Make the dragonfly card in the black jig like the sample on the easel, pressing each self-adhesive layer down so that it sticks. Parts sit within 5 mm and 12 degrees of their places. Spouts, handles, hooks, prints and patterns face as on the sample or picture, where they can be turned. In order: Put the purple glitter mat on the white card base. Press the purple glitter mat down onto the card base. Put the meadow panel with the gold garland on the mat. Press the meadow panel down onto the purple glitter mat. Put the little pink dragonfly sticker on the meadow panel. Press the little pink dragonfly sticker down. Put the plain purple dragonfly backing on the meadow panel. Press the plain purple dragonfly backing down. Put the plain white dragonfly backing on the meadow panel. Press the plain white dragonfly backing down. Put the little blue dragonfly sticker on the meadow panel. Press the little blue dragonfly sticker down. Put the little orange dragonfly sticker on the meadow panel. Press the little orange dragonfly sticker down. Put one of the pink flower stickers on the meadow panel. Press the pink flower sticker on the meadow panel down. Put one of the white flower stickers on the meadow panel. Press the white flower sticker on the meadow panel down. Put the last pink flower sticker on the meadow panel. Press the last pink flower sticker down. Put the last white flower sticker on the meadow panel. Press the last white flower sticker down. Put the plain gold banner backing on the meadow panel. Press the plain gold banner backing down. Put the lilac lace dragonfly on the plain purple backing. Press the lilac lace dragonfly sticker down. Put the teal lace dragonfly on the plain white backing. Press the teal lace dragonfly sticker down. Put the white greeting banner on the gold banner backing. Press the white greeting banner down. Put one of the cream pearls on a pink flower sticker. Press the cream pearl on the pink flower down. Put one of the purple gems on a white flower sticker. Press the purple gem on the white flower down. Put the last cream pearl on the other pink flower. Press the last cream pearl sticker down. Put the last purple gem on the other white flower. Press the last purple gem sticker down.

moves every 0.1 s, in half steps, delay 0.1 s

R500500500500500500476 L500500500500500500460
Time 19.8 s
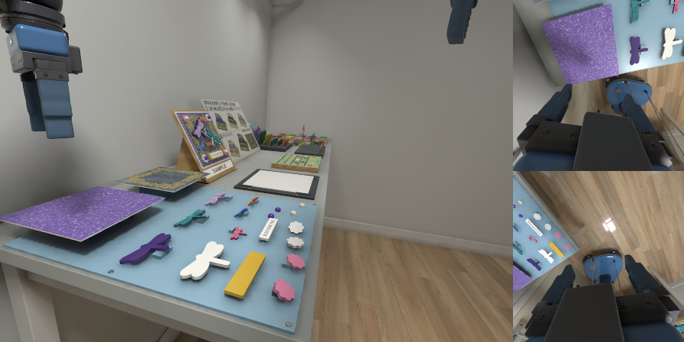C514 R550485295500600500576500435094e519448224 L424513340500600500576500435094e413479265

R492504502 L510502499498500499460
R483510507502500501500 L524506497498500499460
R463526514503502504500 L549506497497502496460
R440544522504502505500 L578502495495502493466
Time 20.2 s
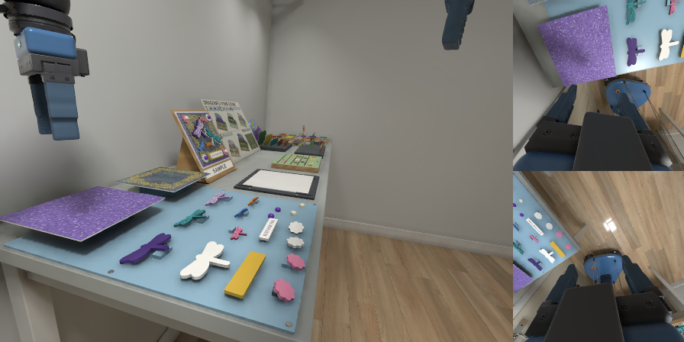C514 R547487296499600501576501435076e518449224 L428514340501600499576499435070e414478265

R426558528504502505500 L601500494491502491500
R417562532506504506500 L616502493491504488500
R413564534506504506500 L620506493491504488500
R412564532505502507500 L621506491492502489500
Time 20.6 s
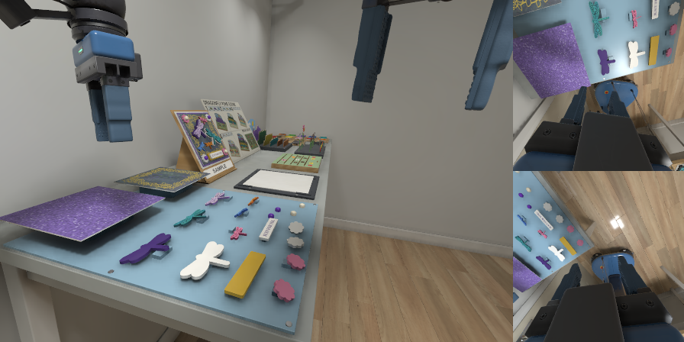C514 R530500303496600504574506433070e511452224 L451515338508599492574489434043e421476268

R415560531507502508500 L614504492492502489500
R423556529506504506500 L607504492491502491500
R439544524504502505500 L583504493493502492500
R461526517 L553502495497502494500
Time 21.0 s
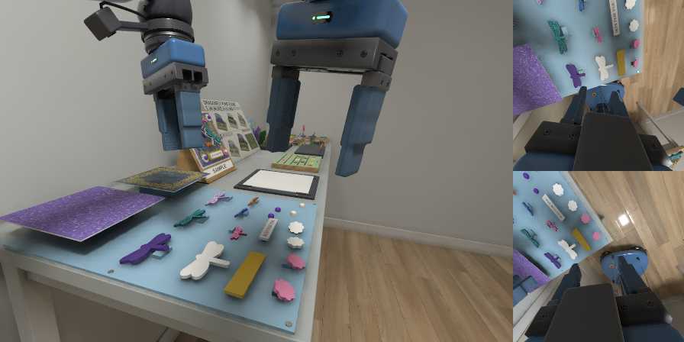C514 R512514310491599508572512432070e503453226 L476516336514598486572480433043e431470274

R480512507504500502500 L526500498
R493504501 L509498500
hold
hold
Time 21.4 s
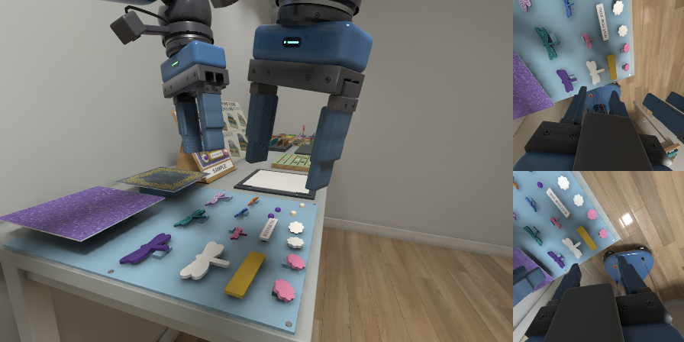C514 R508516311490599510572514432070e501452227 L481516336516598485571478433043e434468275

hold
L500500500
hold
B501499502
B502496504
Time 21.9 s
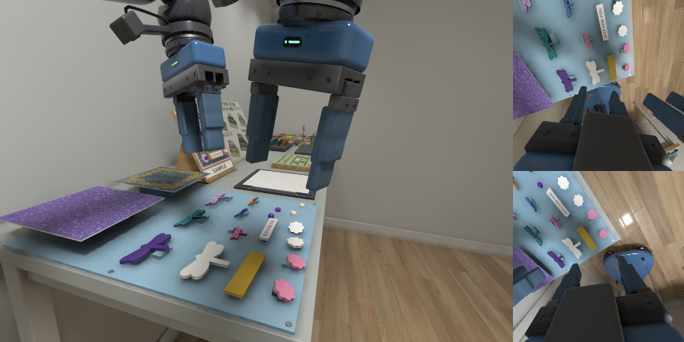C514 R508517311490599510572514432070e501452227 L481516336516598485571478433043e434468275

B504494507
B506492510
B508489513
B509486515
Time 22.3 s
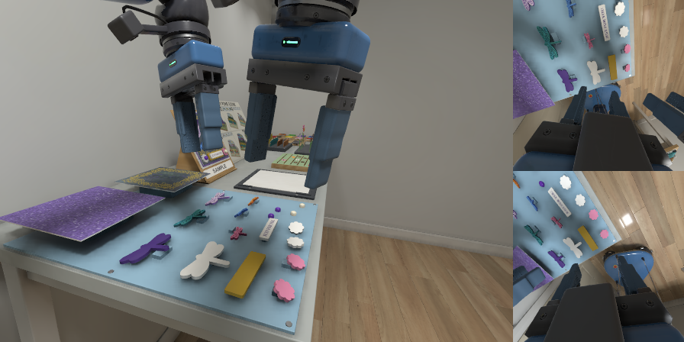C514 R508516312490599509574514434070e503452228 L481516337517597485572478435043e435468275

B510485518
B512483521
B514481523
B515479526
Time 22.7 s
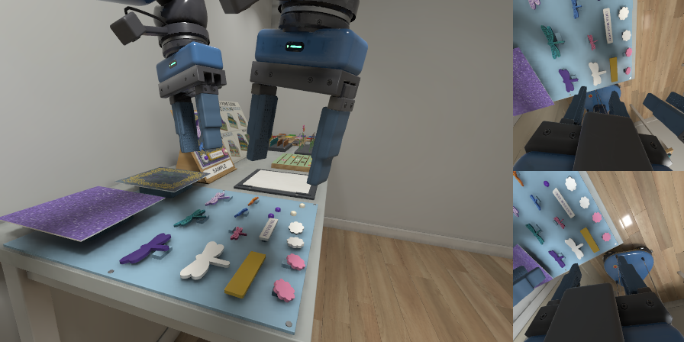C514 R508516315489599509577514438070e508452231 L480516338517598486576478439043e438468274

B516477529
B518474531
B520472533
B521471535
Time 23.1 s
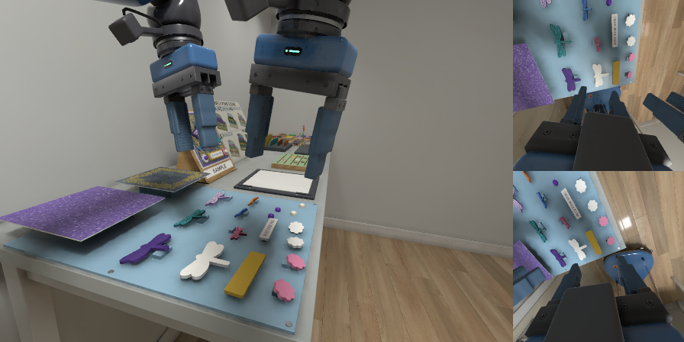C514 R508516321488599508583514446070e518452238 L478516341519597488582478447043e443468272

B522469538
B524467540
B525466542
B526465544
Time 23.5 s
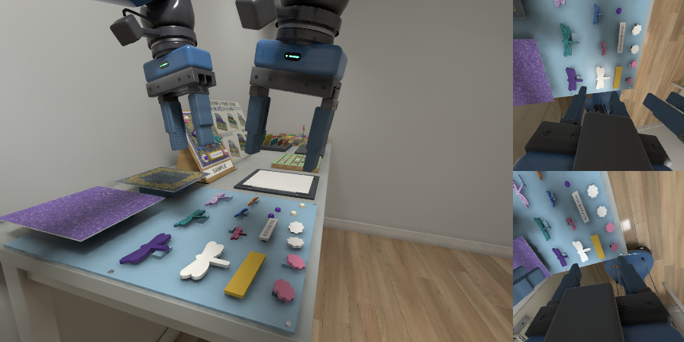C514 R508516327487599506588514455070e525452244 L475516343520598490587478456043e447468272

B527463546
B528461548
B529459549
B531458551
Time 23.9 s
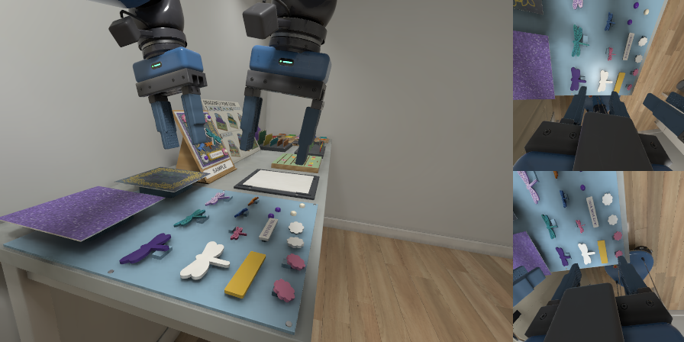C514 R506516336487599504594514470070e537452258 L471516347521597493593478470043e456468271

B532458552
B532457553
B533455555
B534455556
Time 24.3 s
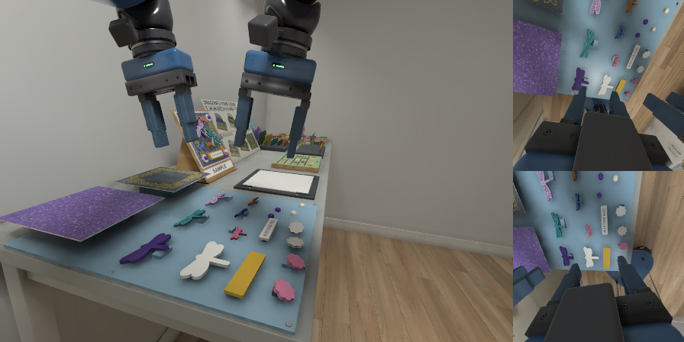C514 R503516343486599502598514484070e544452269 L467516349522598496596478484043e462468272

B534454557
B535453558
B535452559
B536453559
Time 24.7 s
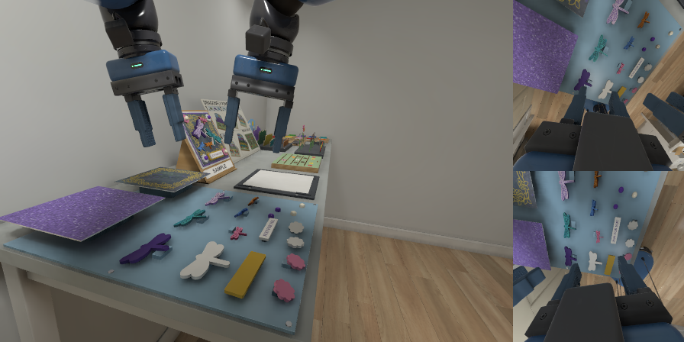C514 R498516352486599500599514502070e551452286 L461516351522597500597478501043e470468275

B536452559
B536452560
B536451560
B537451560
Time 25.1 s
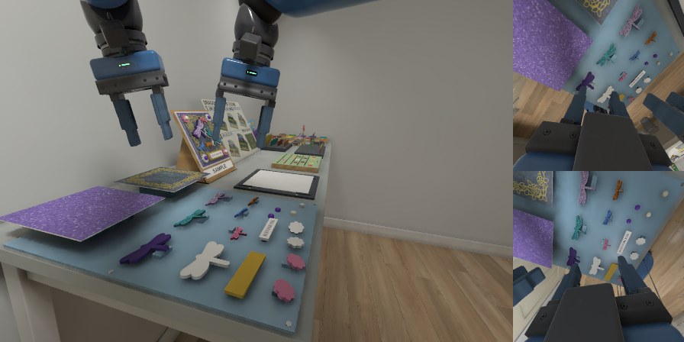C514 R490516361486599497596514522070e556452310 L454516353522598505595478522043e480468280

B537451560
B536452560
B536452560
B536452559
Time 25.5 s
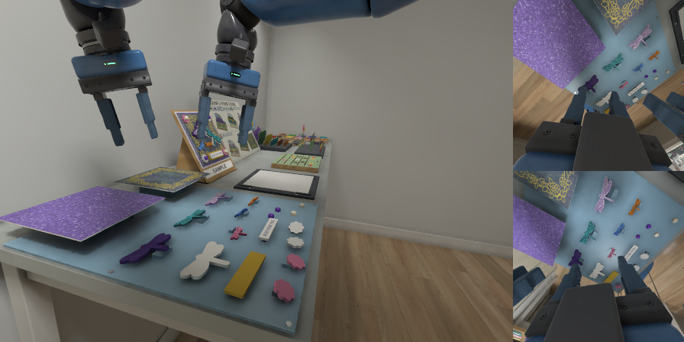C514 R483516366487599495592514538070e557452325 L449516353520598509590478537043e485468284

B536453559
B535454558
B534454557
B533454556
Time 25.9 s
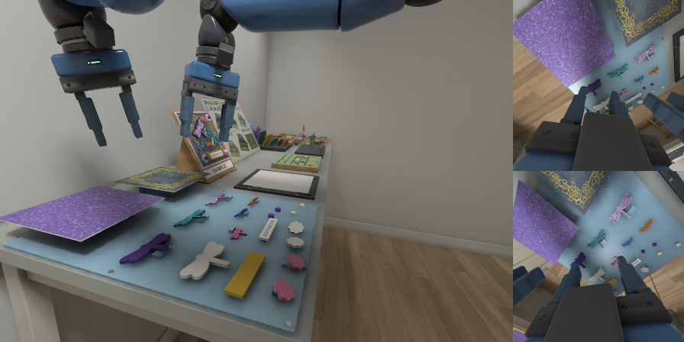C514 R473516371488599492583514554070e553452344 L443516351519598512582478553043e491468291

B533455555
B533456554
B532457553
B531459551
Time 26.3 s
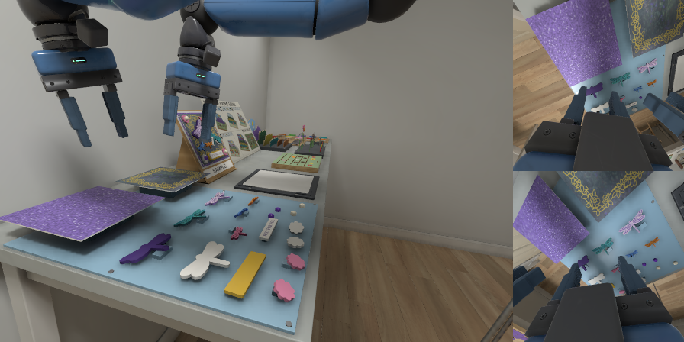C514 R464516374490599490572514567070e548452361 L438516349516598515572478566043e495468298

B530460550
B528461548
B527462546
B526463544
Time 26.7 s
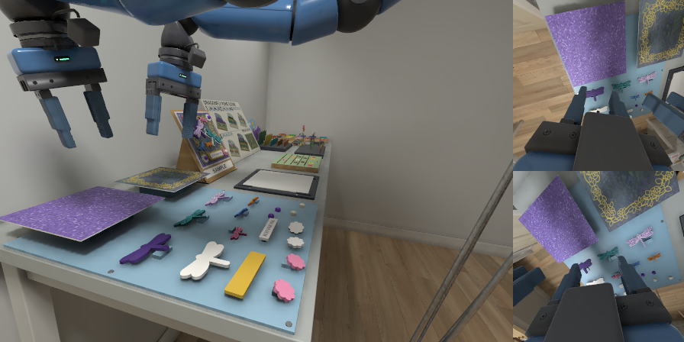C514 R455517375491599489561514578070e540452376 L433516347514598517560478577043e498468305

B525465543
B524467541
B523469538
B522470536
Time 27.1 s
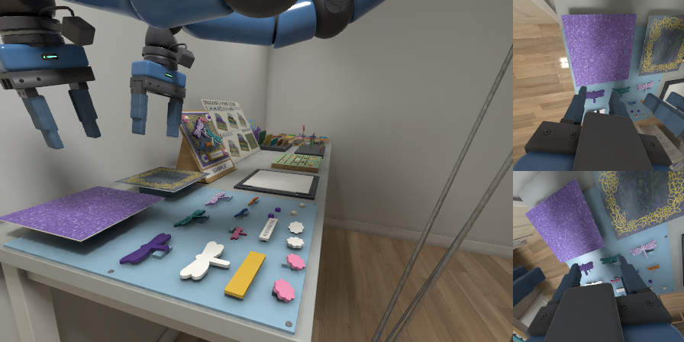C514 R447516375493599488549514586070e529452389 L429516344511598519548478585043e499468312

B520472534
B518474532
B517476529
B516478527
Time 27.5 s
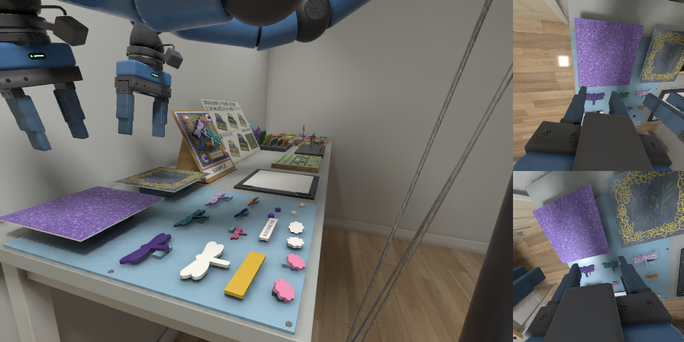C514 R441517374494599487540514590070e524452395 L427516341509598520540478589043e500468316

B514480524
B512482522
B511484519
B509487516
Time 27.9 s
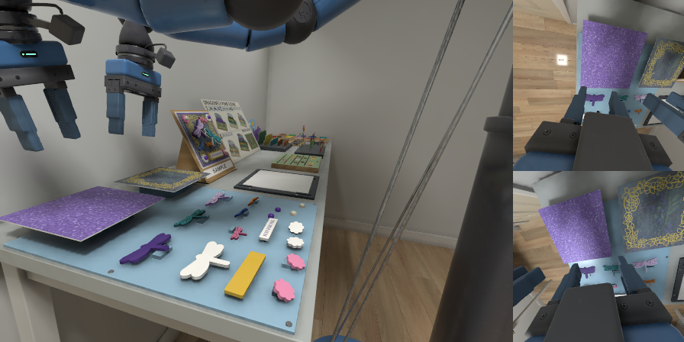C514 R437517373495599487533514593070e518452400 L425516339507598521533478592043e500468320

B507489513
B506491511
B505493508
B503496505
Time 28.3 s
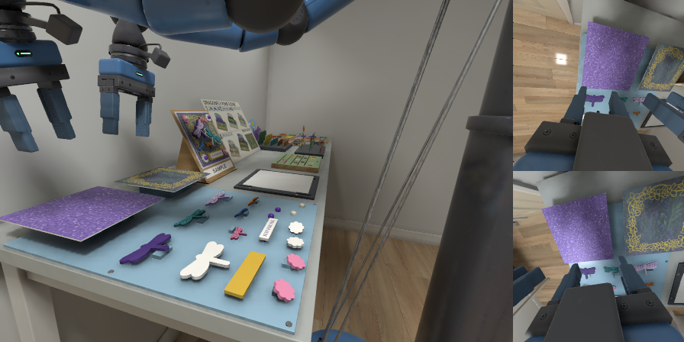C514 R435517373496599486529514595070e514452403 L424516338507598521529478593043e500468322

hold
hold
hold
R501500498 L501500498
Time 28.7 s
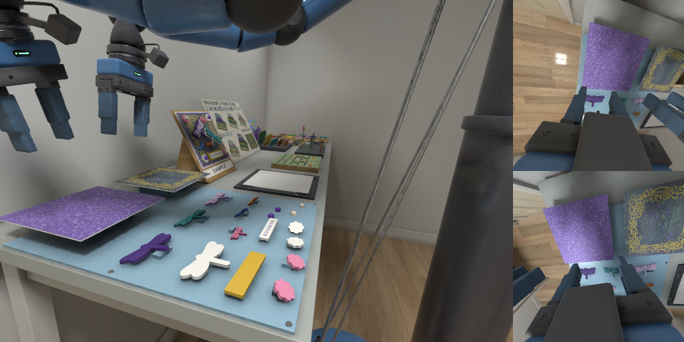C514 R434517372496599486528514595070e513452404 L424516338506598521528478593043e500468322

R500510500e500510500 L500510500e500510500
R501524503e500526500 L501524503e500526500
R501538503e500538500 L501538503e502538501
R500548500e500540500 L500548500e500542500
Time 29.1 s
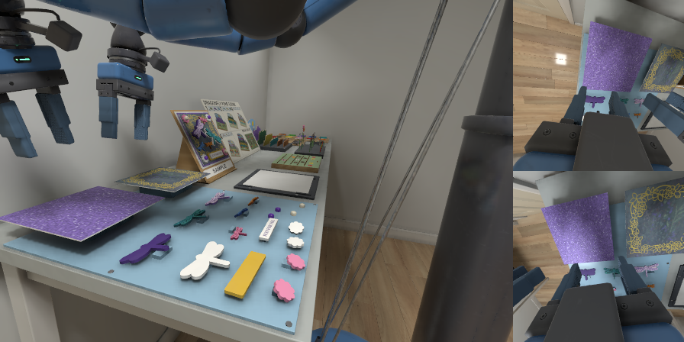C514 R435520372496599487528514595070e513457404 L424520338506598521528478593043e500473322

R498548499e498540499 L501548498e500542500
R499542497e498540499 L501544498e500542500
R501540498e500542500 L500542500e500540500
R502538501e500542500 L500538500e500540500
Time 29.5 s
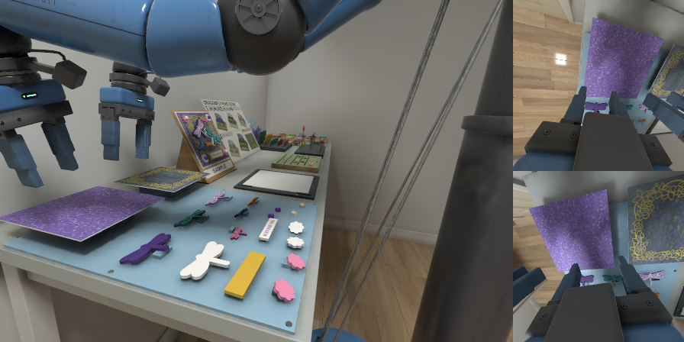C514 R434530372496599486528514595070e513464404 L424530337506598521528478593043e500480322

R502540501e500540500 L500538500e500540500
R500538500e500540500 L500536500e500540500
R500538500e500542500 L502536501e500540500
R500530500e502542501 L500532500e500540500
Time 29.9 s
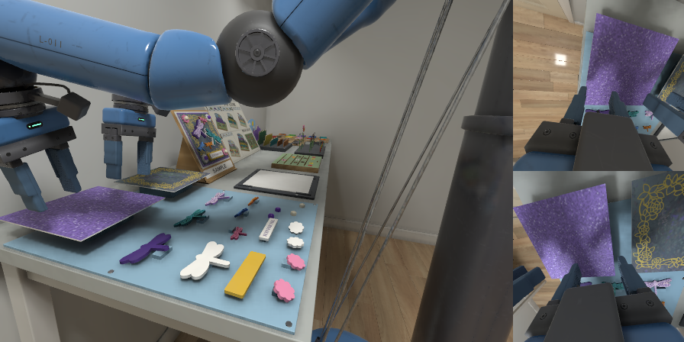C514 R435539372496599486528514595070e513473404 L424539337506598521528478593043e500489322

R502518501e502532501 L500520500e500530500
hold
L502498501
hold
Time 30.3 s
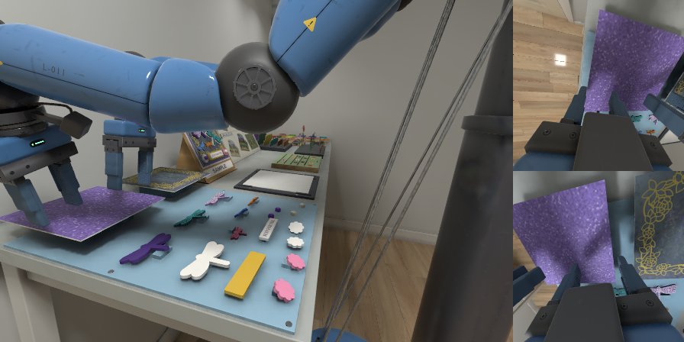C514 R434543372496599486528514595070e513479404 L424543337506598521528478593043e500495322

hold
hold
R497502501 L498500499
R495500502 L495500502 B497501499
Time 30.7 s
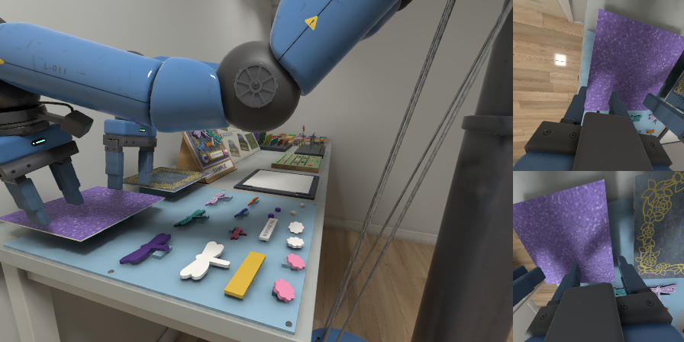C514 R435543372496599486528514595070e513479404 L424543338506598521528478593043e500495322

R489498503 L491500504500498500500 B494503497
R489498503500498500500 L491498504 B492505496
R490496501 L493496501 B492505496
R493498501 L494498499 B494503498
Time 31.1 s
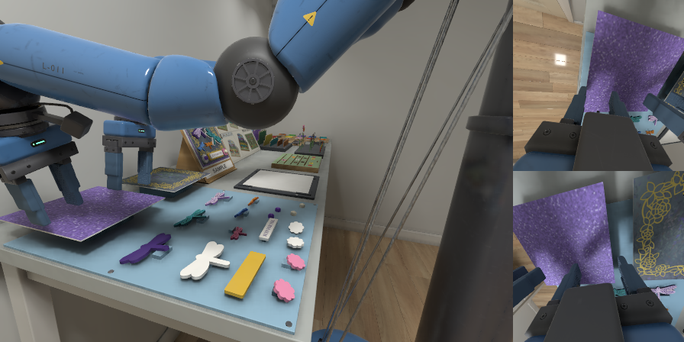C514 R434544373496599486529514595070e513475402 L424543338507598521528478593043e500493321

hold
hold
hold
hold
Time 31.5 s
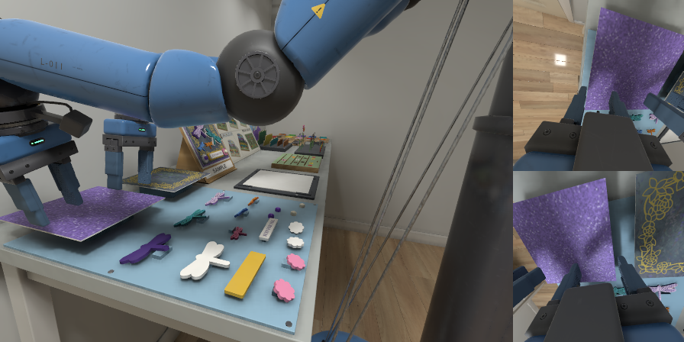C514 R435543372496599487529514595070e513474402 L424543337506597521528478593043e500493321

hold
L503498499
hold
hold
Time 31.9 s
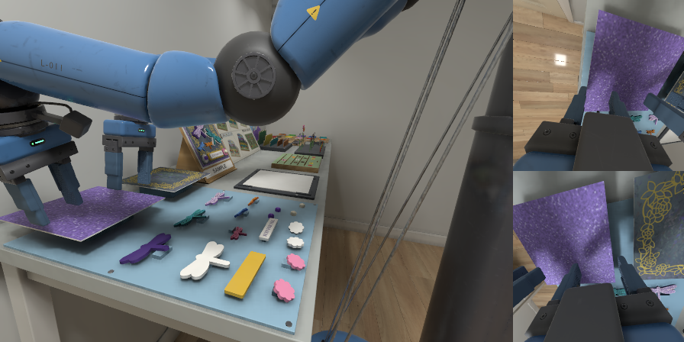C514 R434543372496599487529514595070e513474402 L424543338506597521528478593043e500493321

hold
R502500501 L502500501
R514500496 L512500495
R524502490500502500500 L521502491
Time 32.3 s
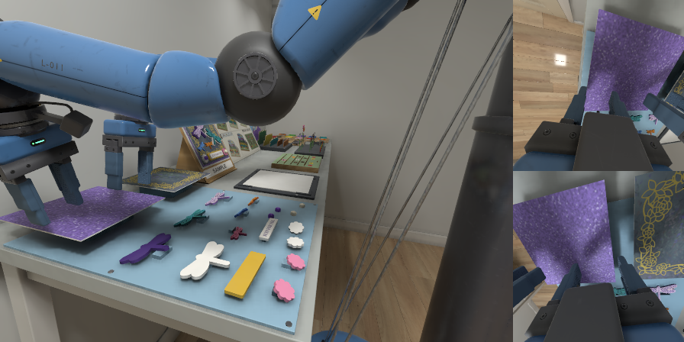C514 R435543372496599486529514595070e513475402 L424543338506598521528478593043e500493321

R518514492 L515514493500502500500
R506526497 L506526497
R500528500 L501528498
R497522501 L499522502
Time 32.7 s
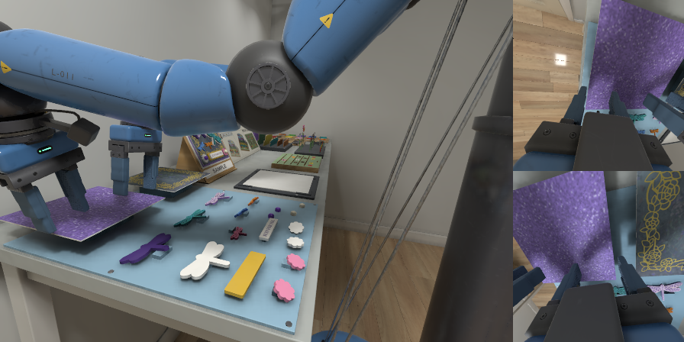C514 R438547371496599487529514595070e516479401 L427546336507598521529478593043e503495320

R497510496 L501512507
R497500489 L503502511
R498498487 L506498510
R499498490 L504496509
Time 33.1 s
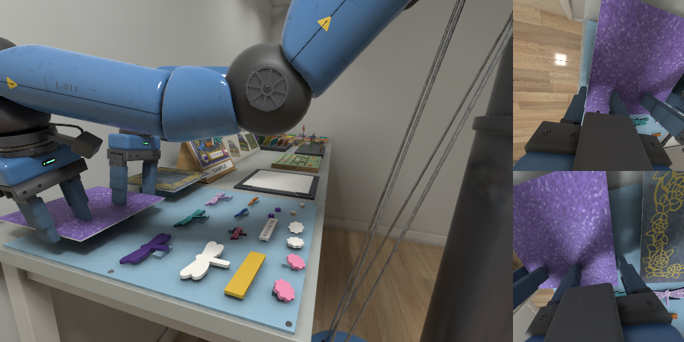C514 R437550369496599487530514595070e514476400 L427550338507598521529478593044e503496321

R498494492 L502494508
R497488494 L502490508
R498476495 L503478506503500499500
R499466493 L503468506
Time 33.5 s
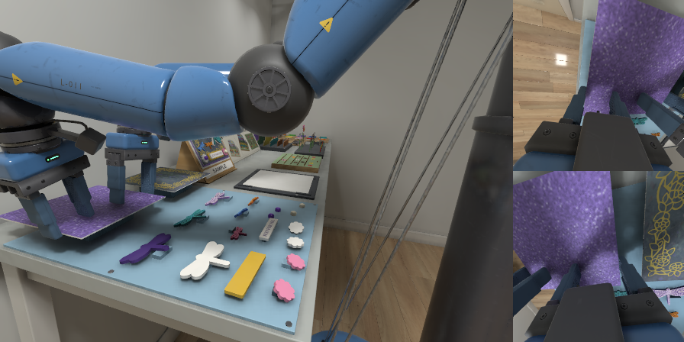C514 R437549369497599487530513595072e514475400 L427548338506598520529479593045e503496321

R499472493 L503476506
hold
hold
hold
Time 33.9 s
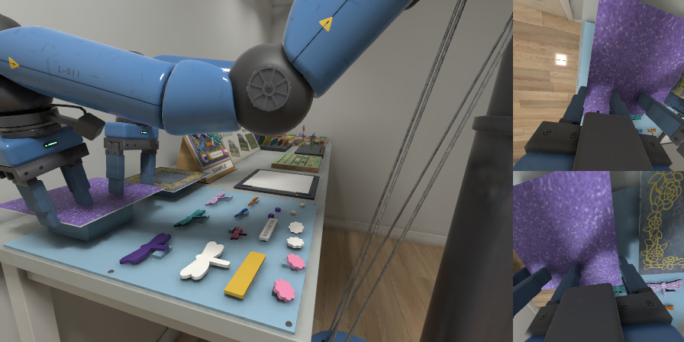C514 R437544369496599487530513595072e515476400 L428544338506598521529478593045e503496321

R507498499 L511500513
R520498509 L524498522
R538498526 L543498537
R558496541 L563500552
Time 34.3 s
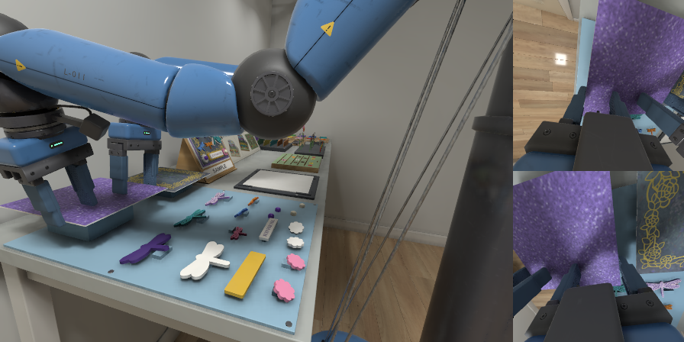C514 R439544371497599488530513595072e518480401 L429544339506598521529478593045e505497322

R574496552 L578500565
R582498558 L586498572
R586498560 L588500573
R586498560 L588500573
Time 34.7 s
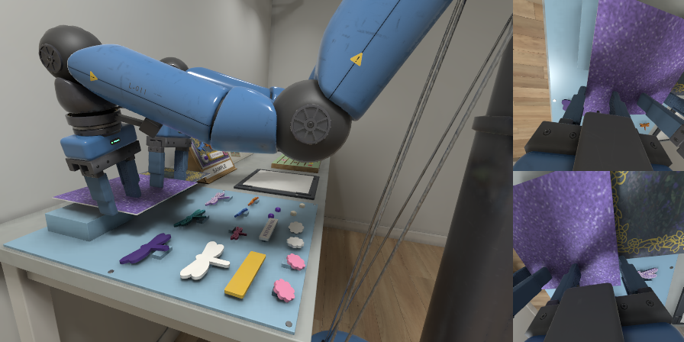C514 R454544383496599487530513595072e533497409 L445544352506598520529479593045e518505325

R586500560 L590502574
R586502560 L588502573
R585506562 L588506573
R584510564 L590510574
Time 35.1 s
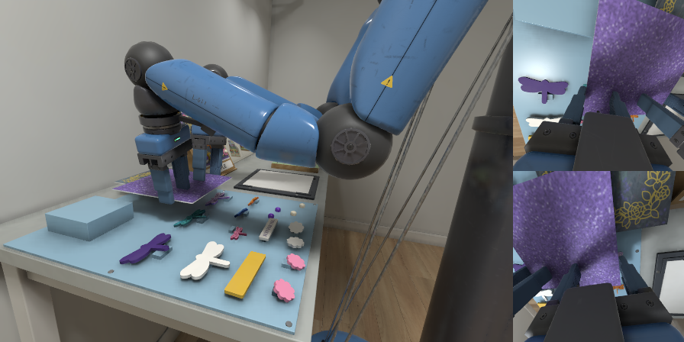C514 R473544397496599487530513595072e552508417 L463544366506598520529479593045e532510328

R584512564 L589512576
R584512564 L587512575
R584512564 L586512576
R581512565 L586512576
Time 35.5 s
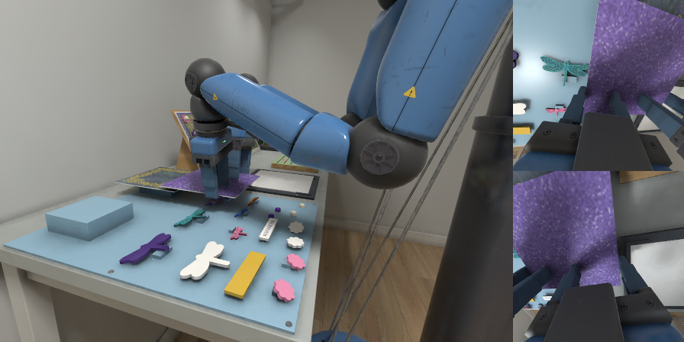C514 R494547414496599487530513595072e575514422 L484547383506598520529479593045e545513328

R580512566 L584512576
R580512566 L582512579
R579512568 L584512580
R579510568 L582510579
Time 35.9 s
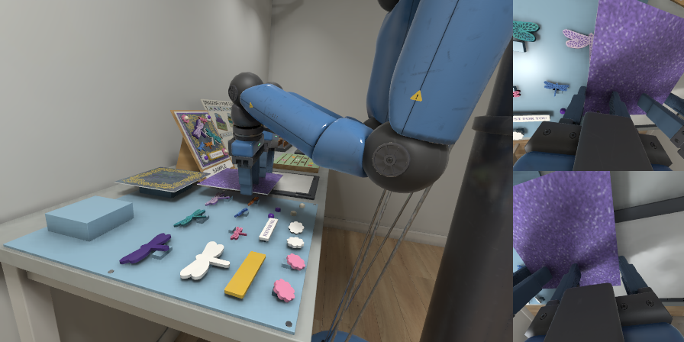C514 R510550428496599487530514595072e587515422 L500550397506598520529479593045e549513329

R578508570 L581508581
R576508569 L579506582
R568506562 L571504575
R558506552 L562502566
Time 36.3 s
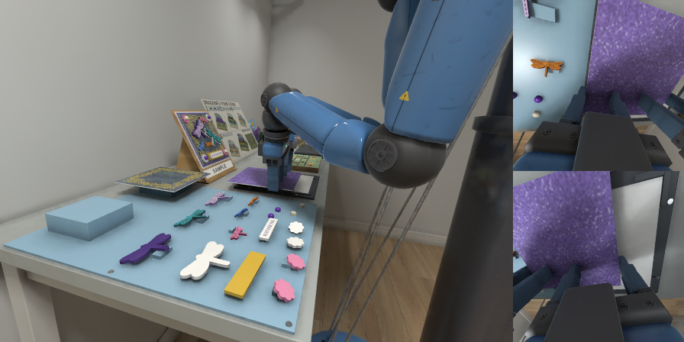C514 R527552444496599487530514595072e598514416 L517552413506598520529479593045e551513333

R542504536 L545502547
R526502519 L528500531
R513500505 L515498519
hold
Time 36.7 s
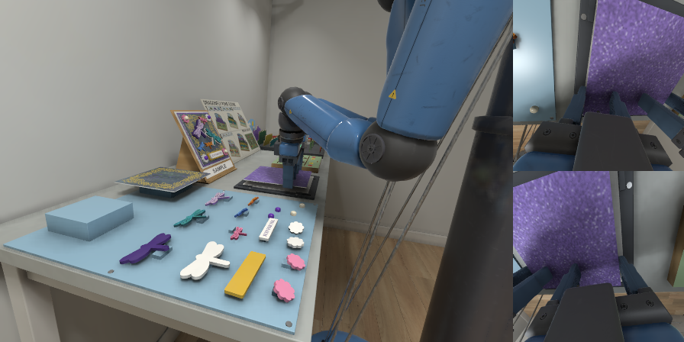C514 R537553454496599487530513595072e599513412 L527553423506598520529479593045e551512338

hold
R500510496 L501506507503502499500
R500518496497502501500 L501514507
R498516495 L501514507503502499500
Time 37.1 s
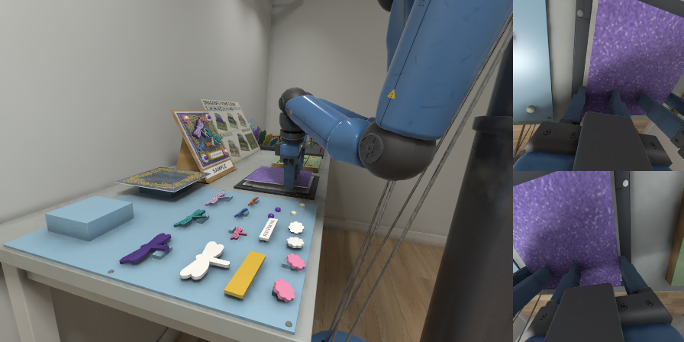C514 R537554454496599488530513595072e599513411 L527554423506598520529479593045e551512338

R498508495 L502508505
R501504498 L501502503
R502500501 L500498500
R503500504 L499500497
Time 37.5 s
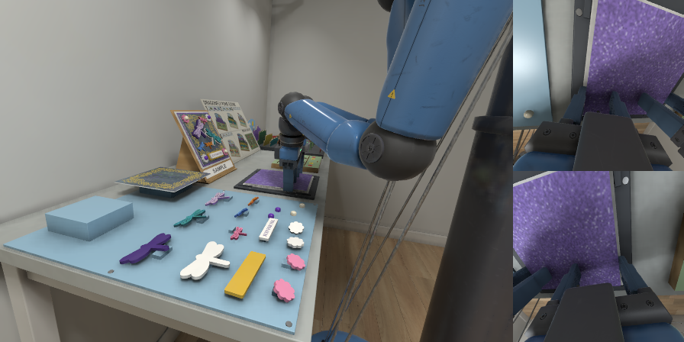C514 R537556455496599487531513594071e599513411 L527556423507598520530479593044e551512338

R502498505 L496498495
R489490508 L485492499
R477484508 L477486505
R484488505 L483490507
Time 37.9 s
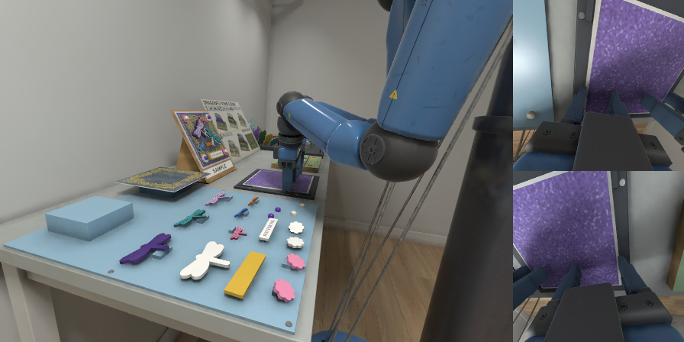C514 R536555456496599487530514594070e597514413 L525555423507597521530478593043e550512338

hold
hold
R501500498500500500460 L501498498502500501463
hold
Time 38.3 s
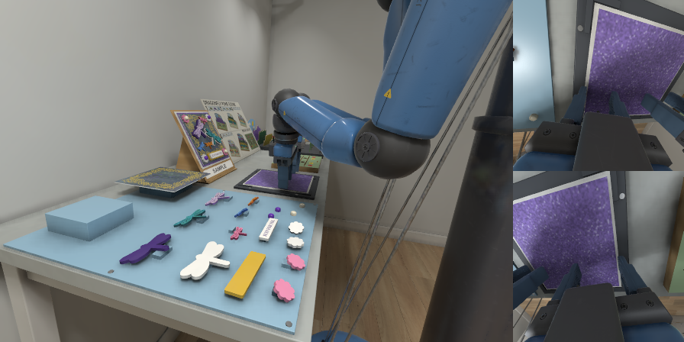C514 R534554456496599486531514594070e596514414 L523554424507598521530478593043e550512339

L500500500500500500500
hold
hold
hold
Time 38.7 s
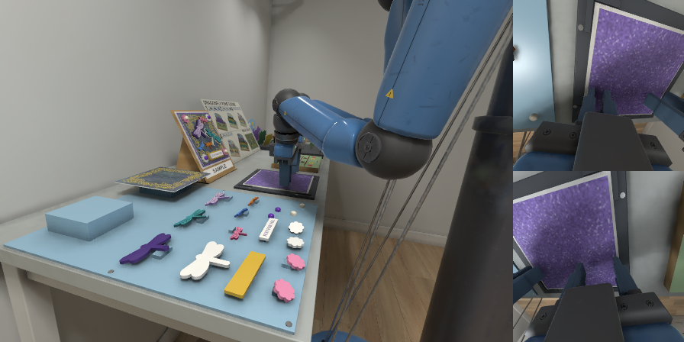C514 R534554456496599486531514594045e596514414 L524554423507597522530477593008e550512338

hold
hold
R500502500 L500502500
R500516500 L500516500
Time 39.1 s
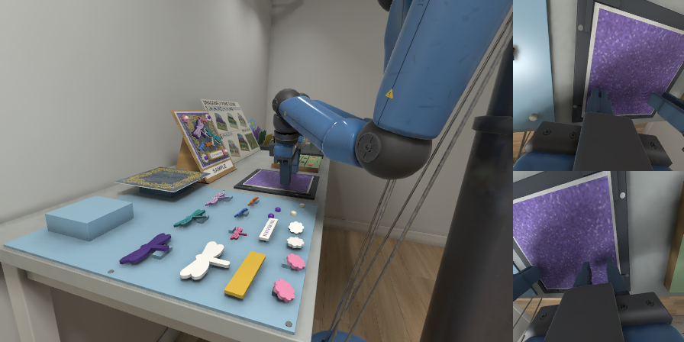C514 R534554456496599486531514594030e596514414 L524554423507597522530477593003e550512338

R502528501 L500530500
R502520501 L501522498
hold
hold
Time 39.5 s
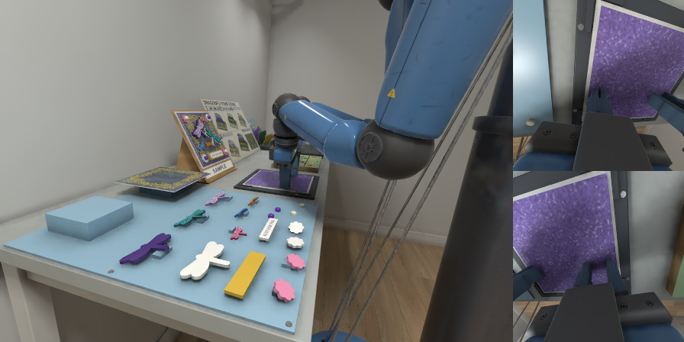C514 R534557456495599487530514594030e596513413 L524557423506597522530477593002e550512338

R500492500 L500492500
R498474499498500499540 L498476499498500499540
R489474494500500500540 L491474495500500500540
R478486486500500500540 L480486487500500500540
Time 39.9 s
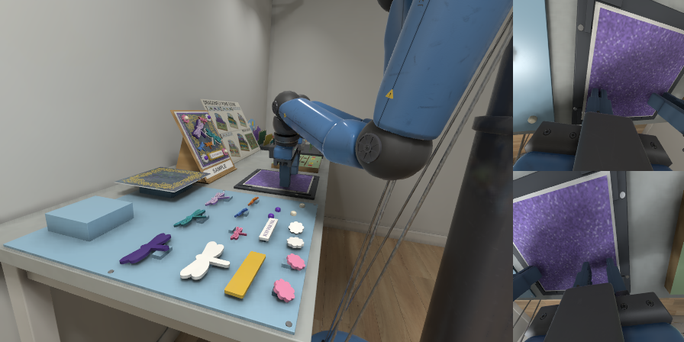C514 R534554456496599487531514594030e596514414 L523554423507597521530477593003e550512338

R459492475500500500540 L459494475500500500540
R440494465500500500540 L439494466
R423494458500502500540 L421492461498502499500
R411490454500502500531 L412492457497502501500
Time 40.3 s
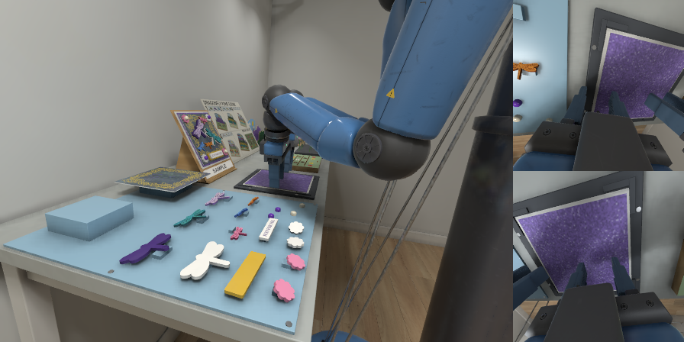C514 R525552451496599487531513594055e593514418 L515552418507597522530477593043e548512337

R409488450 L410488453
R410484448 L410486451
R410482448 L410484453497502501500
R410484448502502501500 L410482453
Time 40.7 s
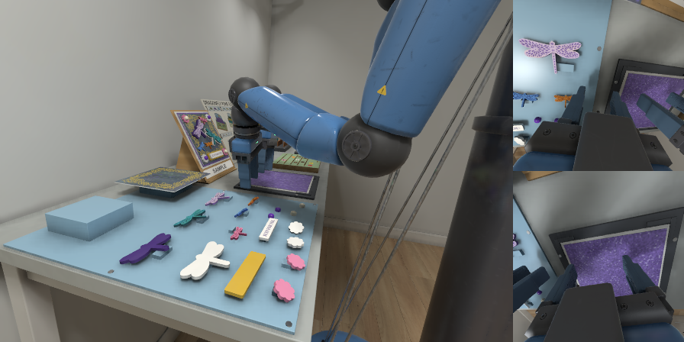C514 R503549439497599488531513594086e576514425 L492549407507598520531478593048e539510338

R409484450 L410484453
R409482450 L410484453
R410482448499502502500 L410484453497502501500
R410484448 L410484453496502503500
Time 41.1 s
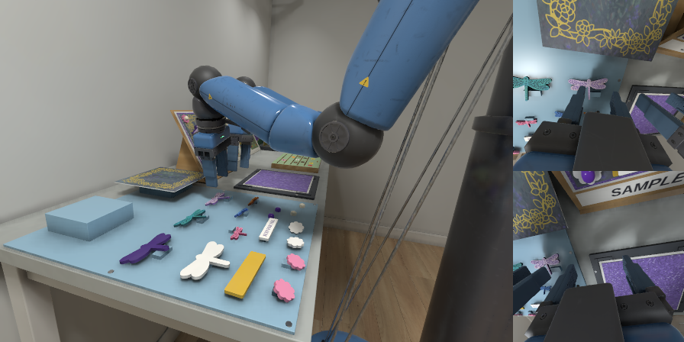C514 R483546428497599489532512594086e558510425 L472546396507598519532479592048e528507339

R411488449500502500500 L412488452
R410490451 L412490452
R409494450 L410494453499500502500
R409498450 L410498453
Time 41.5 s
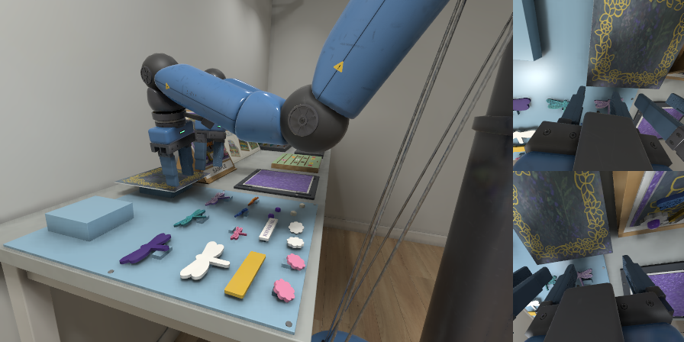C514 R465543418497599489534511593086e544505423 L454543387507598518533481592048e519503339

R410500451502502501500 L410500453497502501500
R413498450 L411498454
R419498456 L420498459
R432500463 L433498464499500502500
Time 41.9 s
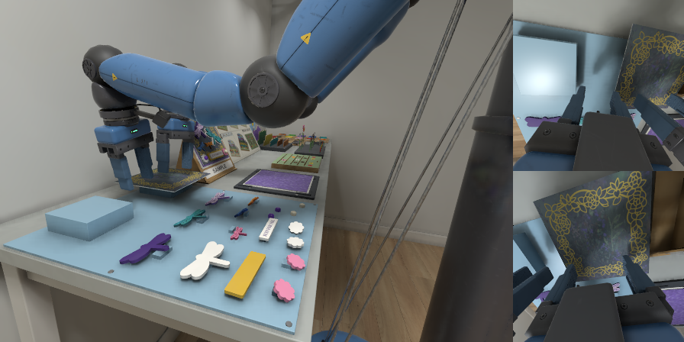C514 R445543406497599490535510593086e526492418 L434543376507598517534482592048e504493338

R453500474 L454498475
R473498487 L474498486
R489498496 L489498494
L498498499499500502500
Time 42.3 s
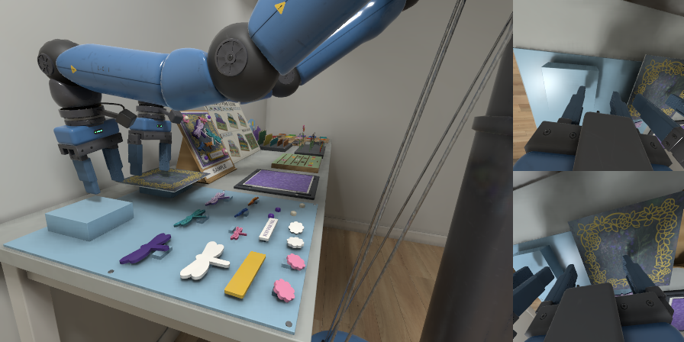C514 R433543400497599490535510593086e514480414 L422543370507598517534482592048e495485337

hold
R500500500
hold
hold
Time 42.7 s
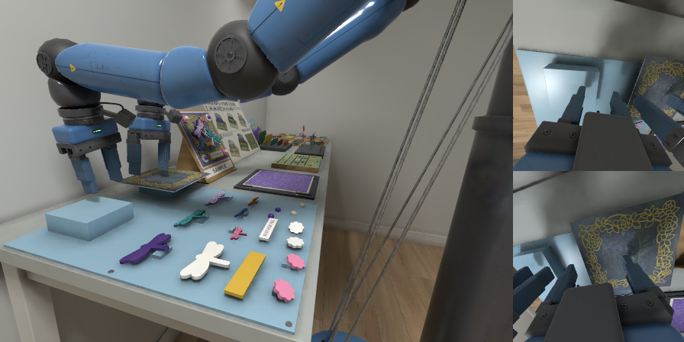C514 R433543400496599490535511593086e515480414 L422543370506598516534483592048e495486337

L500498500 B495495501
B487487504
B479477507
B473470508
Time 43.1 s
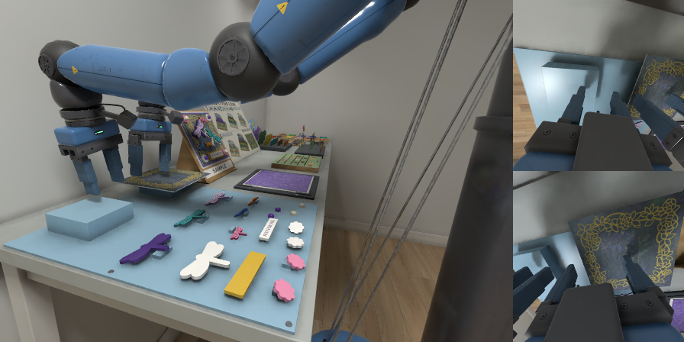C514 R436544400497599490534510594086e520480417 L425544371507598517534482592048e501486340

B468465509
B466464509
B466465509
B470468509
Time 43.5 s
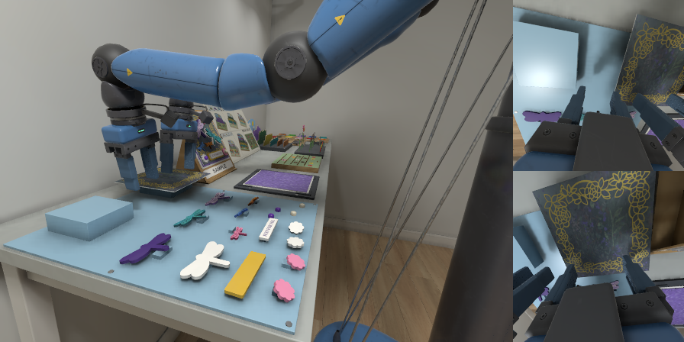C514 R452543408497599490531511594086e533480425 L442543378506598516531483593048e516486347

B476474508
B483482505
B491490503
hold
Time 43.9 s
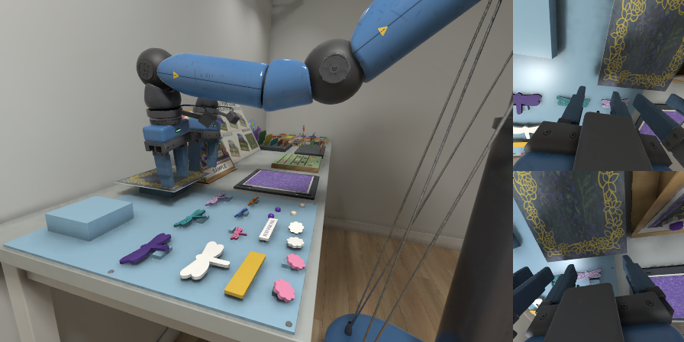C514 R465543413497599490529511595086e545480432 L456543383505599516529483594048e530486354

hold
hold
hold
hold
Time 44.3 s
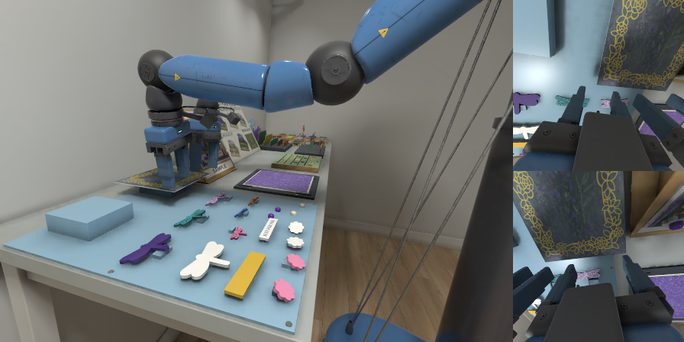C514 R465544413497599490529511595086e546480433 L456544383505598517529482594048e531486355

hold
hold
hold
hold
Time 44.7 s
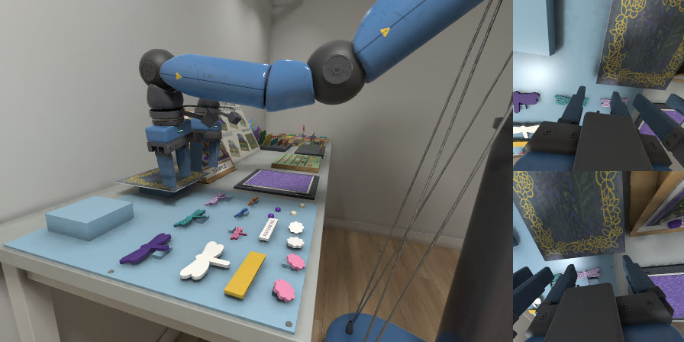C514 R466543414497599490529511595086e546480433 L456543384505598517529483594048e531486355

hold
R492500510 L494500511
R487500520 L489500521
R485500524 L486502526
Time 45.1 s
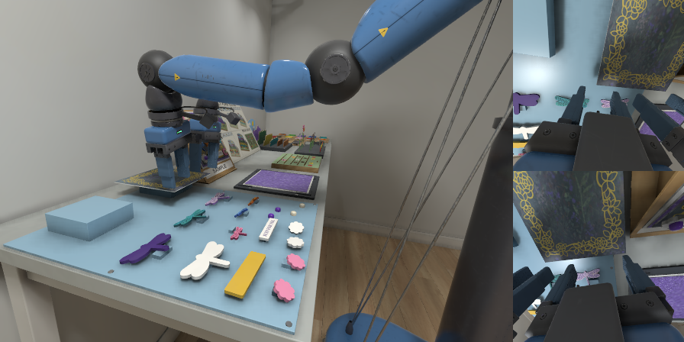C514 R465543414497599490529511595086e545479433 L455543384505598517529482594048e530485355

R484504521 L485504524
R490516510 L491516513
R496526503 L496526503
R503526499 L501526498
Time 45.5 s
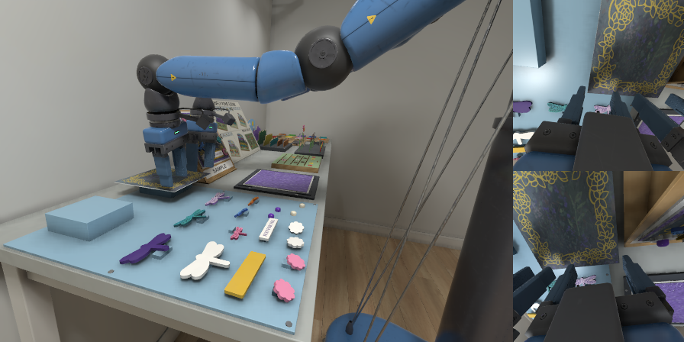C514 R461546418497599490529511595086e541473435 L453546389506598516529483594048e526479358

R503518499 L503518499
R500510496 L503510506
R497502494 L503502511
R498500492 L503500511
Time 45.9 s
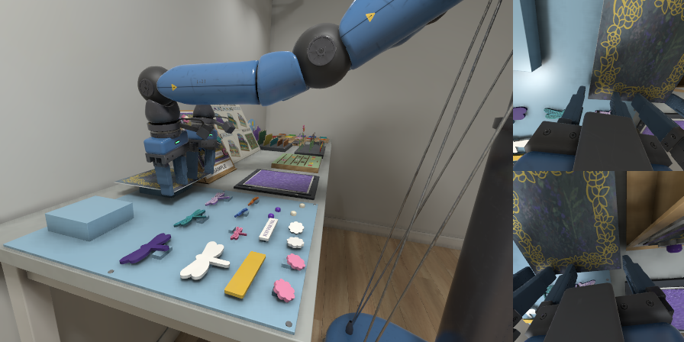C514 R462550418497599490529511595086e540472434 L453550389505598517529483594048e526479358

R499500490 L504500509
R498494492 L502496508
R498488492 L503490506
R499474493 L503476506
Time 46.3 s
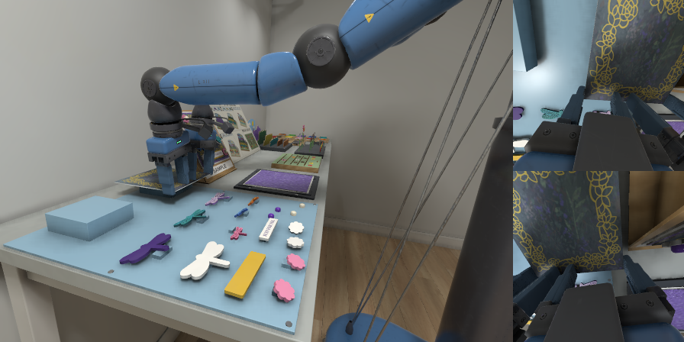C514 R461550417497600490529510595088e539470433 L453550390505599516529483594049e526479359

R501466494 L503466506
R501476494 L503474506
R499490493
hold
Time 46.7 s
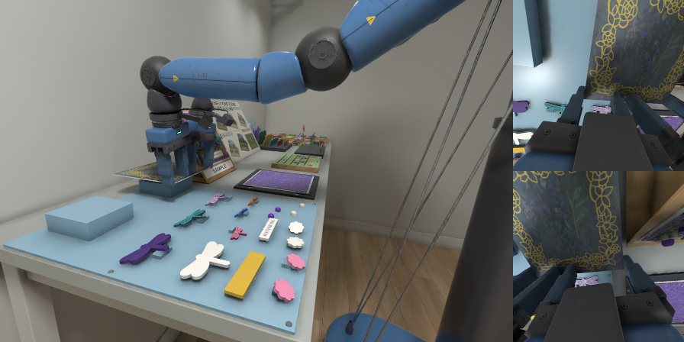C514 R461545417497600491529510595088e541473434 L453544390505599516529484594049e527480359

hold
hold
hold
hold
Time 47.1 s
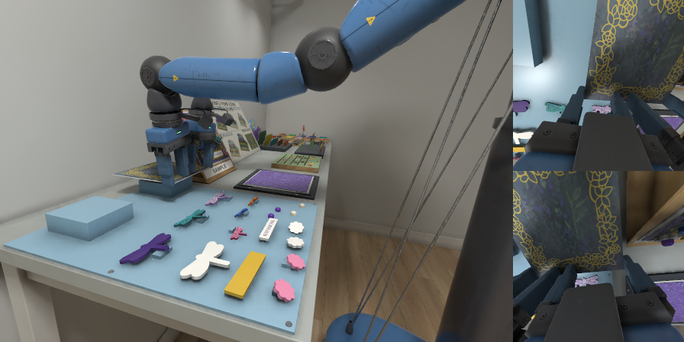C514 R461544417497600491529510595088e541473434 L453545390505599516529484594049e527480359

R508498489 L511498501
R520498479 L523498495
R542498468 L544498483
R561496460 L564498474
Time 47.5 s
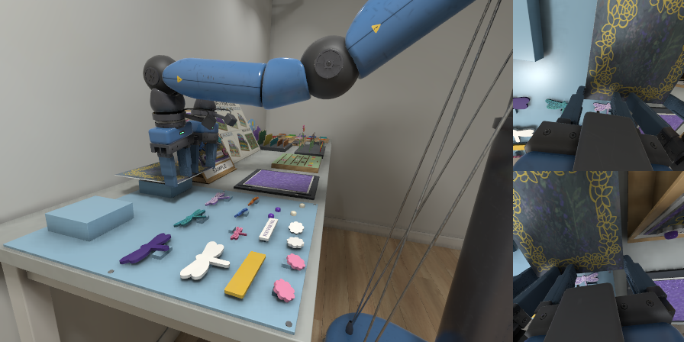C514 R464544415497600491529510595088e543476433 L456544388505599516529484594050e529483358

R580498457 L584498471
R593498459 L594498474
R599498472 L601500487
R602500489 L604502502
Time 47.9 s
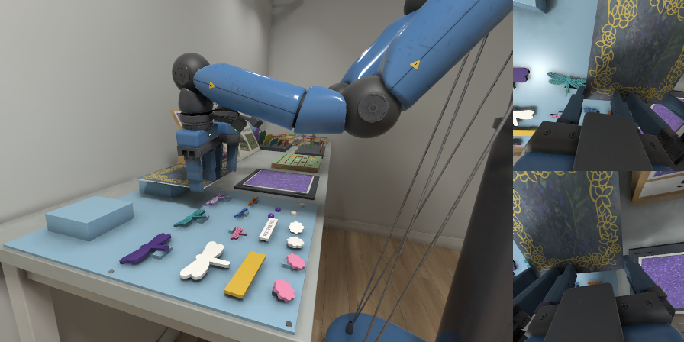C514 R482544407497600491529510595088e559493431 L474544381504599516529484594050e545498352

R599504506 L603506520
R597510523498500499500 L599510536
R592514536 L594514549
R586514547 L591516559
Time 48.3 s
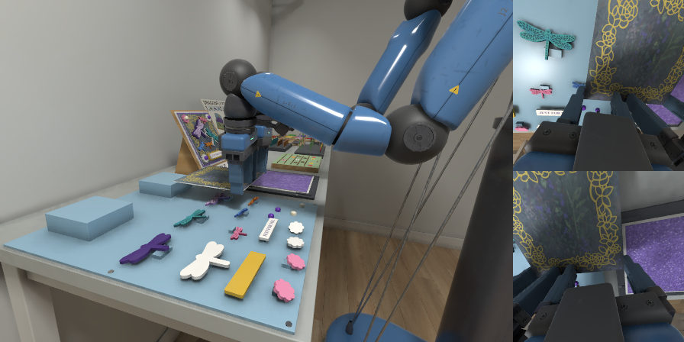C514 R506546413497600491530509595088e583508436 L498546387504599515529484594050e567509350

R582514554 L584516567
R579514559 L582514572
R576516562 L578514574
R575516564497500501500 L577514576
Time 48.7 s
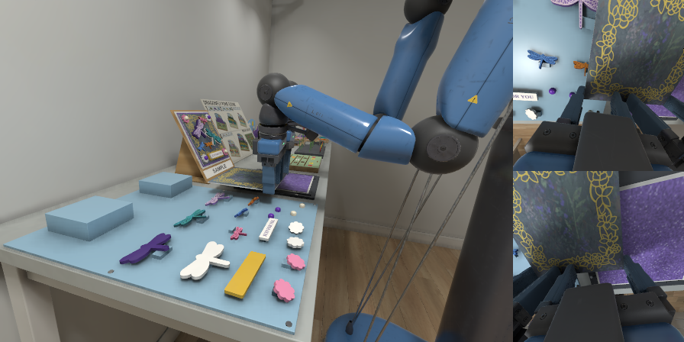C514 R522549425497600491530509595088e597512441 L514550399505599515529484594050e576512350

R571512566 L576512578
R568508567 L571510578
R562508561 L564506574
R552506551 L554506564
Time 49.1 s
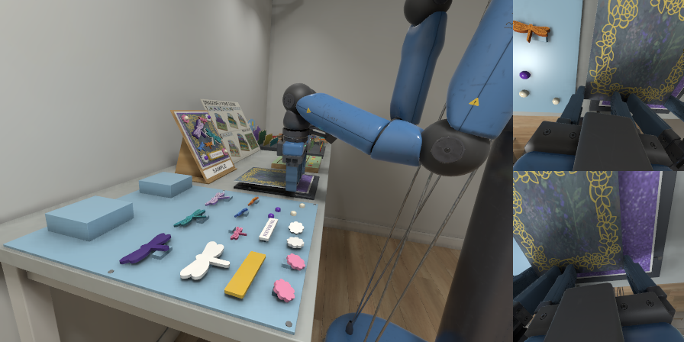C514 R539552442497600491530510595088e618515445 L531553416505599515529484594050e583513352

R536504534 L539504546
R522502519 L524500531
R510500508 L512498520
L505498512504502500500
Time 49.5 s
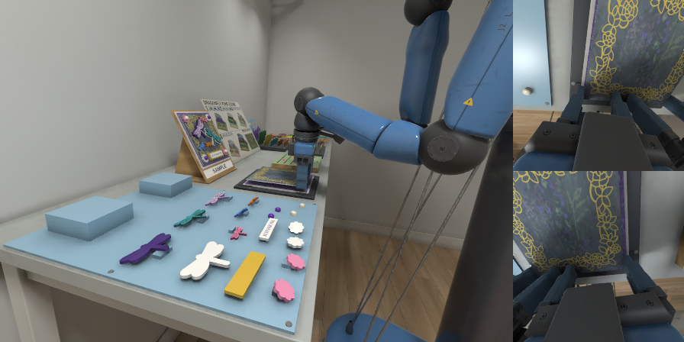C514 R545553448497600491530510595088e623514444 L536553422505599515529484594050e584513353

hold
hold
R500506496 L502504508
R500512496 L502510508503500499500
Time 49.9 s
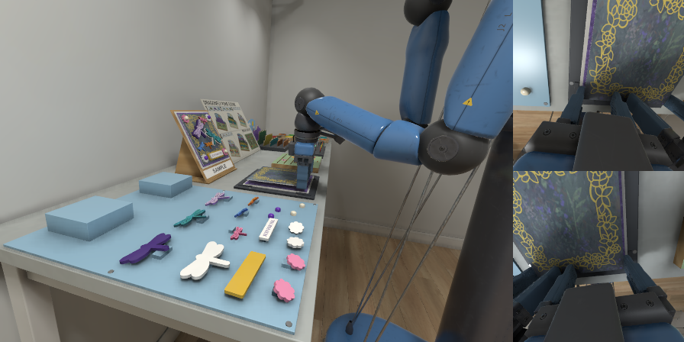C514 R545554448497600491530509595088e623514444 L537554422505599515530484594050e584513353

R500512496 L502508508
R500508496 L502506505
R499502497 L501502503
R502500501 L500500500
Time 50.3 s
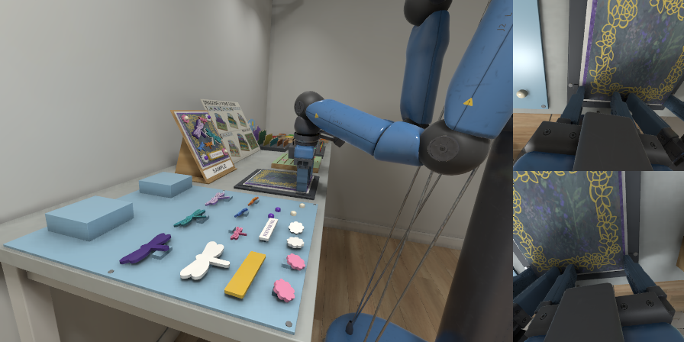C514 R545556449497600491530509595087e624514444 L537556422505599515529484594049e584513353

R503500504 L499498497
R500498504 L497498496
R489490508 L487492500
R474484511500500500480 L471486507500500500480
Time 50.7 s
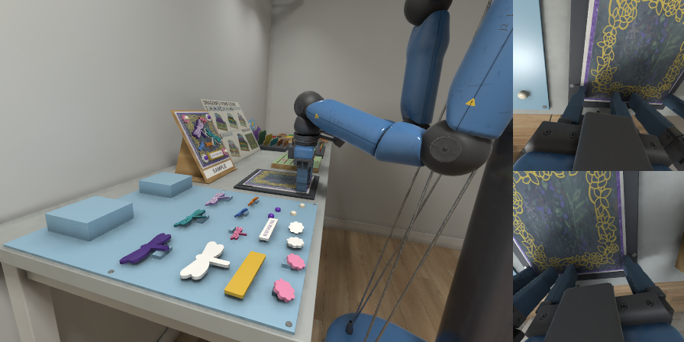C514 R544555450497599490530510595086e623514444 L535555422505599516530483594048e583513353

R450488516 L448490515
R437496520 L435496519
R456500515 L456500515
L485500506
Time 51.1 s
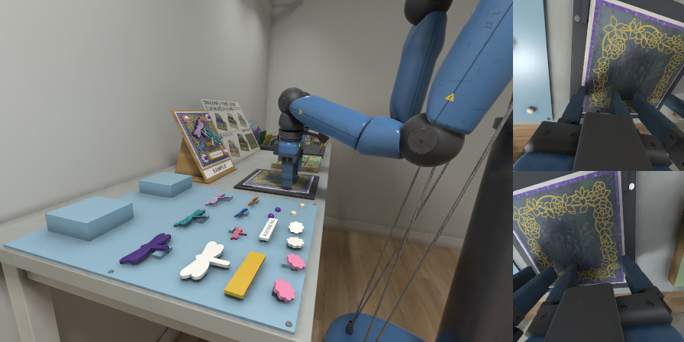C514 R534553453497599490530510595076e613515445 L525554425505599516529483594043e577511358

R500498500
R504496497502500501480 L504496497502500501481
hold
R500500500 L500500500
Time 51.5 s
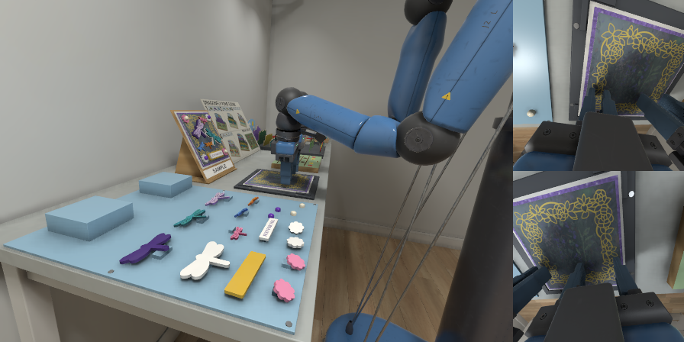C514 R533553453497600491530510595046e611514446 L525554425505598517530482594008e576510359

hold
R499504502 L500504500
R500516500 L502516501
R503526499 L503528499
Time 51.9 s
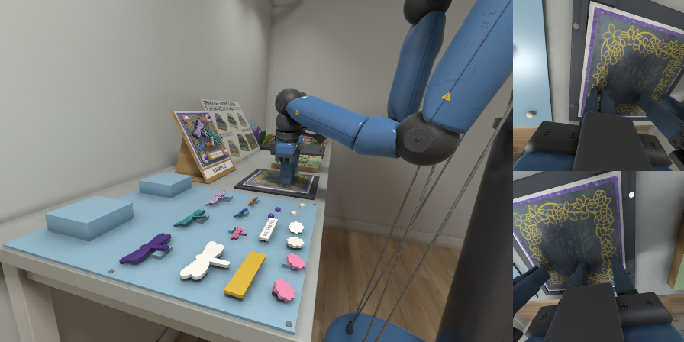C514 R533554453497600491530510595046e611514446 L524555425505598517530482594008e576510359

R503520499 L500520500
L500514500
hold
R501512498496500498500
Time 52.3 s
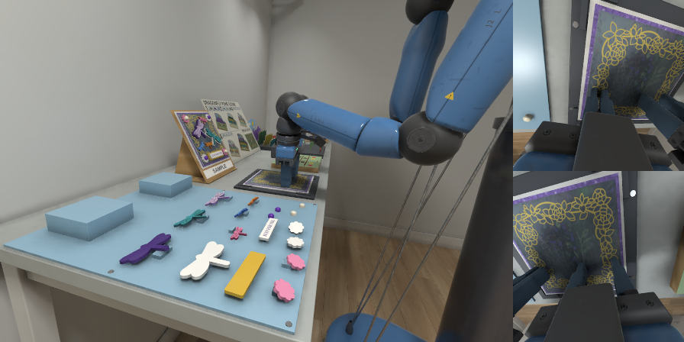C514 R533556453497600492530509595046e612514445 L524556425505598517530482594008e576510359

hold
R501508498 L500510500
R501492498 L500496500
R503474499 L499478497498500499540
R511474497 L495462488498498499540
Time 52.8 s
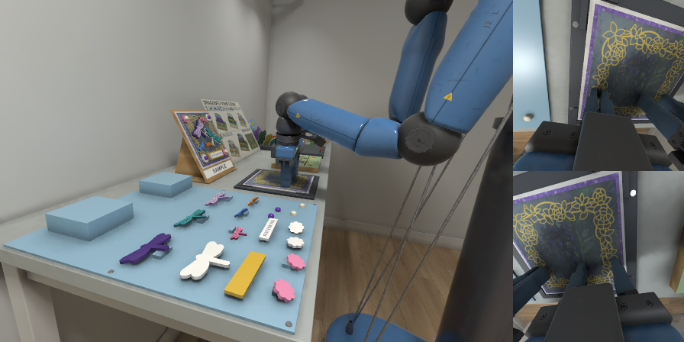C514 R533556453497600491530509595046e612515445 L524556425505598517530483594008e576510359

R525486491500498500500 L489458471497498501540
R551492482503496499500 L478476445495498502540
R571490475503496499500 L467496423492498502540
R583492470504496500500 L459504407489496503531
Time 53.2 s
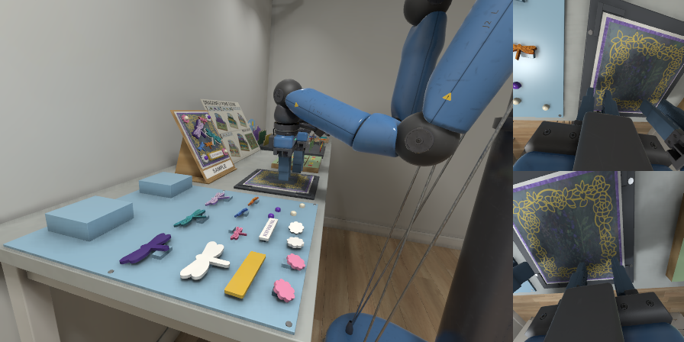C514 R541552451498600492528509596046e621515444 L520549416504599513528486595033e576511356

R588494468505494498500 L455504398489496503500
R591496470504494497500 L454504397489496503500
R592500468504496497540 L454502397489496503500
R592502468505496498540 L455502398492496502500
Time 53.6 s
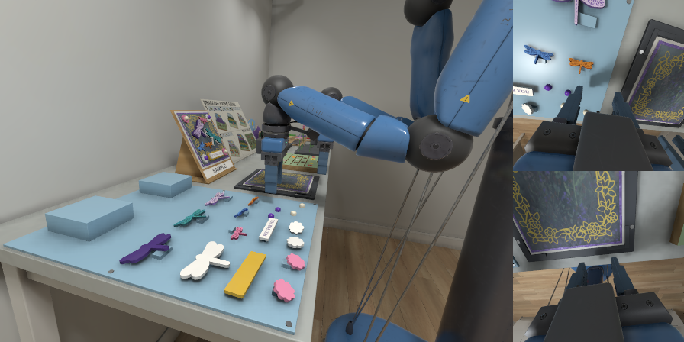C514 R561550444498600495524505597046e642511444 L510550394502600506526494596057e575512350

R590500469505494498540 L455502398495496502500
R584500471504494497540 L454502397495496502500
R575500475504496497540 L454502400495496502500
R555500482503498499534 L456506405495496502500
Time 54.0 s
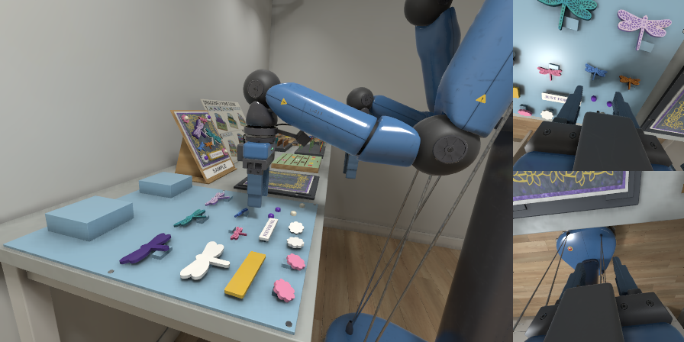C514 R579550438500600499521501598060e657505451 L502550374501600503523497597057e574512347

R534500489 L462510415
R515500494 L471514441497498501500
L481516464
L491510484
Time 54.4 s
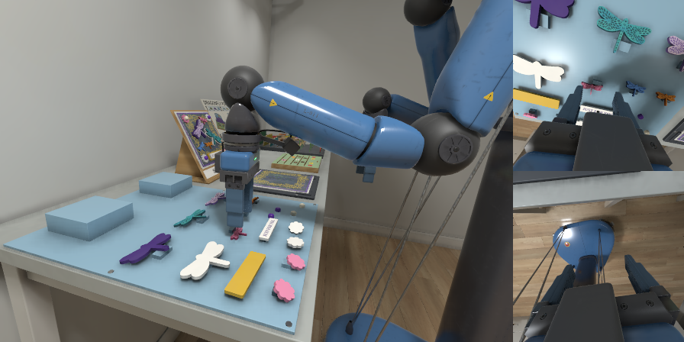C514 R587550435500600500520500598094e662501460 L493552356501600500521500598057e570511343

hold
hold
L502500501
hold
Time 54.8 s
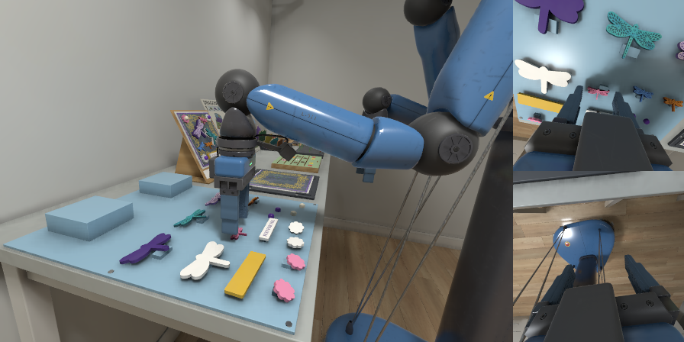C514 R587550435500600500520500598094e662501460 L492554354500600500521500598057e570511343

hold
hold
L500514500500498500500
L501526498
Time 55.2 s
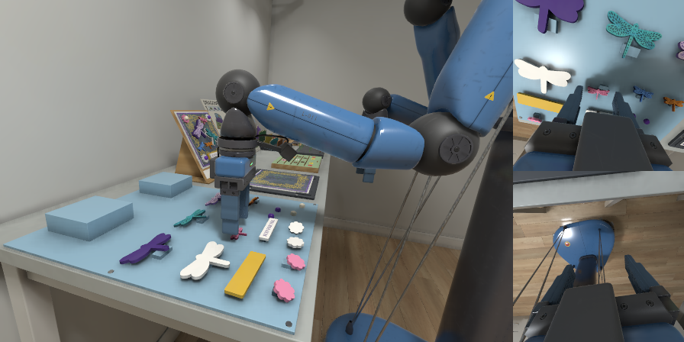C514 R587550435500600500520500598094e662501460 L492555354500600500520500598057e570511343

L503522499
R500500500 L500512500502500501483
L500506500
L500502500
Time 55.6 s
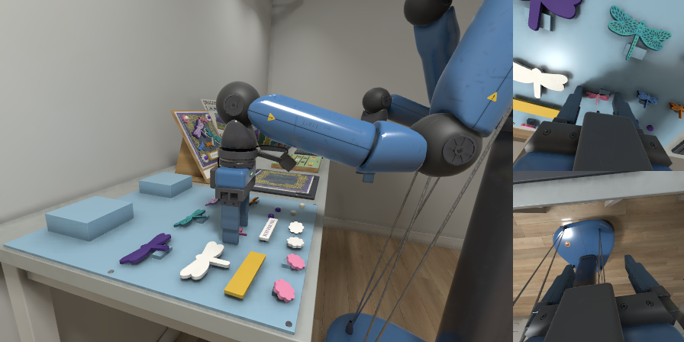C514 R587550435500600500520500598094e662501460 L492559354500600500520500598057e571511342

hold
hold
hold
L500498500
L500488500
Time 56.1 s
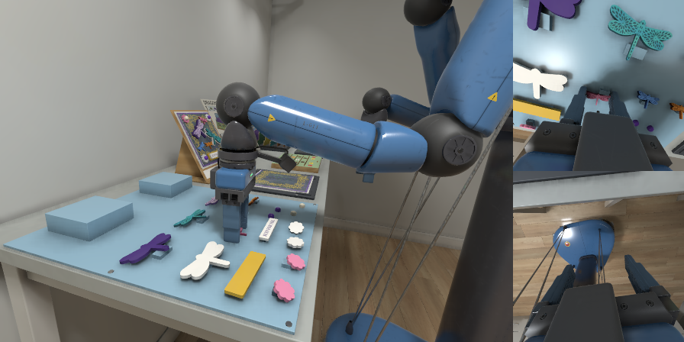C514 R587550435500600500520500598094e662501460 L492559354500600501520499598044e571511342

L501476503
L502464513500502500500
L504460530
L510474558498506499500
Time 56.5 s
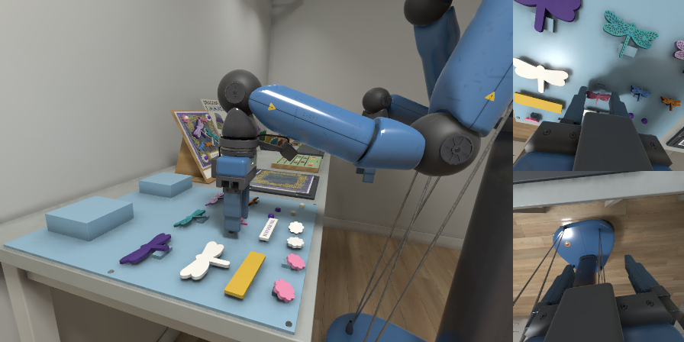C514 R587550435500600500520500598094e662501460 L493552357500600501521500598044e570511343

L514492583498510499500
L516498600500510500500
L516500609502510501500
L517500612503512499500
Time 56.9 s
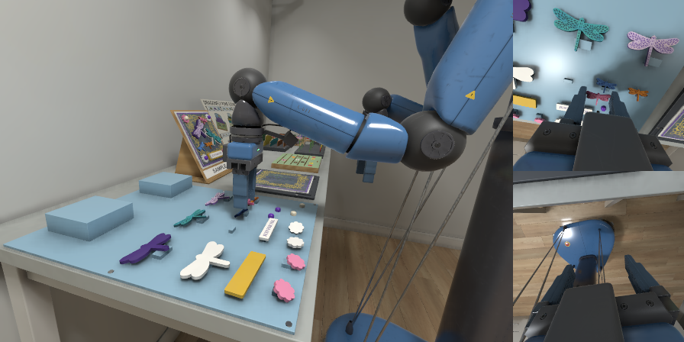C514 R587550435500600500520500598094e662501460 L496550378500600499528501596044e569510350

L518500610503512499500
L518500610500512500500
L519500611500512500500
L517498612502510501500
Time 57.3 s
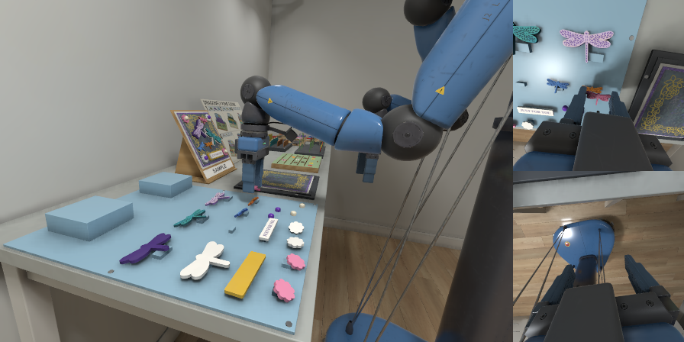C514 R587550435500600500520500598094e662501460 L500551400500600499536501593044e566508357

L517498612503510499500
L518498610501512498500
L518498610502512501500
L518498610502512501500
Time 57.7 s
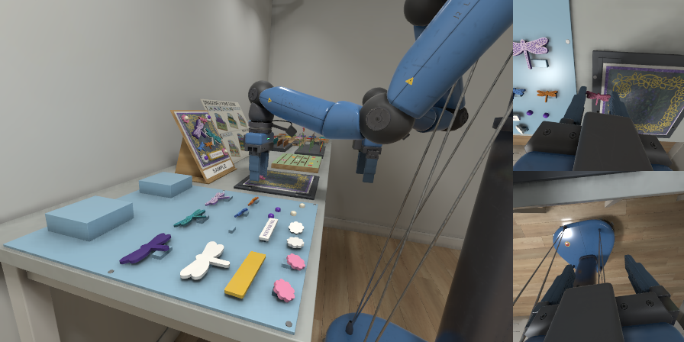C514 R587550435500600500520500598094e662501460 L504550425500600499544500590044e562503369

L517500607500512500500
L515502602502510501500
L514504592502508501500
L510510565503506499500
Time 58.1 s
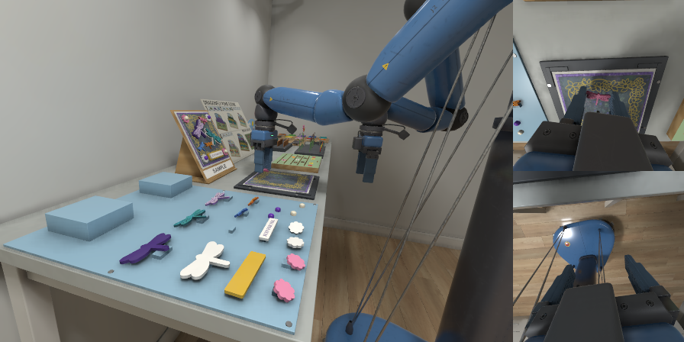C514 R587550435500600500520500598094e662501460 L508551448500600500551501586044e558493384

L506514540503504499500
L502510517
hold
L499500497500500500500
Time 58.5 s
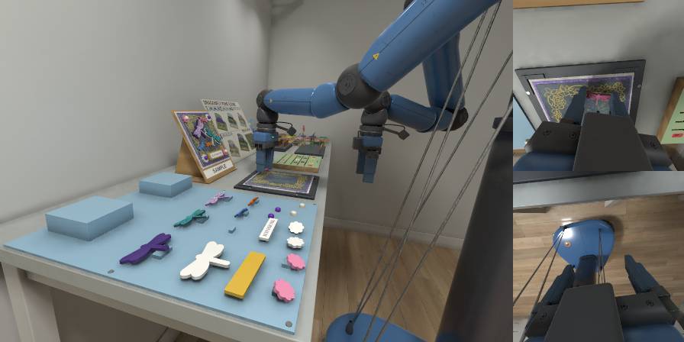C514 R587550435500600500520500598094e662501460 L509553456500600500553500585044e556486392

hold
hold
L500508500
L500518500
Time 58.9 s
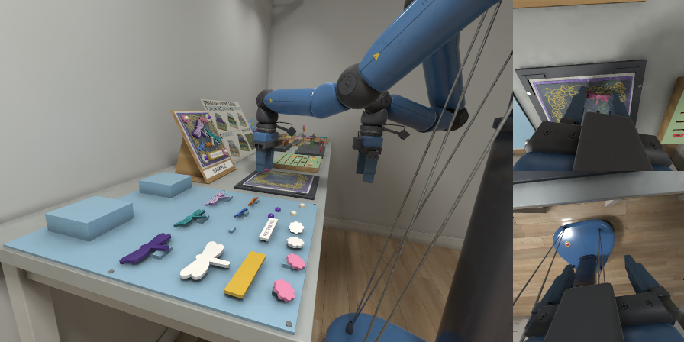C514 R587550435500600500520500598094e662501460 L509554456500600500553500585044e556486392

L500516500
L501508498499500502510
L500502500499500502506
hold
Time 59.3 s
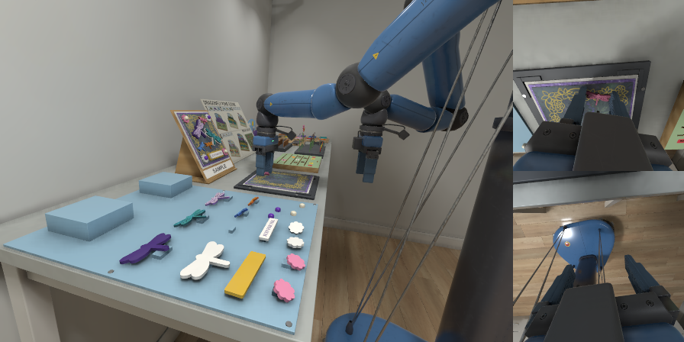C514 R587550435500600500520500598094e662501460 L509556456500600500553500585044e556486392

hold
hold
hold
L501498498
L501492498
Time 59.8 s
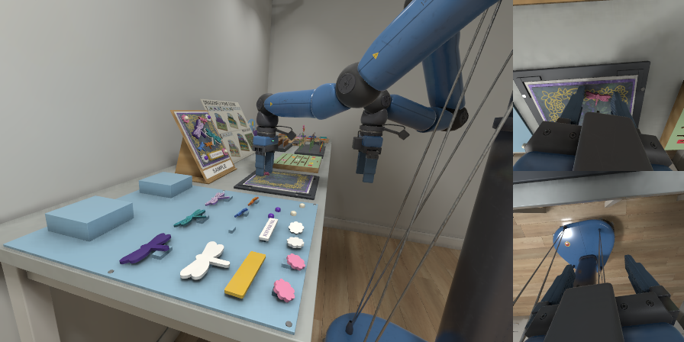C514 R587550435500600500520500598094e662501460 L509556456500600500553500585050e556486392

L500488500
L500488500
L500492500
hold
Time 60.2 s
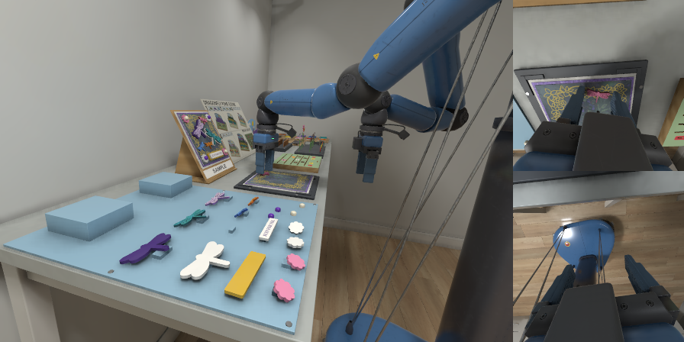C514 R587550435500600500520500598094e662501460 L509554456499600500553500585050e556486392

hold
L500500500500500500471
hold
hold
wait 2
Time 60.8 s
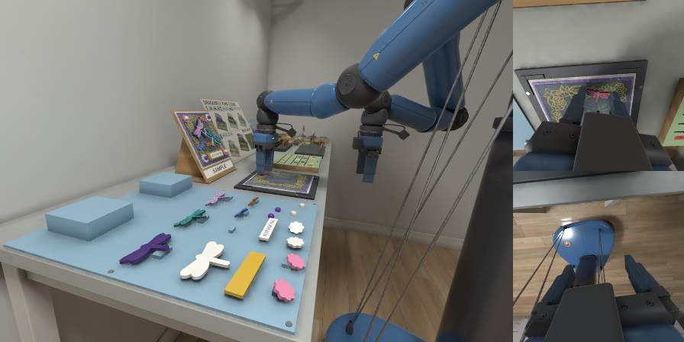C514 R587550435500600500520500598094e662501460 L509554456500600500553501585038e556486392

hold
hold
hold
L500506500
L500518500
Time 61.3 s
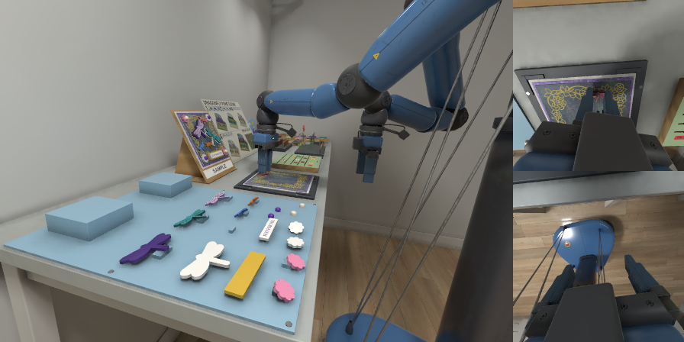C514 R587550435500600500520500598094e662501460 L509554456499600500553500585021e556486392

L501518498
L501514498
hold
hold
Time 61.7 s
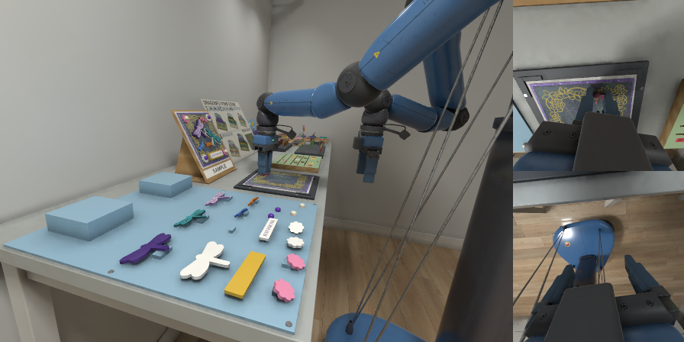C514 R587550435500600500520500598094e662501460 L509556456499600500553500585021e556485393

L501496498
L500478496498502499540
L494470485500506500540
L488476468500510500540
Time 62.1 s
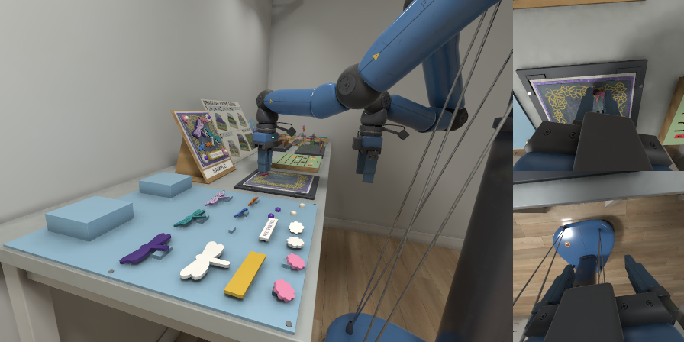C514 R587550435500600500520500598094e662501460 L508552455500600500555500583021e556487391

L478488440500518500540
L467496414500528500540
L457500395500534500537
L452500387500536500500
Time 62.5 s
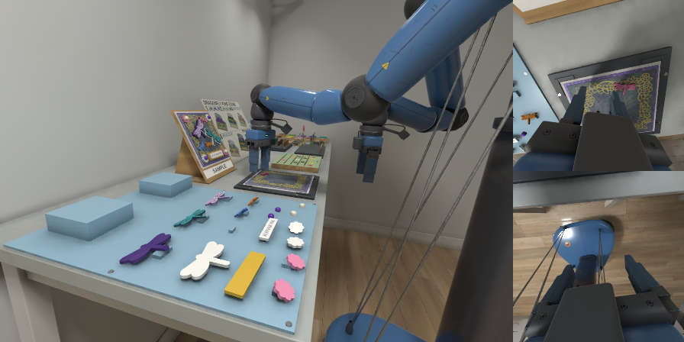C514 R587550435500600500520500598094e662501460 L503550440500600500568500573052e557493383

L453500386500538500500
L455500386498538499500
L455500386498538499500
L453500386500538500500
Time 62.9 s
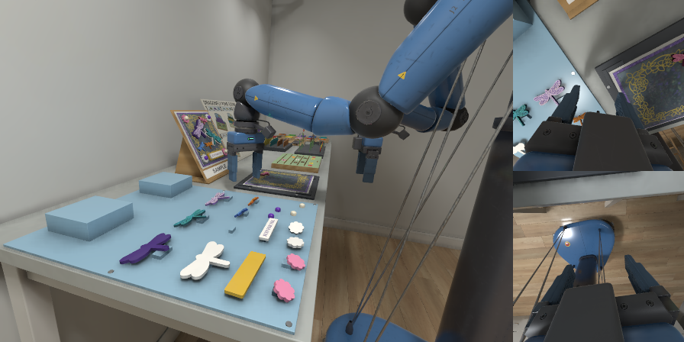C514 R587550435500600500520500598094e662501460 L492550414500600500586500551067e556500369

L453500386500536500500
L454500384497536501500
L453500386499538502500
L455500386500538500500
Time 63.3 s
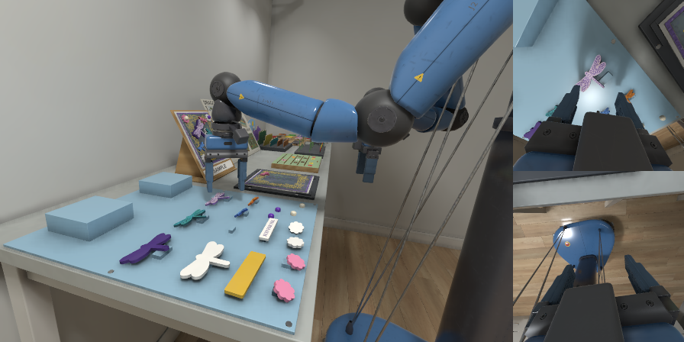C514 R587550435500600500520500598094e662501460 L480550385500600501598500521067e554503356

L455500386500538500500
L453500386499538502500
L453498386497538501500
L455498386497538501500
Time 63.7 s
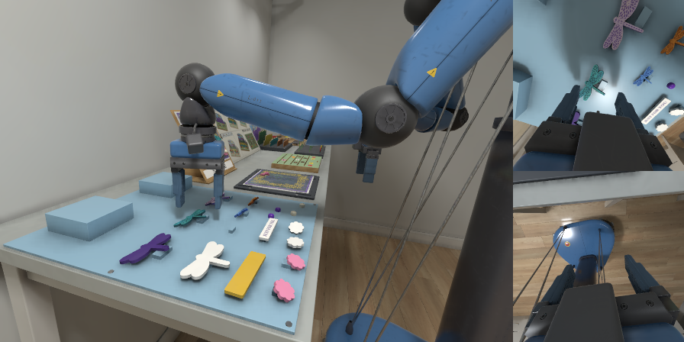C514 R587550435500600500520500598094e662501460 L471550363500600501600500495067e550502349

L457504395500534500500
L460508405500530500500
L473512433499524502500
L484514462499514502500
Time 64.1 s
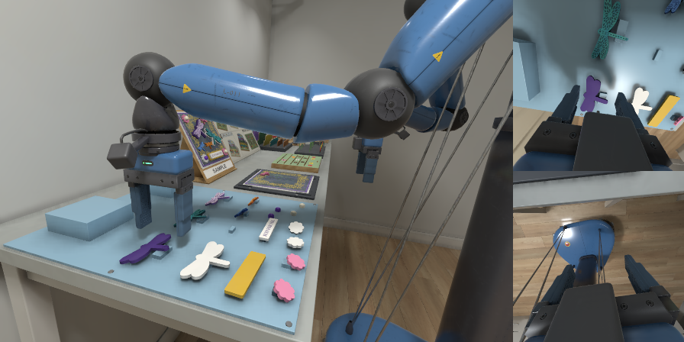C514 R587550435500600500520500598094e662501460 L462552340501600501596500471067e542497340

L493510483499506502500
hold
hold
hold
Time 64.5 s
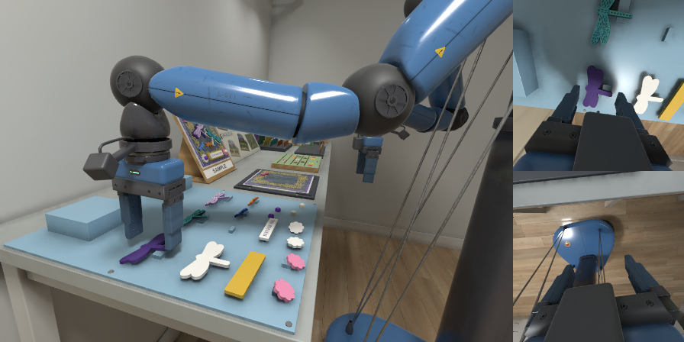C514 R587550435500600500520500598094e662501460 L461553337500600501594500466067e541496338

hold
hold
L500514500
L500528500
L500524500
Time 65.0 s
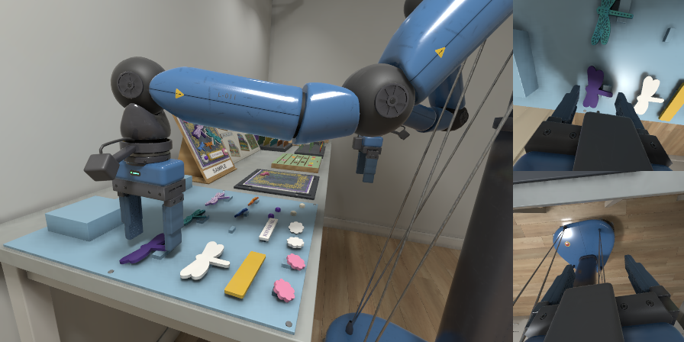C514 R587550435500600500520500598094e662501460 L461555337500600501594500466067e541496338

L500514500500500500483
hold
hold
hold
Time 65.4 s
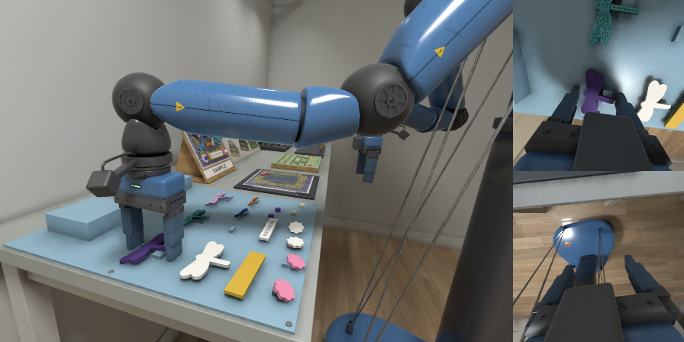C514 R587550435500600500520500598094e662501460 L461559337500600500594500466065e541496338

hold
hold
L500498500
L500488500
L501476503
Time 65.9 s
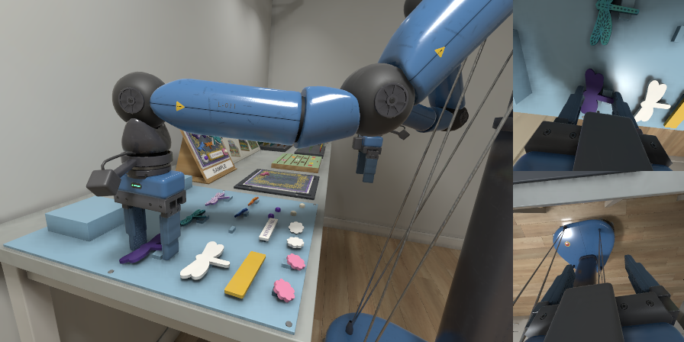C514 R587550435500600500520500598094e662501460 L461558337500600500594500466054e541496338

L507466513500498500500
L515462527501496498500
L529474552501490498500
L538488576500486500500
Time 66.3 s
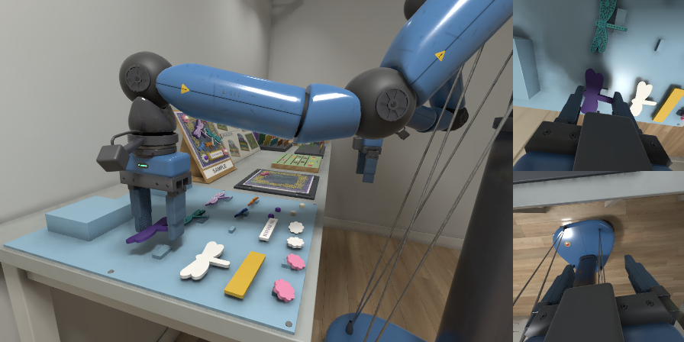C514 R587550435500600500520500598094e662501460 L463551341500600501595500469054e542497339

L547498589498484499500
L552500597500482500500
L556500599500482500500
L554500598501482498500
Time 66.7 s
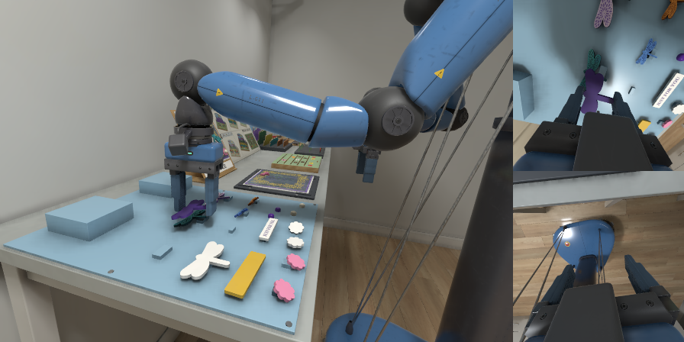C514 R587550435500600500520500598094e662501460 L474550362500600500598500482054e551502346

L553500599501482498500
L553500599500484500500
L553500599500482500500
L553500599501482498500
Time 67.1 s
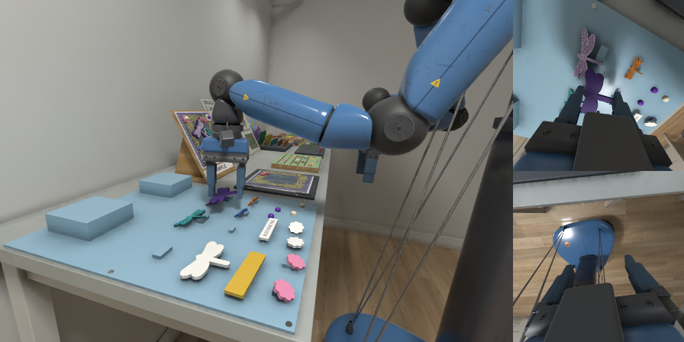C514 R587550435500600500520500598094e662501460 L486550384500600499600500495054e558505353

L554500598501482498500
L554500598502482501500
L553500599502482501500
L551500598501482498500
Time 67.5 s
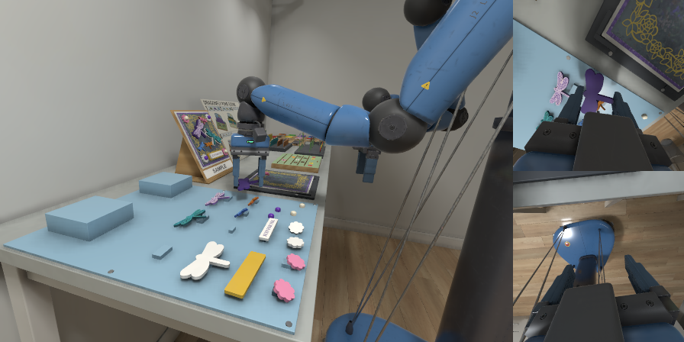C514 R587550435500600500520500598094e662501460 L499550409500600500599500511054e563505363

L551498598501482498500
L551498598502482501500
L550502591500484500500
L545506581501486498500
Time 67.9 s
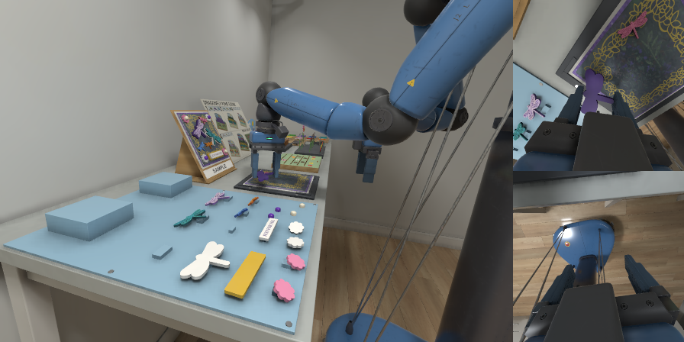C514 R587550435500600500520500598094e662501460 L511551431500600499597500524054e565502373

L532512558503490499500
L519514533502494501500
L507510515
hold
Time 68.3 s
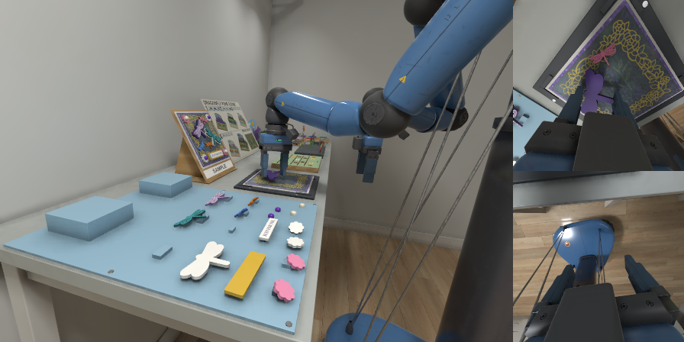C514 R587550435500600500520500598094e662501460 L516553440500600500595500530054e565501377

hold
hold
L501508498
L501518498500498500500
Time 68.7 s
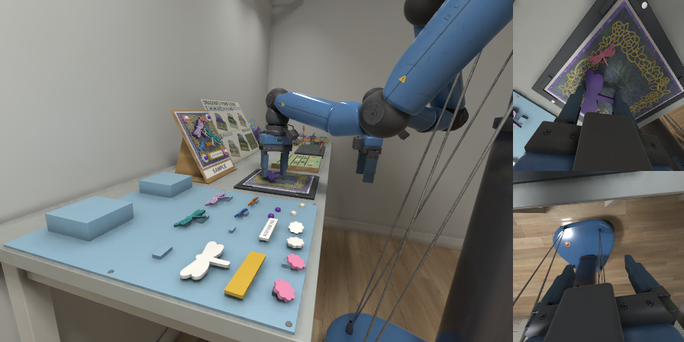C514 R587550435500600500520500598094e662501460 L516553440500600500596500530054e565501377

L499516497
L498508499500500500510
L500502500500500500506
hold
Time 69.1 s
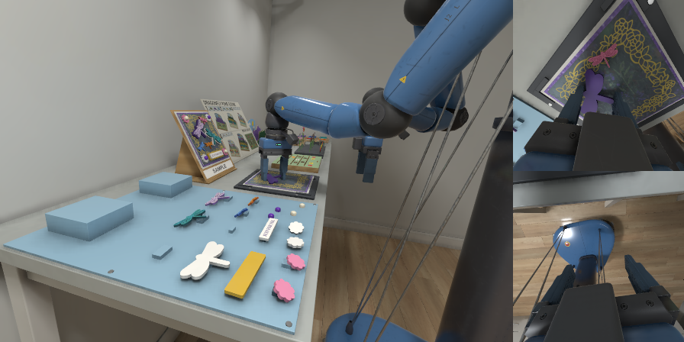C514 R587550435500600500520500598094e662501460 L516556439500600500595500530054e565501377

hold
hold
hold
L500498500
L500492500
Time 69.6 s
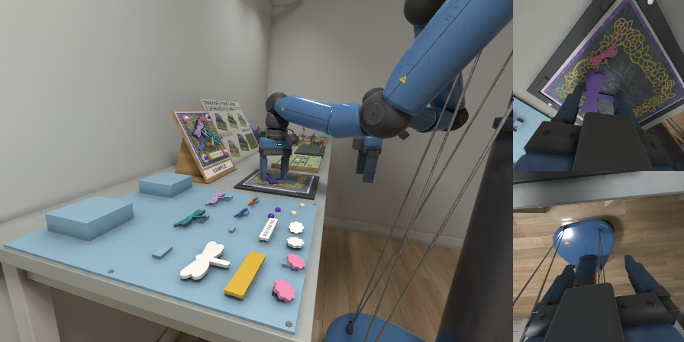C514 R587550435500600500520500598094e662501460 L516556439500600500595500530060e565501377

L500486500
L500488500
L500494500
hold
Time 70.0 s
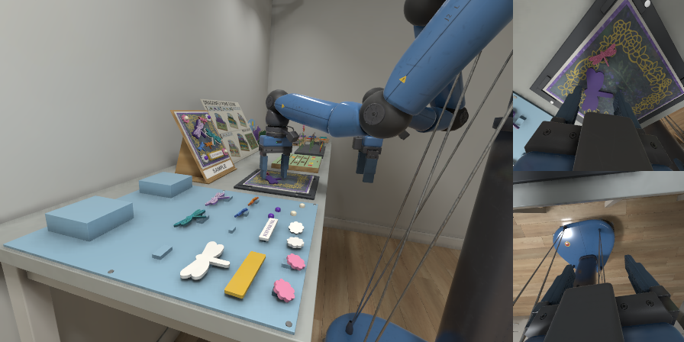C514 R587550435500600500520500598094e662501460 L516554439500600500595500530060e565501377

L500498500500500500471
hold
hold
hold
hold
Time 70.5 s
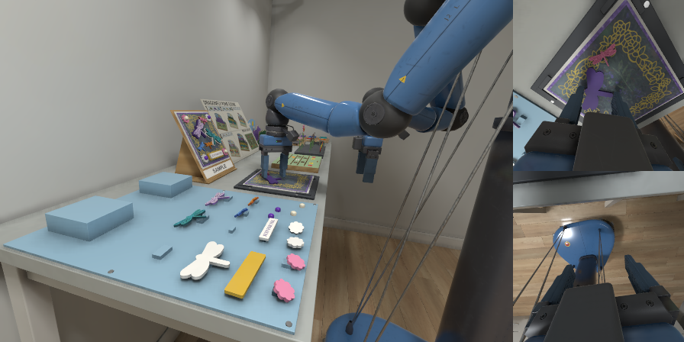C514 R587550435500600500520500598094e662501460 L516554439500600500595500530045e565501377

hold
L500502500
L500512500
L500522500
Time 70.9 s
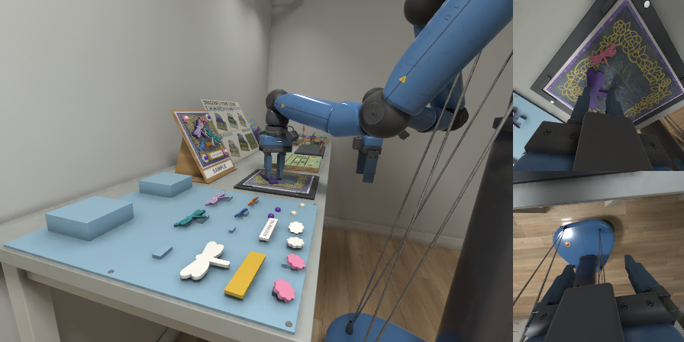C514 R587550435500600500520500598094e662501460 L516554440500600500595500530031e565501377

L501516498
hold
hold
L501494498
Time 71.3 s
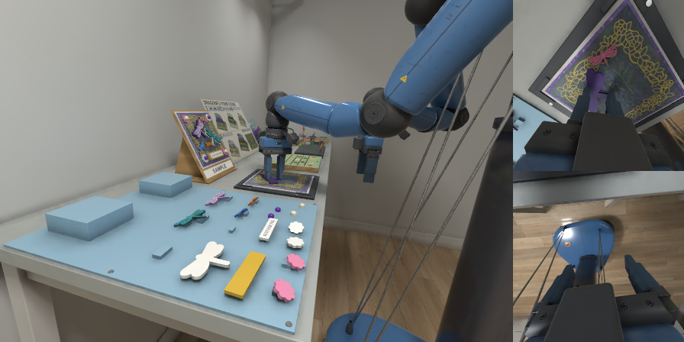C514 R587550435500600500520500598094e662501460 L516556440500600500595500530031e565500377

L500478496498502499530
L496470486
L492476468500504500500
L484488437500510500500
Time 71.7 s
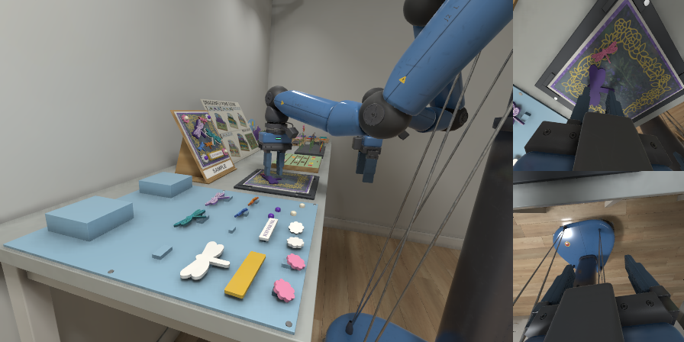C514 R587550435500600500520500598094e662501460 L515551437500600500596500529032e565501376

L476496410500516500500
L470500392500518500500
L468500383500518500500
L468500380500518500500
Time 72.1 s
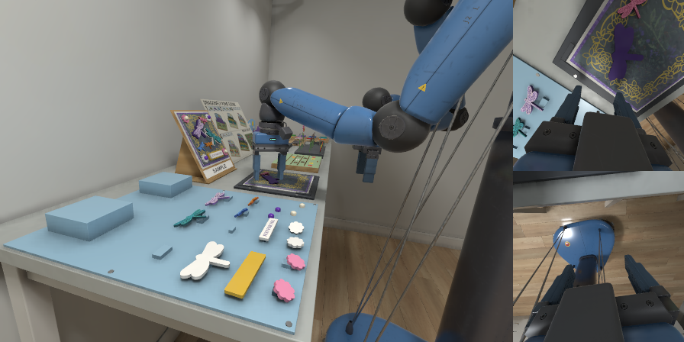C514 R587550435500600500520500598094e662501460 L509550417500600500598500518061e567506366

L468500380500518500500
L468500380498518499500
L468500380498520499500
L467500382499520502500
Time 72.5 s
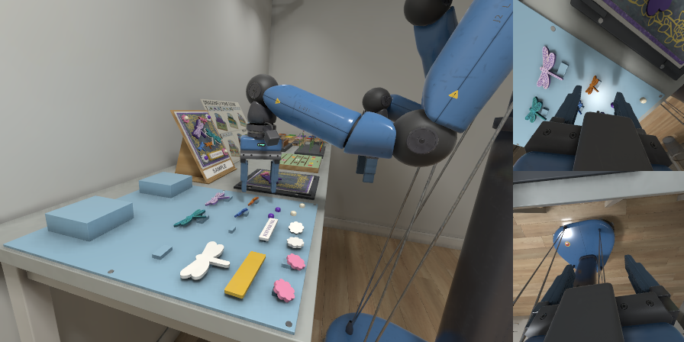C514 R587550435500600500520500598094e662501460 L502550390501600501600499503061e570510354

L467502382499518502500
L468500380497518501500
L468500380498520499500
L468500380498520499500
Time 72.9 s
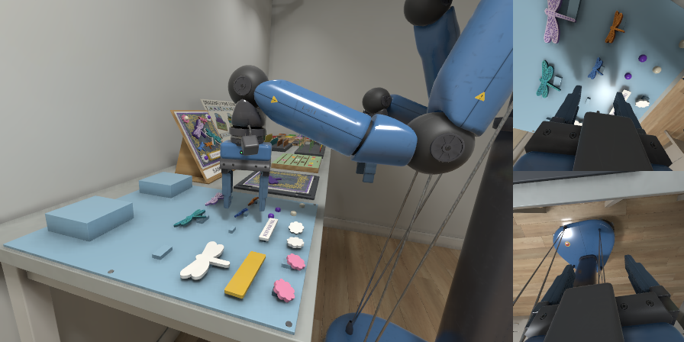C514 R587550435500600500520500598094e662501460 L494550360500600501599500486061e570511344

L467500382499518502500
L467500389499518502500
L471500400498516499500
L478504428497510501500
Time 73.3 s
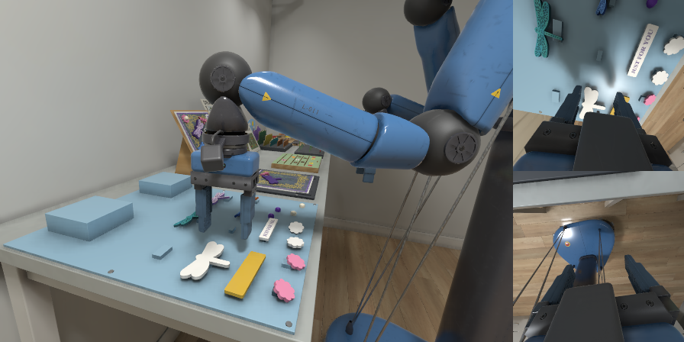C514 R587550435500600500520500598094e662501460 L488550335501600501596500473061e565509338

L486508458499506502500
L494506481
hold
hold
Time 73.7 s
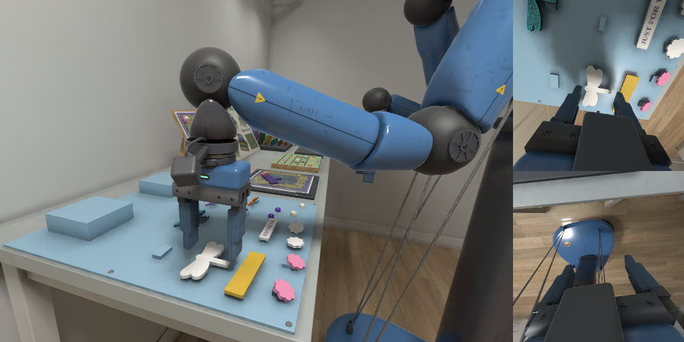C514 R587550435500600500520500598094e662501460 L486552329500600501596500470061e564509336

hold
hold
L500516500
L500528500
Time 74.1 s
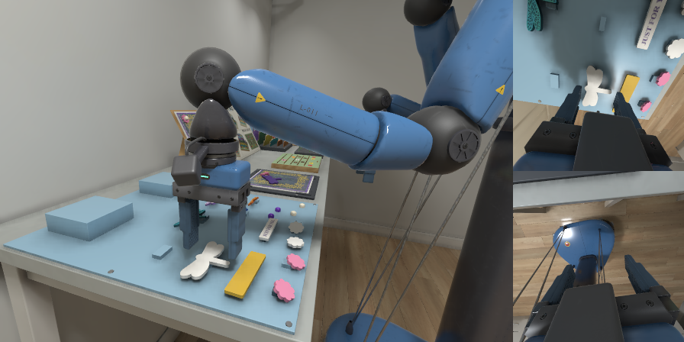C514 R587550435500600500520500598094e662501460 L486553329500600500596500471061e564509336

L500524500498500499500
L500514500498500499489
L500506500500500500500
hold
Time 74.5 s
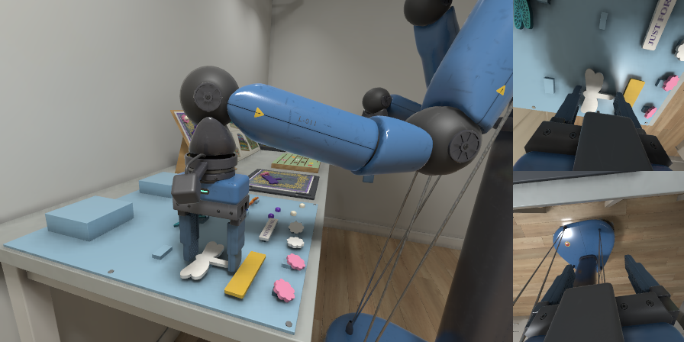C514 R587550435500600500520500598094e662501460 L486557329501600500596499470060e564509336

hold
L500498500
L500488500
L501476503
L506470515500502500500
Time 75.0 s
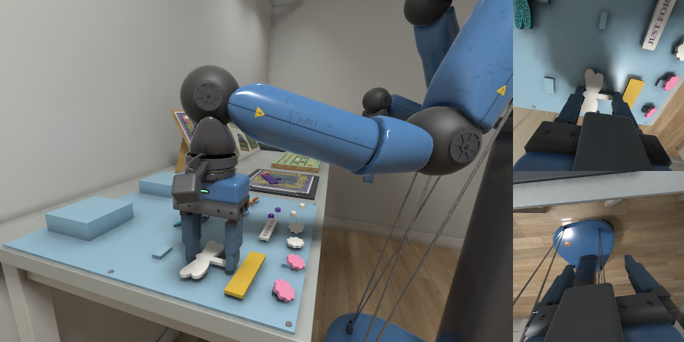C514 R587550435500600500520500598094e662501460 L486555329500600500596500471054e564509336

L512472532500506500500
L522484560500510500500
L530494587500512500500
L537498607500514500500
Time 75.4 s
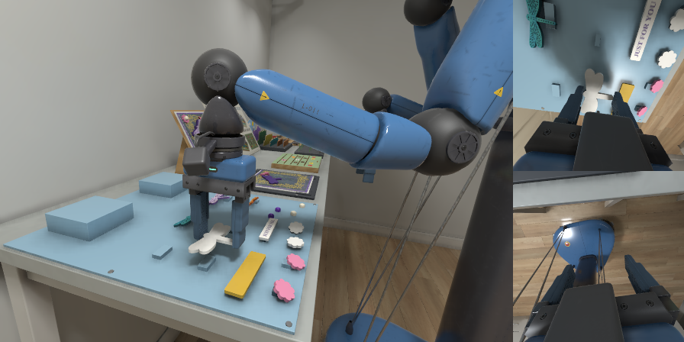C514 R587550435500600500520500598094e662501460 L488551337500600500594500466054e566510338

L540500615501516498500
L543502617501518498500
L543500617503518499500
L541500618503518499500
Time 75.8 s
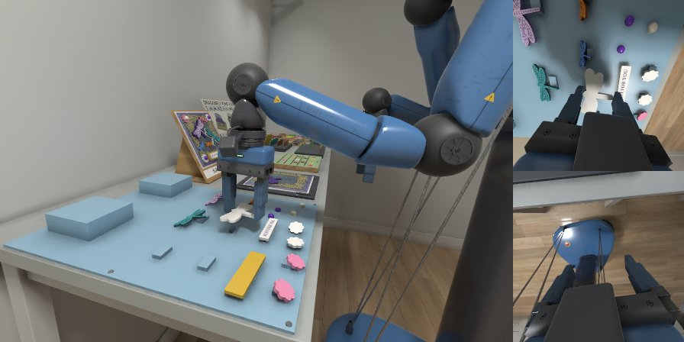C514 R587550435500600500520500598094e662501460 L498550365500600499589499454054e573512346

L541500618500518500500
L541500618500516500500
L542500619503516499500
L542500619503518499500
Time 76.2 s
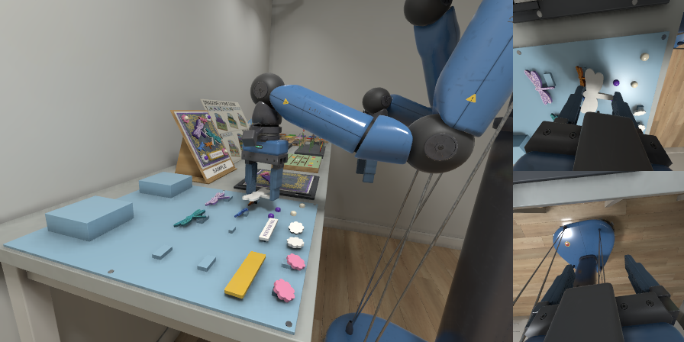C514 R587550435500600500520500598094e662501460 L508551391500600499582499442054e574511353

L541500618501518498500
L541500618501516498500
L540500620502516501500
L540500620502518501500
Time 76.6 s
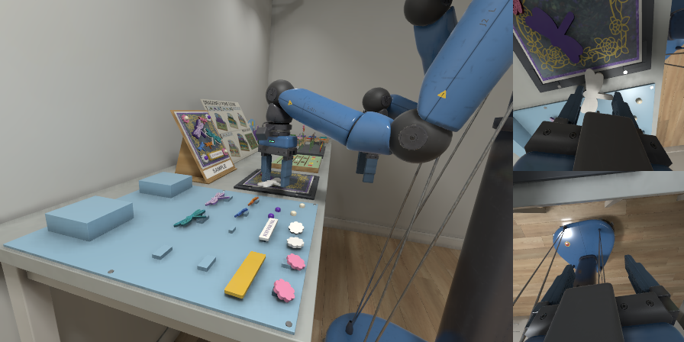C514 R587550435500600500520500598094e662501460 L516551414500600499574499433054e572509361

L541498618503518499500
L538500610503516499500
L533504598500514500500
L525512571500510500500
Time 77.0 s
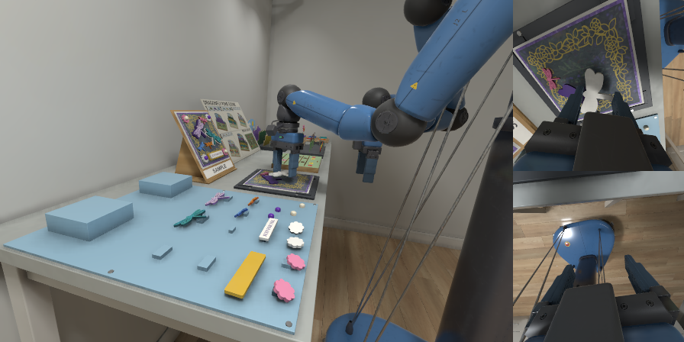C514 R587550435500600500520500598094e662501460 L525551439500600499565500424054e570503375

L514516542503506499500
L506510519
hold
hold
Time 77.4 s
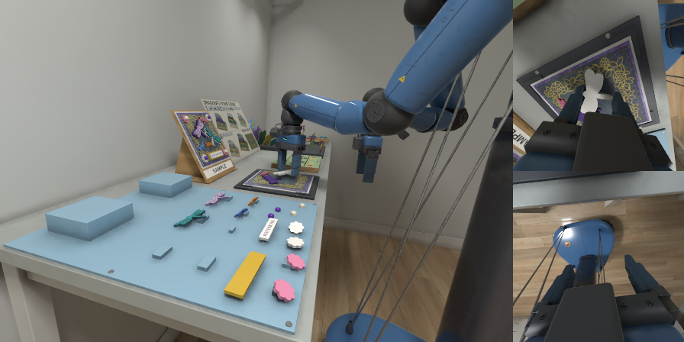C514 R587550435500600500520500598094e662501460 L529554450500600500561500421054e570500382

hold
L498508499
L498516499
L500514500
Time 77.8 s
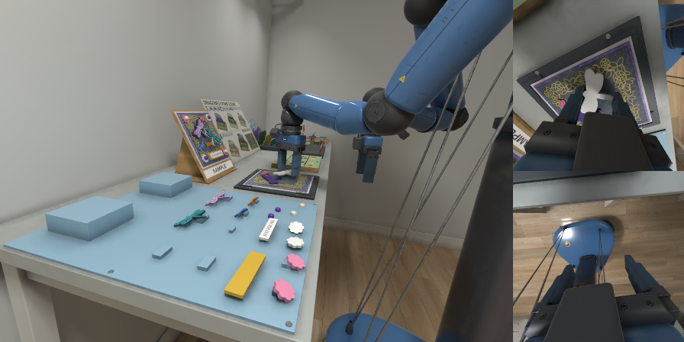C514 R587550435500600500520500598094e662501460 L529555450500600500561500421054e570500382

L500508500500500500510
L500504500499500502506
hold
L500500500500500500500
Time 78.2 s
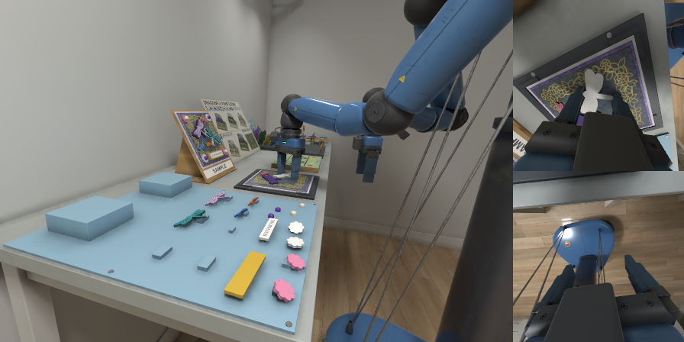C514 R587550435500600500520500598094e662501460 L529556450500600500561500421054e570500382

hold
L500492500
L500486500
L500488500
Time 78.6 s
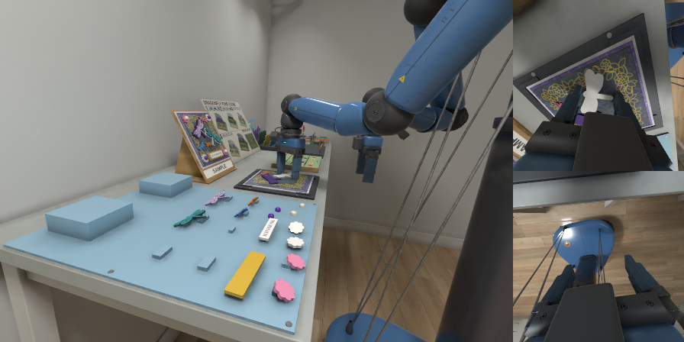C514 R587550435500600500520500598094e662501460 L529556450500600500561500421060e570500382

L500492500
hold
hold
L500500500500500500471
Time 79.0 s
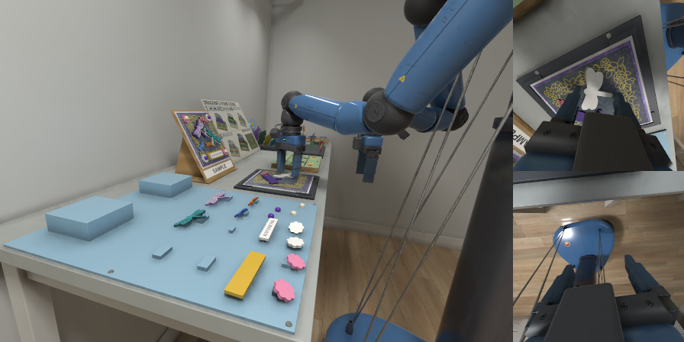C514 R587550435500600500520500598094e662501460 L529554450500600500561500421060e570500382

hold
hold
hold
hold
hold
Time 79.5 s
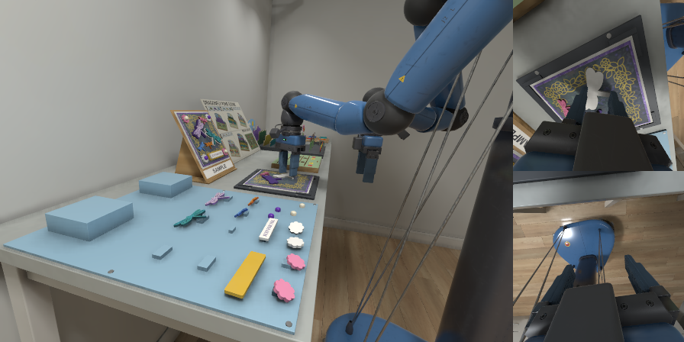C514 R587550435500600500520500598094e662501460 L529554450500600500561500421033e570500382

L500502500
L500512500
L500522500
L500516500
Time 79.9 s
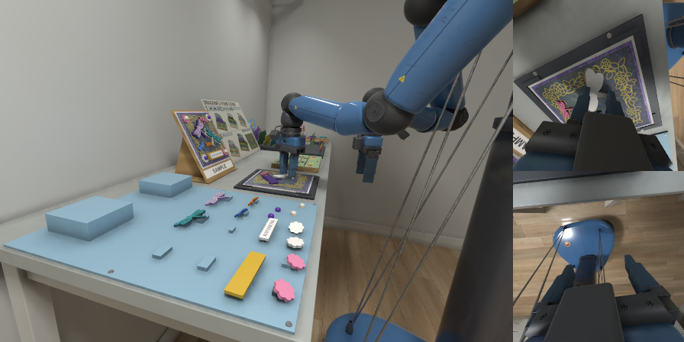C514 R587550435500600500520500598094e662501460 L529556450500600500561500421031e570499382

hold
hold
L501514498
L501512498
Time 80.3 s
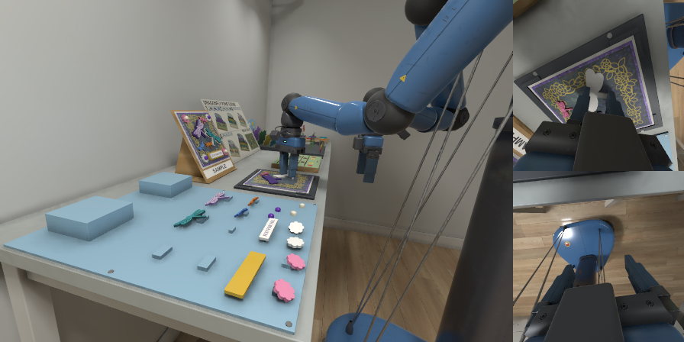C514 R587550435500600500520500598094e662501460 L529556450500600500561500421031e570499382

L501496498
L499480497498498499525
L493470487500490500500
L487476470500478500500
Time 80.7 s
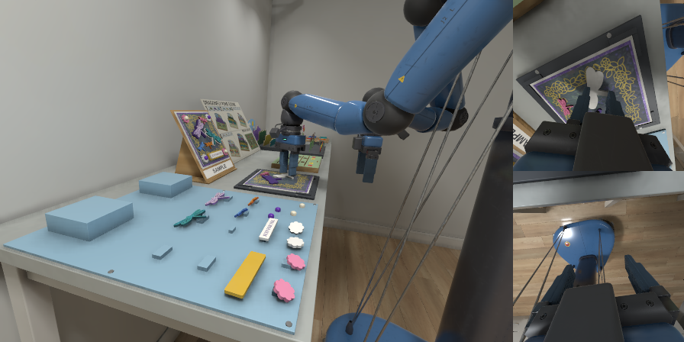C514 R587550435500600500520500598094e662501460 L528553450500600499562500422031e570500382

L474488443500456500500
L462494420500436500500
L454498404499424497500
L451500398497418496500
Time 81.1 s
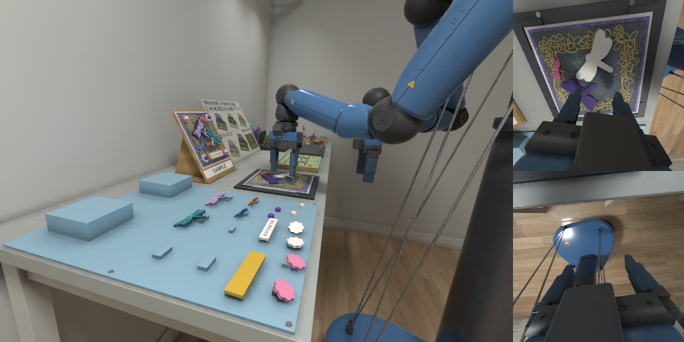C514 R587550435500600500520500598094e662501460 L522550436500600500587500451056e570503375

L450500395496416498500
L451498394495414497500
L451498394493414496500
L451498394491416495500
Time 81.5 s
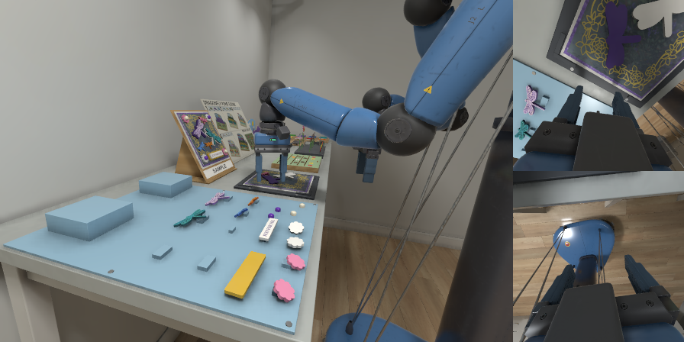C514 R587550435500600500520500598094e662501460 L509550409504600498597496523056e568507361

L449498393491416495500
L450500395489416496500
L456504401489422496500
L459510412489430496500
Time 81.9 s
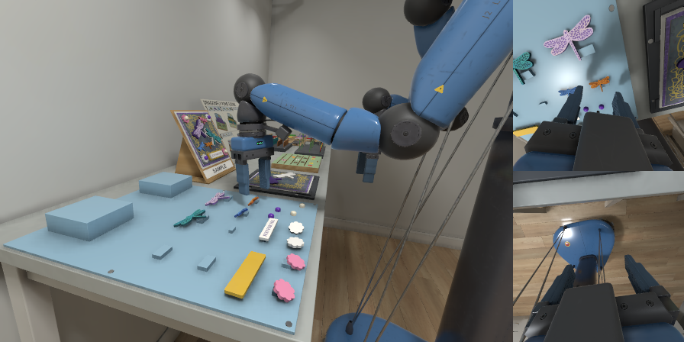C514 R587550435500600500520500598094e662501460 L498550386510599496564497577056e563507354

L471514436490450497500
L483514464494470499500
L493508485496486500500
L497502496
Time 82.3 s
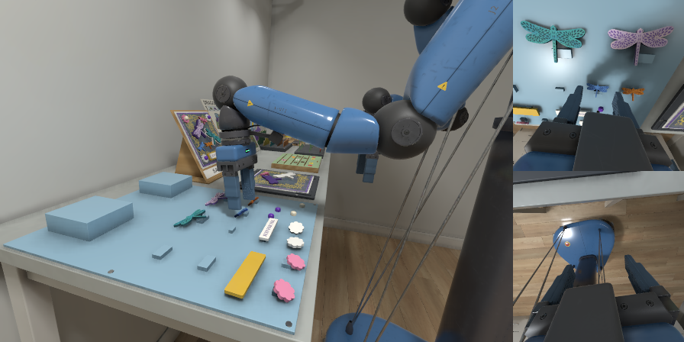C514 R587550435500600500520500598094e662501460 L494553376513599494541500591056e560507352

hold
hold
L503514499
L504528497502500501500
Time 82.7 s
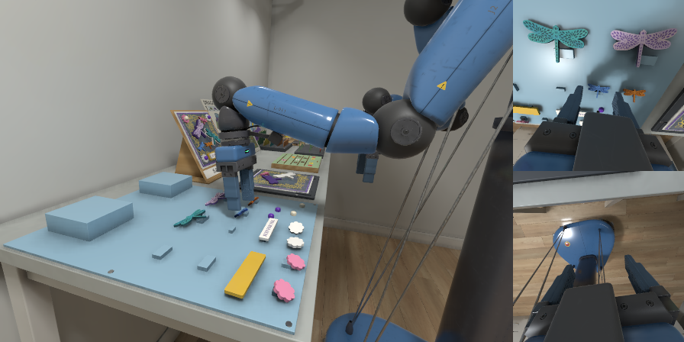C514 R587550435500600500520500598094e662501460 L494553376513599493541501591056e560506352

L504524497
L503514499
hold
hold
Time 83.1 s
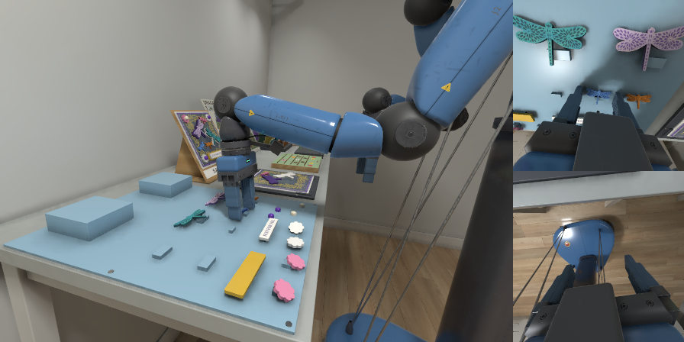C514 R587550435500600500520500598094e662501460 L495558376513599494540500591056e562507351

L500500500500500500483
hold
hold
hold
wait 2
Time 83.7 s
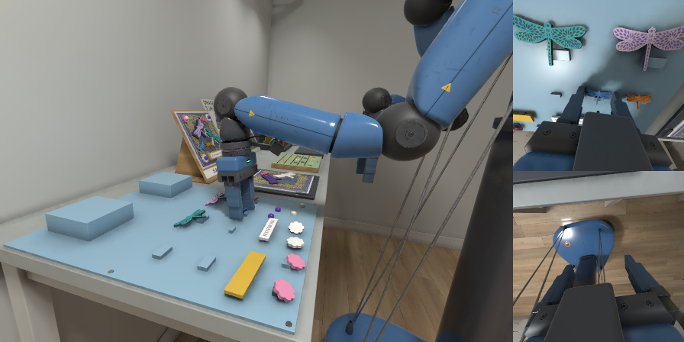C514 R587550435500600500520500598094e662501460 L495558376513599494540500591044e562507351

L500496500
L500488500
L502476501
L506464510502496505500
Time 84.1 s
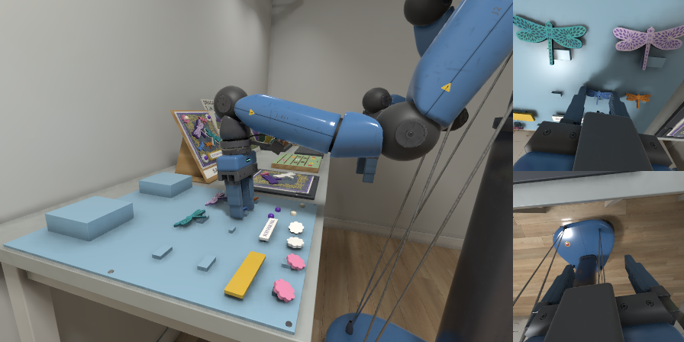C514 R587550435500600500520500598094e662501460 L495557376513599494540500591044e562507351

L512462525504492509500
L527476547502486508500
L541492566500482504500
L550498580500478504500
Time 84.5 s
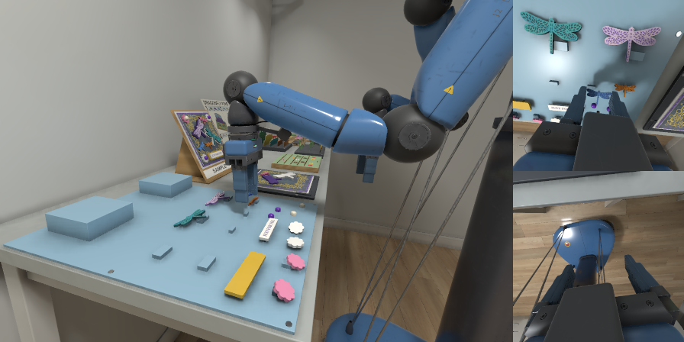C514 R587550435500600500520500598094e662501460 L498550381508600496534501594044e565508352

L552498585502474505500
L552500588503472506500
L554502589503472506500
L555500587503474506500
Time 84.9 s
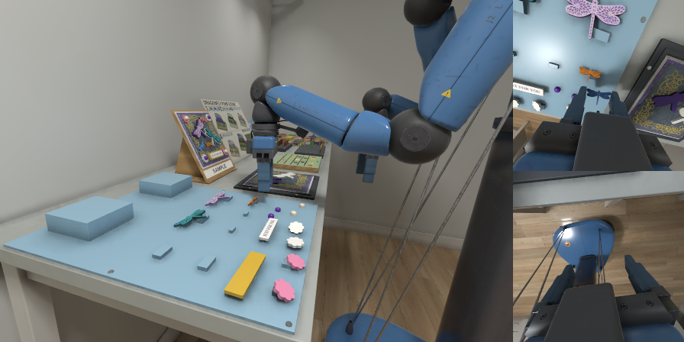C514 R587550435500600500520500598094e662501460 L509550400504600498516502599044e571509356

L553500586504474505500
L549504581503476504500
L545508572502478501500
L534512550500484500500
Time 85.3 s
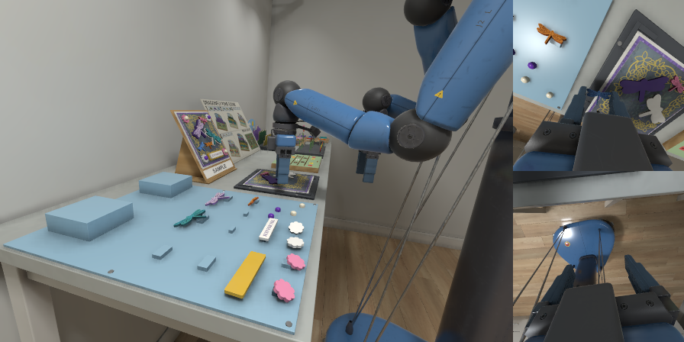C514 R587550435500600500520500598094e662501460 L521550419500600500496500600044e574509362

L519516531500490500500
L507510513
L502502501
hold
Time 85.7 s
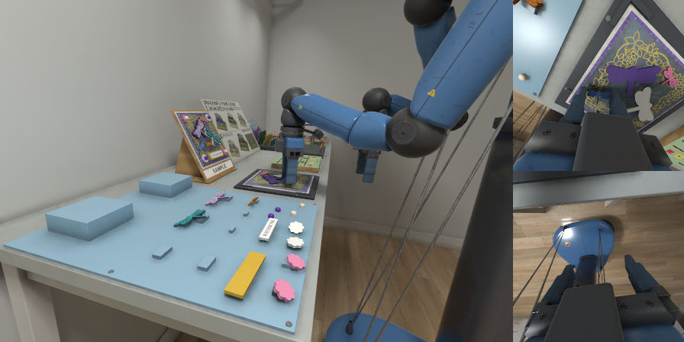C514 R587550435500600500520500598094e662501460 L526553427500600499487501599044e575508365

L500500500
L500502500
L499510502
L499516502
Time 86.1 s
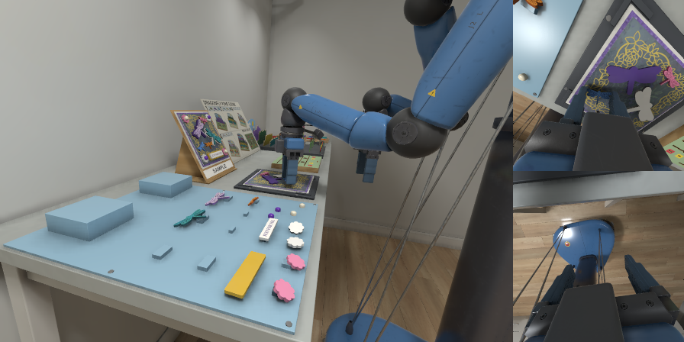C514 R587550435500600500520500598094e662501460 L526553427500600500487500599044e575508365

L500514500
L501508498500498500510
L500502500500498500506
hold
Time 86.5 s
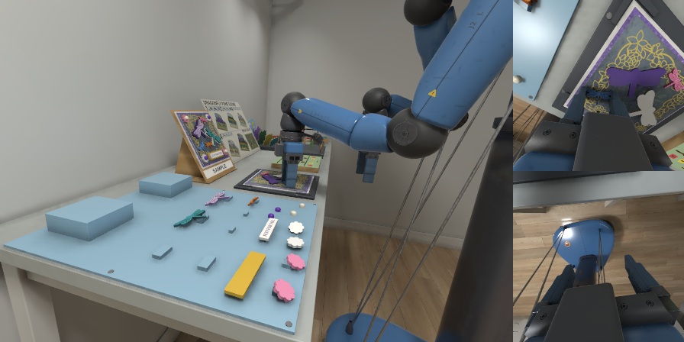C514 R587550435500600500520500598094e662501460 L526556427500600500487500599044e575508365

hold
hold
hold
hold
L500492500
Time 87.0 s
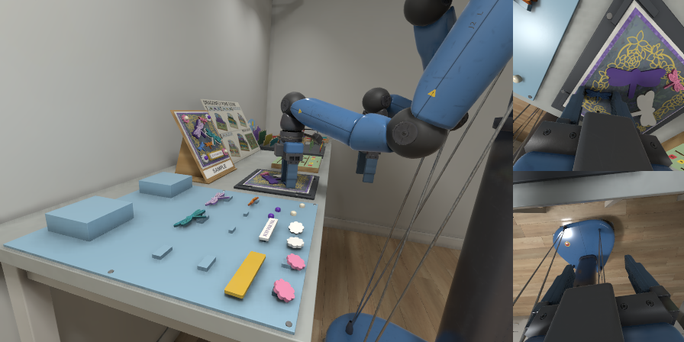C514 R587550435500600500520500598094e662501460 L526556427500600500487500599050e575508365

L500486500
L500488500
L501494498
hold
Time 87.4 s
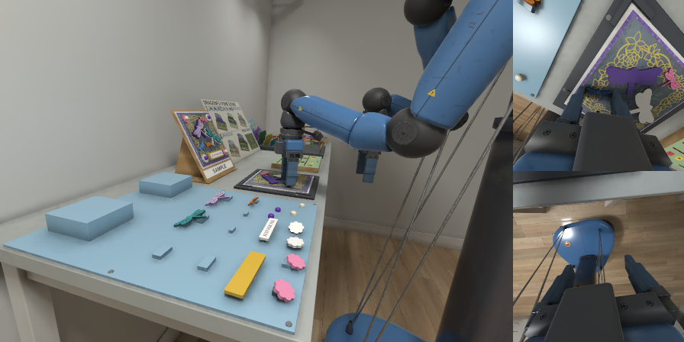C514 R587550435500600500520500598094e662501460 L526554427500600500487500599050e575508365

hold
L500500500500500500471
hold
hold
hold
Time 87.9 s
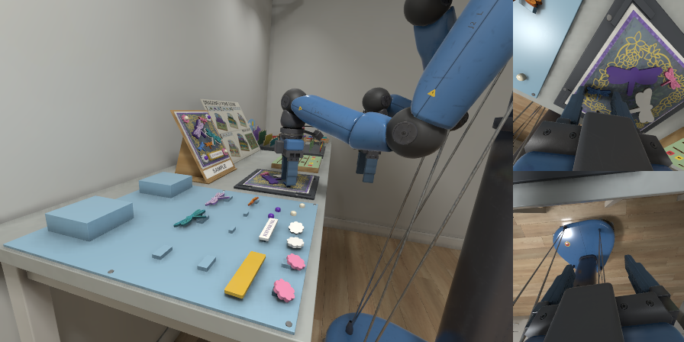C514 R587550435500600500520500598094e662501460 L526554427500600500487500599041e575508365

hold
hold
L500500500
L500512500
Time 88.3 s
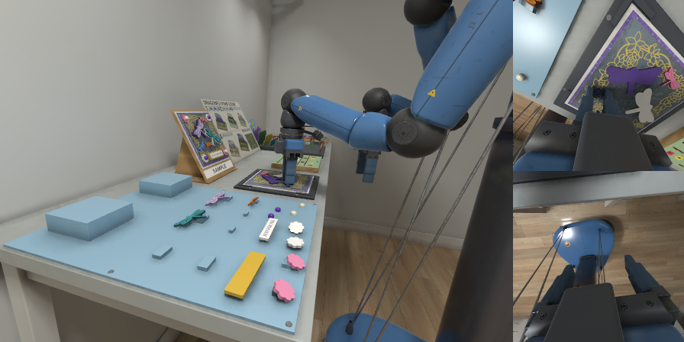C514 R587550435500600500520500598094e662501460 L526554427500600500487500599021e575508365

L500522500
L500516500
hold
hold
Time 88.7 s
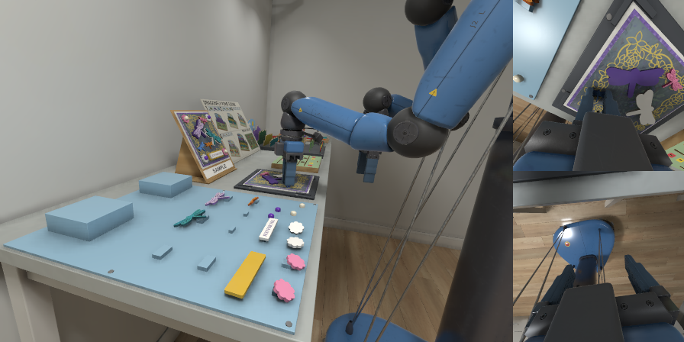C514 R587550435500600500520500598094e662501460 L526556427499600500487500599021e575508365

hold
L501494498
L499478497501502498536
L490472490501504498500
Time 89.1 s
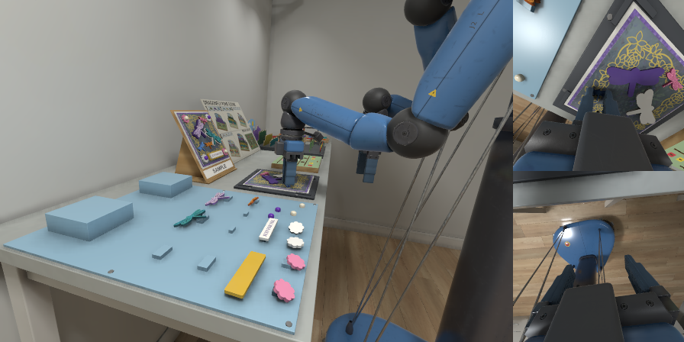C514 R587550435500600500520500598094e662501460 L526554427500600500487500599021e575508365

L479476475500508500500
L463486450499516497500
L445494429500524496500
L432498415499528490500
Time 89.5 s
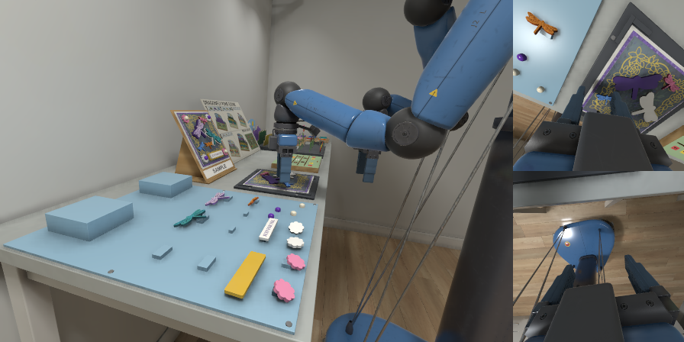C514 R587550435500600500520500598094e662501460 L520550419502600500496500600056e573508363

L429500409496530486500
L433504413498530483500
L444510424498528483500
L460512444498520487500
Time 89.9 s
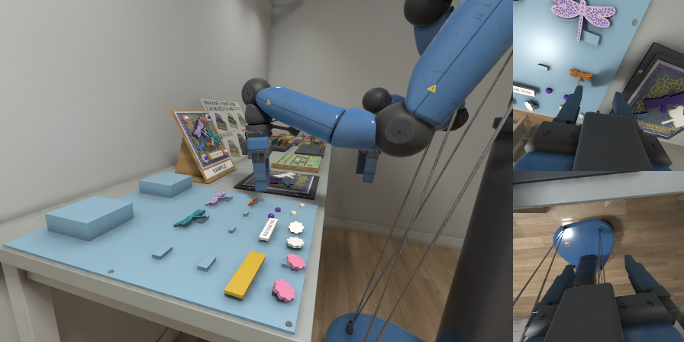C514 R587550435500600500520500598094e662501460 L505551400513599498519500598057e565507359

L475512466499510490500
L490506485498504495500
L497502496
L500500500
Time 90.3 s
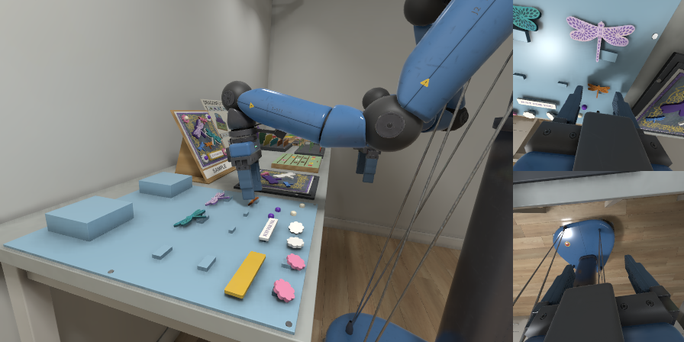C514 R587550435500600500520500598094e662501460 L500553393519598496526499596057e559505358

hold
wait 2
L503514499
L505526498499502502500
L505524498
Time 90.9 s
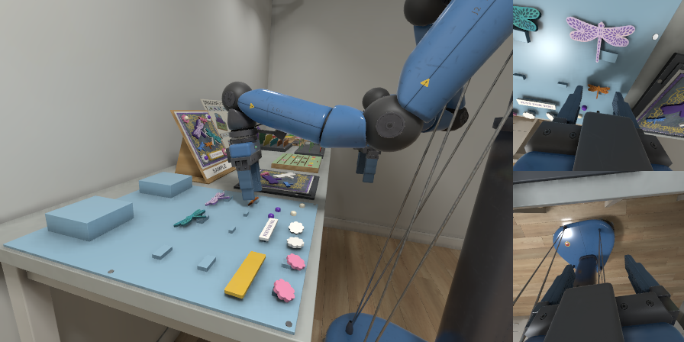C514 R587550435500600500520500598094e662501460 L500554393519598495526499596057e559505358

L503514499500500500500
hold
hold
L500500500500500500483
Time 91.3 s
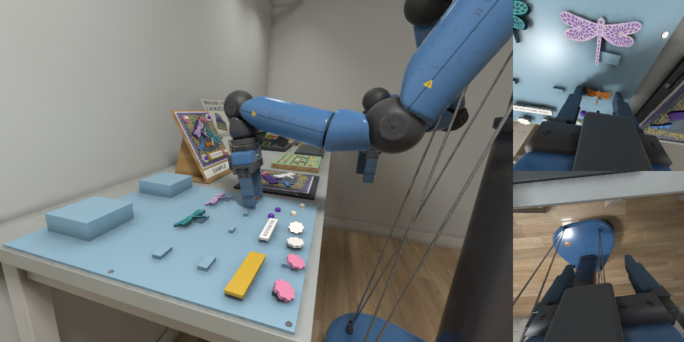C514 R587550435500600500520500598094e662501460 L501558393518598495527500596057e560505358

hold
hold
hold
hold
hold
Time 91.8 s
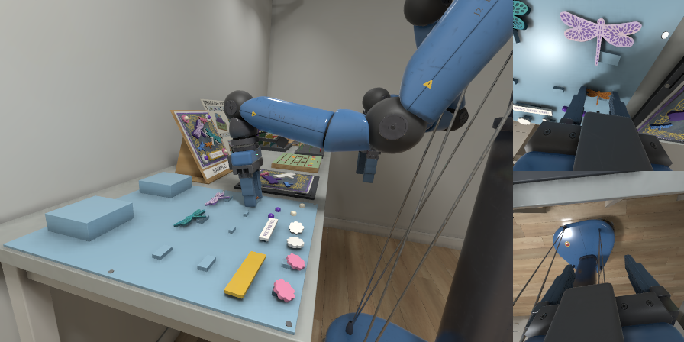C514 R587550435500600500520500598094e662501460 L501558393518598495527500596044e560505358

L500498500
L500488500
L504478500501500503500
L523474508505500516500
L544478515508500527500
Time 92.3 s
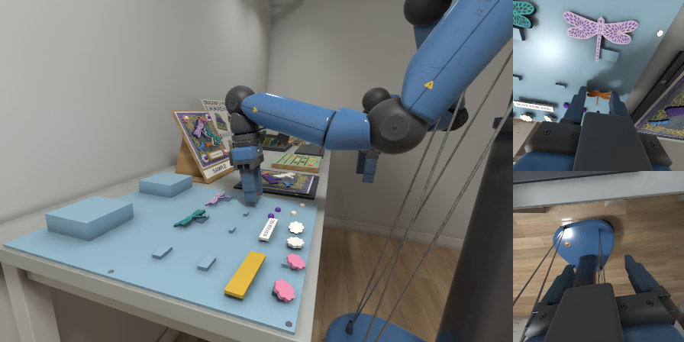C514 R587550435500600500520500598094e662501460 L503554394513599497527500596044e564507357

L557494517507500524500
L556510515503500515500
L534512509501500507500
hold
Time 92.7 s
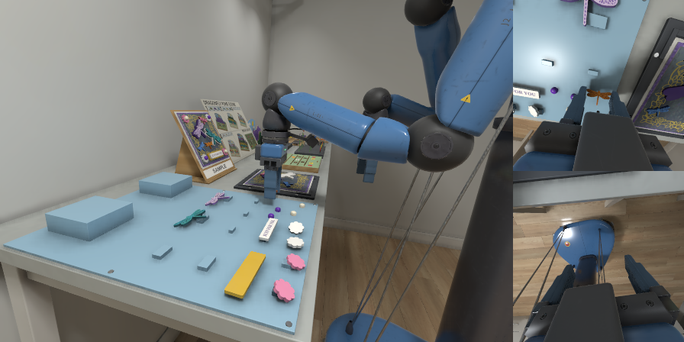C514 R587550435500600500520500598094e662501460 L513554397499600500527501596044e577512352

hold
hold
L500504500
L502510501
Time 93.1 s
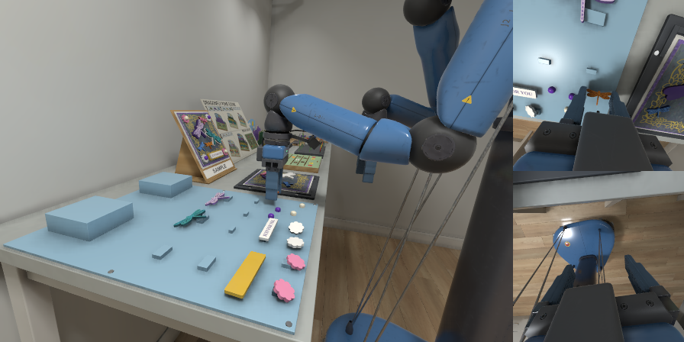C514 R587550435500600500520500598094e662501460 L513555397500600500527500596044e577512352

L502514501
L500516500
L500514500
L500508500500500500510
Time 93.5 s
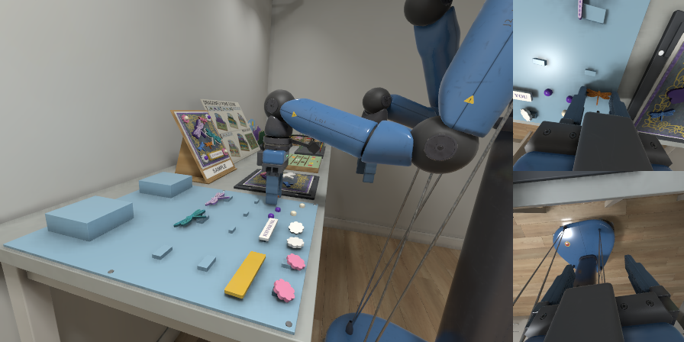C514 R587550435500600500520500598094e662501460 L513558397500600500527500596044e578512352

L501502498500500500509
hold
L500502500
hold
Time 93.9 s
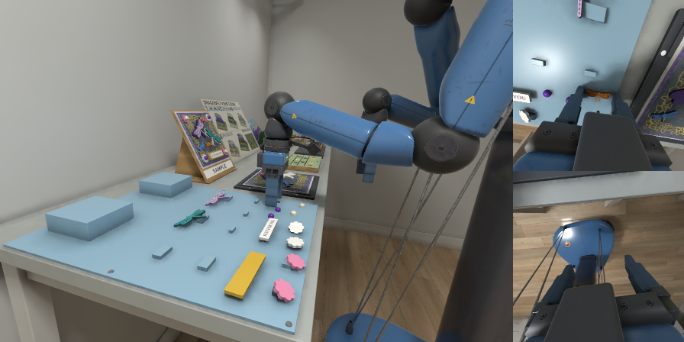C514 R587550435500600500520500598094e662501460 L513559397500600500527500596054e578512351

hold
hold
hold
L500488500
L500474500500502500485
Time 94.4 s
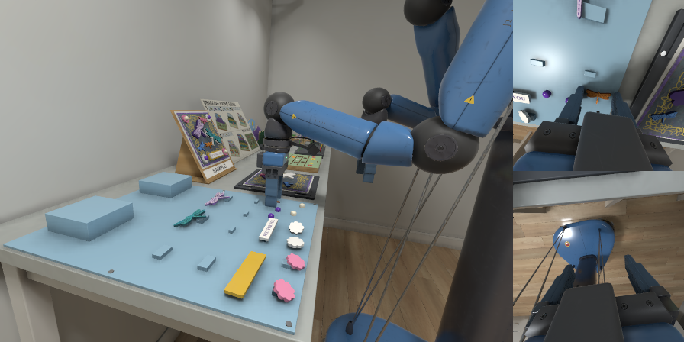C514 R587550435500600500520500598094e662501460 L513558397500600500527500596053e578512351

L500464500500510500500
L501462498500520500500
L500474500500538500500
L500490500500558500500
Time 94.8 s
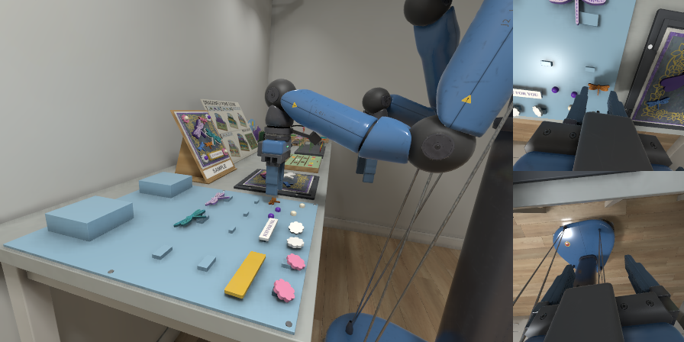C514 R587550435500600500520500598094e662501460 L513551397499600500538500592038e577512352

L503498499501570498500
L503500499501574498500
L501500498500576500500
L501500498499578502500
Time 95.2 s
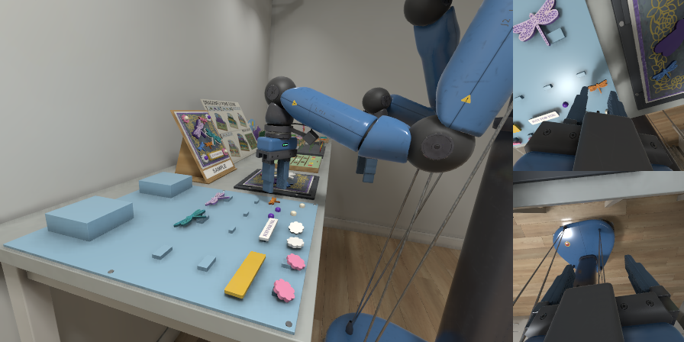C514 R587550435500600500520500598094e662501460 L513550397500600500580500560038e577512352

L502500501500578500500
L502500501500576500500
L501502498500572500500
L501508498500564500500
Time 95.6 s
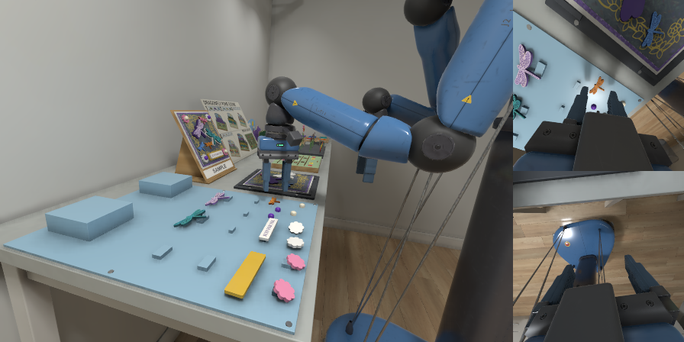C514 R587550435500600500520500598094e662501460 L514551397500600500600500505038e577512352

L502514501500546500500
L502516501500528500500
L500510500500514500500
hold
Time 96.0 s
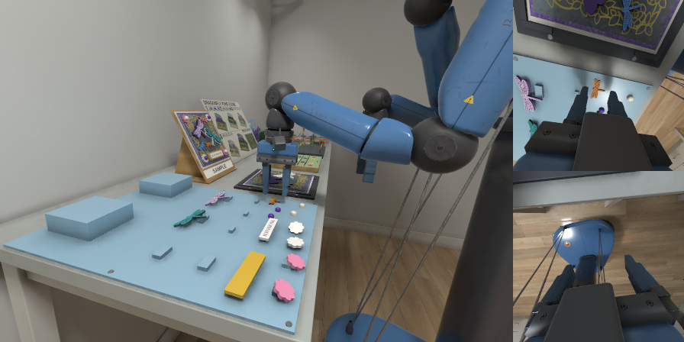C514 R587550435500600500520500598094e662501460 L514554397500600500596500473038e578512351

hold
L500514500
L503526499
L503522499
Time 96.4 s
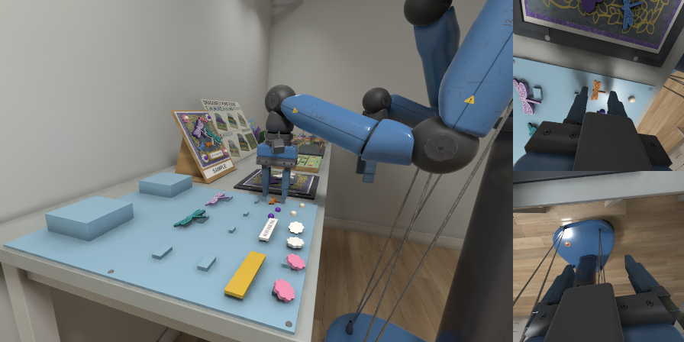C514 R587550435500600500520500598094e662501460 L514556397500600500596500473038e578512351

L500514500
hold
hold
L501500498499498502483
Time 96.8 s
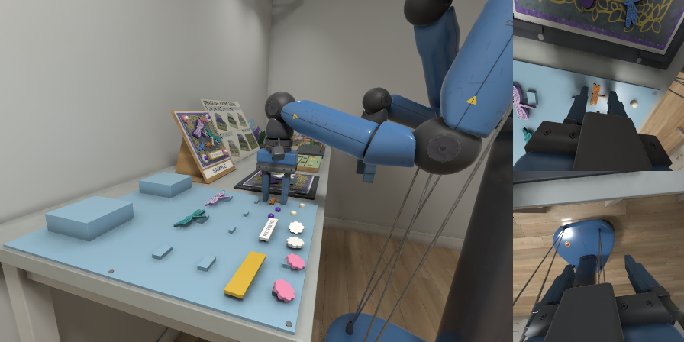C514 R587550435500600500520500598094e662501460 L514559397500600500596500473038e578512351

hold
L502500501500500500500
hold
L500498500
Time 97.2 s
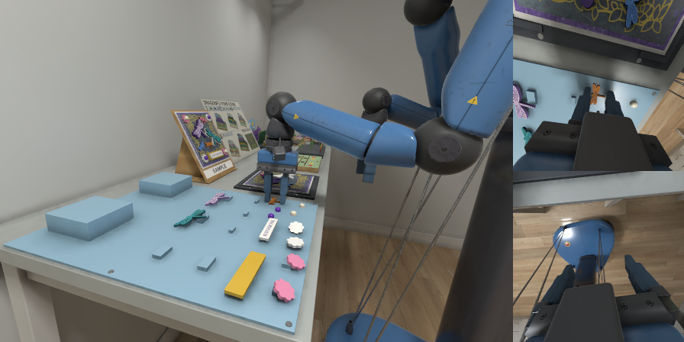C514 R587550435500600500520500598094e662501460 L514559397500600500596500474025e579512351

hold
L500498500
L500488500
L502476501
L503466511
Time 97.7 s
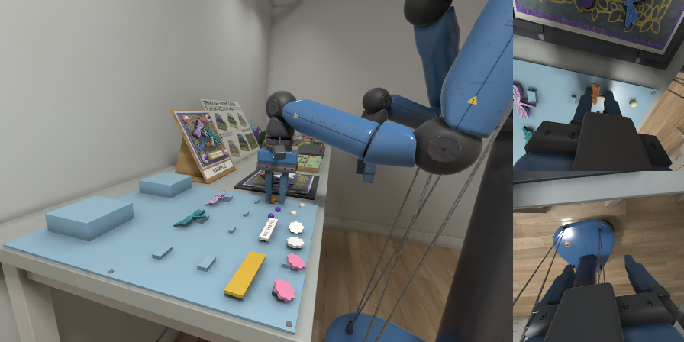C514 R587550435500600500520500598094e662501460 L514557397500600500596500474025e579512351

L509462525
L518474546500502500500
L524490568
L529498580501502498500
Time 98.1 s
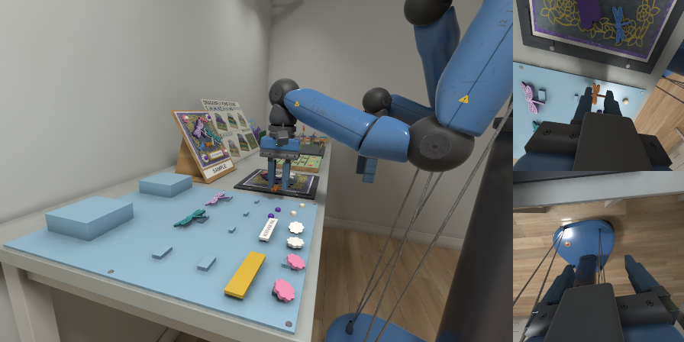C514 R587550435500600500520500598094e662501460 L517551404500600500596500473025e577511356

L533498586
L533500589500502500500
L532500588
L530502583502502501500
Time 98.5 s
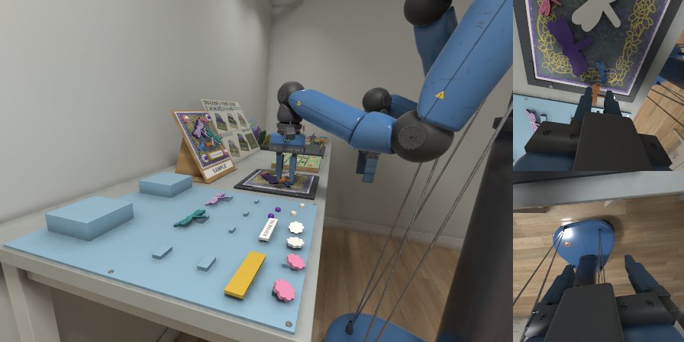C514 R587550435500600500520500598094e662501460 L524550421500600499596500472025e575509363

L528504574
L519510553503502499500
L511516531501502498500
L507512513
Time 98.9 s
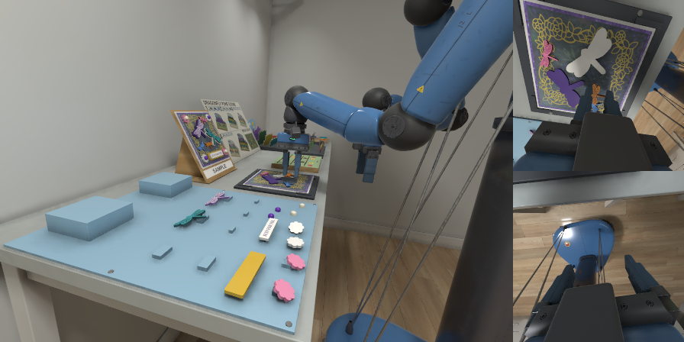C514 R587550435500600500520500598094e662501460 L530552438500600500595500470025e573505372

hold
hold
L498498499
hold
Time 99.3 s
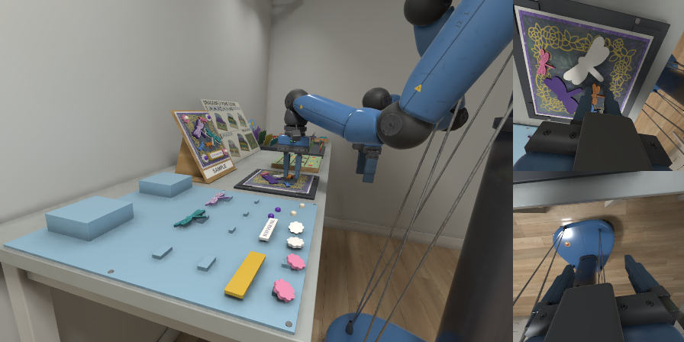C514 R587550435500600500520500598094e662501460 L530553439500600500595500470025e574505373

hold
L500510500
L500518500
L500514500
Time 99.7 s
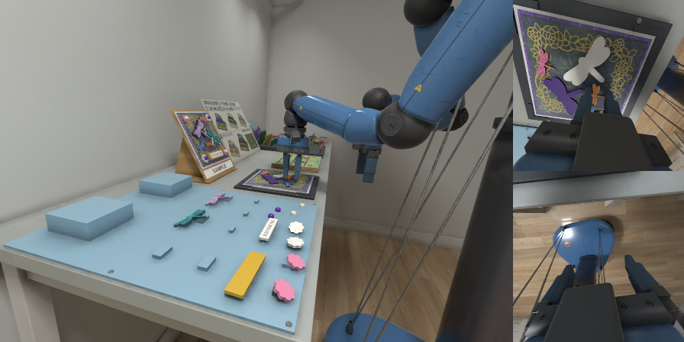C514 R587550435500600500520500598094e662501460 L530555439500600500595500470025e573505373

L500508500500500500510
L500502500500500500506
L500500500
hold
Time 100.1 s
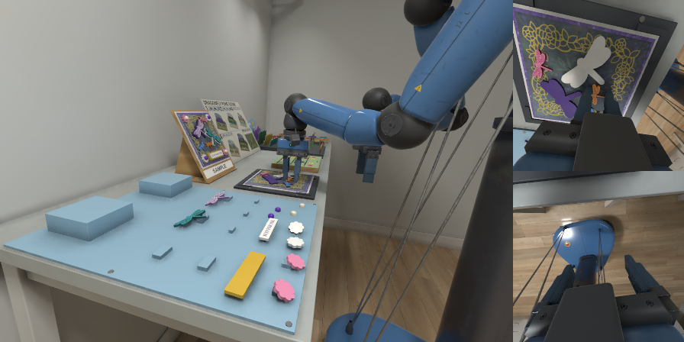C514 R587550435500600500520500598094e662501460 L530556439500600500595500470028e573505372

hold
hold
L500498500
L500492500
L500486500
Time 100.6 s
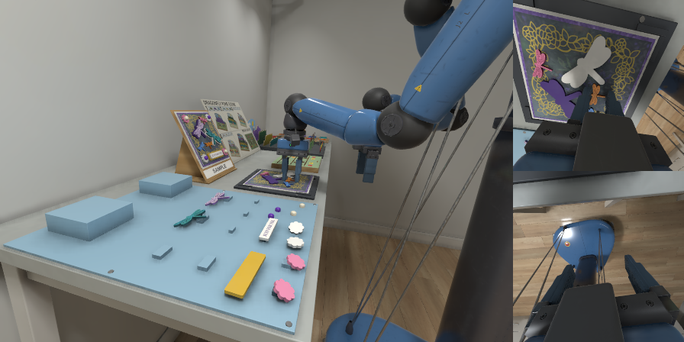C514 R587550435500600500520500598094e662501460 L530556439500600500595500470031e573505372

L500488500
L501494498
hold
L500498500
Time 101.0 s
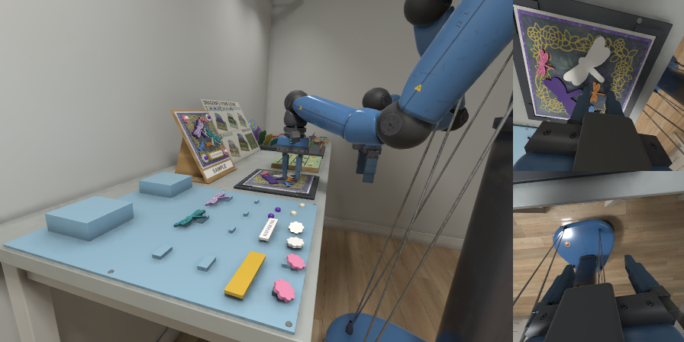C514 R587550435500600500520500598094e662501460 L530554439500600500595500470031e573505372

L500498500500500500469
hold
hold
hold
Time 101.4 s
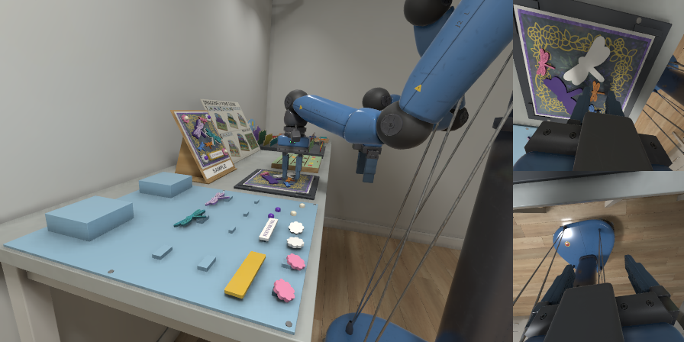C514 R587550435500600500520500598094e662501460 L530554439500600500595500470024e573505373

hold
hold
L500502500
L500512500
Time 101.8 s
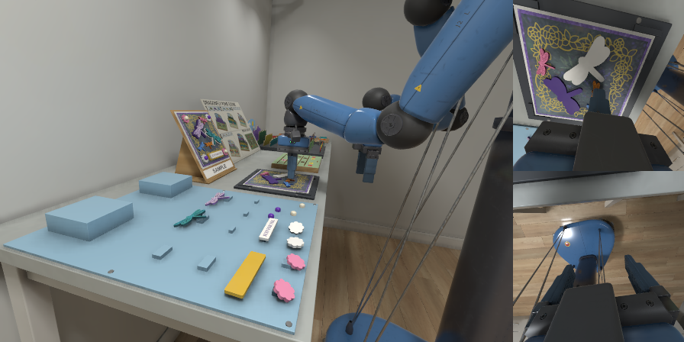C514 R587550435500600500520500598094e662501460 L530554439500600500595500470000e573505373

L500522500
L500516500
hold
hold
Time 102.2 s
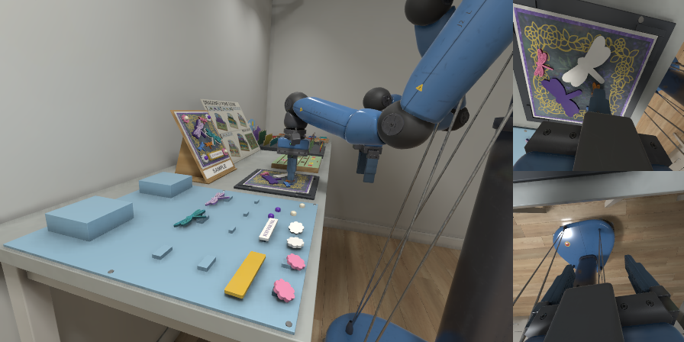C514 R587550435500600500520500598094e662501460 L530556439500600500595500470000e573505373

hold
L500494500
L501478498500498500540
L499470486500494500500
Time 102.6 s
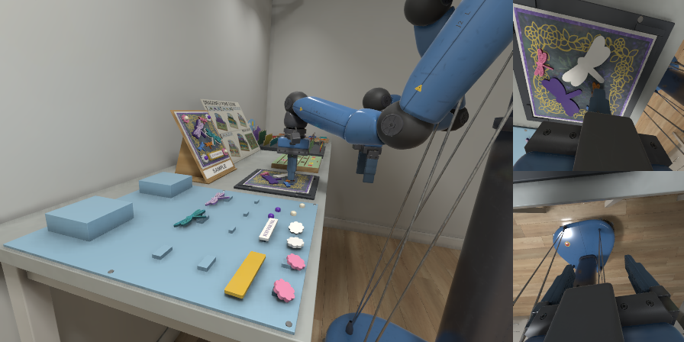C514 R587550435500600500520500598094e662501460 L530554439500600500595500470000e573505373

L498476467500486500500
L493488437500474500500
L490496410499462502500
L486500392501454503500
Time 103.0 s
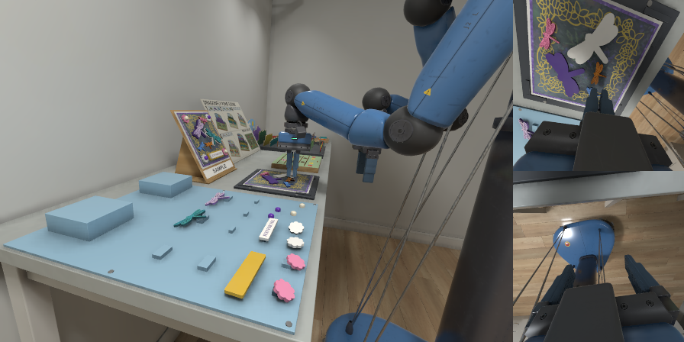C514 R587550435500600500520500598094e662501460 L529550429500600500599500485014e575508368

L485500382501450503500
L486498380501450503500
L485498382500450504500
L483500381501448507500
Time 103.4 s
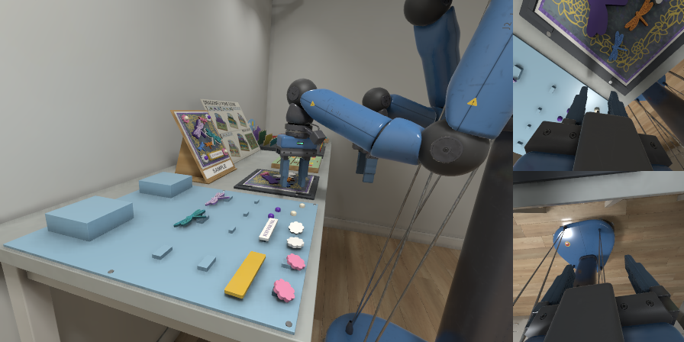C514 R587550435500600500520500598094e662501460 L525550399497600501596503528040e585513348

L484498379502448508500
L484498379502450508500
L481498380502450508500
L481498380504448509500
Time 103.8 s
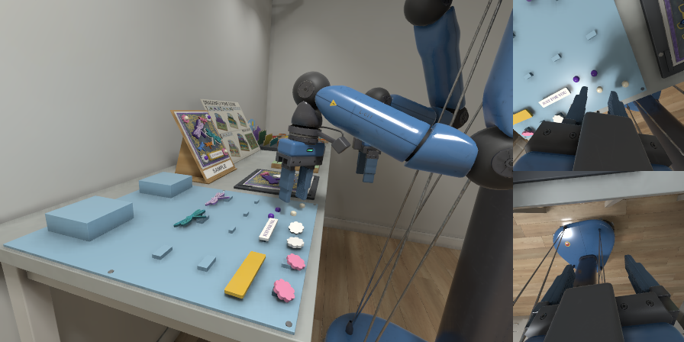C514 R587550435500600500520500598094e662501460 L522550376491600501580506559040e593515340

L483498381505448512500
L481500380507450513500
L481500380508450514500
L481500380508450514500
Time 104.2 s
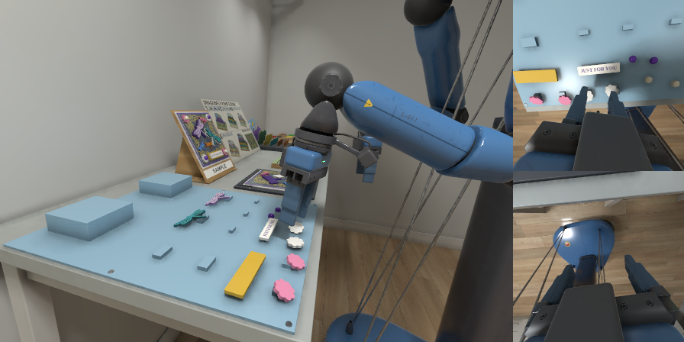C514 R587550435500600500520500598094e662501460 L518549349483598502551507586040e603514337

L478500381510450515500
L480504387510454515500
L482510399510460515500
L486514426508470511500
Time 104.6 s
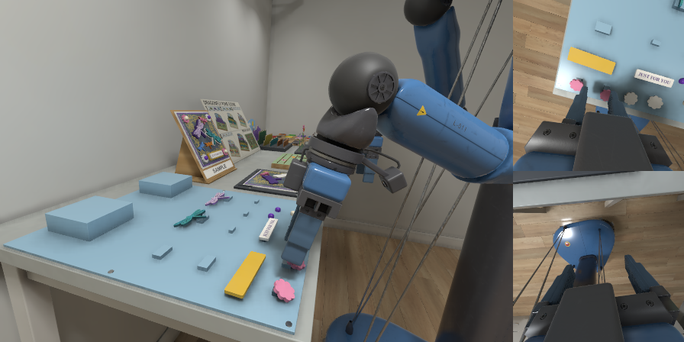C514 R587550435500600500520500598094e662501460 L514550324471596503516502599040e606514341

L490516456503482506500
L495512479501492503500
hold
L498500499499500502500
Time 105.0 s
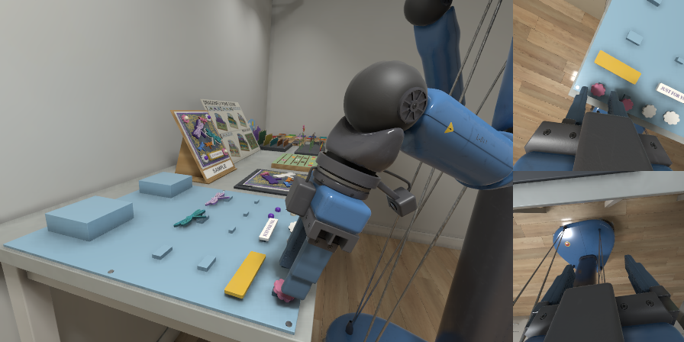C514 R587550435500600500520500598094e662501460 L513553315467594502504499600040e605514342

hold
hold
L496512500
L493524501
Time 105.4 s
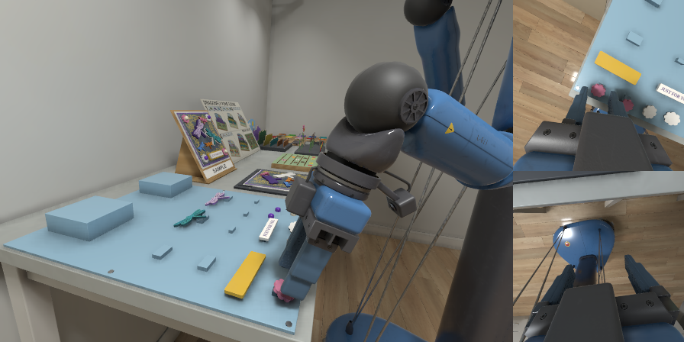C514 R587550435500600500520500598094e662501460 L512553315467594502504499600040e605514343

L493522501
L495514502500500500483
L497506501
hold
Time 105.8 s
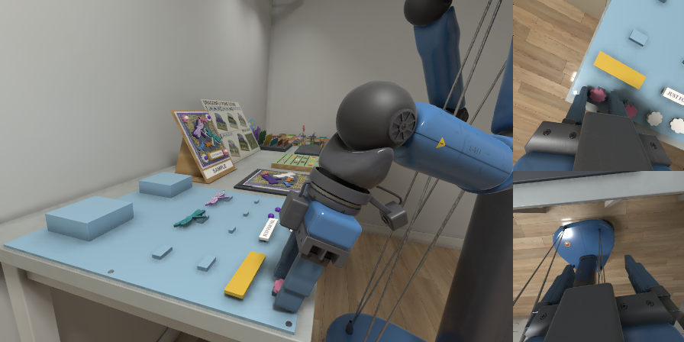C514 R587550435500600500520500598094e662501460 L511557316467594502504499600040e605514342

hold
hold
hold
L500498500
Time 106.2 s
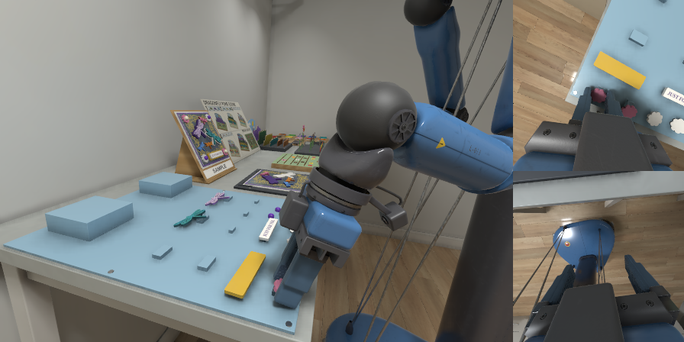C514 R587550435500600500520500598094e662501460 L511557316467594502504499600028e605514342

L500488500
L499476502
L500466513499502497500
L497462530498504495500
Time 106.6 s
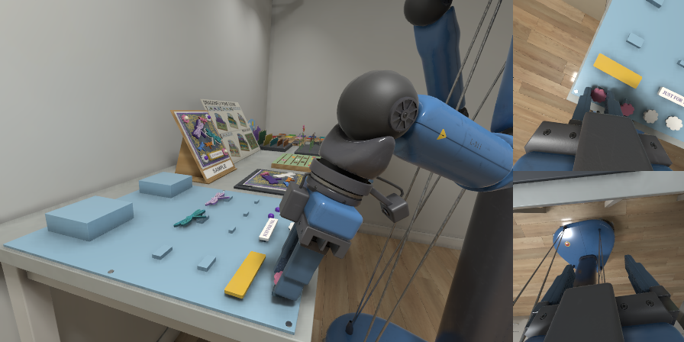C514 R587550435500600500520500598094e662501460 L511554316467594502504499600028e604514342

L495474559497510489500
L493492583496514486500
L491500600496516486500
L490502611496518486500
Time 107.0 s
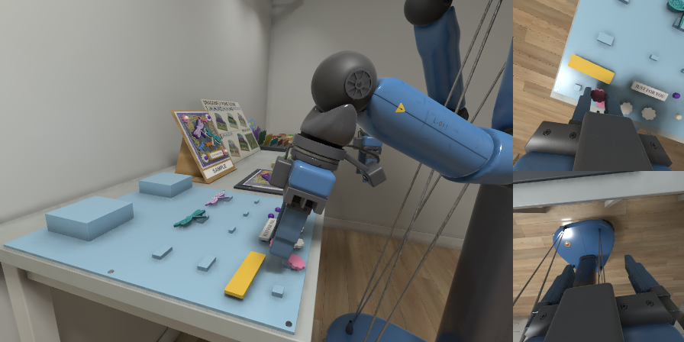C514 R587550435500600500520500598094e662501460 L510549331475597501512502599028e601514340

L491502613497518485500
L491500613499518486500
L491500613498518487500
L491502613498518487500
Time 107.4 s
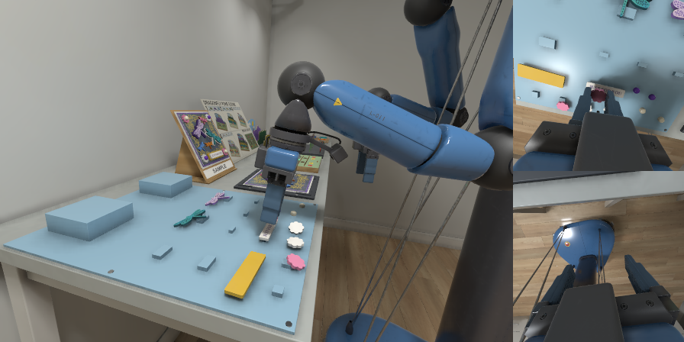C514 R587550435500600500520500598094e662501460 L508549356485599500526503597028e593515339

L490502615500520488500
L488502614500520491500
L489502612500518491500
L489500612500518491500
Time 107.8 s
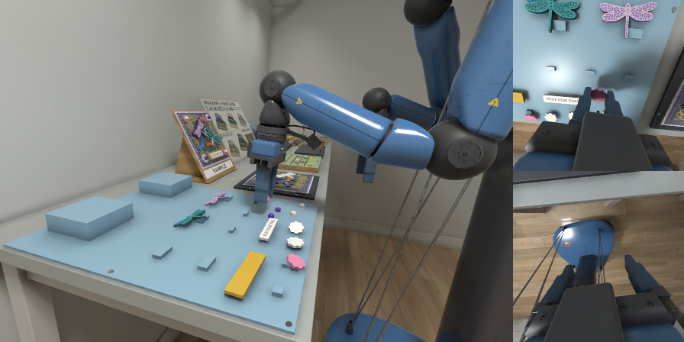C514 R587550435500600500520500598094e662501460 L505550381493600500540503592028e580513346

L488500614501518494500
L488500614500518496500
L488500614500520496500
L487500611502518496500
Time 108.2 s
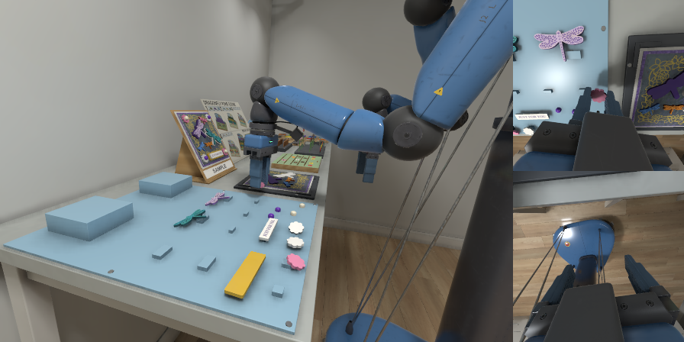C514 R587550435500600500520500598094e662501460 L503550410499600499554501584028e566506362

L489504603501516498500
L489506592501516498500
L491512566503512499500
L494516540502506501500
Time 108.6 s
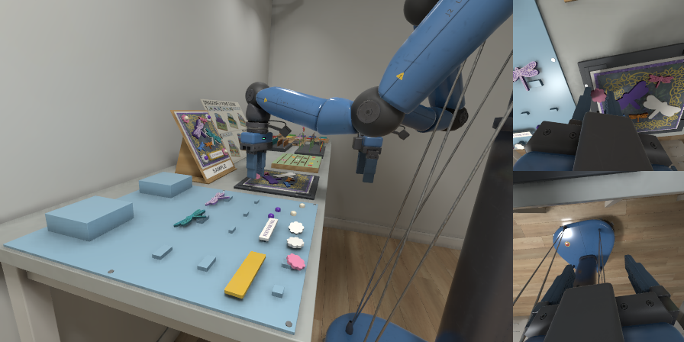C514 R587550435500600500520500598094e662501460 L501552430500600499563500577028e558498375

L498512517
L498502504
hold
hold
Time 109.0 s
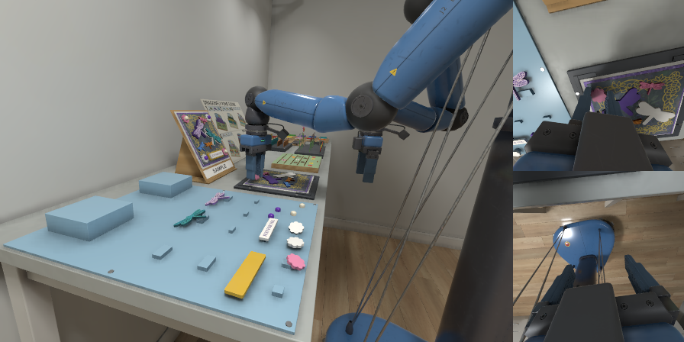C514 R587550435500600500520500598094e662501460 L500553432500600500564500577028e557497376

L498510499
L501518498500502500500
L501516498
L500508500500500500510
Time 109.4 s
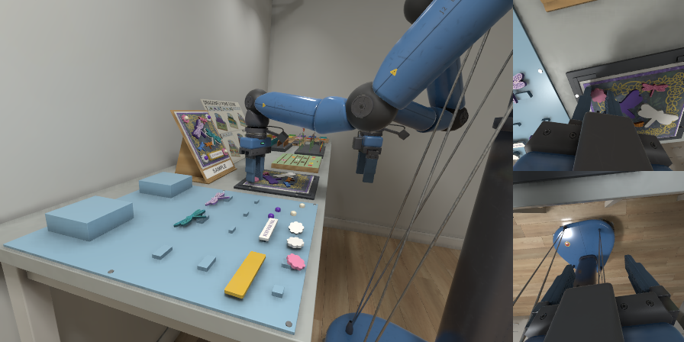C514 R587550435500600500520500598094e662501460 L500556432500600500564500576028e557497376

L500502500500500500506
hold
hold
hold
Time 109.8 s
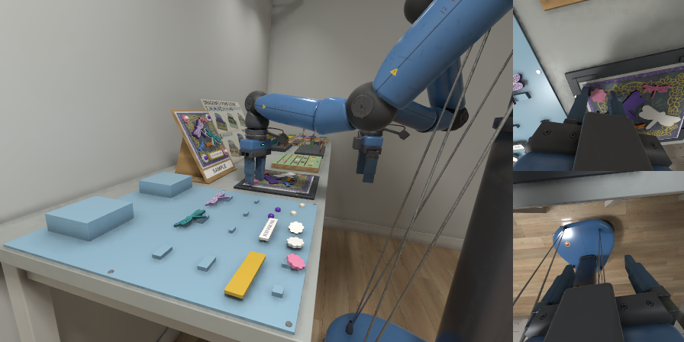C514 R587550435500600500520500598094e662501460 L500556432500600500565500576033e557497376

hold
L500498500
L500492500
L500486500
L500488500
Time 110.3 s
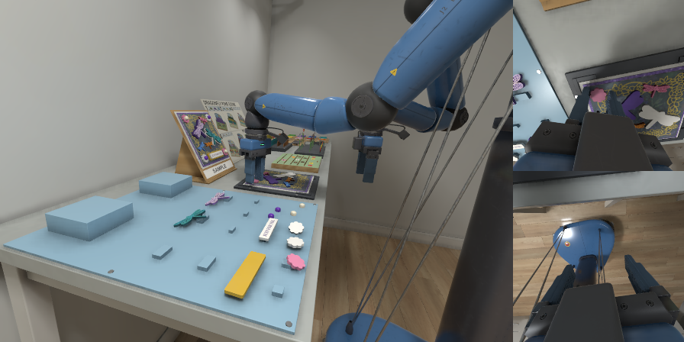C514 R587550435500600500520500598094e662501460 L500556432500600500565500576034e557497376

L500494500
hold
L500498500500500500473
hold
hold
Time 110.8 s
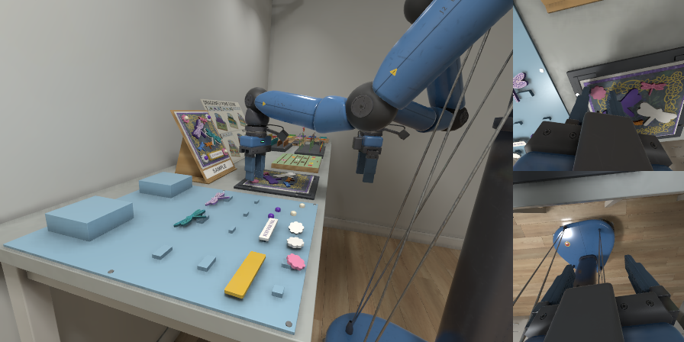C514 R587550435500600500520500598094e662501460 L500554432500600500565500576034e557497376

hold
hold
hold
L501502498
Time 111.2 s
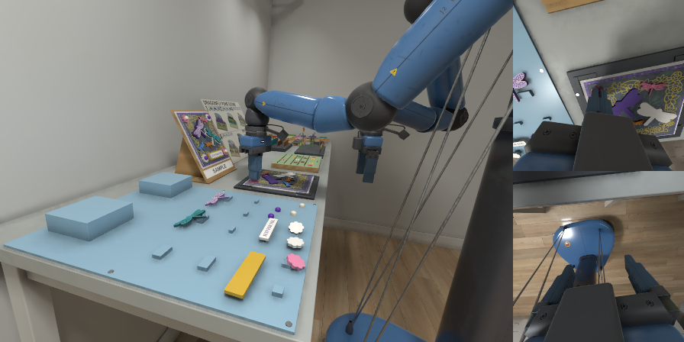C514 R587550435500600500520500598094e662501460 L500554432500600500565500576003e557497376

L501512498
L500522500
L500516500
hold
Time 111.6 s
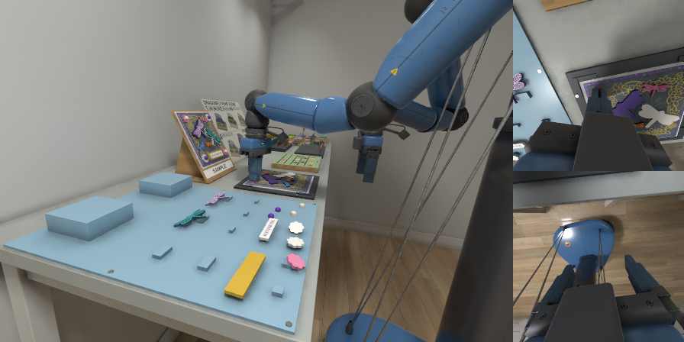C514 R587550435500600500520500598094e662501460 L500556432500600500565500576003e557497376

hold
hold
L500494500
L501478498500500500537
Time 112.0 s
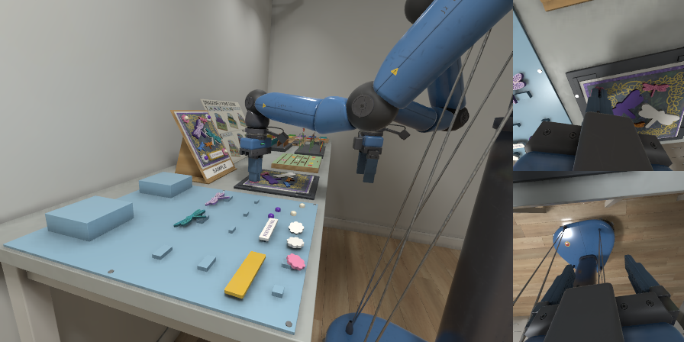C514 R587550435500600500520500598094e662501460 L500556432500600500565500576003e557497376

L502470488
L507476470
L513488443
L519496419
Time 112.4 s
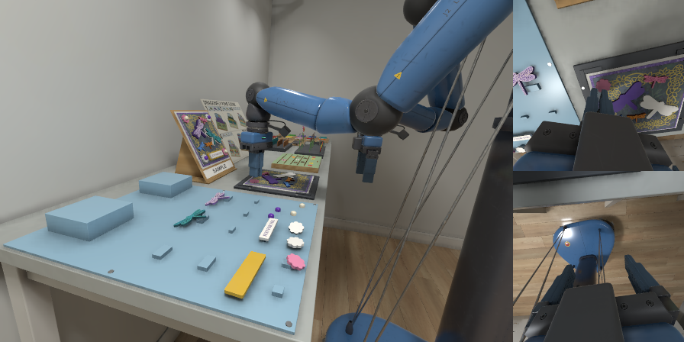C514 R587550435500600500520500598094e662501460 L501550427500600500565500576014e559499374

L522500401
L524500393
L524502393
L524502393
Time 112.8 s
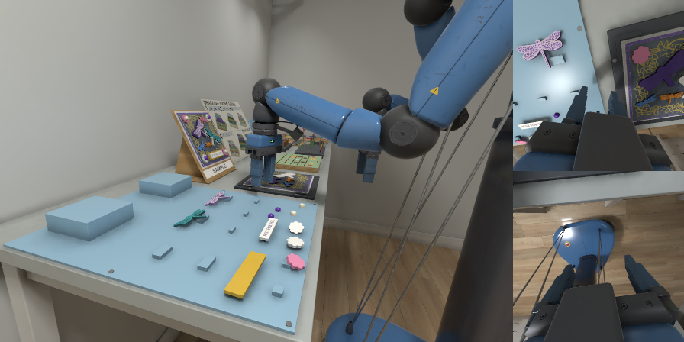C514 R587550435500600500520500598094e662501460 L506550405500600500565500576040e568508360

L525500391
L524500393500502500500
L525502391
L524502390
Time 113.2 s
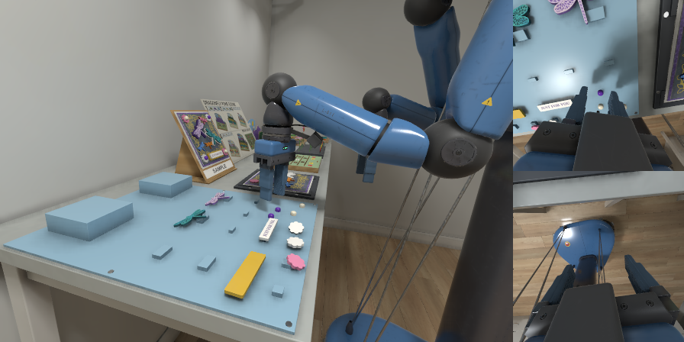C514 R587550435500600500520500598094e662501460 L512550381500600501565500576040e580513347

L523500392
L524500393
L523500399
L519502410
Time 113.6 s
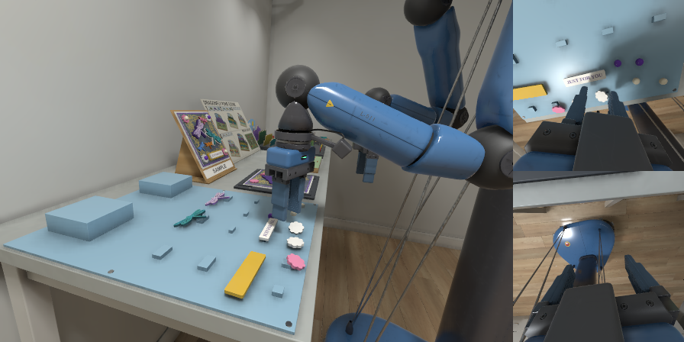C514 R587550435500600500520500598094e662501460 L518550354500600501565499576040e594515339

L513506434
L508510461
L501508482
L498504495498500499500
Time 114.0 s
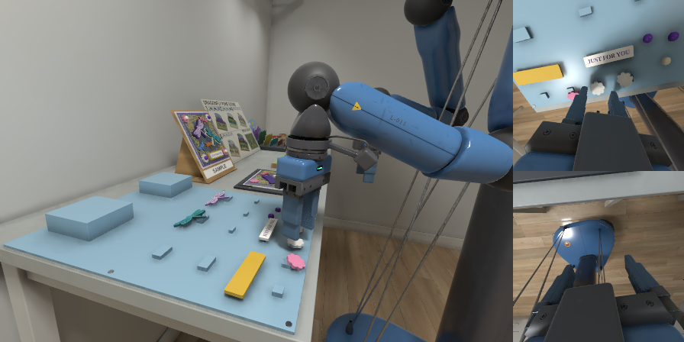C514 R587550435500600500520500598094e662501460 L520552344500600501565500576040e597515339

L500500500
hold
hold
hold
L500514500
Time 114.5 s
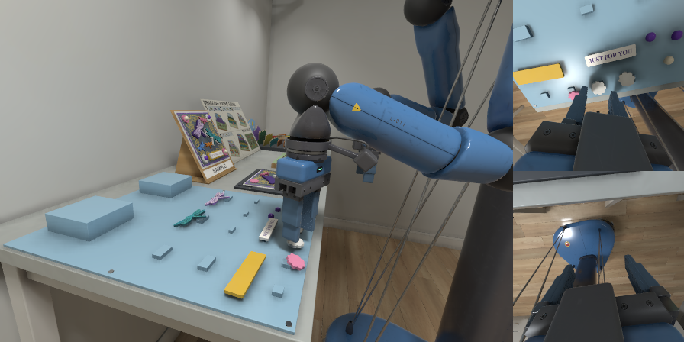C514 R587550435500600500520500598094e662501460 L520552344500600500565500576040e597515339

L500526500500502500500
L500524500
L500514500500500500483
L500506500
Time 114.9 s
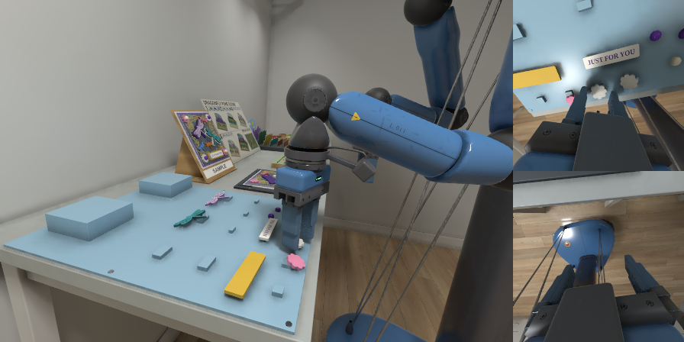C514 R587550435500600500520500598094e662501460 L520556344500600500566500575040e598515339

hold
hold
hold
hold
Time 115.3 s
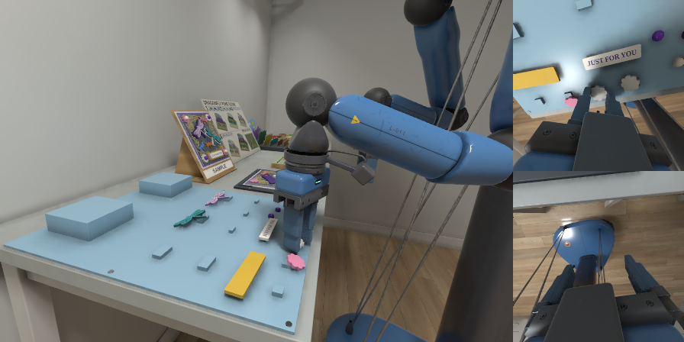C514 R587550435500600500520500598094e662501460 L520557344500600500566500575028e598515339

L501498498
L501488498
L501478503
L499472515500502500500
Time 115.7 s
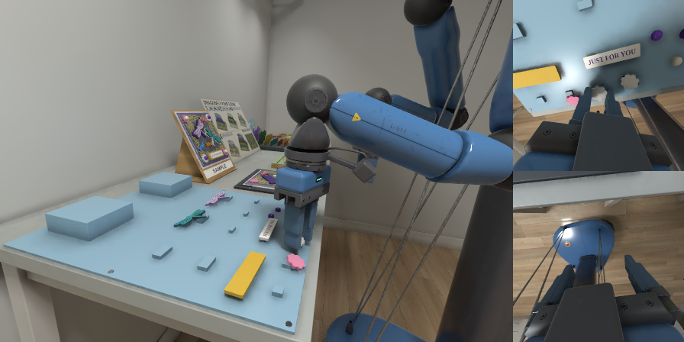C514 R587550435500600500520500598094e662501460 L520555344500600500566500575028e598515339

L496472532500506500500
L495482559500512500500
L493494587500516500500
L490500606500518500500
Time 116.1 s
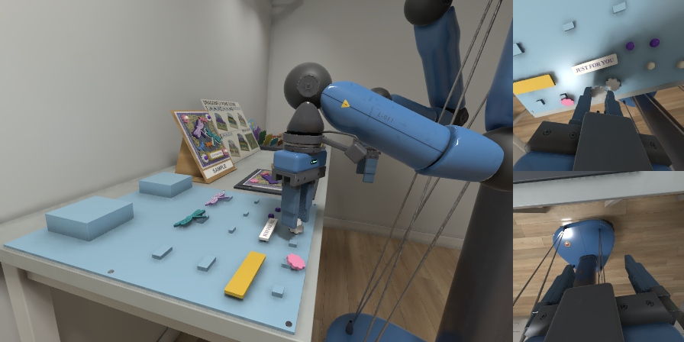C514 R587550435500600500520500598094e662501460 L519550357500600499572501570028e594515339

L491500613501520498500
L491500616503522499500
L490500618502522501500
L490500618502522501500
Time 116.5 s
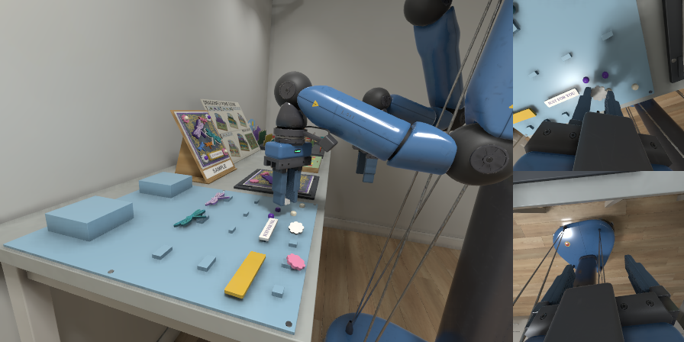C514 R587550435500600500520500598094e662501460 L517551382500600499582501557028e584514345

L490500618503522499500
L490500618503520499500
L489498620502520501500
L489498620502522501500
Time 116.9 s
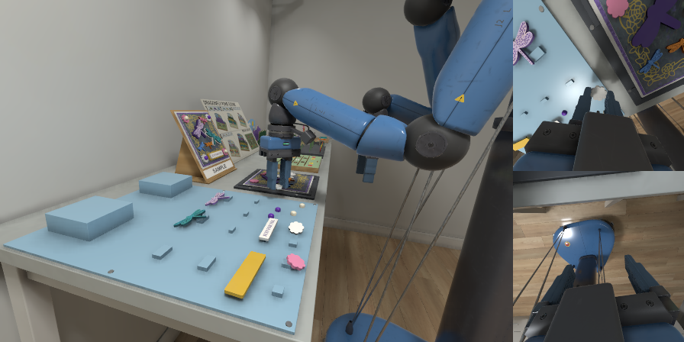C514 R587550435500600500520500598094e662501460 L516551405500600500589500545028e576511354

L490500618500522500500
L490500618500522500500
L490498618502522501500
L490498618503520499500
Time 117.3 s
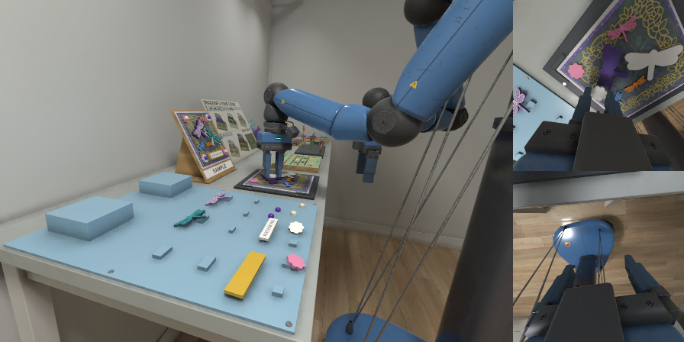C514 R587550435500600500520500598094e662501460 L514551432500600499596500529028e567504370

L490500615503520499500
L489502608502520501500
L490504597502518501500
L494510570502512501500
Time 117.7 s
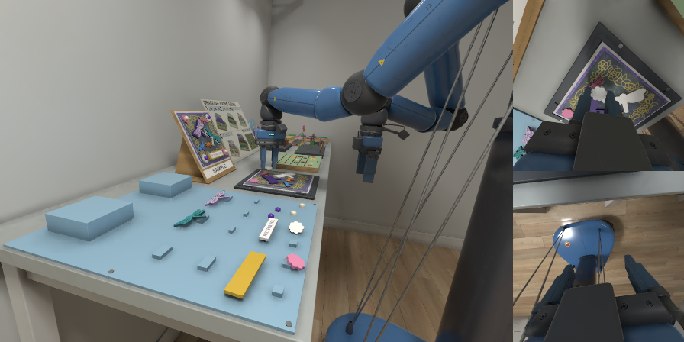C514 R587550435500600500520500598094e662501460 L512551456500600499599500514028e559490389

L495514543502508501500
L497512519
hold
L500500500
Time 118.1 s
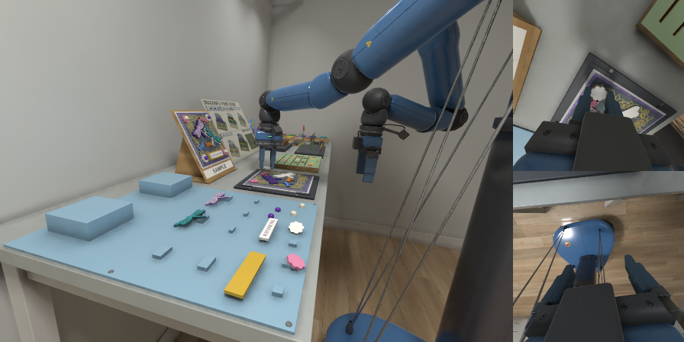C514 R587550435500600500520500598094e662501460 L511554465500600500600500509028e555478400

hold
hold
L498508499
L498516499
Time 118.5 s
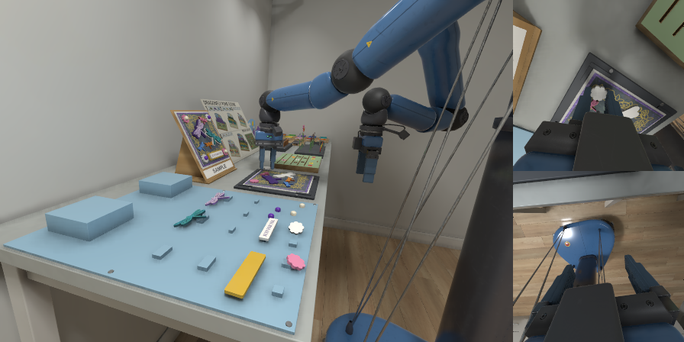C514 R587550435500600500520500598094e662501460 L511554465500600500600500509028e555478400

L500514500
L500508500500500500510
L500504500500500500506
L500500500
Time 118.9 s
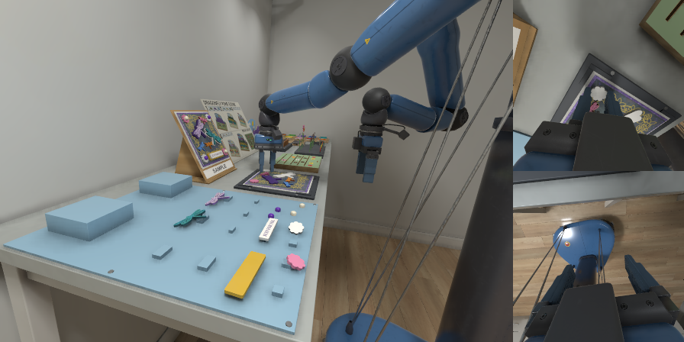C514 R587550435500600500520500598094e662501460 L511556465500600500600500509028e554476401

hold
hold
L500494500
L500486500
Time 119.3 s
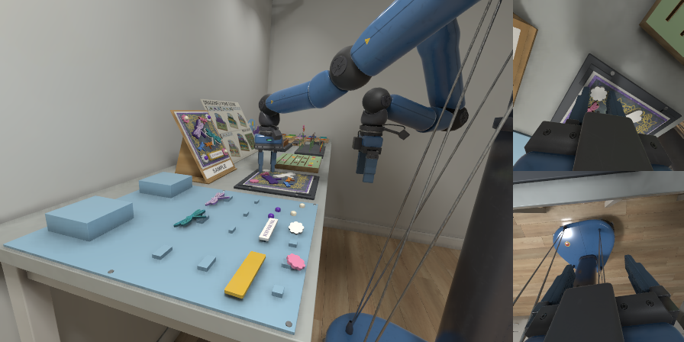C514 R587550435500600500520500598094e662501460 L511556465500600500600500509034e554476401

L500488500
L501494498
L500496500
L500498500
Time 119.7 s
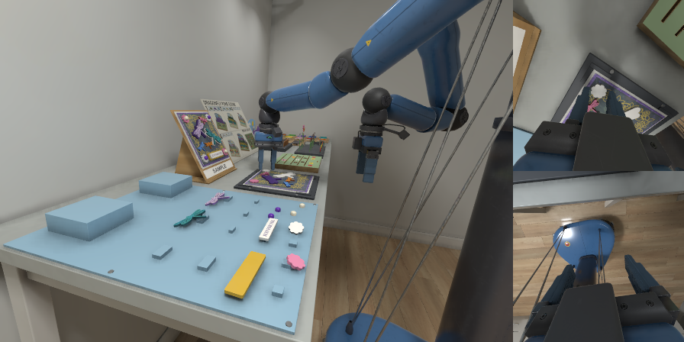C514 R587550435500600500520500598094e662501460 L511554465500600500600500509034e554477400

hold
L500500500500500500473
hold
hold
hold
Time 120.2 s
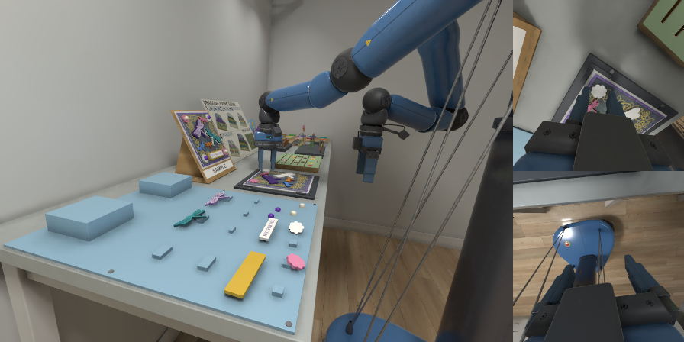C514 R587550435500600500520500598094e662501460 L511554465500600500600500509034e554477400

hold
hold
hold
L501510498
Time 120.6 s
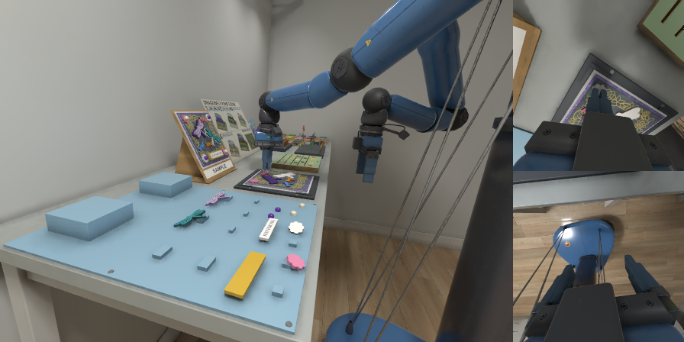C514 R587550435500600500520500598094e662501460 L511554465500600500600500509003e554477400

L501522498
L500518500
hold
hold
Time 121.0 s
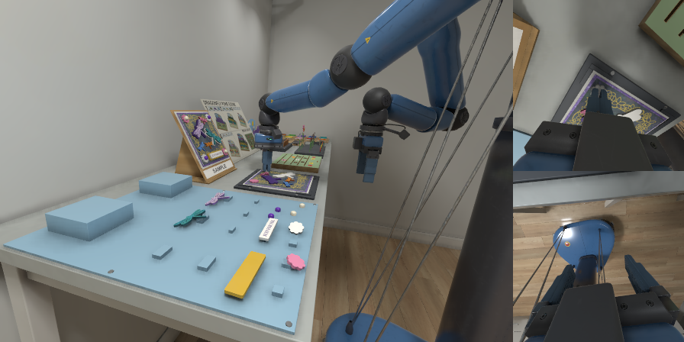C514 R587550435500600500520500598094e662501460 L511556465500600500600500509003e554475401

hold
L501494498
L502478496500500500534
L500470487500496500500
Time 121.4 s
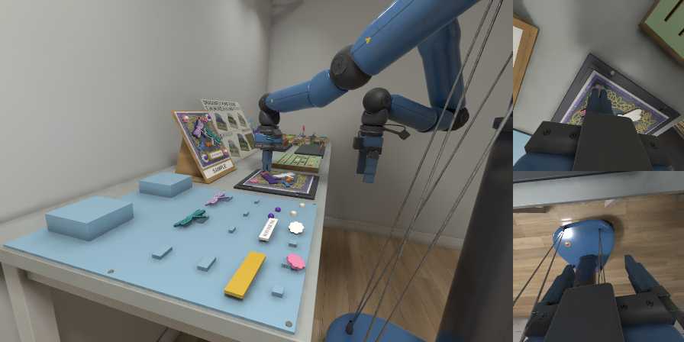C514 R587550435500600500520500598094e662501460 L511555465500600500600500509003e554476400

L503476470500490500500
L506488439500480500500
L506496410500472500500
L507500392500466500500
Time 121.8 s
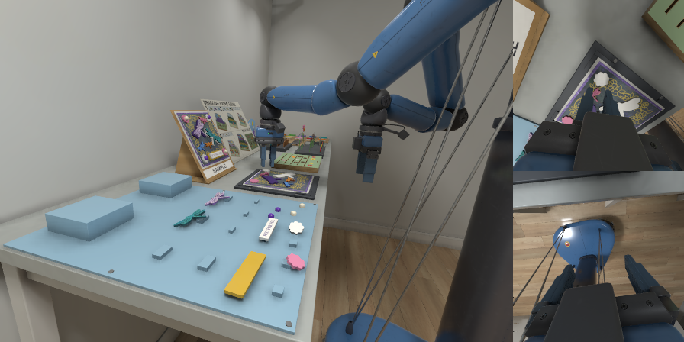C514 R587550435500600500520500598094e662501460 L512550455500600500598500520035e560492387

L509502384500462500500
L508502381500462500500
L508500381499462502500
L508500381499462502500
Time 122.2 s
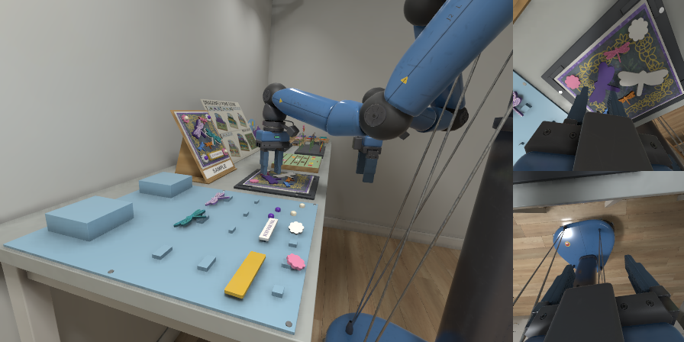C514 R587550435500600500520500598094e662501460 L513550433499600501590500543037e566503373

L508500381501462503500
L508500381501462503500
L506500380501462503500
L506500380501460503500
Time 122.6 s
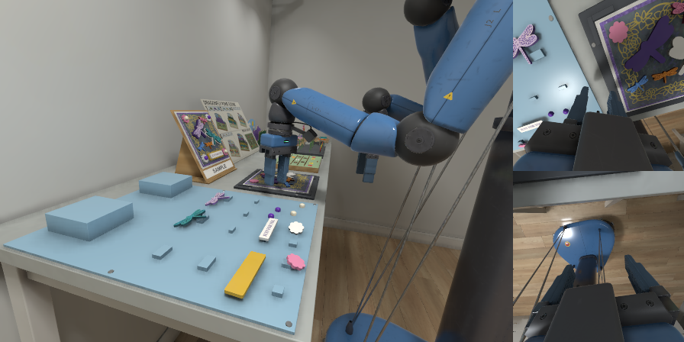C514 R587550435500600500520500598094e662501460 L515550407497600502574501567037e576511356

L507502383503460504500
L507502383503462504500
L505500382503462504500
L505500382503462504500
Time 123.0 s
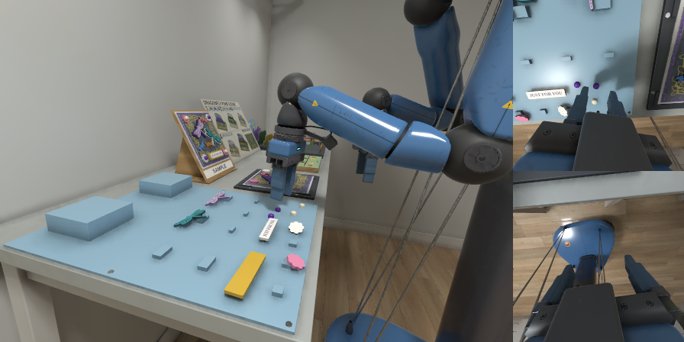C514 R587550435500600500520500598094e662501460 L517550377493600503548500588037e591514341

L507500383503462504500
L505500382504462505500
L505500382504462505500
L506502389504464505500
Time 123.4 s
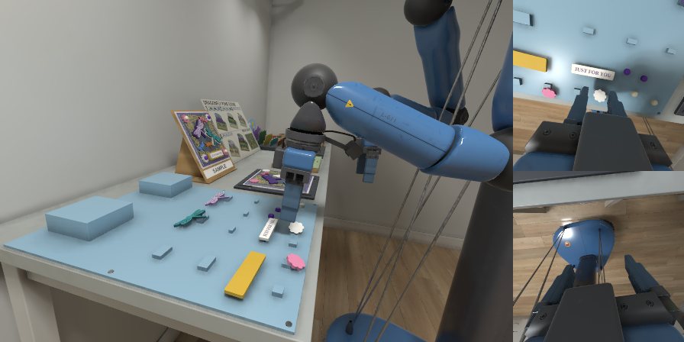C514 R587550435500600500520500598094e662501460 L518550355490599505524498597037e599515338

L505506403504468505500
L503512428503478504500
L501518457501486503500
L500514479
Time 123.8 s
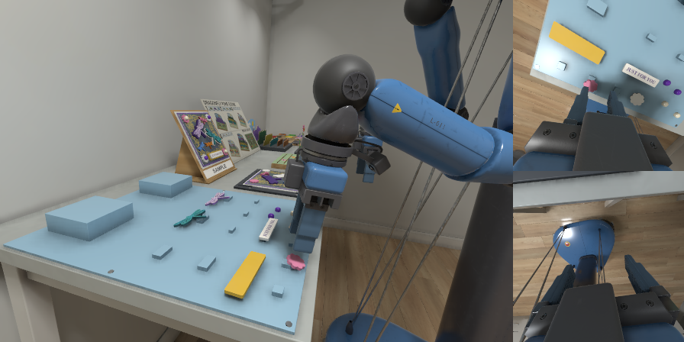C514 R587550435500600500520500598094e662501460 L519552333486599506501494600037e604514340

L499504493
hold
hold
L497514501
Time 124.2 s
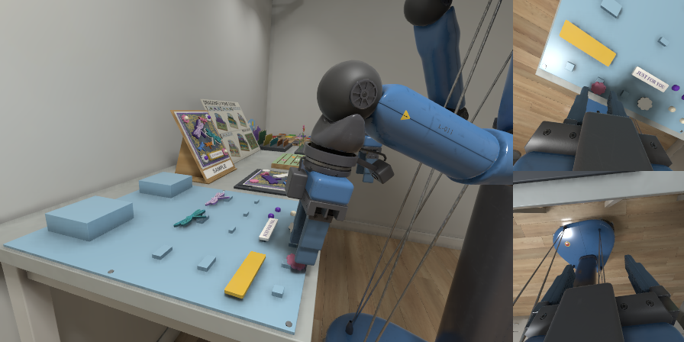C514 R587550435500600500520500598094e662501460 L519553331485599505499494600037e604514340

L496528500
L497524501
L499514502500498500486
hold
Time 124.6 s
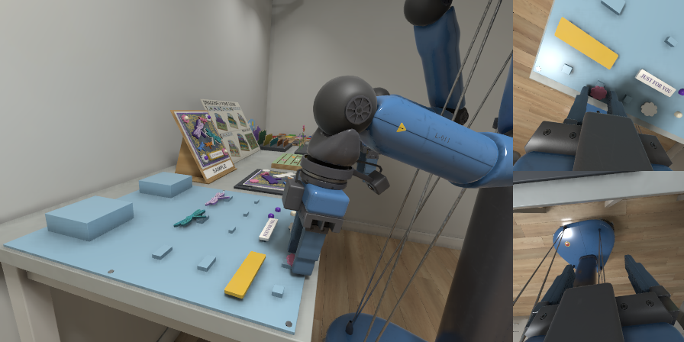C514 R587550435500600500520500598094e662501460 L518558332485599505498495600037e605514340

L500500500
hold
hold
hold
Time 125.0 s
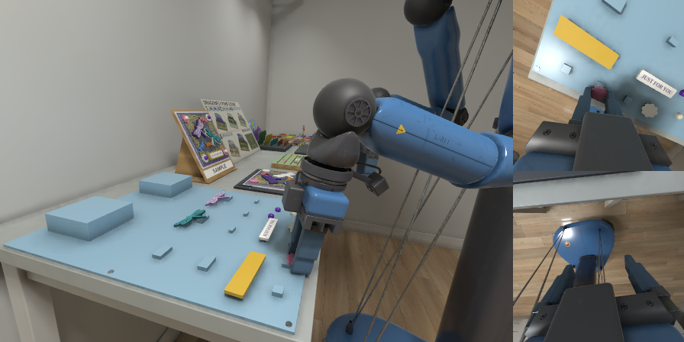C514 R587550435500600500520500598094e662501460 L518558332485599505498495600028e605514340

L500498500
L500488500
L501476503500502500500
L503466515498506499500
L506462531498512499500
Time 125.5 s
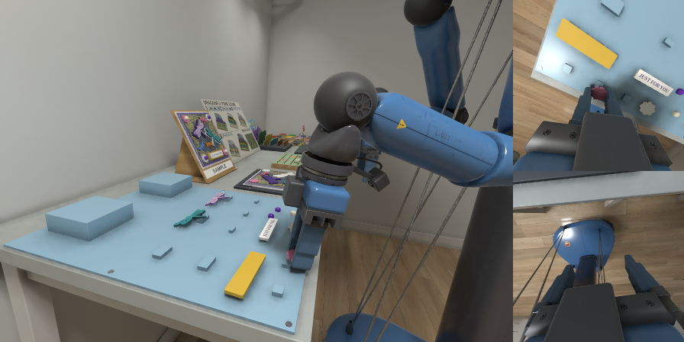C514 R587550435500600500520500598094e662501460 L519554332485599505499495600028e604514340

L513474560497520496500
L520490588494530494500
L524498606494538494500
L525500616496540495500
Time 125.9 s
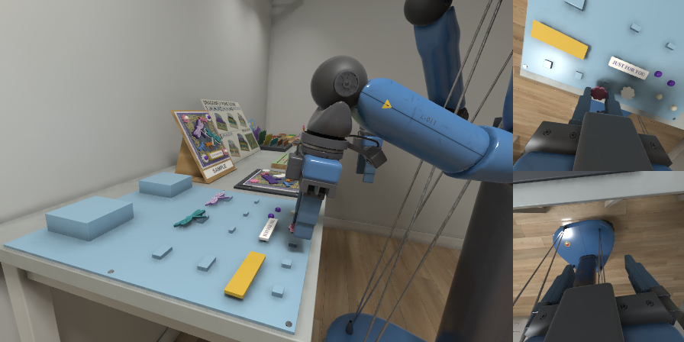C514 R587550435500600500520500598094e662501460 L521549345488599503514498599028e605514338

L526502619497542494500
L525502621497542494500
L526500619497542494500
L526500619497542494500
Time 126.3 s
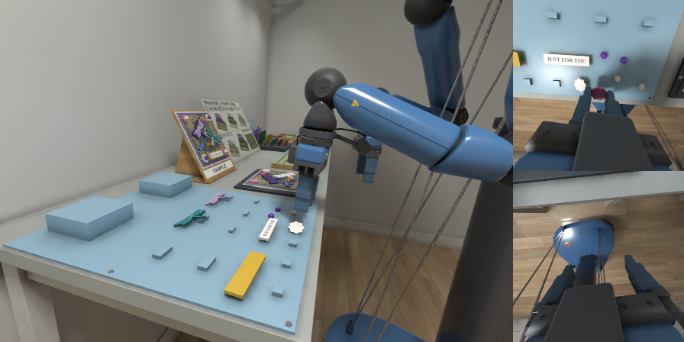C514 R587550435500600500520500598094e662501460 L528550374493600502548502588028e598515338

L525502621497542496500
L525502621497542496500
L525500621500542496500
L525500621500544496500
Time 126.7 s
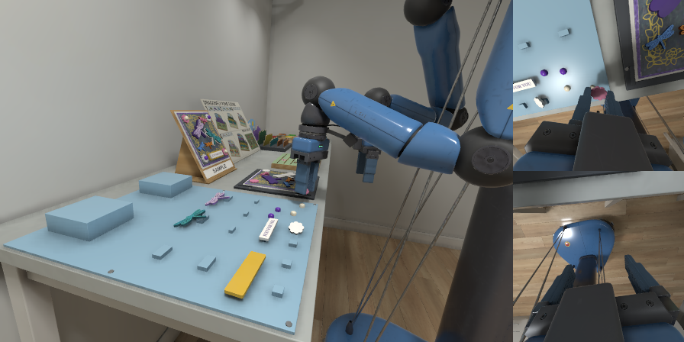C514 R587550435500600500520500598094e662501460 L533550401497600500573503568028e588514347

L523500620500542496500
L523500620499542497500
L525500621501542498500
L523500620501542498500
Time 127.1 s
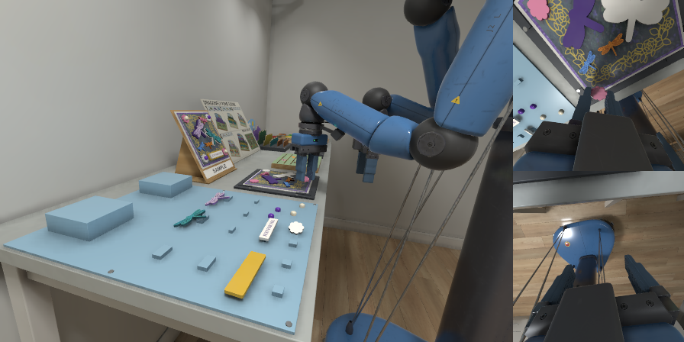C514 R587550435500600500520500598094e662501460 L538550424499600500589501545028e582511360

L521504612501540498500
L519508599501534498500
L515514572501526498500
L508516543503516499500
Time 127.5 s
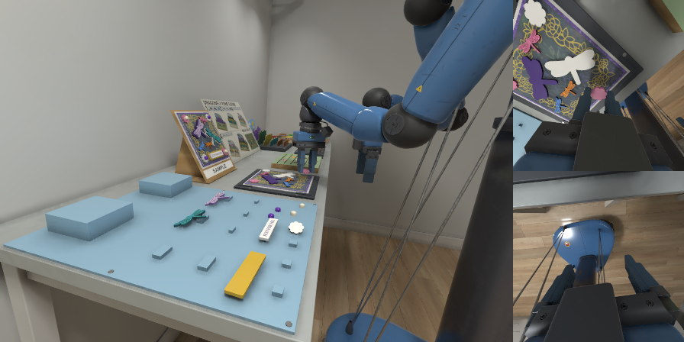C514 R587550435500600500520500598094e662501460 L543551448500600499599500517028e577504377

L503510520
L500502504502502501500
hold
hold
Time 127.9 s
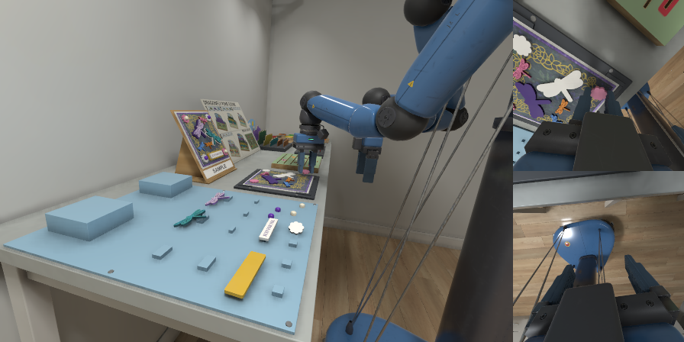C514 R587550435500600500520500598094e662501460 L545553454500600500600500509028e577502381

L500510500
L500520500
L500518500
L500508500500500500510
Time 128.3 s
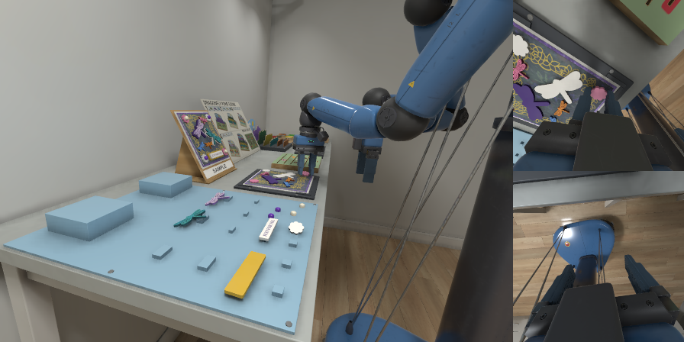C514 R587550435500600500520500598094e662501460 L545555454500600500600500509028e577502381

L500504500500500500505
hold
L500502500
hold
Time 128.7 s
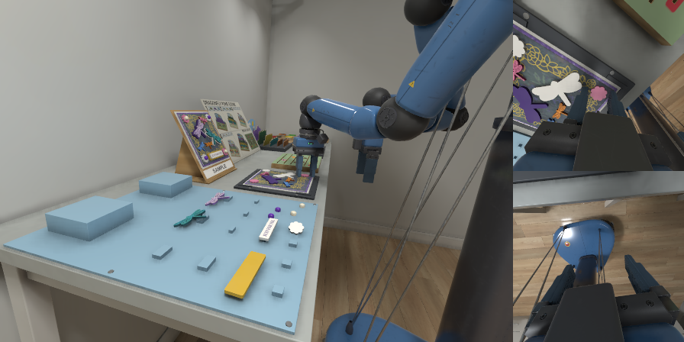C514 R587550435500600500520500598094e662501460 L545557454500600500600500509038e577502381

hold
hold
L500492500
L500486500
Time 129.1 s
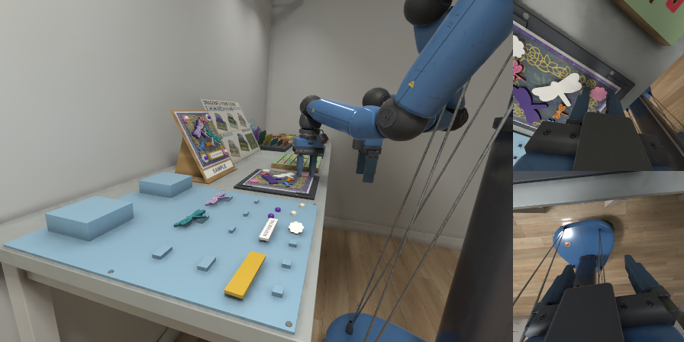C514 R587550435500600500520500598094e662501460 L545556454500600500600500509033e577502381

L500488500
L500494500
L500496500
L500498500
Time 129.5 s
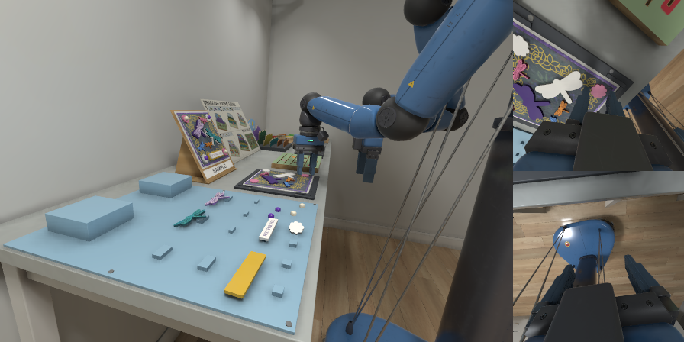C514 R587550435500600500520500598094e662501460 L545554454500600500600500509033e577502381

L500500500500500500474
hold
hold
hold
hold
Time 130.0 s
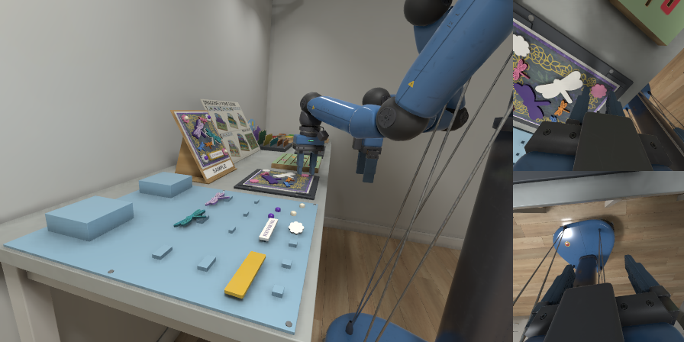C514 R587550435500600500520500598094e662501460 L545554454500600500600500509025e577502381

hold
hold
hold
L500506500
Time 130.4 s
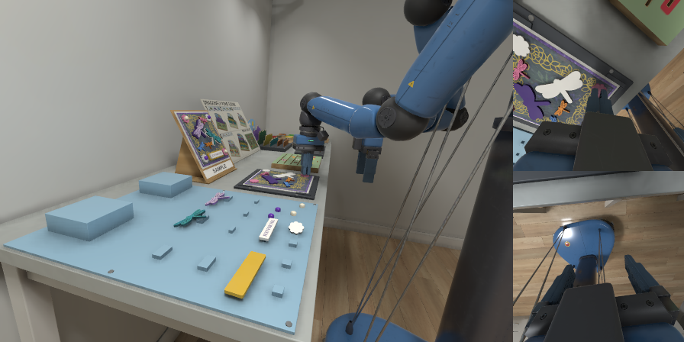C514 R587550435500600500520500598094e662501460 L545554454500600500600500509004e577502381

L500518500
L500520500
hold
hold
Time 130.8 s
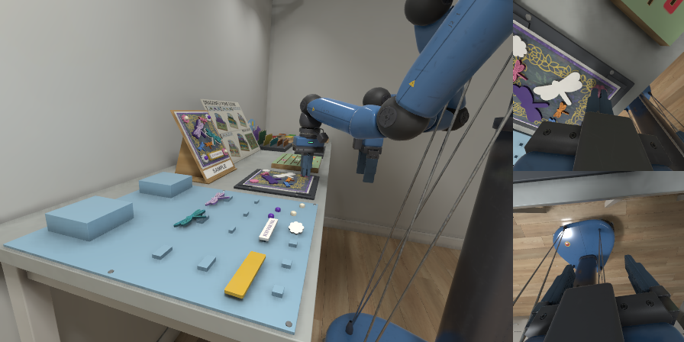C514 R587550435500600500520500598094e662501460 L545556454500600501600500509004e577502381

hold
L501496498498500499500
L500478496498500499536
L496470486500502500500
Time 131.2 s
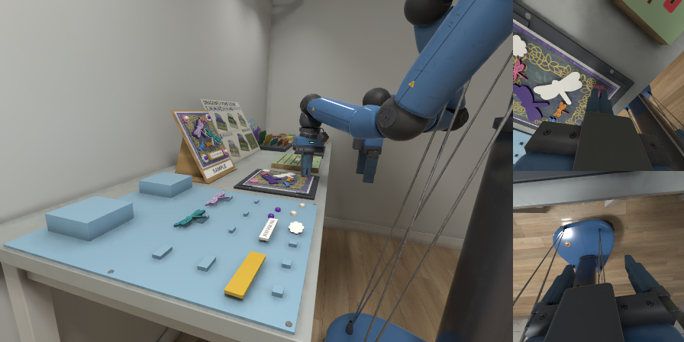C514 R587550435500600500520500598094e662501460 L545555454500600500600500509004e577502381

L492476468500506500500
L487488436500512500500
L479496409503516499500
L474500390503518499500
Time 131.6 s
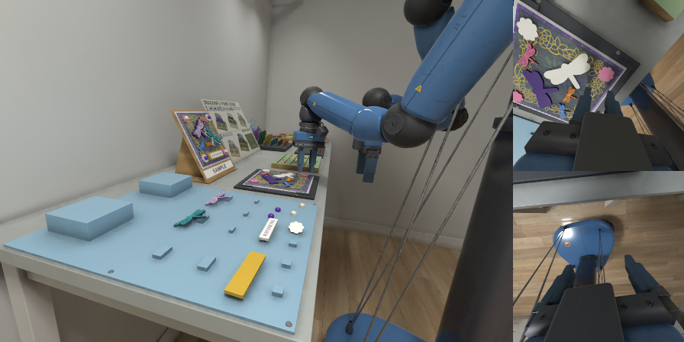C514 R587550435500600500520500598094e662501460 L542550444500600500600500502035e578505376

L473500383503520499500
L472500380504520500500
L472500380507520499500
L473498383509520500500
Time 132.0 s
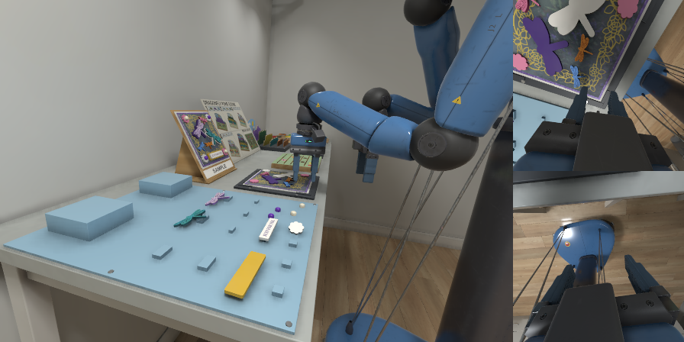C514 R587550435500600500520500598094e662501460 L535550414501600506599499485040e584513352

L473498383509520500500
L471500382510522499500
L471498382512522500500
L471498382515520501500
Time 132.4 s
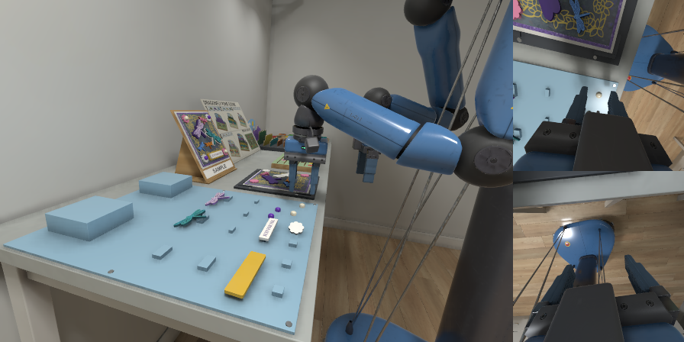C514 R587550435500600500520500598094e662501460 L530550391503599513596501471040e591514342

L473498383515520501500
L475500391515518501500
L477504405515516501500
L481512430511512501500
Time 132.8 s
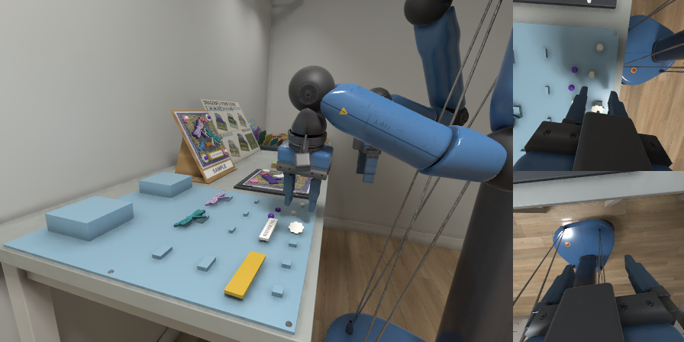C514 R587550435500600500520500598094e662501460 L524549367505597525591506458040e597515339

L487516457506508501500
L494512481
L498504495
hold
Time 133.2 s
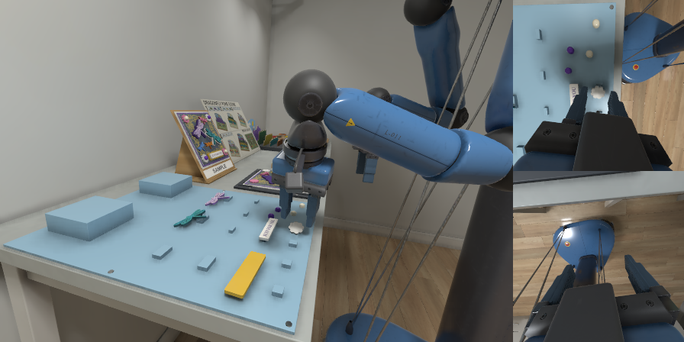C514 R587550435500600500520500598094e662501460 L522552359506595530588509454040e596515339

hold
L500514504
L501526507
L502524505
L501514503500500500483
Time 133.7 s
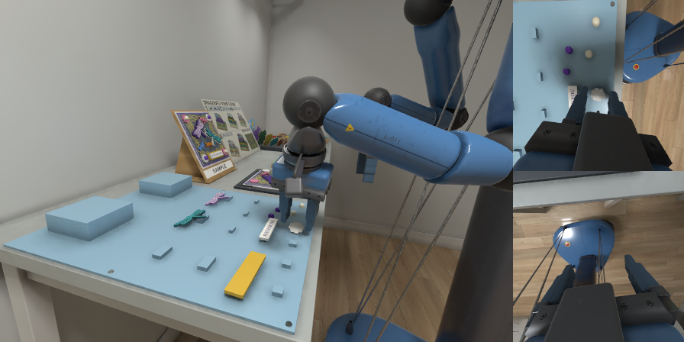C514 R587550435500600500520500598094e662501460 L522556359506595529588508454040e597515339

L501506503
hold
hold
hold
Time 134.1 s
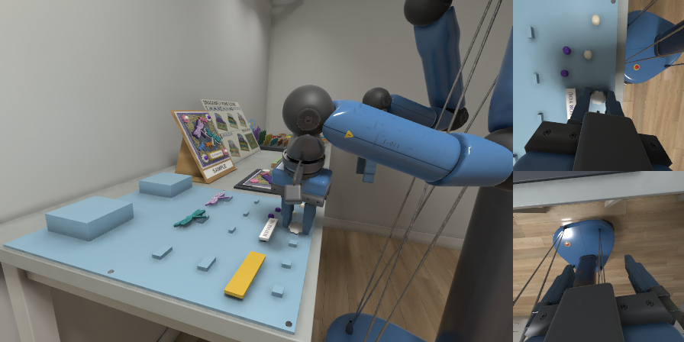C514 R587550435500600500520500598094e662501460 L522557360506595529588508454028e598515339

hold
L500498500
L500488500
L499476502
L502466513496492498500
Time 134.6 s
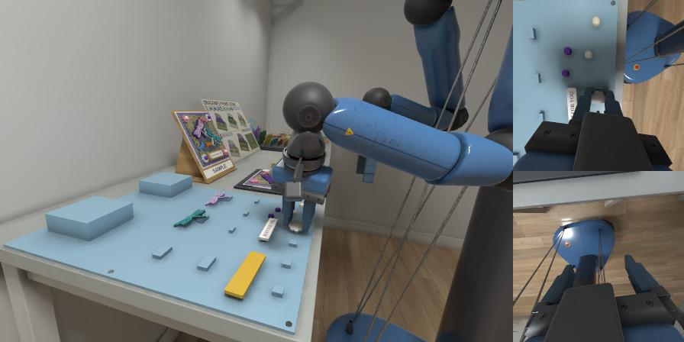C514 R587550435500600500520500598094e662501460 L522554360506595529588509454028e597515339

L505462528490482497500
L510476553485468494500
L512494577480452491500
L514502594479440493500
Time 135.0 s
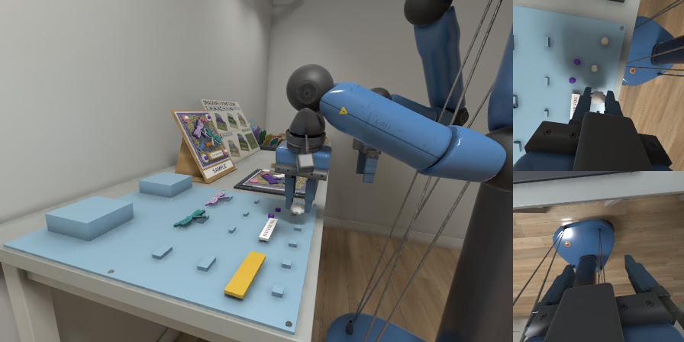C514 R587550435500600500520500598094e662501460 L524549371504598519597500477028e595515339

L517502603480434496500
L518502605482434495500
L518502608486432497500
L518502608488432498500
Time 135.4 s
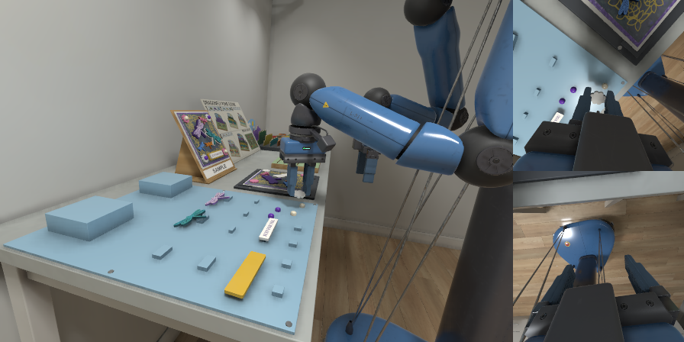C514 R587550435500600500520500598094e662501460 L528550395501600505596498527028e588514345

L517502607492432498500
L517506603496436500500
L516510591497444501500
L510514565500460500500
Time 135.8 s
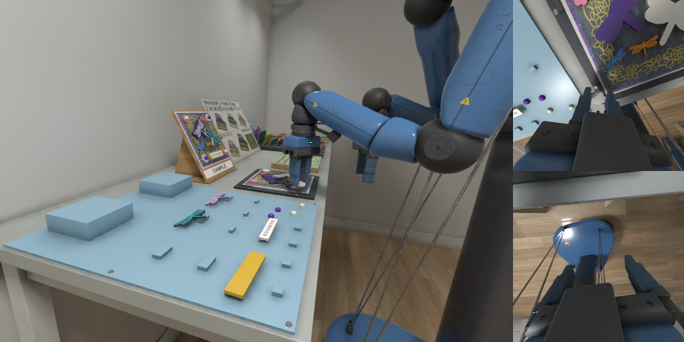C514 R587550435500600500520500598094e662501460 L532551415500600500576500565028e582512354

L505516537501474498500
L502512517
hold
hold
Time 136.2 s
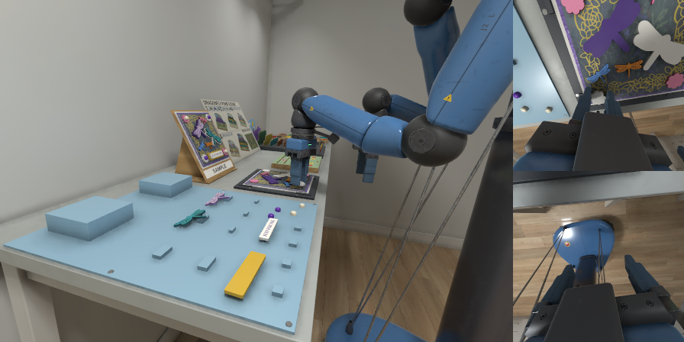C514 R587550435500600500520500598094e662501460 L533554422500600500564500577028e580511360

hold
L500508500
L500516500500498500500
L501514498
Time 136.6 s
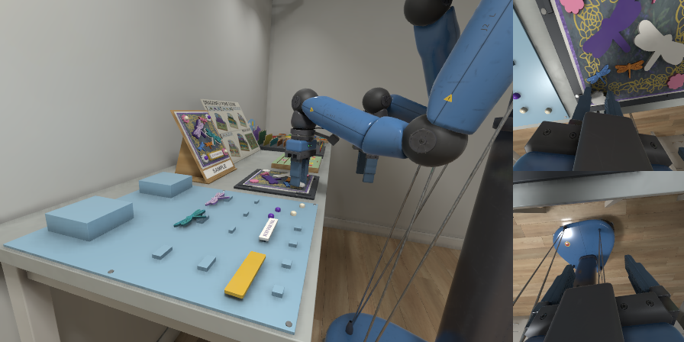C514 R587550435500600500520500598094e662501460 L533555422500600500564500577028e580511359

L501508498500500500510
L500504500500500500506
hold
hold
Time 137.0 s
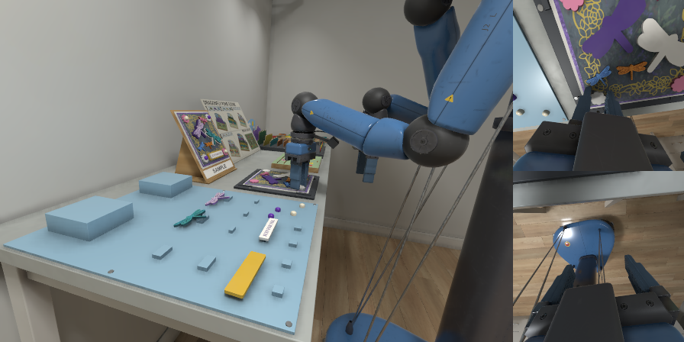C514 R587550435500600500520500598094e662501460 L533556422500600500564500577035e580511359

L500498500
L500492500
L500486500
L500488500
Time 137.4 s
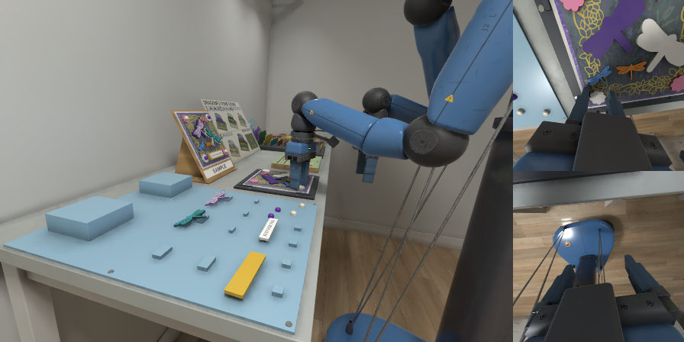C514 R587550435500600500520500598094e662501460 L533555422500600500564500577034e580511359

L500492500
hold
hold
L500500500500500500473
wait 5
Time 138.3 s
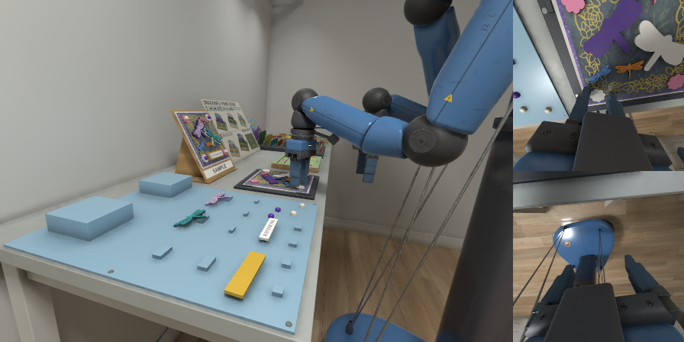C514 R587550435500600500520500598094e662501460 L533554422500600500564500577034e580511360

hold
hold
hold
hold
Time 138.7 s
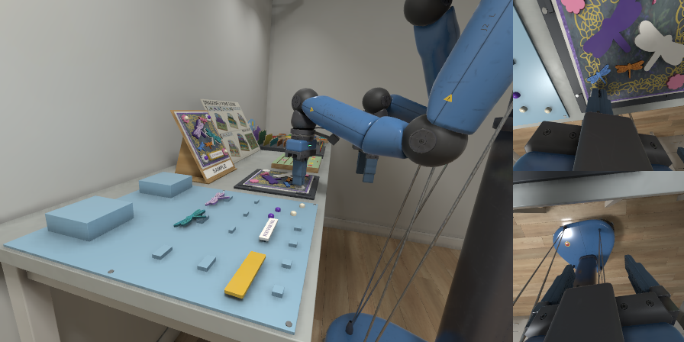C514 R587550435500600500520500598094e662501460 L533554422500600500564500577003e580511360

L500502500
L500512500
L500522500
L501516498
hold
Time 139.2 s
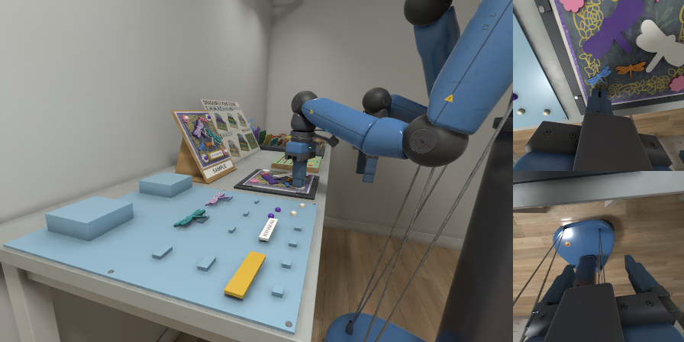C514 R587550435500600500520500598094e662501460 L533556422500600500564500577003e580511359

hold
L501494498
L500478496500502500534
L494470485500506500500
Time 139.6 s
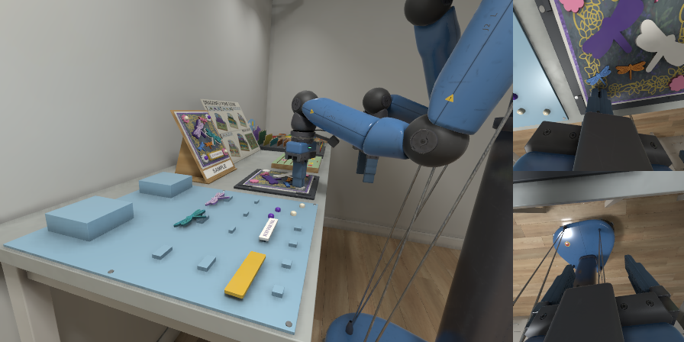C514 R587550435500600500520500598094e662501460 L533555422500600500564500577003e580511359

L489476469500512500500
L480488441500522500500
L470496413500532500500
L464500394500538500500
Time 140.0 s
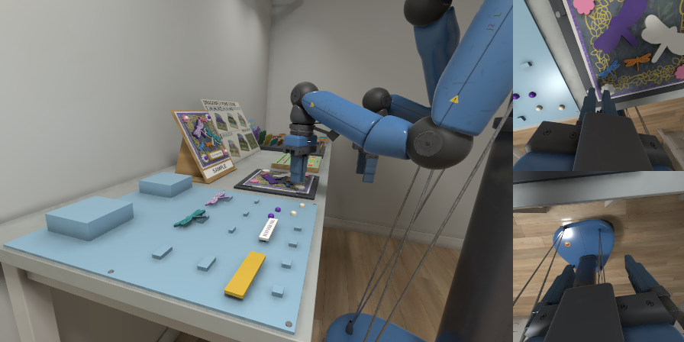C514 R587550435500600500520500598094e662501460 L530550412500600500574500568028e582512353

L460500385500542500500
L459500382499544502500
L459500382499544502500
L459500382497544501500
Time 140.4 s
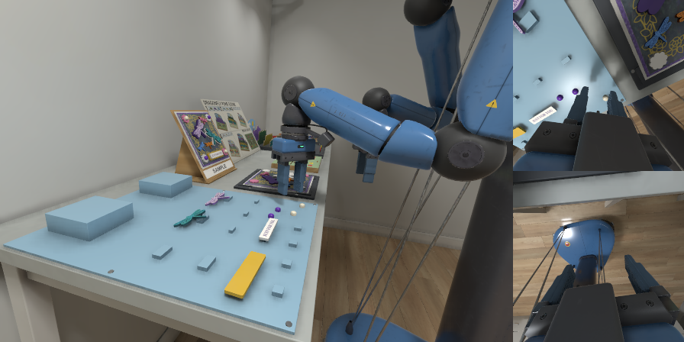C514 R587550435500600500520500598094e662501460 L522550390500600501589500545037e585514346

L459500382497544501500
L459498382497544501500
L459500382497544501500
L459500382500544500500
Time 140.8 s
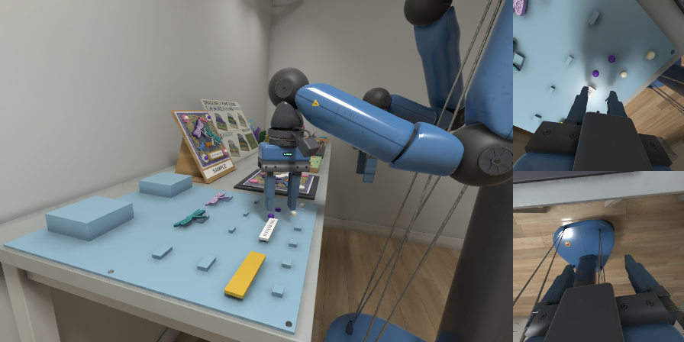C514 R587550435500600500520500598094e662501460 L513550364500600500599500512037e586514342

L459500384500544500500
L459498391497540501500
L465500401497536501500
L475504429497526501500
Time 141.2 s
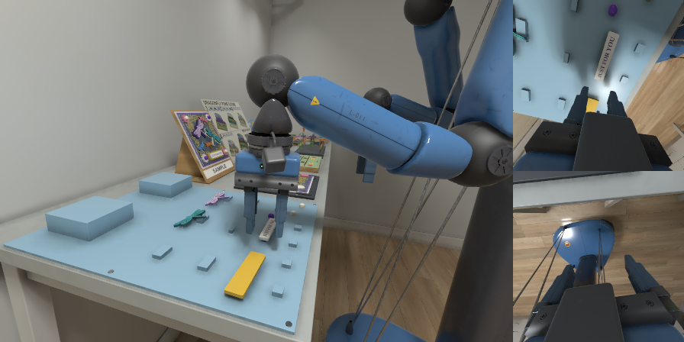C514 R587550435500600500520500598094e662501460 L503550336500600501597500476037e579513338

L485508457497516501500
L492506482499508502500
hold
L500500500
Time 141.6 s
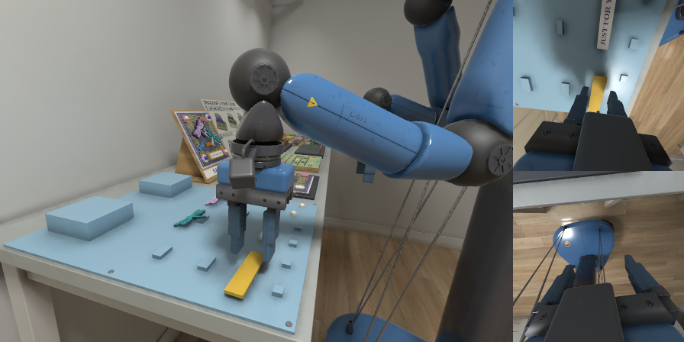C514 R587550435500600500520500598094e662501460 L500552328500600500594500466037e577513337

hold
L500502500
L500514500
L500526500
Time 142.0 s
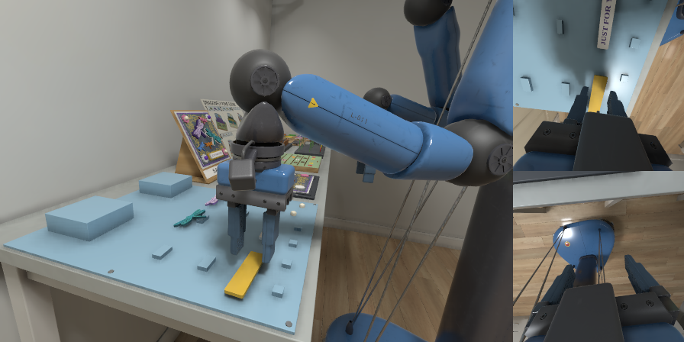C514 R587550435500600500520500598094e662501460 L500553328500600500594500466037e578513337

L498524499
L500514500500500500483
L500506500
hold
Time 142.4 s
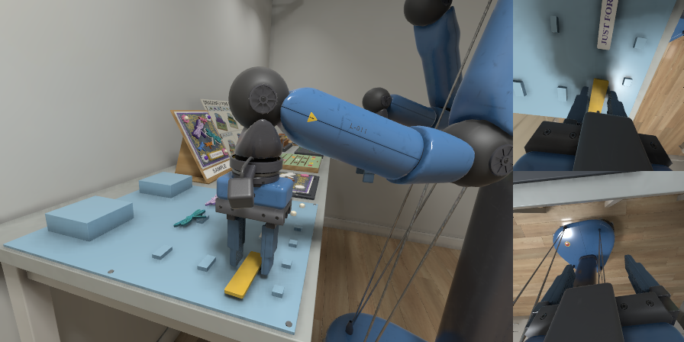C514 R587550435500600500520500598094e662501460 L500557328500600500594500466037e578513337

hold
hold
hold
L500496500
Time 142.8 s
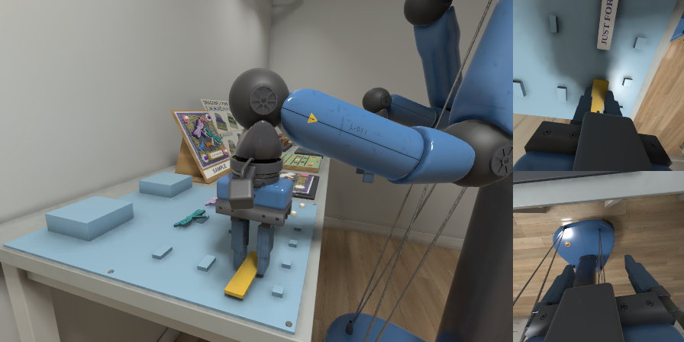C514 R587550435500600500520500598094e662501460 L500557328500600500594500466025e579513337

L500488500
L501478503
L504470514
L511472529
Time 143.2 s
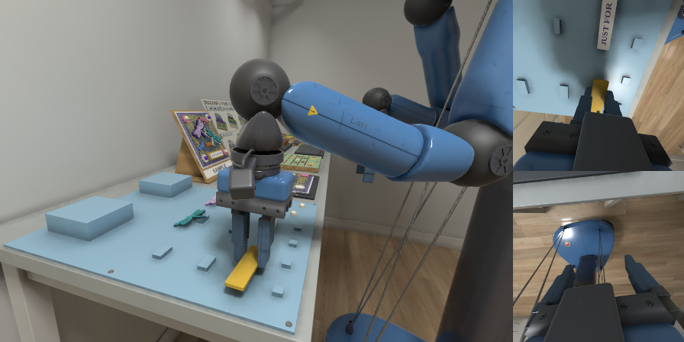C514 R587550435500600500520500598094e662501460 L501552329500600500594500466025e578513337

L521484557
L527494583500498500500
L535498599
L539500608
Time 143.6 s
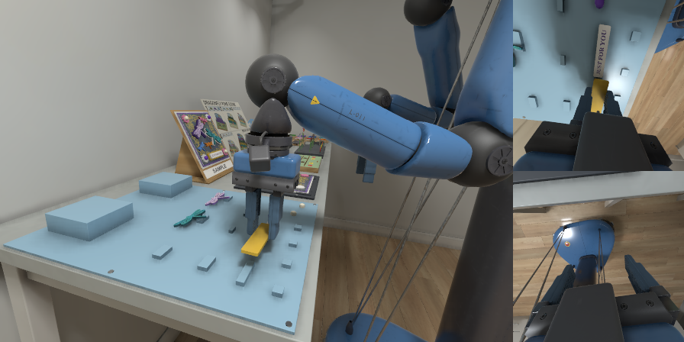C514 R587550435500600500520500598094e662501460 L507550346499600499594500467025e584514340

L540502611501498498500
L537500611
L539500612
L540502611
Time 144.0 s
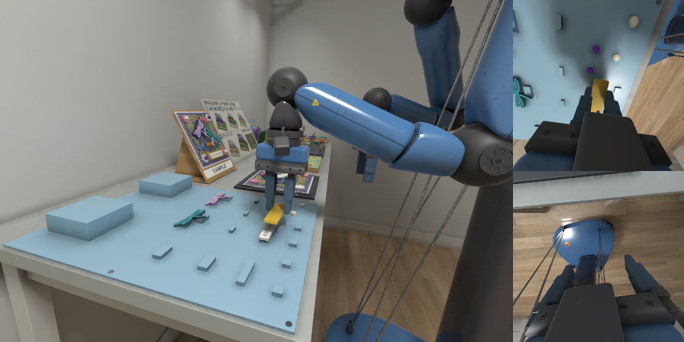C514 R587550435500600500520500598094e662501460 L515550371500600499595500467025e587514342

L540502611503498499500
L539500612
L538498614
L536500613
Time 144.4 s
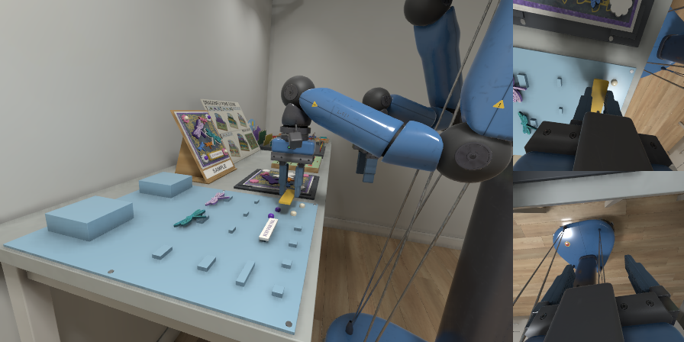C514 R587550435500600500520500598094e662501460 L524550395500600499595500468025e585514348

L537500611500498500500
L539500612
L539500612503498499500
L537500611
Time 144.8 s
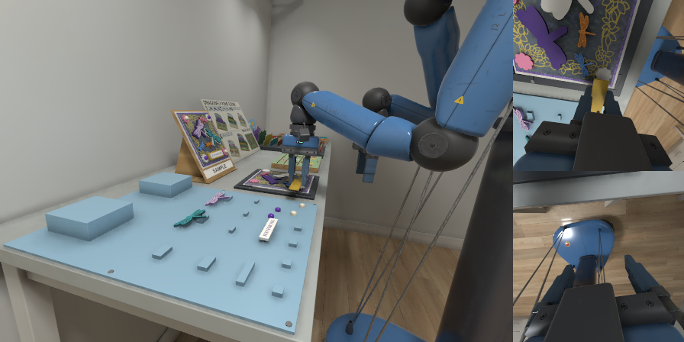C514 R587550435500600500520500598094e662501460 L532551417500600499595500469025e581512356

L534502605
L531504594
L523510567500498500500
L514516542
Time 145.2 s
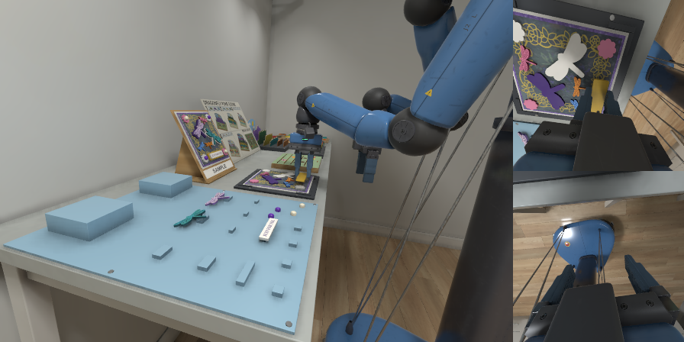C514 R587550435500600500520500598094e662501460 L540552440500600499595500470025e578507371

L506510519
L500502504
hold
hold
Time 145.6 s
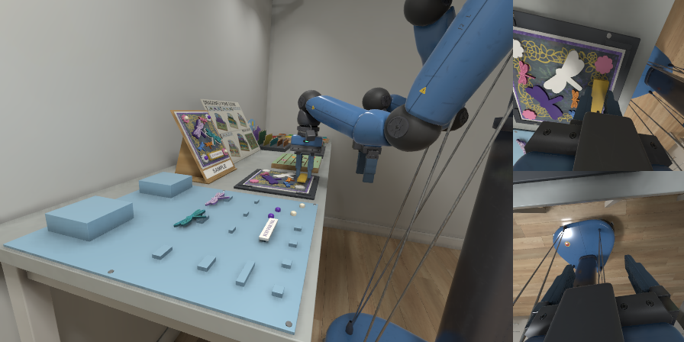C514 R587550435500600500520500598094e662501460 L541553442500600499596500470025e578506373

L500510500
L500518500
L500514500
L500506500503500499510
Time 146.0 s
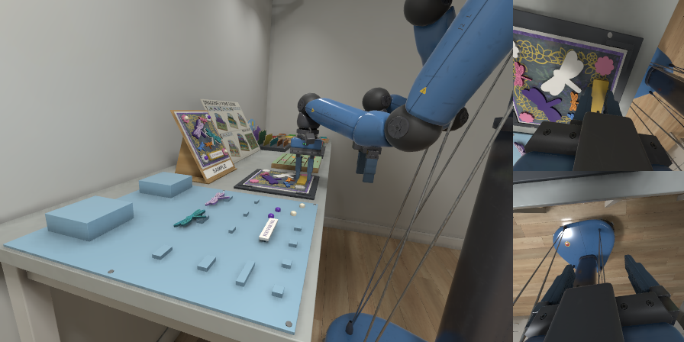C514 R587550435500600500520500598094e662501460 L541556442500600499596500470025e578506372

L501502498503500499506
L501500498500500500500
hold
hold
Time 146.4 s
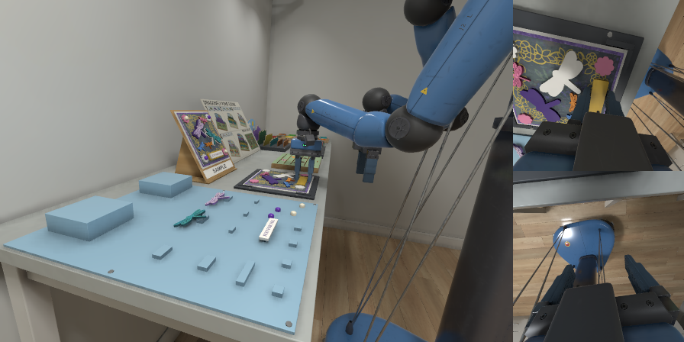C514 R587550435500600500520500598094e662501460 L541556442500600500596500470035e578507372

hold
hold
L500492500
L499486497
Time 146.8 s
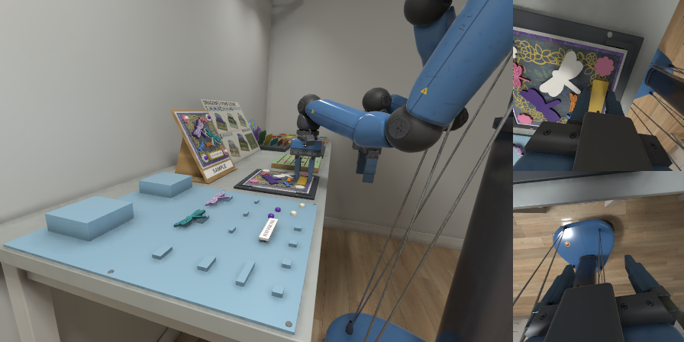C514 R587550435500600500520500598094e662501460 L541556442500600500596500470031e578507372

L494488485
L491494475
L494498481
hold
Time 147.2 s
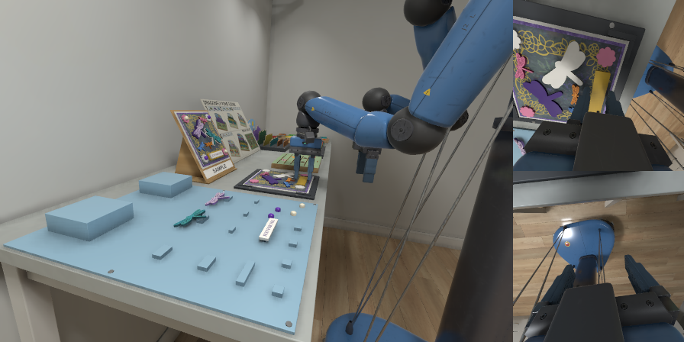C514 R587550435500600500520500598094e662501460 L539554439500600500596500471031e578507370

hold
L500500500500500500475
hold
hold
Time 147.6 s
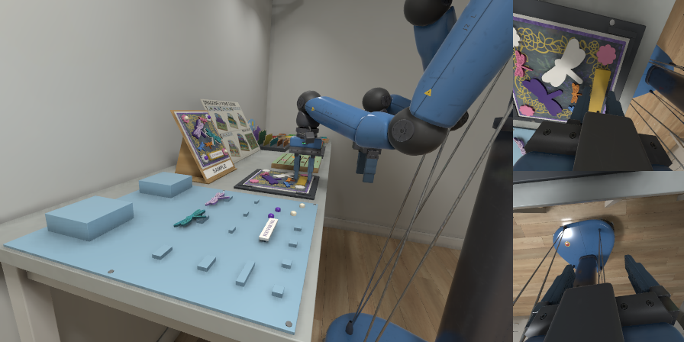C514 R587550435500600500520500598094e662501460 L539554438500600500596500470031e578508369

hold
hold
hold
hold
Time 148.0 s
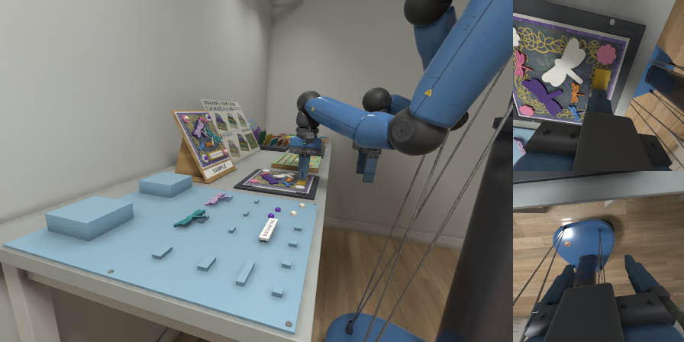C514 R587550435500600500520500598094e662501460 L539554438500600500596500470002e578508369

L500512500
L500522500
L500516500
hold
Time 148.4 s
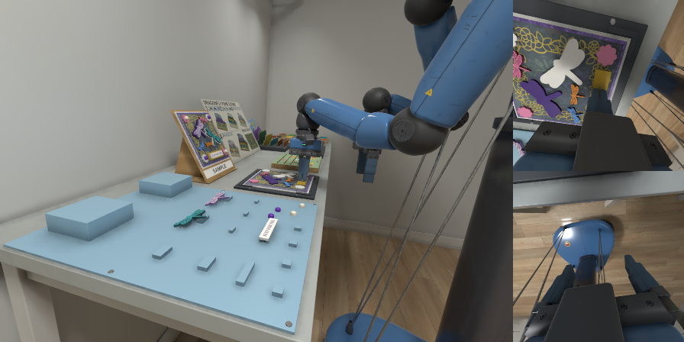C514 R587550435500600500520500598094e662501460 L539556438500600500596500470002e578508369

hold
hold
L500496500
L499480497500500500540
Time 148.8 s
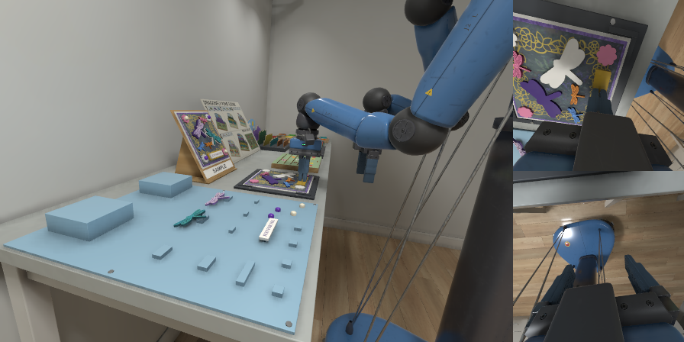C514 R587550435500600500520500598094e662501460 L539556438500600500596500470002e578508369

L489472492500500500540
L477476483500500500540
L456486467500498500540
L436494451500496500540
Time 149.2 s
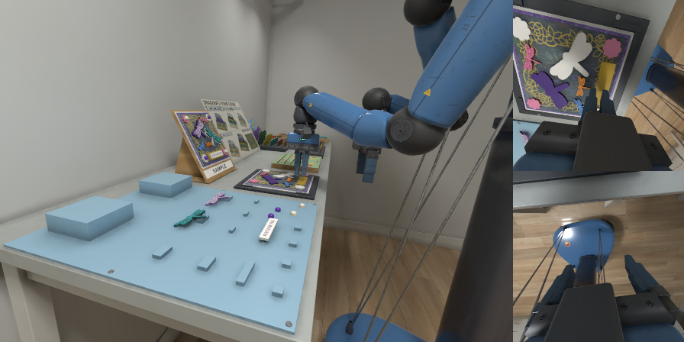C514 R587550435500600500520500598094e662501460 L534551434500600500596500471025e576508368

L421500441500496500537
L414502437500496500500
L412500436500496500500
L414498437499496502500
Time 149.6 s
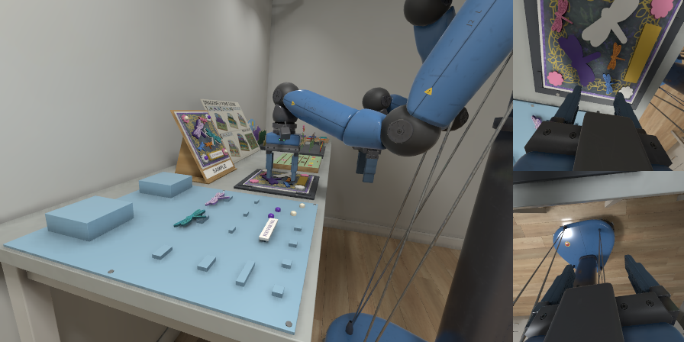C514 R587550435500600500520500598094e662501460 L515551420501600500597499474062e570507364

L414498437499496502500
L415500435500496500500
L415500435500496500500
L414500437499496502500
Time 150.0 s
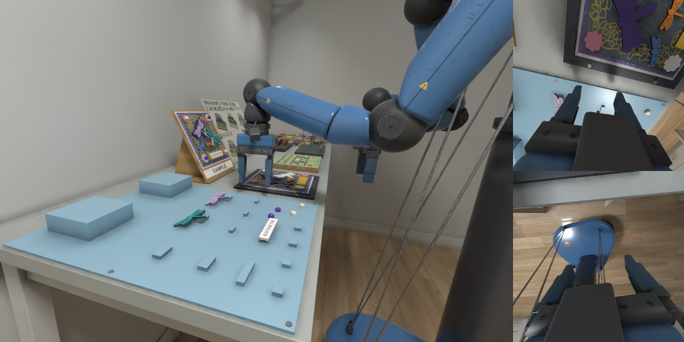C514 R587550435500600500520500598094e662501460 L498551408501600501597499477062e564505363

L418502442499496502500
L429506447499496502500
L450512462
L471516477499498502500
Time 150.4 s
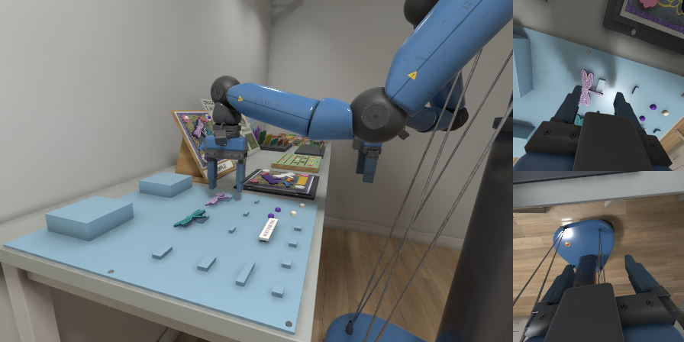C514 R587550435500600500520500598094e662501460 L480552395500600500598500479062e552501360

L487510491
L496502498
hold
hold
hold
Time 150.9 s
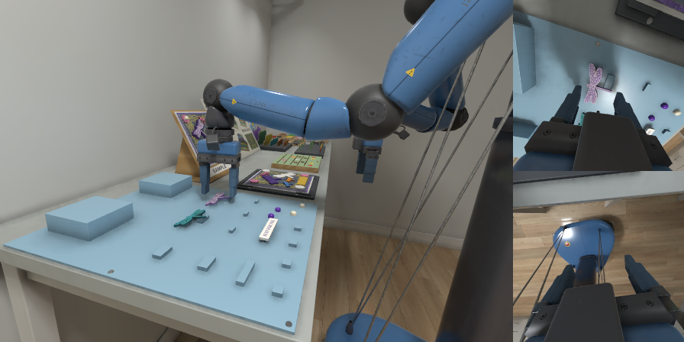C514 R587550435500600500520500598094e662501460 L479554393500600500598500480062e551500360

L500514500
L500526500
L500522500
L500514500500500500483
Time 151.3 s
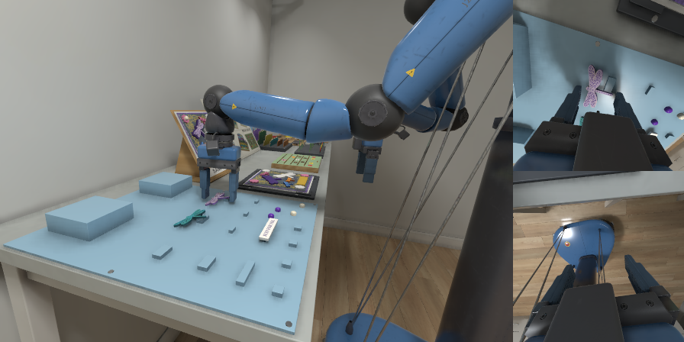C514 R587550435500600500520500598094e662501460 L479558393500600500598500480062e551500360

hold
hold
hold
hold
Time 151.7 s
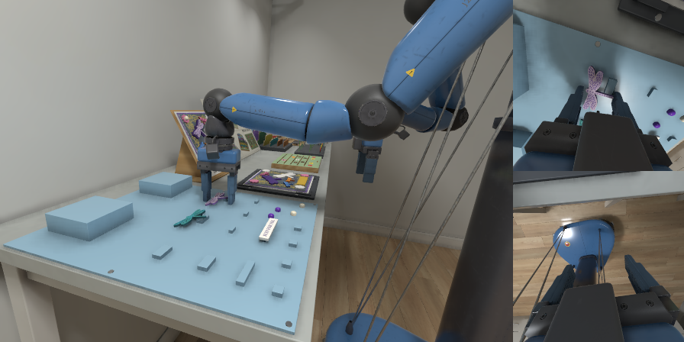C514 R587550435500600500520500598094e662501460 L479559393500600500598500480049e551500360

hold
L500498500
L500488500
L502476501
L510466510500496500500
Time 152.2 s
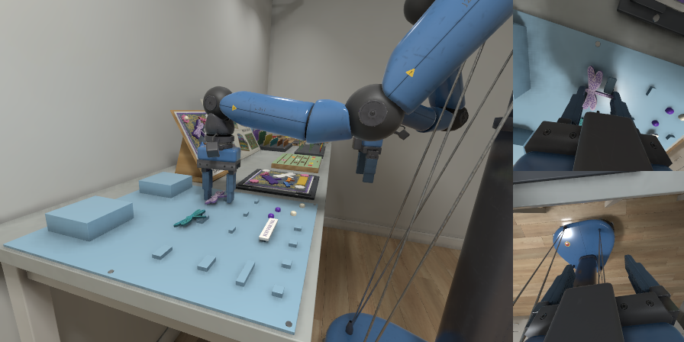C514 R587550435500600500520500598094e662501460 L478557393500600500598500480048e551500360

L522462526500492500500
L541474550501484498500
L560490569501478498500
L573498583498474499500
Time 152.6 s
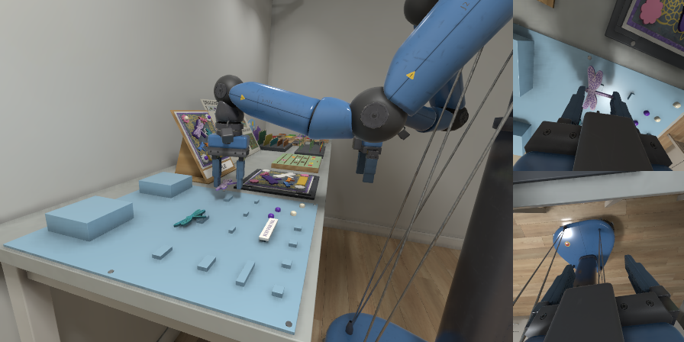C514 R587550435500600500520500598094e662501460 L487550404500600500600500492048e555502363

L578500591500470500500
L579500593500468500500
L578500591501470498500
L574500586501472498500
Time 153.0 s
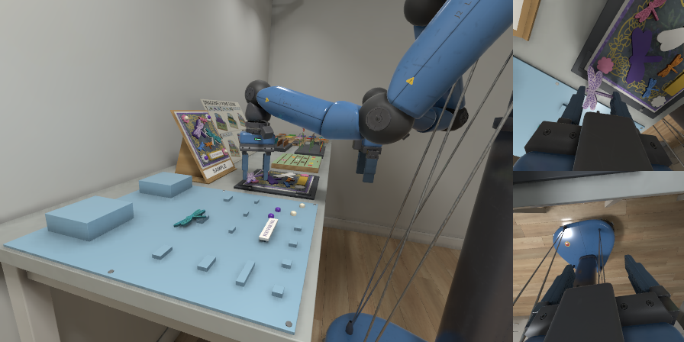C514 R587550435500600500520500598094e662501460 L505550424500600499599500515048e563503370

L565500577503474499500
L547506555502480501500
L527512533500488500500
L513508514
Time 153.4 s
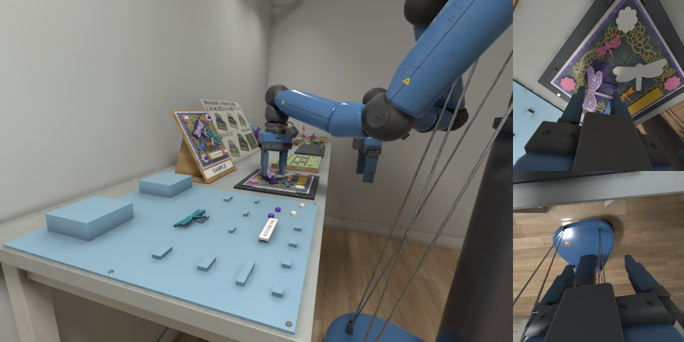C514 R587550435500600500520500598094e662501460 L516552436500600500596500529048e566502375

L503502504
hold
hold
L500508500
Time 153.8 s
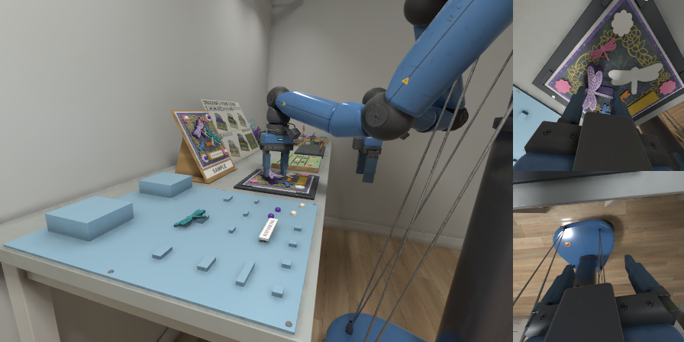C514 R587550435500600500520500598094e662501460 L516552437500600500595500530048e566502376

L501516498
L501514498
L498508499500500500510
L498502499502500501506
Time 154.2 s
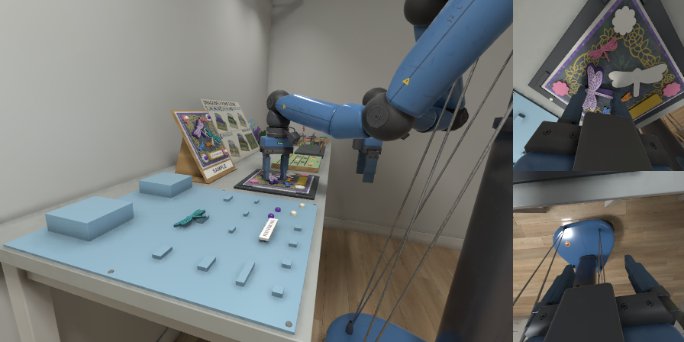C514 R587550435500600500520500598094e662501460 L516555437500600500595500530048e566502375

L500500500
hold
hold
hold
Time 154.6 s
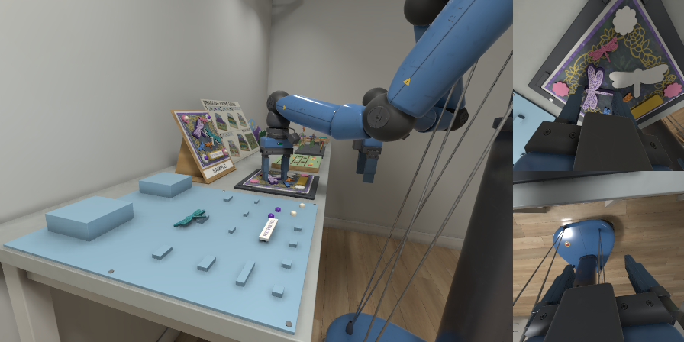C514 R587550435500600500520500598094e662501460 L516555437500600500595500530054e567502375

L500498500
L500492500
L500486500
L500488500
L500494500
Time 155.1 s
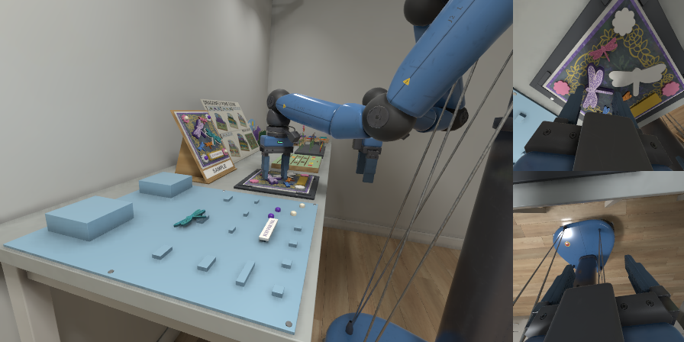C514 R587550435500600500520500598094e662501460 L516554437500600500595500530054e566502375

hold
L500498500498500499471
hold
hold
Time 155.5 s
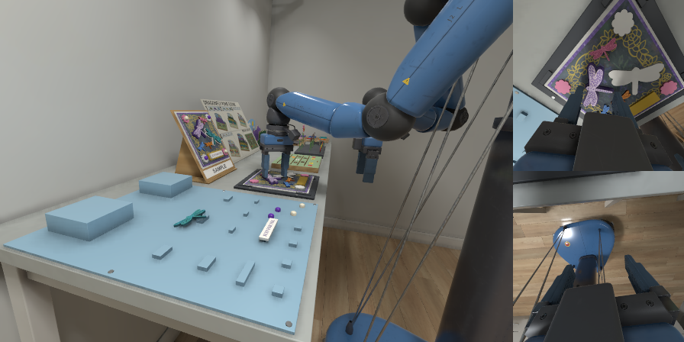C514 R587550435500600500520500598094e662501460 L516553437500600500595500530054e566502376

hold
hold
hold
L501502498
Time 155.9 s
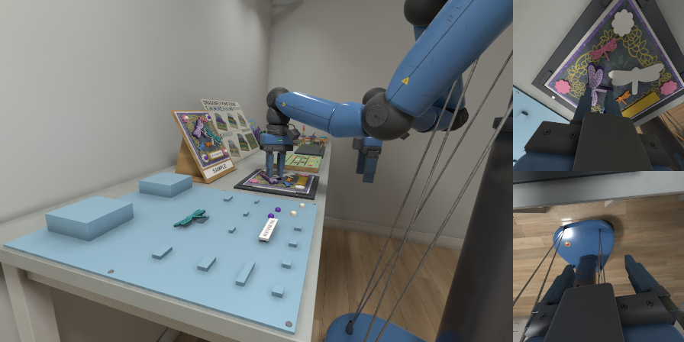C514 R587550435500600500520500598094e662501460 L516553437500600500595500530025e566502375

L500512500
L500522500
L500516500
hold
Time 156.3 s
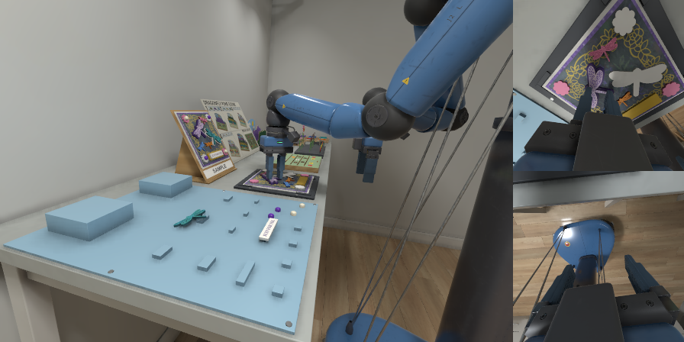C514 R587550435500600500520500598094e662501460 L516554437500600500595500530025e566502375

hold
hold
L501494498
L499478497501500498536
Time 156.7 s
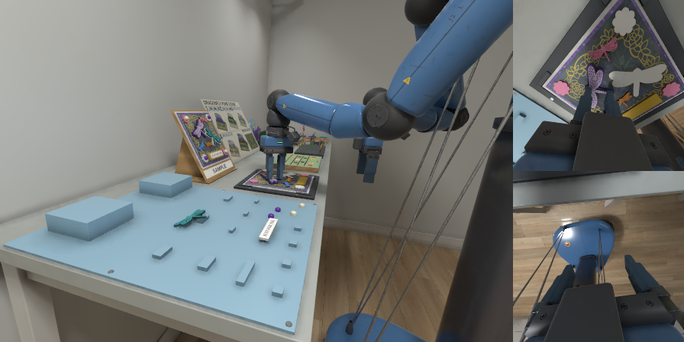C514 R587550435500600500520500598094e662501460 L516554437500600500595500530025e566502375

L491474488500502500500
L483484473500508500500
L468494446500514500500
L451498423500520500500
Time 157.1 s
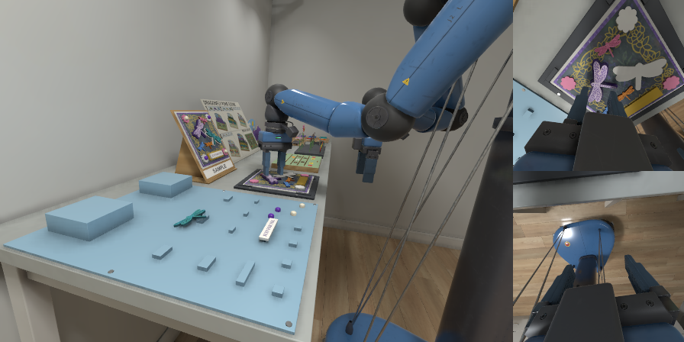C514 R587550435500600500520500598094e662501460 L514550433500600500597500526052e565503372

L441500408500526500500
L436500401500528500500
L435500398500528500500
L435500398500528500500
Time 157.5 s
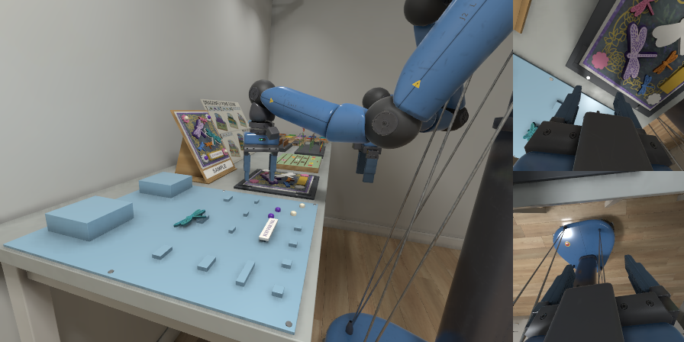C514 R587550435500600500520500598094e662501460 L502550415500600500600500509061e563505365

L435500398499528502500
L435500398499528502500
L435500398499528502500
L437500399500526500500
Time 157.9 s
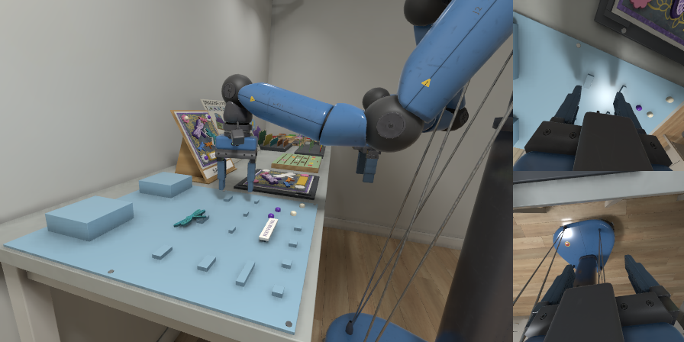C514 R587550435500600500520500598094e662501460 L487551392500600501599500488061e558505357

L440504406498526499500
L446506416499524502500
L462512440499516502500
L478516465499510502500
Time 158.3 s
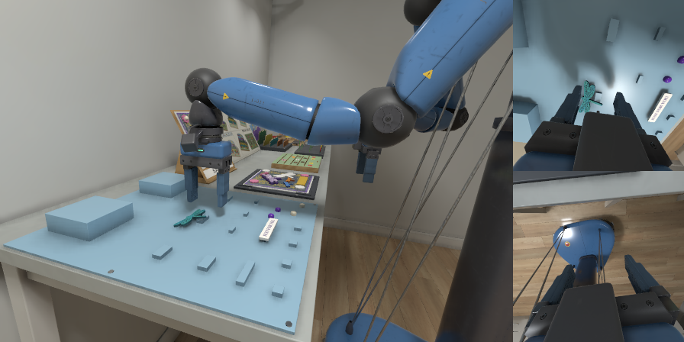C514 R587550435500600500520500598094e662501460 L474552371501600501595500468061e550502351

L490510485
hold
L500500500
hold
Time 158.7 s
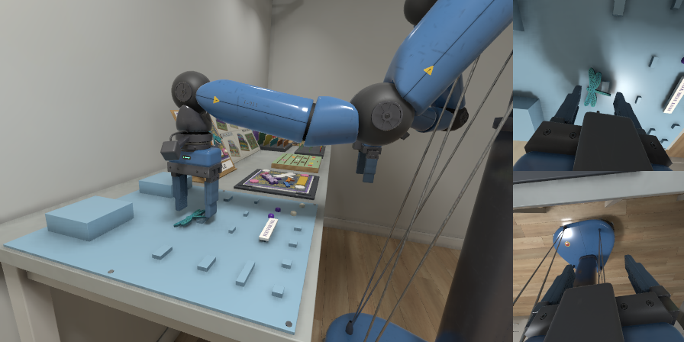C514 R587550435500600500520500598094e662501460 L471554366500600501593500464061e549501349

L500502500
L500514500
L500524500
L502522501
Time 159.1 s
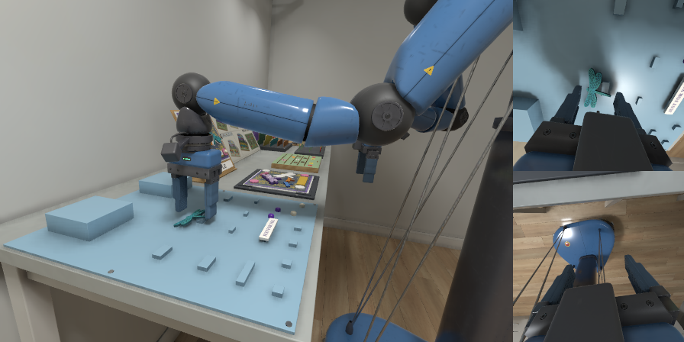C514 R587550435500600500520500598094e662501460 L471556366500600500593500464061e549501349

L502514501
L500506500
hold
hold
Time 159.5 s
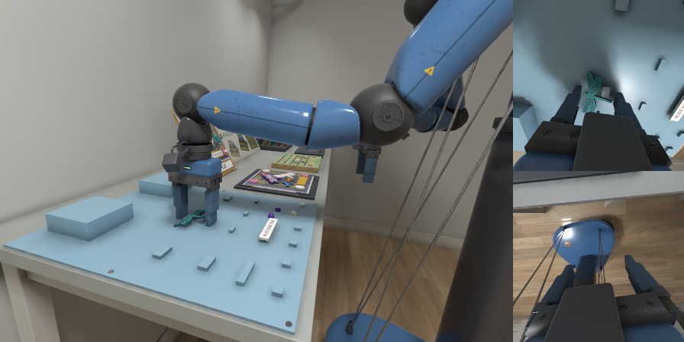C514 R587550435500600500520500598094e662501460 L471559366500600500593500464061e549501349

L500500500498498499483
hold
L500500500500500500500
hold
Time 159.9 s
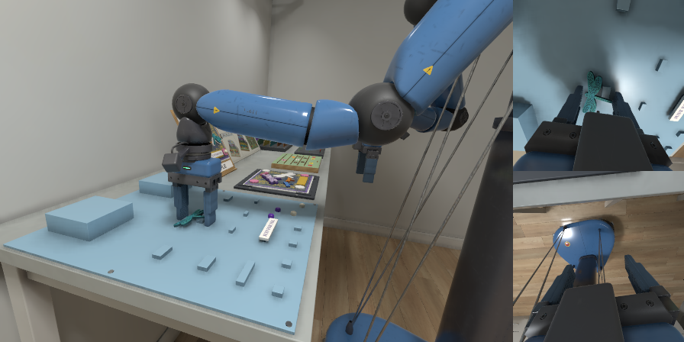C514 R587550435500600500520500598094e662501460 L471559366500600500594500465050e549501349

hold
hold
L500496500
L502486501
L504476502
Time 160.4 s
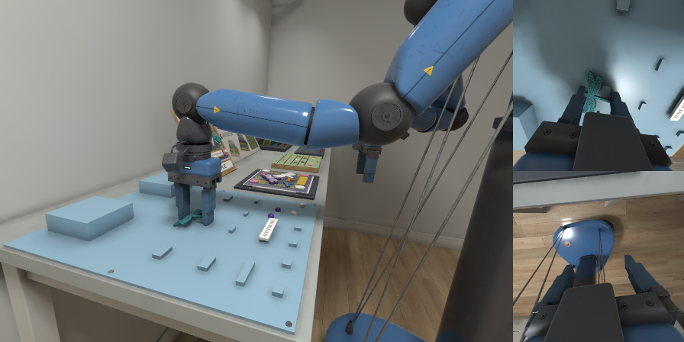C514 R587550435500600500520500598094e662501460 L471558366500600500594500465048e549501349

L508466511500502500500
L516462525500506500500
L533474548500510500500
L548490567501512498500
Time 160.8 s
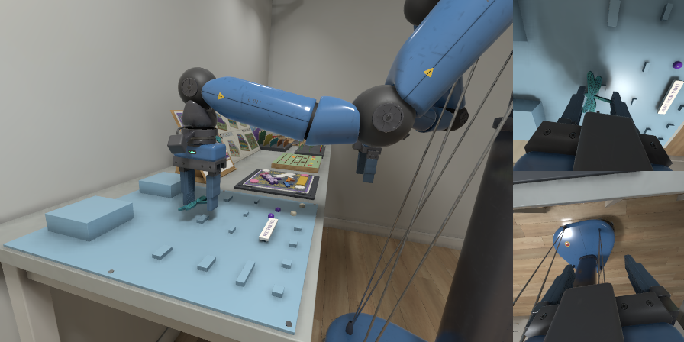C514 R587550435500600500520500598094e662501460 L473551370500600500592500462048e550502350

L556498581501514498500
L560500590500516500500
L564500592500518500500
L564500592501518498500
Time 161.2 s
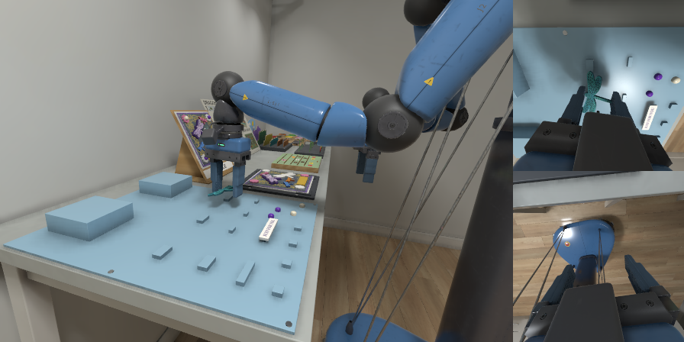C514 R587550435500600500520500598094e662501460 L488550391500600500586500450048e559505357

L562500591501518498500
L562500591500516500500
L562500591500516500500
L562500591501518498500
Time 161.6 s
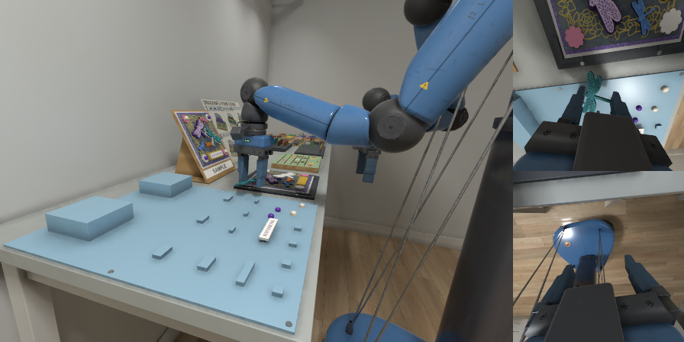C514 R587550435500600500520500598094e662501460 L500550409500600499580500440048e563505362

L562500591503518499500
L562498591502516501500
L562498591500516500500
L563500589501518498500
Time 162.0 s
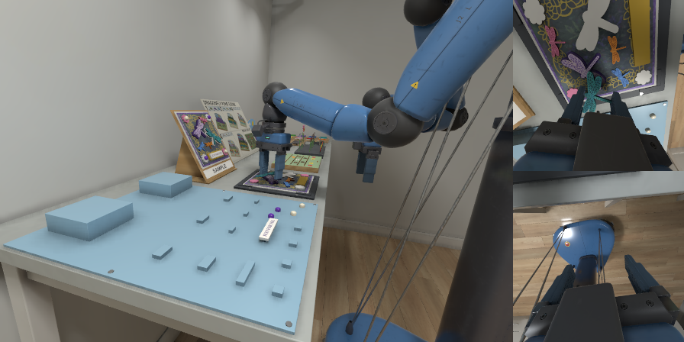C514 R587550435500600500520500598094e662501460 L514550430500600500571500430048e567504370

L559500584501516498500
L550500575500514500500
L537504554502510501500
L522512530503506499500
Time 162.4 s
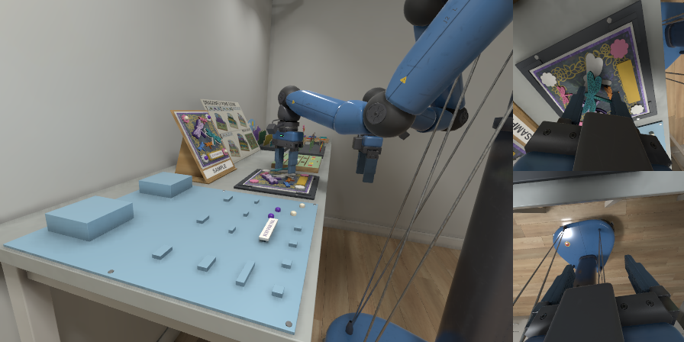C514 R587550435500600500520500598094e662501460 L527551449500600499562500422048e569500381

L509510512
L501502503
L500500500500500500500
hold
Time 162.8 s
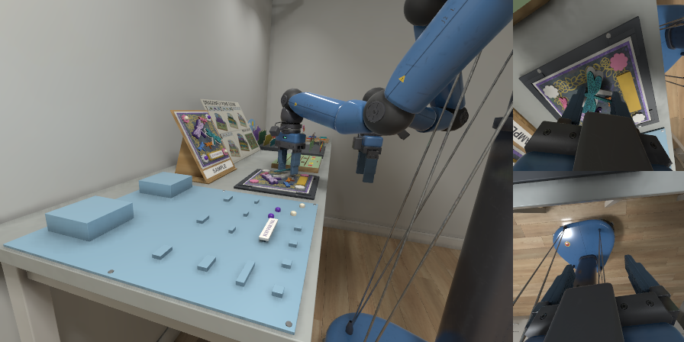C514 R587550435500600500520500598094e662501460 L529552450500600500561500421048e570500382

L500500500
L500508500
L500516500
L500514500
L500506500500500500510
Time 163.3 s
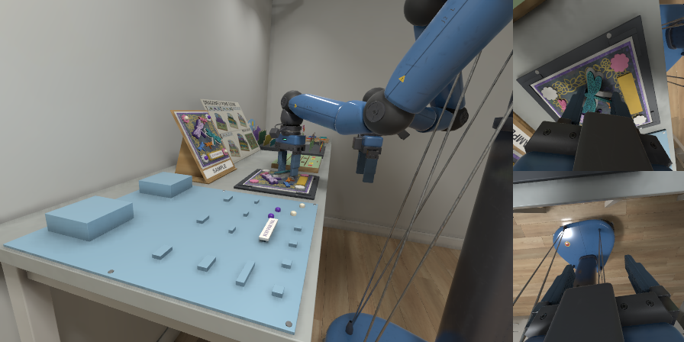C514 R587550435500600500520500598094e662501460 L529555450500600500561500421048e570500382

L500502500499500502506
hold
hold
hold
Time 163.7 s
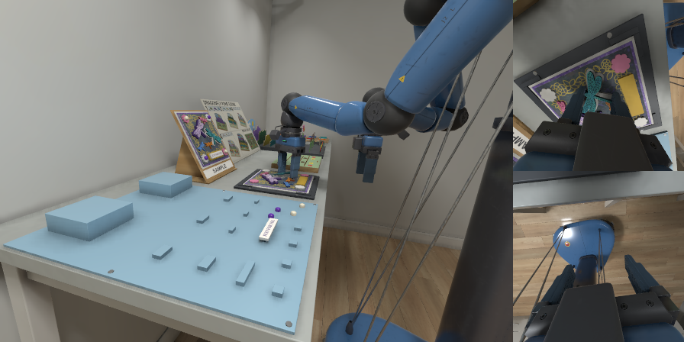C514 R587550435500600500520500598094e662501460 L529555450500600500561500421048e570500382

hold
hold
L501492498
L501486498
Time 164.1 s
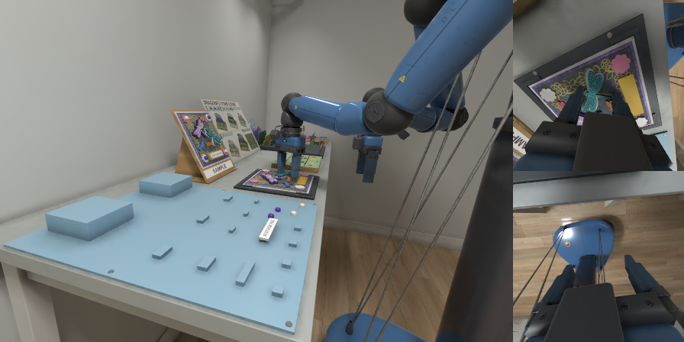C514 R587550435500600500520500598094e662501460 L529555450500600500561500421054e570500382

L500488500
L500494500
hold
hold
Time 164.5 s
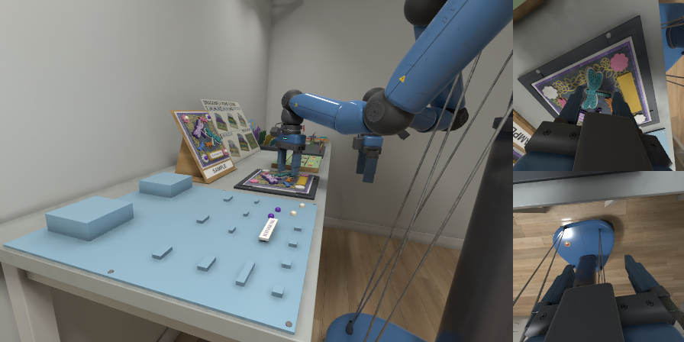C514 R587550435500600500520500598094e662501460 L529553450500600500561500421054e570500382

L500498500500500500471
hold
hold
L500500500
hold
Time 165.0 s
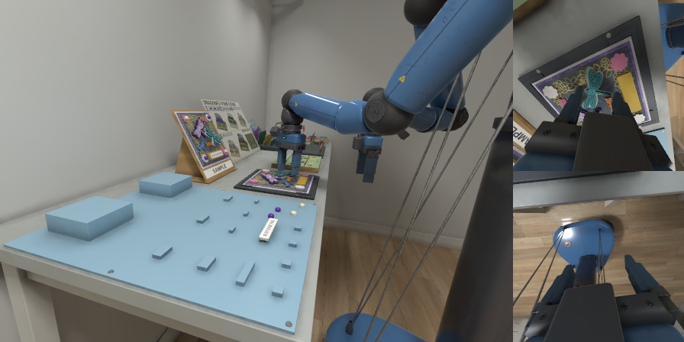C514 R587550435500600500520500598094e662501460 L529553450500600500561500421042e570500382

hold
hold
hold
L500506500
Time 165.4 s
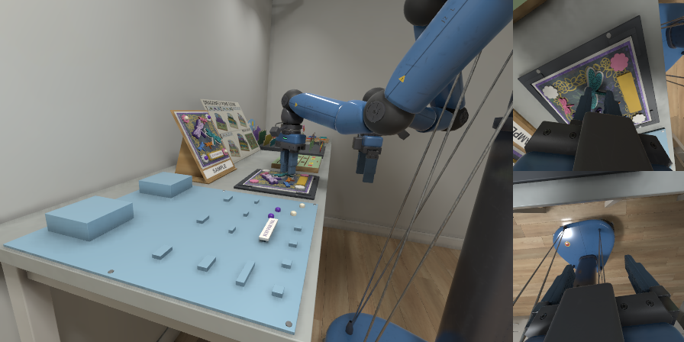C514 R587550435500600500520500598094e662501460 L529553450500600500561500421025e570500382

L500518500
L500520500
L501514498
hold
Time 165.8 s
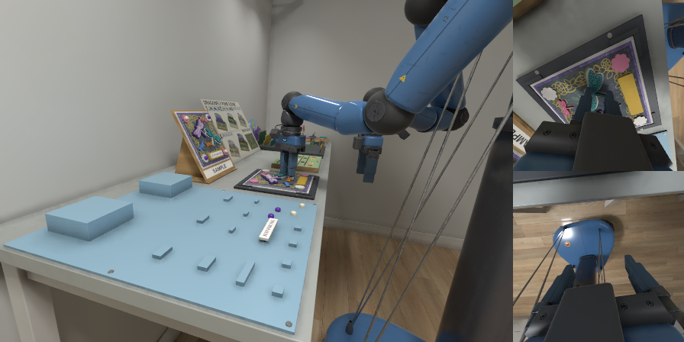C514 R587550435500600500520500598094e662501460 L529554450499600500561501421025e570499382

hold
L501496498
L500480496499500497505
L496474486500498500500
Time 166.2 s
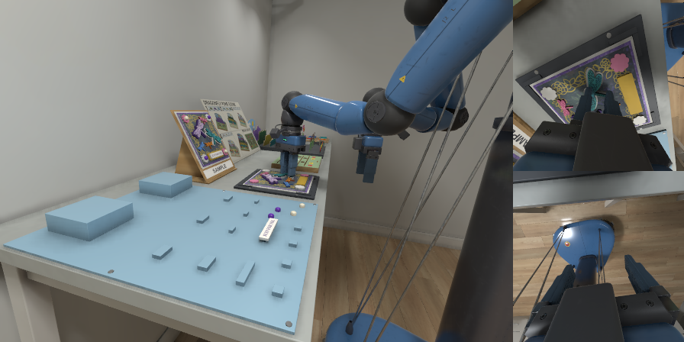C514 R587550435500600500520500598094e662501460 L529553450500600500561500421025e570500382

L494482469500494500500
L488492439500488500500
L482498413500484500500
L478500394500480500500
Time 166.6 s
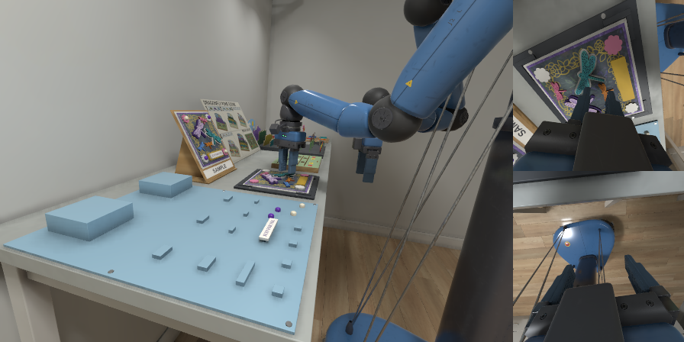C514 R587550435500600500520500598094e662501460 L526550440500600500566500425030e571503377

L475500386500478500500
L475500384500478500500
L475500386498478499500
L476500385498478499500
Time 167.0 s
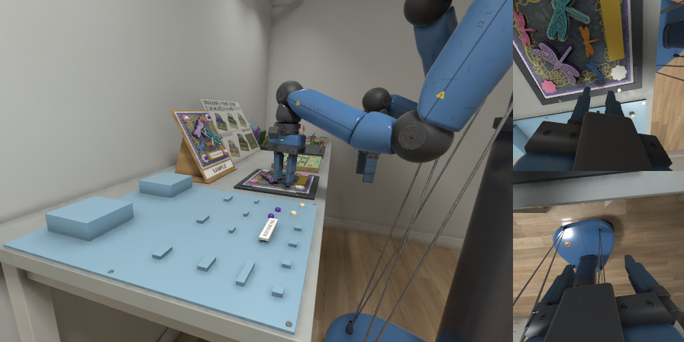C514 R587550435500600500520500598094e662501460 L520550412500600500579500439030e576510358

L475500384499478502500
L475500384499478502500
L474500385498478499500
L474500385498478499500
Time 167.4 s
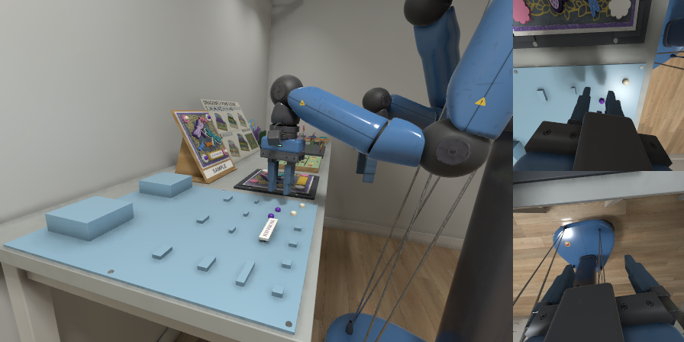C514 R587550435500600500520500598094e662501460 L515550389500600501587500452030e580513349

L475502386497480501500
L477502392497480501500
L479500404500482500500
L485504431500486500500
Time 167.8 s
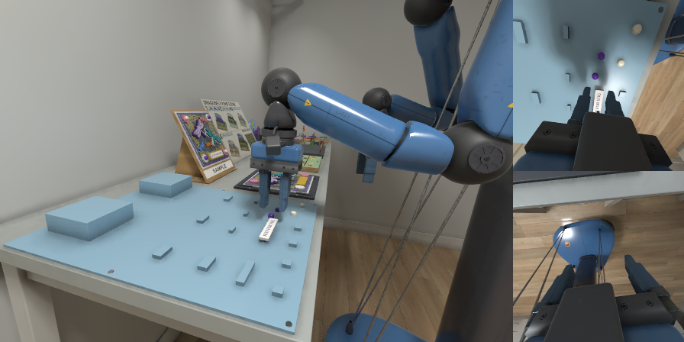C514 R587550435500600500520500598094e662501460 L510550362500600501595500467030e584514342

L489510458497492501500
L494508481
L497502496
L497500501500500500500
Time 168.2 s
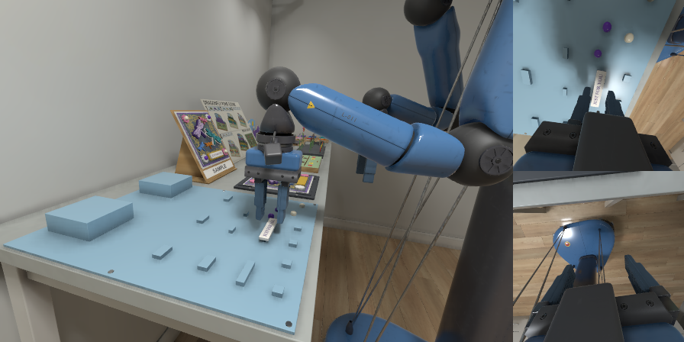C514 R587550435500600500520500598094e662501460 L509552357500600500596500471030e584514341

hold
L500502500
L500514500
L499526497
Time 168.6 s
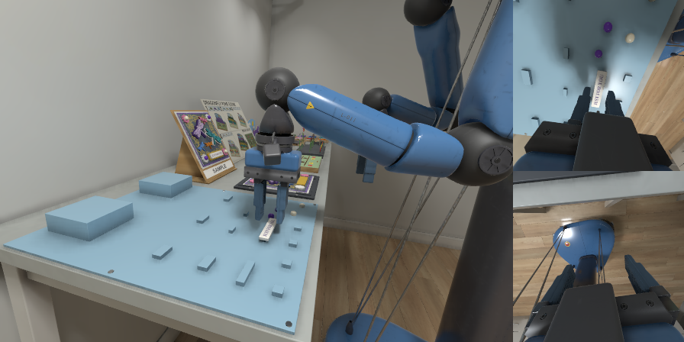C514 R587550435500600500520500598094e662501460 L508552357500600500596500471030e584514341

L499522497
L500512500
L502506501
hold
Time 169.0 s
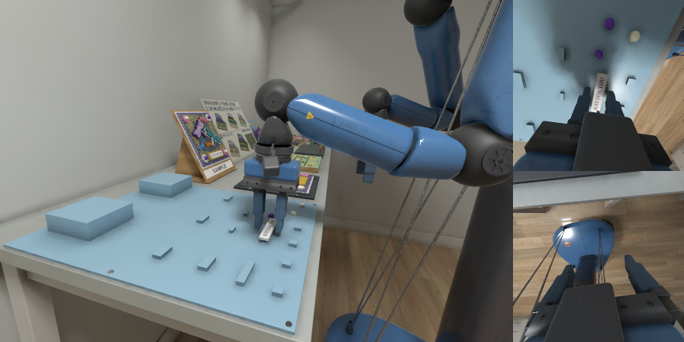C514 R587550435500600500520500598094e662501460 L508557357500600500596500471030e585514341

hold
L500500500500498500483
hold
hold
hold
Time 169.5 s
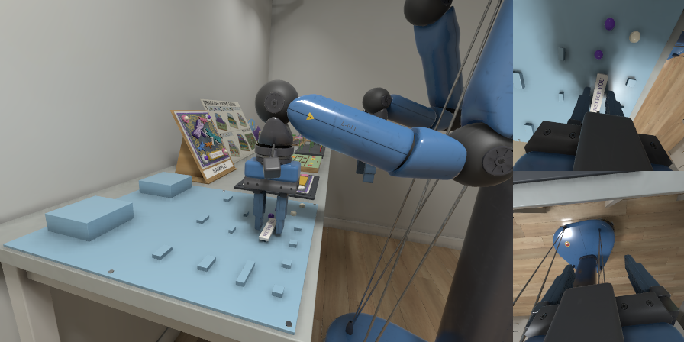C514 R587550435500600500520500598094e662501460 L508557357500600500596500472024e585514341

hold
hold
L500498500
L500488500
L499476502
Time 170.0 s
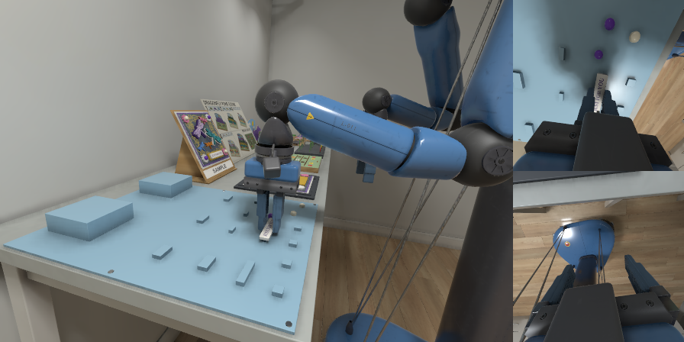C514 R587550435500600500520500598094e662501460 L508556357500600500596500472017e585514341

L505470512
L510472528
L520484552
L530494575
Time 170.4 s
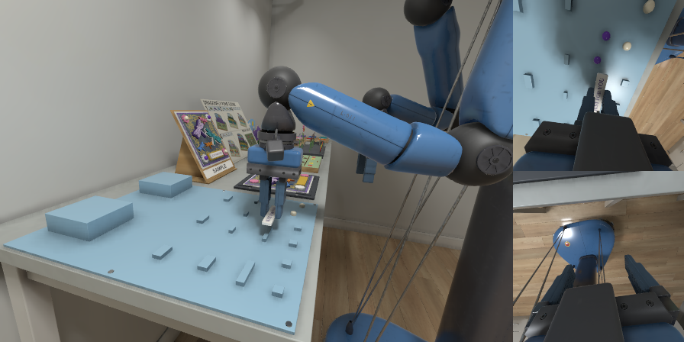C514 R587550435500600500520500598094e662501460 L510550361500600500596500472017e584514342

L535500590500502500500
L538500598
L537500602
L537500602
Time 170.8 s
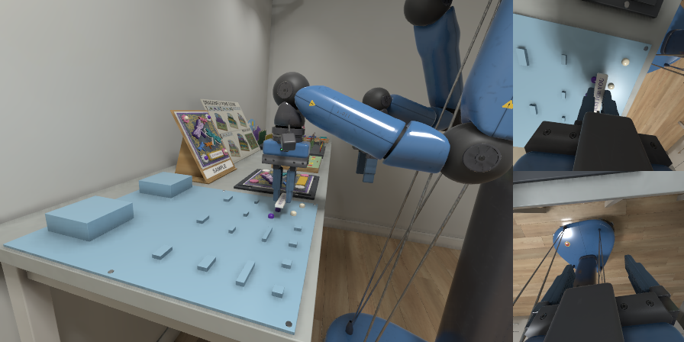C514 R587550435500600500520500598094e662501460 L519550384499600499596500471017e585514345

L538500601
L538500601
L538500601
L538500601
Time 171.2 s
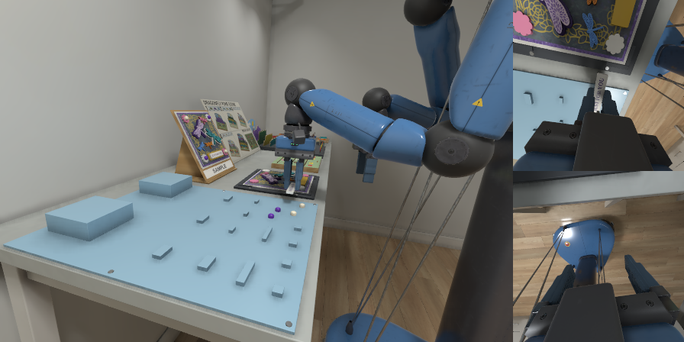C514 R587550435500600500520500598094e662501460 L526550404500600499596500471017e583513350

L538500601
L537500602
L535500594
L532500583501502498500
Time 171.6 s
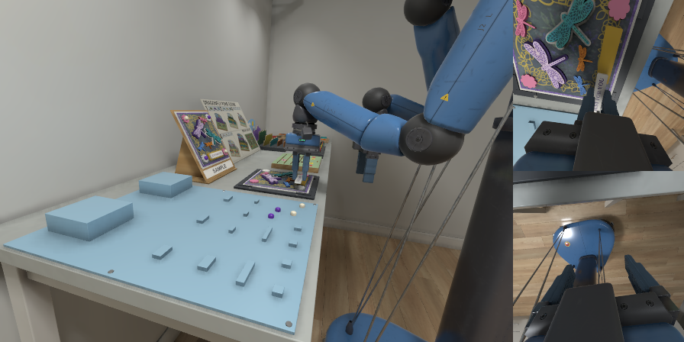C514 R587550435500600500520500598094e662501460 L536550429500600499596500471017e579509364

L522506560
L512510536
L505508516
L501502503502500501500
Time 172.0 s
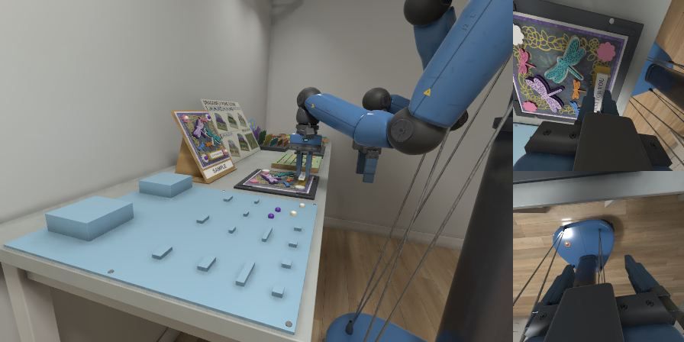C514 R587550435500600500520500598094e662501460 L539552438500600499595500470017e578507370

hold
hold
L502508501
L502518501
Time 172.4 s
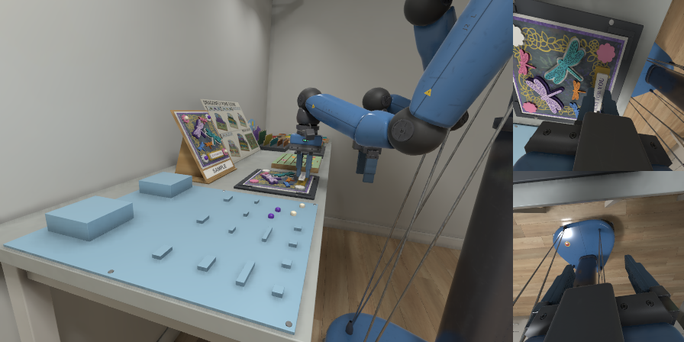C514 R587550435500600500520500598094e662501460 L539552438500600500595500470017e578508370

L500516500
L500508500500500500510
L500502500500500500506
hold
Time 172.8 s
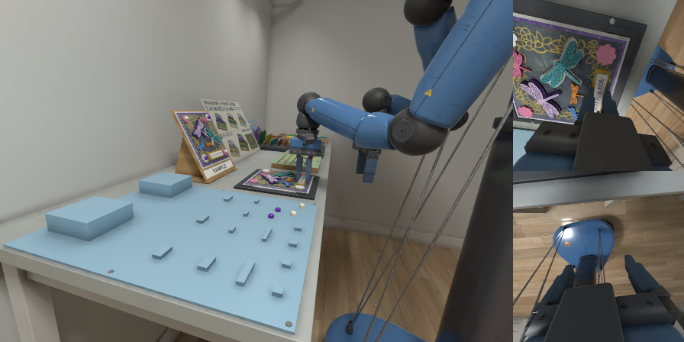C514 R587550435500600500520500598094e662501460 L539555438500600500595500470019e578508369

hold
hold
hold
hold
L500492500
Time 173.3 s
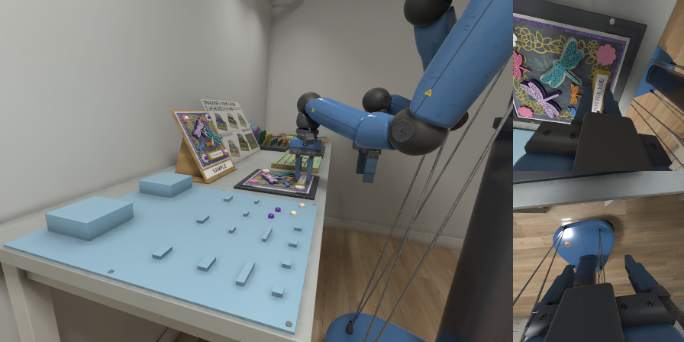C514 R587550435500600500520500598094e662501460 L539555438500600500595500470023e578508369

L500486500
L500488500
L500494500
L500496500
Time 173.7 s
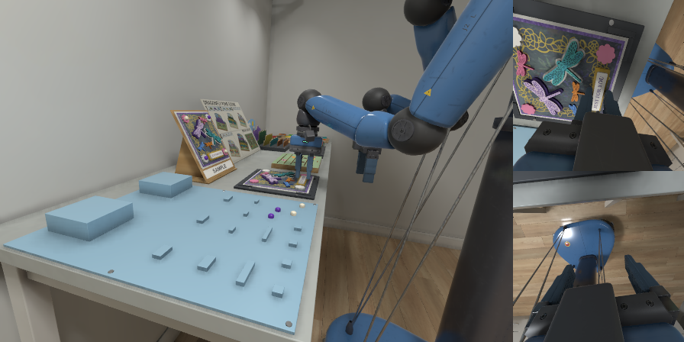C514 R587550435500600500520500598094e662501460 L539553438500600500595500470023e578508370

L500498500500500500477
hold
hold
hold
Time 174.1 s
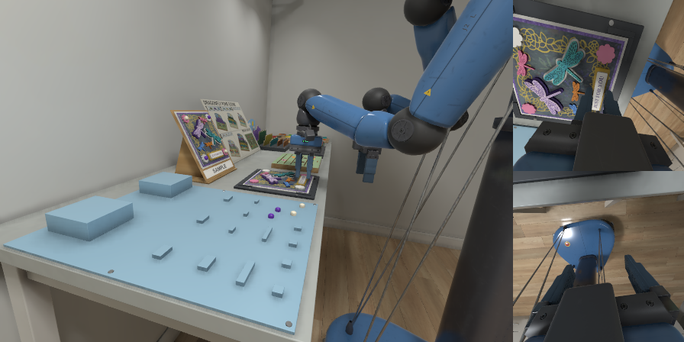C514 R587550435500600500520500598094e662501460 L539553438500600500595500470011e578507370

hold
hold
L500502500
L500512500
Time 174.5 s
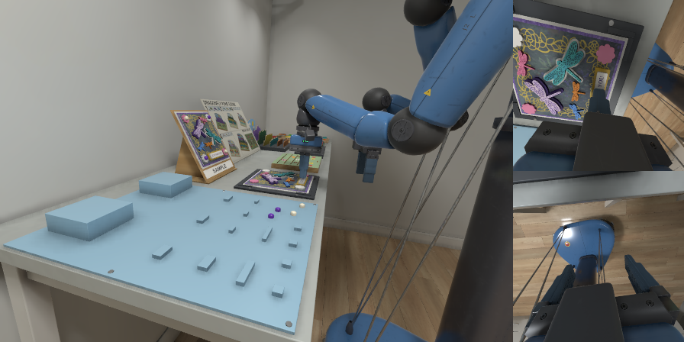C514 R587550435500600500520500598094e662501460 L539553438500600500595500470000e578507370

L500522500
L501516498
hold
hold
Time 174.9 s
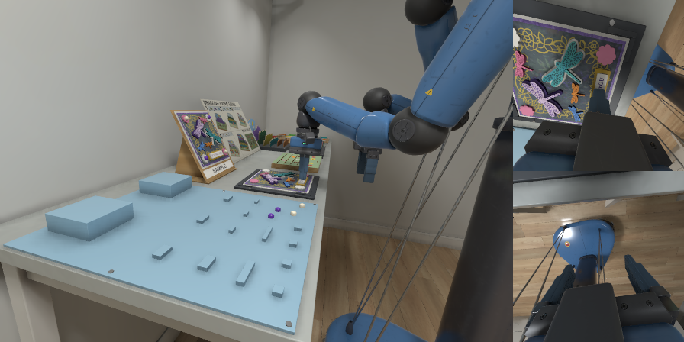C514 R587550435500600500520500598094e662501460 L539554438499600500595501470000e578507370

L501494498
L500478496500500500526
L495474488500494500500
L493484471500484500500
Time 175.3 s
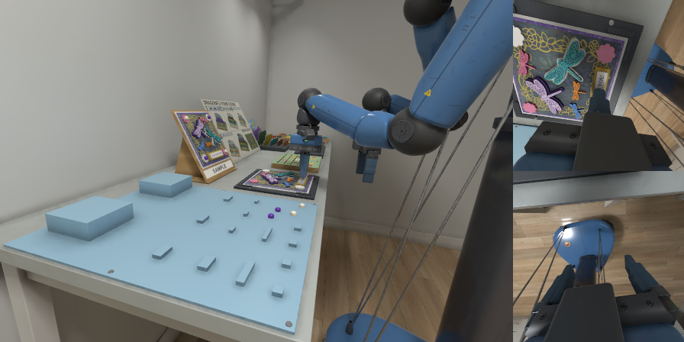C514 R587550435500600500520500598094e662501460 L539551437500600500596500472000e578508369

L489494446500470500500
L480498423500458500500
L475500409500448500500
L472500401500444500500
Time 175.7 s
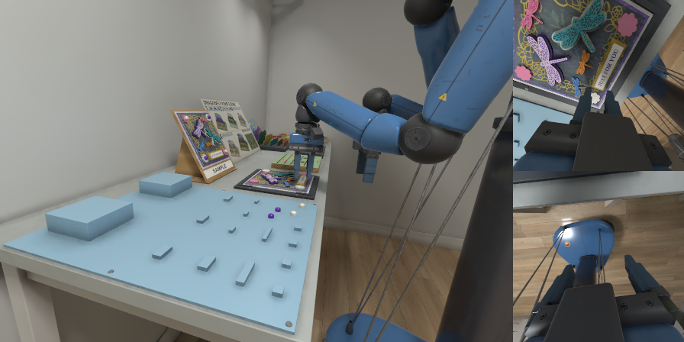C514 R587550435500600500520500598094e662501460 L536550424500600500600500497026e580510362

L474500397498442499500
L473500399498442499500
L473500399500444500500
L473502399500444500500
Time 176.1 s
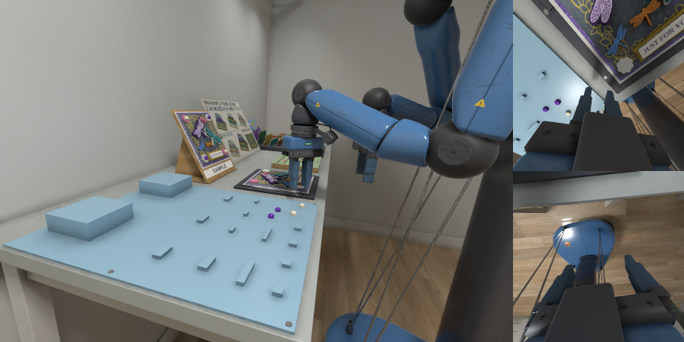C514 R587550435500600500520500598094e662501460 L530550402500600500591500540026e585513350

L474504406497446501500
L477506417497452501500
L485514440500466500500
L490518465500480500500
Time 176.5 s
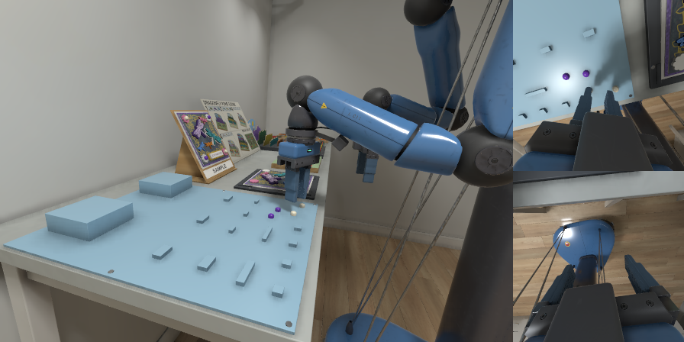C514 R587550435500600500520500598094e662501460 L524551382500600501569500572026e590514342

L495512484497490501500
hold
hold
hold
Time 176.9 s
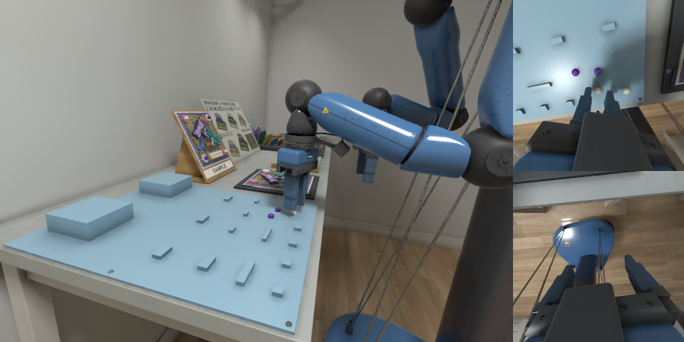C514 R587550435500600500520500598094e662501460 L524554378500600500564500577026e591515341

L500512500
L500526500
L500524500
L500514500500500500483
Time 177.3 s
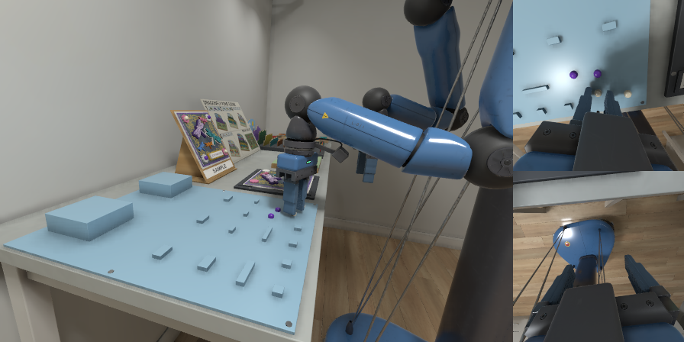C514 R587550435500600500520500598094e662501460 L524557378500600500565500576026e592515341

L500506500
L500502500
hold
hold
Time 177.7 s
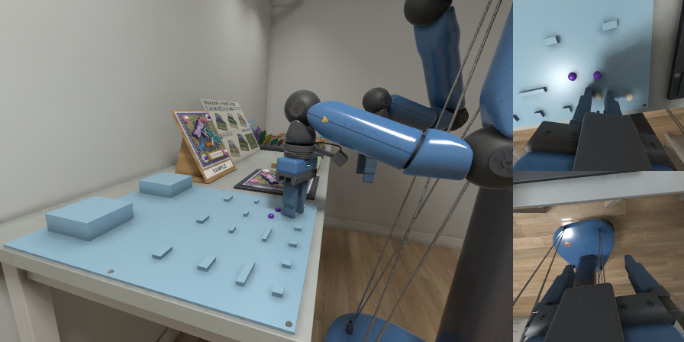C514 R587550435500600500520500598094e662501460 L523559379500600500565500576015e592515341

hold
L500498500
L500488500
L499476502
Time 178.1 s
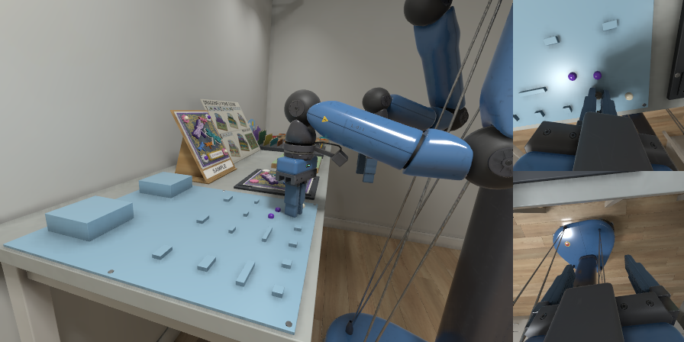C514 R587550435500600500520500598094e662501460 L523557379500600500565500576013e592515341

L495466513
L487460532
L473474558
L461492584
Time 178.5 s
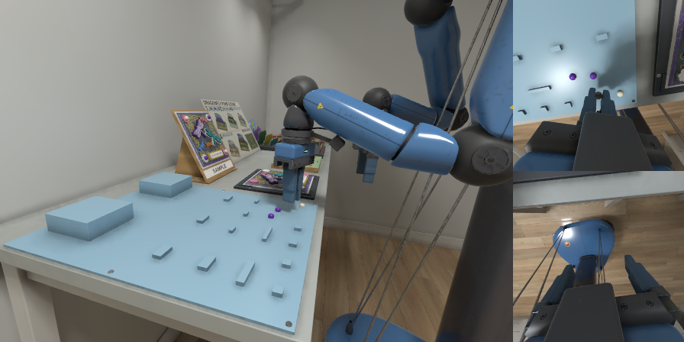C514 R587550435500600500520500598094e662501460 L520551386500600499564500576013e585514345

L456498601
L451498610
L450498612
L451498610
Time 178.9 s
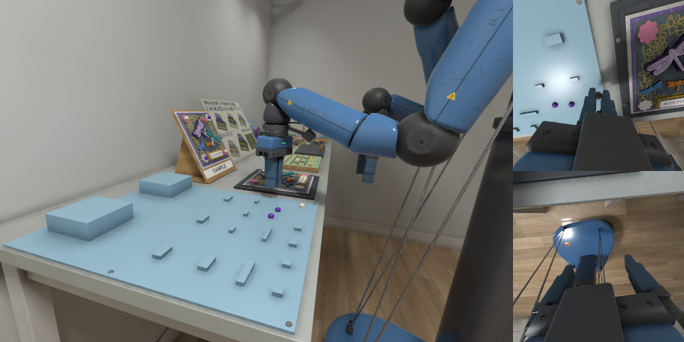C514 R587550435500600500520500598094e662501460 L511550406500600499565501576013e574510356

L454498605
L458500593
L470506568
L482512541
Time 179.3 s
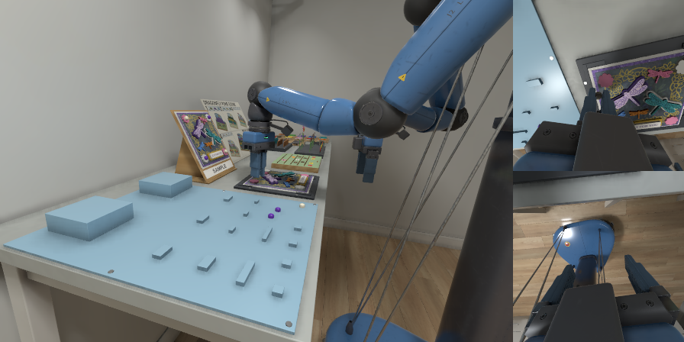C514 R587550435500600500520500598094e662501460 L502550428500600499565501576013e560501372

L491508516
L498502504
hold
L501500498
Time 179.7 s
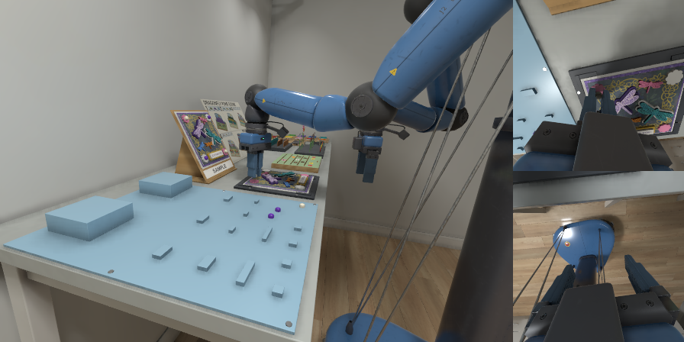C514 R587550435500600500520500598094e662501460 L500552432500600500564500576013e557497376

L498502499
L498510499
L500516500
L500514500502500501500
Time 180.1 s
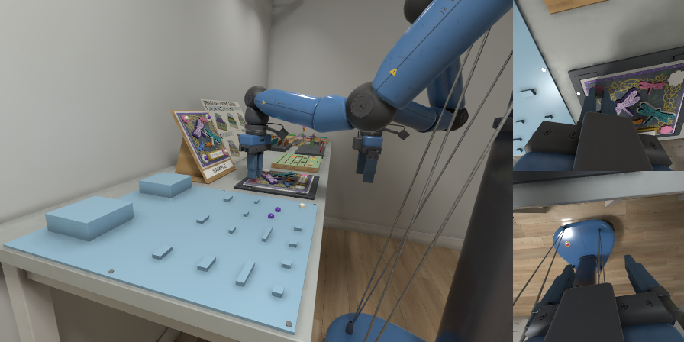C514 R587550435500600500520500598094e662501460 L500554432500600500564500576013e557497376

L501508498502500501510
L501502498500500500506
L500500500
hold
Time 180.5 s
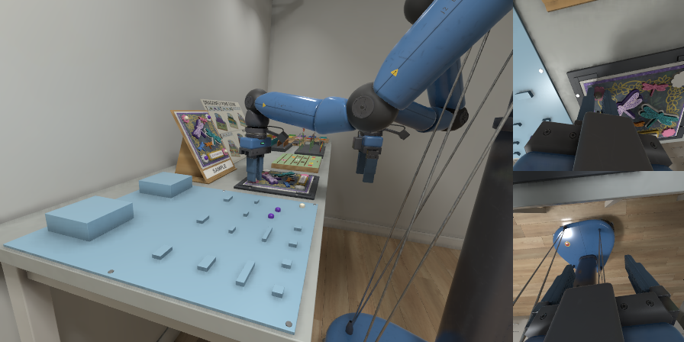C514 R587550435500600500520500598094e662501460 L500555432500600500565500576023e558498376

hold
hold
L500498500
L500488500
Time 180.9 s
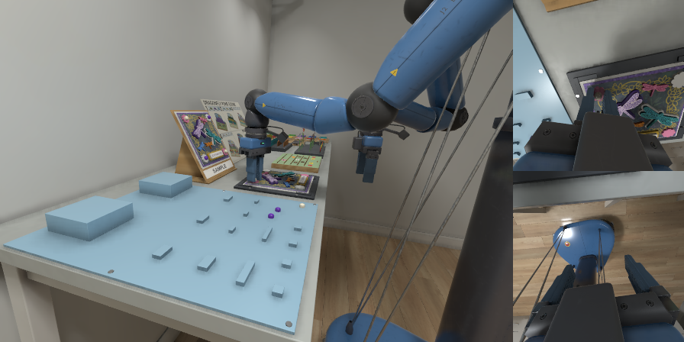C514 R587550435500600500520500598094e662501460 L500555432500600500565500576019e558498376

L500480500
L500484500
L500492500
L500496500
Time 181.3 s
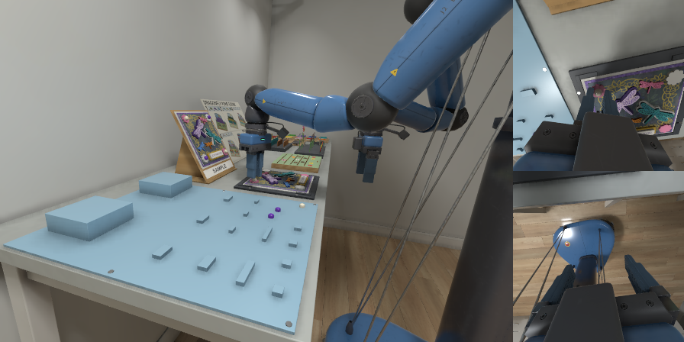C514 R587550435500600500520500598094e662501460 L500552432500600500565500576019e557498376

hold
L500500500500500500481
hold
hold
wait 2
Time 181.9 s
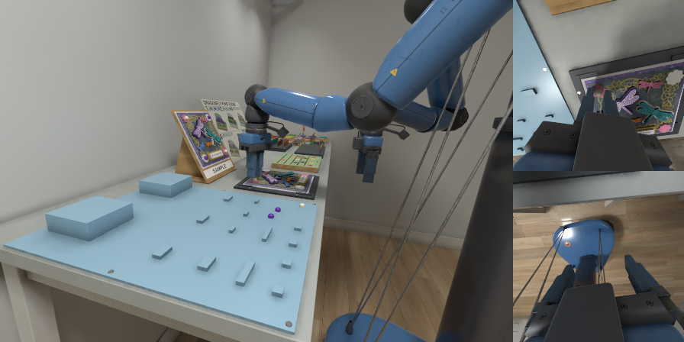C514 R587550435500600500520500598094e662501460 L500552432500600500565500576015e557497376

hold
hold
L500512500
L500522500
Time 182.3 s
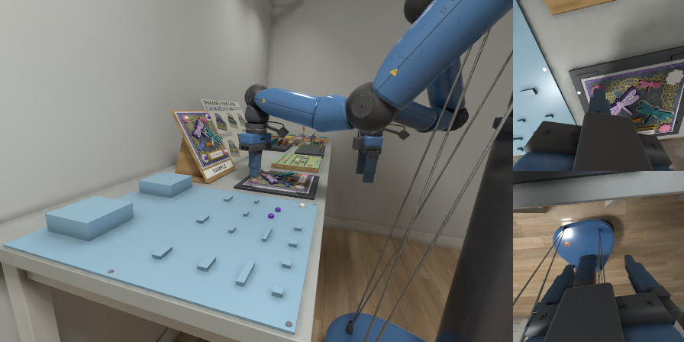C514 R587550435500600500520500598094e662501460 L500552432500600500565500576000e557497376

L500516500
hold
L501512498
hold
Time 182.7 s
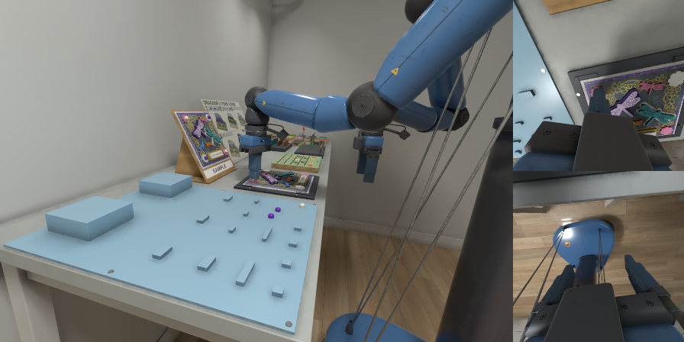C514 R587550435500600500520500598094e662501460 L500553432499600500564500576000e557497376

L501510498
L501494498
L502478496501500498526
L501478485500496500500
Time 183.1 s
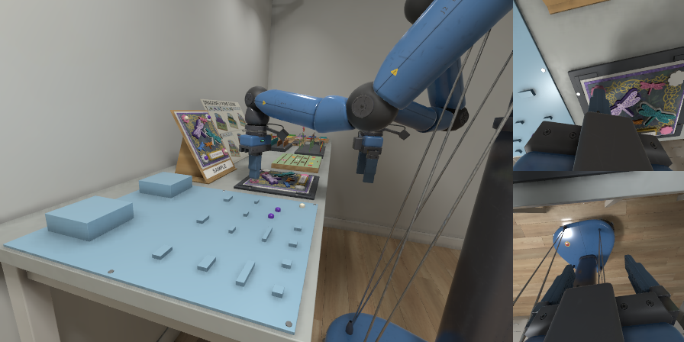C514 R587550435500600500520500598094e662501460 L500552432500600500565500576000e557498376

L507492467500492500500
L512500436500484500500
L517500407500476500500
L519500390500472500500
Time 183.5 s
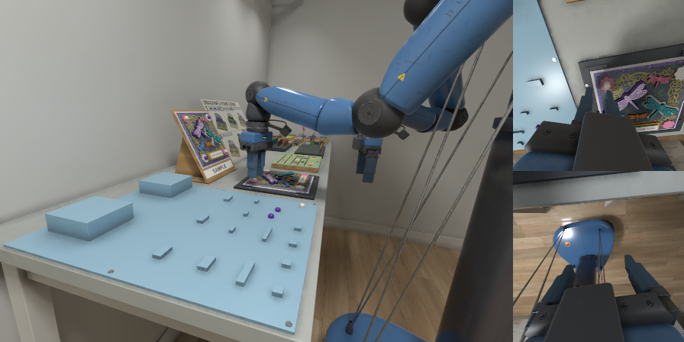C514 R587550435500600500520500598094e662501460 L501550424500600500559500581026e560501370

L521500382500470500500
L521500377500468500500
L520502379498468499500
L521504386498470499500
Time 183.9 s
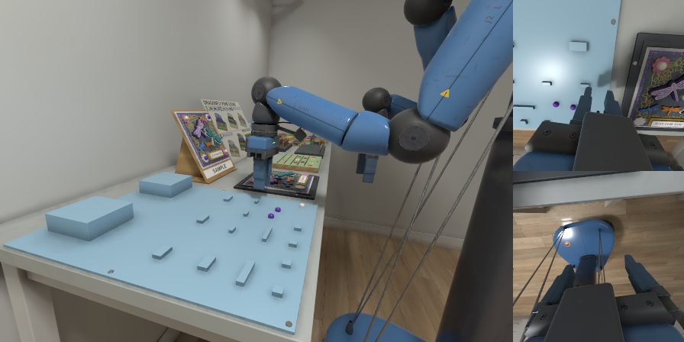C514 R587550435500600500520500598094e662501460 L506550395500600501536499593026e574511352

L519508399498474499500
L512514427498482499500
L508518456498488499500
L503512481
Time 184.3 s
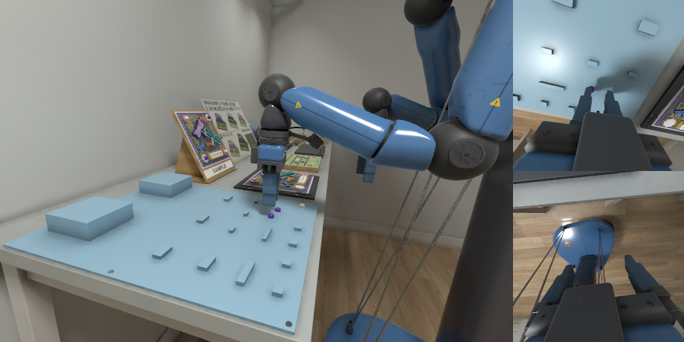C514 R587550435500600500520500598094e662501460 L510552376500600501521499598026e581513345

L500504496
hold
hold
L500514500
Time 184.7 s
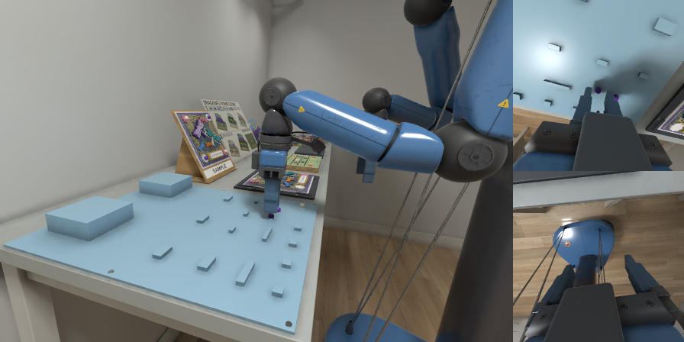C514 R587550435500600500520500598094e662501460 L510554374500600500518500598026e582513344

L500526500
L500522500
L500514500502500501483
hold
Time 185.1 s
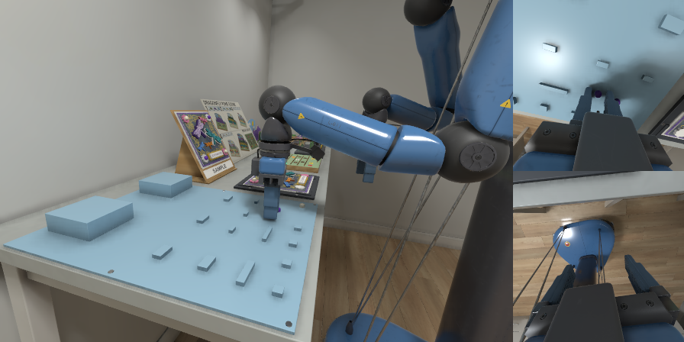C514 R587550435500600500520500598094e662501460 L510558374500600500518500598026e583514344

hold
hold
hold
hold
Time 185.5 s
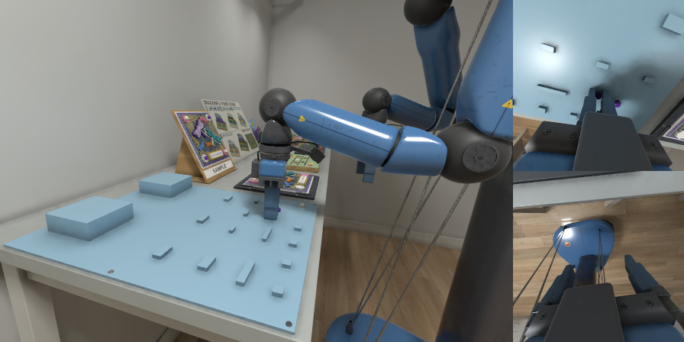C514 R587550435500600500520500598094e662501460 L510559374500600501518499598013e583514344

L500498500
L500488500
L499476502
L500466513
L500462530
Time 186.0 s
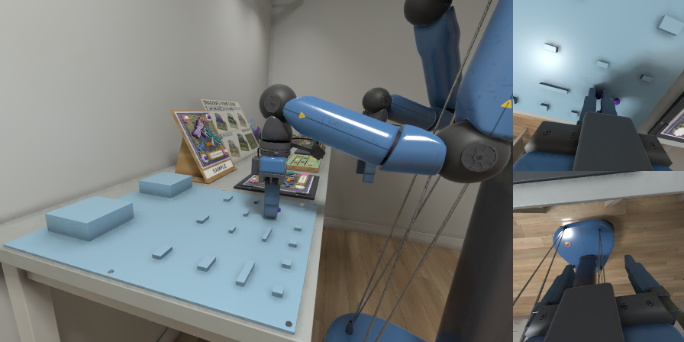C514 R587550435500600500520500598094e662501460 L510556374500600501518499598013e583514344

L500474559
L501490585
L501498603
L500498612500500500500
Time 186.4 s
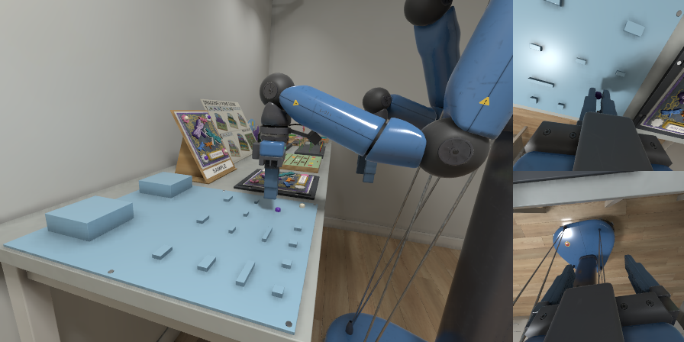C514 R587550435500600500520500598094e662501460 L510550389500600500518500598013e576512351

L500498612
L500500612
L500500612
L499498614
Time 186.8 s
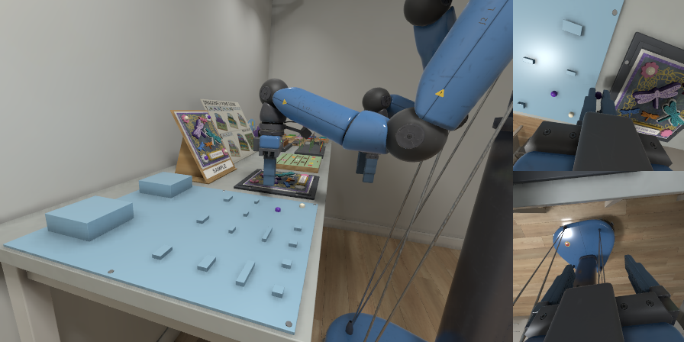C514 R587550435500600500520500598094e662501460 L510550415500600499518500598013e568507364

L499498614
L499500614
L499500614
L500498612
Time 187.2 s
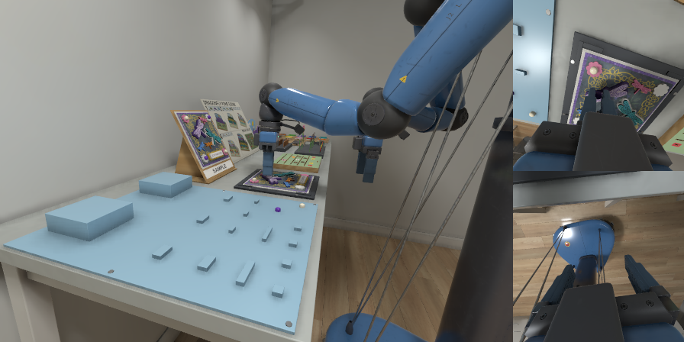C514 R587550435500600500520500598094e662501460 L511551440500600499518500598013e561496382

L500498605
L499500593
L500506566
L499510540
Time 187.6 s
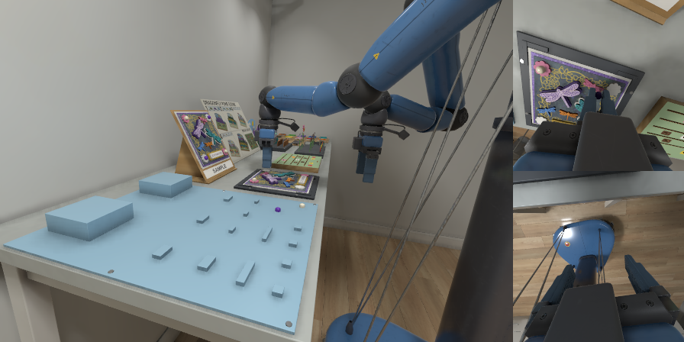C514 R587550435500600500520500598094e662501460 L511551462500600500518500598013e555480398

L498508517
hold
hold
hold
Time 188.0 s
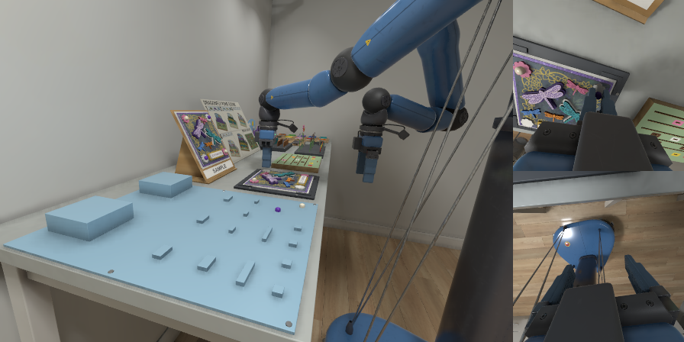C514 R587550435500600500520500598094e662501460 L511552466500600500518500598013e554477400

L500510500
L500518500
L500514500
L500508500500500500510
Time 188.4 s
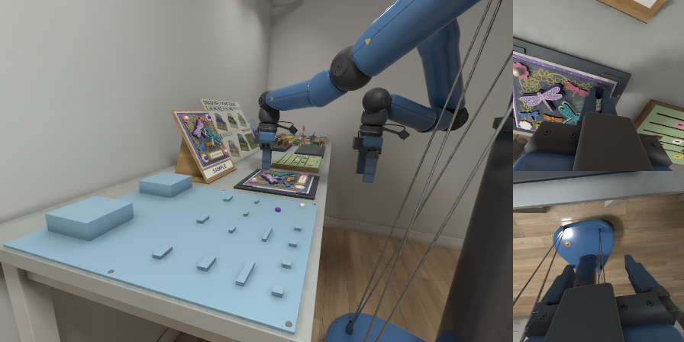C514 R587550435500600500520500598094e662501460 L511555465500600500518500598013e554475401

L500502500500500500506
hold
hold
hold
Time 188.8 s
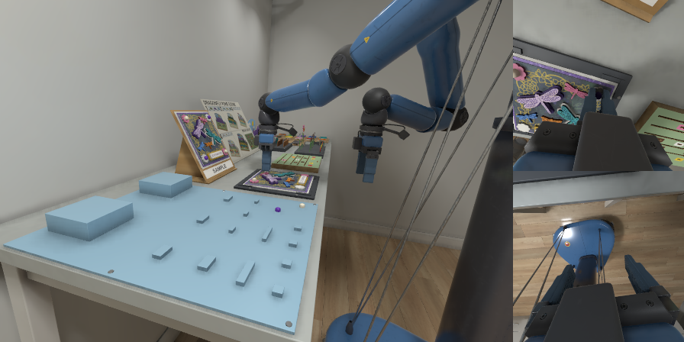C514 R587550435500600500520500598094e662501460 L511555465500600500518500598017e554475401

hold
L500498500
L500488500
L500480500
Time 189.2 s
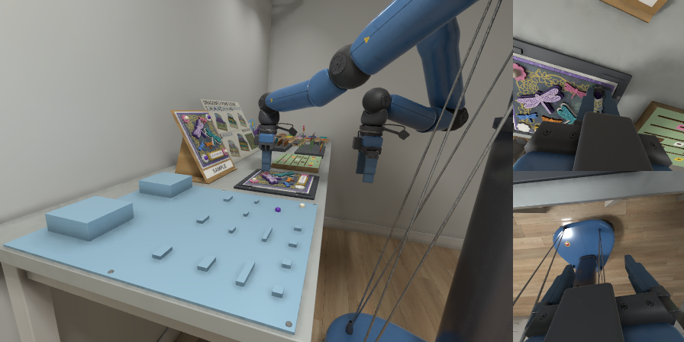C514 R587550435500600500520500598094e662501460 L511555466500600500518500598019e554475401

L500484500
L501492498
hold
hold
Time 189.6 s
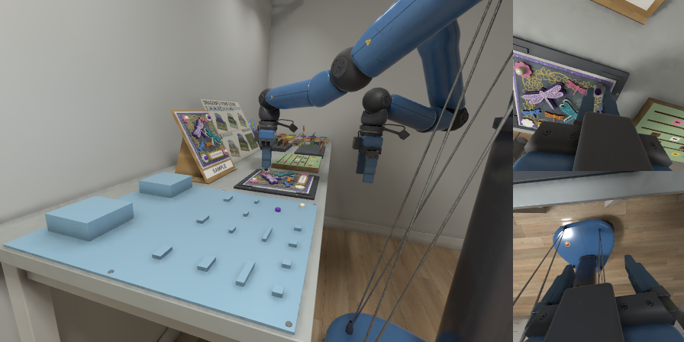C514 R587550435500600500520500598094e662501460 L511552465500600500518500598019e554477400

L500500500500500500481
hold
hold
hold
L500502500
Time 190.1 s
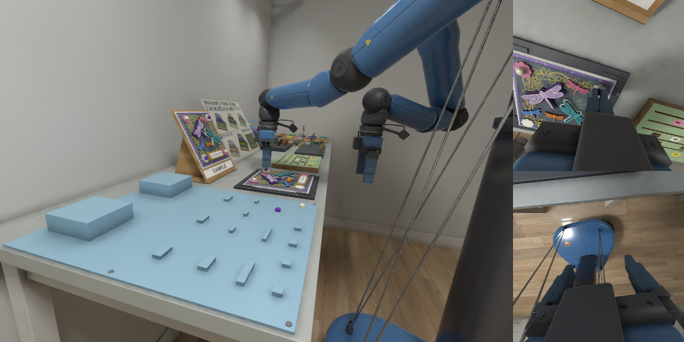C514 R587550435500600500520500598094e662501460 L511552465500600500518500598000e554477400

L500512500
L500520500
L500514500
L501512498
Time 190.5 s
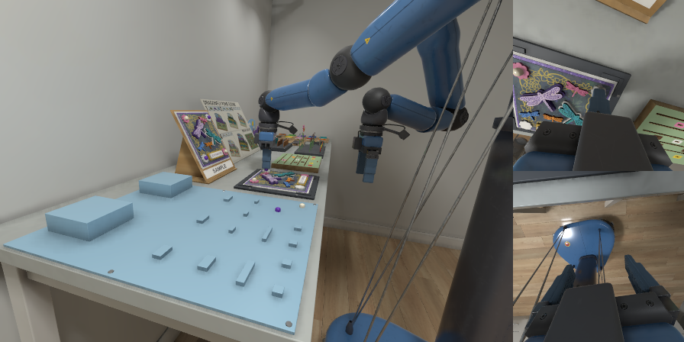C514 R587550435500600500520500598094e662501460 L511553466500600500518500598000e554475401

hold
hold
L501494498
L502478496500500500526
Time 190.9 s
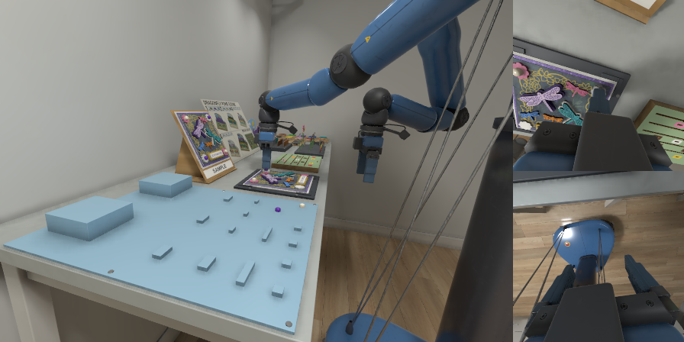C514 R587550435500600500520500598094e662501460 L511553466500600500518500598000e554475401

L502478488
L509492471
L516498445
L522500423
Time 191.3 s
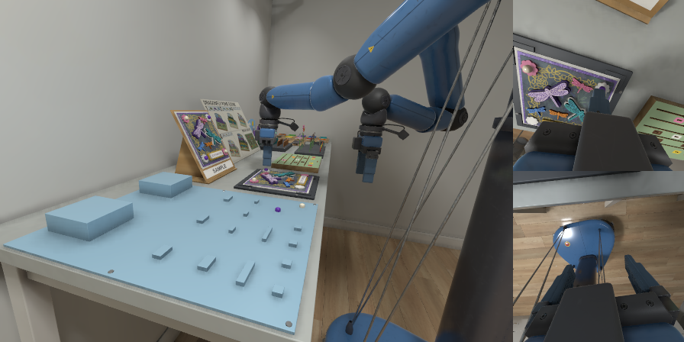C514 R587550435500600500520500598094e662501460 L512550461500600500518500598001e558487393

L525502404
L528500395
L529500393
L527502392
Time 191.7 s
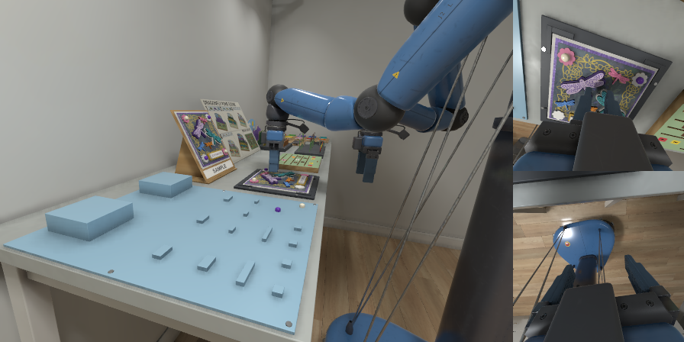C514 R587550435500600500520500598094e662501460 L518550440500600501518499598026e568503374

L530502391
L530500391
L530500391498498499500
L529502393
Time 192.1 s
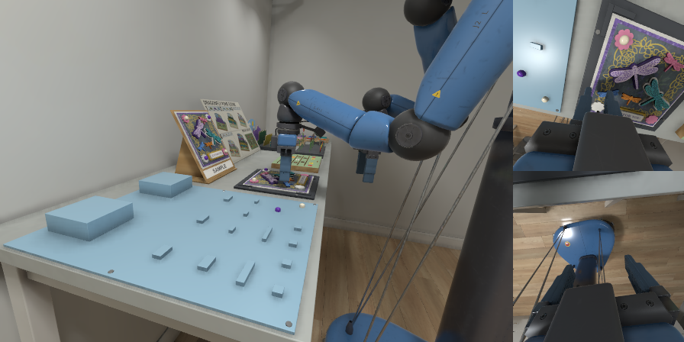C514 R587550435500600500520500598094e662501460 L523550419500600501518499598026e576510360

L526506398
L525508409
L519512433
L510518460
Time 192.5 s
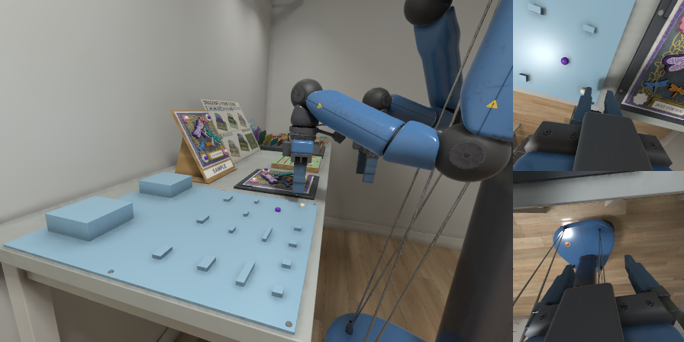C514 R587550435500600500520500598094e662501460 L529551396500600501518499598026e588514346

L503514481
hold
hold
hold
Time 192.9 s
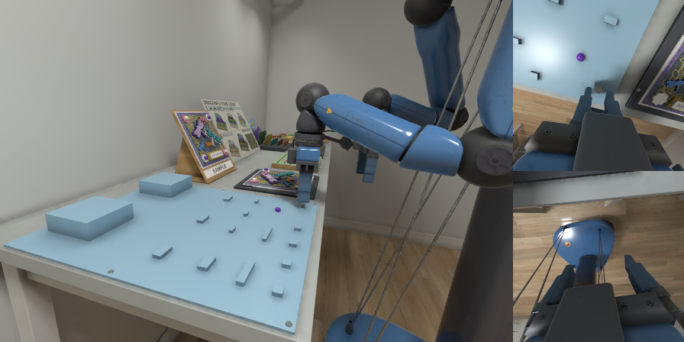C514 R587550435500600500520500598094e662501460 L531554391500600500518500598026e591514342

L500514500
L500526500
L500522500
L500514500500500500483
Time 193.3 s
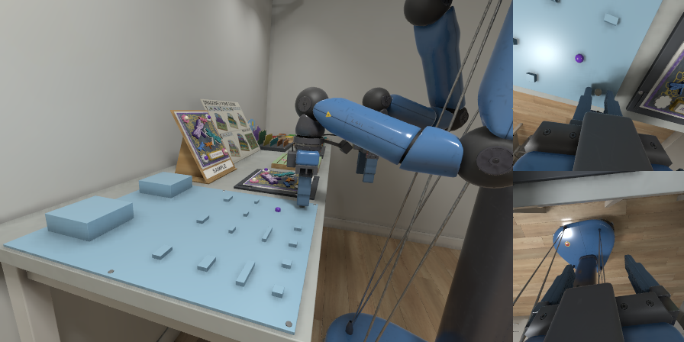C514 R587550435500600500520500598094e662501460 L531557391500600500518500598026e592515342

hold
hold
hold
hold
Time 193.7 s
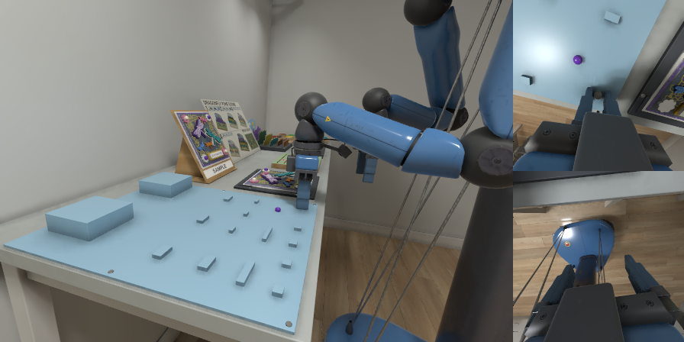C514 R587550435500600500520500598094e662501460 L531559391500600500518500598013e592515342

hold
L500498500
L500488500
L501476503
L504466514
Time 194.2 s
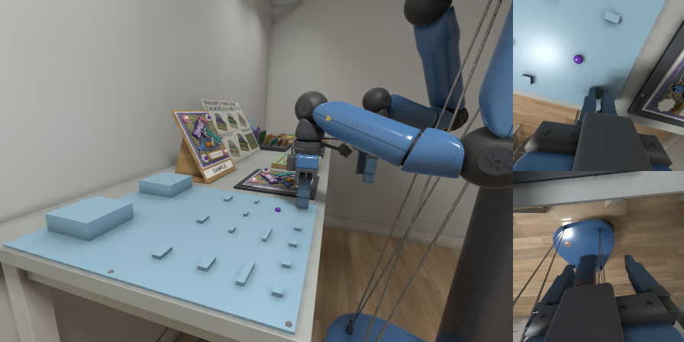C514 R587550435500600500520500598094e662501460 L531557391500600500518500598013e592515342

L507462529
L512474557
L517490582
L521498600
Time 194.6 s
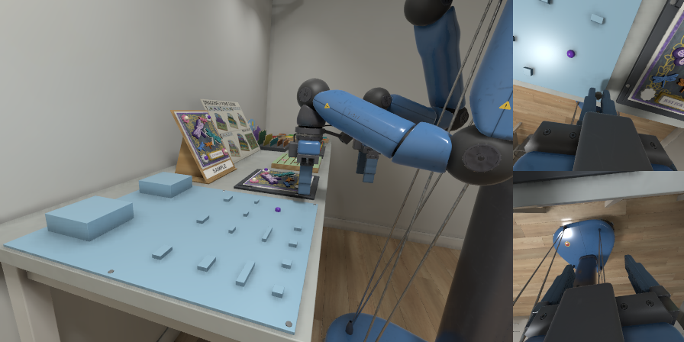C514 R587550435500600500520500598094e662501460 L533550400500600500518500598013e587514348

L523500608
L525500609
L524500611
L524500611
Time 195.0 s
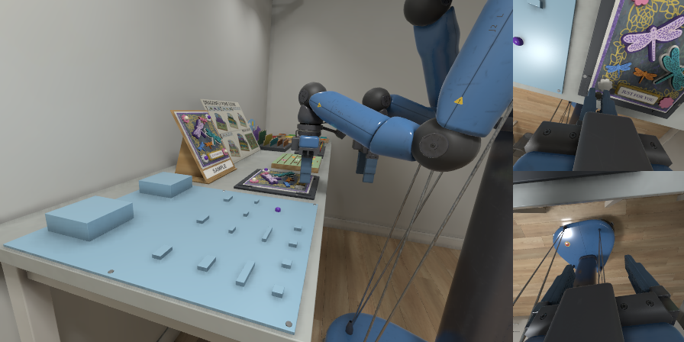C514 R587550435500600500520500598094e662501460 L537550421500600499518501598013e582512358

L523500608
L521498603
L519500590
L515506565
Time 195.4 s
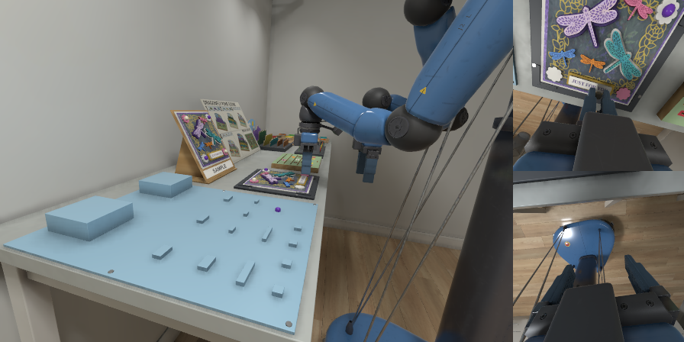C514 R587550435500600500520500598094e662501460 L543550445500600499518501598013e578505375

L508512539
L502508517
hold
hold
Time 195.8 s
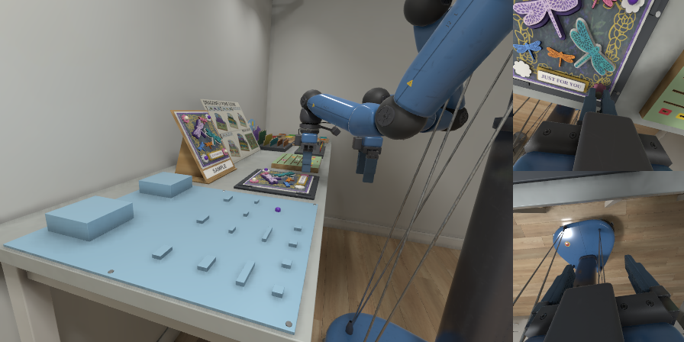C514 R587550435500600500520500598094e662501460 L545552455500600500518500598013e577501382

hold
L500510500
L500520500
L498516499
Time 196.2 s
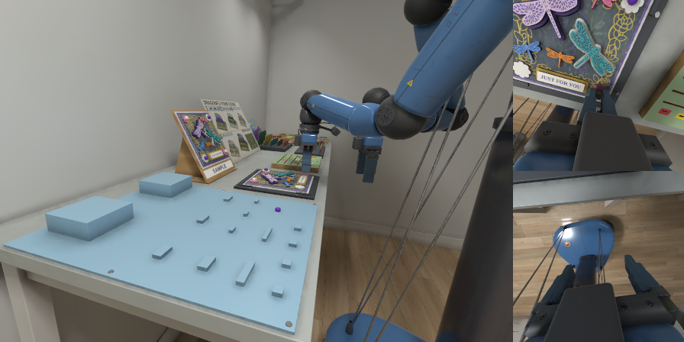C514 R587550435500600500520500598094e662501460 L545553455500600500518500598013e577501382

L498506499500500500510
L500502500500500500506
hold
hold
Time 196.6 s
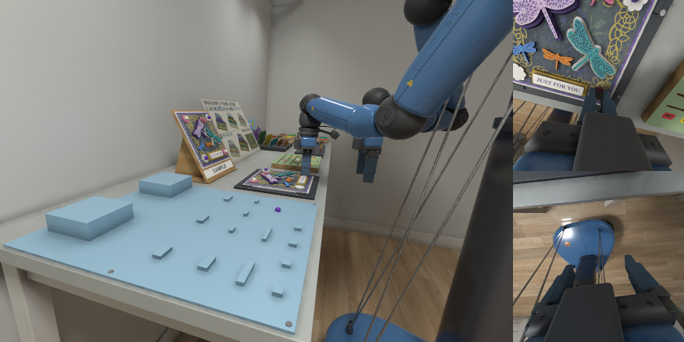C514 R587550435500600500520500598094e662501460 L545555455500600500518500598022e577502382

hold
hold
L501498498
L501488498
L500480500
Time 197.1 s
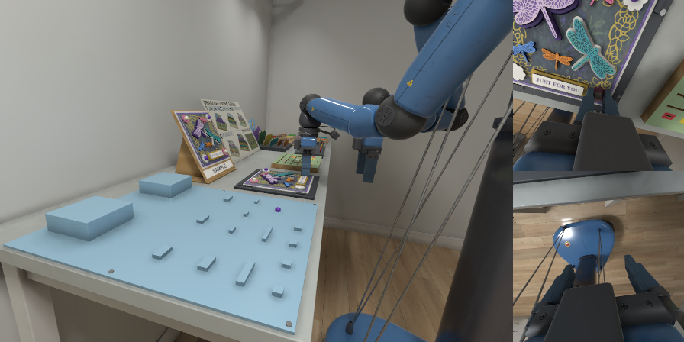C514 R587550435500600500520500598094e662501460 L545555455500600500518500598019e577502382

L499484502
L500492500
L500496500
hold
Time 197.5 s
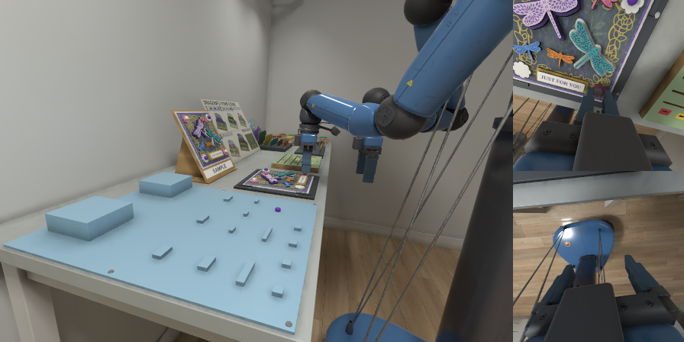C514 R587550435500600500520500598094e662501460 L545552455500600500518500598019e577501382

L500500500500500500481
hold
hold
hold
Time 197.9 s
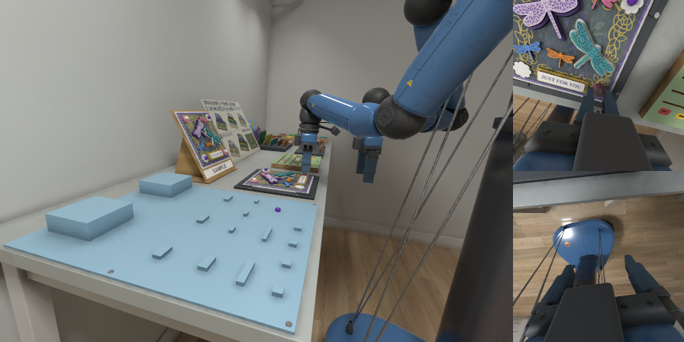C514 R587550435500600500520500598094e662501460 L545552455500600500518500598016e577501382

hold
hold
L500502500
L500512500
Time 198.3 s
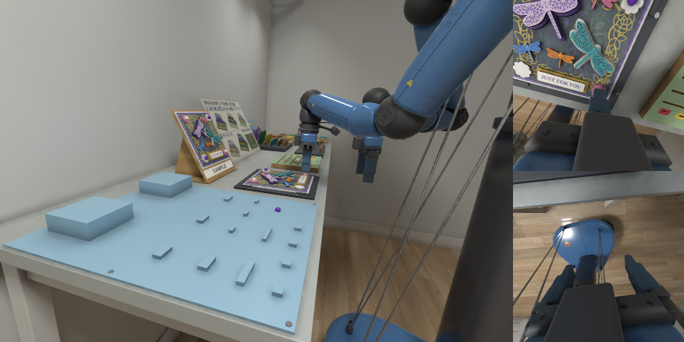C514 R587550435500600500520500598094e662501460 L545552455500600500518500598000e577501382

L500520500
L501514498
L501514498
hold
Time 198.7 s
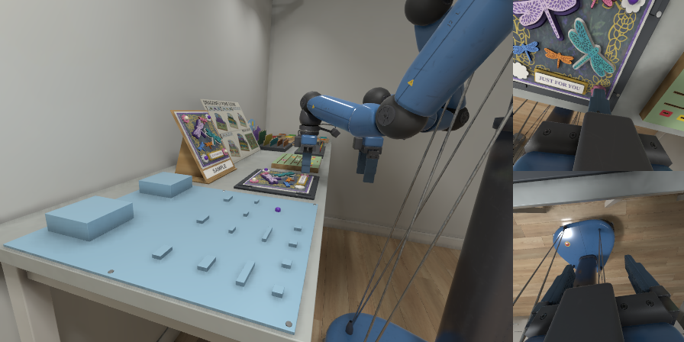C514 R587550435500600500520500598094e662501460 L545553455500600500518500598000e577501382

hold
hold
L501496498
L499480497500502500526
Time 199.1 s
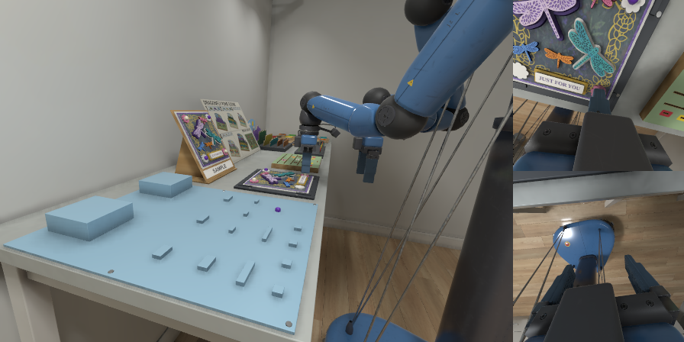C514 R587550435500600500520500598094e662501460 L545553455500600500518500598000e577501382

L495478488
L489490471500502500500
L478498445500506500500
L467500423500508500500
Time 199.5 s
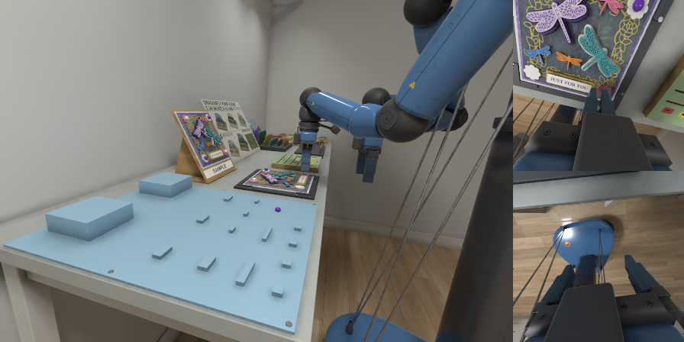C514 R587550435500600500520500598094e662501460 L543550451500600500520500598017e577503380

L462500406500510500500
L459500400500510500500
L458500397497510501500
L458500397497510501500
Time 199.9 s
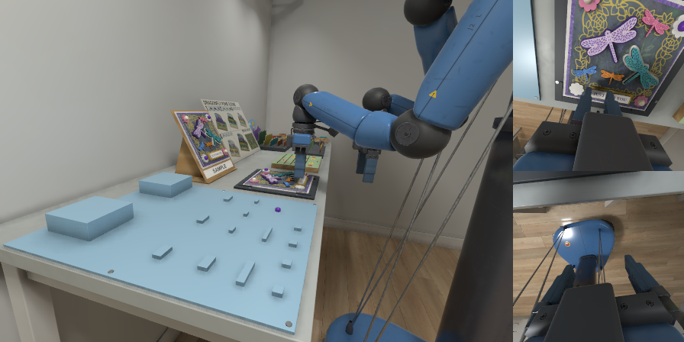C514 R587550435500600500520500598094e662501460 L533550427500600500528500596026e578510363

L458500397500512500500
L456500396500512500500
L456500396497510501500
L457500399497510501500
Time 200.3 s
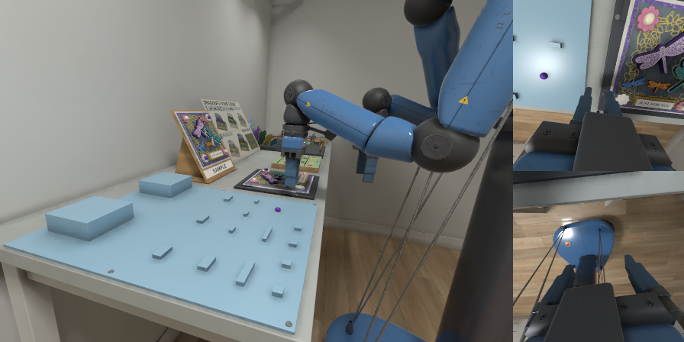C514 R587550435500600500520500598094e662501460 L525550406500600501535499594026e580512354

L460504405499510502500
L465508415500510500500
L474512440498506499500
L483516464497504501500
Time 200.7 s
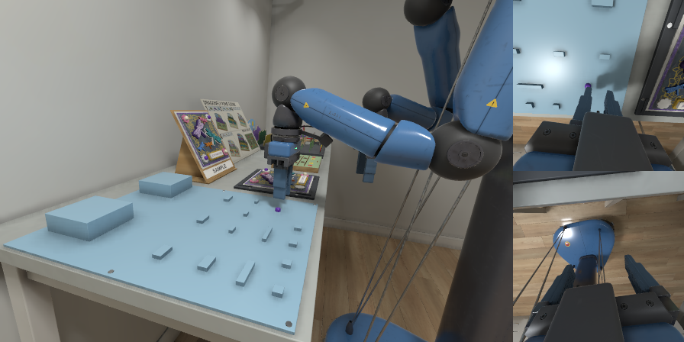C514 R587550435500600500520500598094e662501460 L516552386500600501542499591026e583513347

L491512484
L497504496
hold
hold
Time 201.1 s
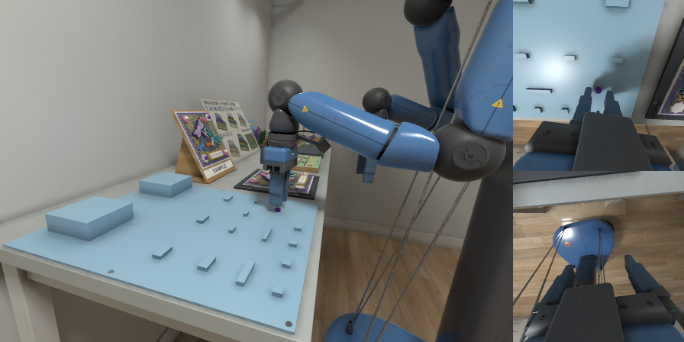C514 R587550435500600500520500598094e662501460 L515554383500600500543500590026e583514346

L500514500
L500526500
L501524498
L500514500500498500483
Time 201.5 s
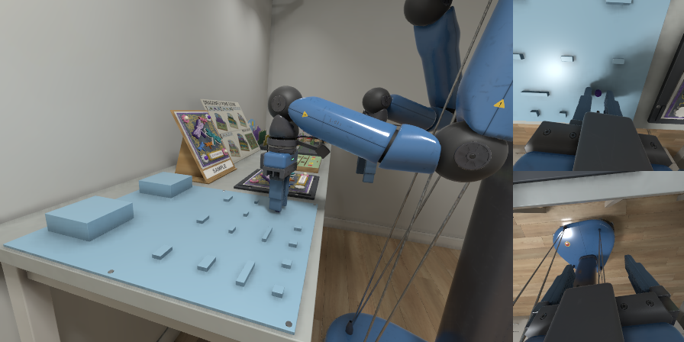C514 R587550435500600500520500598094e662501460 L515557383500600500543500590026e584514345

hold
hold
L500500500
hold
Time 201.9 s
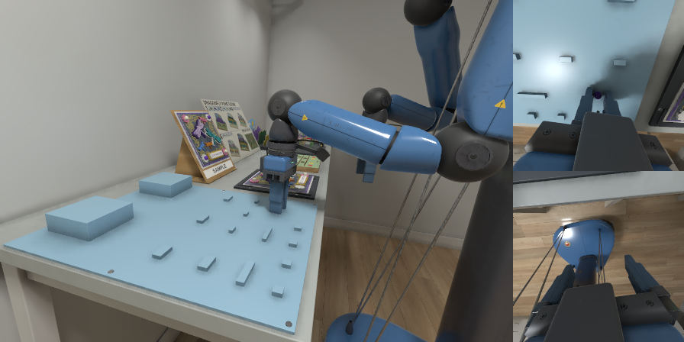C514 R587550435500600500520500598094e662501460 L515558383500600500542500591015e584514345

hold
L500498500
L500488500
L502476501
L508464511
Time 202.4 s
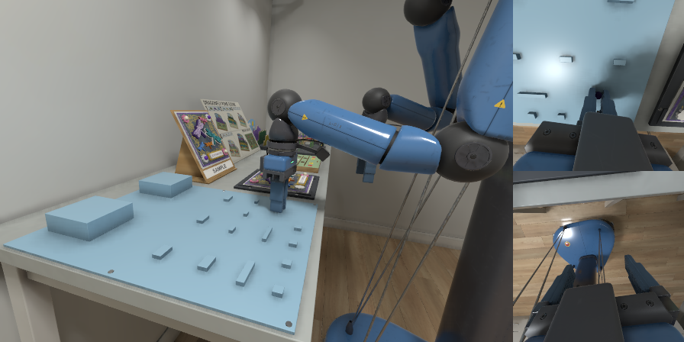C514 R587550435500600500520500598094e662501460 L515558383500600500542500591013e584514345

L514462528
L527474556
L541490579
L548498595
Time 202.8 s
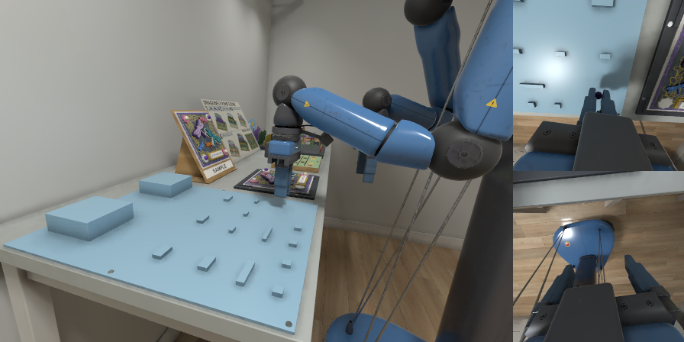C514 R587550435500600500520500598094e662501460 L518550390500600500542501591013e583513348

L549500602
L549500598
L543502587
L532508563
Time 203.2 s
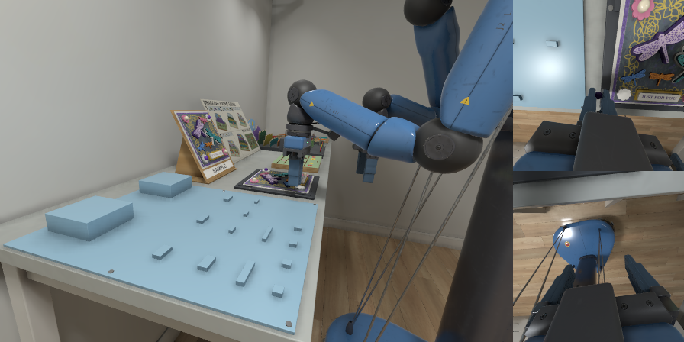C514 R587550435500600500520500598094e662501460 L529550411500600499542501591013e581512355

L518512537
L509508516
hold
hold
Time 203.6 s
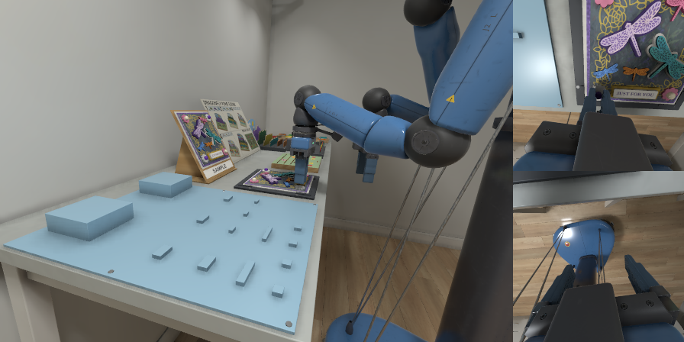C514 R587550435500600500520500598094e662501460 L534552421500600499542500591013e581511359

L498510499
L497518501
L498514499
L500508500502500501510
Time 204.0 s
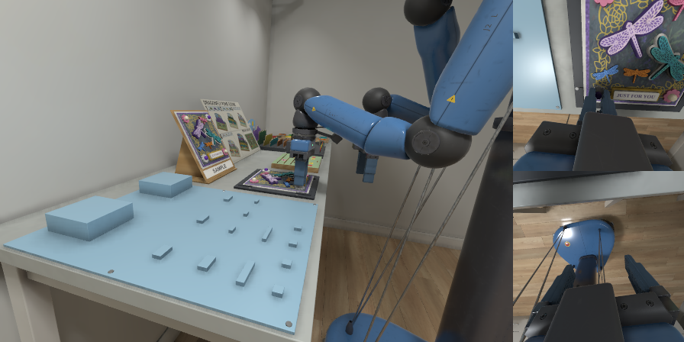C514 R587550435500600500520500598094e662501460 L534554421500600500542500591013e581511359

L500504500502500501506
hold
hold
hold
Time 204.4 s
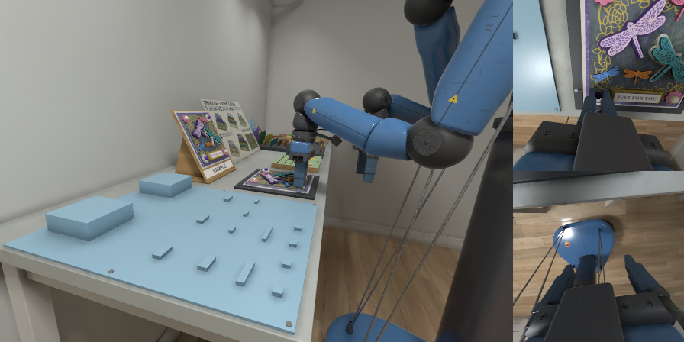C514 R587550435500600500520500598094e662501460 L534555421500600500542500591019e581511358

hold
L500498500
L501488498
L501478498
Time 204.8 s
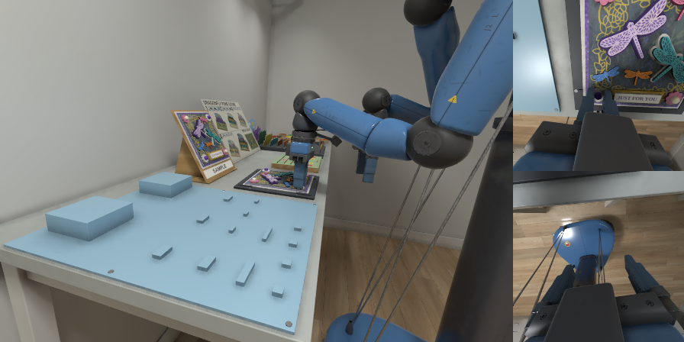C514 R587550435500600500520500598094e662501460 L534555421500600500542500591019e581511358

L500484500
L499492502
hold
L500498500
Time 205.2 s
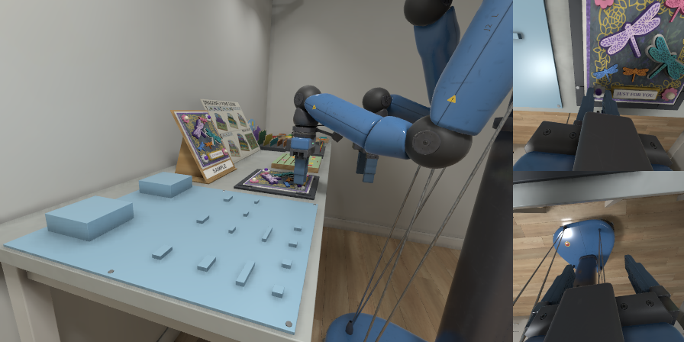C514 R587550435500600500520500598094e662501460 L534552421500600500542500591019e581511359

L500500500500500500481
hold
hold
hold
hold
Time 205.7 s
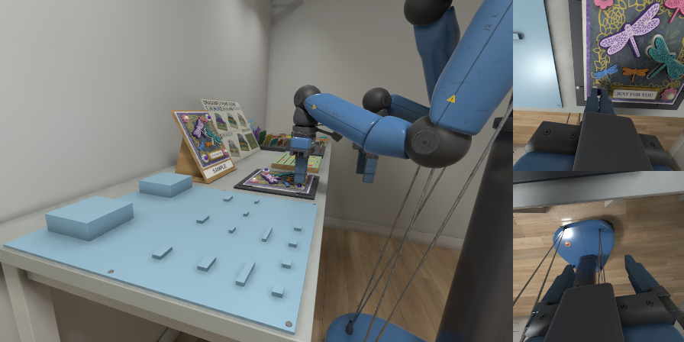C514 R587550435500600500520500598094e662501460 L534552421500600500542500591000e581511359

hold
hold
L500512500
L500522500
L501516498
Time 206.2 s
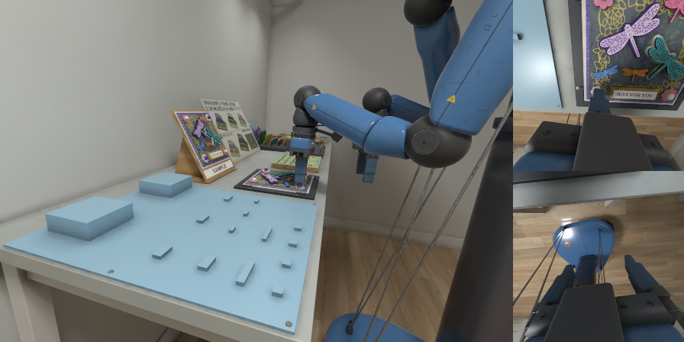C514 R587550435500600500520500598094e662501460 L534553421500600500542500591000e581511358

hold
hold
hold
L501490498
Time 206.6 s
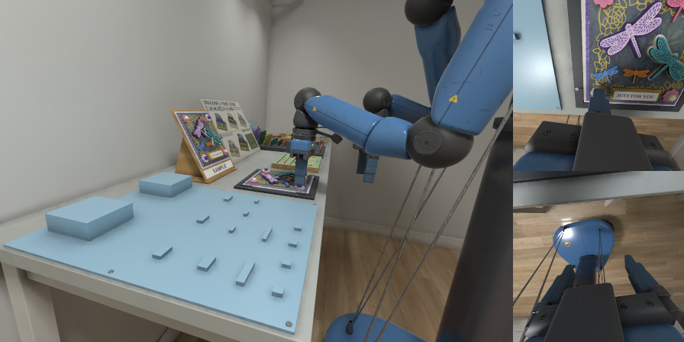C514 R587550435500600500520500598094e662501460 L534553421499600501542500591000e581511358

L500472496498502499540
L498478487500512500540
L497496469500528500540
L492502436500552500540
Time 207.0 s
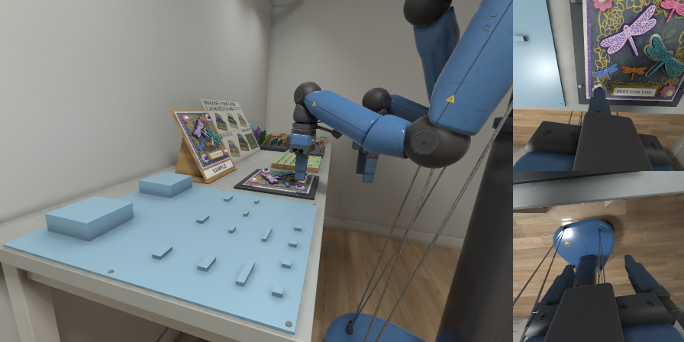C514 R587550435500600500520500598094e662501460 L534550420500600500546500589000e581511358

L487502411500574500540
L487502399500582500540
L486500404500580500540
L491500429497562501539
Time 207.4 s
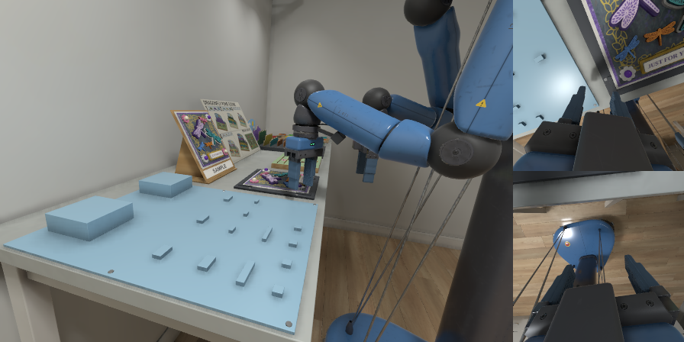C514 R587550435500600500520500598094e662501460 L531550402500600501583500555054e586514348

L495500459497538501500
L499500481500518500500
hold
hold
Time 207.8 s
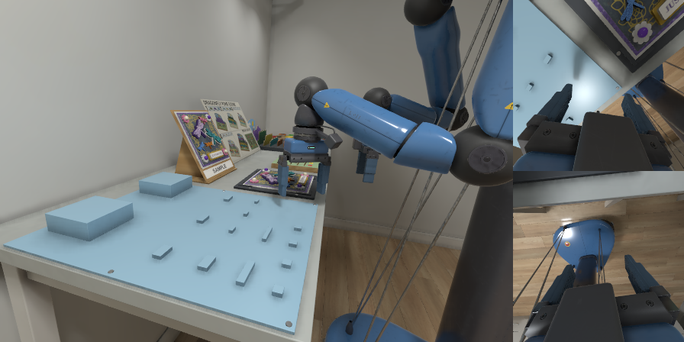C514 R587550435500600500520500598094e662501460 L530550391500600501597500525093e590514343

hold
hold
hold
hold
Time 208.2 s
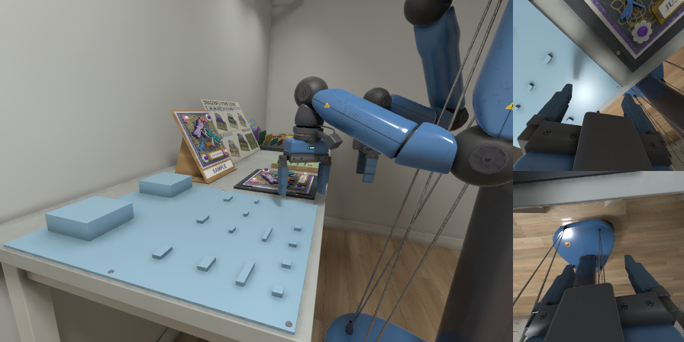C514 R587550435500600500520500598094e662501460 L530550391500600501597500525093e590514343

hold
hold
hold
hold
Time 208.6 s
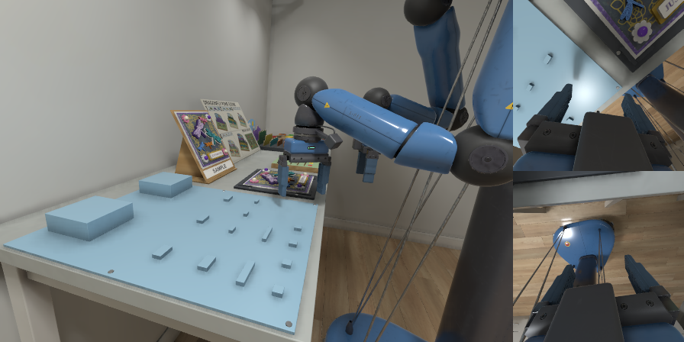C514 R587550435500600500520500598094e662501460 L530550391500600501597500525093e590514343

done
